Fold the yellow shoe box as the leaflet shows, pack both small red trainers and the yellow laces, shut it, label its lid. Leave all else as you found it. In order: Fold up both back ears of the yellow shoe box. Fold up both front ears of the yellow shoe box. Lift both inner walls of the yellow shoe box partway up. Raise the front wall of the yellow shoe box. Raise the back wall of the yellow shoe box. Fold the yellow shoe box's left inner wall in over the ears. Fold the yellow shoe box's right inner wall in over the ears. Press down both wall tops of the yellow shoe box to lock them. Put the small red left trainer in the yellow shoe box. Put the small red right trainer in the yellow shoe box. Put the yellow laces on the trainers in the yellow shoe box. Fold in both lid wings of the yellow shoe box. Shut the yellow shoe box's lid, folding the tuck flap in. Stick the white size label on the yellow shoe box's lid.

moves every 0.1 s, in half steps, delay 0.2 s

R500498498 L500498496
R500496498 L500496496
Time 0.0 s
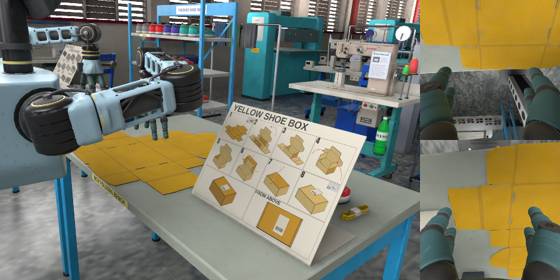C518 R456575516500600500442500581112t519434631i519566631m481566631r481434631e485530445 L397560564500600500559500419112t519566631i519434631m481434631r481566631e322517554

R500486496e500488500 L500486498e502486500
R500472496e500472500 L500472498e500472500
R500456496e500458500 L498456498e500458500
R500444496e498450502 L498442496e502448500
R500438498e498446502 L500436496e502444500
R500440498e498446502 L500440496e502444500
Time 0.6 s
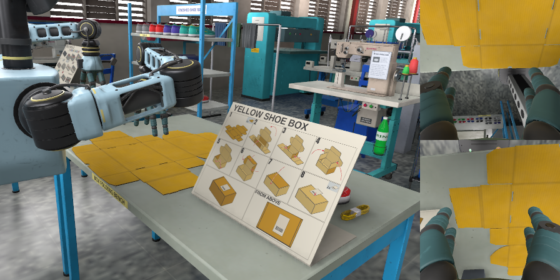C518 R456570515500600500442500581112t519434631i519566631m481566631r481434631e485524445 L397555564500600500559500419112t519566631i519434631m481434631r481566631e322511554

R500444498e498448502 L500446498e502446500
R500448496e500450500 L500448498e500448500
R500450496e500450500 L500450498e500450500
R500450496e500452500 L500448496e500450500
R500452498e500452502 L500450496e500452502
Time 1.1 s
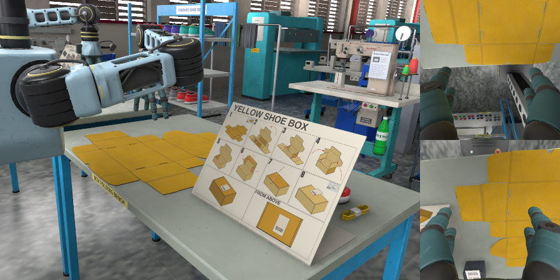C518 R456558515500600500442500581112t519434631i519566631m481566631r481434631e485512445 L397543564500600500559500419112t519566631i519434631m481434631r481566631e322499554

R500448498e500450502 L498448496e500448502
R500446498e500446502 L498446496e500446502
R500444496e500444500 L500444496e500444500
R500446496e500446500 L500444496e502446500
R500448496e500450502 L500448496e502448500
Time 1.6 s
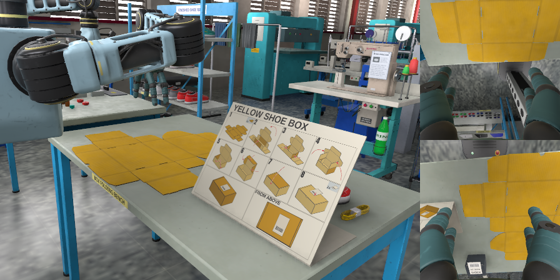C518 R456548516500600500442500581112t519434631i519566631m481566631r481434631e485503445 L397533564500600500559500419112t519566631i519434631m481434631r481566631e322490554

R500454496e500454502 L500454498e500452502
R498464498e500458502 L500464498e500458504
Le500474504
hold
R500496496
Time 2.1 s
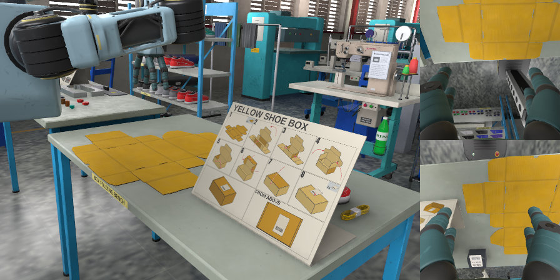C518 R456538515500600500442500581112t519434631i519566631m481566631r481434631e485493445 L397523564500600500559500419112t519566631i519434631m481434631r481566631e322480554

hold
hold
R500498496
hold
B500501500
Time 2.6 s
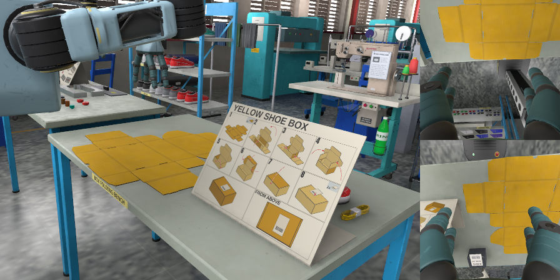C518 R456537516500600500442500581112t519434631i519566631m481566631r481434631e485491445 L397522564500600500559500419112t519566631i519434631m481434631r481566631e322478555

B501507500
B502515501
B503525501
B503533502
L492500505 B504541502
B505547502
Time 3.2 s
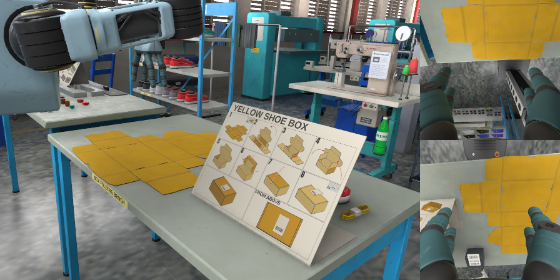C518 R453537522500600500441500581112t519434631i519566631m481566631r481434631e480491454 L394521570499600500559500419112t519566631i519434631m481434631r481566631e317478563

B506552502
B506555503
B506557503
B506557503
B506556503
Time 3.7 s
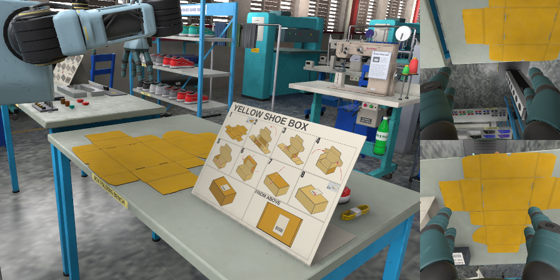C518 R438537547500600500441500580112t519434631i519566631m481566631r481434631e466491480 L378522594500600500559500420112t519566631i519434631m481434631r481566631e302478587

B505554503
B505550502
B505545502
B504538502
B503530501
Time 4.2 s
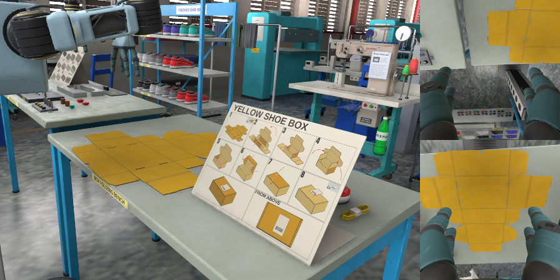C518 R422537573500600500440500580112t519434631i519566631m481566631r481434631e452491505 L362522620500600499560500420112t519566631i519434631m481434631r481566631e286478611

B502522501
B501513501
hold
hold
hold
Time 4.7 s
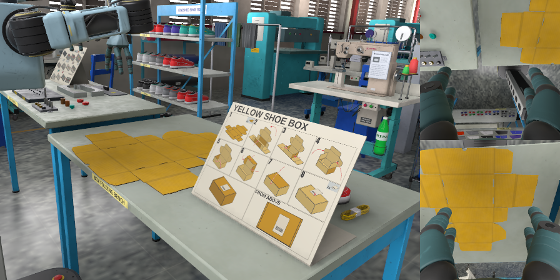C518 R415537584500600500439500580112t519434631i519566631m481566631r481434631e447491514 L354522631500600499561500420112t519566631i519434631m481434631r481566631e280478619

hold
hold
hold
hold
hold
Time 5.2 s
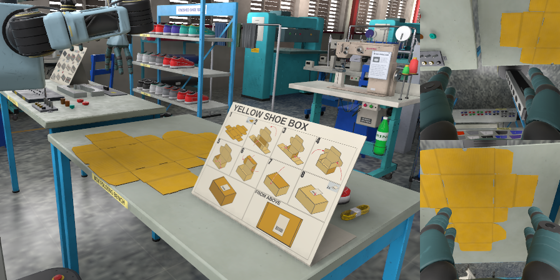C518 R415537584500600500439500580112t519434631i519566631m481566631r481434631e446491514 L355522630500600500561500420112t519566631i519434631m481434631r481566631e280478619

hold
L500498498500498500500
L501502506498488496500
L505506516493474491500e497522508
L512510525489454485500e495540516
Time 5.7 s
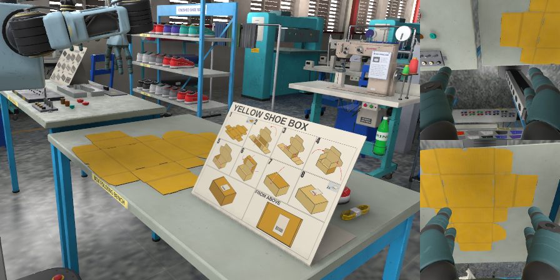C518 R416537584500600500439500580112t519434631i519566631m481566631r481434631e446491514 L355521630500600499561500421112t519566631i519434631m481434631r481566631e280478619

L517518537482436482500e496556522
L526528546474418478500e500568526
L535540553466404479500e507582530
L545554558456390484500e517594535
L559568555447382491500
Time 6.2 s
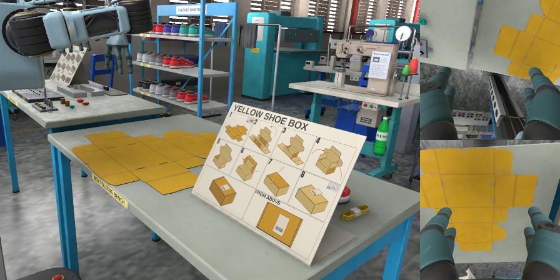C518 R415537584500600500439500580112t519434631i519566631m481566631r481434631e446491514 L359525638514598489587482454112t519566631i519434631m481434631r481566631e280490624

L575584549440378497500e548612540
L594598538432376508500e568606538
L614606520429378518500e585596534
L633610500430384530500e605586533
L645610479434390542500e623574527
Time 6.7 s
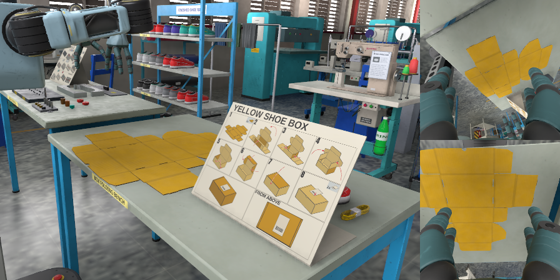C518 R415537584500600500439500580112t519434631i519566631m481566631r481434631e446491514 L375542649535589470586482547112t519566631i519434631m481434631r481566631e291513632

L651606462440396550500e634558520
L650598446451402555500e640542511
L643586439463410558500e637524502
L633572436475416556500e636510494
L619558437487424551500e629496488
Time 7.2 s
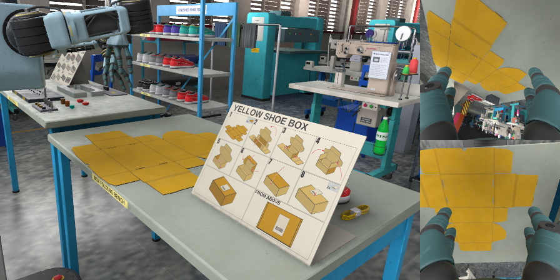C518 R416537584500600500439500580112t519434631i519566631m481566631r481434631e446491514 L405565643534584458523535591112t519566631i519434631m481434631r481566631e319526635

L605546444496430547500e617488481
L588534454503438538500e603480481
L571522463509446531500e586480478
L556514473510456523500e568480480
L540506480509468515500
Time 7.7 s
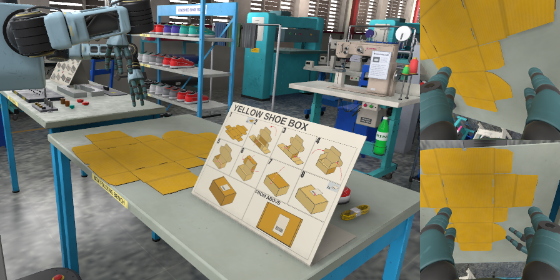C518 R416537584500600500439500580112t519434631i519566631m481566631r481434631e446491514 L429577631522592466461540583112t519566631i519434631m481434631r481566631e343523632

L525504488507480509500
L511500493504490504500
hold
hold
hold
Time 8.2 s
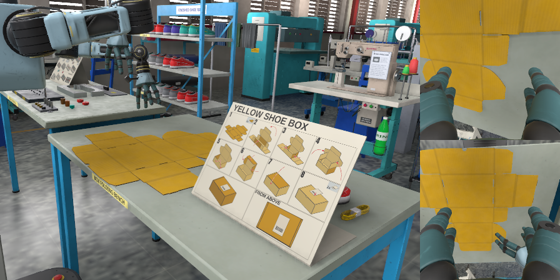C518 R416537584500600500439500580112t519434631i519566631m481566631r481434631e446491514 L436579628518595475442531576112t519566631i519434631m481434631r481566631e350521630

hold
hold
L497498494
hold
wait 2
R544532474504500504500t500504500i500496500m500496500r500504500 L480540484t500495500i500505500m500505500r500495500
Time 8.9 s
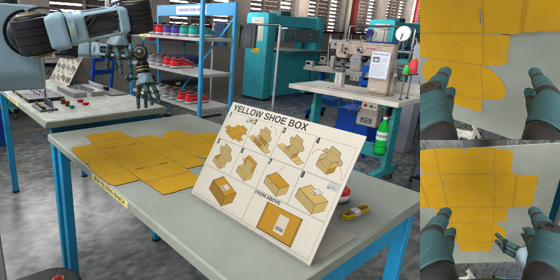C518 R416537584500600500439500580112t519434631i519566631m481566631r481434631e446491514 L436579628518595475442531576112t519566631i519434631m481434631r481566631e349521630

R588566452509500505500t500512500i500488500m500488500r500512500 L465580473502500500500t500488500i500512500m500512500r500488500
R620592433511500509500 L463604469t500488500i500512500m500512500r500488500
R630596426513500509500t500511500i500489500m500489500r500511500e557560380 L474598474t500489500i500511500m500511500r500489500
R632598424513500509500t500511500i500490500m500490500r500510500e543554380 L482586484t500489500i500511500m500511500r500489500
R630598426511500509500t500511500i500489500m500489500r500511500 L489572493t500489500i500511500m500511500r500489500
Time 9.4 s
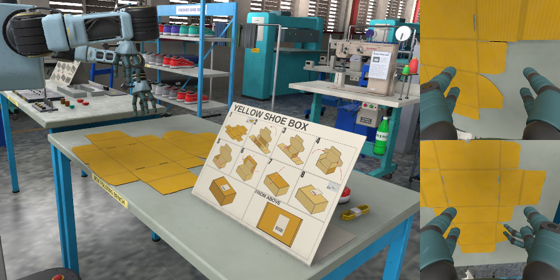C518 R427545578497600504439495579097t519444631i519557632m481557632r481443632e454497503 L431589625519595476443530576096t519556631i519443631m481443631r481557631e346526630

R630598426511500509500t500511500i500489500m500489500r500511500 L494548497500498500500t500489500i500511500m500511500r500489500
R630598428511500509500t500511500i500490500m500490500r500510500 Lt500489500i500511500m500511500r500489500
R630598428513500507500t500511500i500489500m500489500r500511500 Lt500489500i500511500m500511500r500489500
R630598428513500507500t500511500i500489500m500489500r500511500 Lt500489500i500511500m500511500r500489500
R630598428513500507500t500505500i500489500m500489500r500511500e494536452 Lt500495500i500511500m500511500r500489500
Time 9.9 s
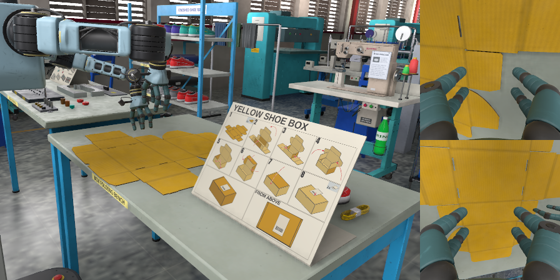C518 R458569561488598514440482578063t519462631i519541632m481541632r481459632e460511475 L429604623518595476442530576062t519538631i519460631m481460631r481540631e345531628

R628596430513502507500t500505499i500495499m500495499r500505499e493534472 Lt500495500i500505500m500505500r500495500
R615596437511502507500i500495499m500495499r500505499 Lt500499499i500501499m500501499r500499499
R596594447509500505500t500507498i500492498m500492498r500508498 Lt500492498i500508498m500508498r500492498
R561592466t500501500i500498500m500498500r500502500 Lt500499500i500501500m500501500r500499500
R531584483504500500500t500505500i500491499m500491499r500509499 L498500500t500495500i500508499m500508499r500492499
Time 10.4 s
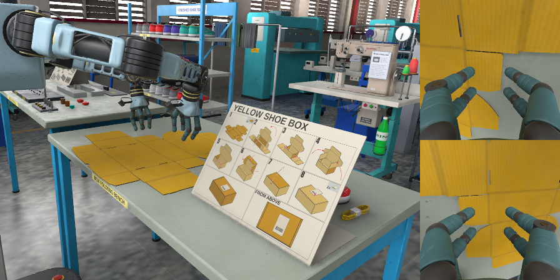C518 R485590546482596523442471576043t519471631i519530631m481530631r481470631e458520469 L429604623518595476442530576043t519529631i519469631m481469631r481531631e345531628

R508558497t500498501i500501501m500501501r500499501 Lt500502501i500499501m500499501r500501501
hold
R496506502
hold
L498498498t500501500i500499500m500499500r500501500
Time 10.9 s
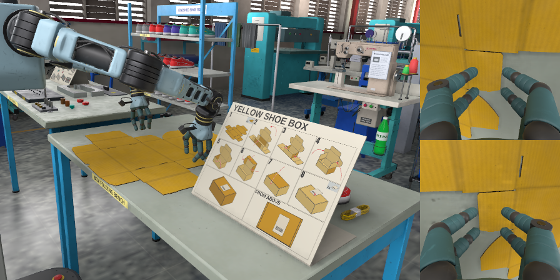C518 R491604543481595525442469575037t519473631i519526631m481526631r481474631e457525472 L429604623518595476442530576038t519527631i519473631m481473631r481527631e345531628

Ri500501500m500501500r500499500
hold
hold
R496496500 L498498500
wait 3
R498516500 L500516498
R498532502 L504532498
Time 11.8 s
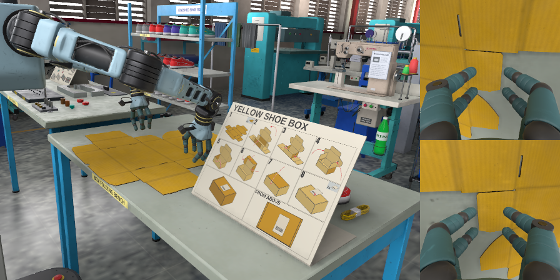C518 R491604543481595525442469575039t519472631i519528631m481528631r481472631e457525472 L429604623518595476442530576040t519528631i519472631m481472631r481528631e345531628

R498542504 L504544496
R496540504 L504542496
R494528503 L502528496
hold
hold
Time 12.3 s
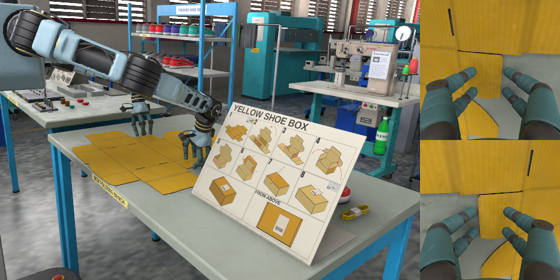C518 R491610544481595525442469575039t519473631i519528631m481528631r481473631e456528475 L430610623518595476442530575039t519528631i519472631m481472631r481527631e347534626

hold
R491510509t500498501r500498501 L505508489
R485508515r500497501 L511506483t500502501
R480508522 L514506477r500502501
R480504522 L514504479t500502501
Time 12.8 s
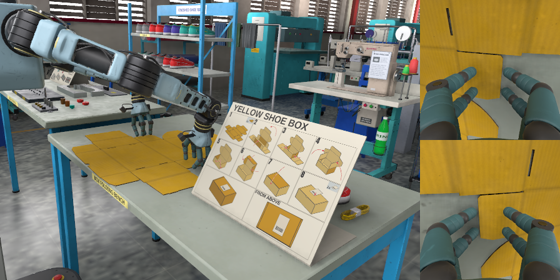C518 R490610544482596524442470576039t518472631i519528631m481528631r481473631e456528476 L431610622518596477442529576039t518527631i519472631m481472631r481527631e349534625

R484496518 L513496483
R485488515t500500501e504490502 L507488487
R482488524t500501500i500498500m500498500r500501500 L497486506t500499500i500502500m500502500r500498500
R473490539t500508498i500491498m500491498r500510498 L482488526t500494498i500508498m500508498r500491498
R461490554t500515496i500483495m500483495r500520495 L470488543t500488497i500515496m500515496r500482496
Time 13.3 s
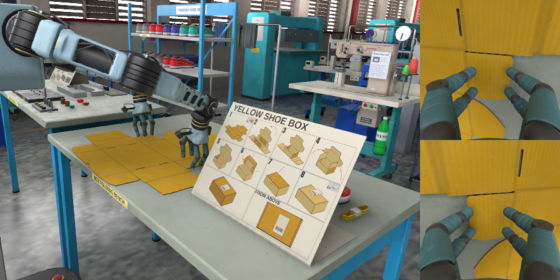C518 R488609547482596523442471576045t518467632i519528631m481528631r481467632e456528477 L433609620517596477442529576044t518533632i519472631m481472631r481532632e350534624

R455490562t500522494i500475491m500475491r500531491 L463490554t500482495i500521493m500521493r500474492
R454490566502500502500r500530491 L465492553t500482496i500518494m500518494r500473492
R455490562t500514497i500493498m500493498r500521495 L472492543t500487497i500507498m500507498r500480495
R464486549507500505500t500506499i500507504m500507504r500511498 L486486521493502495500t500493499i500494502m500494502r500489497
R473478533511498509500t500502500i500516506m500516506r500504499 L498476504489502491500t500496500i500488504m500488504r500493499
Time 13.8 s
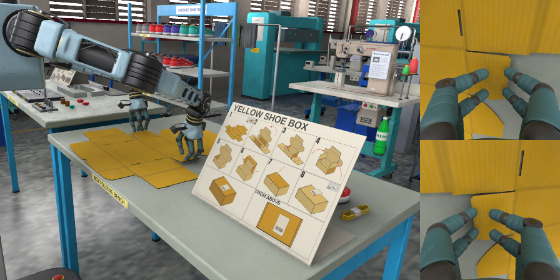C518 R482607558483596523442472576014t518474630i519504624m481504624r481474630e456527483 L425608633517596478441528576018t518528630i519493625m481493625r481527630e344532628

R480464522519498514500r500505499 L507462489483502486500t500497500i500488504m500488504r500494499
R482450518524498520500t500504499i500510502m500510502r500505499 L511450483476500482500t500497500i500491503m500491503r500494500
R480444520528500522500t500505499i500507501m500507501r500506499 L516444476474500478500t500497500i500493502m500493502r500494500
R474446526528500522500i500503501m500503501r500508500e503498486 L519446470474500478500r500494499
R471452533528500522500t500509499i500499500m500499500r500512499 L525452466474500478500t500493499i500500499m500500499r500490498
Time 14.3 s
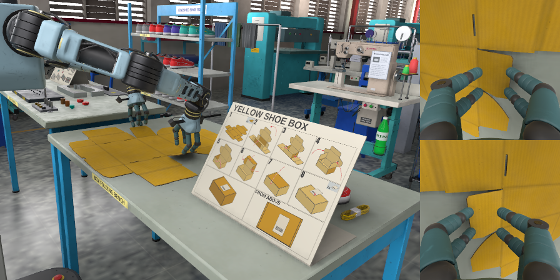C518 R479599562475591533445459572036t518467631i519520629m481520629r481467631e456527480 L425599633525591468444541572037t518532631i519479630m481479630r481532631e339531630

R465460539526500522500 L530460459474500480500t500491499i500503499m500503499r500487498
R460474546524500520500t500510499i500497499m500497499r500513498 L536474453474500482500t500491499i500505499m500505499r500486498
R457488552520498518500t500508499i500496499m500496499r500511498 L539486448478502484500t500492499i500505499m500505499r500488498
R453500554t500504500i500495499m500495499r500508499 L541500444t500496500i500504499m500504499r500492499
R453508554t500498501i500498499m500498499r500502500 L543508442t500502502i500499500m500499500r500500501
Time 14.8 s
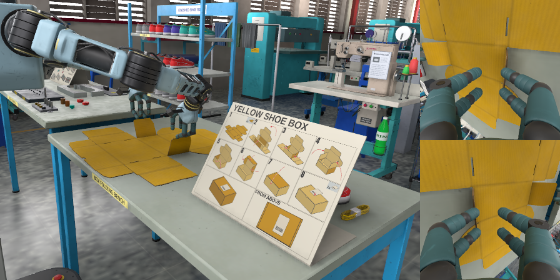C518 R473590570465581547451441564021t518481628i519518629m481518629r481481628e456527480 L431590625536581454450558564022t519519629i519482629m481482629r481519629e339532630

R453520554500500500500t500495502i500502500m500502500r500497501 L543520442500500498500t500506503i500496501m500496501r500504502
R455532552496500496500t500492502i500506501m500506501r500494502 L541532444504500504500t500509502i500494501m500494501r500507502
R460540546491500493500t500491503i500507502m500507502r500493503 L536542451511500507500i500495501m500495501r500508502
R465548537487500489500i500506502m500506502r500491503 L528548459513500509500t500510502i500495501m500495501r500509502
R473550531t500492502i500508502m500508502r500487503e484506546 L521554470511498507500r500510502
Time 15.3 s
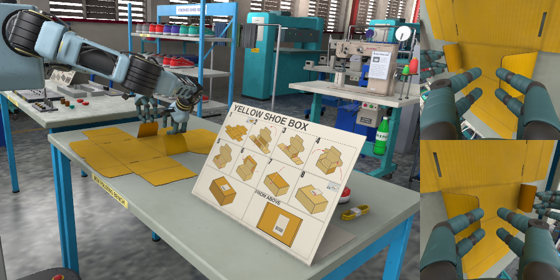C518 R464594582464580547451441564024t518480629i519520629m481520629r481484628e454530488 L440594613535581453451559564022t519517628i519478630m481478630r481516628e347534626

R476548526i500506501m500506501r500489502 L518550474t500505501i500495501m500495501r500513502
R482544518r500490501 L512546479t500504502r500508502
R485538511r500493501 L509538483502500500500t500504501r500504501
R491528507 L505528489
R494518505 L501518492t500502500i500499500m500499500
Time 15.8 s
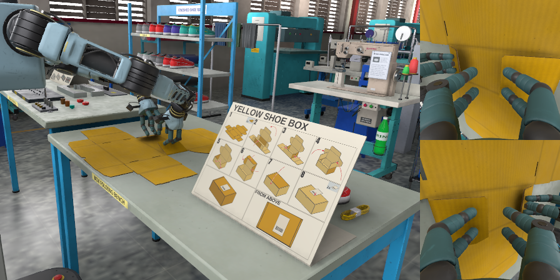C518 R460604587466584543449445566039t518473631i519528631m481528631r481471631e451533496 L444605608533584457449554567038t519528631i519473631m481473631r481528631e353537621

L500510496
R498504500 L500506496t500503501
R500486496496500498500r500498501 L498488500502500502500
R505466489494500497500 L493466507505500506500t500504501r500502500
R514444479489500493500 L484444518511500507500t500504501r500502500
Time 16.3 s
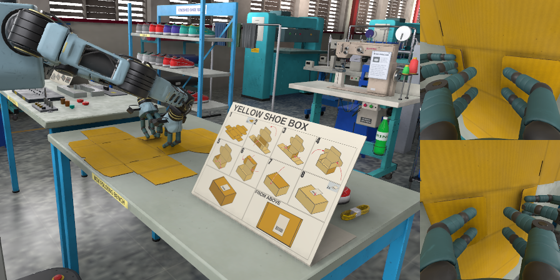C518 R459606588467584543449446567039t518472631i519528631m481528631r481470631e450533497 L444606608532585458448553567039t519527631i519472631m481472631r481527631e354537620

R521434466485500489500r500499500 L472432527515500511500r500501500
R526434457481500486500r500501500 L465436535517500514500t500501500
R532442449478500484500r500502499 L458442542520500516500
R530444433478500484500r500503499e523450462 L442444545520500516500t500498499
R520448414483500486500e524452438 L421446539517500514500
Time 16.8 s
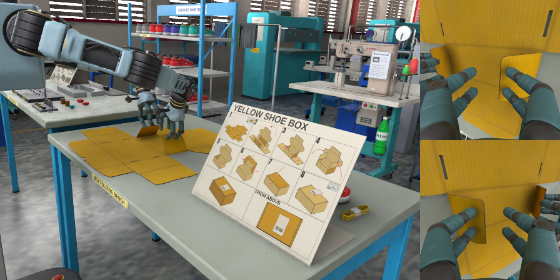C518 R464594581475591533445458572039t518472631i519528631m481528631r481469632e455524492 L439594614525591468444541572042t519531632i519472631m481472631r481529631e350530627

R488462389491500493500e521464396 L389462512509500507500t500498500
R454482370502498502500r500501500e510482365 L362482484498502498500
R429502360507498507500e497490352 L346504464491502495500t500499500
R417516361507498509500e483494357 L345516454489502495500
R414532369503500506500e475494376 L353532449494500499500
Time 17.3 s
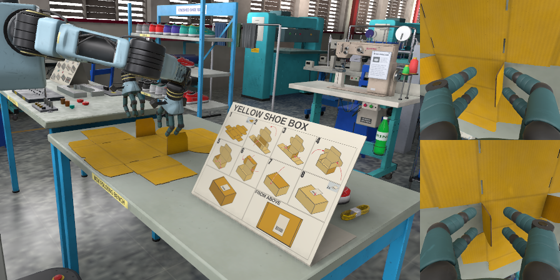C518 R461587558479593529443465574039t518472631i519528631m481528631r481472631e458517468 L416587617523594473443535574040t519528631i519472631m481472631r481529631e328524635

R413546377498500502500 L360544444498500502500
R411556384494500499500 L366554442503500506500
R410560388492498497500 L370560439505502508500
R410562390491498495500 L372562437507502509500
R414558395491500495500 L378560441507502507500
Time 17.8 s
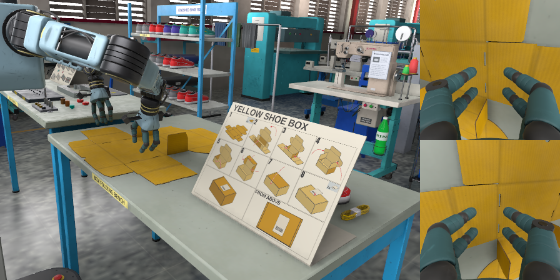C518 R443597532479594528443465574039t518472631i519528631m481528631r481472631e451517445 L386597606522594473443535574039t519528631i519472631m481472631r481529631e302521634

R439540427 L414542458505500506500
R467520463 L456520478
hold
hold
hold
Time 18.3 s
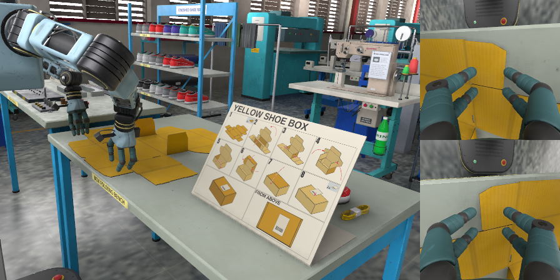C518 R431605518482595525442469576039t518472631i519528631m481528631r481472631e446517437 L370605598519595476442530576039t519528631i519472631m481472631r481529631e293520632

hold
hold
R500500498
R500502496
hold
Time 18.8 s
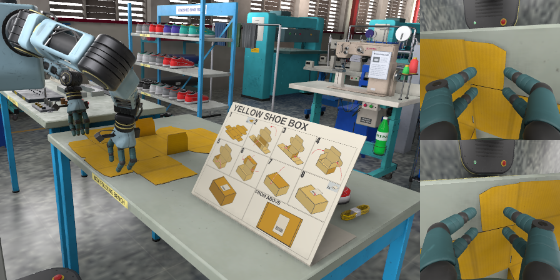C518 R431605518482595525442469576039t518472631i519528631m481528631r481472631e446517437 L370605598518595476442530576039t519528631i519472631m481472631r481529631e293520632

R500500496
hold
hold
hold
R497510506500498500500 L494510499
R495522512500496500500 L490522499500498500500
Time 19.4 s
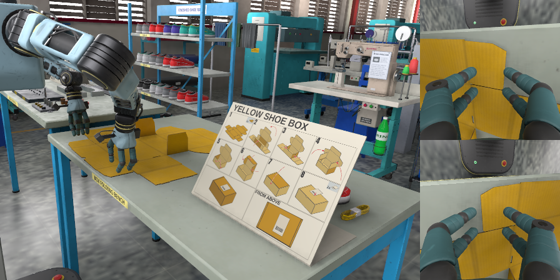C518 R431605518481595525442469576039t518472631i519528631m481528631r481472631e446517436 L370605598518595476442530576039t519528631i519472631m481472631r481529631e293520632

R493532515 L492532499
R493534511 L498534496
R489524511 L505526489
R485512513 L511512483
R482508520 L514506479e519510506
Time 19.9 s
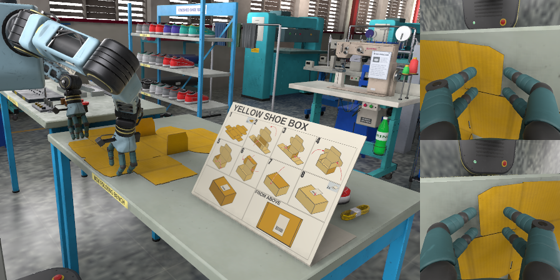C518 R430610520481595524441469575039t518472631i519528631m481528631r481472631e448520440 L369609598519595476441530575039t519528631i519472631m481472631r481529631e294521632

R482506520t500499501 L516504480500498500500
R486498517r500499501 L513496485
R489488513 L509486487498500498500r500498500
R493478509504500504500 L507474491496500496500
R495466507511500507500t500504500r500505500 L505462491491500493500t500495500r500495500
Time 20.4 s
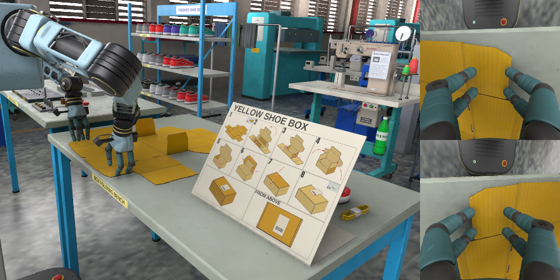C518 R428610522482596523441471575042t518470631i519528631m481528631r481470631e449522443 L371610595518596478441529575042t519531631i519472631m481472631r481531631e297523632

R490452505517500513500t500507499r500507500 L505452489485500485500t500493500r500493500
R487444507524500518500t500508499r500508499 L507446485478500480500t500492499r500491499
R483442516526500522500t500510499r500510499 L512442481474500478500t500490499r500490499
R478444524526500522500t500511498r500512498 L520444474474500478500t500488499r500488499
R473450533526500522500t500513498r500513498 L525452466474500478500t500487498r500487498
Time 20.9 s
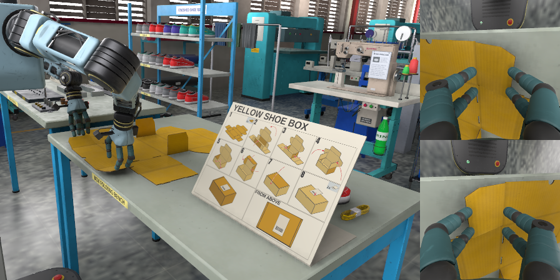C518 R427601524476592531443460572046t518465632i519528631m481528631r481465632e447517437 L372601594524592470443539572046t519535632i519472631m481472631r481534632e292518631

R467460539526500522500t500514498r500514498 L530462459474500478500t500486498r500486498
R460472546526500520500t500513498r500514498 L538474452474500480500t500486498r500486498
R457488552522500518500t500510499 L541486446478500482500t500490499r500490499
R453500554515500513500t500502501r500502501e522518538 L543498444485500487500t500498501r500498501
R453508556t501495502r500496502 L545506442t500504502r500505502
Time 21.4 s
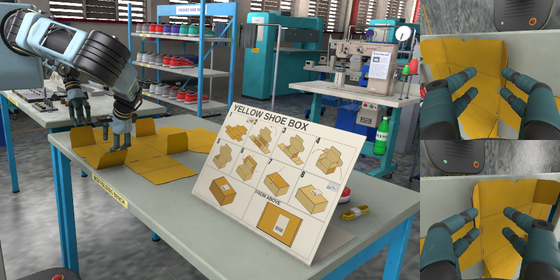C518 R422590530465582545449443564030t518481629i519528631m481528631r481481629e446516436 L377590587535582455449557565030t519518629i519472631m481472631r481518629e291516631

R453520556502500502500t501491503r500491503 L545520444498500498500t500508503r500508503
R455532552496500496500t500488503r500488503 L543532446504500504500t500511503r500511503
R460542544489500493500t500485504r500486504 L538542452509500509500t500513503r500513503e573550507
R467548537487500489500t500482504r500483504 L531548461513498511500t500516503r500516503
R473548531t500490502r500485503 L525548468511498507500t500510501r500515502
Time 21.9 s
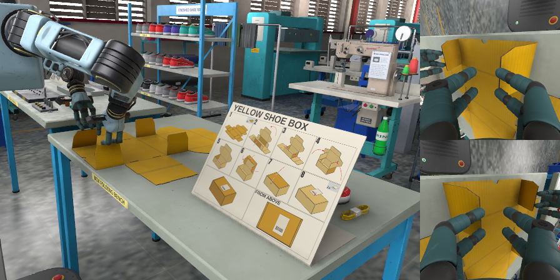C518 R412593543463580547450440562027t519485628i519528631m481528631r481485628e452523450 L387593575537580453451560563027t519516629i519472631m481472631r481516629e303526633

R476548524t500499500r500490501 L518548472t500502500r500511501
R481546516 L512546477
R487540513 L509540483t500498500r500504500
R491528507r500498500 L507530491r500502500
R494518505t500501499r500500499 L503518494r500499500
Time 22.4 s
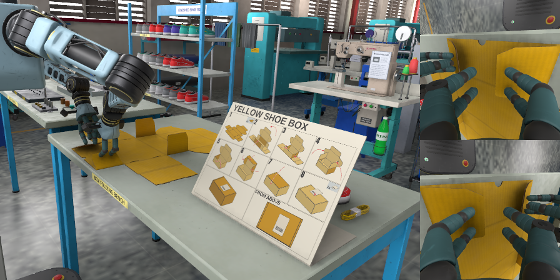C518 R408604548466584543448445565041t519471632i519528631m481528631r481467632e453530460 L391604569534584458448554566041t519529631i519472631m481472631r481533632e312534632

Rr500499500 L502514496r500499500
R496508502498500502500r500500501 L502508496r500499501
R500488498496500500500 L498488500500502502500r500499501
R503466492494500499500r500500502 L494466505502502504500t500501500r500499502
R512446481491498493500r500500502 L486446517509500507500
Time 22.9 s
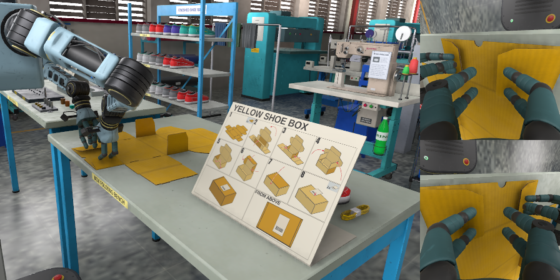C518 R407606549468585542448447566039t519472631i519528631m481528631r481470630e453530461 L392606569534585459447553567039t519527631i519472631m481472631r481530630e313535631

R521436468487498489500r500501501 L474436526513500511500r500499501
R528438457483500486500r500501501 L465438535517500514500r500499500e487456515
R536444453478500484500r500502500 L460444544520502518500r500498500e487454515
R546448450475498486500 L461448556516504525500r500499499
R556450449475496490500r500502499 L462450568512504527500
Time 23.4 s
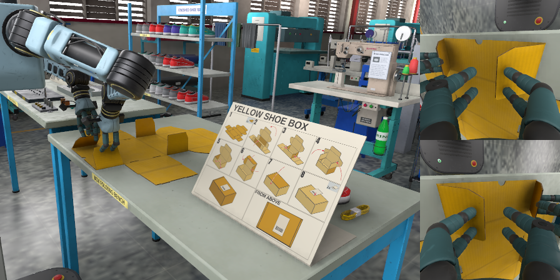C518 R411596544472589536445455570039t519472631i519528631m481528631r481470632e454525457 L388596573528589465445545570040t519528631i519472631m481472631r481529632e310530633

R584464448r500501499 L466462591
R610480448494500499500 L472478617501502506500
R630498448504502502500 L476494637499500494500
R638508449508502501500 L481506646501498490500
R638522451506502497500 L481520646503496492500
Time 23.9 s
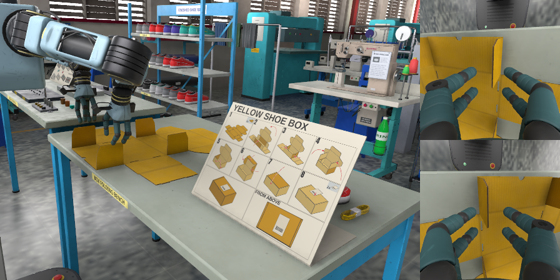C518 R426587533478595523441468574040t519472631i519528631m481528631r481472631e453516448 L381587591515595472441531574040t519528631i519472631m481472631r481528631e303520635

R634534454501500494500e490490481 L483534642506498497500
R629550456495500490500 L482550634510498501500
R623562459489500489500 L483560628515500507500
R617570459485502487500 L483570624517500511500
R609570460485500487500 L484570614517500513500
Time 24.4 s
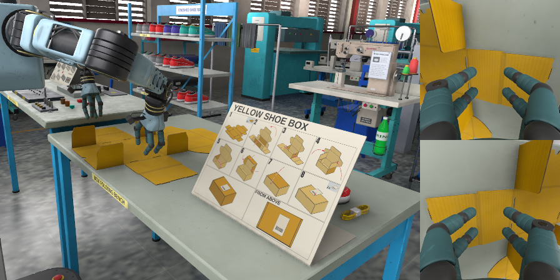C518 R458594522479594526441467574040t519472631i519528631m481528631r481472631e449514440 L377594624519595474441532574040t519528631i519472631m481472631r481528631e295516633

R576550471489500489500 L487550579
hold
R509508493 L495508511
hold
hold
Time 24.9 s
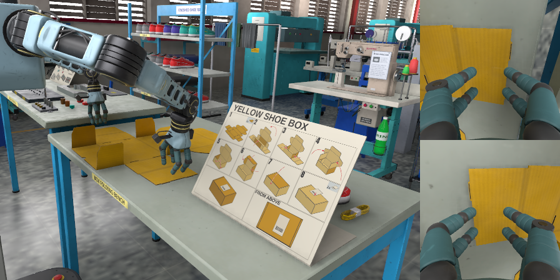C518 R475605516485597518440476576040t519472631i519528631m481528631r481472631e451517445 L375604643514597482440523577040t519528631i519472631m481472631r481528631e300519634

hold
hold
hold
R498500502 L500500498
hold
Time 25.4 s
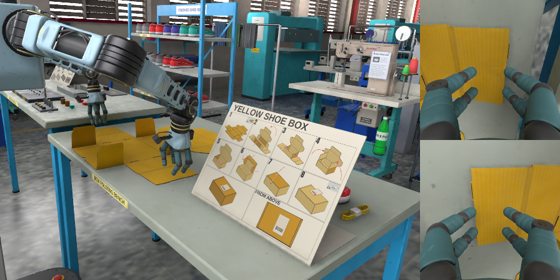C518 R475605515486597518440477576040t519472631i519528631m481528631r481472631e451517445 L375605643514598483440522577040t519528631i519472631m481472631r481528631e300520634

hold
hold
R500500500t500494501i500506500m500506500r500494500 L500500498t500506500i500494500m500494500r500506500
R500502498t500490501i500510500m500510500r500490500 L500502498t500510500i500490500m500490500r500510500
R500504498t500491500 L500504498r500509500
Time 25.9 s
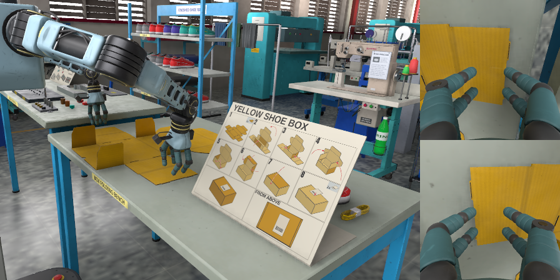C518 R475605516486597518440477576040t519472631i519528631m481528631r481472631e452517445 L375605643514598483440522577040t519528631i519472631m481472631r481528631e300520634

R500506500 L500506500
R500506500 L502506500
R500510500 L502508498
R496522502 L504522496
R492534505 L503534492
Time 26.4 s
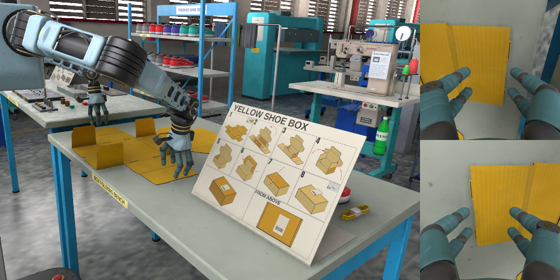C518 R475606516486597518440477576059t519462631i519537631m481537631r481462631e452517446 L376606643514598483440522577059t519538631i519463631m481463631r481538631e301520634

R489528511 L509530487
R487516515 L513516483e514504503
R482510520 L514506479
R482508520 L518504478
R484498518r500505501 L514494483t500498500
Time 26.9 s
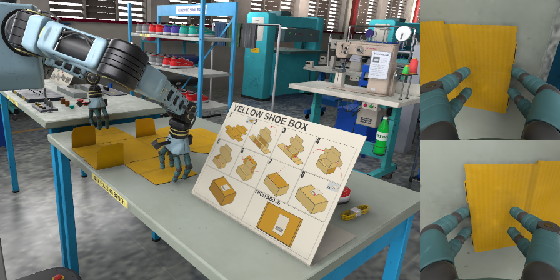C518 R474610518487598517439479577060t519462631i519537631m481537631r481458630e453519448 L377610640513598483440521577061t519540631i519463631m481463631r481538631e304522635

R489486511r500506501 L511482487t500497500
R491474509t500504501i500496500m500496500e502486496 L505470491t500496500i500505500m500505500r500495500
R493460507504500504500t500509500i500489499m500489499r500511500 L505458489t500491500i500511499m500511499r500487500
R489444507511500507500t500516499i500481497m500481497r500520498 L505446488491500493500t500485499i500519497m500519497r500478498
R487434509517500514500t500523496i500474493m500474493r500531494 L509436483485500485500t500481498i500521495m500521495r500473496
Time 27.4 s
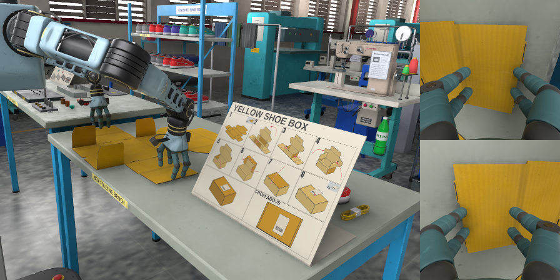C518 R472608520487598517439479577063t519457631i519536631m481536631r481457631e453519449 L379607639513598483440521577062t519542631i519464631m481464631r481542631e304522635

R482428518524500520500t500519497i500484496m500484496r500526496 L514428479476500480500t500486499i500510498m500510498r500480498
R476428528528500524500t500512499i500500501m500500501r500516498 L521428470472500476500t500493500i500495501m500495501r500489499
R467438537528498524500t500504501i500514504m500514504r500505501 L529436463470500477500t500495500i500489503m500489503r500492500
R464448541528498524500t500502501r500503501 L532446459472500478500t500497500i500489502m500489502r500494500
R464462541524498520500i500511502m500511502r500506500 L532460459476502482500t500495500i500491501m500491501
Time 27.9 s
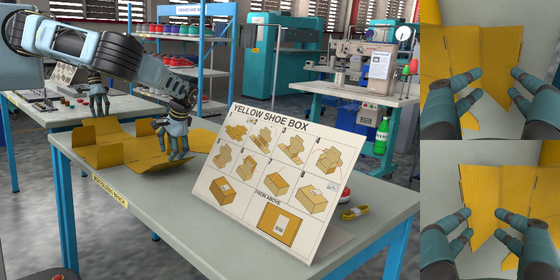C518 R471593522478593528443464574035t519465630i519516628m481516628r481465630e451514443 L381593636522594473442535573043t519538631i519479629m481479629r481538631e299517634

R469474535518500516500t500504500i500508501m500508501r500506500 L527474463483502486500t500496500i500493501m500493501r500495500
R491486509509500509500t500503500i500506500m500506500r500505500 L505484489t500497501i500494501m500494501r500496501
R514498479502500502500i500506500m500506500r500502500 L482496522498500498500t500500501r500499501
R538522450498500498500t500499500 L458522550502500502500i500497500m500497500
R550546433495500494500t500497500i500506500m500506500r500496500 L443548563507500505500t500502500i500495500m500495500r500503500
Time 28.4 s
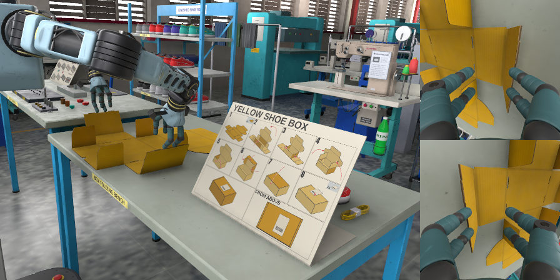C518 R466585528470587538446451569050t519465631i519531631m481531631r481465631e450514442 L385585631530588462446548569052t519536631i519467631m481467631r481535631e298516634

R543572438 L449572555t500502500i500496500m500496500
R530584455e505516514 L463582539
R516582476500500500500 L482580522500500500500
R506568495502500502500 L494568505498500498500
R484542518507500505500 L514542481495500494500
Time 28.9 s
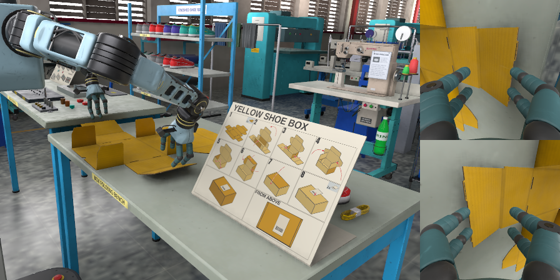C518 R475599516471589536445454570059t519463631i519538631m481538631r481462631e450516442 L376599642528589464445546570059t519538631i519462631m481462631r481537631e297518633

R467512535511500507500 L529512461491498491500
R463476537511500507500 L530476457491498491500
R471446533511500507500 L525446464489500491500
R476422528511500509500 L521422470489500491500
R476412528513500509500 L521412470487500489500
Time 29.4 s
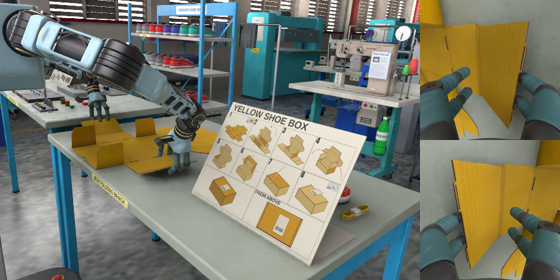C518 R471602522468585541447448567059t519462631i519538631m481538631r481462631e450519444 L380602637532586460447551567059t519538631i519462631m481462631r481538631e299521633

R474416528511500509500 L523418468489500491500
R472428529509500507500 L523428466491500493500
R472436529509500507500 L525436466491500493500
R473440531509500507500 L527442465491500493500
R467444537509500507500t500500501r500501501 L531444461491502493500
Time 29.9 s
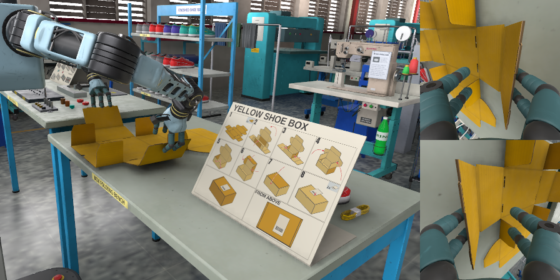C518 R466585528463580547451440563060t519462631i519538631m481538631r481461631e449515440 L386585630537580454450559563060t519538631i519462631m481462631r481539631e296517633

R464448543507498505500e507490509 L534448455493502495500
R460450546507500505500e509488513 L536450453493500495500t500499500
R458450548507500505500r500502500 L538452450493500495500
R456456550509500507500 L539458446491500493500e523498508
R453464552509500507500t500502500 L543464442491500493500r500499500
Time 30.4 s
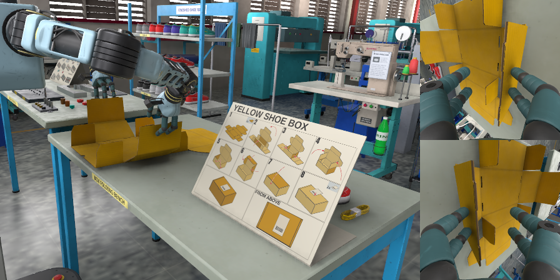C518 R458573538460576552453435559061t519461632i519538631m481538631r481461631e450512442 L394573620540576449453565560060t519539631i519462631m481462631r481539631e297516634

R453470554509500507500r500502500 L545470440493500493500
R449474559509500505500r500502500 L547474440493500495500
R440480572511500507500t499501499 L558480427491500493500
R431486581511500509500 L567486416489500491500t500499500
R440494570509500507500 L558494427491500491500
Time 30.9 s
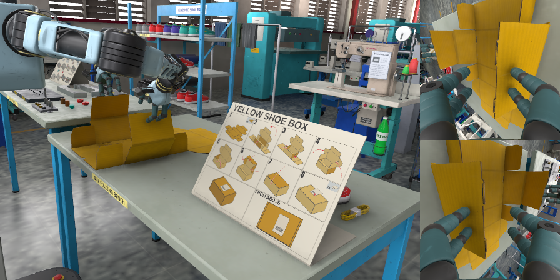C518 R449566550457571555456430556059t519462632i519538631m481538631r481462631e452513446 L402566609543572446455570556060t519538631i519462631m481462631r481538631e302516635

R460498546 L536498451
R494498503500500498500t501499500e503496506 L501500494500500500500
R523498468493500495500e496484482 L472498529507500505500
R541498444491500493500 L455496552511500507500
R548500435489500491500r500499499 L447498559511500509500
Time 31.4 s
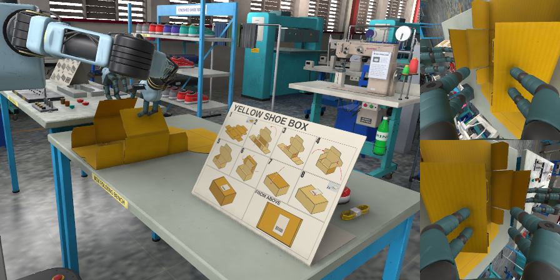C518 R442565559455569557457427554059t518462631i519538631m481538631r481463631e455514452 L410565600545569443457572554059t519537631i519462631m481462631r481538631e309519636

R550510433487500491500 L445508563511500509500
R552520433487500489500 L446520565513500511500
R552528435487500489500r500499500 L446528565515500511500
R550532435487500489500 L447530563515500513500
R547538438485500489500 L451538559513500513500
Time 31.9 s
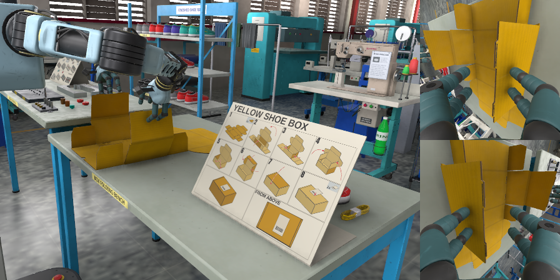C518 R453568545460576551453435560059t519462631i519538631m481538631r481463630e452512445 L399568614540577450453564560059t519537631i519462631m481462631r481538631e301515635

R543546444485500487500 L455544552513500513500t500501500
R539552448485500487500 L456550550515500511500
R539550448485500487500 L456550550515500511500
R547538440483500486500 L451538557517500514500
R552524433481500486500 L445524563520500516500
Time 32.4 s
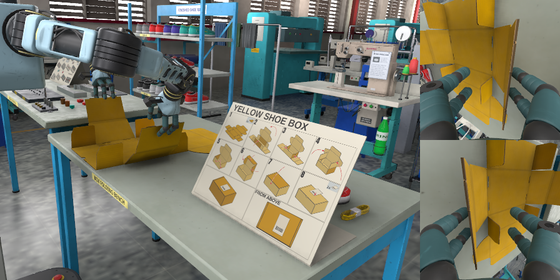C518 R462578533467584543448446566060t519462631i519538631m481538631r481462631e450512441 L389578626533584458448554566059t519538631i519462631m481462631r481538631e297515634

R539510448485500489500 L458510548
L476504526
hold
R500500498 L498500500502500502500
hold
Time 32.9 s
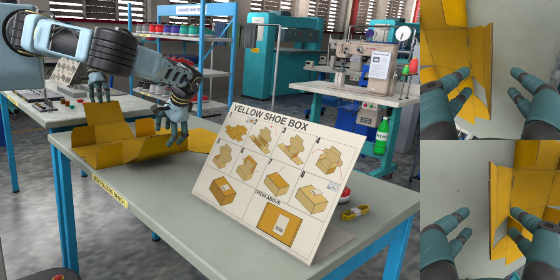C518 R470581523472590535445455570060t519462631i519538631m481538631r481462631e449512439 L382581635527590465445544571060t519538631i519462631m481462631r481538631e295514633

hold
L498498498
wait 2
L498498498
hold
L498498498
hold
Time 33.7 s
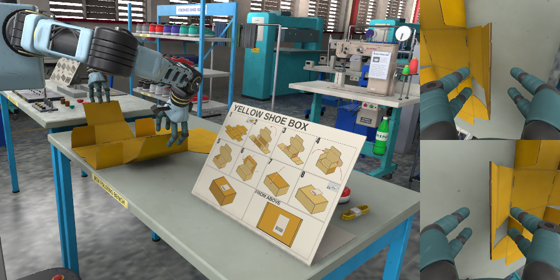C518 R470581523472590535445456571060t519462631i519538631m481538631r481462631e449512439 L382581635527590466444543571060t519538631i519462631m481462631r481538631e295514633

hold
R467496473t500505500i500495500m500495500r500505500 L498458498t500507500i500492500m500492500r500508500
R433492448498500500500 L500422496502502500500
R401488429492496505500t500505500i500495500m500495500r500505500 L509404487508516497500t500506500
R387484424485494511500t500505500i500495500m500495500r500505500 L520414472514532497500r500503500
R377484429476490520500t500505500i500495500m500495500r500505500 L538440456524556496500
R374486437470488525500i500495500m500495500r500505500 L555464445532574495500e572502524
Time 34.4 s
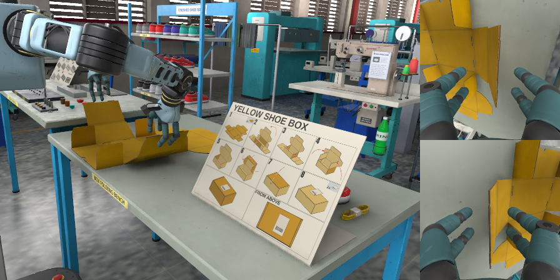C518 R458580515471590532445457571050t519467631i519533631m481533631r481466631e442509429 L382569634526591467448542575073t519545631i519455631m481455631r481545631e295511634

R377490453466486521500t500503500i500494500m500494500r500506500 L568486432535586493500e591506524
R385498472465488515500t500510498i500484497m500484497r500516497 L573500423536588495500e602510521
R398510501468490503500t500504499i500494499m500494499r500505499e533514537 L579516415534586495500e614518516
R413522534473494490500t500498501i500503501m500503501r500497501e556522569 L584530408530580497500e625526505
R434536572478496476500e578530611 L592548403526574500500e636528494
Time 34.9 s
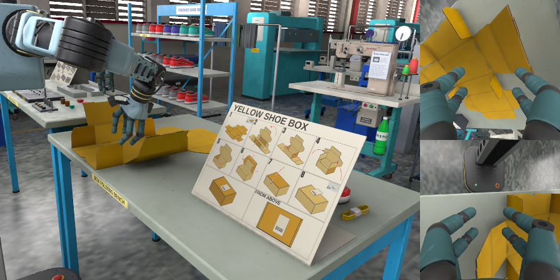C518 R433578505458590510444466575030t519476630i519522630m481522630r481478630e440509428 L395564621514597478500522597074t519545631i519455631m481455631r481545631e313513638

R447548603481500466500i500506501m500506501 L597562399522570502500
R457554624486500457500t500499500 L599570395518568504500
R461554626490502455500r500499500 L599574393518566504500
R472538591495502466500 L591578397516560503500
R482518548 L582582406516554503500
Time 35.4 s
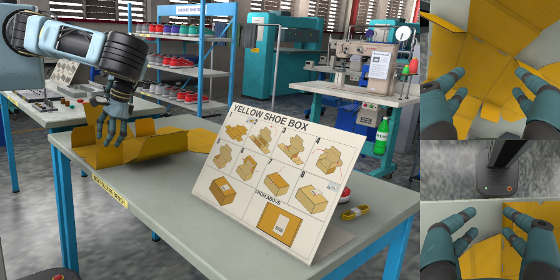C518 R421586520474597494439488578039t519472631i519527631m481527631r481472631e455516451 L413574603504599490548507588074t519545631i519455631m481455631r481545631e338518635

L562590426512542501500
R498500500502500498500 L543598448508530499500
L524610474
R498500502 L509610491502506498500
L500582500
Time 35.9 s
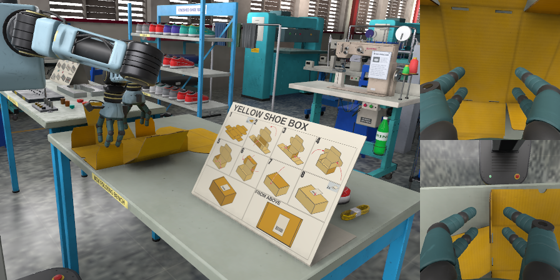C518 R419591531489599492438500579039t519472631i519528631m481528631r481472631e458520470 L430594584499600500578501563074t519545631i519455631m481455631r481545631e364527618

hold
hold
hold
hold
hold
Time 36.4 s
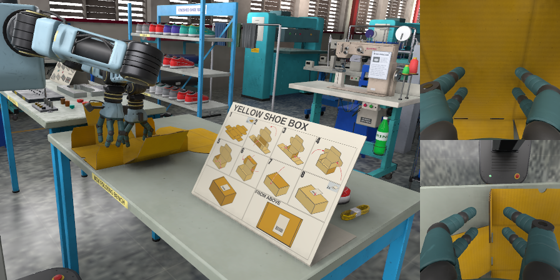C518 R419591532489599492438500579039t519472631i519528631m481528631r481472631e458520470 L431607583499600501579500562074t519545631i519455631m481455631r481545631e364532615

hold
hold
L498500502
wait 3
R496514498 L494510499
R494530497 L494522499
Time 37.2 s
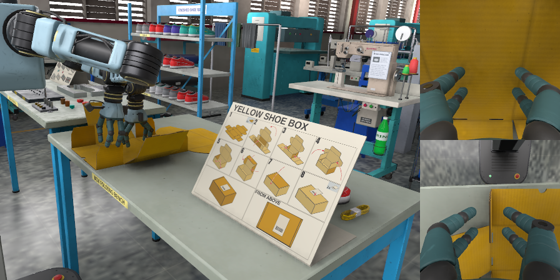C518 R419591532489599492438500579039t519472631i519528631m481528631r481472631e458520470 L431607584500600501579500562074t519545631i519455631m481455631r481545631e364532615

R494542497 L494532499
R496542498 L496532498
R498530500 L496522498
hold
hold
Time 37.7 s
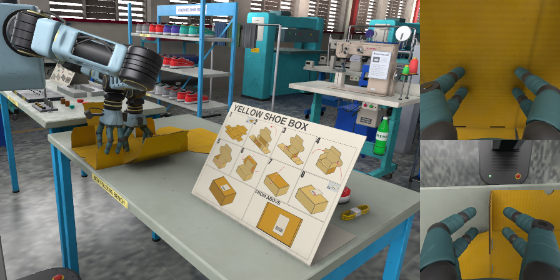C518 R418598531489599492438500579039t519472631i519528631m481528631r481472631e457524470 L430612584500600500578500562075t519545631i519455631m481454631r481545631e364534614

hold
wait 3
Rt500516500i500491501
Rt500517500i500483496
Rt500517499i500483495
Rt500511498i500484494
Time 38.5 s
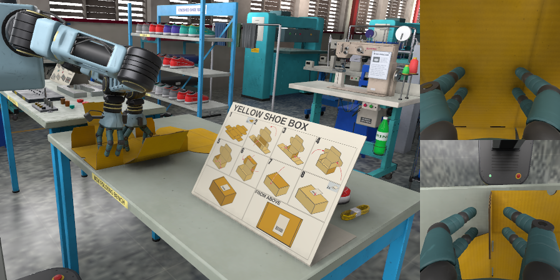C518 R418599531489599492438500579029t519479631i519524631m481528631r481472631e457524470 L430612583500600500578500562075t519546631i519455631m481455631r481546631e364534614

Rt500507499i500484493
Ri500486493 Li500499501m500499501
Rt500504499i500485492
Rt499507498i500486491
Rt499510496i500486491
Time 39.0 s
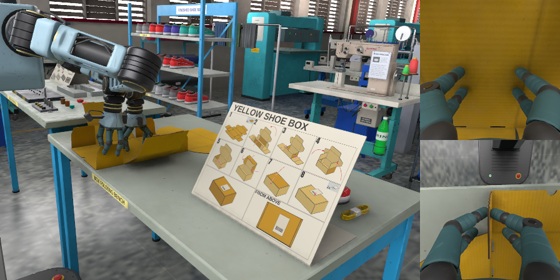C518 R418599531489599492438500579000t519492631i519507626m481528631r481472631e457524470 L430612583500600500578500562075t519546631i519455631m481455631r481546631e364534614

Rt499514494i500486491
Rt499516493 Li500499500
Rt500518491
hold
hold
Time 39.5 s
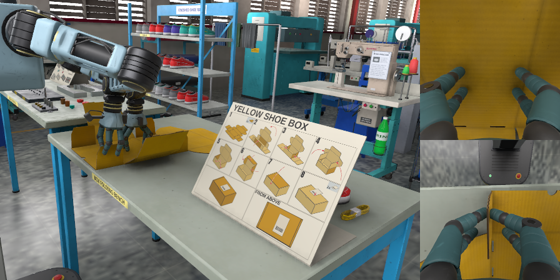C518 R418599531489599492438500579000t518493631i519506625m481528631r481472631e457524470 L430612584499600500578500562075t519545631i519455631m481455631r481545631e364534614

hold
R507494507 Lm500499500
R516488517502500498500
R526478524
R535474531504500496500
R544474538505500493500
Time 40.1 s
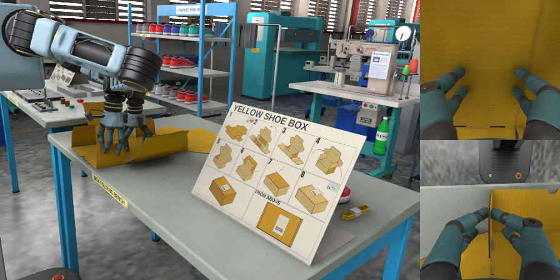C518 R419598532489599492438500579000t519494631i519507625m481528631r481472631e457523471 L430612583500600500578500562075t519546631i519455631m481455631r481546631e364534614

R548476542505500493500e505480516 Li500498500
R552482545505500493500
R554488547505500493500 Lm500498500
R554498547505500493500
R554506547507500493500
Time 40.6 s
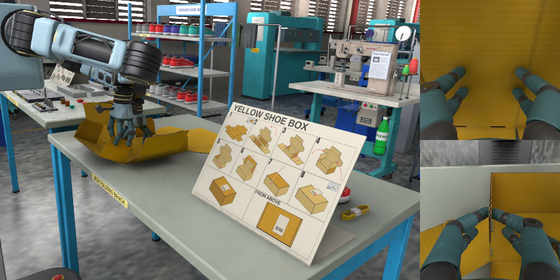C518 R428592540493600494438500578000t519494630i519507626m481528631r481472631e458519474 L430612583500600500578500562075t519546631i519455631m481455631r481546631e364534614

R552514545507500493500 Li500498500
R550520542505502493500
R546526538505502493500 Lm500498500
R539530533505500493500
R530530525505500493500 Li500498500
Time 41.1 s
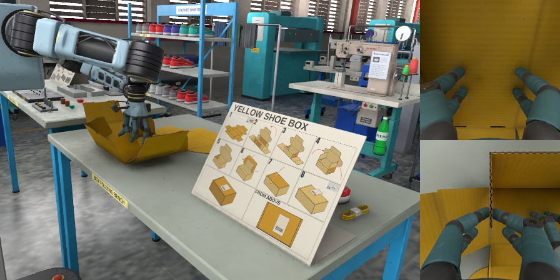C518 R440594549497600497438500578000t519495630i519508626m481528631r481472631e458520479 L430612584500600500578500562075t519546631i519455631m481455631r481546631e364534614

R522526518
R513520511
R505514506
hold
Lt499500500i500497500
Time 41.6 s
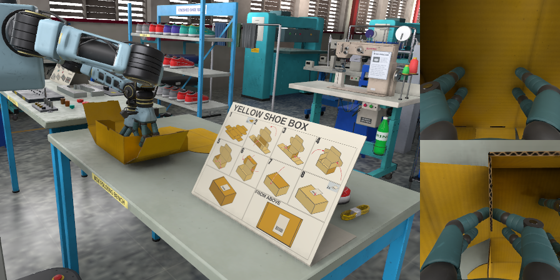C518 R445599554499600499438500579000t519495630i519508626m481528631r481472631e458522482 L430612584500600500578500562075t519545631i519455631m481455631r481546631e364534614

R502508502
Rt499499500
hold
Rt499499500
Rt500504499
Rt500510497 L496504498t501495500i500504501m500504501r500495500
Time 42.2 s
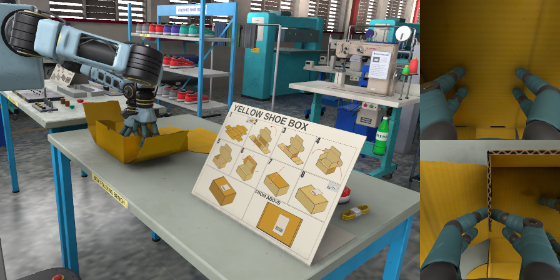C518 R445599554499600500438500579000t518490631i519504624m481528631r481472631e457522482 L430612584500600500578500562075t518546631i519455631m481455631r481546631e364534614

Rt500515495 L491458493i500505500m500505500
L483404486i500505500m500505500
Rt500506498 L467366473t500495500i500504500m500505500r500495500
Rt501509495 L446364457t500495500i500505500m500505500r500495500
Rt501512493 L424388441t500495500i500505500m500505500r500495500
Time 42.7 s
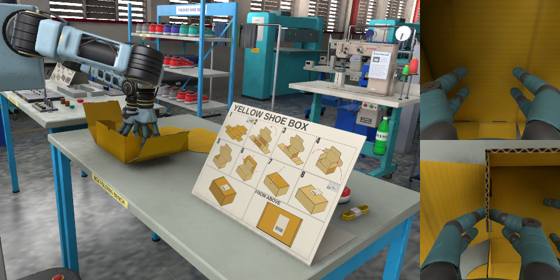C518 R446599554500600500438500579000t518491632i519504624m481528631r481472631e458522482 L429603582500600500578500562066t519541631i519459631m481459631r481541631e362529618

Rt501516491 L411418430t500495500i500505500m500505500r500495500
Rt501519489 L411464430t500495500i500505500m500505500r500495500
Rt500522488 L422508441t500495500i500505500m500505500r500495500
L448544461t500495500i500505500m500505500r500495500
L472560480t500495500i500505500m500505500r500495500
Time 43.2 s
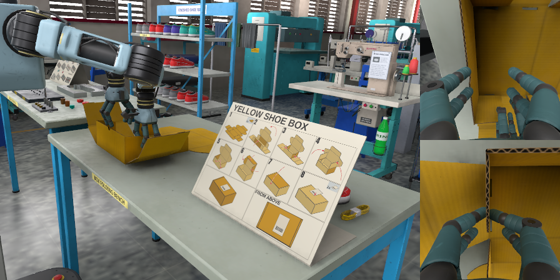C518 R446599554500600500438500579000t519492630i519505624m481528631r481472631e458522482 L413585570501600501578499562052t519533631i519465631m481465631r481535631e358525623

L489548493t500495500i500505500m500505500r500495500
Lt500495500i500505500m500505500r500495500
Lt500495500i500505500m500505500r500495500
Lt500495500i500505500m500505500r500495500
Lt500495500i500505500m500505500r500495500
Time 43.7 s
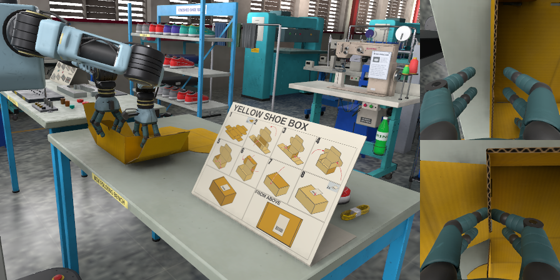C518 R446599554500600500438500579000t519494630i519506624m481528631r481472631e457522482 L408593566500600501578500562038t519526631i519472631m481472631r481528631e357529622

Lt500495500i500506500m500505500r500495500
Lt500495500i500505500m500505500r500495500
Lt500495500i500505500m500505500r500495500
Lt500495500i500505500m500505500r500495500
Lt500495500i500505500m500505500r500495500
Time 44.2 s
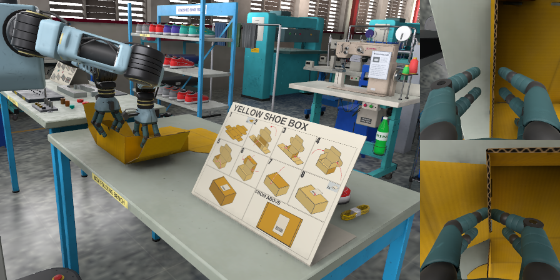C518 R446599554500600500438500579000t519494630i519506624m481528631r481472631e457522482 L408593566500600501578500562023t519518631i519479631m481479631r481521631e357529622

L498500498t500495500i500505500m500505500r500495500
Lt500495500i500505500m500505500r500495500
Lt500495500i500505500m500505500r500495500
Lt500500499i500505500m500505500r500495500
Lt500501500i500505500m500505500r500495500
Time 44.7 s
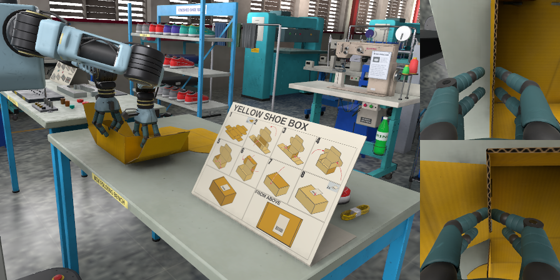C518 R446599554500600500438500579000t519494630i519507624m481528631r481472631e457522482 L408593566500600501578500562010t519512631i519486631m481486631r481514631e357529622

Li500505500m500505500r500495500
Li500505500m500505500r500499500
Lt500499499i500501499m500501499r500497499
Lt500488495i500516492m500516492r500481491
Lt500478488i500529480m500529480r500467479
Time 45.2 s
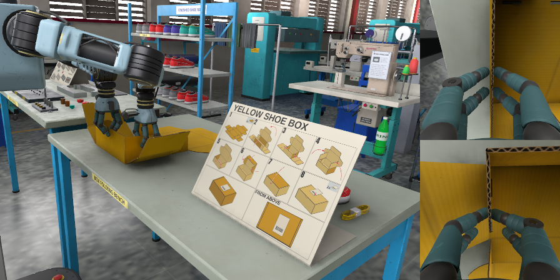C518 R446599554500600500438500579000t519494630i519507624m481528631r481472631e457522482 L408593566500600501578500562004t519512631i519492631m481492631r481511632e357529622

Lt500473483i500537469m500536470r500459468
Rt500501500i500488494 Lt500475484
Rt500501500i500496498
Rt500499500i500501500m500501500r500499500 Lt500476485i500535470
Rt500499499i500504501m500504500r500496500 L498502500
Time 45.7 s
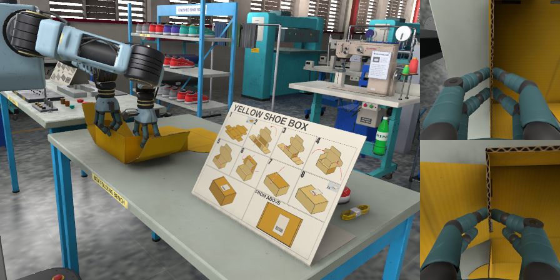C518 R446599554500600500438500579000t519492630i519506624m481528631r481472631e457522482 L408594566500600501578500562000t519508629i519495630m481496629r481508631e357529622

R500502500t500497499i500506501m500506500r500494500 L498506500
R517496513t500480500i500517504m500508500r500492500
R537490531502500498500i500518505m500504500r500497500
R560490547504500496500t500486501i500514505m500499500r500502500e497490534
R573494558505498493500m500494500r500506500
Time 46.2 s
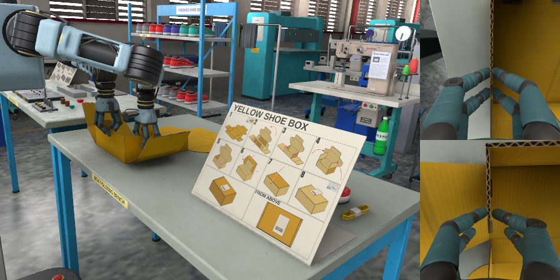C518 R447599555500600500438500579019t519481631i519516627m481534631r481466631e457522483 L408594566500600501578500562000t519508629i519495629m481496629r481508631e357529622

R584498561507498491500i500503502r500506500
R586500563507498491500i500502501
R586502563509498489500
R582502559509498489500
R558500541
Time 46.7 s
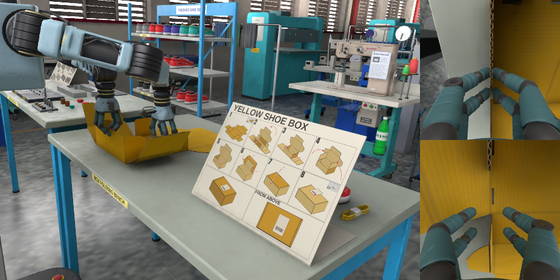C518 R462599566503600503437500578039t519472631i519527631m481529631r481471631e456522491 L408594566500600501578500562000t519508629i519495629m481496629r481508631e357529622

hold
R509498507
hold
hold
hold
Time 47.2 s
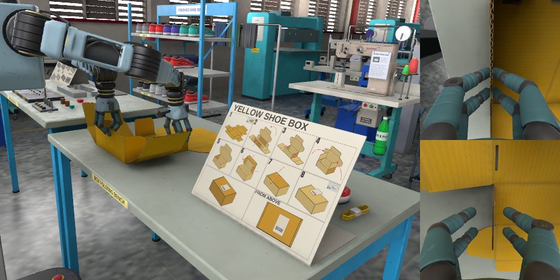C518 R474599574508599507437500577039t519472631i519527631m481529631r481472631e454523498 L408594566500600501578500562000t519508629i519495629m481496629r481508631e357529622

Rm500491501r500510501
Rm500483496r500517496
Rm500483496r500517496
Rm500484495r500516495
Rm500484493r500516493
Rm500485493r500515493
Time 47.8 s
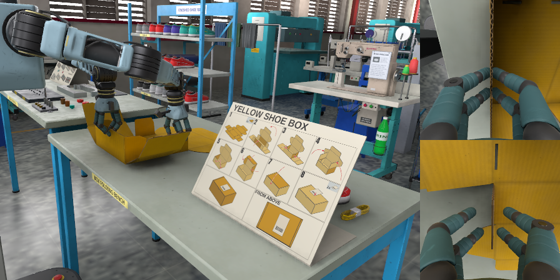C518 R474599574508599507437500577039t519472631i519527631m481514628r481487629e454523498 L408594566500600501578500562000t519508629i519495629m481496629r481508631e357529622

Rm500485492r500515492
Rm500485492r500515492
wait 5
R498496498
hold
hold
hold
R493492493
R487486485498500502500
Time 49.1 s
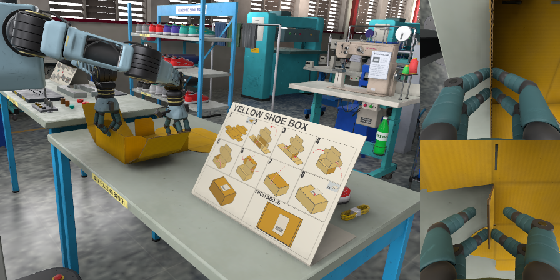C518 R473599574508599507437500577039t519472631i519527631m481507626r481493627e454523498 L408594566500600500578500562000t519508629i519495629m481496629r481508631e357529622

R476478476
R465472473496500502500e512482475
R455470468496500504500e513480471
R449472464496500504500
R444480463496500504500
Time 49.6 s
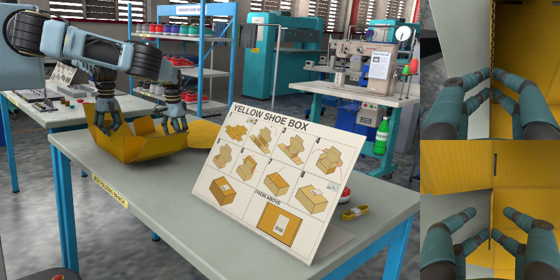C518 R470596571507600506437500577039t519472631i519527631m481507626r481493627e455521494 L408594566500600500579500562000t519508629i519496629m481495630r481507631e357529622

R440486461494500505500
R440494461495500507500
R440502459
R442512459497498506500
R446518461497498506500
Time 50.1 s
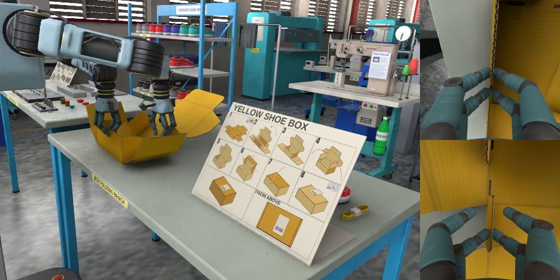C518 R458592563504600503437500578039t519472631i519527631m481507626r481493627e458519486 L408594566500600500579500561000t519508629i519496629m481494630r481506630e357529622

R452526462
R457530466496500504500e499510490 Lt500477486i500535471r500464469
R467530473496500504500
R476530480496500504500
R485524489
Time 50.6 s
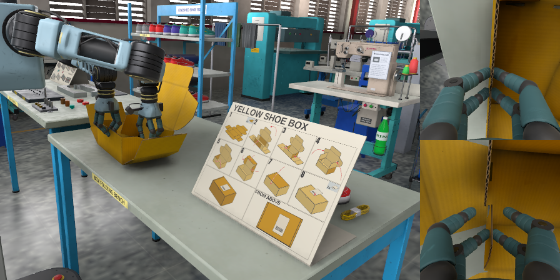C518 R449595556502600502437500577039t519472631i519527631m481507626r481494626e458520481 L408594566500600500579500561000t519508629i519496629m481494630r481506630e357529622

R491520495
R498516498
hold
hold
hold
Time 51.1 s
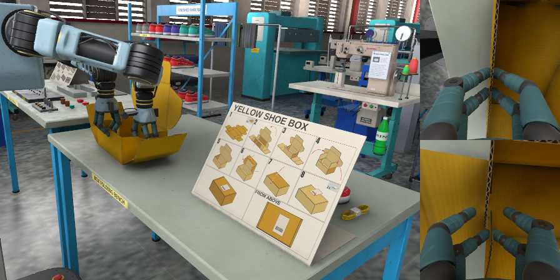C518 R445599553500600501437499578039t519472631i519527631m481507626r481494626e458521481 L408594566500600500579500561000t519508629i519496629m481494630r481506630e357529622

R502506502
hold
Rt500516500i500491501
Rt500517500i500483496
Rt500517499i500483495
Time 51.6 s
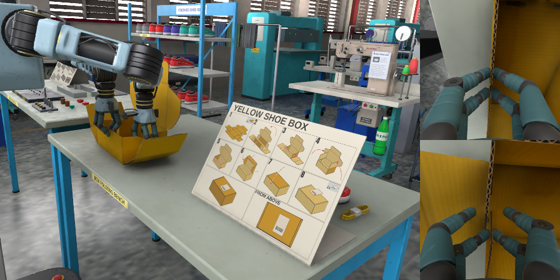C518 R445599553500600501437499577039t519472631i519527631m481507626r481494626e458522481 L408594566500600500579500561000t519508629i519496629m481494630r481506630e357529622

Rt500512498i500484494 Lm500537469r500464470
Ri500484493
Ri500486493
Rt500504499i500485492
Rt500507498i500486491
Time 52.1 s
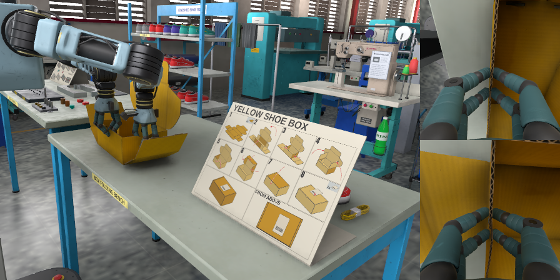C518 R445599553500600501437499577000t519492631i519507626m481507626r481494626e458522481 L408594566500600500579500561000t519508629i519496629m481494630r481506630e357529622

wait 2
Rt500505498 Lt500488494i500520488m500521487r500479488
Rt500507496 Lt500501500i500501500m500501500r500501500
Rt500510495 Lt500502500i500498500m500498500r500502500
Rt500513494 Lt500504500i500496500m500496500r500504500
Rt500515493 Lt500510501i500487500m500488500r500512500
Rt500516492 Lt500512501i500485500m500487500r500513500
Lt500507501i500488501r500509500
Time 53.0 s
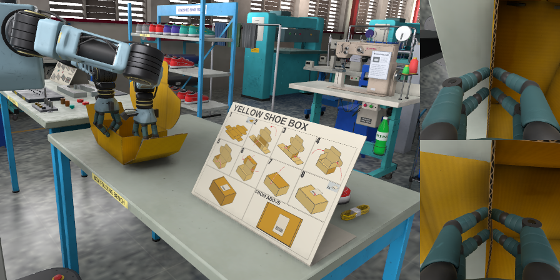C518 R445599553500600501437500577000t519493630i519506625m481507626r481494626e458522481 L408594566500600501579500562003t519512629i519492630m481490630r481510631e357529622

Li500495501m500495501
L498482500
L498450502
L490422523498496498500e482460528
L479412554494488497500
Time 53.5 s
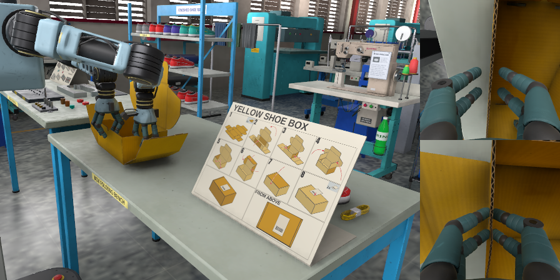C518 R445599553500600501437500577000t519495630i519508626m481507626r481494626e458522481 L408593566500600501579500562024t519520631i519480631m481479631r481520631e357528622

L464414590489482495500
L453420619486476495500
L444424638483474493500
L441426644483472493500
L443430642481468494500
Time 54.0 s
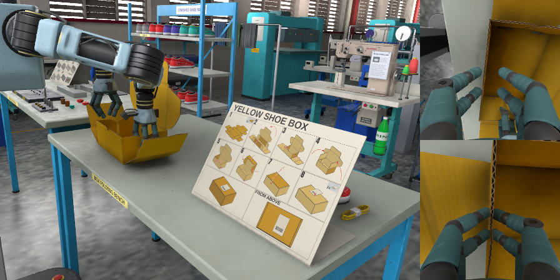C518 R445599553500600501437500577000t519495630i519508626m481507626r481494626e458522481 L402575582503600494571502570024t519520631i519480631m481479631r481520631e338519635

L444438638478464496500
L448450631470458499500
L451466623464452501500
L456482612456446502500
L459498604448438505500
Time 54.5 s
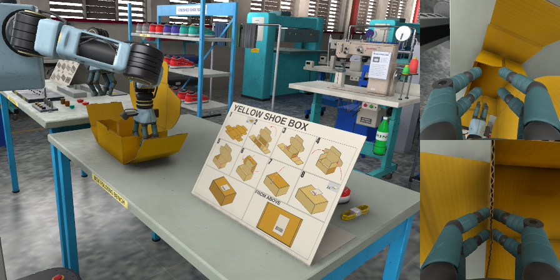C518 R445599553500600501437500577000t519495630i519508626m481507626r481494626e458522481 L392563608510598480554511583024t519520631i519480631m481479631r481520631e313513638

L462516594440432507500
L466530585433426510500
L467542577429422512500
L468550573427420513500
L472560565433428512500
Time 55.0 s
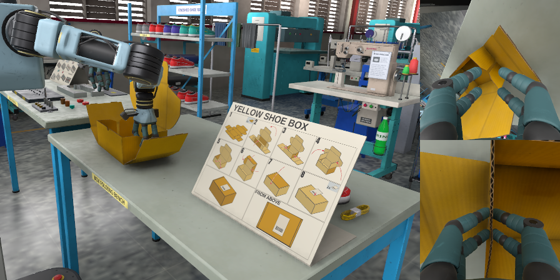C518 R445599553500600501437500577000t519495630i519508626m481507626r481494626e458522481 L383563632524581447506553584024t519520631i519480631m481479631r481520631e298513635

L477574552445440509500
L485594533461458508500
L491614517478476504500e536542503
L496602504
L500566500
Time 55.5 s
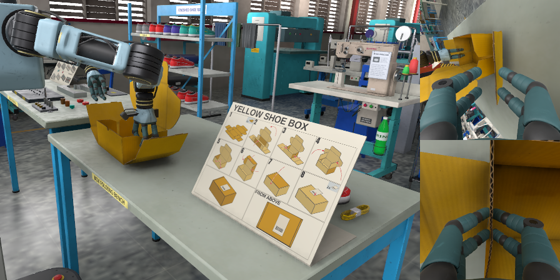C518 R445599553500600501437500577000t519495630i519508626m481507626r481494626e458522481 L379576643546558433470581550024t519520631i519480631m481479631r481520631e298518634

hold
hold
hold
hold
hold
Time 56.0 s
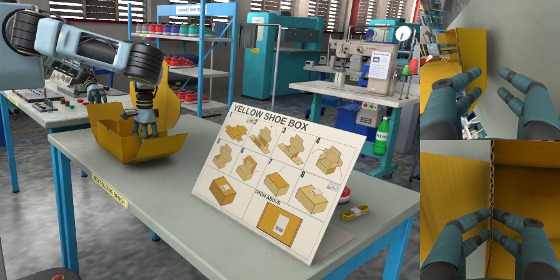C518 R445599553500600501437500577000t519495630i519508626m481507626r481494626e458522481 L379590644548556432468583545024t519520631i519480631m481479631r481520631e303523634

hold
L502498496
L504498496
hold
L502498496
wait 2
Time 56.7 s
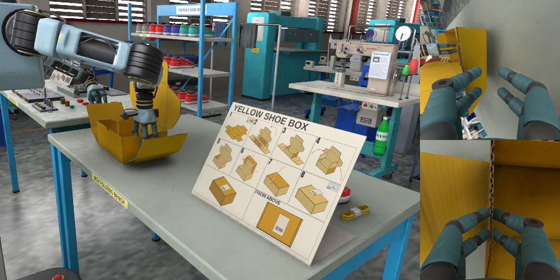C518 R445599553500600501437500577000t519495630i519508626m481507626r481494626e458522481 L379589644548556433468583546024t519520631i519480631m481479631r481520631e303523634

L500498498
L503498494t500507500i500493500m500494500r500507500
L525504468493500495500t500513500i500487500m500488500r500513500
L551508437487500491500
L568512413483500487500t500507500
L574510405483500487500
L574504405483500487500
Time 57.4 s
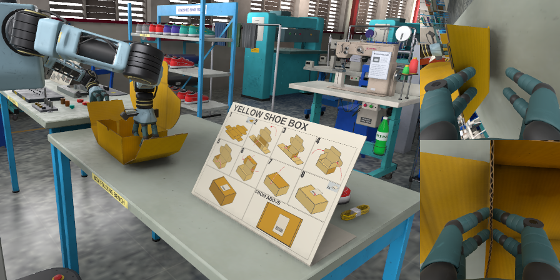C518 R445599553500600500437500577000t519495630i519508626m481507626r481494626e458522481 L384590637550551430470586542046t519532631i519469631m481469631r481531631e304524634

L568498407487500489500
L562492412489500493500
L557490419m500499500
L552488427500500500500
L546488436506500503500
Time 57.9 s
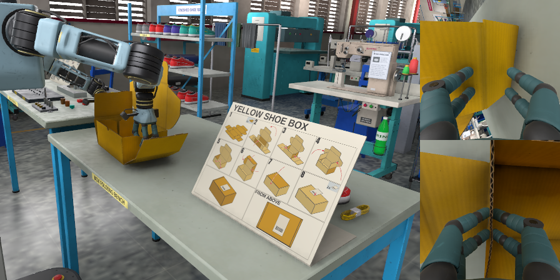C518 R445599553500600500437500577000t519495630i519508626m481507626r481494626e458522481 L400590616553540425477592532049t519533631i519467631m481467631r481533631e309530633

L538490448515500509500
L526492459522500516500m500499500
L520494472530500521500
L514496479534500525500
L511500483539500527500
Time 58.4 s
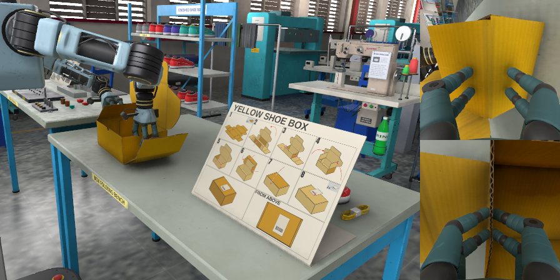C518 R445599553500600500437500577000t519495630i519508626m481507626r481494626e458522481 L407589606549552430470586542049t519533631i519467631m481467631r481533631e312528634

L511502485539500529500
L509504485539500529500e539464513
L509506487539500529500e547462512
L509510487541500528500
L509510489539500527500
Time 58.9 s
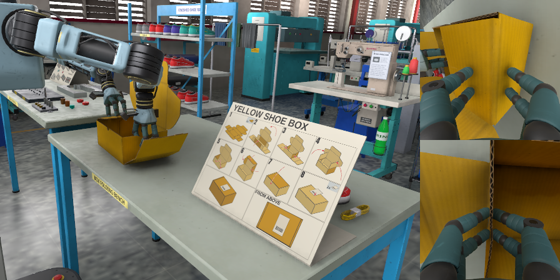C518 R445599553500600500437500577000t519495630i519508626m481507626r481494626e458522481 L409589603537577448455564563050t519533631i519467631m481466631r481533631e317520637

L507508491528500520500
hold
L500504498507500505500m500501500
Li500500501r500499501
hold
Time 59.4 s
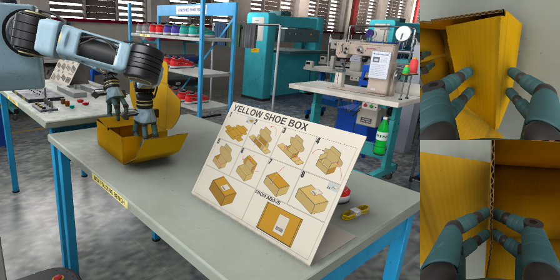C518 R445599553500600501437500577000t519495630i519508626m481507626r481494626e458522481 L410591602527589463449546573050t519533631i519467631m481466631r481534631e325516638

hold
L500506498513500511500t500497500
L500512496526500520500t500498500i500502499m500502500r500498499
L502516496532500525500t500494499i500510498m500509499r500490498
L502516498534500525500i500511498m500510498r500490498
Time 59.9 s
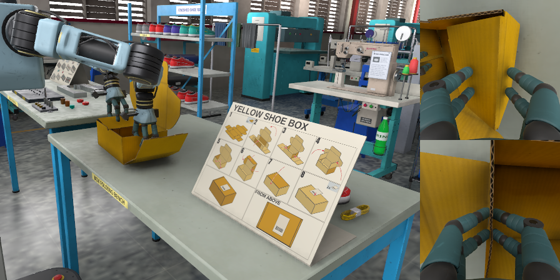C518 R445599553500600500437500577000t519495630i519508626m481507626r481494626e458522481 L410591602524591466448541574049t519532631i519466632m481466631r481533632e326516637

L500518500532500521500t500495500m500509499r500491499
L500518500528500520500t500496500
L498522500524500516500
L498526500519500514500i500504500
L498532500515500511500t500495499i500508499m500507499r500491499
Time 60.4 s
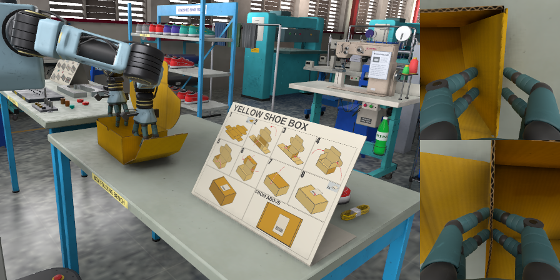C518 R445599553500600501437500577000t519495630i519508626m481507626r481494626e458522481 L409595602508599488443514581035t519526630i519475630m481475630r481526630e338513636

L498538500513500509500t500494499i500509499m500509499r500490498
L498542500511500507500t500493499i500510498m500510498r500489498
L500544500509500505500t500493499i500509498m500509498r500488497
L500534498t500493499i500509498m500508498r500487497
L500522498t500493498i500509497m500508497r500487496
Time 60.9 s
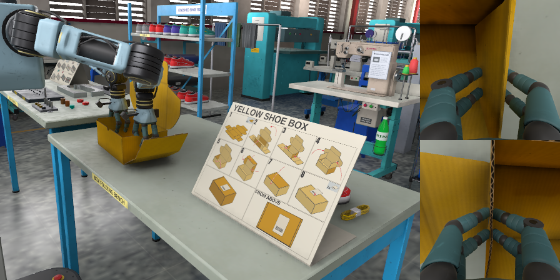C518 R445599553500600501437500577000t519495630i519508626m481507626r481494626e458522481 L409603603500600500442500582021t519521630i519483629m481483629r481520630e346516632

Lt500493498m500507498r500487496
Lt500497499i500502500m500501500r500492498
Lt500499500i500498501m500497501r500496499
Lt500501501i500496502m500495502r500498500
L500506496t500494498i500506498m500505498r500488496
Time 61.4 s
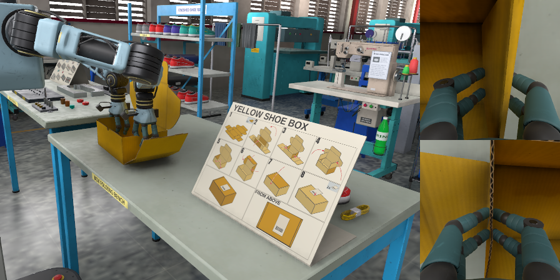C518 R445599553500600501437500577000t519495630i519508626m481507626r481494626e458522481 L409605604500600501442499581016t519519629i519486628m481486628r481518629e347517632

L498506500t500488496i500516494m500515494r500480492
L496506502t500485495i500520492m500519493r500477491
L496504502i500519492m500518493r500478491
L496504502t500489496i500518491m500517492r500480491
L496504502i500518491m500517492r500480491
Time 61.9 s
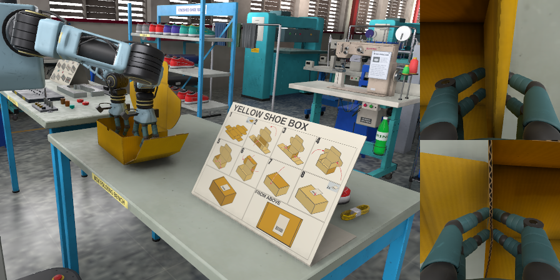C518 R445599553500600501437500578000t519495630i519508626m481507626r481494626e458522481 L408606604500600501442499581009t519514628i519488628m481488628r481514628e346517632

L496504502t500491496i500519490m500518491
Lt500491496i500519489r500481491
Li500520489m500519490
Li500521488m500520489r500480490
Lt500490496i500522487m500521488r500479489
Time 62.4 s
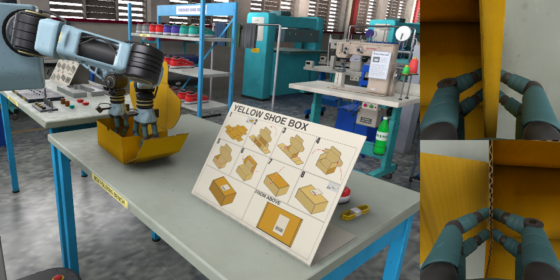C518 R445599553500600501437500578000t519495630i519508626m481507626r481494626e458522481 L408607605500600501442499581004t519510627i519490628m481490628r481510627e345517632

Li500523486m500522487
Lt500489495i500524485m500523486r500477488
Lt500488495i500525484m500524485r500476487
Lt500488494i500526483m500525484r500476486
Lt500487494i500527482m500526483r500475485
Li500528480m500527482r500474484
Lt500486493i500529480m500528481r500473483
Rt500500501i500489494m500489494r500511494 Lt500485493i500530479r500472483
Rt500500501i500496498m500496498r500504498 Lt500485492i500530478m500529479r500471482
Rt500499500i500501500m500501500r500499500
Rt500499498i500504500m500503500r500497500
Rt500497499i500506501m500505501r500495501 L498502500
Rt500487500i500513504m500512503r500488503
Rr500488504
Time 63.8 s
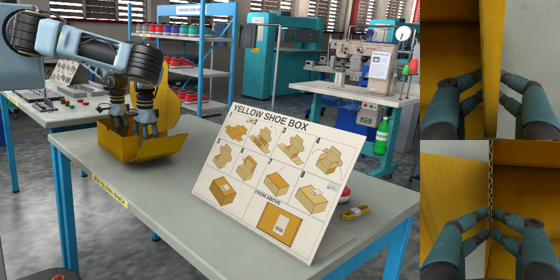C518 R445600553500600500437500577001t519492630i519509626m481509627r481492627e458522481 L408607605500600501442499581003t519510627i519491628m481491628r481510627e345517632

Rt500491501i500507504m500506503r500493503 Li500531477
R498494500i500502502m500503502r500497502
R498468500r500499501
R500436498i500500501
R503412492502500502500
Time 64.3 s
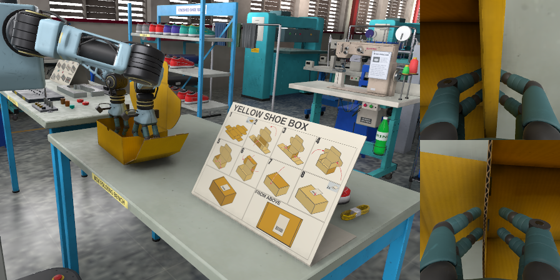C518 R445599553500600500437500577025t519479631i519521630m481520630r481480630e458521481 L408607605500600501442499581003t519510627i519491628m481491628r481509627e345517632

R511404483504500504500
R523398466511500509500
R536392449517502514500e499458406
R548388429524502520500e489456375
R555384419528502524500
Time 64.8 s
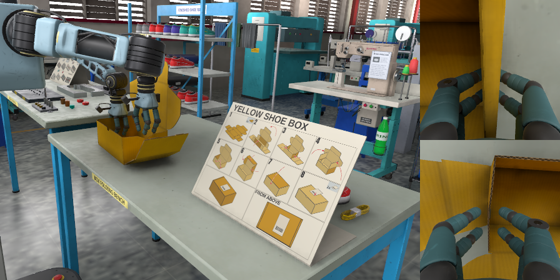C518 R447583551498600504437496577026t519479631i519521631m481520631r481480631e459515474 L408607605500600501442499581003t519510627i519491628m481491628r481509627e345517632

R560384412532502525500
R560388410532502525500 Lt500485493i500531476m500530478r500472482
R560410412535502527500
R559440414537502531500
R555486419541502534500
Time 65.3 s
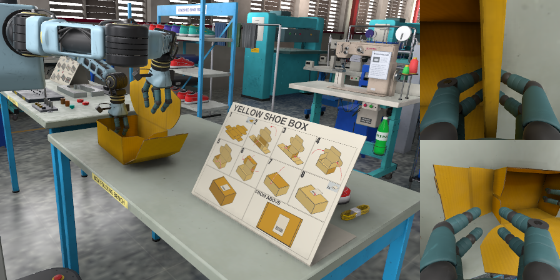C518 R459556533481594527441467574026t519479631i519521631m481520631r481480631e451507441 L408607605500600501442499581003t519510627i519491628m481491628r481510627e345518633

R553532425543504536500
R548578429546504538500
R544612436547506536500
R535630447541504530500
R527636461530504521500
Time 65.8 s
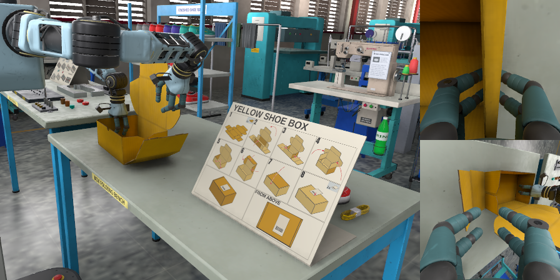C518 R470559517459573555456432558025t519479631i519521631m481520631r481480631e442509430 L408607605500600501442499581003t519510627i519491628m481491628r481510627e345518632

R514634477517502513500e528544544
R503624490509502505500e526542546
R498584496
R496542500
hold
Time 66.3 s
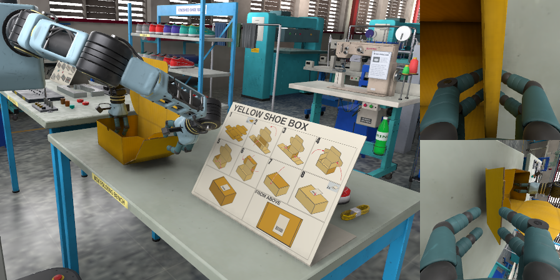C518 R475586510451555568468416545025t519479631i519521631m481520631r481480631e447517437 L408607605500600501442499581003t519510627i519491628m481491628r481510627e345517632

hold
hold
Lt500486493i500531475r500472483
hold
hold
R498498502
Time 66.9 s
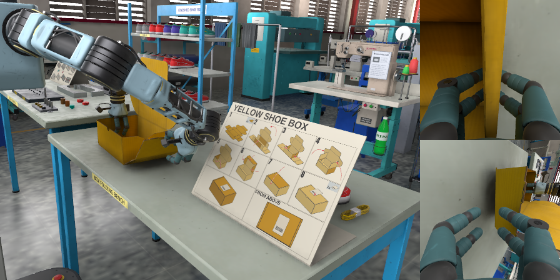C518 R475590510452556568468417545025t519479631i519521631m481520631r481480631e447518438 L408607605500600501442499581002t519510627i519491627m481491628r481510627e345517632

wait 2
R473504535506500503500t500488500i500512500m500513500r500487500
R448508567513500509500
R430510593517500513500
R427508599517500513500m500505500e504538524
R428504597515500513500e500546522
R428500593513500511500e496550520
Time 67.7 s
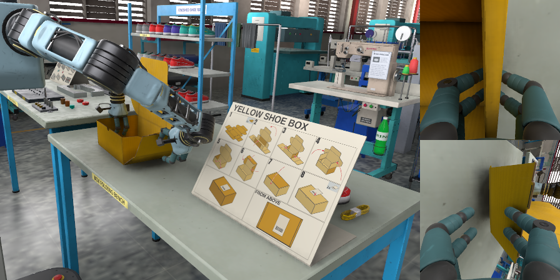C518 R467591522449548571472412539048t519468631i519532631m481532631r481468631e448522441 L408607605500600501442499581002t519510627i519491627m481491628r481510627e345517632

R432492589511500507500e493546517
R437488582i500501500e493540517
R444486573
R452486565496502496500 Lt500486494i500532475m500530477r500473484
R459488554487502491500
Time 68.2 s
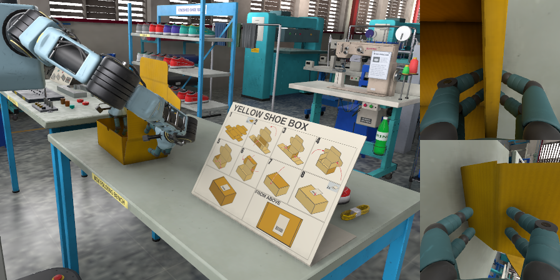C518 R454590540446540574477408532049t519467631i519533631m481533631r481467631e447529444 L408607605500600501442499581002t519510627i519491627m481491628r481510627e345517632

R468492541481500486500m500501501
R476494528472500478500
R484496520466500475500
R487498515463500471500
R489502513461500471500
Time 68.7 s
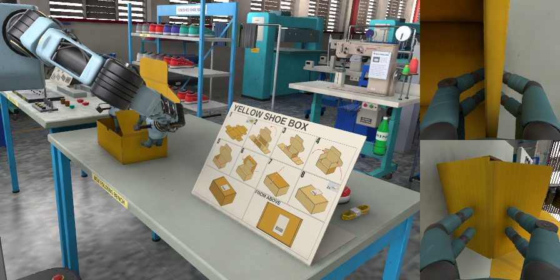C518 R446589551451553569469415543050t519467631i519533631m481533631r481467631e450528447 L408607605500600501442499581003t519510627i519491627m481491627r481510627e345517632

R489504513461500471500
R489508513459500472500
R491510511459500470500e525476556
R491510511461500471500
R495508507472500478500
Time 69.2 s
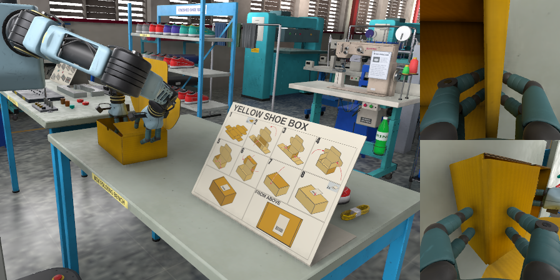C518 R444590553464578550454438564050t519467631i519533631m481533631r481467631e454522455 L408607605500600501442499581003t519510627i519491627m481491627r481510627e345517632

Rm500500499
hold
Ri500500501
Rm500499500
Ri500499501
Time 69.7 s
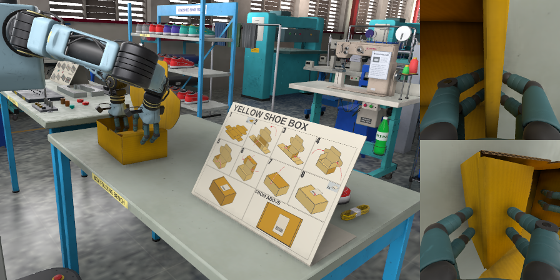C518 R444591554473589538449454572050t519467631i519534631m481534631r481467631e456520460 L408607605500600501442499581003t519510627i519491627m481491627r481510627e345517632

R496504500491500495500t500505500i500499500m500500501r500510500
R494508503481500486500i500500499
R494512503470500479500t500505500r500505500
R494516503466500475500t500505500r500499500
R496518502468502475500t500505500
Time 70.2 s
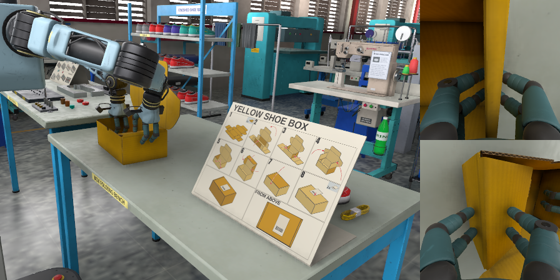C518 R444592554477592532447461575046t519471631i519534631m481535631r481473631e457520464 L408607605500600501442499581003t519510627i519491627m481491627r481510627e345517632

R496518500470502479500t500505498i500490499m500490498r500510498
R498520498474500482500
R500524498479500486500t500504499i500489499m500489498r500511498
R500528498483500487500t500504499
R498534498487500489500t500504500r500508499
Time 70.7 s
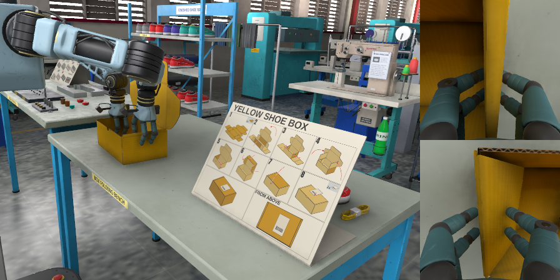C518 R444596554492599511443487581035t519477630i519528630m481529630r481478630e458520476 L408607605500600501442499581003t519510627i519491627m481491627r481510627e345517632

R498540500489500491500t500507499i500493499m500494499r500510497
R498546500491500493500t500507499i500492499m500493499r500511497e495510531
R498540500t500508498i500491498m500492498r500513496e494510525
Ri500491498m500492498r500513496e495510514
Rt500507498i500491497m500492498r500514495
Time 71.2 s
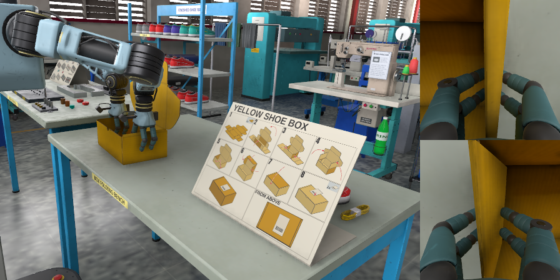C518 R444602553499600502443498582024t519482629i519522629m481522629r481482629e458522482 L408607605500600501442499581003t519510627i519491627m481491627r481510627e345517632

R496508502500498500500t500504499i500496499m500497500r500509497
Rt500501500i500500501m500502501r500505499
R494506503t500499501i500503501m500504502r500502500
Rt500501500i500501500m500502501r500505499
R496506500t500511496i500486495m500487496r500520492 Lt500486494i500532474m500531476r500473485
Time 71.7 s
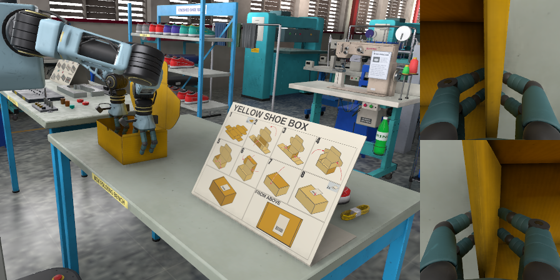C518 R444605553500600500443500582020t519483629i519519629m481520629r481484629e457522483 L408607605500600501442499581003t519510627i519491627m481491627r481510627e345517632

R500504498t500513495i500482494m500483494r500522491
R502506496t500515495i500481493m500481493r500524490
R502504496i500482493r500522490
R502504496i500482492m500484493
R500504496t500509496i500481492m500483493r500520490
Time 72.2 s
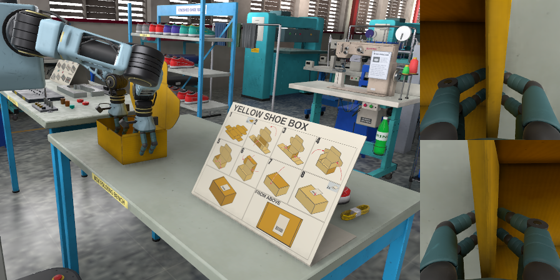C518 R445606552500600500443500582012t519488628i519516628m481516629r481488628e457523483 L408607605500600501442499581002t519511627i519492627m481491627r481510627e345517632

Rt500509496i500481491m500482492
R498504498i500480490m500482491r500519490
Rt500508497i500481490m500483491r500519490
Rt500508496i500479489m500481490r500520489
Rt500509496i500478488m500480490
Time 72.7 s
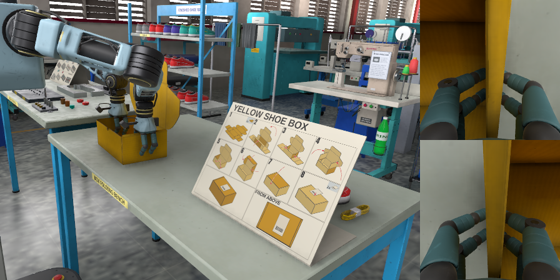C518 R445607551500600500443500582003t519493626i519512628m481512628r481493626e457523482 L408607605500600501442499581002t519511627i519492627m481491627r481510628e345517632

Ri500477487m500479489r500521488
Rt500510495i500476486m500478488r500522487
Rt500511495i500475485m500477487r500523486
Ri500474484m500476486r500524485
Rt500512494i500473483m500475485r500525484
hold
Rt500513493i500472481m500473483r500527482
R496506500t500509496i500477486m500479488r500522488 L500506498t500491497i500526480m500524483r500480490
R496512502t500504498i500482490m500485492r500516492 L500514498t500495499i500521486m500519488r500486495
R494520503t500501500i500487493m500489495r500512495 L500520498t500498500i500517489m500515491r500490497
R496524502t500500501i500490495m500493497r500509497 L498524498t500499500i500513492m500511494r500493498
R496528502t500500501i500493497m500496498r500508497 L498526500t500499500i500508496m500507497r500493498
R498530500t500500501i500496499m500499500r500507498 L496530502i500505498m500504499r500493498
R498524500t500501499i500498500m500498499r500507497 L496526502i500503500m500502500
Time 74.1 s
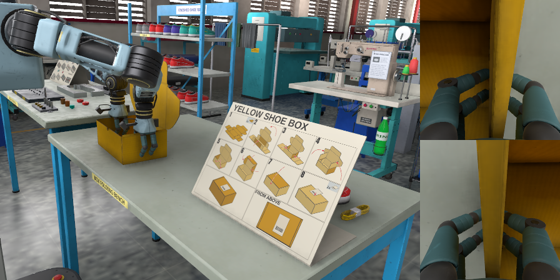C518 R445609552500600501443500582005t519490628i519511627m481512627r481491628e457524482 L408608605500600501442499581004t519515629i519494625m481494625r481514629e346518632

Rt500501499i500499500 Lt500496498i500500501m500500501r500491496
Rm500499499r500506497 L496522502i500500501m500500501
Ri500499500m500499500r500506498 Lt500497499i500500501r500492497
Rr500505498
Rt500500501i500499500m500499500 Lm500501500r500493498
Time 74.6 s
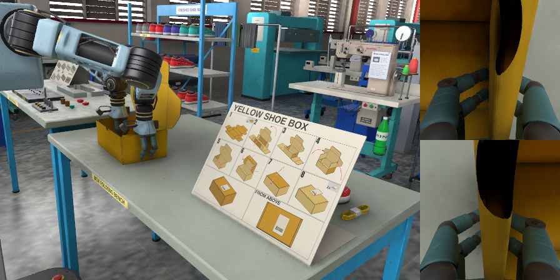C518 R445609552500600501443499582007t519489628i519512627m481512627r481490628e457525483 L408609605500600502442498581006t519514629i519492627m481492627r481514629e347519631

hold
Ri500499500m500499500 Li500501500r500494498
hold
Lm500501500
Rm500499500r500503499 Lt500499500m500500499r500496499
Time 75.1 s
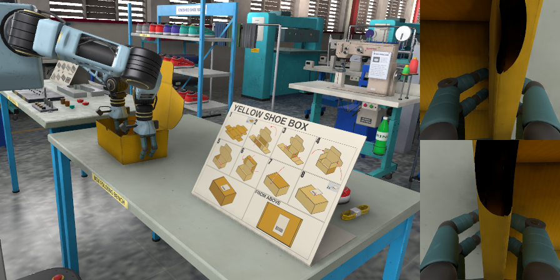C518 R445609552500600501443499582008t519489629i519513628m481513628r481490628e457525483 L408609605499600502442498581006t519514629i519491627m481491627r481514629e347519631

Ri500500499m500500499r500501500 Lt500499500i500500499m500500499r500499500
Rt500498500i500502500m500502500r500498500 Lt500502500i500498500m500498500r500502500
Rt500496500i500504500m500504500r500496500 Lt500504500i500496500m500496501r500504500
Rt500489501i500509502m500509502r500490501 Lt500508501i500490502m500490502r500508501
Rt500489501i500510502m500509502r500488502 Lt500510501i500488503m500488503r500510501
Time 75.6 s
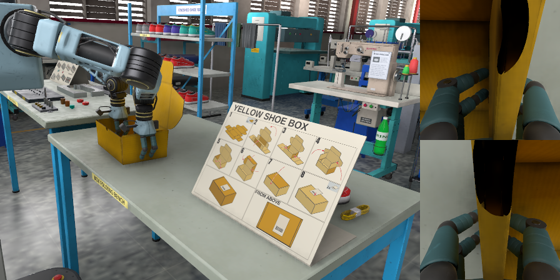C518 R445609552500600501443499582010t519488629i519514628m481514628r481489628e457525483 L408610605499600502442498581009t519516629i519491627m481490627r481516629e347519631

Rt500491501i500508502m500508502 Lt500506501i500489503m500489503r500507501
Rt500495501i500505502m500505502r500493502 Lt500503501i500492502m500492502
Rm500503501 Li500495501m500495501r500502501
Ri500502501m500502501 Li500496501
R500520500 L496520504
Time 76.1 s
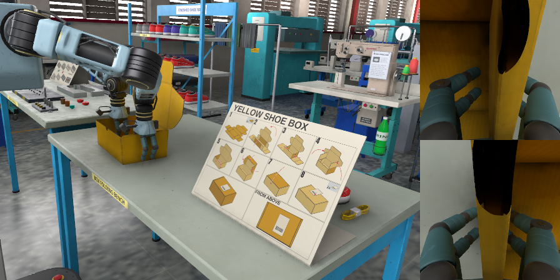C518 R445610552500600501442499582033t519475630i519524631m481524631r481476631e457525483 L408610604500600501442499582032t519525631i519477631m481477631r481525631e347519631

Rr500499500 Lm500498500
R500516500 L496516504
R500508500 L496508504
R500496500 L496496502
R500480500 L496480502e495480507
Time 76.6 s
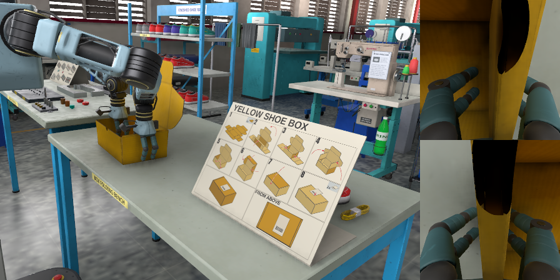C518 R445609552500600501442499582034t519475631i519525631m481525631r481475631e457525483 L408610605500600502442498582034t519525631i519475631m481474631r481526631e347519631

R498456500498500498500 L496456502500500500500e493470509
R496428498496500498500 L496428500
R495404494496500496500e510452499 L496404496504500504500
R499388494494500497500 L496388498504500504500
R507392487493500495500 L493392507507500505500
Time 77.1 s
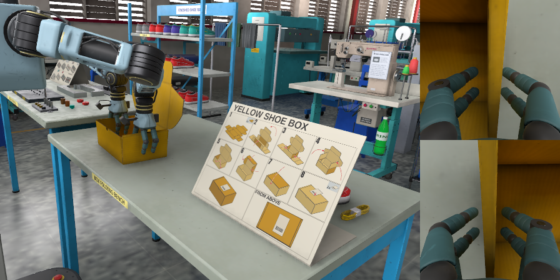C518 R445599552501600499442501582034t519475631i519525631m481525631r481475631e458520481 L408599605499600502442498581034t519525631i519475631m481474631r481526631e344513633

R518416474491500495500 L482414524509500507500
R521446468491500495500 L476446528509500507500
L482472522
R505490488496500498500
L496498502
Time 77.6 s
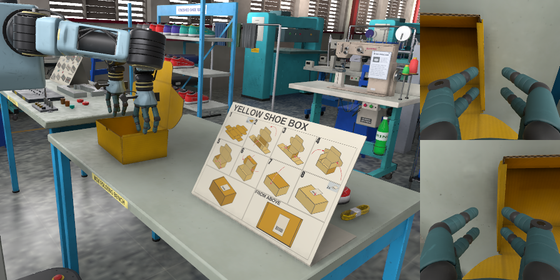C518 R448582548505600494443507582034t519475631i519525631m481525631r481475631e460511477 L405582609496600507442491581034t519525631i519475631m481474631r481526631e340505635

R500500498
hold
hold
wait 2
R498502498 L496502498
hold
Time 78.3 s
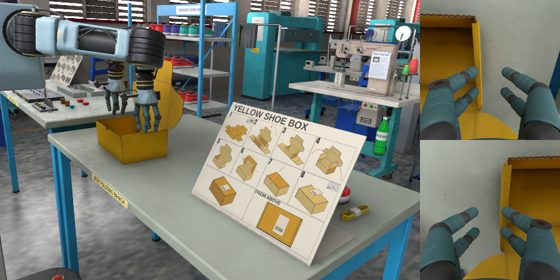C518 R448582547505600493443508582034t519475631i519525631m481525631r481475631e460511477 L404582610495600508442491581034t519525631i519475631m481474631r481526631e340505635

hold
hold
R498506500 L498506500
R498512502 L496512502
R498518502 L496518502
R498522502 L496522502
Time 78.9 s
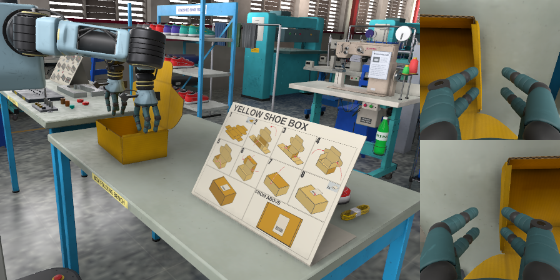C518 R448583547505600493443508582034t519475631i519525631m481525631r481475631e460512477 L404583610495600508442491581034t519525631i519475631m481474631r481526631e340505635

R498522500 L498522500
R500524498 L498520500
R502526496i500503501m500503501 L498524502
R501528494 L496526504m500499501
R503528494i500505502m500505502
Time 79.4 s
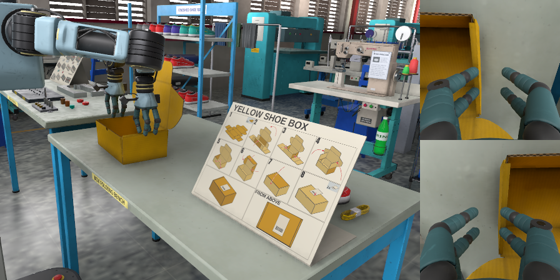C518 R448585548505600495443507582032t519475631i519523630m481523630r481475631e459513478 L404586610496600507442492581033t519525631i519476630m481475630r481526631e340507635

Ri500505503 Li500497502
Ri500506503m500506503 Li500496503m500498502
Ri500506504m500506503
Rm500507503
Ri500507504m500507503 Li500495503m500498502
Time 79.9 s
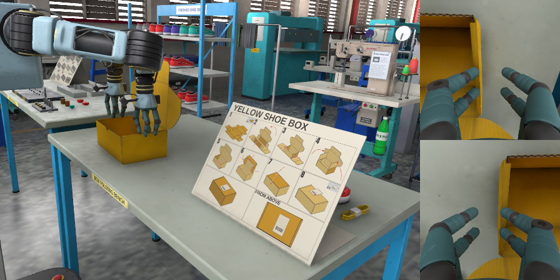C518 R448586548504600496443506582032t519475631i519523629m481523630r481475631e459513477 L404586610497600506442493581032t519525631i519476630m481475630r481526631e340507635

Rm500507503 Lm500497502
Ri500507504m500507503
R502522498i500508504m500508503 L496520504i500494503m500497502
R502512498e499488512 L496508504e510488497
R502494498e499472512 L498490504i500494503m500497502e512470497
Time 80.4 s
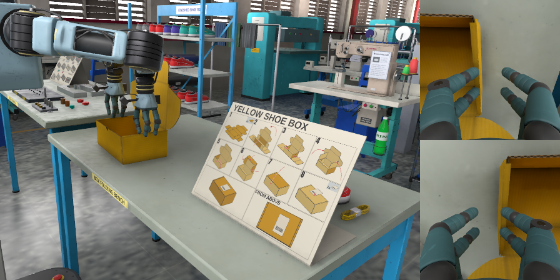C518 R448586547504600496443505582032t519475631i519524630m481524631r481475631e459513477 L404586610497600506442493581033t519525631i519476630m481475631r481526631e340507636

R502472498i500508503m500508502e499456510 L498468502i500494503e510454497
R500450498e499444508 L498446500e504444498
R496434496i500499499m500498499e500438504 L496432498i500501499m500501499e502438500
R493440495i500495497m500495498e500444504 L494440497i500504498m500502499e502444500
R496448496e500452502 L496450496e504454498
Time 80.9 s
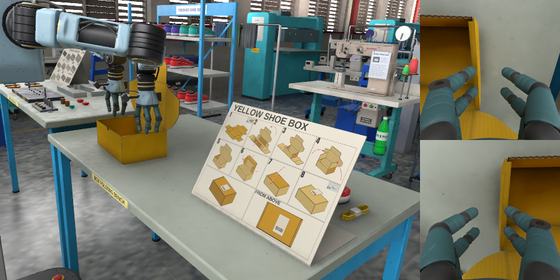C518 R449582548504600493443508582040t519475631i519531634m481531633r481475631e459507478 L404582611495600507442491581039t519525631i519470633m481472633r481526631e340501635

R500454500e498454504 L500454498m500501499e506454497
R502450502e498450504 L502450500e504450498
R500452500m500499500e498448504 L500452500e504448498
R498462498e498454504 L498462498e506456499
R496478496 L496478498e502472500
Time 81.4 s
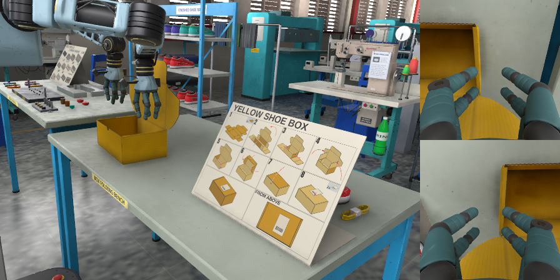C518 R449569547505600493443508581035t519475631i519526631m481527631r481475631e459493478 L404569611495600508442491581035t519525631i519474631m481474631r481526631e340487635

Re500488502 Le504488500
hold
hold
hold
hold
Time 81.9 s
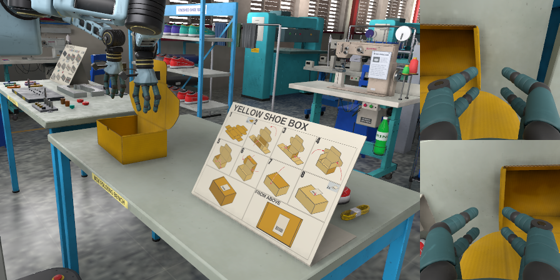C518 R448565547505600493443508582035t519475631i519526631m481526631r481475631e459490478 L404565610495600508442491581035t519525631i519474631m481474631r481526631e341483635

hold
R535472483501526494500t500487501i500512500m500512500r500488500 L446506499496500498500
R573444467505554486500t500479501i500520500m500520500r500479500 L394514500494500497500
R599420457506576481500t500481500r500481500 L351520499492500497500
R604414452508582479500 L339522498490500497500
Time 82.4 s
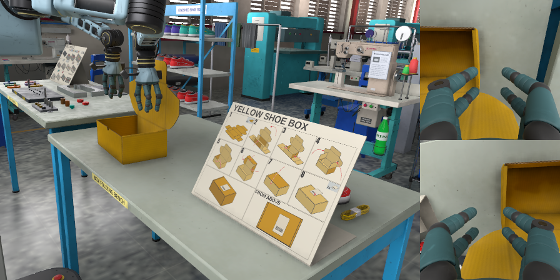C518 R454561545507600493454509588053t519465632i519534631m481534632r481466631e460488475 L397566611496600506442493581035t519525631i519474631m481474631r481526631e333483637

R606414452508584479500 L337522499490500497500
R610416452510582479500 L347522498490500497500
R610416452510582477500e495470466 L393514498
R604420454510578479500e496472474 L444508497
R573444467509554485500e497478486
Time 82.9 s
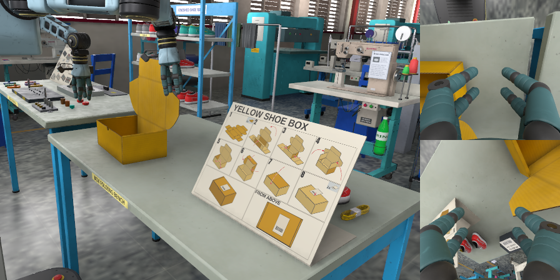C518 R477543535518598492514505599075t519454631i519545631m481545631r481454631e459482463 L365570611499600499442500582035t519525631i519474631m481474631r481526631e299485635

R540474480503528492500
R511492493
R500496498500502498500 L498498498
hold
R496498498
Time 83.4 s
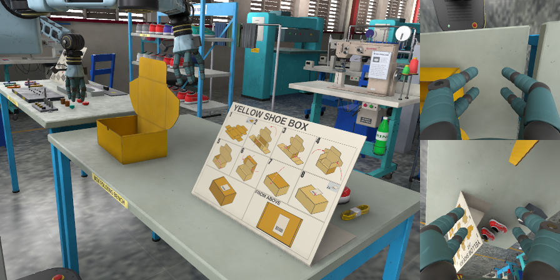C518 R487536531522597491538500592075t519454631i519545631m481546631r481454631e458479461 L363571611499600499442500582035t519525631i519474631m481474631r481526631e297485635

hold
hold
B501495505
B503486514
B505476525
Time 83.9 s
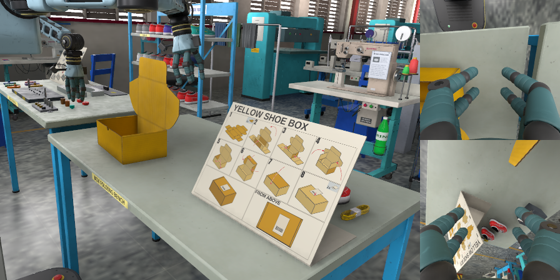C518 R487536531522597491538500593075t519454631i519545631m481546631r481454631e459479461 L363571611499600499442500581035t519525631i519474631m481474631r481526631e297485634

B507468535
B509460544
B512452551
B514446557
B515442563
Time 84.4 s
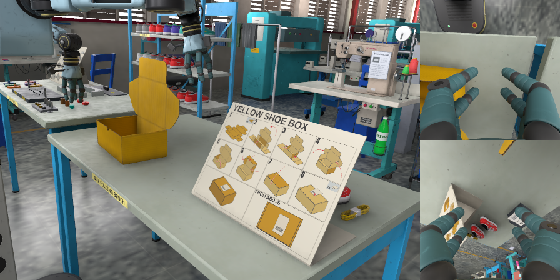C518 R498536539523597494524500597075t519454631i519545631m481546631r481454631e480479466 L364571601499600499431500572035t519525631i519474631m481474631r481526631e296485615

B515439566
B516437568
B516437568
B516439567
B515442563
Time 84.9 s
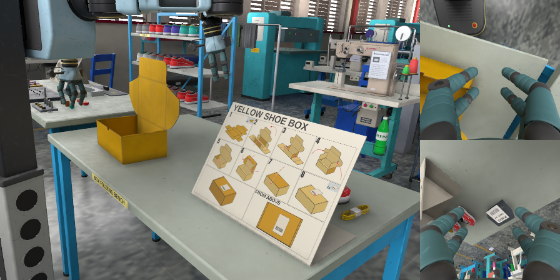C518 R514536557524597500500500600075t519454631i519545631m481546631r481454631e515479482 L369571584499600498415500553035t519525631i519474631m481474631r481526631e300485581

B514446559
B512451553
B510458545
B508466536
B506475527
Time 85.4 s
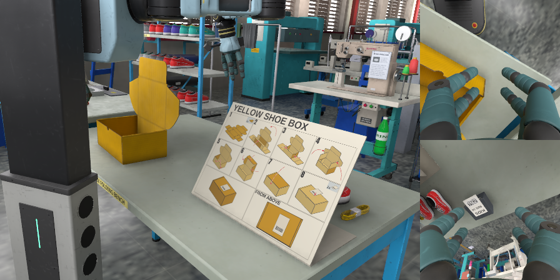C518 R525536576523597505479500598075t519454631i519545631m481546631r481454631e541479503 L378571572499600498406500534035t519525631i519474631m481474631r481526631e310485554

B503484517
hold
hold
hold
hold
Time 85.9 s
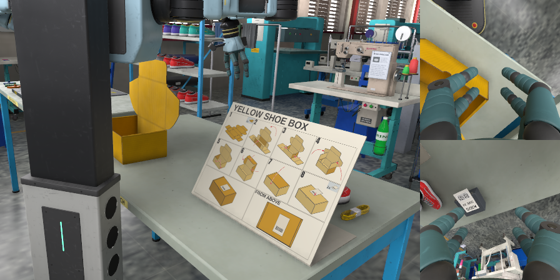C518 R527536581523597506473500596075t519454631i519545631m481546631r481454631e547479509 L380571569499600498404500529035t519525631i519474631m481474631r481526631e313485547

hold
hold
hold
hold
hold
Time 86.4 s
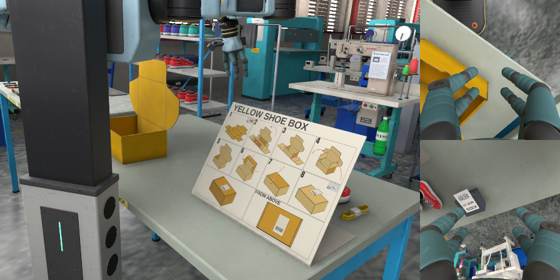C518 R527536581523597506473500596075t519454631i519545631m481546631r481454631e547479509 L380571569499600498404500529035t519525631i519474631m481474631r481526631e313485547

R524526460496498500500
R551554421490494501500
R572574391488494503500
R580578382486492503500
R580580380486492503500
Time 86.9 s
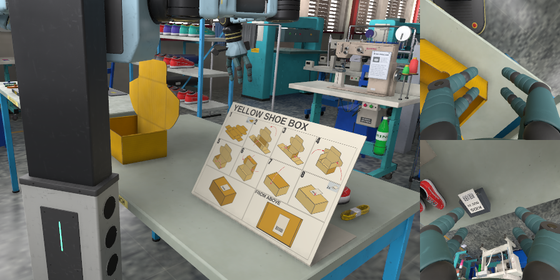C518 R533543571522597503471504596075t519454631i519545631m481546631r481454631e551481499 L379571569500600498404500529035t519525631i519474631m481474631r481526631e313485547

R576580383484492503500
R574580385486492503500
R576580385486494503500
R576578385486492501500
R576578383486492501500
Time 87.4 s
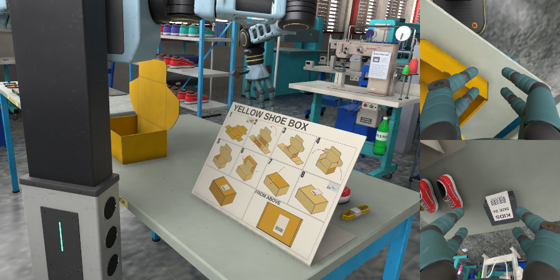C518 R548559548520598496465511593075t519454631i519545631m481546631r481454631e554484481 L380571569500600498404500529035t519525631i519474631m481474631r481526631e313485547

R576578383486492503500
R576580383486494503500
R576580387486494503500
R573578393486494501500
R555580417490494501500
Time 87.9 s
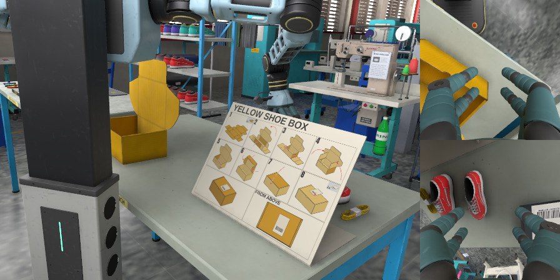C518 R566578521517597486459520589075t519454631i519545631m481546631r481454631e552484464 L380571569500600498404500529035t519525631i519474631m481474631r481526631e313485547

R533576447494496501500
R514552475
R503526490
hold
hold
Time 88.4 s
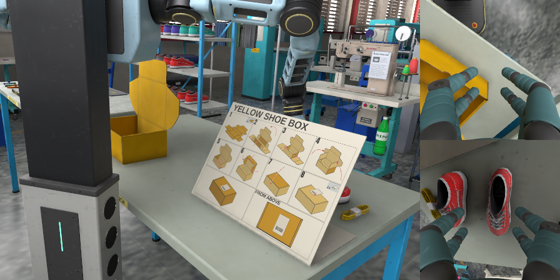C518 R574592509517597481457524587075t519454631i519545631m481546631r481454631e552486466 L380571569499600498404500529035t519525631i519474631m481474631r481526631e313485547

hold
hold
hold
R498498500
hold
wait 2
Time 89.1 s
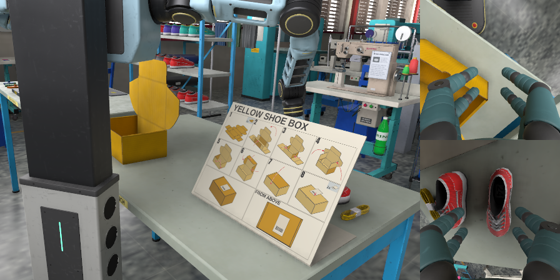C518 R573592509517597481457524587075t519454631i519545631m481546631r481454631e552486466 L380571569499600498404500529035t519525631i519474631m481474631r481526631e313485547

R498514500500498500500
R496532500
R496544500500496500500
R494548501
R494548501500496500500
R494546499e501518536
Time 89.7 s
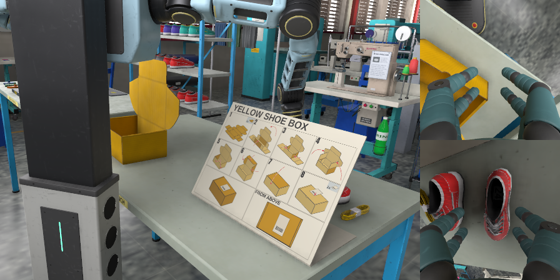C518 R573598510517597481456524586075t519454631i519545631m481546631r481454631e553488470 L380571569499600498404500529035t519525631i519474631m481474631r481526631e313485547

R496532498e501510528
hold
hold
hold
hold
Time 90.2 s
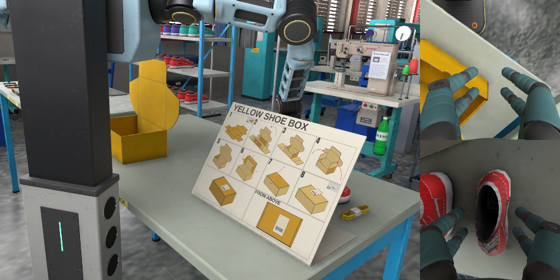C518 R572605510517597482454524586075t519454631i519545631m481546631r481454631e553490475 L380571569499600498404500529035t519525631i519474631m481474631r481526631e313485547

Rt500505500i500495500m500496500r500505500
hold
Rt500505500i500495500m500496500r500505500
Rt500505500i500495500m500496500r500505500
Rt500505500i500495500m500496500r500505500
Rt500505500i500495500m500496500r500505500
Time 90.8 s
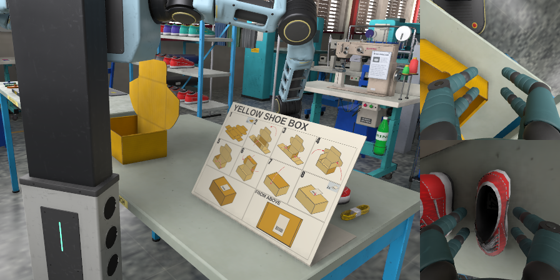C518 R572605510517597482454524586066t519459631i519541631m481542631r481459631e553490475 L380571569499600498404500529035t519525631i519474631m481474631r481526631e313485547

Rt500505500i500495500m500495500r500505500
Rt500505500i500495500m500495500r500505500
Rt500505500i500495500m500495500r500505500
Rt500505500i500495500m500495500r500505500
Rt500505500i500495500m500495500r500505500
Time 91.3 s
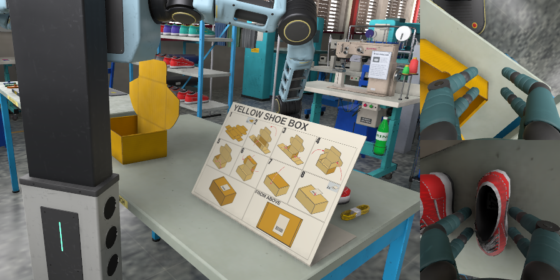C518 R572605510517597482454524586053t519466631i519535631m481537631r481465631e553490475 L380571569499600498404500529035t519525631i519474631m481474631r481526631e313485547

Rt500505500i500499500m500495500r500505500
Rt500505500i500501500m500495500r500501500
Rt500503499i500495499m500495499r500505499
Rt500507498i500485497m500487497r500513497
Rt500512496i500476494m500479494r500521494
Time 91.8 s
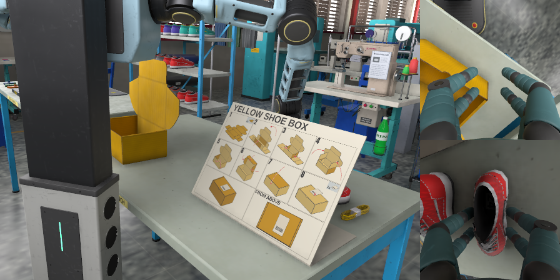C518 R572605510517597482454524586044t519472631i519533631m481532632r481469631e553490475 L380571569499600498404500529035t519525631i519474631m481474631r481526631e313485547

R498490500t500513497i500477494m500477494r500522494
R498474500i500479494
R498452498t500512497
R498432498m500480494
R498414498
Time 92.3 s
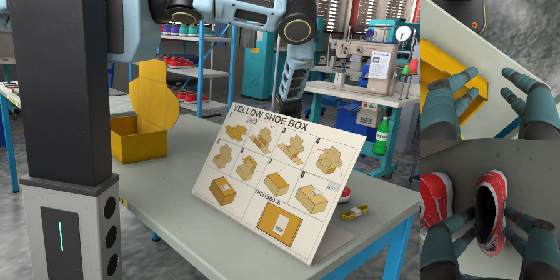C518 R572604510517597481454525586037t519475630i519528631m481529631r481472631e553490474 L380571569499600498404500529035t519525631i519474631m481474631r481526631e313485547

R500402500
R500414498
R500446498
R498476498
hold
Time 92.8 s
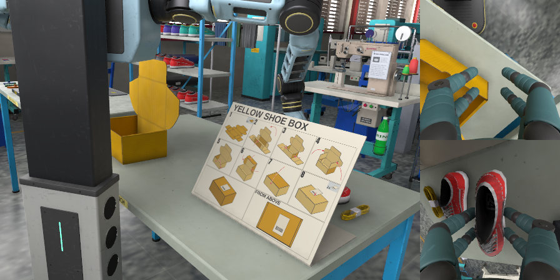C518 R572585510517597482454524586036t519475630i519527630m481528631r481473631e551483461 L380571569499600498404500529035t519525631i519474631m481474631r481526631e313485547

hold
hold
R448500523
R396502546500498500500
R355504563
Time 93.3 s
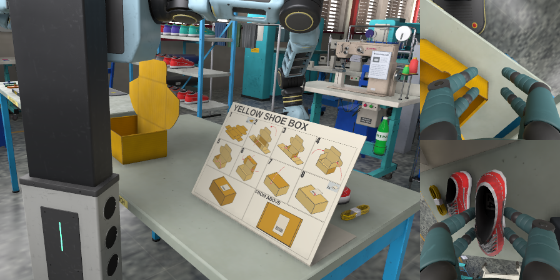C518 R572584510517597481454525586036t519475630i519527630m481528631r481473631e551483461 L380571569499600498404500529035t519525631i519474631m481474631r481526631e313485547

R343504564
R338502555498496500500
R337498541496492500500e504526588
R337494521494490501500e499524595
R338490507494488501500
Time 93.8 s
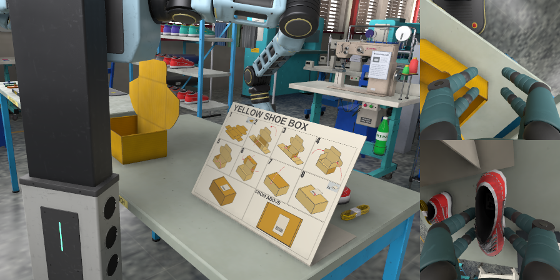C518 R546585522518597481453525585036t519475630i519527630m481528631r481473631e553487472 L380571569499600498404500529035t519525631i519474631m481474631r481526631e313485547

R334486489492484501500
R331484477490482501500
R331482469488480499500
R332482467488480499500e436552632
R333482469488480499500e416554636
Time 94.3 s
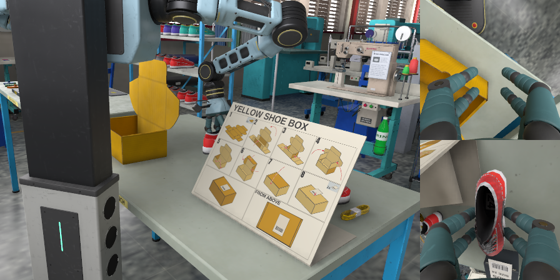C518 R510583524521595478445530578036t519475630i519527630m481528631r481473631e551494494 L380571569499600498404500529035t519525631i519474631m481474631r481526631e313485547

R337480475488478501500
R342478490492472503500
R350476512496466504500
R363474537501460508500
R373472558505454512500
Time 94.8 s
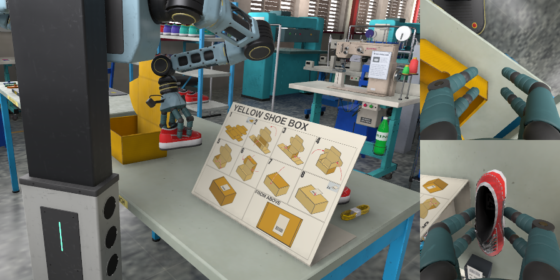C518 R472578520527593475432537564036t519475630i519527630m481528631r481473631e527507527 L380571569499600498404500529035t519525631i519474631m481474631r481526631e313485547

R385468585509446515500
R395466606514438517500
R407466623516432517500e424456547
R416470632516428517500e433452538
R428478641513424513500
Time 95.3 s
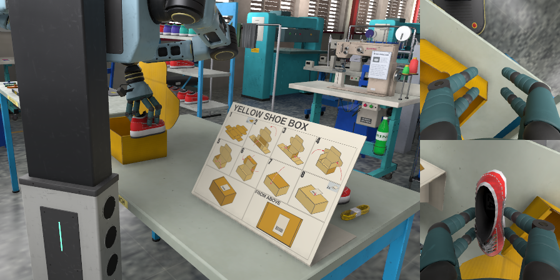C518 R446572537526596490411528535036t519475630i519527630m481528631r481473631e506505540 L379571569500600498404500529035t519525631i519474631m481474631r481526631e313485547

R441486644511418509500
R457498648508412503500
R469508649508408497500
R480522636506414495500
R487530618505426493500
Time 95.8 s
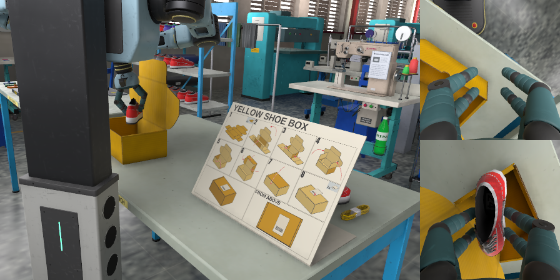C518 R432570567519598510404521480036t519475630i519527630m481528631r481473631e493498546 L379571569500600498404500529035t519525631i519474631m481474631r481526631e313485547

R495524577506450495500
hold
R505502514
R504498504502498502500
hold
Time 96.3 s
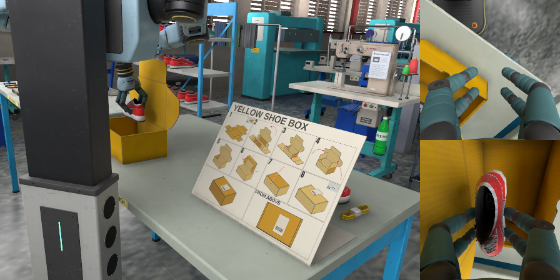C518 R429574586517597519421525444036t519475630i519527630m481528631r481473631e487498546 L379571569500600498404500529035t519525631i519474631m481474631r481526631e313485547

hold
R502536498
R502574496e481536490
R504602496e467548487
R502606496
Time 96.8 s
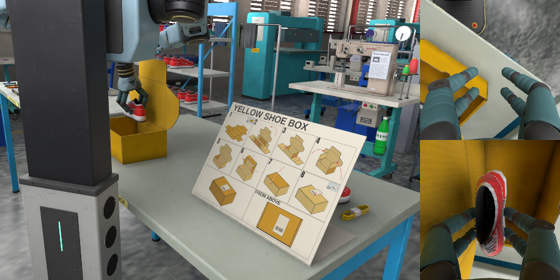C518 R430577587516597519421524444036t519475630i519527630m481528631r481473631e486501545 L379571569500600498404500529035t519525631i519474631m481474631r481526631e313485547

R502598496
R502586496
R502568496
R504552498
R502532498
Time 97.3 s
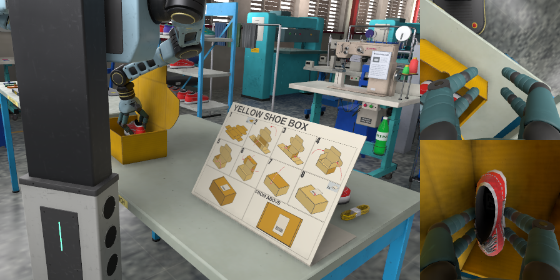C518 R430599587516597519421524444036t519475630i519527630m481528631r481473631e479511541 L379571569500600498404500529035t519525631i519474631m481474631r481526631e313485547

hold
hold
hold
hold
hold
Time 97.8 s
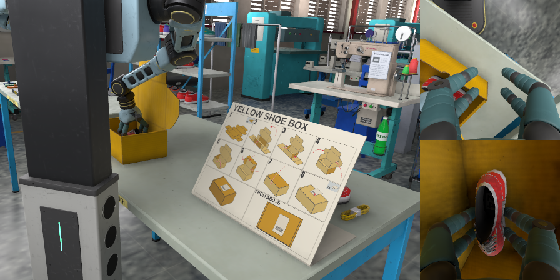C518 R430604587516597520421524444036t519475630i519527630m481528631r481473631e477513540 L379571569500600498404500529035t519525631i519474631m481474631r481526631e313485547

hold
R504498496
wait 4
Rt500505499i500491498m500490498r500510498
Rt500501500i500501500m500501500r500500501
Rt500498500i500502500m500502500r500498500
Rt500496500i500503500m500503500r500496500
Ri500502500
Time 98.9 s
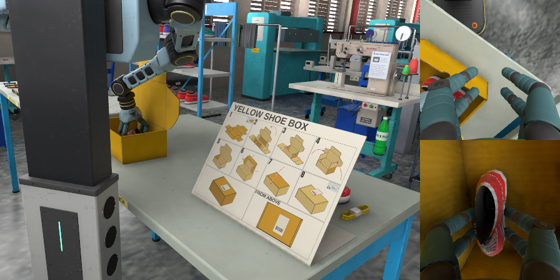C518 R430604587516597520421524444037t519475630i519528631m481529631r481472631e478513540 L379571569500600498404500529035t519525631i519474631m481474631r481526631e313485547

hold
hold
hold
R502490498
R502476498
R502454498r500501500
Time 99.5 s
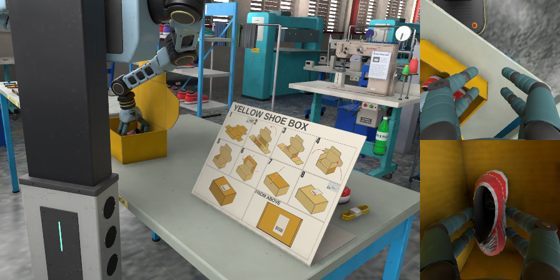C518 R430604586516597520421524444045t519470630i519531631m481532631r481468631e478513540 L379571569500600498404500529035t519525631i519474631m481474631r481526631e313485547

R502434498
R502414498t500499500m500499500e528452524
R502402498t500498500e530444523
R502414498r500499500
R502446496m500501500
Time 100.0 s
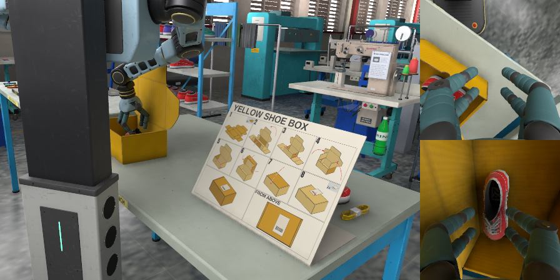C518 R430590587516597520421525444045t519470630i519531631m481532631r481469631e484505544 L379571569500600498404500529035t519525631i519474631m481474631r481526631e313485547

Rt500499501m500501500
hold
hold
hold
R517486448501530506500t500488500i500513500m500512500r500488500
R535474396501560512500t500486500i500515500m500514500r500486500
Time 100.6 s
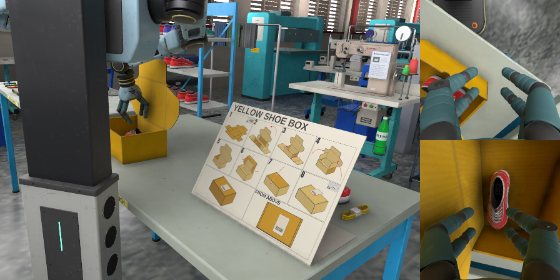C518 R430583586516597520421525444047t519468631i519531631m481532631r481468631e486502545 L379571569500600498404500529035t519525631i519474631m481474631r481526631e313485547

R549462359503580516500
R557462350503586516500i500507500
R563468354501584514500e590508476
R572476361497578510500
R585488372492568505500
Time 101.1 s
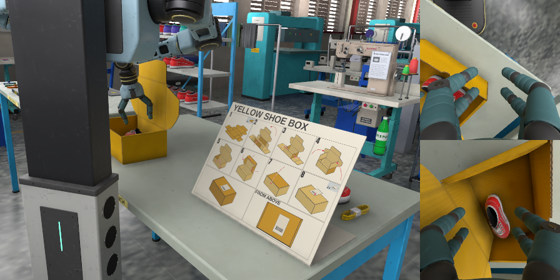C518 R438577564515598515403517485075t519454631i519545631m481545631r481455631e504502542 L380571569500600498404500529035t519525631i519474631m481474631r481526631e313485547

R598498383490560501500
R613512393486552497500
R626522404483546493500
R637526417483544491500
R642528431485544493500e606480402
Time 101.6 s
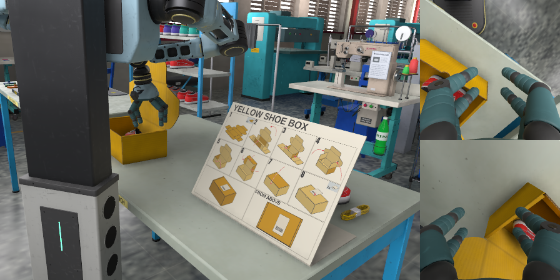C518 R454576540515599505405514527076t519454631i519546631m481546631r481454631e520505534 L379571569500600498404500529035t519525631i519474631m481474631r481526631e313485547

R646526447489550495500
R651522462494558497500
R657518480498568496500
R660516494502574498500
R661512503506580499500
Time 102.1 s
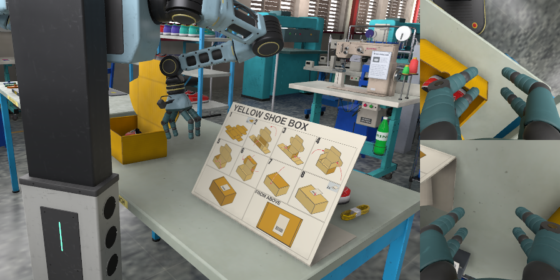C518 R487582525517598488423520561076t519454631i519546631m481546631r481454631e547499504 L379571569500600498404500529035t519525631i519474631m481474631r481526631e313485547

R661510507510580499500
R659508502510576499500
R656506490510566499500
R650506472508556499500
R645504457508546499500
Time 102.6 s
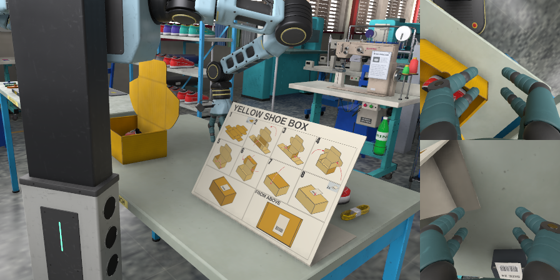C518 R522585526508599485469517594076t519454631i519546631m481546631r481454631e553489477 L380571569500600498404500529035t519525631i519474631m481474631r481526631e313485547

R637502439506534499500
R632500426506524497500
R626500408504514498500e481474421
R623500398e477478426 Le500504498
R621500391e478484434
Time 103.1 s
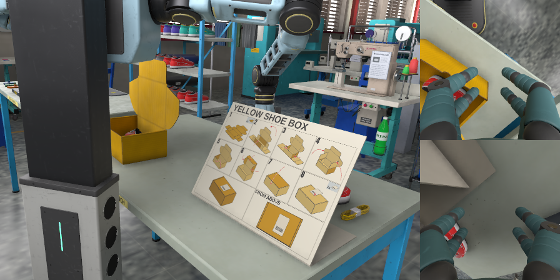C518 R552585514504599488498512599076t519454631i519546631m481546631r481454631e551483459 L380571569500600498404500529035t519525631i519474631m481474631r481526631e313485547

R620500389
R618502389502500498500
R613506393
R585522418
R553540447500500496500
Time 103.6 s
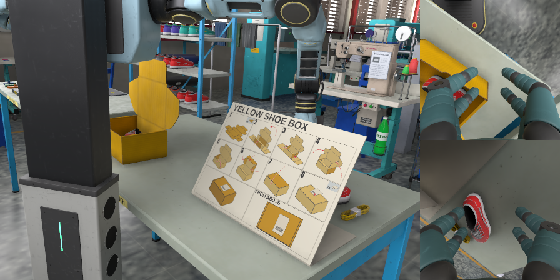C518 R578586491504599490500510599076t519454631i519546631m481546631r481454631e546479448 L380571569499600498404500529035t519525631i519474631m481474631r481526631e313486547

R526536476
hold
hold
hold
hold
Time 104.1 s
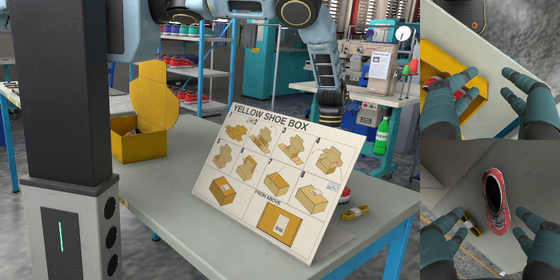C518 R588592482505599490500510599076t519454631i519546631m481546631r481454631e547481451 L380571569499600498404500529035t519525631i519474631m481474631r481526631e313486547

hold
hold
R494500501
hold
hold
hold
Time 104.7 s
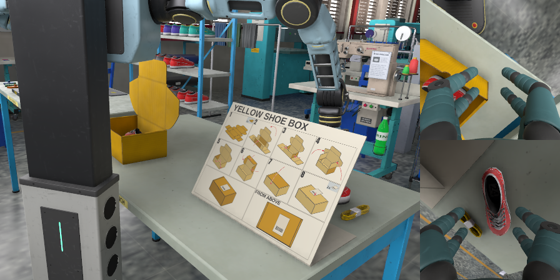C518 R587592482506599490500510599076t519454631i519546631m481546631r481454631e548481451 L380571569499600498404500529035t519525631i519474631m481474631r481526631e313486547

R498506504500488500500
R499512508500476500500
R499520510500472500500
R501526508500478500500
R499536506500486500500
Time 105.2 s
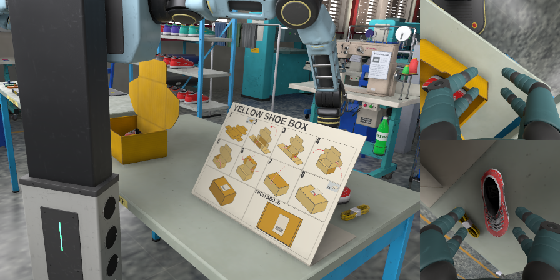C518 R587593483506599490494510599076t519454631i519546631m481546631r481454631e548481452 L380571569499600498404500529035t519525631i519474631m481474631r481526631e313486547

R500542502
R498546500
R498544498
R498530498
hold
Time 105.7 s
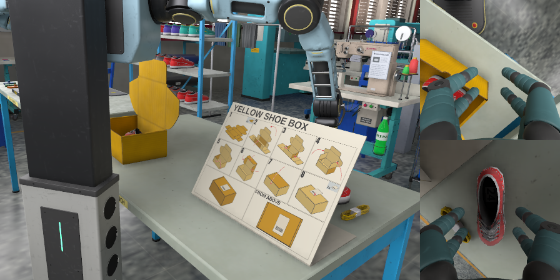C518 R588602484507599491484510598076t519454631i519546631m481546631r481454631e551485461 L380571569499600498404500529035t519525631i519474631m481474631r481526631e313486547

R498504498
hold
hold
hold
Rt500504500i500495500m500495500r500505500
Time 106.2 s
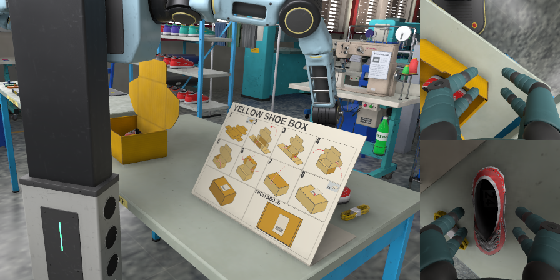C518 R587605484507599491484511598076t519454631i519546631m481546631r481454631e551486463 L380571569499600498404500529035t519525631i519474631m481474631r481526631e313486547

hold
Rt500504500i500495500m500495500r500505500
Rt500505500i500495500m500495500r500505500
Ri500495500m500495500r500505500
Rt500505500i500495500m500495500r500505500
Rt500505500i500495500m500495500r500505500
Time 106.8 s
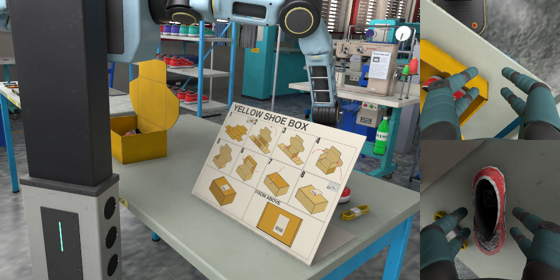C518 R587605484507599491484511598064t519460631i519540631m481540631r481460631e551486463 L380571569499600498404500529035t519525631i519474631m481474631r481526631e313486547

Rt500505500i500495500m500495500r500505500
Rt500505500i500495500m500495500r500505500
Rt500505500i500495500m500495500r500505500
Rt500505500i500495500m500495500r500505500
Rt500505500i500495500m500495500r500505500
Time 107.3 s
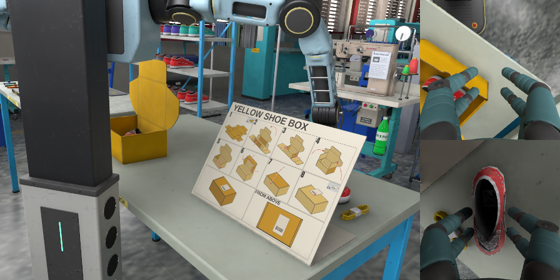C518 R588605484507599491484511598050t519467631i519533631m481533631r481467631e551486463 L380571569499600498404500529035t519525631i519474631m481474631r481526631e313486547

Rt500505500i500495500m500499500r500499500
Rt500501500i500499500r500501500
Rt500506498i500492498m500491498r500509498
Rt500511497i500483496m500482496r500518496
Rt500515496i500477494m500476494r500523494
Ri500478494m500477494
R498490498
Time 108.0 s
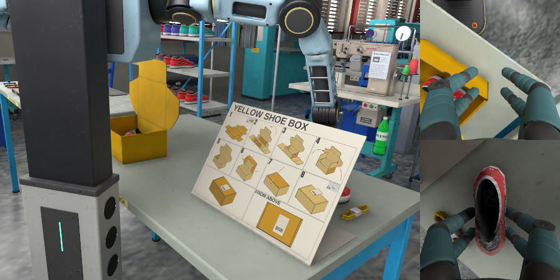C518 R588605484507599491484510598039t519473631i519528631m481530631r481471631e551486463 L380571569499600498404500529035t519525631i519474631m481474631r481526631e313486547

R498474498m500480494
R498452498i500481494
R498432498e486466451 Le500500502
R498414498
R498400498
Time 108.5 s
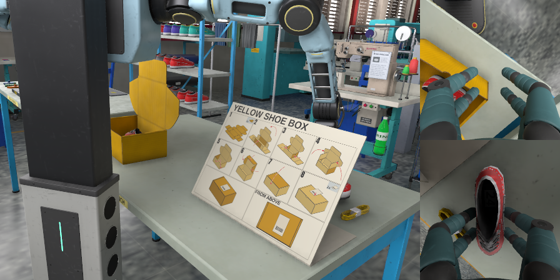C518 R587599484507599491484510598035t519475630i519526631m481528631r481473631e550483457 L380571569499600498404500529035t519525631i519474631m481474631r481526631e313486547

R498412500
R498444498
hold
R500492500
hold
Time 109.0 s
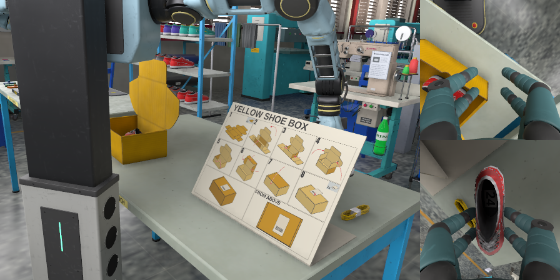C518 R587584484507599491484510598035t519475630i519526631m481528631r481473631e546477448 L380571569499600498404500529035t519525631i519474631m481474631r481526631e313486547

hold
R455500532498502500500
R412502566498504500500
R378502593498506502500
R369502600496506502500
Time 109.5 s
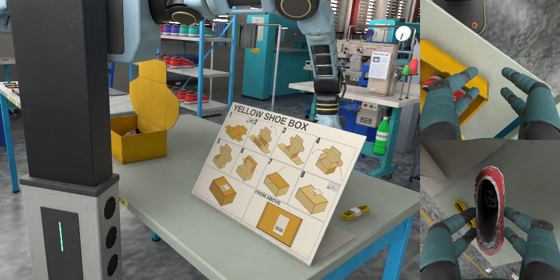C518 R584584487507599490484511598035t519475630i519526631m481528631r481473631e546477448 L380570569499600498404500529035t519525631i519474631m481474631r481526631e313485547

R367502602496508502500
R367502600496508502500
R366502590498510502500
R363502579498512500500
R359500565500514500500
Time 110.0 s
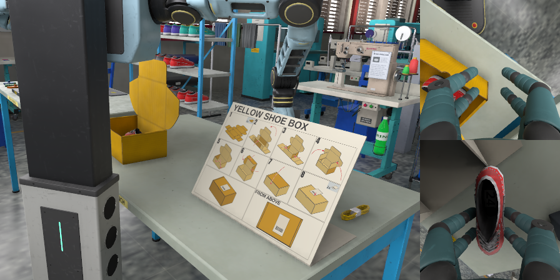C518 R557585509505599487489514598035t519475630i519526631m481528631r481473631e550480457 L380571569499600498404500529035t519525631i519474631m481474631r481526631e313486547

R354500553500516500500
R351498540502520500500
R348498526502524500500e501538578
R342496510504528500500e497536579
R341494500504530500500e490540587
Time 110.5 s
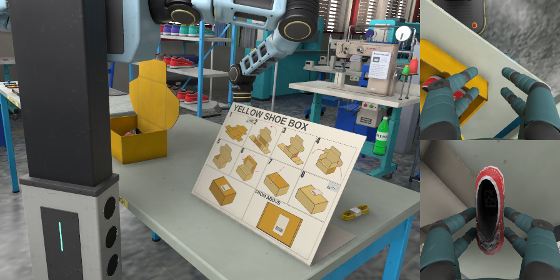C518 R523585523504599485503515599035t519475630i519526631m481528631r481473631e553490475 L380571569499600498404500529035t519525631i519474631m481474631r481526631e313485547

R339492493504530500500
R339490493504530500500
R339484497502528500500
R342474506502526500500
R345464516502522500500
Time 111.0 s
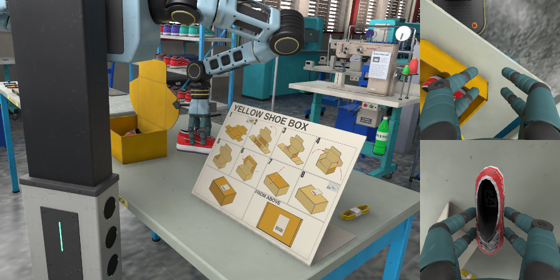C518 R488584523503599487524512596035t519475630i519526631m481528631r481473631e549501496 L380571569499600498404500529035t519525631i519474631m481474631r481526631e313485547

R350454528500518500500e409552623
R355450539500516500500e396538620
R360448553500516502500e390524610
R370454568500522502500
R379464583500530502500
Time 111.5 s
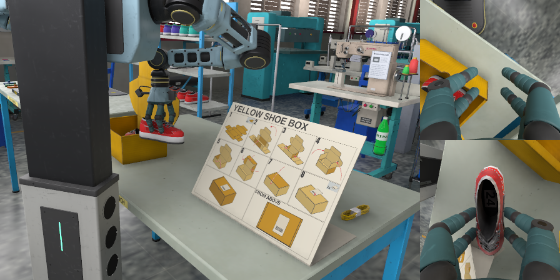C518 R456575531502599487538511592035t519475630i519526631m481528631r481473631e529512522 L379571569499600498404500529035t519525631i519474631m481474631r481526631e313485547

R391478600502538502500
R400490613502546502500
R407500627504550502500
R413506630504554502500
R425516621506550501500
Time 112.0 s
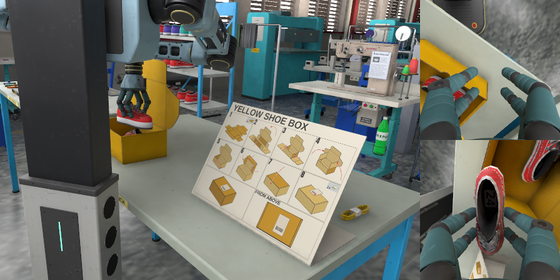C518 R434570550499599486559512580035t519475630i519526631m481528631r481473631e510514534 L379571569500600498404500529035t519525631i519474631m481474631r481526631e313486547

R437524602506544501500
R462520566506528501500
hold
R501504510
hold
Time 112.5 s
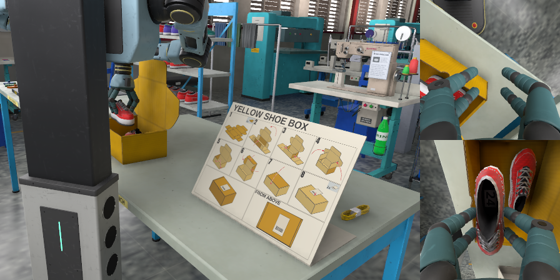C518 R420574572495599488581511558035t519475630i519526631m481528631r481473631e489514540 L379571569500600498404500529035t519525631i519474631m481474631r481526631e313486547

hold
hold
hold
hold
R506498499
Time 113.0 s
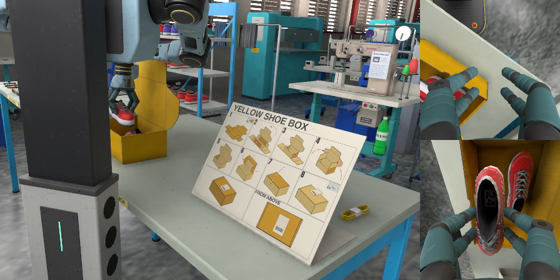C518 R420574573495599490581510558035t519475630i519526631m481528631r481473631e489514539 L379571569500600498404500529035t519525631i519474631m481474631r481526631e313486547

hold
hold
hold
hold
R502536496e494506497
R501572494e485520489
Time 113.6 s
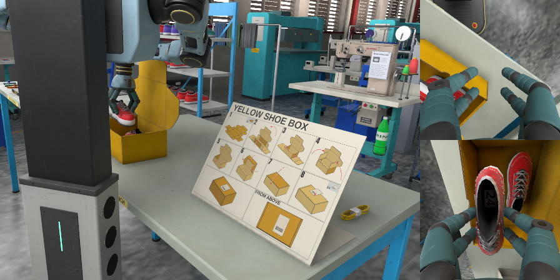C518 R421574573495599490581510558035t519475630i519526631m481528631r481473631e489514539 L379571569500600498404500529035t519525631i519474631m481474631r481526631e313486547

R501600494t500510497e476530484
R501606494e472534480
R502598496e470530481
R502586496e468526481
R504568498
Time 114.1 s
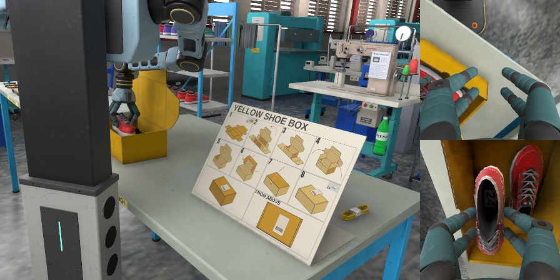C518 R420591573495599489581510558035t519475630i519526631m481528631r481473631e485520536 L379571569500600498404500529035t519525631i519474631m481474631r481526631e313486547

R502554496
R502532498
R502514498
hold
hold
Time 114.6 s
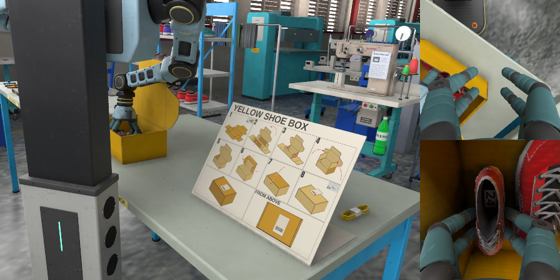C518 R421604573495599490581510558035t519475630i519526631m481527631r481473631e480523534 L379571569500600498404500529035t519525631i519474631m481474631r481526631e313485547

hold
Rt500508498i500485495m500485495r500514496
Rt500503500i500495499m500495499r500505499
Rt500499500i500501500m500501500r500499500
Rt500497500i500503500m500503500r500497500
Rt500497500i500503500m500503500r500497500
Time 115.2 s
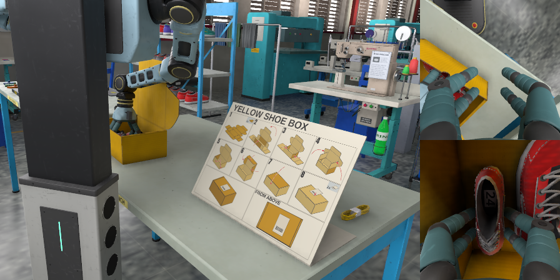C518 R421604573495599490581510558038t519473631i519527631m481529631r481471631e480523534 L379571569500600498404500529035t519525631i519474631m481474631r481526631e313485547

hold
hold
Ri500501500r500499500
R500496496
R500484496
R502466498t500499499i500501500
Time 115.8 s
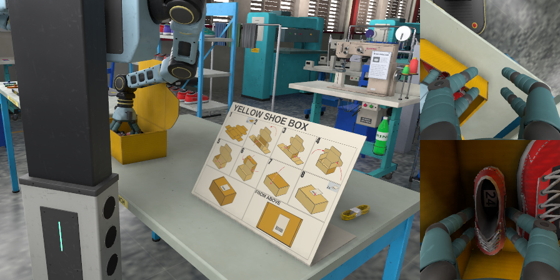C518 R421604573495599490581510558043t519471631i519530631m481532631r481469631e480523534 L379571569500600498404500529035t519525631i519474631m481474631r481526631e313485547

R502442498r500499499
R502424498m500499500r500500499
R502408498t500499500e528470522
R502404498t500499501r500500501e526466522
R502430498r500500501
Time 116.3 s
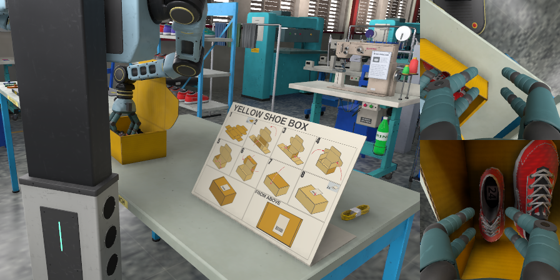C518 R421592573495599490581510558045t519470630i519531631m481532631r481468630e486520536 L379571569500600498404500529035t519525631i519474631m481474631r481526631e313485547

Ri500501500
hold
Rm500501500
hold
hold
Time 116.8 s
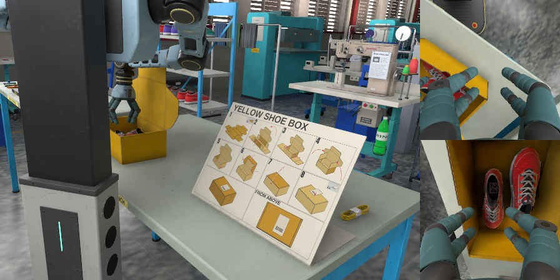C518 R421583573495599490581510558046t519469631i519531631m481531631r481468631e488517538 L379571569500600498404500529035t519525631i519474631m481474631r481526631e313485547

R523486446500484502500t500498500i500502500m500501500r500499500
R545474396502468502500
R566466360502458504500
R577468352500456504500r500499500e612498470
R590478361498460502500
R601490376498464500500
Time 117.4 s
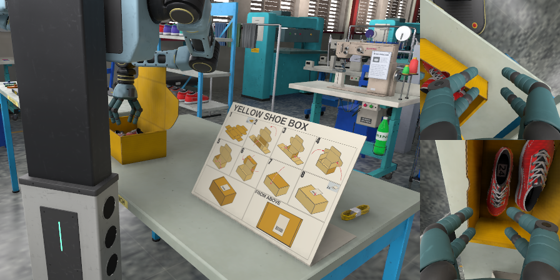C518 R428579557495599491570510571050t519467631i519533631m481532631r481468631e505518534 L379571569500600498404500529035t519525631i519474631m481474631r481526631e313485547

R617506395498472498500
R632520410496478498500
R646528423496482498500e620466411
R653532434496482498500
R656528446496478498500
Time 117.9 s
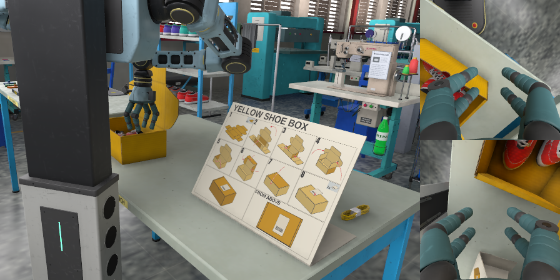C518 R448579535496599491553510584050t519467631i519533631m481532631r481467631e524516524 L379571569500600498404500529035t519525631i519474631m481474631r481526631e313485547

R659524459496474498500
R662518473498468498500
R666514487498464498500
R667508499500458498500
R667504507500454498500
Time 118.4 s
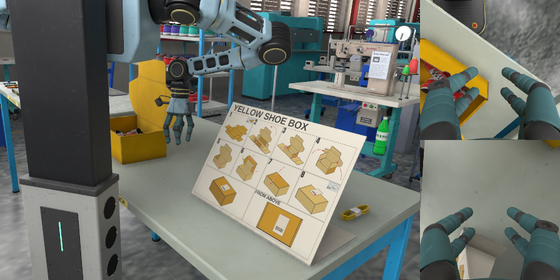C518 R484585523498599488535512593050t519467631i519533631m481532631r481467631e549501494 L380571569500600498404500529035t519525631i519474631m481474631r481526631e313486547

R667500507500452500500
R665500501500454500500
R662502487500456500500
R656504474500458500500
R651508456500462500500
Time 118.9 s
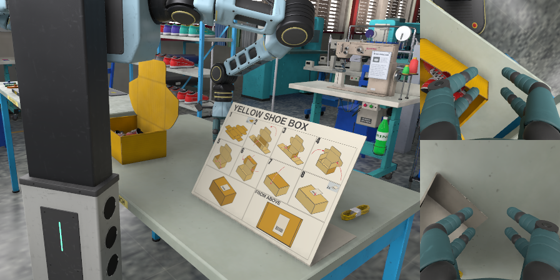C518 R520586524502599488503512599050t519467631i519533631m481532631r481467631e553489474 L380571569500600498404500529035t519525631i519474631m481474631r481526631e313486547

R643508443500466500500
R638512425500468498500
R633512412500472498500e484474439 Le500500500
R629514398500474498500e485476443
R627516390500476500500e486482451
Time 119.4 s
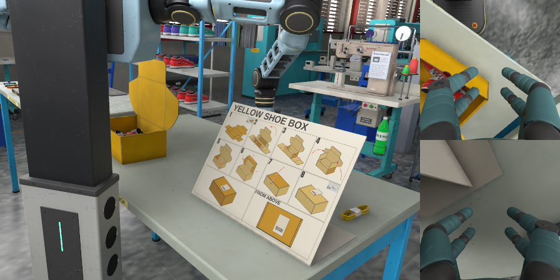C518 R552588512504599489476512596050t519467631i519533631m481532631r481467631e551482460 L380571569500600498404500529035t519525631i519474631m481474631r481526631e313486547

R624516386498476500500e487486465
R624516386498478500500
R624516386498478498500
R624516384500478498500
R622518385500478498500
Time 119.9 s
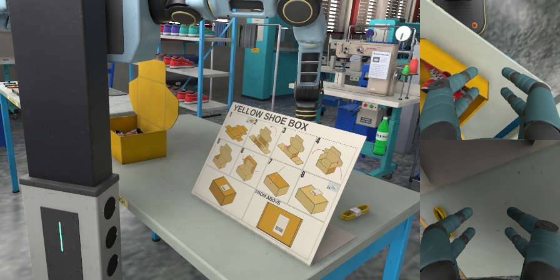C518 R576591491505599489461512591050t519467631i519533631m481532631r481467631e548480453 L380571569500600498404500529035t519525631i519474631m481474631r481526631e313485547

R617520391498478498500
R591536417498482498500
R562548448498488498500
R532540475
hold
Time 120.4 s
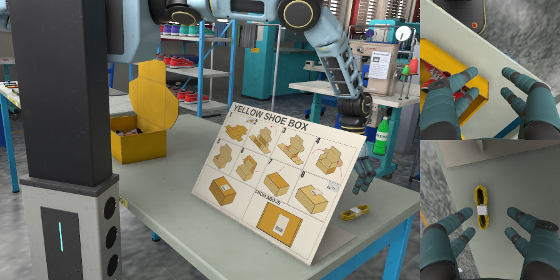C518 R602598466506599490447512584050t519467631i519533631m481532631r481467631e551486461 L380570569500600498404500529035t519525631i519474631m481474631r481526631e313485547

R502506498500498498500
hold
R496500498
hold
R498510500
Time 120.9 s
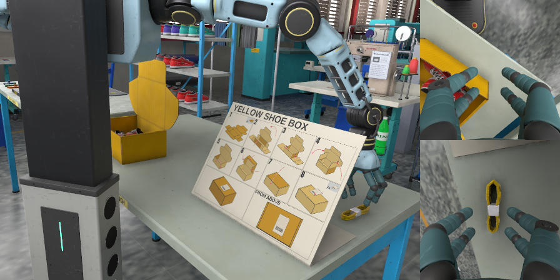C518 R606601464507599489446513583050t519467631i519533631m481532631r481467631e552489465 L380571569499600498404500529035t519525631i519474631m481474631r481526631e313485547

R498528500
R496544498
R496554498e493558531
R494546497
R493530495
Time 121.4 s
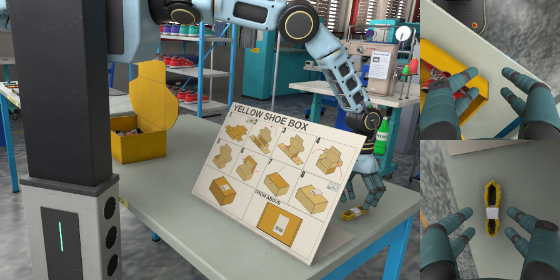C518 R605607464507599489445513583050t519467631i519533631m481532631r481467631e552495471 L380571569499600498404500529035t519525631i519474631m481474631r481526631e313485547

hold
hold
hold
Ri500500501m500501501
Rt500505500i500495501m500496501r500505500
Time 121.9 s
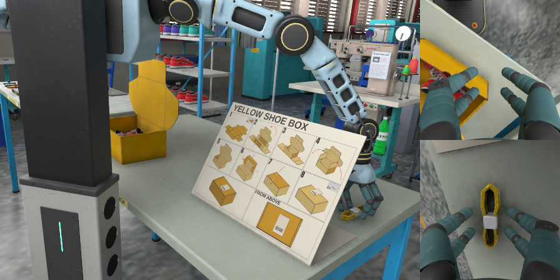C518 R605611464507599490446513583050t519467631i519533631m481532631r481467631e551499471 L380571569500600498404500529035t519525631i519474631m481474631r481526631e313485547

hold
Rt500505500i500495500m500495500r500505500
Rt500505500i500495500m500495500r500505500
Rt500505500i500495500m500495500r500505500
Rt500505500i500495500m500495500r500505500
Rt500505500i500495500m500495500r500505500
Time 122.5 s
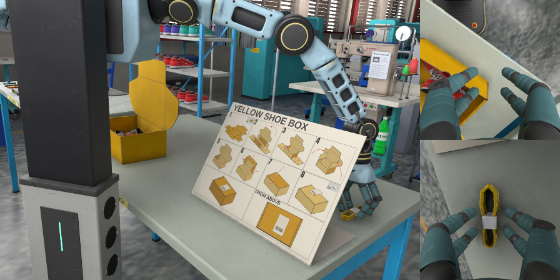C518 R605611464507599490446512583040t519473631i519529631m481529631r481472631e551499471 L379571569500600498404500529035t519525631i519474631m481474631r481526631e313485547

Rt500504500i500495500m500495500r500505500
Rt500504500i500495500m500495500r500505500
Rt500499500i500499500m500495500r500505500
Rt500502499i500495499m500496499r500504499
Rt500508497i500487496m500488496r500512495
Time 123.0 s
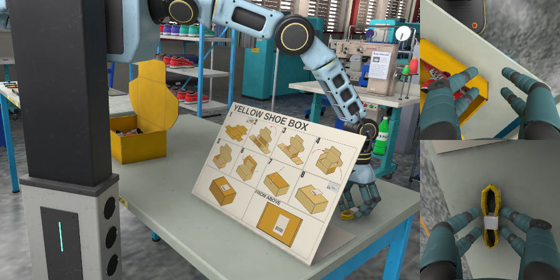C518 R605611464507599490446512583030t519479631i519525631m481525631r481479631e551499471 L380571569500600498404500529035t519525631i519474631m481474631r481526631e313485547

Rt500513496i500479493m500480493r500520492
Rt500513495i500478492m500479492r500521491
R500496498t500512496
R500480498
R500458498t500510497i500481493r500518493
R498428498
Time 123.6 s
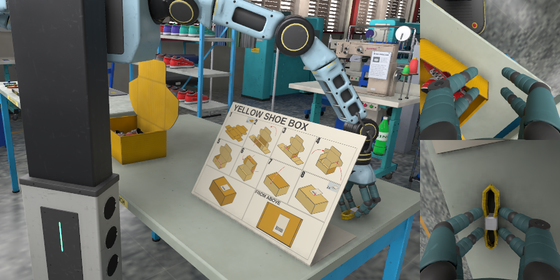C518 R605611464507599489445513583023t519482629i519521630m481521630r481482630e551499471 L380571569499600498404500529035t519525631i519474631m481474631r481526631e313485547

R496408498
R496426498
R498458500
hold
hold
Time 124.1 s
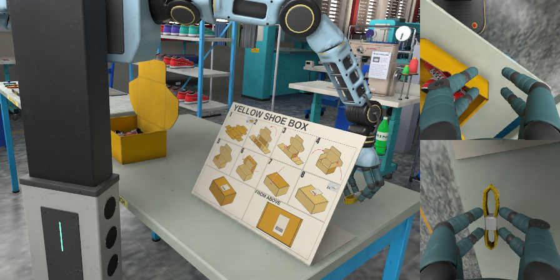C518 R605597464507599489446513583023t519482630i519521630m481521630r481483630e551485461 L380571569499600498404500529035t519525631i519474631m481474631r481526631e313485547

hold
R498498498
R476494520
R441488560498500500500
R411482600
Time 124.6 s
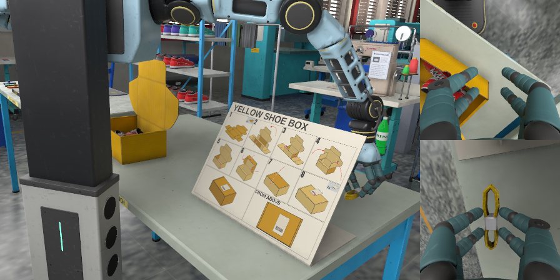C518 R605597464507599489446513583023t519482630i519521630m481521630r481483630e551484460 L380571569499600498404500529035t519525631i519474631m481474631r481526631e313485547

R395476622
R391474628498500498500
R389476629
R389476629
R389478629498500500500
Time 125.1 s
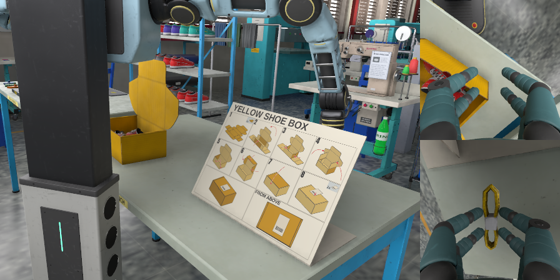C518 R586593487507599487446515583023t519482630i519521630m481521630r481483630e550479457 L380571569499600498404500529035t519525631i519474631m481474631r481526631e313485547

R387478623
R384478615
R379480601
R373480588
R368482570498500502500
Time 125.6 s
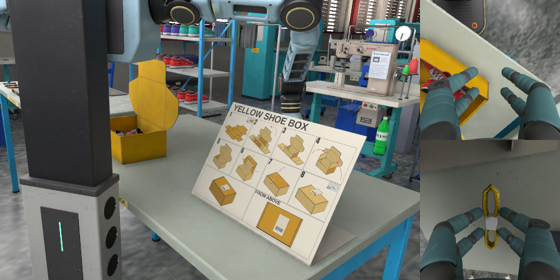C518 R562588514508599486446516582023t519482630i519521630m481521630r481483630e552484465 L380571569499600498404500529035t519525631i519474631m481474631r481526631e313485547

R360482553
R352484533
R345486516
R341486500502500500500
R336488489e491542559
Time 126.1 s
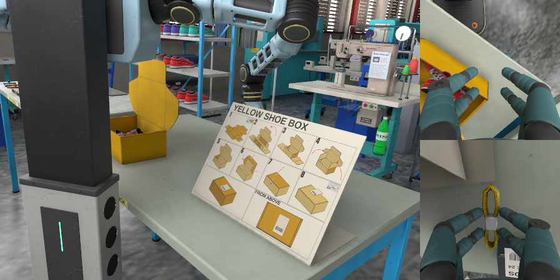C518 R533585527508599485446517582023t519482630i519521630m481521630r481483630e553492476 L380571569499600498404500529035t519525631i519474631m481474631r481526631e313485547

R334488481
R331488479
R332486481i500480493r500517494
R332486483502500502500
R335482493e424580611
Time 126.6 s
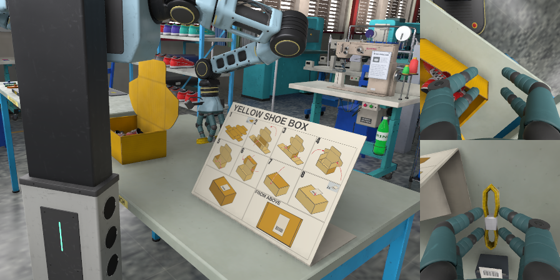C518 R501582526508599486446516582023t519482630i519521630m481521630r481483630e550501487 L380571569499600498404500529035t519525631i519474631m481474631r481526631e313485547

R340476506504500500500e404574619
R346468528506498497500
R350462548506498495500
R359462567506498497500
R373468586506498497500
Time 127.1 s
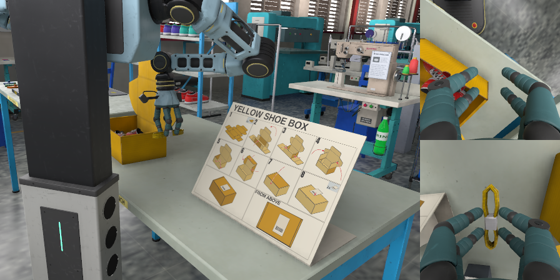C518 R466578527509599488445516582022t519482630i519521630m481521630r481482630e534518511 L380571569499600498404500529035t519525631i519474631m481474631r481526631e313485547

R389482604504498502500e387478587
R407498623e398464575
R420508640501498506500e405462561
R429516649501498508500
R437524644501498508500
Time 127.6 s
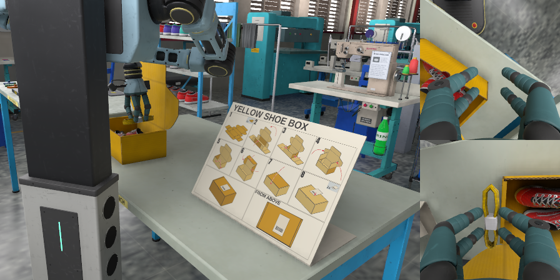C518 R438573550512599490445515582022t519482630i519521630m481521630r481482630e503517535 L379571569500600498404500529035t519525631i519474631m481474631r481526631e313485547

R447532629501498508500
R462532594
R481520554
hold
hold
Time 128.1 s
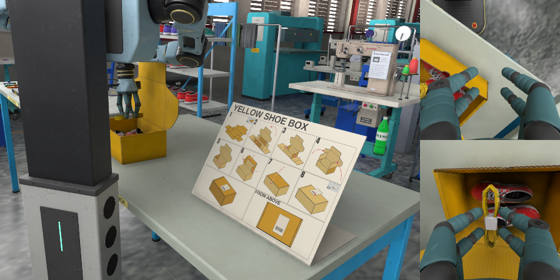C518 R426579575509599487444515581022t519482630i519521630m481521630r481482630e485514540 L379571569500600498404500529035t519525631i519474631m481474631r481526631e313485547

hold
hold
R502526502
R502552504
R502560502
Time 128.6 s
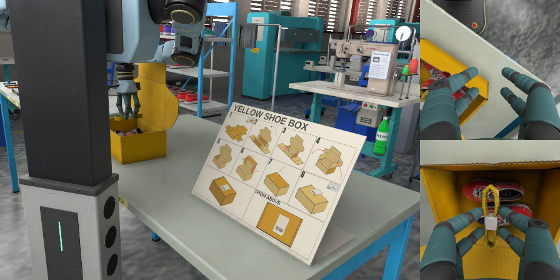C518 R425580578508599489443513581022t519482630i519521630m481521630r481482630e483514540 L380571569500600498404500529035t519525631i519474631m481474631r481526631e313485547

R502554500
R502544498
R502536498
R502522498
hold
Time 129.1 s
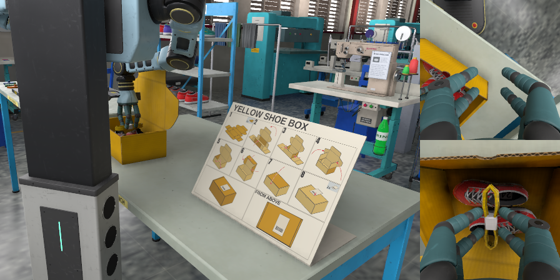C518 R425591579508599489443514581022t519482630i519521630m481521630r481482630e478517537 L379571569500600498404500529035t519525631i519474631m481474631r481526631e313485547

hold
hold
hold
Rt500508498i500485495m500486496r500513496
Rt500503499i500495499m500495499r500504499
Rt500499500i500501500m500501500r500499500
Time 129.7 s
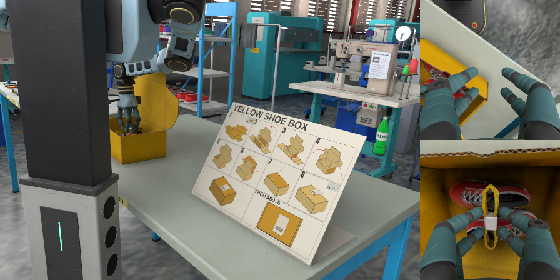C518 R425593579508599489443513581023t519482630i519521630m481521630r481482630e477518537 L379571569500600498404500529035t519525631i519474631m481474631r481526631e313485547

Rt500497500i500503500m500503500r500497500
Rt500496500i500505500m500505500r500496500
Rt500490500i500509500m500509500r500489500
Ri500509500m500510500
Rt500493500i500504500m500504500r500493500
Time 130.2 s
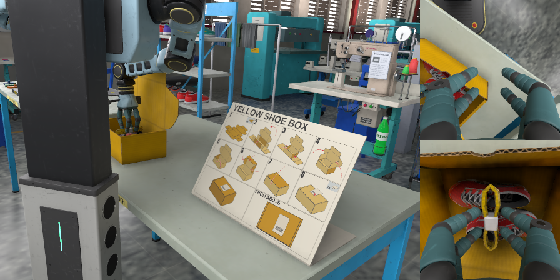C518 R425594579508599489443513581034t519476630i519527631m481527630r481477631e477518537 L379571569500600498404500529035t519525631i519474631m481474631r481526631e313485547

Rt500498501m500500501
hold
hold
R502488498
R502474498
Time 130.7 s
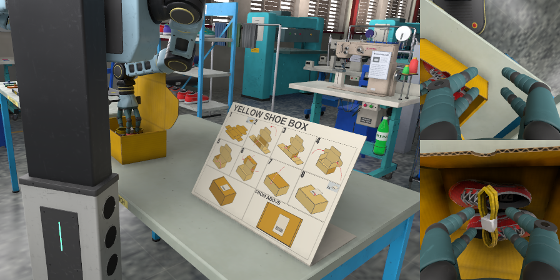C518 R425594579508599489443513581045t519470631i519531631m481530631r481470631e477518537 L379571569500600498404500529035t519525631i519474631m481474631r481526631e313485547

R502456498
R502442498
R504428498e522472518
R502424496
R502442496
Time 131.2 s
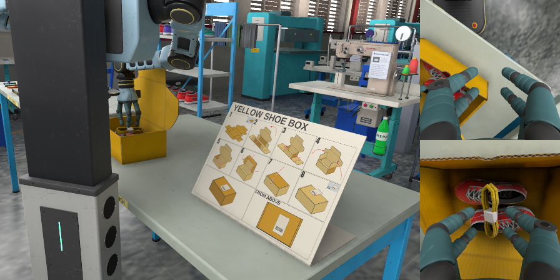C518 R425584579508599489443513581045t519470631i519531631m481530631r481470631e481515539 L379571569500600498404500529035t519525631i519474631m481474631r481526631e313485547

hold
hold
hold
hold
B499503496
B496512483
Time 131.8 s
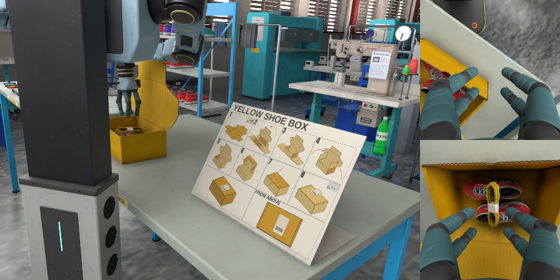C518 R425577579508599489443513581045t519470631i519531631m481530631r481470631e483512541 L379571569500600498404500529035t519525631i519474631m481474631r481526631e313485547

R500498498 B491524466
B488535451
B485543441
B485547436
B485546436
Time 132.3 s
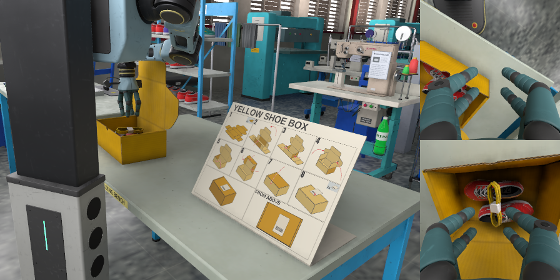C518 R425577577506599488453513587045t519470631i519531631m481530631r481470631e476512531 L379570572499600498408500540035t519525631i519474631m481474631r481526631e309485561

B487541442
B489532454
B493521470
B497509487
B498506494
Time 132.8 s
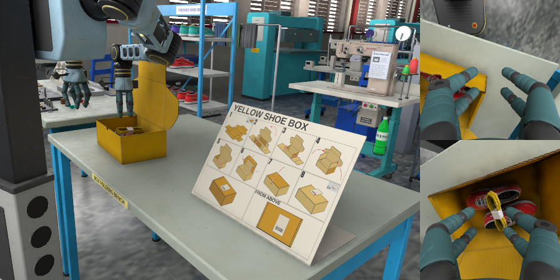C518 R422577575504599487472513595045t519470631i519531631m481530631r481470631e465512520 L375571580499600498418500558035t519525631i519474631m481474631r481526631e307485581

B496513489
B492524480
B490534472
B488543465
B486549459
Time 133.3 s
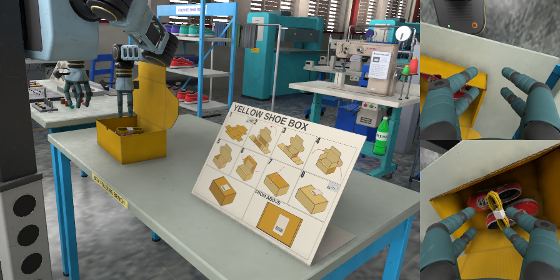C518 R422577575503599487476513596045t519470631i519531631m481530631r481470631e460512519 L375570582498600499421499561035t519525631i519474631m481474631r481526631e304485586

B485552456
B485554455
B485553456
B486551458
B487546461
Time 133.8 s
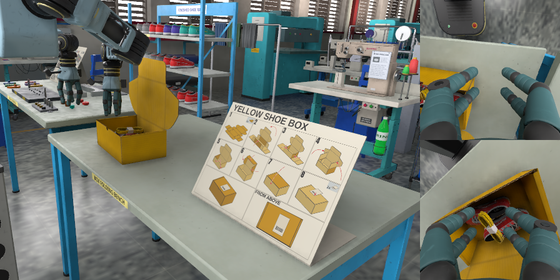C518 R409577579501599487491513599045t519470631i519531631m481530631r481470631e440512517 L364571593499600499431500573035t519525631i519474631m481474631r481526631e296485607

B489540466
B491531474
B493522482
B496511490
hold
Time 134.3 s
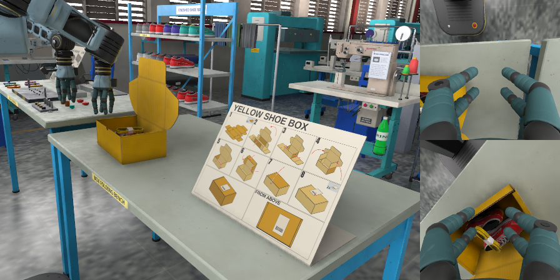C518 R399577584500599487505513599045t519470631i519531631m481530631r481470631e420512518 L356571604499600499442500582035t519525631i519474631m481474631r481526631e291485628

hold
hold
hold
hold
hold
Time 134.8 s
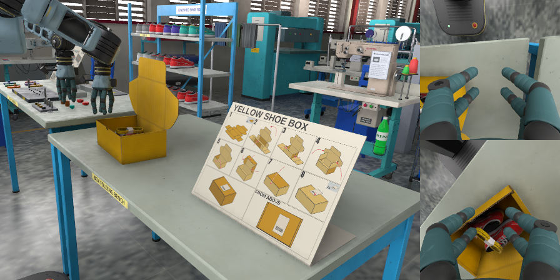C518 R399577583499599487506513599045t519470631i519531631m481530631r481470631e420512518 L357571604498600499443500582035t519525631i519474631m481474631r481526631e291485629

hold
hold
R537468469500488502500t500505500i500495500m500495500r500506500 L538470525500512502500t500495500i500506500m500505500r500495500
R573436441501476506500i500489500r500510500 L573444554498524502500
R601412419501466508500t500505500m500495500r500506500 L603422575496532502500m500505500r500495500
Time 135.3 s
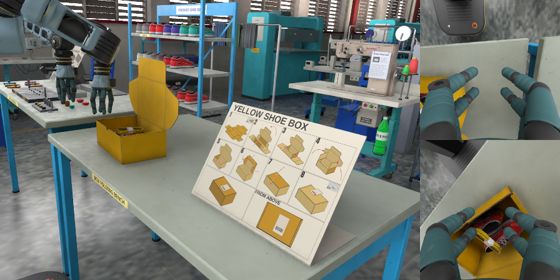C518 R398577584499599487506513599044t519470631i519531631m481530631r481470631e421512517 L356571604498600499443500582034t519525631i519474631m481474631r481525631e292485629

R612406411501464508500t500505500i500496500m500494500r500505500 L614416578496534502500t500497499i500505498m500505499r500495498
R612404410501464508500t500505500i500497500m500494500r500503500 L611418574494538503500t500493498i500511496m500511497r500488496e589470512
R608404412499464508500t500504499i500495499m500494499r500506499 L604424567494542503500t500500501i500499500m500501500r500499500e591468508
R605406416499460508500t500511496i500482494m500483494r500517494e561448416 L600436557494548501500t500502501i500497501m500498501r500502501
R601412421499456508500t500504499i500495499m500494498r500505499e553438419 L595446548492554501500i500495502
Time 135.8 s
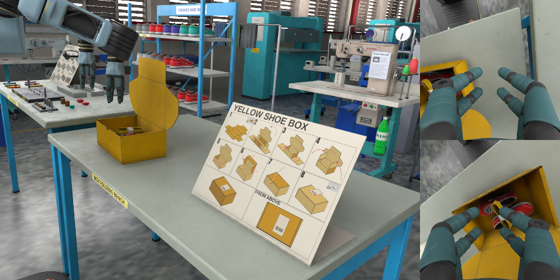C518 R420559567497599488481511598027t519478631i519521631m481522631r481479631e441505497 L378555620495600496465502594016t519517630i519485629m481484630r481515629e309479632

R598424431501452510500t500499501i500504501m500502501r500497501e542436430 L592460536490562501500
R593438441501446512500i500509503r500492503e531446439 L587472524490570501500
R584452454503440512500m500506502 L581486513488578499500
R577464467505434514500 L575496503486582499500
R566480480507426513500 L570502496484586499500
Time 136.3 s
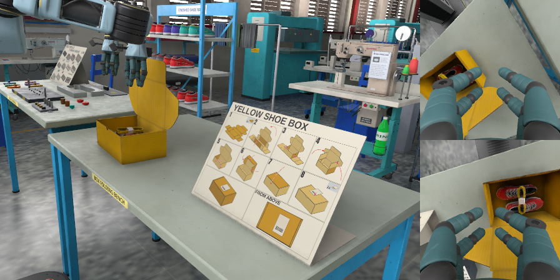C518 R440542552494599488448507585021t519481631i519518630m481518631r481482630e449494482 L398545629491599491508510599024t519520631i519480631m481480631r481519631e330477630

R560492493509420515500 L570506492484590499500
R553506503510414517500 L570508492484592499500
R549514510512410517500 L566510492484586499500
R547518514512408517500 L545508492488562501500
R546520516512408517500
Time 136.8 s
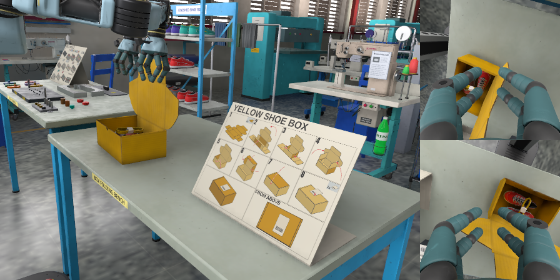C518 R454540550488599489410494543023t519480631i519520631m481520631r481480631e450492480 L414545629483598486566522572024t519520631i519480631m481480631r481519631e351481620

R544520516512408517500
R542518516512406517500e489490551 L494502499502502498500
R542518518514406517500 L494500501
R542518516514412517500
R529514511509438511500
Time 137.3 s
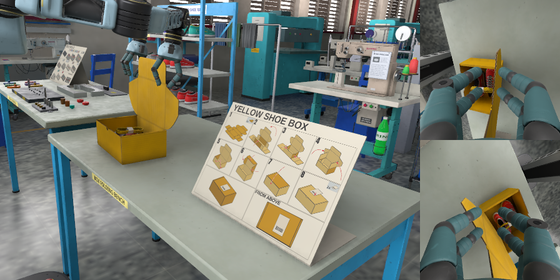C518 R464544553482598488403481483023t519480631i519520631m481520631r481480631e448492486 L419546628479597486579525556024t519520631i519480631m481480631r481519631e356482617

R514506505505466506500
hold
R498498496
hold
hold
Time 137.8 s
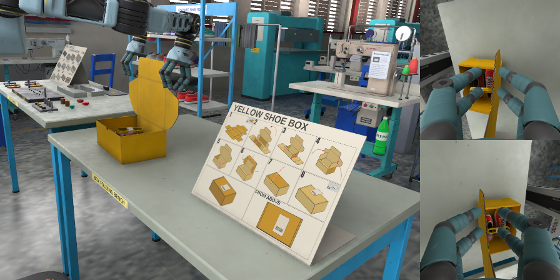C518 R470547555479597486421475444023t519480631i519520631m481520631r481480631e446491494 L419546628480597486579524556024t519520631i519480631m481480631r481519631e355482617

hold
hold
R496498498
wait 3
R497514494500502500500 L497514494
R497530492500504500500 L499530494
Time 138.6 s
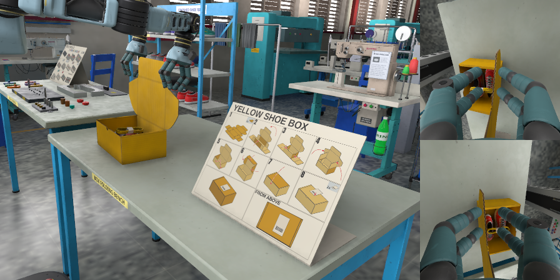C518 R470546555480597486421475444023t519480631i519520631m481520631r481480631e446491494 L419546628480597486579524556024t519520631i519480631m481480631r481519631e355482617

R497544492 L497544494
R498546496 L498546496
R498546496 L498546496
R498544498 L498542498
R498530498 L496530498
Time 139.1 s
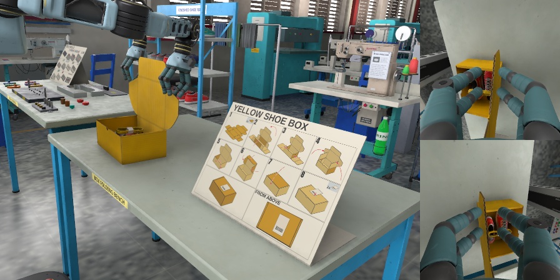C518 R470554555479597486420475445023t519480631i519520631m481520631r481480631e445495494 L419554627480597486579525556024t519520631i519480631m481480631r481519631e357486616

hold
hold
hold
L498498496
hold
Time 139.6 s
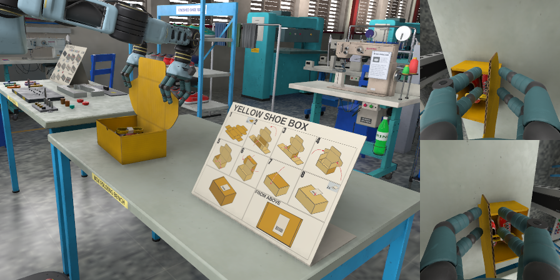C518 R470559555480597486420475445023t519480631i519520631m481520631r481480631e445497494 L419559628480597486579524556024t519520631i519480631m481480631r481519631e357488615

Rt500505500i500496500m500495500r500504500 Lt500495500i500505500m500505500r500496500
hold
Rt500505500i500495500r500505500 Lt500495500i500505500m500505500r500496500
Rt500505500i500495500m500495500r500504500 Lt500495500i500505500m500505500r500496500
Rt500505500i500496500m500495500r500504500 Lt500495500i500505500m500505500r500496500
Rt500505500i500496500r500504500 Lt500495500i500505500m500505500r500496500
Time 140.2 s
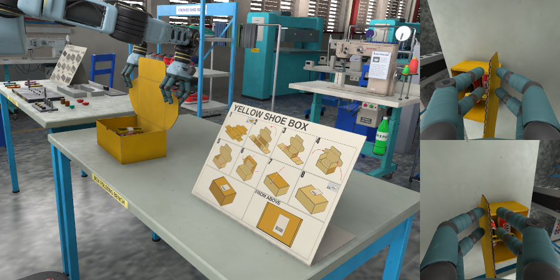C518 R470559555480597486420475445014t519485631i519516631m481515631r481484631e445497494 L419559627480597486579524556014t519515631i519485631m481485631r481516631e357488615

Rt500505500i500495500m500495500r500504500 Lt500495500i500505500m500505500r500496500
Rt500505500m500495500r500504500 Lt500495500i500505500m500505500r500496500
Rt500505500i500495500r500504500 Lt500495500i500505500m500505500r500496500
Rt500501500i500495500r500504500 Lt500499500i500501500m500501500r500496501
Ri500501500m500501500r500502500 Lr500496500
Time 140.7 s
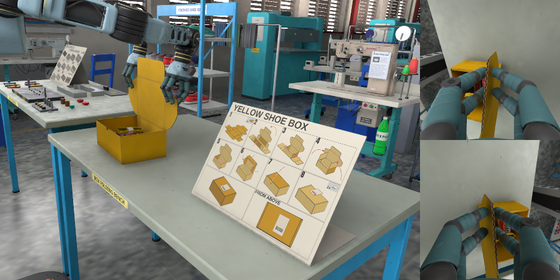C518 R470559555480597486420475445002t519492631i519510631m481509631r481489631e445497494 L419559627480597486579524556002t519509631i519491631m481491631r481511631e357488615

Rt500505498i500495498m500494498r500505498 Lt500497499i500504499m500503499r500499500
Rt500509496i500489495m500489495r500510495 Lt500493497i500510496m500510496r500494497
Rt500511494i500484492m500484492r500513493 Lt500490495i500515493m500515493r500489494
Rt500510495 Lt500488495i500517492m500517492r500486493
Lt500489495r500487493
R493498495498506500500i500486493m500486493 L494498497500494502500
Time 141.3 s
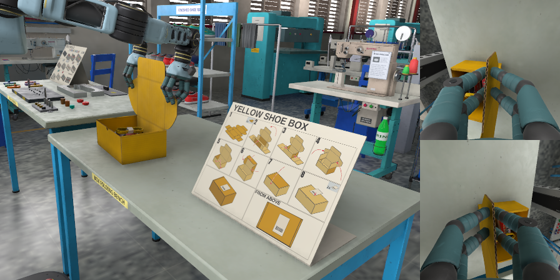C518 R470559555480597486420475445000t519494631i519508631m481507631r481493630e445497494 L419559627480597486579524556000t519507631i519492632m481493631r481507631e357488615

R489498493496514500500 L489498493500482504500
R487498491494524503500 L485498489501474508500
R485498491492528503500 L485498487501468508500
R483498491492532503500 L485498487499468508500
R483498491492532503500 L485498487499468508500
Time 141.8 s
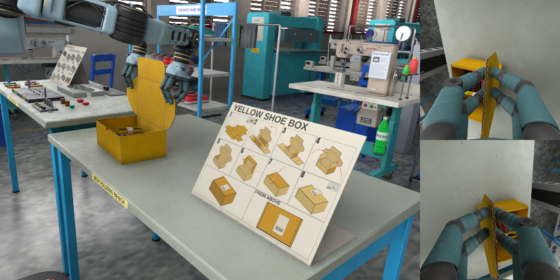C518 R468559554477596486415473455000t519494631i519508631m481507631r481493630e445497494 L418559626479596484571527566000t519506631i519492632m481493631r481507630e356488616

R481498490492534503500 L485498485499466508500
R481498490492534505500 L484498481499464508500
R479498490492536505500 L484498481499462508500
R477498492494538505500r500510496e505500489 L486498481499462508500
R477498494494540505500e505500488 L486500479499462508500
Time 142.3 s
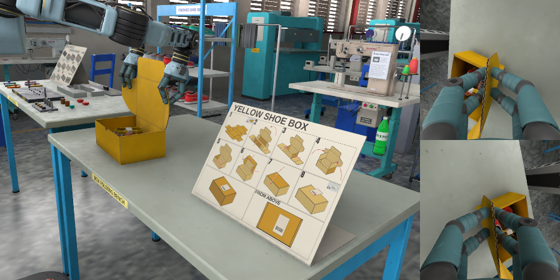C518 R465559552471595487407469479000t519493631i519508631m481508631r481493630e445499491 L415559624479595478550530581000t519507631i519493632m481493631r481507630e354488618

R477500494494540505500 L488500479497460506500
R475500494494540505500 L488500477497460506500
R476500496494540505500 L488500477497460506500
R476502496496542504500 L488502477496460504500
R476502498496542504500 L490502475496460504500
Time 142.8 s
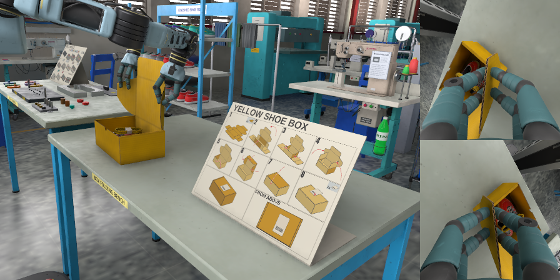C518 R460559552466594494406466508000t519493631i519508631m481508631r481493630e447500485 L413559620482594470523533591000t519507631i519492632m481493631r481507630e349488621

R476502498498542504500 L490502475496458502500
R474502498498542504500 L492502475496458502500i500517491r500489495
R476504500499542506500 L492504475496460502500
R476504500501542506500 L494504474496460500500
R476504502502540504500 L494504474496460500500
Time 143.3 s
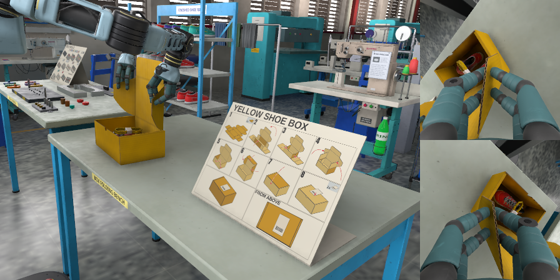C518 R455559552463593505414464537000t519493631i519508631m481508631r481494629e448502478 L411559615492593464494535593000t519507631i519492632m481493631r481507629e342488625

R476504502502540504500 L496506474496460498500
R476506504502540504500i500485492r500508497 L496506474496460498500
R476506506504540504500 L498506474496460496500
R478506506504540504500 L498506476496462496500
R478506506504538504500 L500506476496462496500e477494508
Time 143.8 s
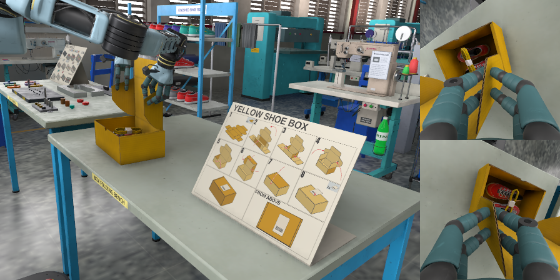C518 R451559553465592516428462558000t519493631i519508631m481508631r481494629e447504472 L411559611504592462469537588000t518507631i519492632m481493631r481507629e336488628

R480506506506536503500e498502474 L500506476496466496500e477496508
R482506506506532501500 L500506478495468494500r500490497e478498506
R484506505506528501500 L500506480495472494500
R486506505504526502500m500484492r500506498 L500508482495474494500
R482512500508524497500 L494512480499478492500
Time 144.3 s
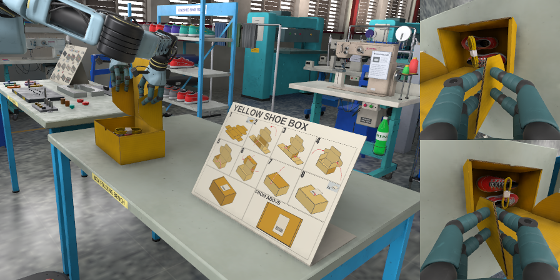C518 R447560555471591529446459573000t519494631i519509631m481508631r481494629e447506464 L411560607518591463448540575000t518507631i519492632m481493631r481507629e329487630

R475520490513520489500 L484522475507484485500
R466530481518512480500 L473532470514490477500
R464540475522506474500 L467542467519496470500
R464546475523502470500 L465548469521500468500i500518490r500492498
R466550475525500470500i500484491r500504499 L465552471521502468500
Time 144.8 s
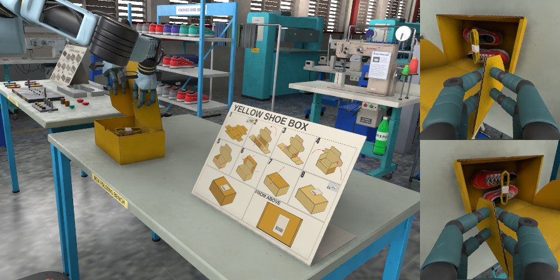C518 R442564553486589543453456577000t518494631i519509631m481509631r481495628e445507454 L408564602536590473443543570000t518506631i519492632m481492632r481506629e319487632

R468554477525498468500 L469556473521502468500
R470556479525498468500 L471560472521502468500
R472556480523498470500 L476558474521502468500e452564484
R476552484522498472500 L480556476519504470500e446582475
R481542488518498478500 L484546483518504474500e447582469
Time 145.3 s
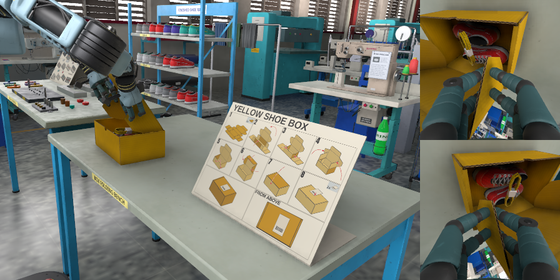C518 R436574549506582557443456569000t518493631i519508631m481509631r481495628e440510445 L402573598555582487453544577000t518506631i519491632m481492632r481506629e310492631

R487532493513498485500m500483491 L489536491513502483500t500491496i500519489m500517491r500493498e459564472
R491520495507498491500 L495524494507502491500e476540480
Le491520491
L500508498502502500500
R498502500
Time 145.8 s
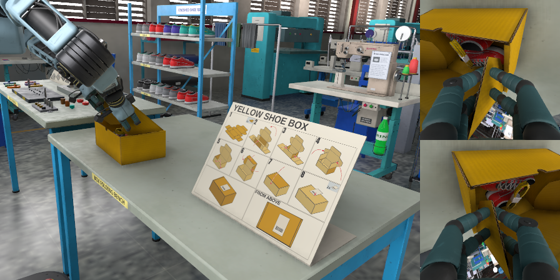C518 R433581547517574565436458564000t518493631i519508631m481508631r481494629e434516440 L400580596567574494460542582000t518506631i519491632m481492631r481506629e299507626

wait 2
Rt500507497i500487493m500488494r500505499 Lt501493497i500515493m500513494r500495499
Rt500503499i500496498m500496498r500502500 Lt500498499i500505498m500504498r500498500
Rt500499500i500501500m500501500r500499500 Lt500501500i500499500m500499500r500501500
Rt500497500i500503500m500503500r500497500 Lt500503500i500497500m500497500r500503500
Rt500495500i500505500m500505500r500495500 L502504500t500505500i500495500m500495500r500505500
R500500500500500500500t500490500i500508500m500509500r500489501 Lt500511500i500491499m500491499r500512501
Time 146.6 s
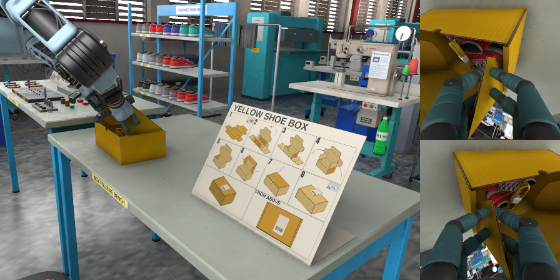C518 R433581547517574565436458564001t518493631i519510631m481509631r481493629e434516440 L399580596567574495460542582000t518507631i519490632m481491632r481507629e299507626

Rt500490499i500506499m500506500r500489501 Lt500511500i500494499m500493500r500512502
Rt500495500i500503500r500489502 Lt500506500r500511502
Rr500492501 Lt500501500m500499500r500508501
Rr500496501 Lr500501501
R495498494t500501500r500504500 L496498496r500496500
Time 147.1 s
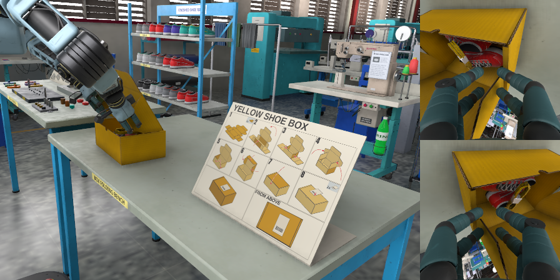C518 R433581548517574565436458564019t518482631i519517631m481517631r481480631e434516440 L400581596567574494461542582020t518519631i519483631m481483632r481521631e299507626

R478488478 L473486486
R458476458 L447476473i500501500
R445468445r500503500 L430468462r500498500
R442466441 L428466462
R461474443 L434472482498500500500
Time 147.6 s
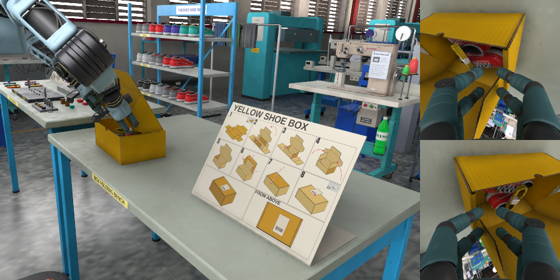C518 R429579544517574565436458564018t518483631i519517631m481517631r481482631e433514435 L395579593567574494461542582018t518517631i519483631m481483631r481518631e293505625

R489482445 L445482509
R531488445 L458494548e453458490
R564486450498496498500 L475498581498500502500e461460493
R583460482494492497500 L519490597494500505500
R588430522491488495500 L565476601491500509500
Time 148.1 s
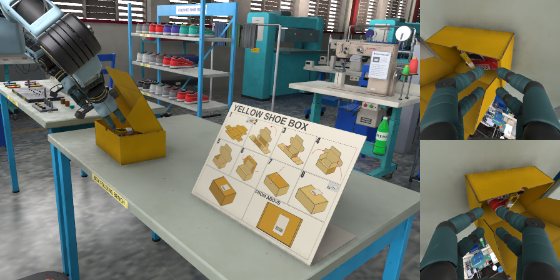C518 R425574533517574565436458564018t518483631i519517631m481517631r481483631e431507427 L383574593567574494460542582018t518517631i519483631m481483631r481517631e284499623

R587404556489486493500 L603464597487500511500
R587394570487484493500 L619458596483500514500
R583388577487482493500 L625456591481500514500
R581386575487480493500 L624456585481502512500
R579384575487480493500 L619470570483502512500
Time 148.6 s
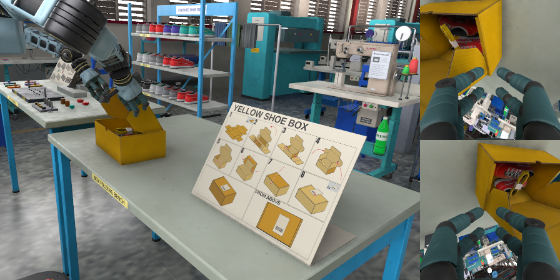C518 R446558538514578561429466561018t518483631i519517631m481517631r481483631e438498431 L399569616560579487457546578018t518517631i519483631m481483631r481517631e296503626

R577386575487480493500e547486594 L615490552485500511500
R569392574487480493500 L606524522487500511500
R555400573485476491500 L598558495487500511500
R530414570485470491500 L586590470489498511500
R506426568483464491500 L572608455493498511500
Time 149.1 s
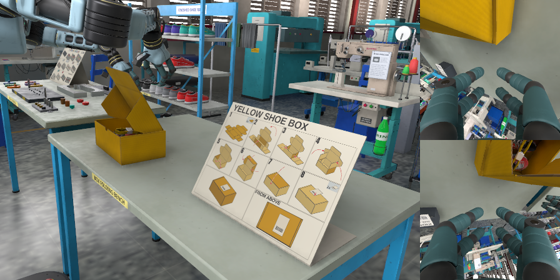C518 R463534554509583554419475552018t518483631i519517631m481517631r481483631e448495451 L425567628553582476454551572018t518517631i519483631m481483631r481517631e324510624

R478440562481456494500 L551616459497498506500
R453454560477450494500 L528610471498498504500
R425470559475442494500 L507578485
R401484557473436494500 L497542494
R376498555471430495500
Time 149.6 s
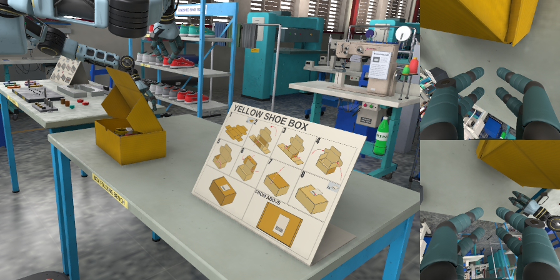C518 R463521567499590544406484531018t518483631i519517631m481517631r481483631e451491469 L438587621548583471451553569018t518517631i519483631m481483631r481517631e342517614

R360506553470426497500e469476619
R352512550470422497500
R350512550470422497500
R348514550470422497500
R354512547470426497500
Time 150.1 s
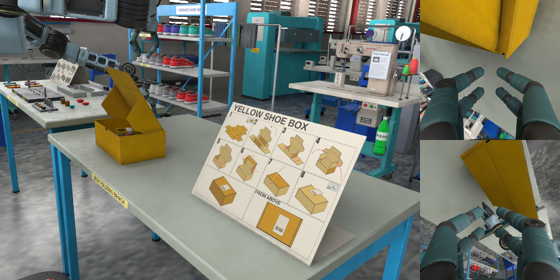C518 R434521580484597516403488477018t518483631i519517631m481517631r481483631e444485500 L438592621548583472450553569018t518517631i519483631m481483631r481517631e344518612

R396508531480448498500
R443502513490472499500
hold
hold
hold
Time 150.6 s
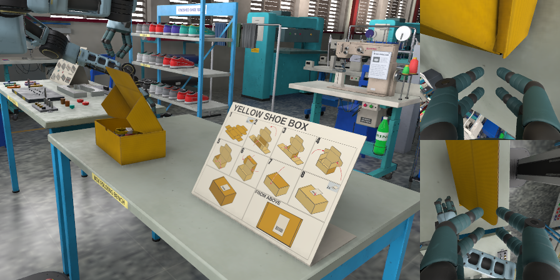C518 R411523588484598493420483443018t518483631i519517631m481517631r481483631e432483517 L437592621548583472450553569018t518517631i519483631m481483631r481517631e344518612

hold
hold
R498500498
L496496498
hold
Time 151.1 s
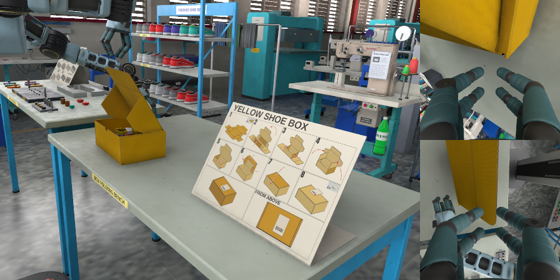C518 R411523588484598493420483442018t518483631i519517631m481517631r481483631e432483517 L438592621548583472450552569018t518517631i519483631m481483631r481517631e344518612

L498496496
hold
hold
R493508493498500502500t500505500i500495500m500496500r500504500 L493500495498502502500
R487518487 L489500491496504502500
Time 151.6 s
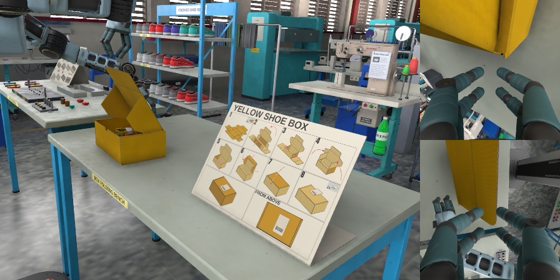C518 R411523588484598493420483443018t518483631i519517631m481517631r481483631e432483517 L437592621548583472450552569018t518517631i519483631m481483631r481517631e343518612

R482526484496500504500t500505500i500494500m500496500r500505500 L485502487492506505500
R482528484496498504500t500505500i500494500m500496500r500505500 L483502486492506505500
R482528484496498504500t500505500i500494500m500496500r500505500 L483504486492506505500
R482528484496498504500t500505500i500494500m500496500r500505500 L483504487492506505500
R487526487t500505500i500495500m500496500r500505500 L483504487493506507500
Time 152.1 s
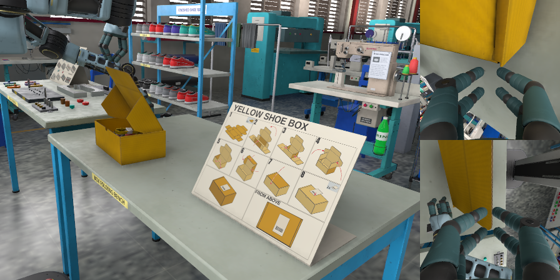C518 R408528586481598491421479442003t518490631i519509631m481511631r481489631e432486516 L435593619545583466451554568018t518517631i519483631m481483631r481517631e343519612

R491522491t500504500m500496500r500505500 L483502487492506505500
R497520494m500496500 L487500489494504505500
R495520492502500500500t500502499i500497499m500499500r500501500
R480528484509500489500t500505498i500492497m500495498r500505498e514506483
R465536471516502478500i500491497
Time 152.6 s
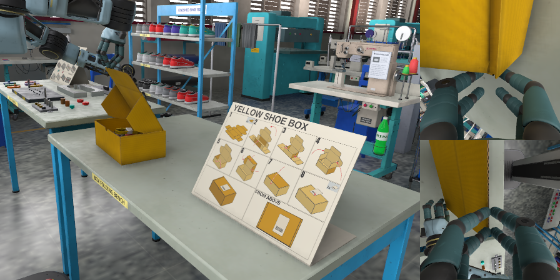C518 R406533584480597489421478442000t518494632i519507632m481508631r481494631e432489516 L432594618541583461451556567018t518517631i519483631m481483631r481517631e344519611

R463532467522502472500t500506498i500488495m500492496r500509496
R469528473522502472500t500504498
R478524482522500474500
R483522486522500474500
R487520487520500474500t500504498i500490495
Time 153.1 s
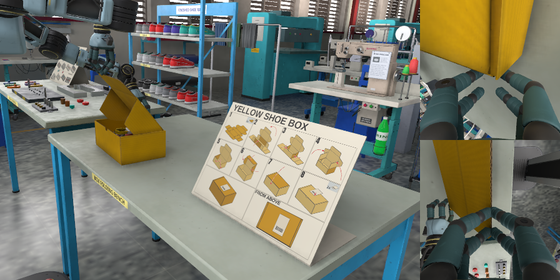C518 R400540580498600503419500442000t518498630i519505632m481507631r481495631e436490511 L431594617540583461451556567018t518517631i519483631m481483631r481517631e344519611

R491518491520502476500
R493516493518502476500
R495516494518502476500 Lt501499500
R493520493518500476500
R493524493520500476500 L500500498i500499500
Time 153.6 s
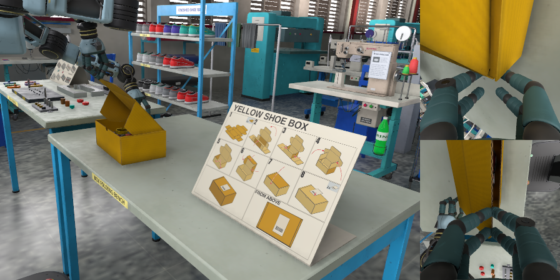C518 R398543578517597516420523444000t518497630i519507632m481507631r481495631e437489510 L432594617540583461451556567018t518517631i519483631m481483631r481517631e344519611

R493528493520500474500
R493530495520500474500
R495538494520500474500
R496548496520500476500
R500560498514502483500
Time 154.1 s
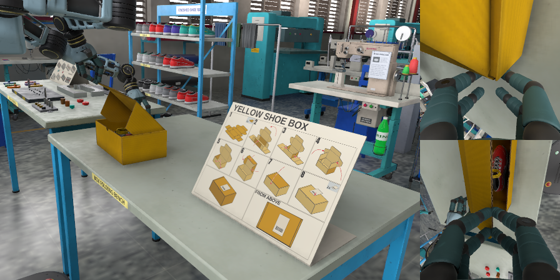C518 R396547576533591527426542448000t518497630i519508632m481507630r481495631e436490512 L432594618540583461451556567017t519517631i519483631m481483631r481517631e345519611

R498566498i500490496 Li500499500
R498570498i500489496
R498572496
R498570498 Lt499500500i500499500
R500564498i500488495m500492497
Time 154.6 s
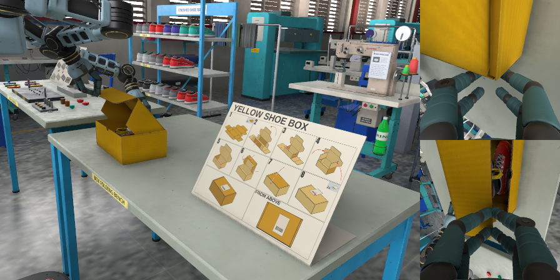C518 R395561576541585533430553452000t518497630i519507632m481507630r481495631e432496514 L432594618540583461451556567017t519517631i519483631m481483631r481517631e344519611

R502544498t500505498i500487494m500491496r500509496
Rt500506498i500485493m500490496r500510495
Rt500507497i500484492m500488495r500512494
Rt500508496i500482491m500487494r500513493
R500500498t500509495i500481490m500486493r500514492
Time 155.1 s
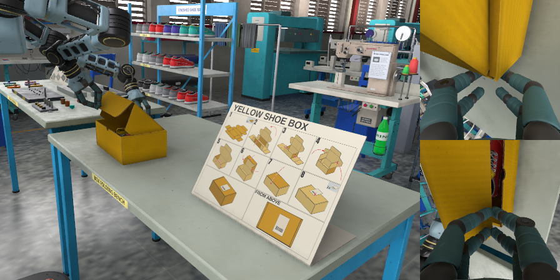C518 R395569576541585533430553452000t518497630i519508633m481507630r481495631e431500514 L432594618540583461451556567018t518517631i519482631m481483631r481517631e344519611

Ri500480490m500485493r500515492
Rt500510495i500479489m500484492r500516491
Rt500511495i500478488m500483491r500517491 Li500501500
Rt500512494i500477487m500482490r500518490 L502498496
Ri500475486m500480489r500519489
Rt500513493i500474485m500479488r500520488
Rt500514493i500473484r500522487 L500498496
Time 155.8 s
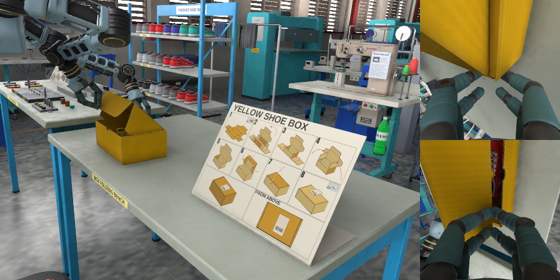C518 R395569576541585533430553452000t518497630i519507632m481506630r481496630e431500514 L432594618540583461451556567017t518517631i519483631m481483631r481517631e345519611

Rt500515492i500472483m500477487r500523486
Ri500471482m500476486r500524485
Rt500516491i500470481m500475485r500525484
R500486496t500512493i500475484m500479487r500520487
R497462492500498500500t500496499i500494494m500497496r500502496
R499434492t500479502i500517499m500518501r500480501
R502414496t500475502i500525499m500526501r500473501
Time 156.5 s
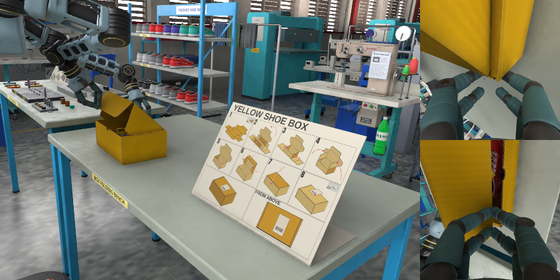C518 R395569576541585533430553452000t518497630i519507632m481506630r481496630e431500514 L432594617540583461451556567017t518517631i519483631m481483631r481517631e345519611

R508406501498500502500t500474502i500524501
R513412507493500509500t500481499i500516500
R519420512489500515500i500507500
R523426514487500517500t500498500
R534436523491500513500t500503500i500501500
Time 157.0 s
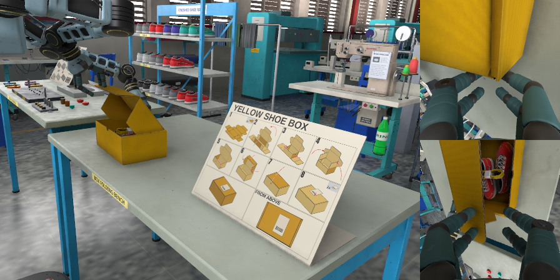C518 R396551576538587532429550450049t518466631i519531631m481531631r481470631e435491513 L432594617540583461451556567017t518517631i519483631m481483631r481517631e345519611

R554452537496500504500 L498498496
R564480544502500498500
R560510541t500501500
R538532525
R511544505
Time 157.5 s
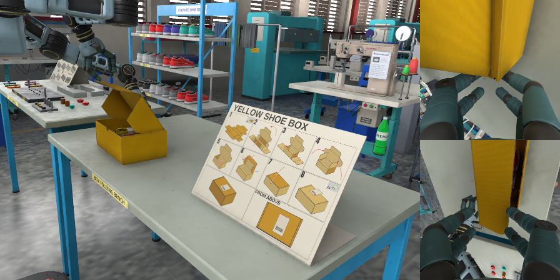C518 R406541583533590528426543448049t518467631i519532631m481532631r481468631e437487510 L432594617540583461451556567017t518517631i519483631m481483631r481517631e344519611

R489546489
R478546482e496514502
R478546482e494518503
R480546484e494518503
R487548487 Lt501500500
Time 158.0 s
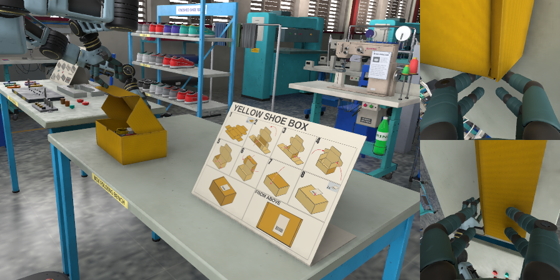C518 R407550584534590528426544449048t518468631i519532631m481532631r481468631e437490510 L432594617540583461451556567017t518517631i519483631m481483631r481517631e344519611

R493550491
R498552496
R502554498
R506552501
R508550503 Lt500501500i500499500
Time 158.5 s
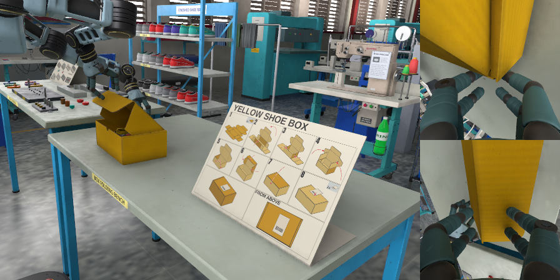C518 R405559582534590528426544449049t518468631i519532631m481532631r481468631e436494511 L432594617540583461451556567017t519517631i519483631m481483631r481517631e345519611

R513544507
R513540507
R513536507504500496500i500498500
R504532502507500489500
R498532496511500485500i500497500m500498500 Lt499500500
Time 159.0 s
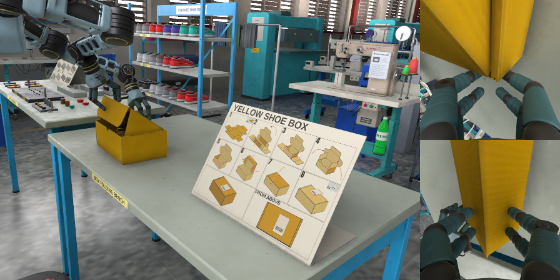C518 R406570584534590528426544449050t518468631i519534631m481533631r481468631e434500511 L432594617540583461451556567018t519517631i519483631m481483631r481517631e345519611

R493530493514500481500
R489528489516500480500
R487528487516502480500i500497501
R487524487509500489500
R487520489497500506500m500498501 Lt501499500
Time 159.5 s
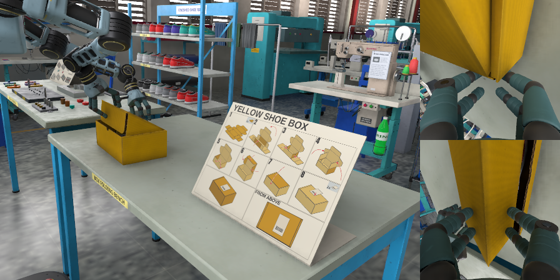C518 R405577583543583535432556453049t518467631i519533631m481533631r481468631e431504512 L432594617540583461451556567018t518517631i519483631m481483631r481517631e345519611

R487516491484498522500t500502501i500497500
R489516491477498532500t500502500i500496499m500497500r500502500
R489516491473498537500t500506500i500491498m500492499r500508499 L498486504
R491518491471498539500t500506499i500491498m500492498r500510498 L496462518
R491516493475498536500t500507499i500492498m500492498r500510498 L489438535
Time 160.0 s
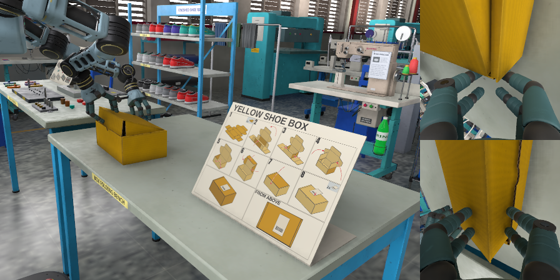C518 R403581581535589529427546449048t518466631i519530631m481531631r481467631e431505511 L432594617540583461451556567018t519517631i519483631m481483631r481517631e344519611

R493516495479498532500t500507499i500493499m500493499r500509499 L480426546
R494518497484500524500t500503499i500501500m500499500r500502500 L469424553
R498518496487500517500t500501500i500504501m500503501r500498501 L455426560
R498514496493500511500t500495500i500511501m500510501r500491501 L448426567
R498512496t500495501i500509501 L442426570
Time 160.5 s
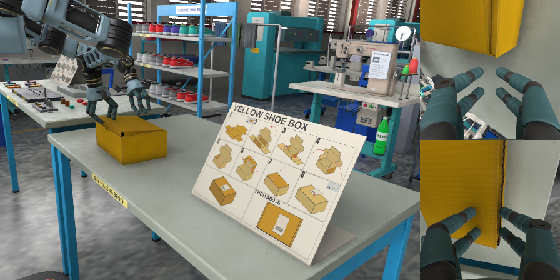C518 R401585580513598514420519443034t518472630i519522630m481523630r481477630e431507510 L429581626540583461451555567018t519517631i519482631m481483631r481517631e338513618

R500508496498500502500t500495501 L451440557t500501500
Rt500496501 L471462533
R502492498 L489484511
R502476498
R502458498t501500500
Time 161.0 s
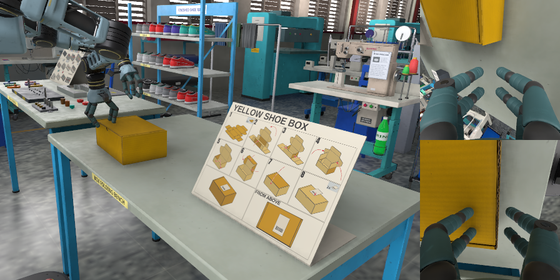C518 R400587580510599511420514442047t518468631i519531631m481531631r481469631e431508510 L419569639541583461451556567018t519517631i519482631m481483631r481517631e331509623

R500448496t500502499
R498454496
Rt500501500
hold
hold
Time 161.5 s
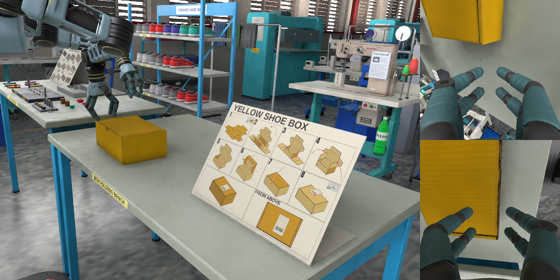C518 R401579580509599511420514442048t519468631i519532631m481532631r481469631e433504509 L419569639540583461451556567019t519517631i519482631m481483631r481517631e331508623

hold
R500498498
hold
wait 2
R502498496
hold
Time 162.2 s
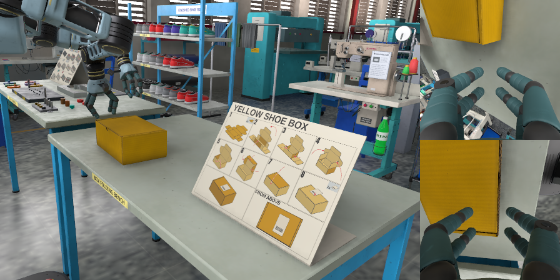C518 R401578580509599511420514442048t519467631i519532631m481532631r481469631e433504510 L419569639540583461451556567019t519517631i519482631m481483631r481517631e331508623

hold
hold
R514496455500528504500e525496470 L490500497532510499500t500503500i500497500m500497500r500503500
R526492411499558508500 L482502496562522500500
R537490378499580512500 L475504492584532500500t500502500i500498500
R540490368499586512500 L477502488590534500500
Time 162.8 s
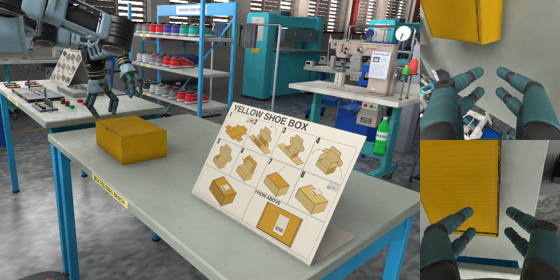C518 R402578576509599510415513449048t519467631i519532631m481532631r481469631e437504505 L419570640539586467453549573021t519519631i519481631m481482631r481518631e327507625

R542490366499588512500 L477504490591536504500
R540492366497588512500 L477506492589536510500
R540492368495588511500 L477506494588534518500
R540492368495588511500 L478508496589532524500
R540490366495588509500 L478506496587530530500
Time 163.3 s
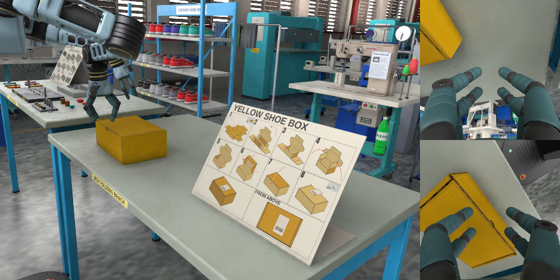C518 R409576552506600507400506503048t519467631i519532631m481532631r481469631e445505484 L414571639535593514474496596024t519520631i519480631m481480631r481520631e319504628

R540490366493588509500e501476361 L478508496588528536500
R540490366493588509500e490468362 L477508494586526540500e559512485
R537492374493584507500 L477510494582524539500e581482489
R524494409494560505500 L484506499559516529500e570474492
L490500505533508515500e546476496
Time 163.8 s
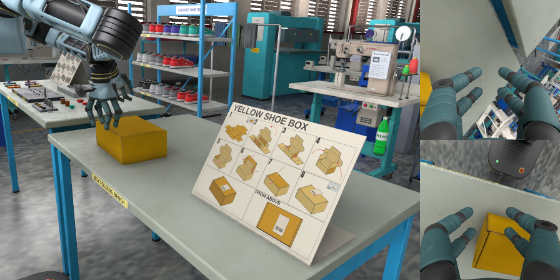C518 R418574524501600502422500563048t519467631i519532631m481532631r481469631e447502454 L409573640526574562503435576024t519520631i519480631m481480631r481520631e325507626

hold
R498500498
hold
hold
hold
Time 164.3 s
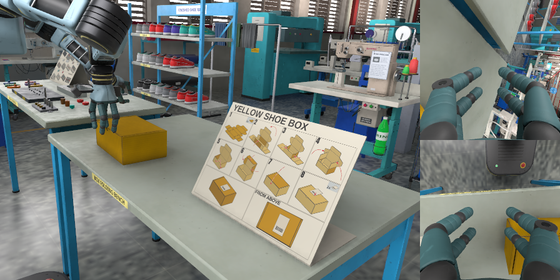C518 R421573512499600499441500581048t519467631i519532631m481532631r481469631e444499442 L407573640523558578517419556024t519520631i519480631m481480631r481520631e334503625

hold
hold
R498500500
hold
hold
hold
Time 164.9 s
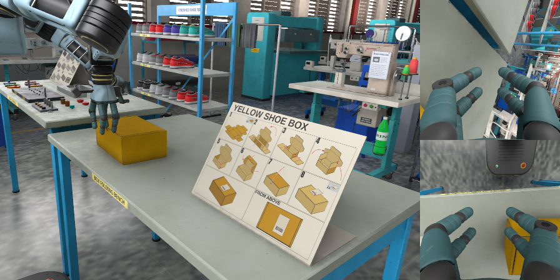C518 R421573512499600499441500581048t519467631i519532631m481532631r481469631e444499442 L407573640523559578517419556024t519520631i519480631m481480631r481520631e334503625

B502499497
B508495488
B515489475
R506502497 B523483462
L508500495 B530477450
B536473440
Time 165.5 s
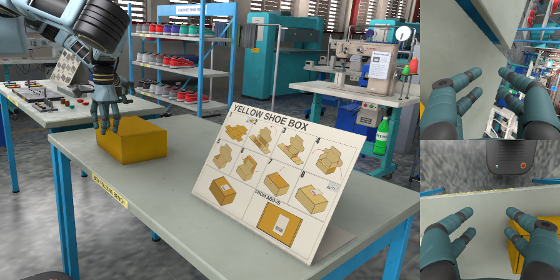C518 R424573510500600499444501583048t519467631i519532631m481532631r481469631e445499439 L414573638526559577518419556024t519520631i519480631m481480631r481520631e342503625

B540469433
B543467428
B544466425
B544466425
B543467428
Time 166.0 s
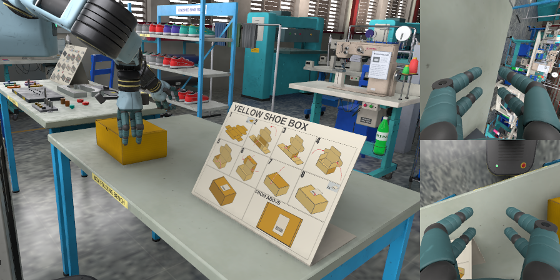C518 R448573487499600499464500593048t519467631i519532631m481532631r481469631e452499413 L468574614542559569531419550024t519520631i519480631m481480631r481520631e394503618

B540469433
B536472440
B530477449
B524483460
B516488472
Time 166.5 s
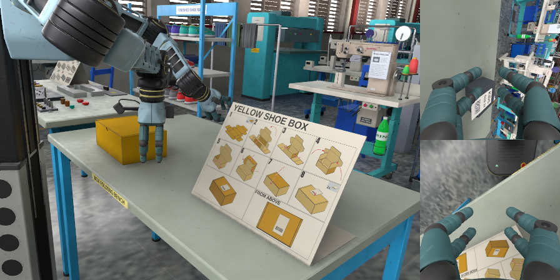C518 R468574455499600500490500599048t519467631i519532631m481532631r481469631e452499383 L520574573559559556543419540024t519520631i519480631m481480631r481520631e449503597

B508494486
hold
hold
hold
hold
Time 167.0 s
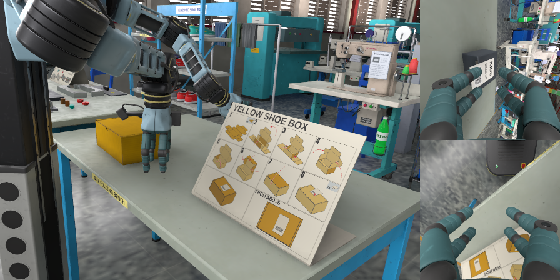C518 R471573443499600500499500600048t519467631i519532631m481532631r481469631e450499373 L534573556563559550546419536024t519520631i519480631m481480631r481520631e466503586

hold
hold
hold
hold
L498504500
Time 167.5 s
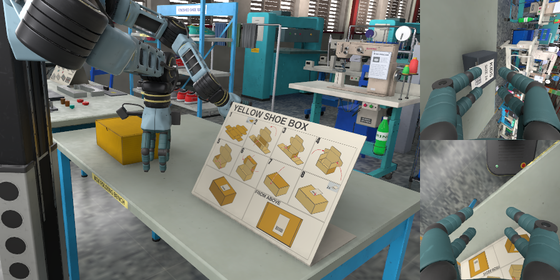C518 R472574443499600500499500600048t519467631i519532631m481532631r481469631e450499373 L534574556563559550546419536024t519520631i519480631m481480631r481520631e466503586

L511530489e517506470
L524560478e533510443
L533580469e537520422
L535586469e529532417
L530586475e519536420
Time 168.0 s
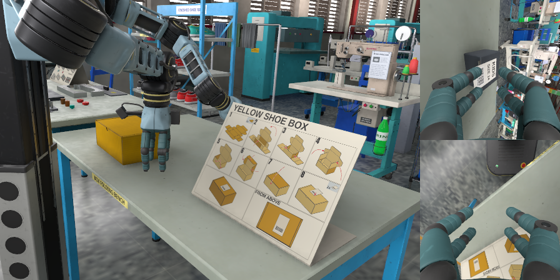C518 R471573444499600500499500600048t519467631i519532631m481532631r481469631e450499373 L536578555563559550546419536024t519520631i519480631m481480631r481520631e468504582

L521578486498502500500e512538429
L511554493
L504526498
hold
hold
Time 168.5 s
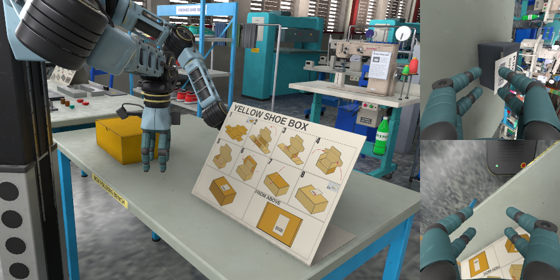C518 R471573443499600500499500600048t519467631i519532631m481532631r481469631e450499373 L542596550564559550546419536024t519520631i519480631m481480631r481520631e472511565

hold
hold
hold
L498498502
L498498504
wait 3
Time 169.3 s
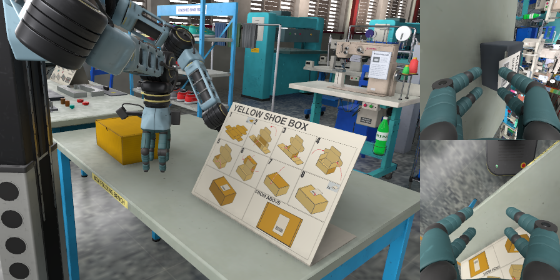C518 R471573443499600500499500600048t519467631i519532631m481532631r481469631e450499373 L542597550564559550546419536024t519520631i519480631m481480631r481520631e472511565

L509498509500498500500
L518498516
L524498520
L524500522
L524498522
L522498522
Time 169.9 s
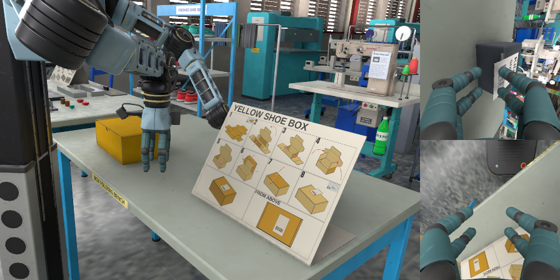C518 R471573443499600500499500600048t519467631i519532631m481532631r481469631e450499373 L546596553563559550546419537024t519520631i519480631m481480631r481520631e472511565

L516498517
hold
hold
hold
L498498500t500495500i500505500m500506500r500494500
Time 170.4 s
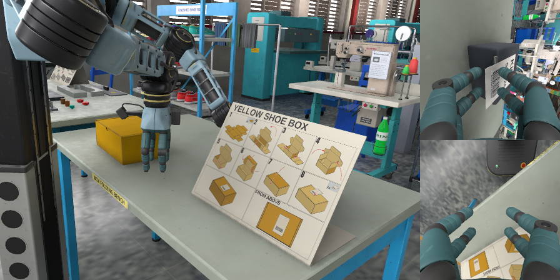C518 R471573443499600500499500600048t519467631i519532631m481532631r481469631e450499373 L550597556563559550546419537024t519520631i519480631m481480631r481520631e472512565

hold
Lt500495500i500505500m500506500
Lt500495500i500505500m500506500r500494500
Lt500495500i500505500m500506500r500494500
Lt500495500i500505500m500506500r500494500
Lt500495500i500505500m500506500r500494500
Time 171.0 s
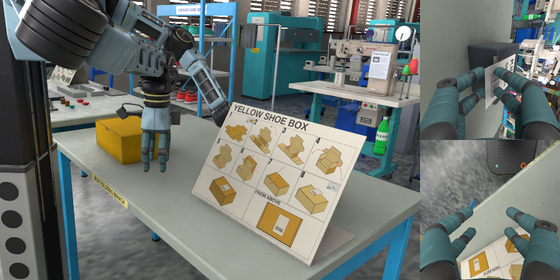C518 R471573443499600500499500600048t519467631i519532631m481532631r481469631e450499373 L550597556563559550546419537011t519513631i519486631m481487631r481513631e472512565

Lt500495500i500505500m500506500r500499500
Lt500500499i500505500m500502499
Lt500498499i500501500m500503499r500496499
Lt500494497i500505497m500507496r500490496
Lt500491497i500509495m500512495r500486494
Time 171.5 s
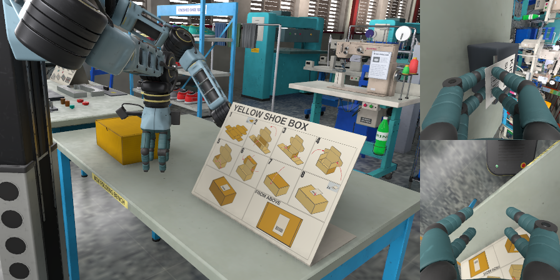C518 R471573443499600500499500600048t519467631i519532631m481532631r481469631e450499373 L550596556563559550546419536002t519510631i519492632m481492632r481511632e472512564

L496498500t500490496i500512494m500514493r500484493
L492488497
L485476493
L479458494
L474442496
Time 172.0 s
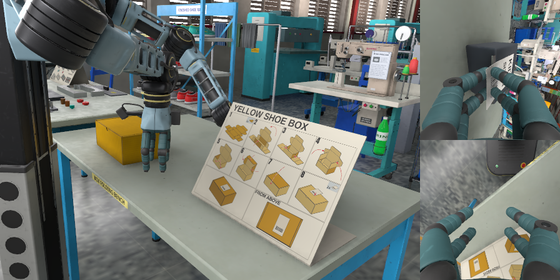C518 R472573443499600500499500600048t519467631i519532631m481532631r481469631e450499373 L550595556563559550546419536000t519508631i519494630m481495631r481508631e472511565

L474424506
L477418514e501446550
L478416518e497442551
L480420520
L485440515500498500500
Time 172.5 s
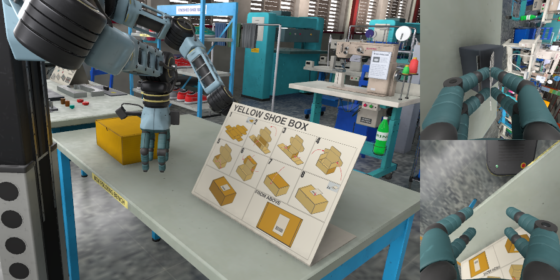C518 R471573443499600500499500600048t519467631i519532631m481532631r481469631e450499373 L545582556564559550546419537000t519506630i519494630m481495630r481507631e472503574

hold
hold
hold
hold
B499500501
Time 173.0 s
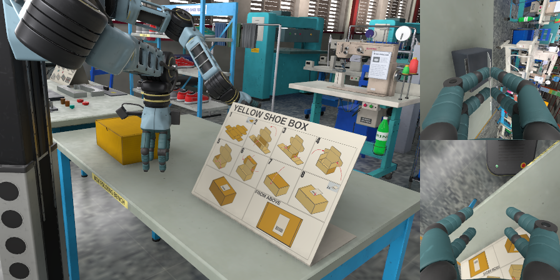C518 R471573443499600500499500600048t519467631i519532631m481532631r481469631e450499373 L543573559563559550546419537000t519506630i519494630m481495630r481507631e471495581

L496500500 B495503508
B486509521
B475516535
B464521548
B457525559
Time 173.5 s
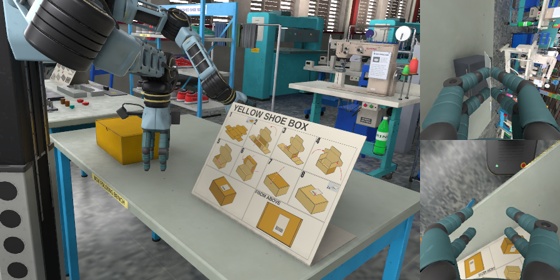C518 R470574448498600500495500600048t519467631i519532631m481532631r481469631e450499376 L537573566561559553545419539000t519506630i519494630m481495630r481507631e466495585

B451527567
B448528572
B448529573
Lm500510495r500486493 B450528570
B454526564
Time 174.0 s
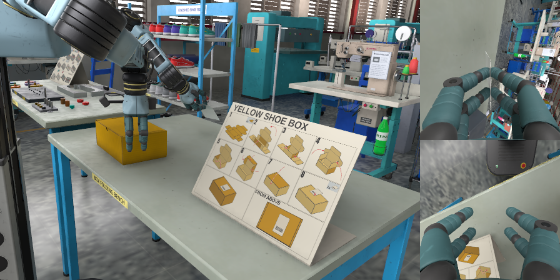C518 R450573480499600499471500596048t519467631i519532631m481532631r481469631e449499402 L487573610547559566534419548000t519506630i519494630m481495630r481507631e418495609

B460522555
L502498496 B469518544
B478513531
B489507516
hold
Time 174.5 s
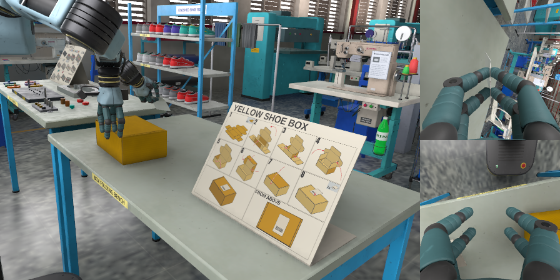C518 R427573502499600499451501587048t519467631i519532631m481532631r481469631e443499430 L435573638531559574522419555000t519506630i519494630m481495630r481507631e362496623

hold
hold
hold
hold
hold
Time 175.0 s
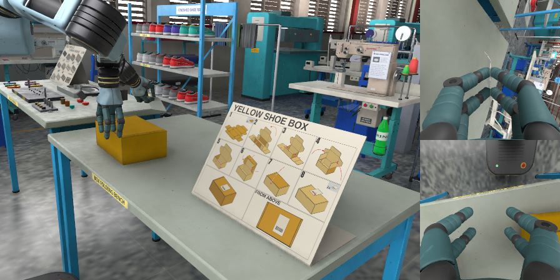C518 R428574503499600499450500587048t519467631i519532631m481532631r481469631e442499431 L435573638530559575523419555000t519506630i519494630m481495630r481507631e360495623

hold
hold
hold
hold
hold
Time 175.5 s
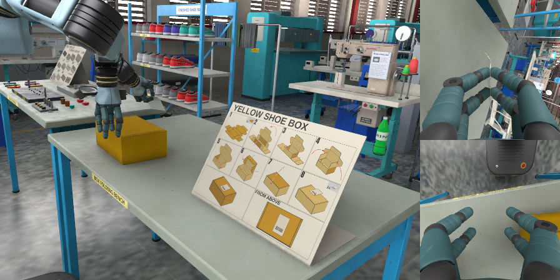C518 R427573503499600499450500587048t519467631i519532631m481532631r481469631e442499431 L434573638531559575522419555000t519506630i519494630m481495630r481507631e360495623

R499498508500494500500t500501500i500499500m500499500r500501500 L495494490500502500500
R507502554504468502500t500512500i500488500m500488500r500511500 L490480451500512500500
R520504605508440503500 L483462403498522500500
R527506644512418505500t500512500i500488500m500488500r500512500 L478450369498530500500
R529504660514410505500t500512500i500488500m500488500r500511500 L475450358498534500500e508478499
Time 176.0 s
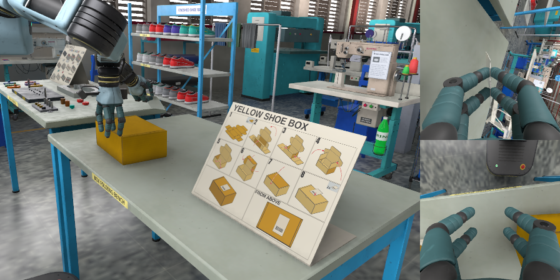C518 R429574510498600501437498578032t519476631i519525631m481524631r481475631e445500438 L433570631535559573526420554000t519506630i519494630m481495630r481507631e359494624

R527504664516406503500t500511500i500489500m500489500r500511500 L475460352500536500500
R527504662518406502500t500506498i500492498m500492498r500508498 L474474348500536500500
R527504662520406500500t500504500i500496500m500497500r500503500 L472494346502536500500
R529504662520406498500t500505498i500493497m500493497r500507497 L474510344502536500500e554524457
R529504662522406498500t500512496i500483493m500483493r500516493 L474522344502536498500e567524442
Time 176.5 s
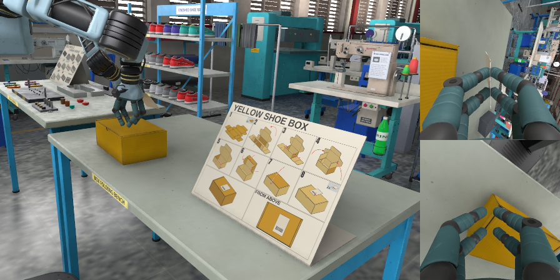C518 R435575545491599507403490520007t519489630i519511630m481512630r481488630e449504467 L428563599552560561539420546000t519506630i519494630m481495630r481507631e363492622

R529504662522408496500t500502499i500497499m500498499r500502499 L475526354502534498500e574514431
R528504656524412496500t500506498i500491497m500491497r500509497 L480520395500524500500e555508445
R527504648524416496500t500496502i500505503m500505503r500496503 L489510445500514500500
R515500617520440496500m500504503 Lm500511495r500483492
R499492576510470497500m500504503 Lr500475490
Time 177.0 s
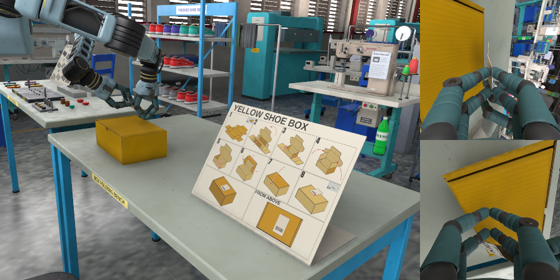C518 R442578574485598513410492458000t519493629i519506629m481507629r481494628e443505491 L424567576563558552545418536000t519506630i519494630m481497630r481515634e374496611

R498500524m500503502 Lt500494497i500510495m500506497r500485493
Ri500501500 Lm500507497r500484492
R502498496500502498500m500499500 Lt499493497
R502498496
Rm500497499
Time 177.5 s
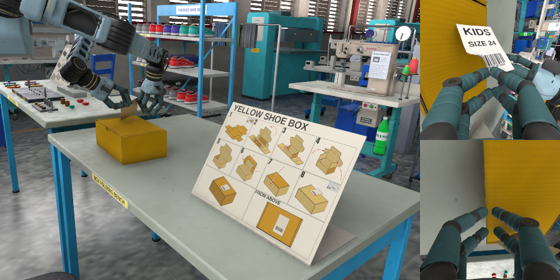C518 R443577587483597516420496440004t519490631i519510631m481513632r481490631e433505506 L423567573565559549547419535000t519507630i519494630m481500628r481510632e376496610

hold
R504498496m500498499
R519496490 L498490498
R537494483 L500484498
R548492480 L500478498
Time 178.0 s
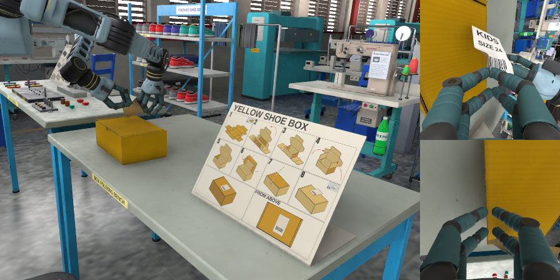C518 R445577587484597516420496440004t519490631i519510631m481511631r481490631e433505506 L423567573565559549547419535000t518506630i519494630m481499628r481510632e375496610

R552492479 L500478498
R552492479 L498478498
R550494479 L498478498
R550494479 L498476498e504476502
R547494482 L498478498e506474499
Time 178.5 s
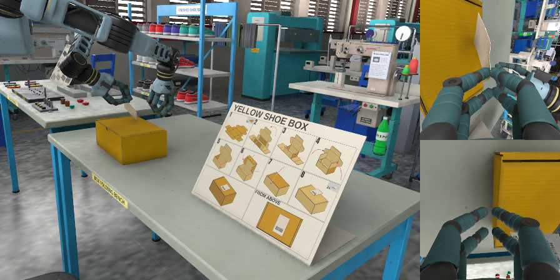C518 R456576583483597516420496440005t519490631i519510631m481511631r481490631e434503506 L423562573565559549547419535000t518506630i519494630m481499628r481510632e375493611

R531494485
hold
hold
hold
hold
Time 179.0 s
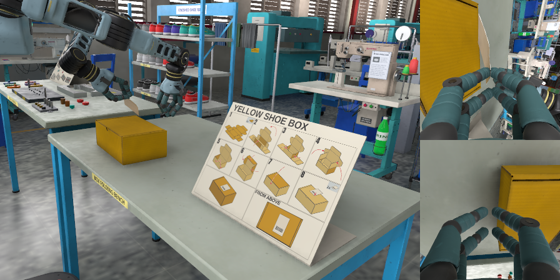C518 R463575581483597516420496440005t519490631i519510631m481511631r481490631e432502509 L423560573565559549547419535000t518506630i519494630m481499628r481510632e376490611

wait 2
R495496494
L500500496
hold
Lt500493496i499509496
hold
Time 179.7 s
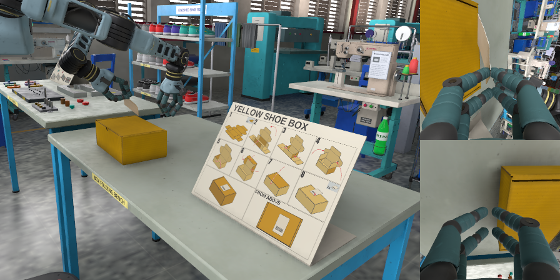C518 R462575581484597516420496440005t519490631i519510631m481511631r481490631e433502508 L423560572565559549547419535000t518506630i519494630m481499628r481510632e376490611

hold
L504498496498514504500
L509496491497528508500
L511494487497540512500
L511496487497544514500i499509496
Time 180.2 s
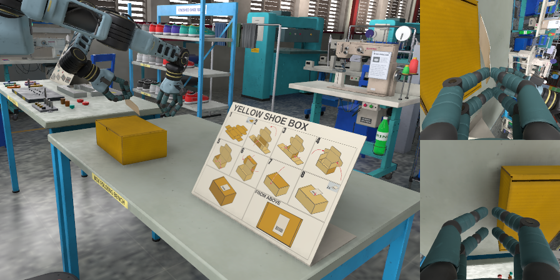C518 R462575581483597516420496440005t519490631i519510631m481511631r481490631e433502508 L424560572566560546549420534000t518506630i519494630m481499628r481510632e376490611

L513496485497546514500i499509496e474454528
L513496485497546512500i499509496e474452524
L513494485495544512500i499509496
L513494485495544514500i498509496
L515496487495544514500i498509496e468466523
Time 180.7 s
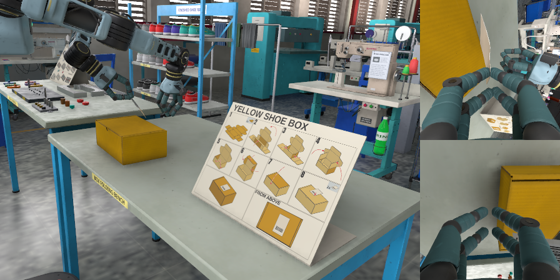C518 R462575581483597516420496440005t519490631i519510631m481511631r481490631e433502508 L427559568571568519566427515000t518506630i519494630m481499628r481510632e370479618

L515496487497544512500i498509496e466484523
L513496487497544512500i498509496e466490523
L511498487497540510500i498509496e470496521
L505508489497528508500i498509496e477510516
L497518494498516504500i498509496e483522514
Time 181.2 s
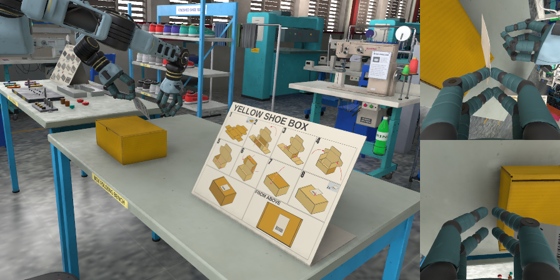C518 R462575581484597516420496440005t519490631i519510631m481511631r481490631e433502508 L430559565566575498575434495000t518506630i519494630m481499629r481510632e365475622

L484524497498508504500i498509496e481534514
L472526501i498509496e473542516
L464528503i498509496e466548519
L462530503500500504500t501493497i498509496e462552520
L464532503i498509496e465552513
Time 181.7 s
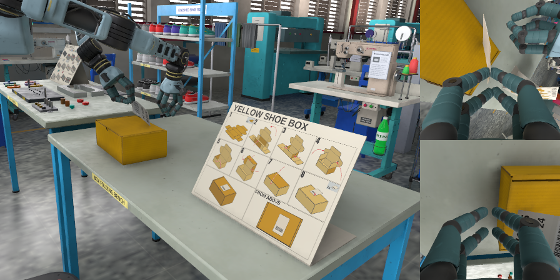C518 R462575581483597516420496440005t519490631i519510631m481511631r481490631e433502508 L427564565563577490576436488000t518506630i519494630m481499629r481510632e358482626

L466536503502500504500i498509496e467550511
L470538501502500504500t500493497i498509496e470550507
L472538501501500506500i498509496e476540504
L474536502501500506500i498509496e478536502
L478534502501500506500i498509496e480534500
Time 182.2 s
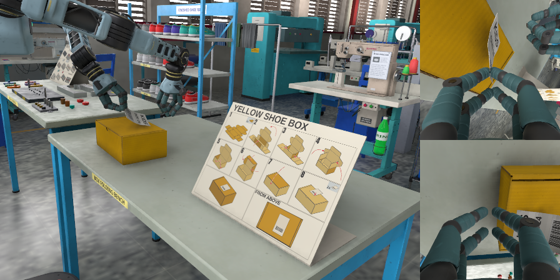C518 R462575581484597516420496440005t519490631i519510631m481511631r481490631e433502508 L420572566560579490578439488000t519506630i519494630m481499629r481510632e351492628

L484524499i498509496
Li498509496
Li498509496
Li498509496
Li498509496
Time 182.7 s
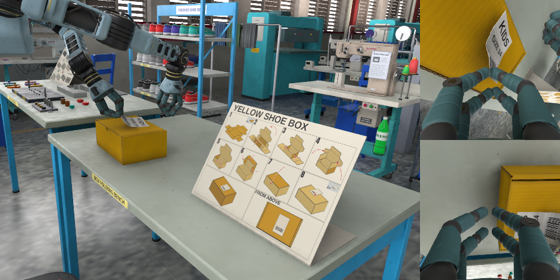C518 R462575581484597516420496440005t519490631i519510631m481511631r481490631e433502508 L417576566558581491580441488000t519506630i519494630m481499629r481510632e348497628

Li498509496
R484500495 L496504498i498509496
R459502494498500502500 L494512499500500502500i498509496
R437506494496498502500 L490518499500500504500i498509496
R425506493494498505500 L490520499503500506500i498509496
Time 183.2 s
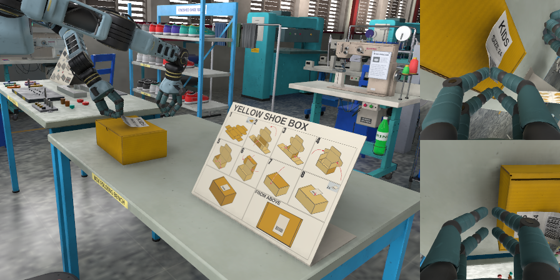C518 R460575581483597516420496441005t519490631i519510631m481511631r481490631e434503506 L417577567558581491580441488000t519506630i519494630m481499629r481510632e348497628

R421508495e511508483 L490522499i498509496
R421508495494498505500e505504489 L490520499500500504500i498509496
R425508495 L490518499500500504500i498509496
R433510494496498504500 L492516499500500504500i498509496
R447514493 L494512499i498509496
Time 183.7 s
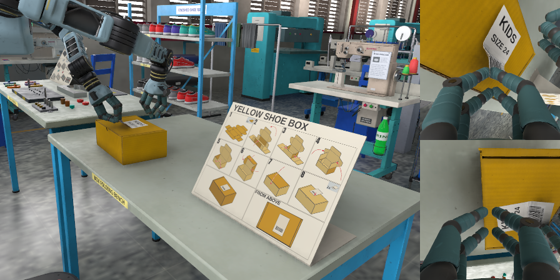C518 R444577581481597512421492440005t519490631i519510631m481511631r481490631e437505501 L415582567555583491582444487000t519506630i519494630m481499629r481510632e348499628

R463520491498500502500 L496508500i498509496
R477524492 Li498509496
R487524493 Li498509496
R492522497 Li498509496
R496518496 Li498509496
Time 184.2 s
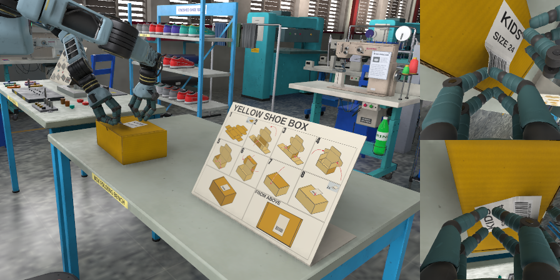C518 R436582579480597511421490440005t519490631i519510631m481511631r481490631e436507500 L414583567554583491582445487000t519506630i519494630m481499629r481510632e348500628

R498518498 Li498510496
R500516498 Li498510496
R500514498 Li498510496
Li498510495
Li498510495
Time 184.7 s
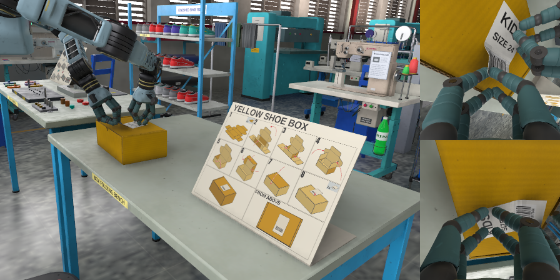C518 R436585580480597511421490440003t519491630i519510631m481511631r481490631e435509501 L414584567554584491582445487000t519506630i519494630m481499629r481510632e348500628

Rt499497502 Li498510495
Li498510495
Rt500496502 Li498510495
Li498510495
Rt500495502 Li498510495
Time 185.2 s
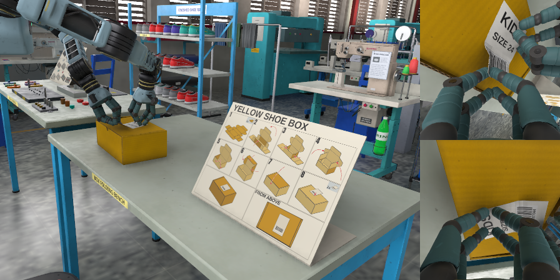C518 R436585580480598511421491440003t518492630i519510631m481511631r481490631e435509501 L414584567554584491582445487000t519506630i519494630m481499629r481510632e348500628

R498504496 Li498510495
R506492495t500495502 Li498510495
R516478497t500495503 Li498510495
R524464500t500495502 Li498510495
R524458500t500501500 Li498510495
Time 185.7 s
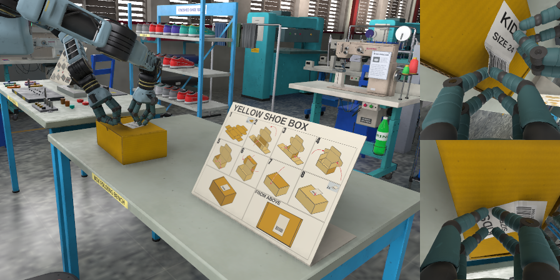C518 R437584579480597510421490440007t518488632i519510631m481511631r481490631e435508501 L414584567554584491582445487000t519506630i519494630m481499629r481510632e348500628

R516470497t500503499 L500496498500506500500i498510495e496500500
R506482497 L500492500500514500500i498510495e488496505
Rt500502499 L502490502500522500500i498510495e487490507
L502490502500524500500i498510495e485490507
L504490502500524500500i498510495e486492505
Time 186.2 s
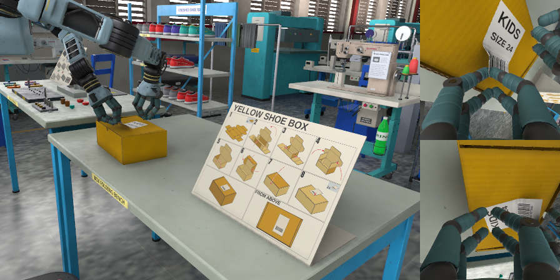C518 R440579580480597511421490440005t518489632i519510631m481511631r481490631e437506501 L414583567554584489582445483000t519506630i519494630m481499629r481510632e347500628

R500500496 L504490500500522500500i498510495
L504492498500516500500i498510495
L502496498i498510496
Li498510496
Li498510496
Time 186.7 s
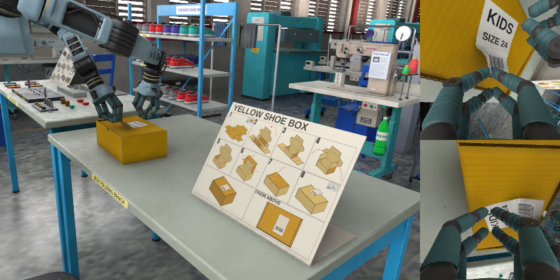C518 R440579580480597511421490440004t518490631i519510631m481511631r481490631e437506501 L415581568551584480578445470000t519506630i519494630m481499629r481510632e345497630

Li498510495
Li498510495
Li498510495
Li498510496
L500500496i498510496
R502500498 Li498510496
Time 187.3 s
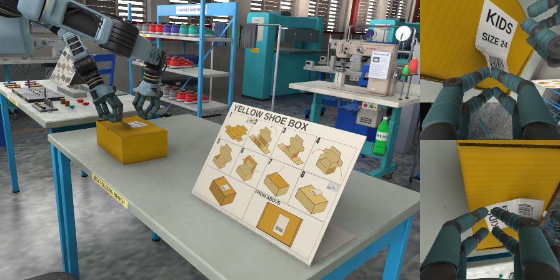C518 R440579580480597511421490440004t518490631i519510631m481511631r481490631e437506501 L415581568551584480578445470000t519506630i519494630m481499629r481510632e345497630

Li498510495
Li498510495
R500498496 Li498510495
Li498510495
Li498510496
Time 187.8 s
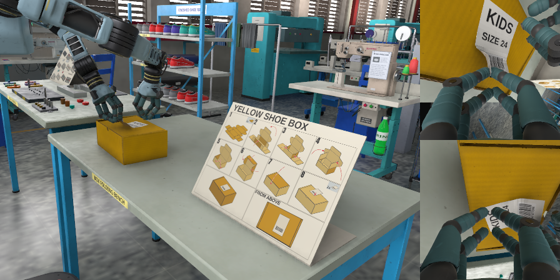C518 R441579580480597511421490440004t518490631i519510631m481511631r481490631e437506501 L415581568551584480578445470000t519506630i519494630m481499629r481510632e345497630

R503500484 Lt500489495i498517492m500514492r500477488
R509502463 Lt500484491i498524486m500521487r500470482
R515506442 Li498524485m500521486r500470481
R520506432 Lt500484491i498524485r500470481
R518508436e529498445 L502496498500498498500i498524485
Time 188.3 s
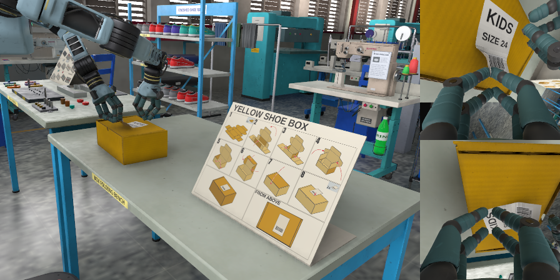C518 R441579577480597511421490440004t518490631i519510631m481511631r481490631e438506499 L415581568551584480578445470000t519505630i519494630m481500628r481509632e345497629

R517510444 L502490504500492496500i498523486
R510514457 L503484508499488494500i498523486
R505516469 L503482510499486494500i498523486
R503520484 L503482510499484494500i498523486
R501522492 L503482512499484494500i498523486
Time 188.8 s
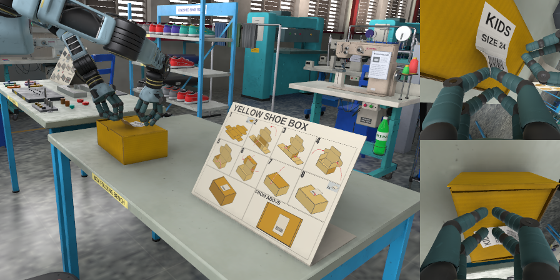C518 R445582564480597511421490440004t518490631i519510631m481511631r481490631e444507486 L416579569554582483578443475000t519505630i519494630m481501628r481509632e343498630

R500520496 L503482512499486494500i498523486
R498512498500498500500 L503482512497486492500i498523486
L505484510497486492500i498523486
L505484510499486494500i498524486
Rt500498501 L505484508499488494500i498524486
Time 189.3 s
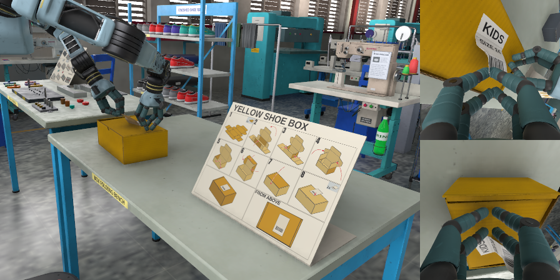C518 R445585564480597511421490439003t518491631i519510631m481511631r481490631e444508486 L417576571559580487578440484000t519505630i519494630m481501628r481509632e340499630

L503482508500490496500i498524485
Rt501496501 L503482506500492496500i498524485
L502482504500492498500i498524485
Rt501495502 L504482504502494498500i498524485
Rt501495502 L504482504502494498500i498524485
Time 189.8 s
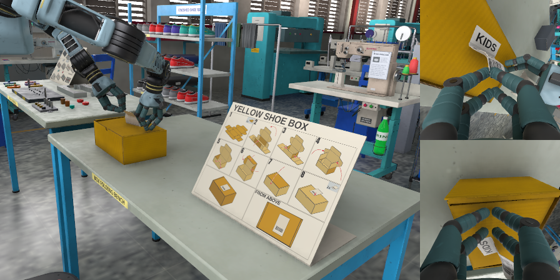C518 R445585564480597511421490439002t518492630i519510631m481511631r481490631e444508486 L418573574562578492577437491000t519505630i519494630m481501628r481509632e338499631

Rt501494503 L502482504i498524485
L502484504500494498500i498523486
Rt500494502 L504486504i498523486
Rt500494502 L506486503500494498500i498523486
L506488501i498523486
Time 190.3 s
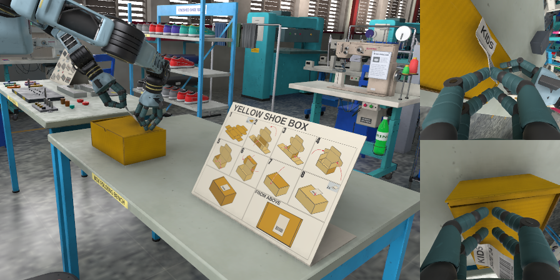C518 R445585564480597511421490439003t519491631i519510631m481511631r481490631e444508486 L419569575564577494577436494000t519505630i519495630m481501628r481509632e338498631

Li499523486
Rt500493503 Li499523486
Li499523486
Li499523486
Rt500492503 Li499523486
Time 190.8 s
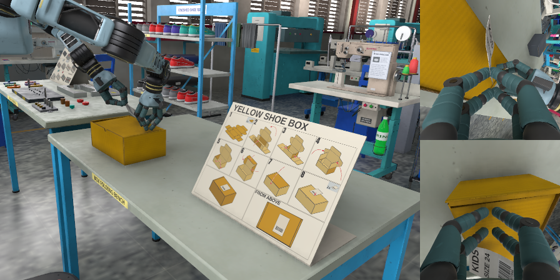C518 R445585564480597510421490439003t519491631i519510631m481511631r481490631e444508486 L420568575564576496576436495000t519505630i519495630m481501628r481509632e338498631

Li499523486
Li499523486
Li499523486
L500500500i499523486
Rt501491502 Li499523486
Li499523485
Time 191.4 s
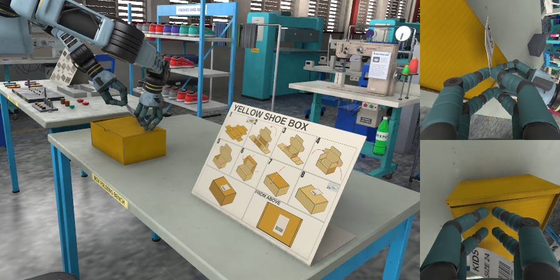C518 R445585564480597510421490439004t518491631i519510631m481511631r481490631e444508486 L420568575564576496576436495000t519505630i519495630m481501628r481509632e338498631

Li499523485
hold
Rt500492503
R504500498
R508490499
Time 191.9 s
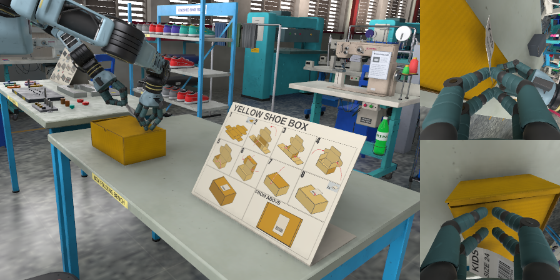C518 R445585564480597510421490439005t519489631i519510631m481511631r481490631e444508486 L420568575564576496576436495000t519505630i519495630m481501628r481509632e338498631

R512478503 L502500498
R513468509 L501502490500504502500e512496499
R509464513500498500500t500503499 L500506480500508502500e520494498
R504470518500496500500t500507498 L498508474500510502500e522498496
R498478522500494500500 L500510474500510504500e522502494
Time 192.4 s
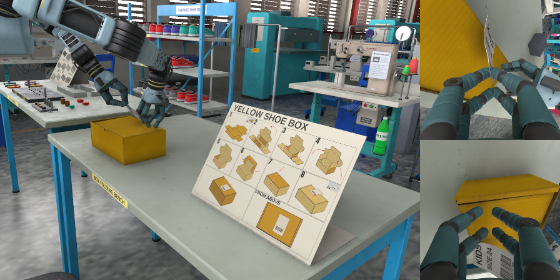C518 R447581565480597510421490439012t519482633i519510631m481511631r481490631e444507487 L420568574564577494577436494000t519505630i519495630m481501628r481509632e339498631

R495486529500492500500 L500512474500512504500e520504494
R493490533500492500500t500502499 L498514474500512504500
R491492531500492500500 L494518476500512504500
R489494529 L492520481502512504500
R486496523500496500500 L489524485502512504500
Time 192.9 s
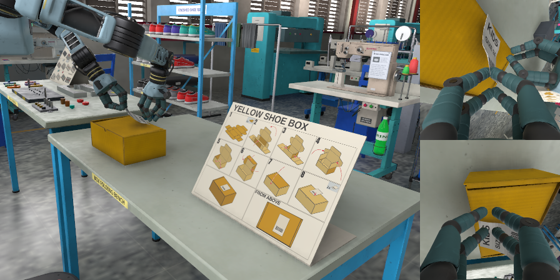C518 R447577571479597509425489435005t519489631i519510631m481511631r481490631e442505494 L420571569561579489578438487000t519505630i519495630m481501628r481509632e343498630

R486496519500496500500 L487526485503514506500
R485498515 L485528487501512506500
R485500513 L485526491501512506500
R485502509 L486526495501510506500
R483500508 L486524497503508506500
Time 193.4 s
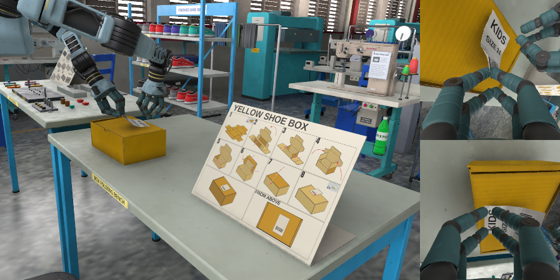C518 R444577576478597508427489433005t519490631i519510631m481511631r481490631e438505499 L418577566557581485578441479000t519505630i519495630m481501628r481509632e344500629

R483500508 L486522497502508504500
R484500505 L488520497502506504500
R488500503 L490518499500504504500
L490516499500502504500e508498497
L494510499
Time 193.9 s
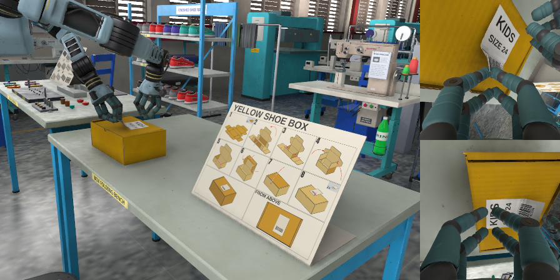C518 R441577578478597508426489433005t519490631i519510631m481511631r481490631e437505501 L415582566553583483579444474000t519505630i519495630m481501628r481509632e344501629

L496506498
hold
hold
hold
hold
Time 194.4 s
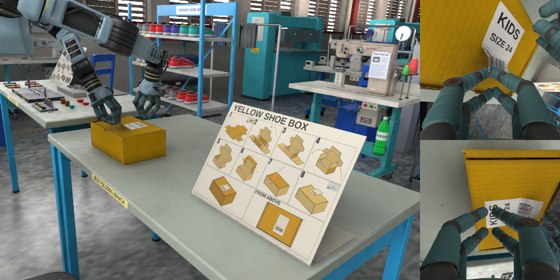C518 R441577578478597508426489433005t519490631i519510631m481511631r481490631e437505501 L414583566552584483579445474000t519505630i519495630m481501628r481509632e345500629

hold
R498500500
hold
hold
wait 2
R482510500
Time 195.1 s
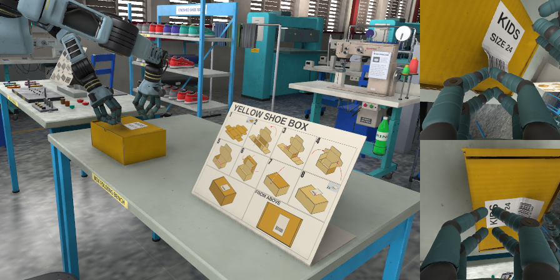C518 R441578579478597508427489433005t519490631i519510631m481511631r481490631e437505501 L414583566552584483579445474000t519505630i519495630m481501628r481509632e345500629

R464520503502498500500
R458526504
R466526503
R480524500
R490522499
R496522498
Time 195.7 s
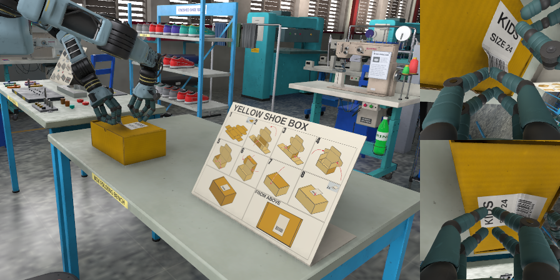C518 R435582580478597509427490432005t519490631i519510631m481511631r481490631e435508502 L414583566552584483579445474000t519505630i519495630m481501628r481509632e345500629

R498518498
R498512496
hold
R497510494498500500500
Rt500498502
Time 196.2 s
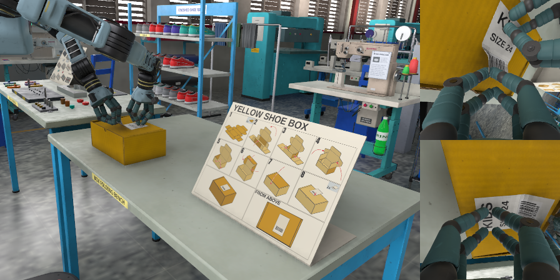C518 R434585580479597509427490432003t519491630i519510631m481511631r481490631e434509503 L414583566552584483579445474000t519505630i519495630m481501628r481509632e345500629

hold
R497510494500500502500t500497502
Rt500497502
Rt500496502
Rt500496503 Lt500492496i500512494m500511494r500484492
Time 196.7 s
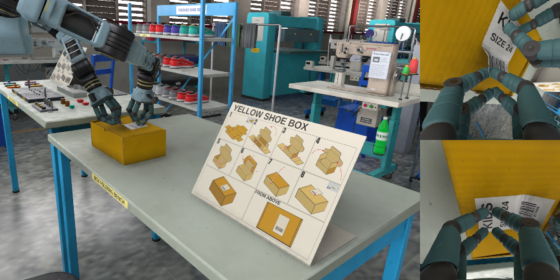C518 R434585580480598508427491432003t518491630i519510631m481511631r481490631e434509503 L414583566552584483579445474000t519505630i519495630m481501628r481509632e345500629

Lt500501500i500501500m500501500r500501500
Rt500495503 Lt500502500i500498500m500498500r500502500
Lt500504500i500496500m500495500r500503500
Lt500509500i500490500m500488501r500507499
Rt501494503 Lt500511501i500488501m500487502r500505499
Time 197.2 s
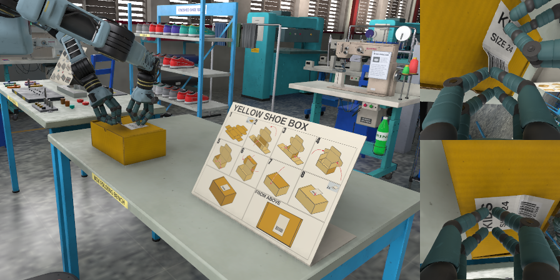C518 R434585580480598509427491432003t518491631i519510631m481511631r481490631e434509503 L414583566552584483579445474000t519507630i519494630m481499628r481513633e345500629

Lt500507501i500487501m500489502
Li500487502m500493502r500501499
Rt501493502 L494498499i500488501m500495501
L484498495i500489502m500497501
L472498497i500490502
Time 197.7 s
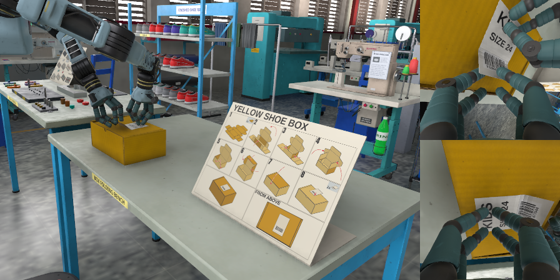C518 R434585580480598509427491432003t518491631i519510631m481511631r481490631e434509503 L414583566552584482579445474016t519517631i519485630m481486630r481517632e345500629

Rt501492503 L464496499500500502500
Rt501489504 L462496503t499500500
R502508496t501487505 L462498505502500504500i500496500
Rt501486505 L468498505i500499500
Rt501485506 L484500503i500506499
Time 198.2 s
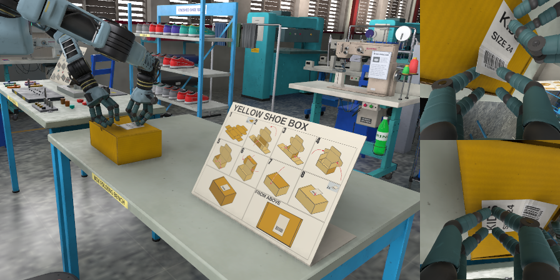C518 R434585580479597508427490432000t518494629i519510631m481511631r481490631e434509503 L409583566552584482580446473024t519517631i519477632m481483631r481517631e340500630

Li500507499
Rt500485505
Rt500484505
Rt500483505 Li500502500
R504508498t500482505 L500500498500498502500
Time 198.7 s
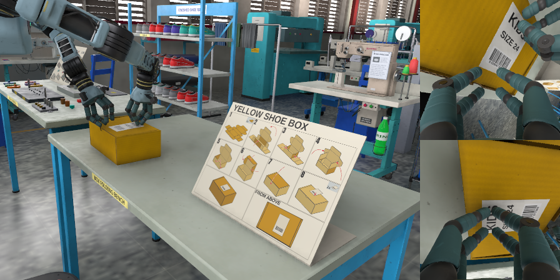C518 R433585580479597508427490432001t519493630i519510631m481511631r481490631e433509503 L406583567551585483580447473019t518517631i519481631m481483631r481517631e338500630

R508490499t500481505 L498498500501494506500
R514472501e514480497 L496496500501486510500
R528454495t501485504 L494490503503476516500
R537442483t501500500 L490488501504466524500
R541438460502502498500t500511497 L496488498503456528500
R539442440504502496500t499514496 L506490497501448532500
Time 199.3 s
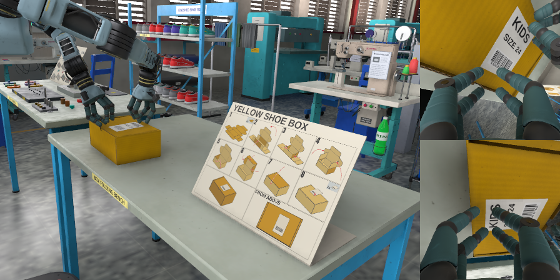C518 R437580580479597508427490432019t519475635i519510631m481511631r481490631e437506501 L405582568546588489586452481018t518517631i519483631m481483631r481517631e341500630

R535446419503504494500 L524496500497440532500
R530450405505506491500 L536500501493434535500
R527454395505508489500 L544504500491432535500
R522454392505508489500 L544506500491434533500
R522454390505508489500e527466381 L538508501492442527500
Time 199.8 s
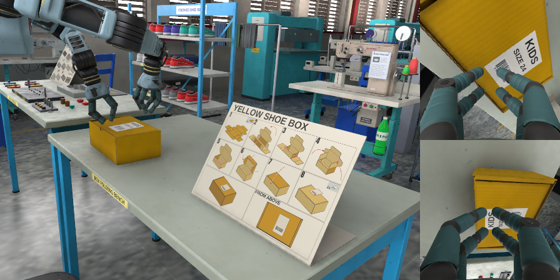C518 R445568565484598512425496434006t518489631i519510631m481511631r481490631e448501481 L408582569525597502595475520018t518517631i519483631m481483631r481517631e353503625

R520454392505508491500 L532512501494452521500
R520454392505506491500 L522516502495464516500
R519458398503506492500 L514520501497476510500
R514470428501504494500 L510522501497484506500
R505484463 L506524501498488504500
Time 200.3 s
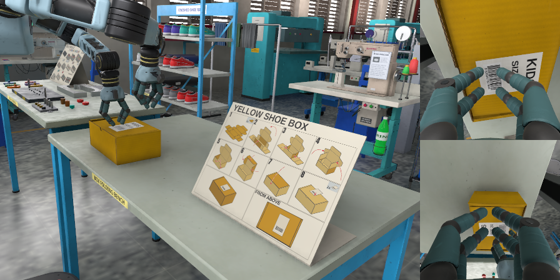C518 R450558542493598518421505439005t518489631i519510631m481511631r481490631e451494454 L416584569505600503583494555018t518517631i519483631m481483631r481517631e361506619

R501494490
L500510504
hold
hold
Lt501500501
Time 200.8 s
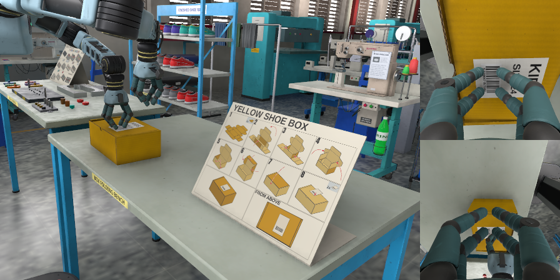C518 R451555536495598518420507440005t518489631i519510631m481511631r481490631e451493450 L417587569503600502579497561018t518517631i519483631m481483631r481517631e362508617

hold
Lr500501501
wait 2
Lr500502501
R498500502 Lt500502501
Lm500500501
hold
Lr500503501
Li500500501
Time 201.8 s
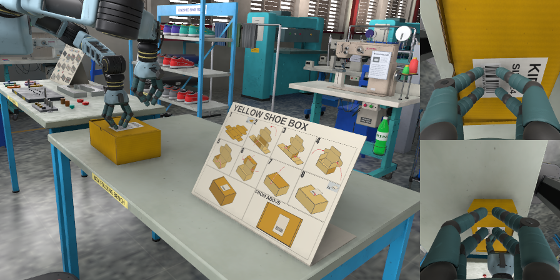C518 R451556536495598518420507440005t518489631i519510631m481511631r481490631e451493450 L417587569503600502579496561017t519516631i519483631m481483631r481516631e362508617

R500500502 Lt501502501
Lt501503501
Rt500488500i500512500m500512500r500488500 L496496504498500496500t501515500i500487500m500487500r500516500
Rt500476500i500524500m500524500r500476500 L497468506493500493500t500528499i500474499m500474499r500529499e484482520
Rt500475500i500526500m500526500r500474500 L489444517491500491500t500530498i500471499m500471499r500529499e467468535
L477432532491500489500t499513499i500485499m500486499r500512499e450460545
L461436554493500491500t500499500i500497500m500497500r500501500
L447444575495500492500t500494501i500503500m500503500r500495500
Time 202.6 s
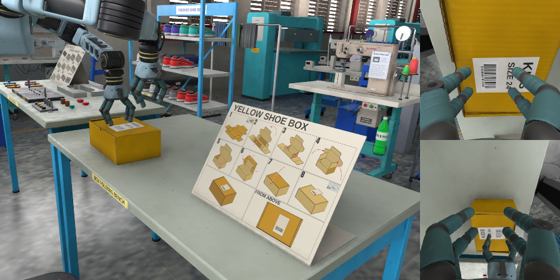C518 R451556536495598518420507440049t518466631i519532631m481532632r481468632e451493450 L417581571506600499579496561067t519543630i519460631m481460631r481542631e359505620

L440450592495500494500m500503500
L437454598496500496500t500498500i500502500
L435456602496500496500
L435454600496500496500
L435454600
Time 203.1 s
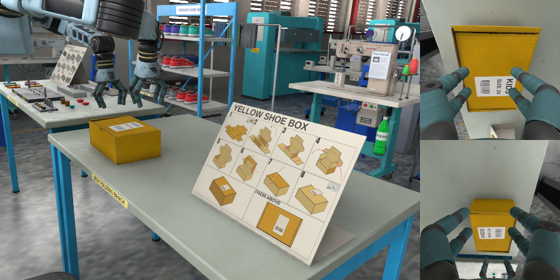C518 R451556536495598518420507440059t518462631i519538631m481538631r481462631e451493450 L406569588512599495579494562061t519539631i519461631m481461631r481539631e339497631

L435454598498500496500
L435454598498500496500
L435456598496500496500
L447464581
L468478549
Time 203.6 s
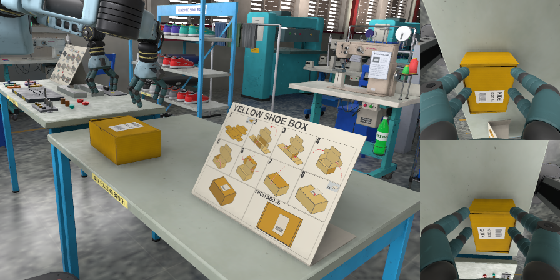C518 R451556536495598518420507440059t518462631i519538631m481538631r481462631e451493450 L391559612516598491578493562061t519538631i519461631m481461631r481538631e309487632

L488490519500500500500
hold
hold
hold
hold
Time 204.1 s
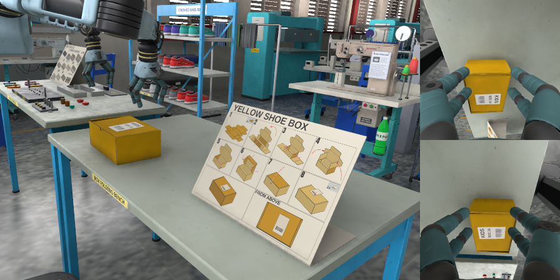C518 R451556536495598518420507440059t518462631i519538631m481538631r481462631e451493450 L387556619516598490578493562061t519538631i519462631m481461631r481538631e304485631

hold
R498498496 L498498496
R497498494 L498498496
hold
hold
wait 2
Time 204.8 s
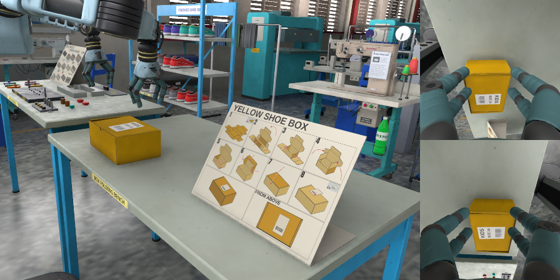C518 R451556536495598518420507440059t518462631i519538631m481538631r481462631e451493450 L387556619516598490578493562061t519538631i519462631m481461631r481538631e303485631

hold
hold
hold
hold
hold
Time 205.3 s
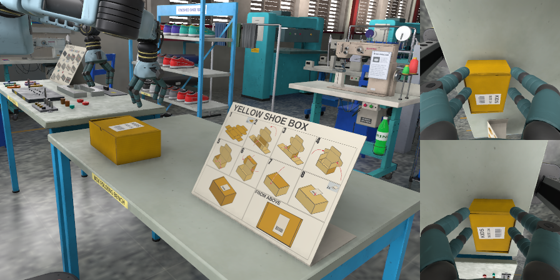C518 R451556536495598518420507440059t518462631i519538631m481538631r481462631e451493450 L387556619516598490578493562061t519538631i519462631m481461631r481538631e303485631

hold
hold
hold
hold
hold
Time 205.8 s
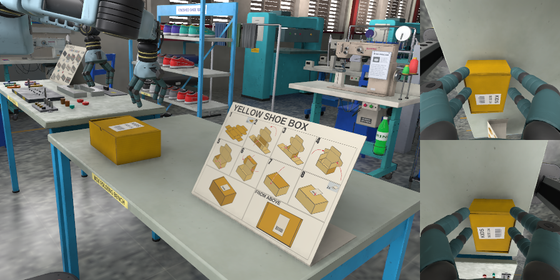C518 R451556536495598518420507440059t518462631i519538631m481538631r481462631e451493450 L387556619516598490578493562061t519538631i519462631m481461631r481538631e303485631

done
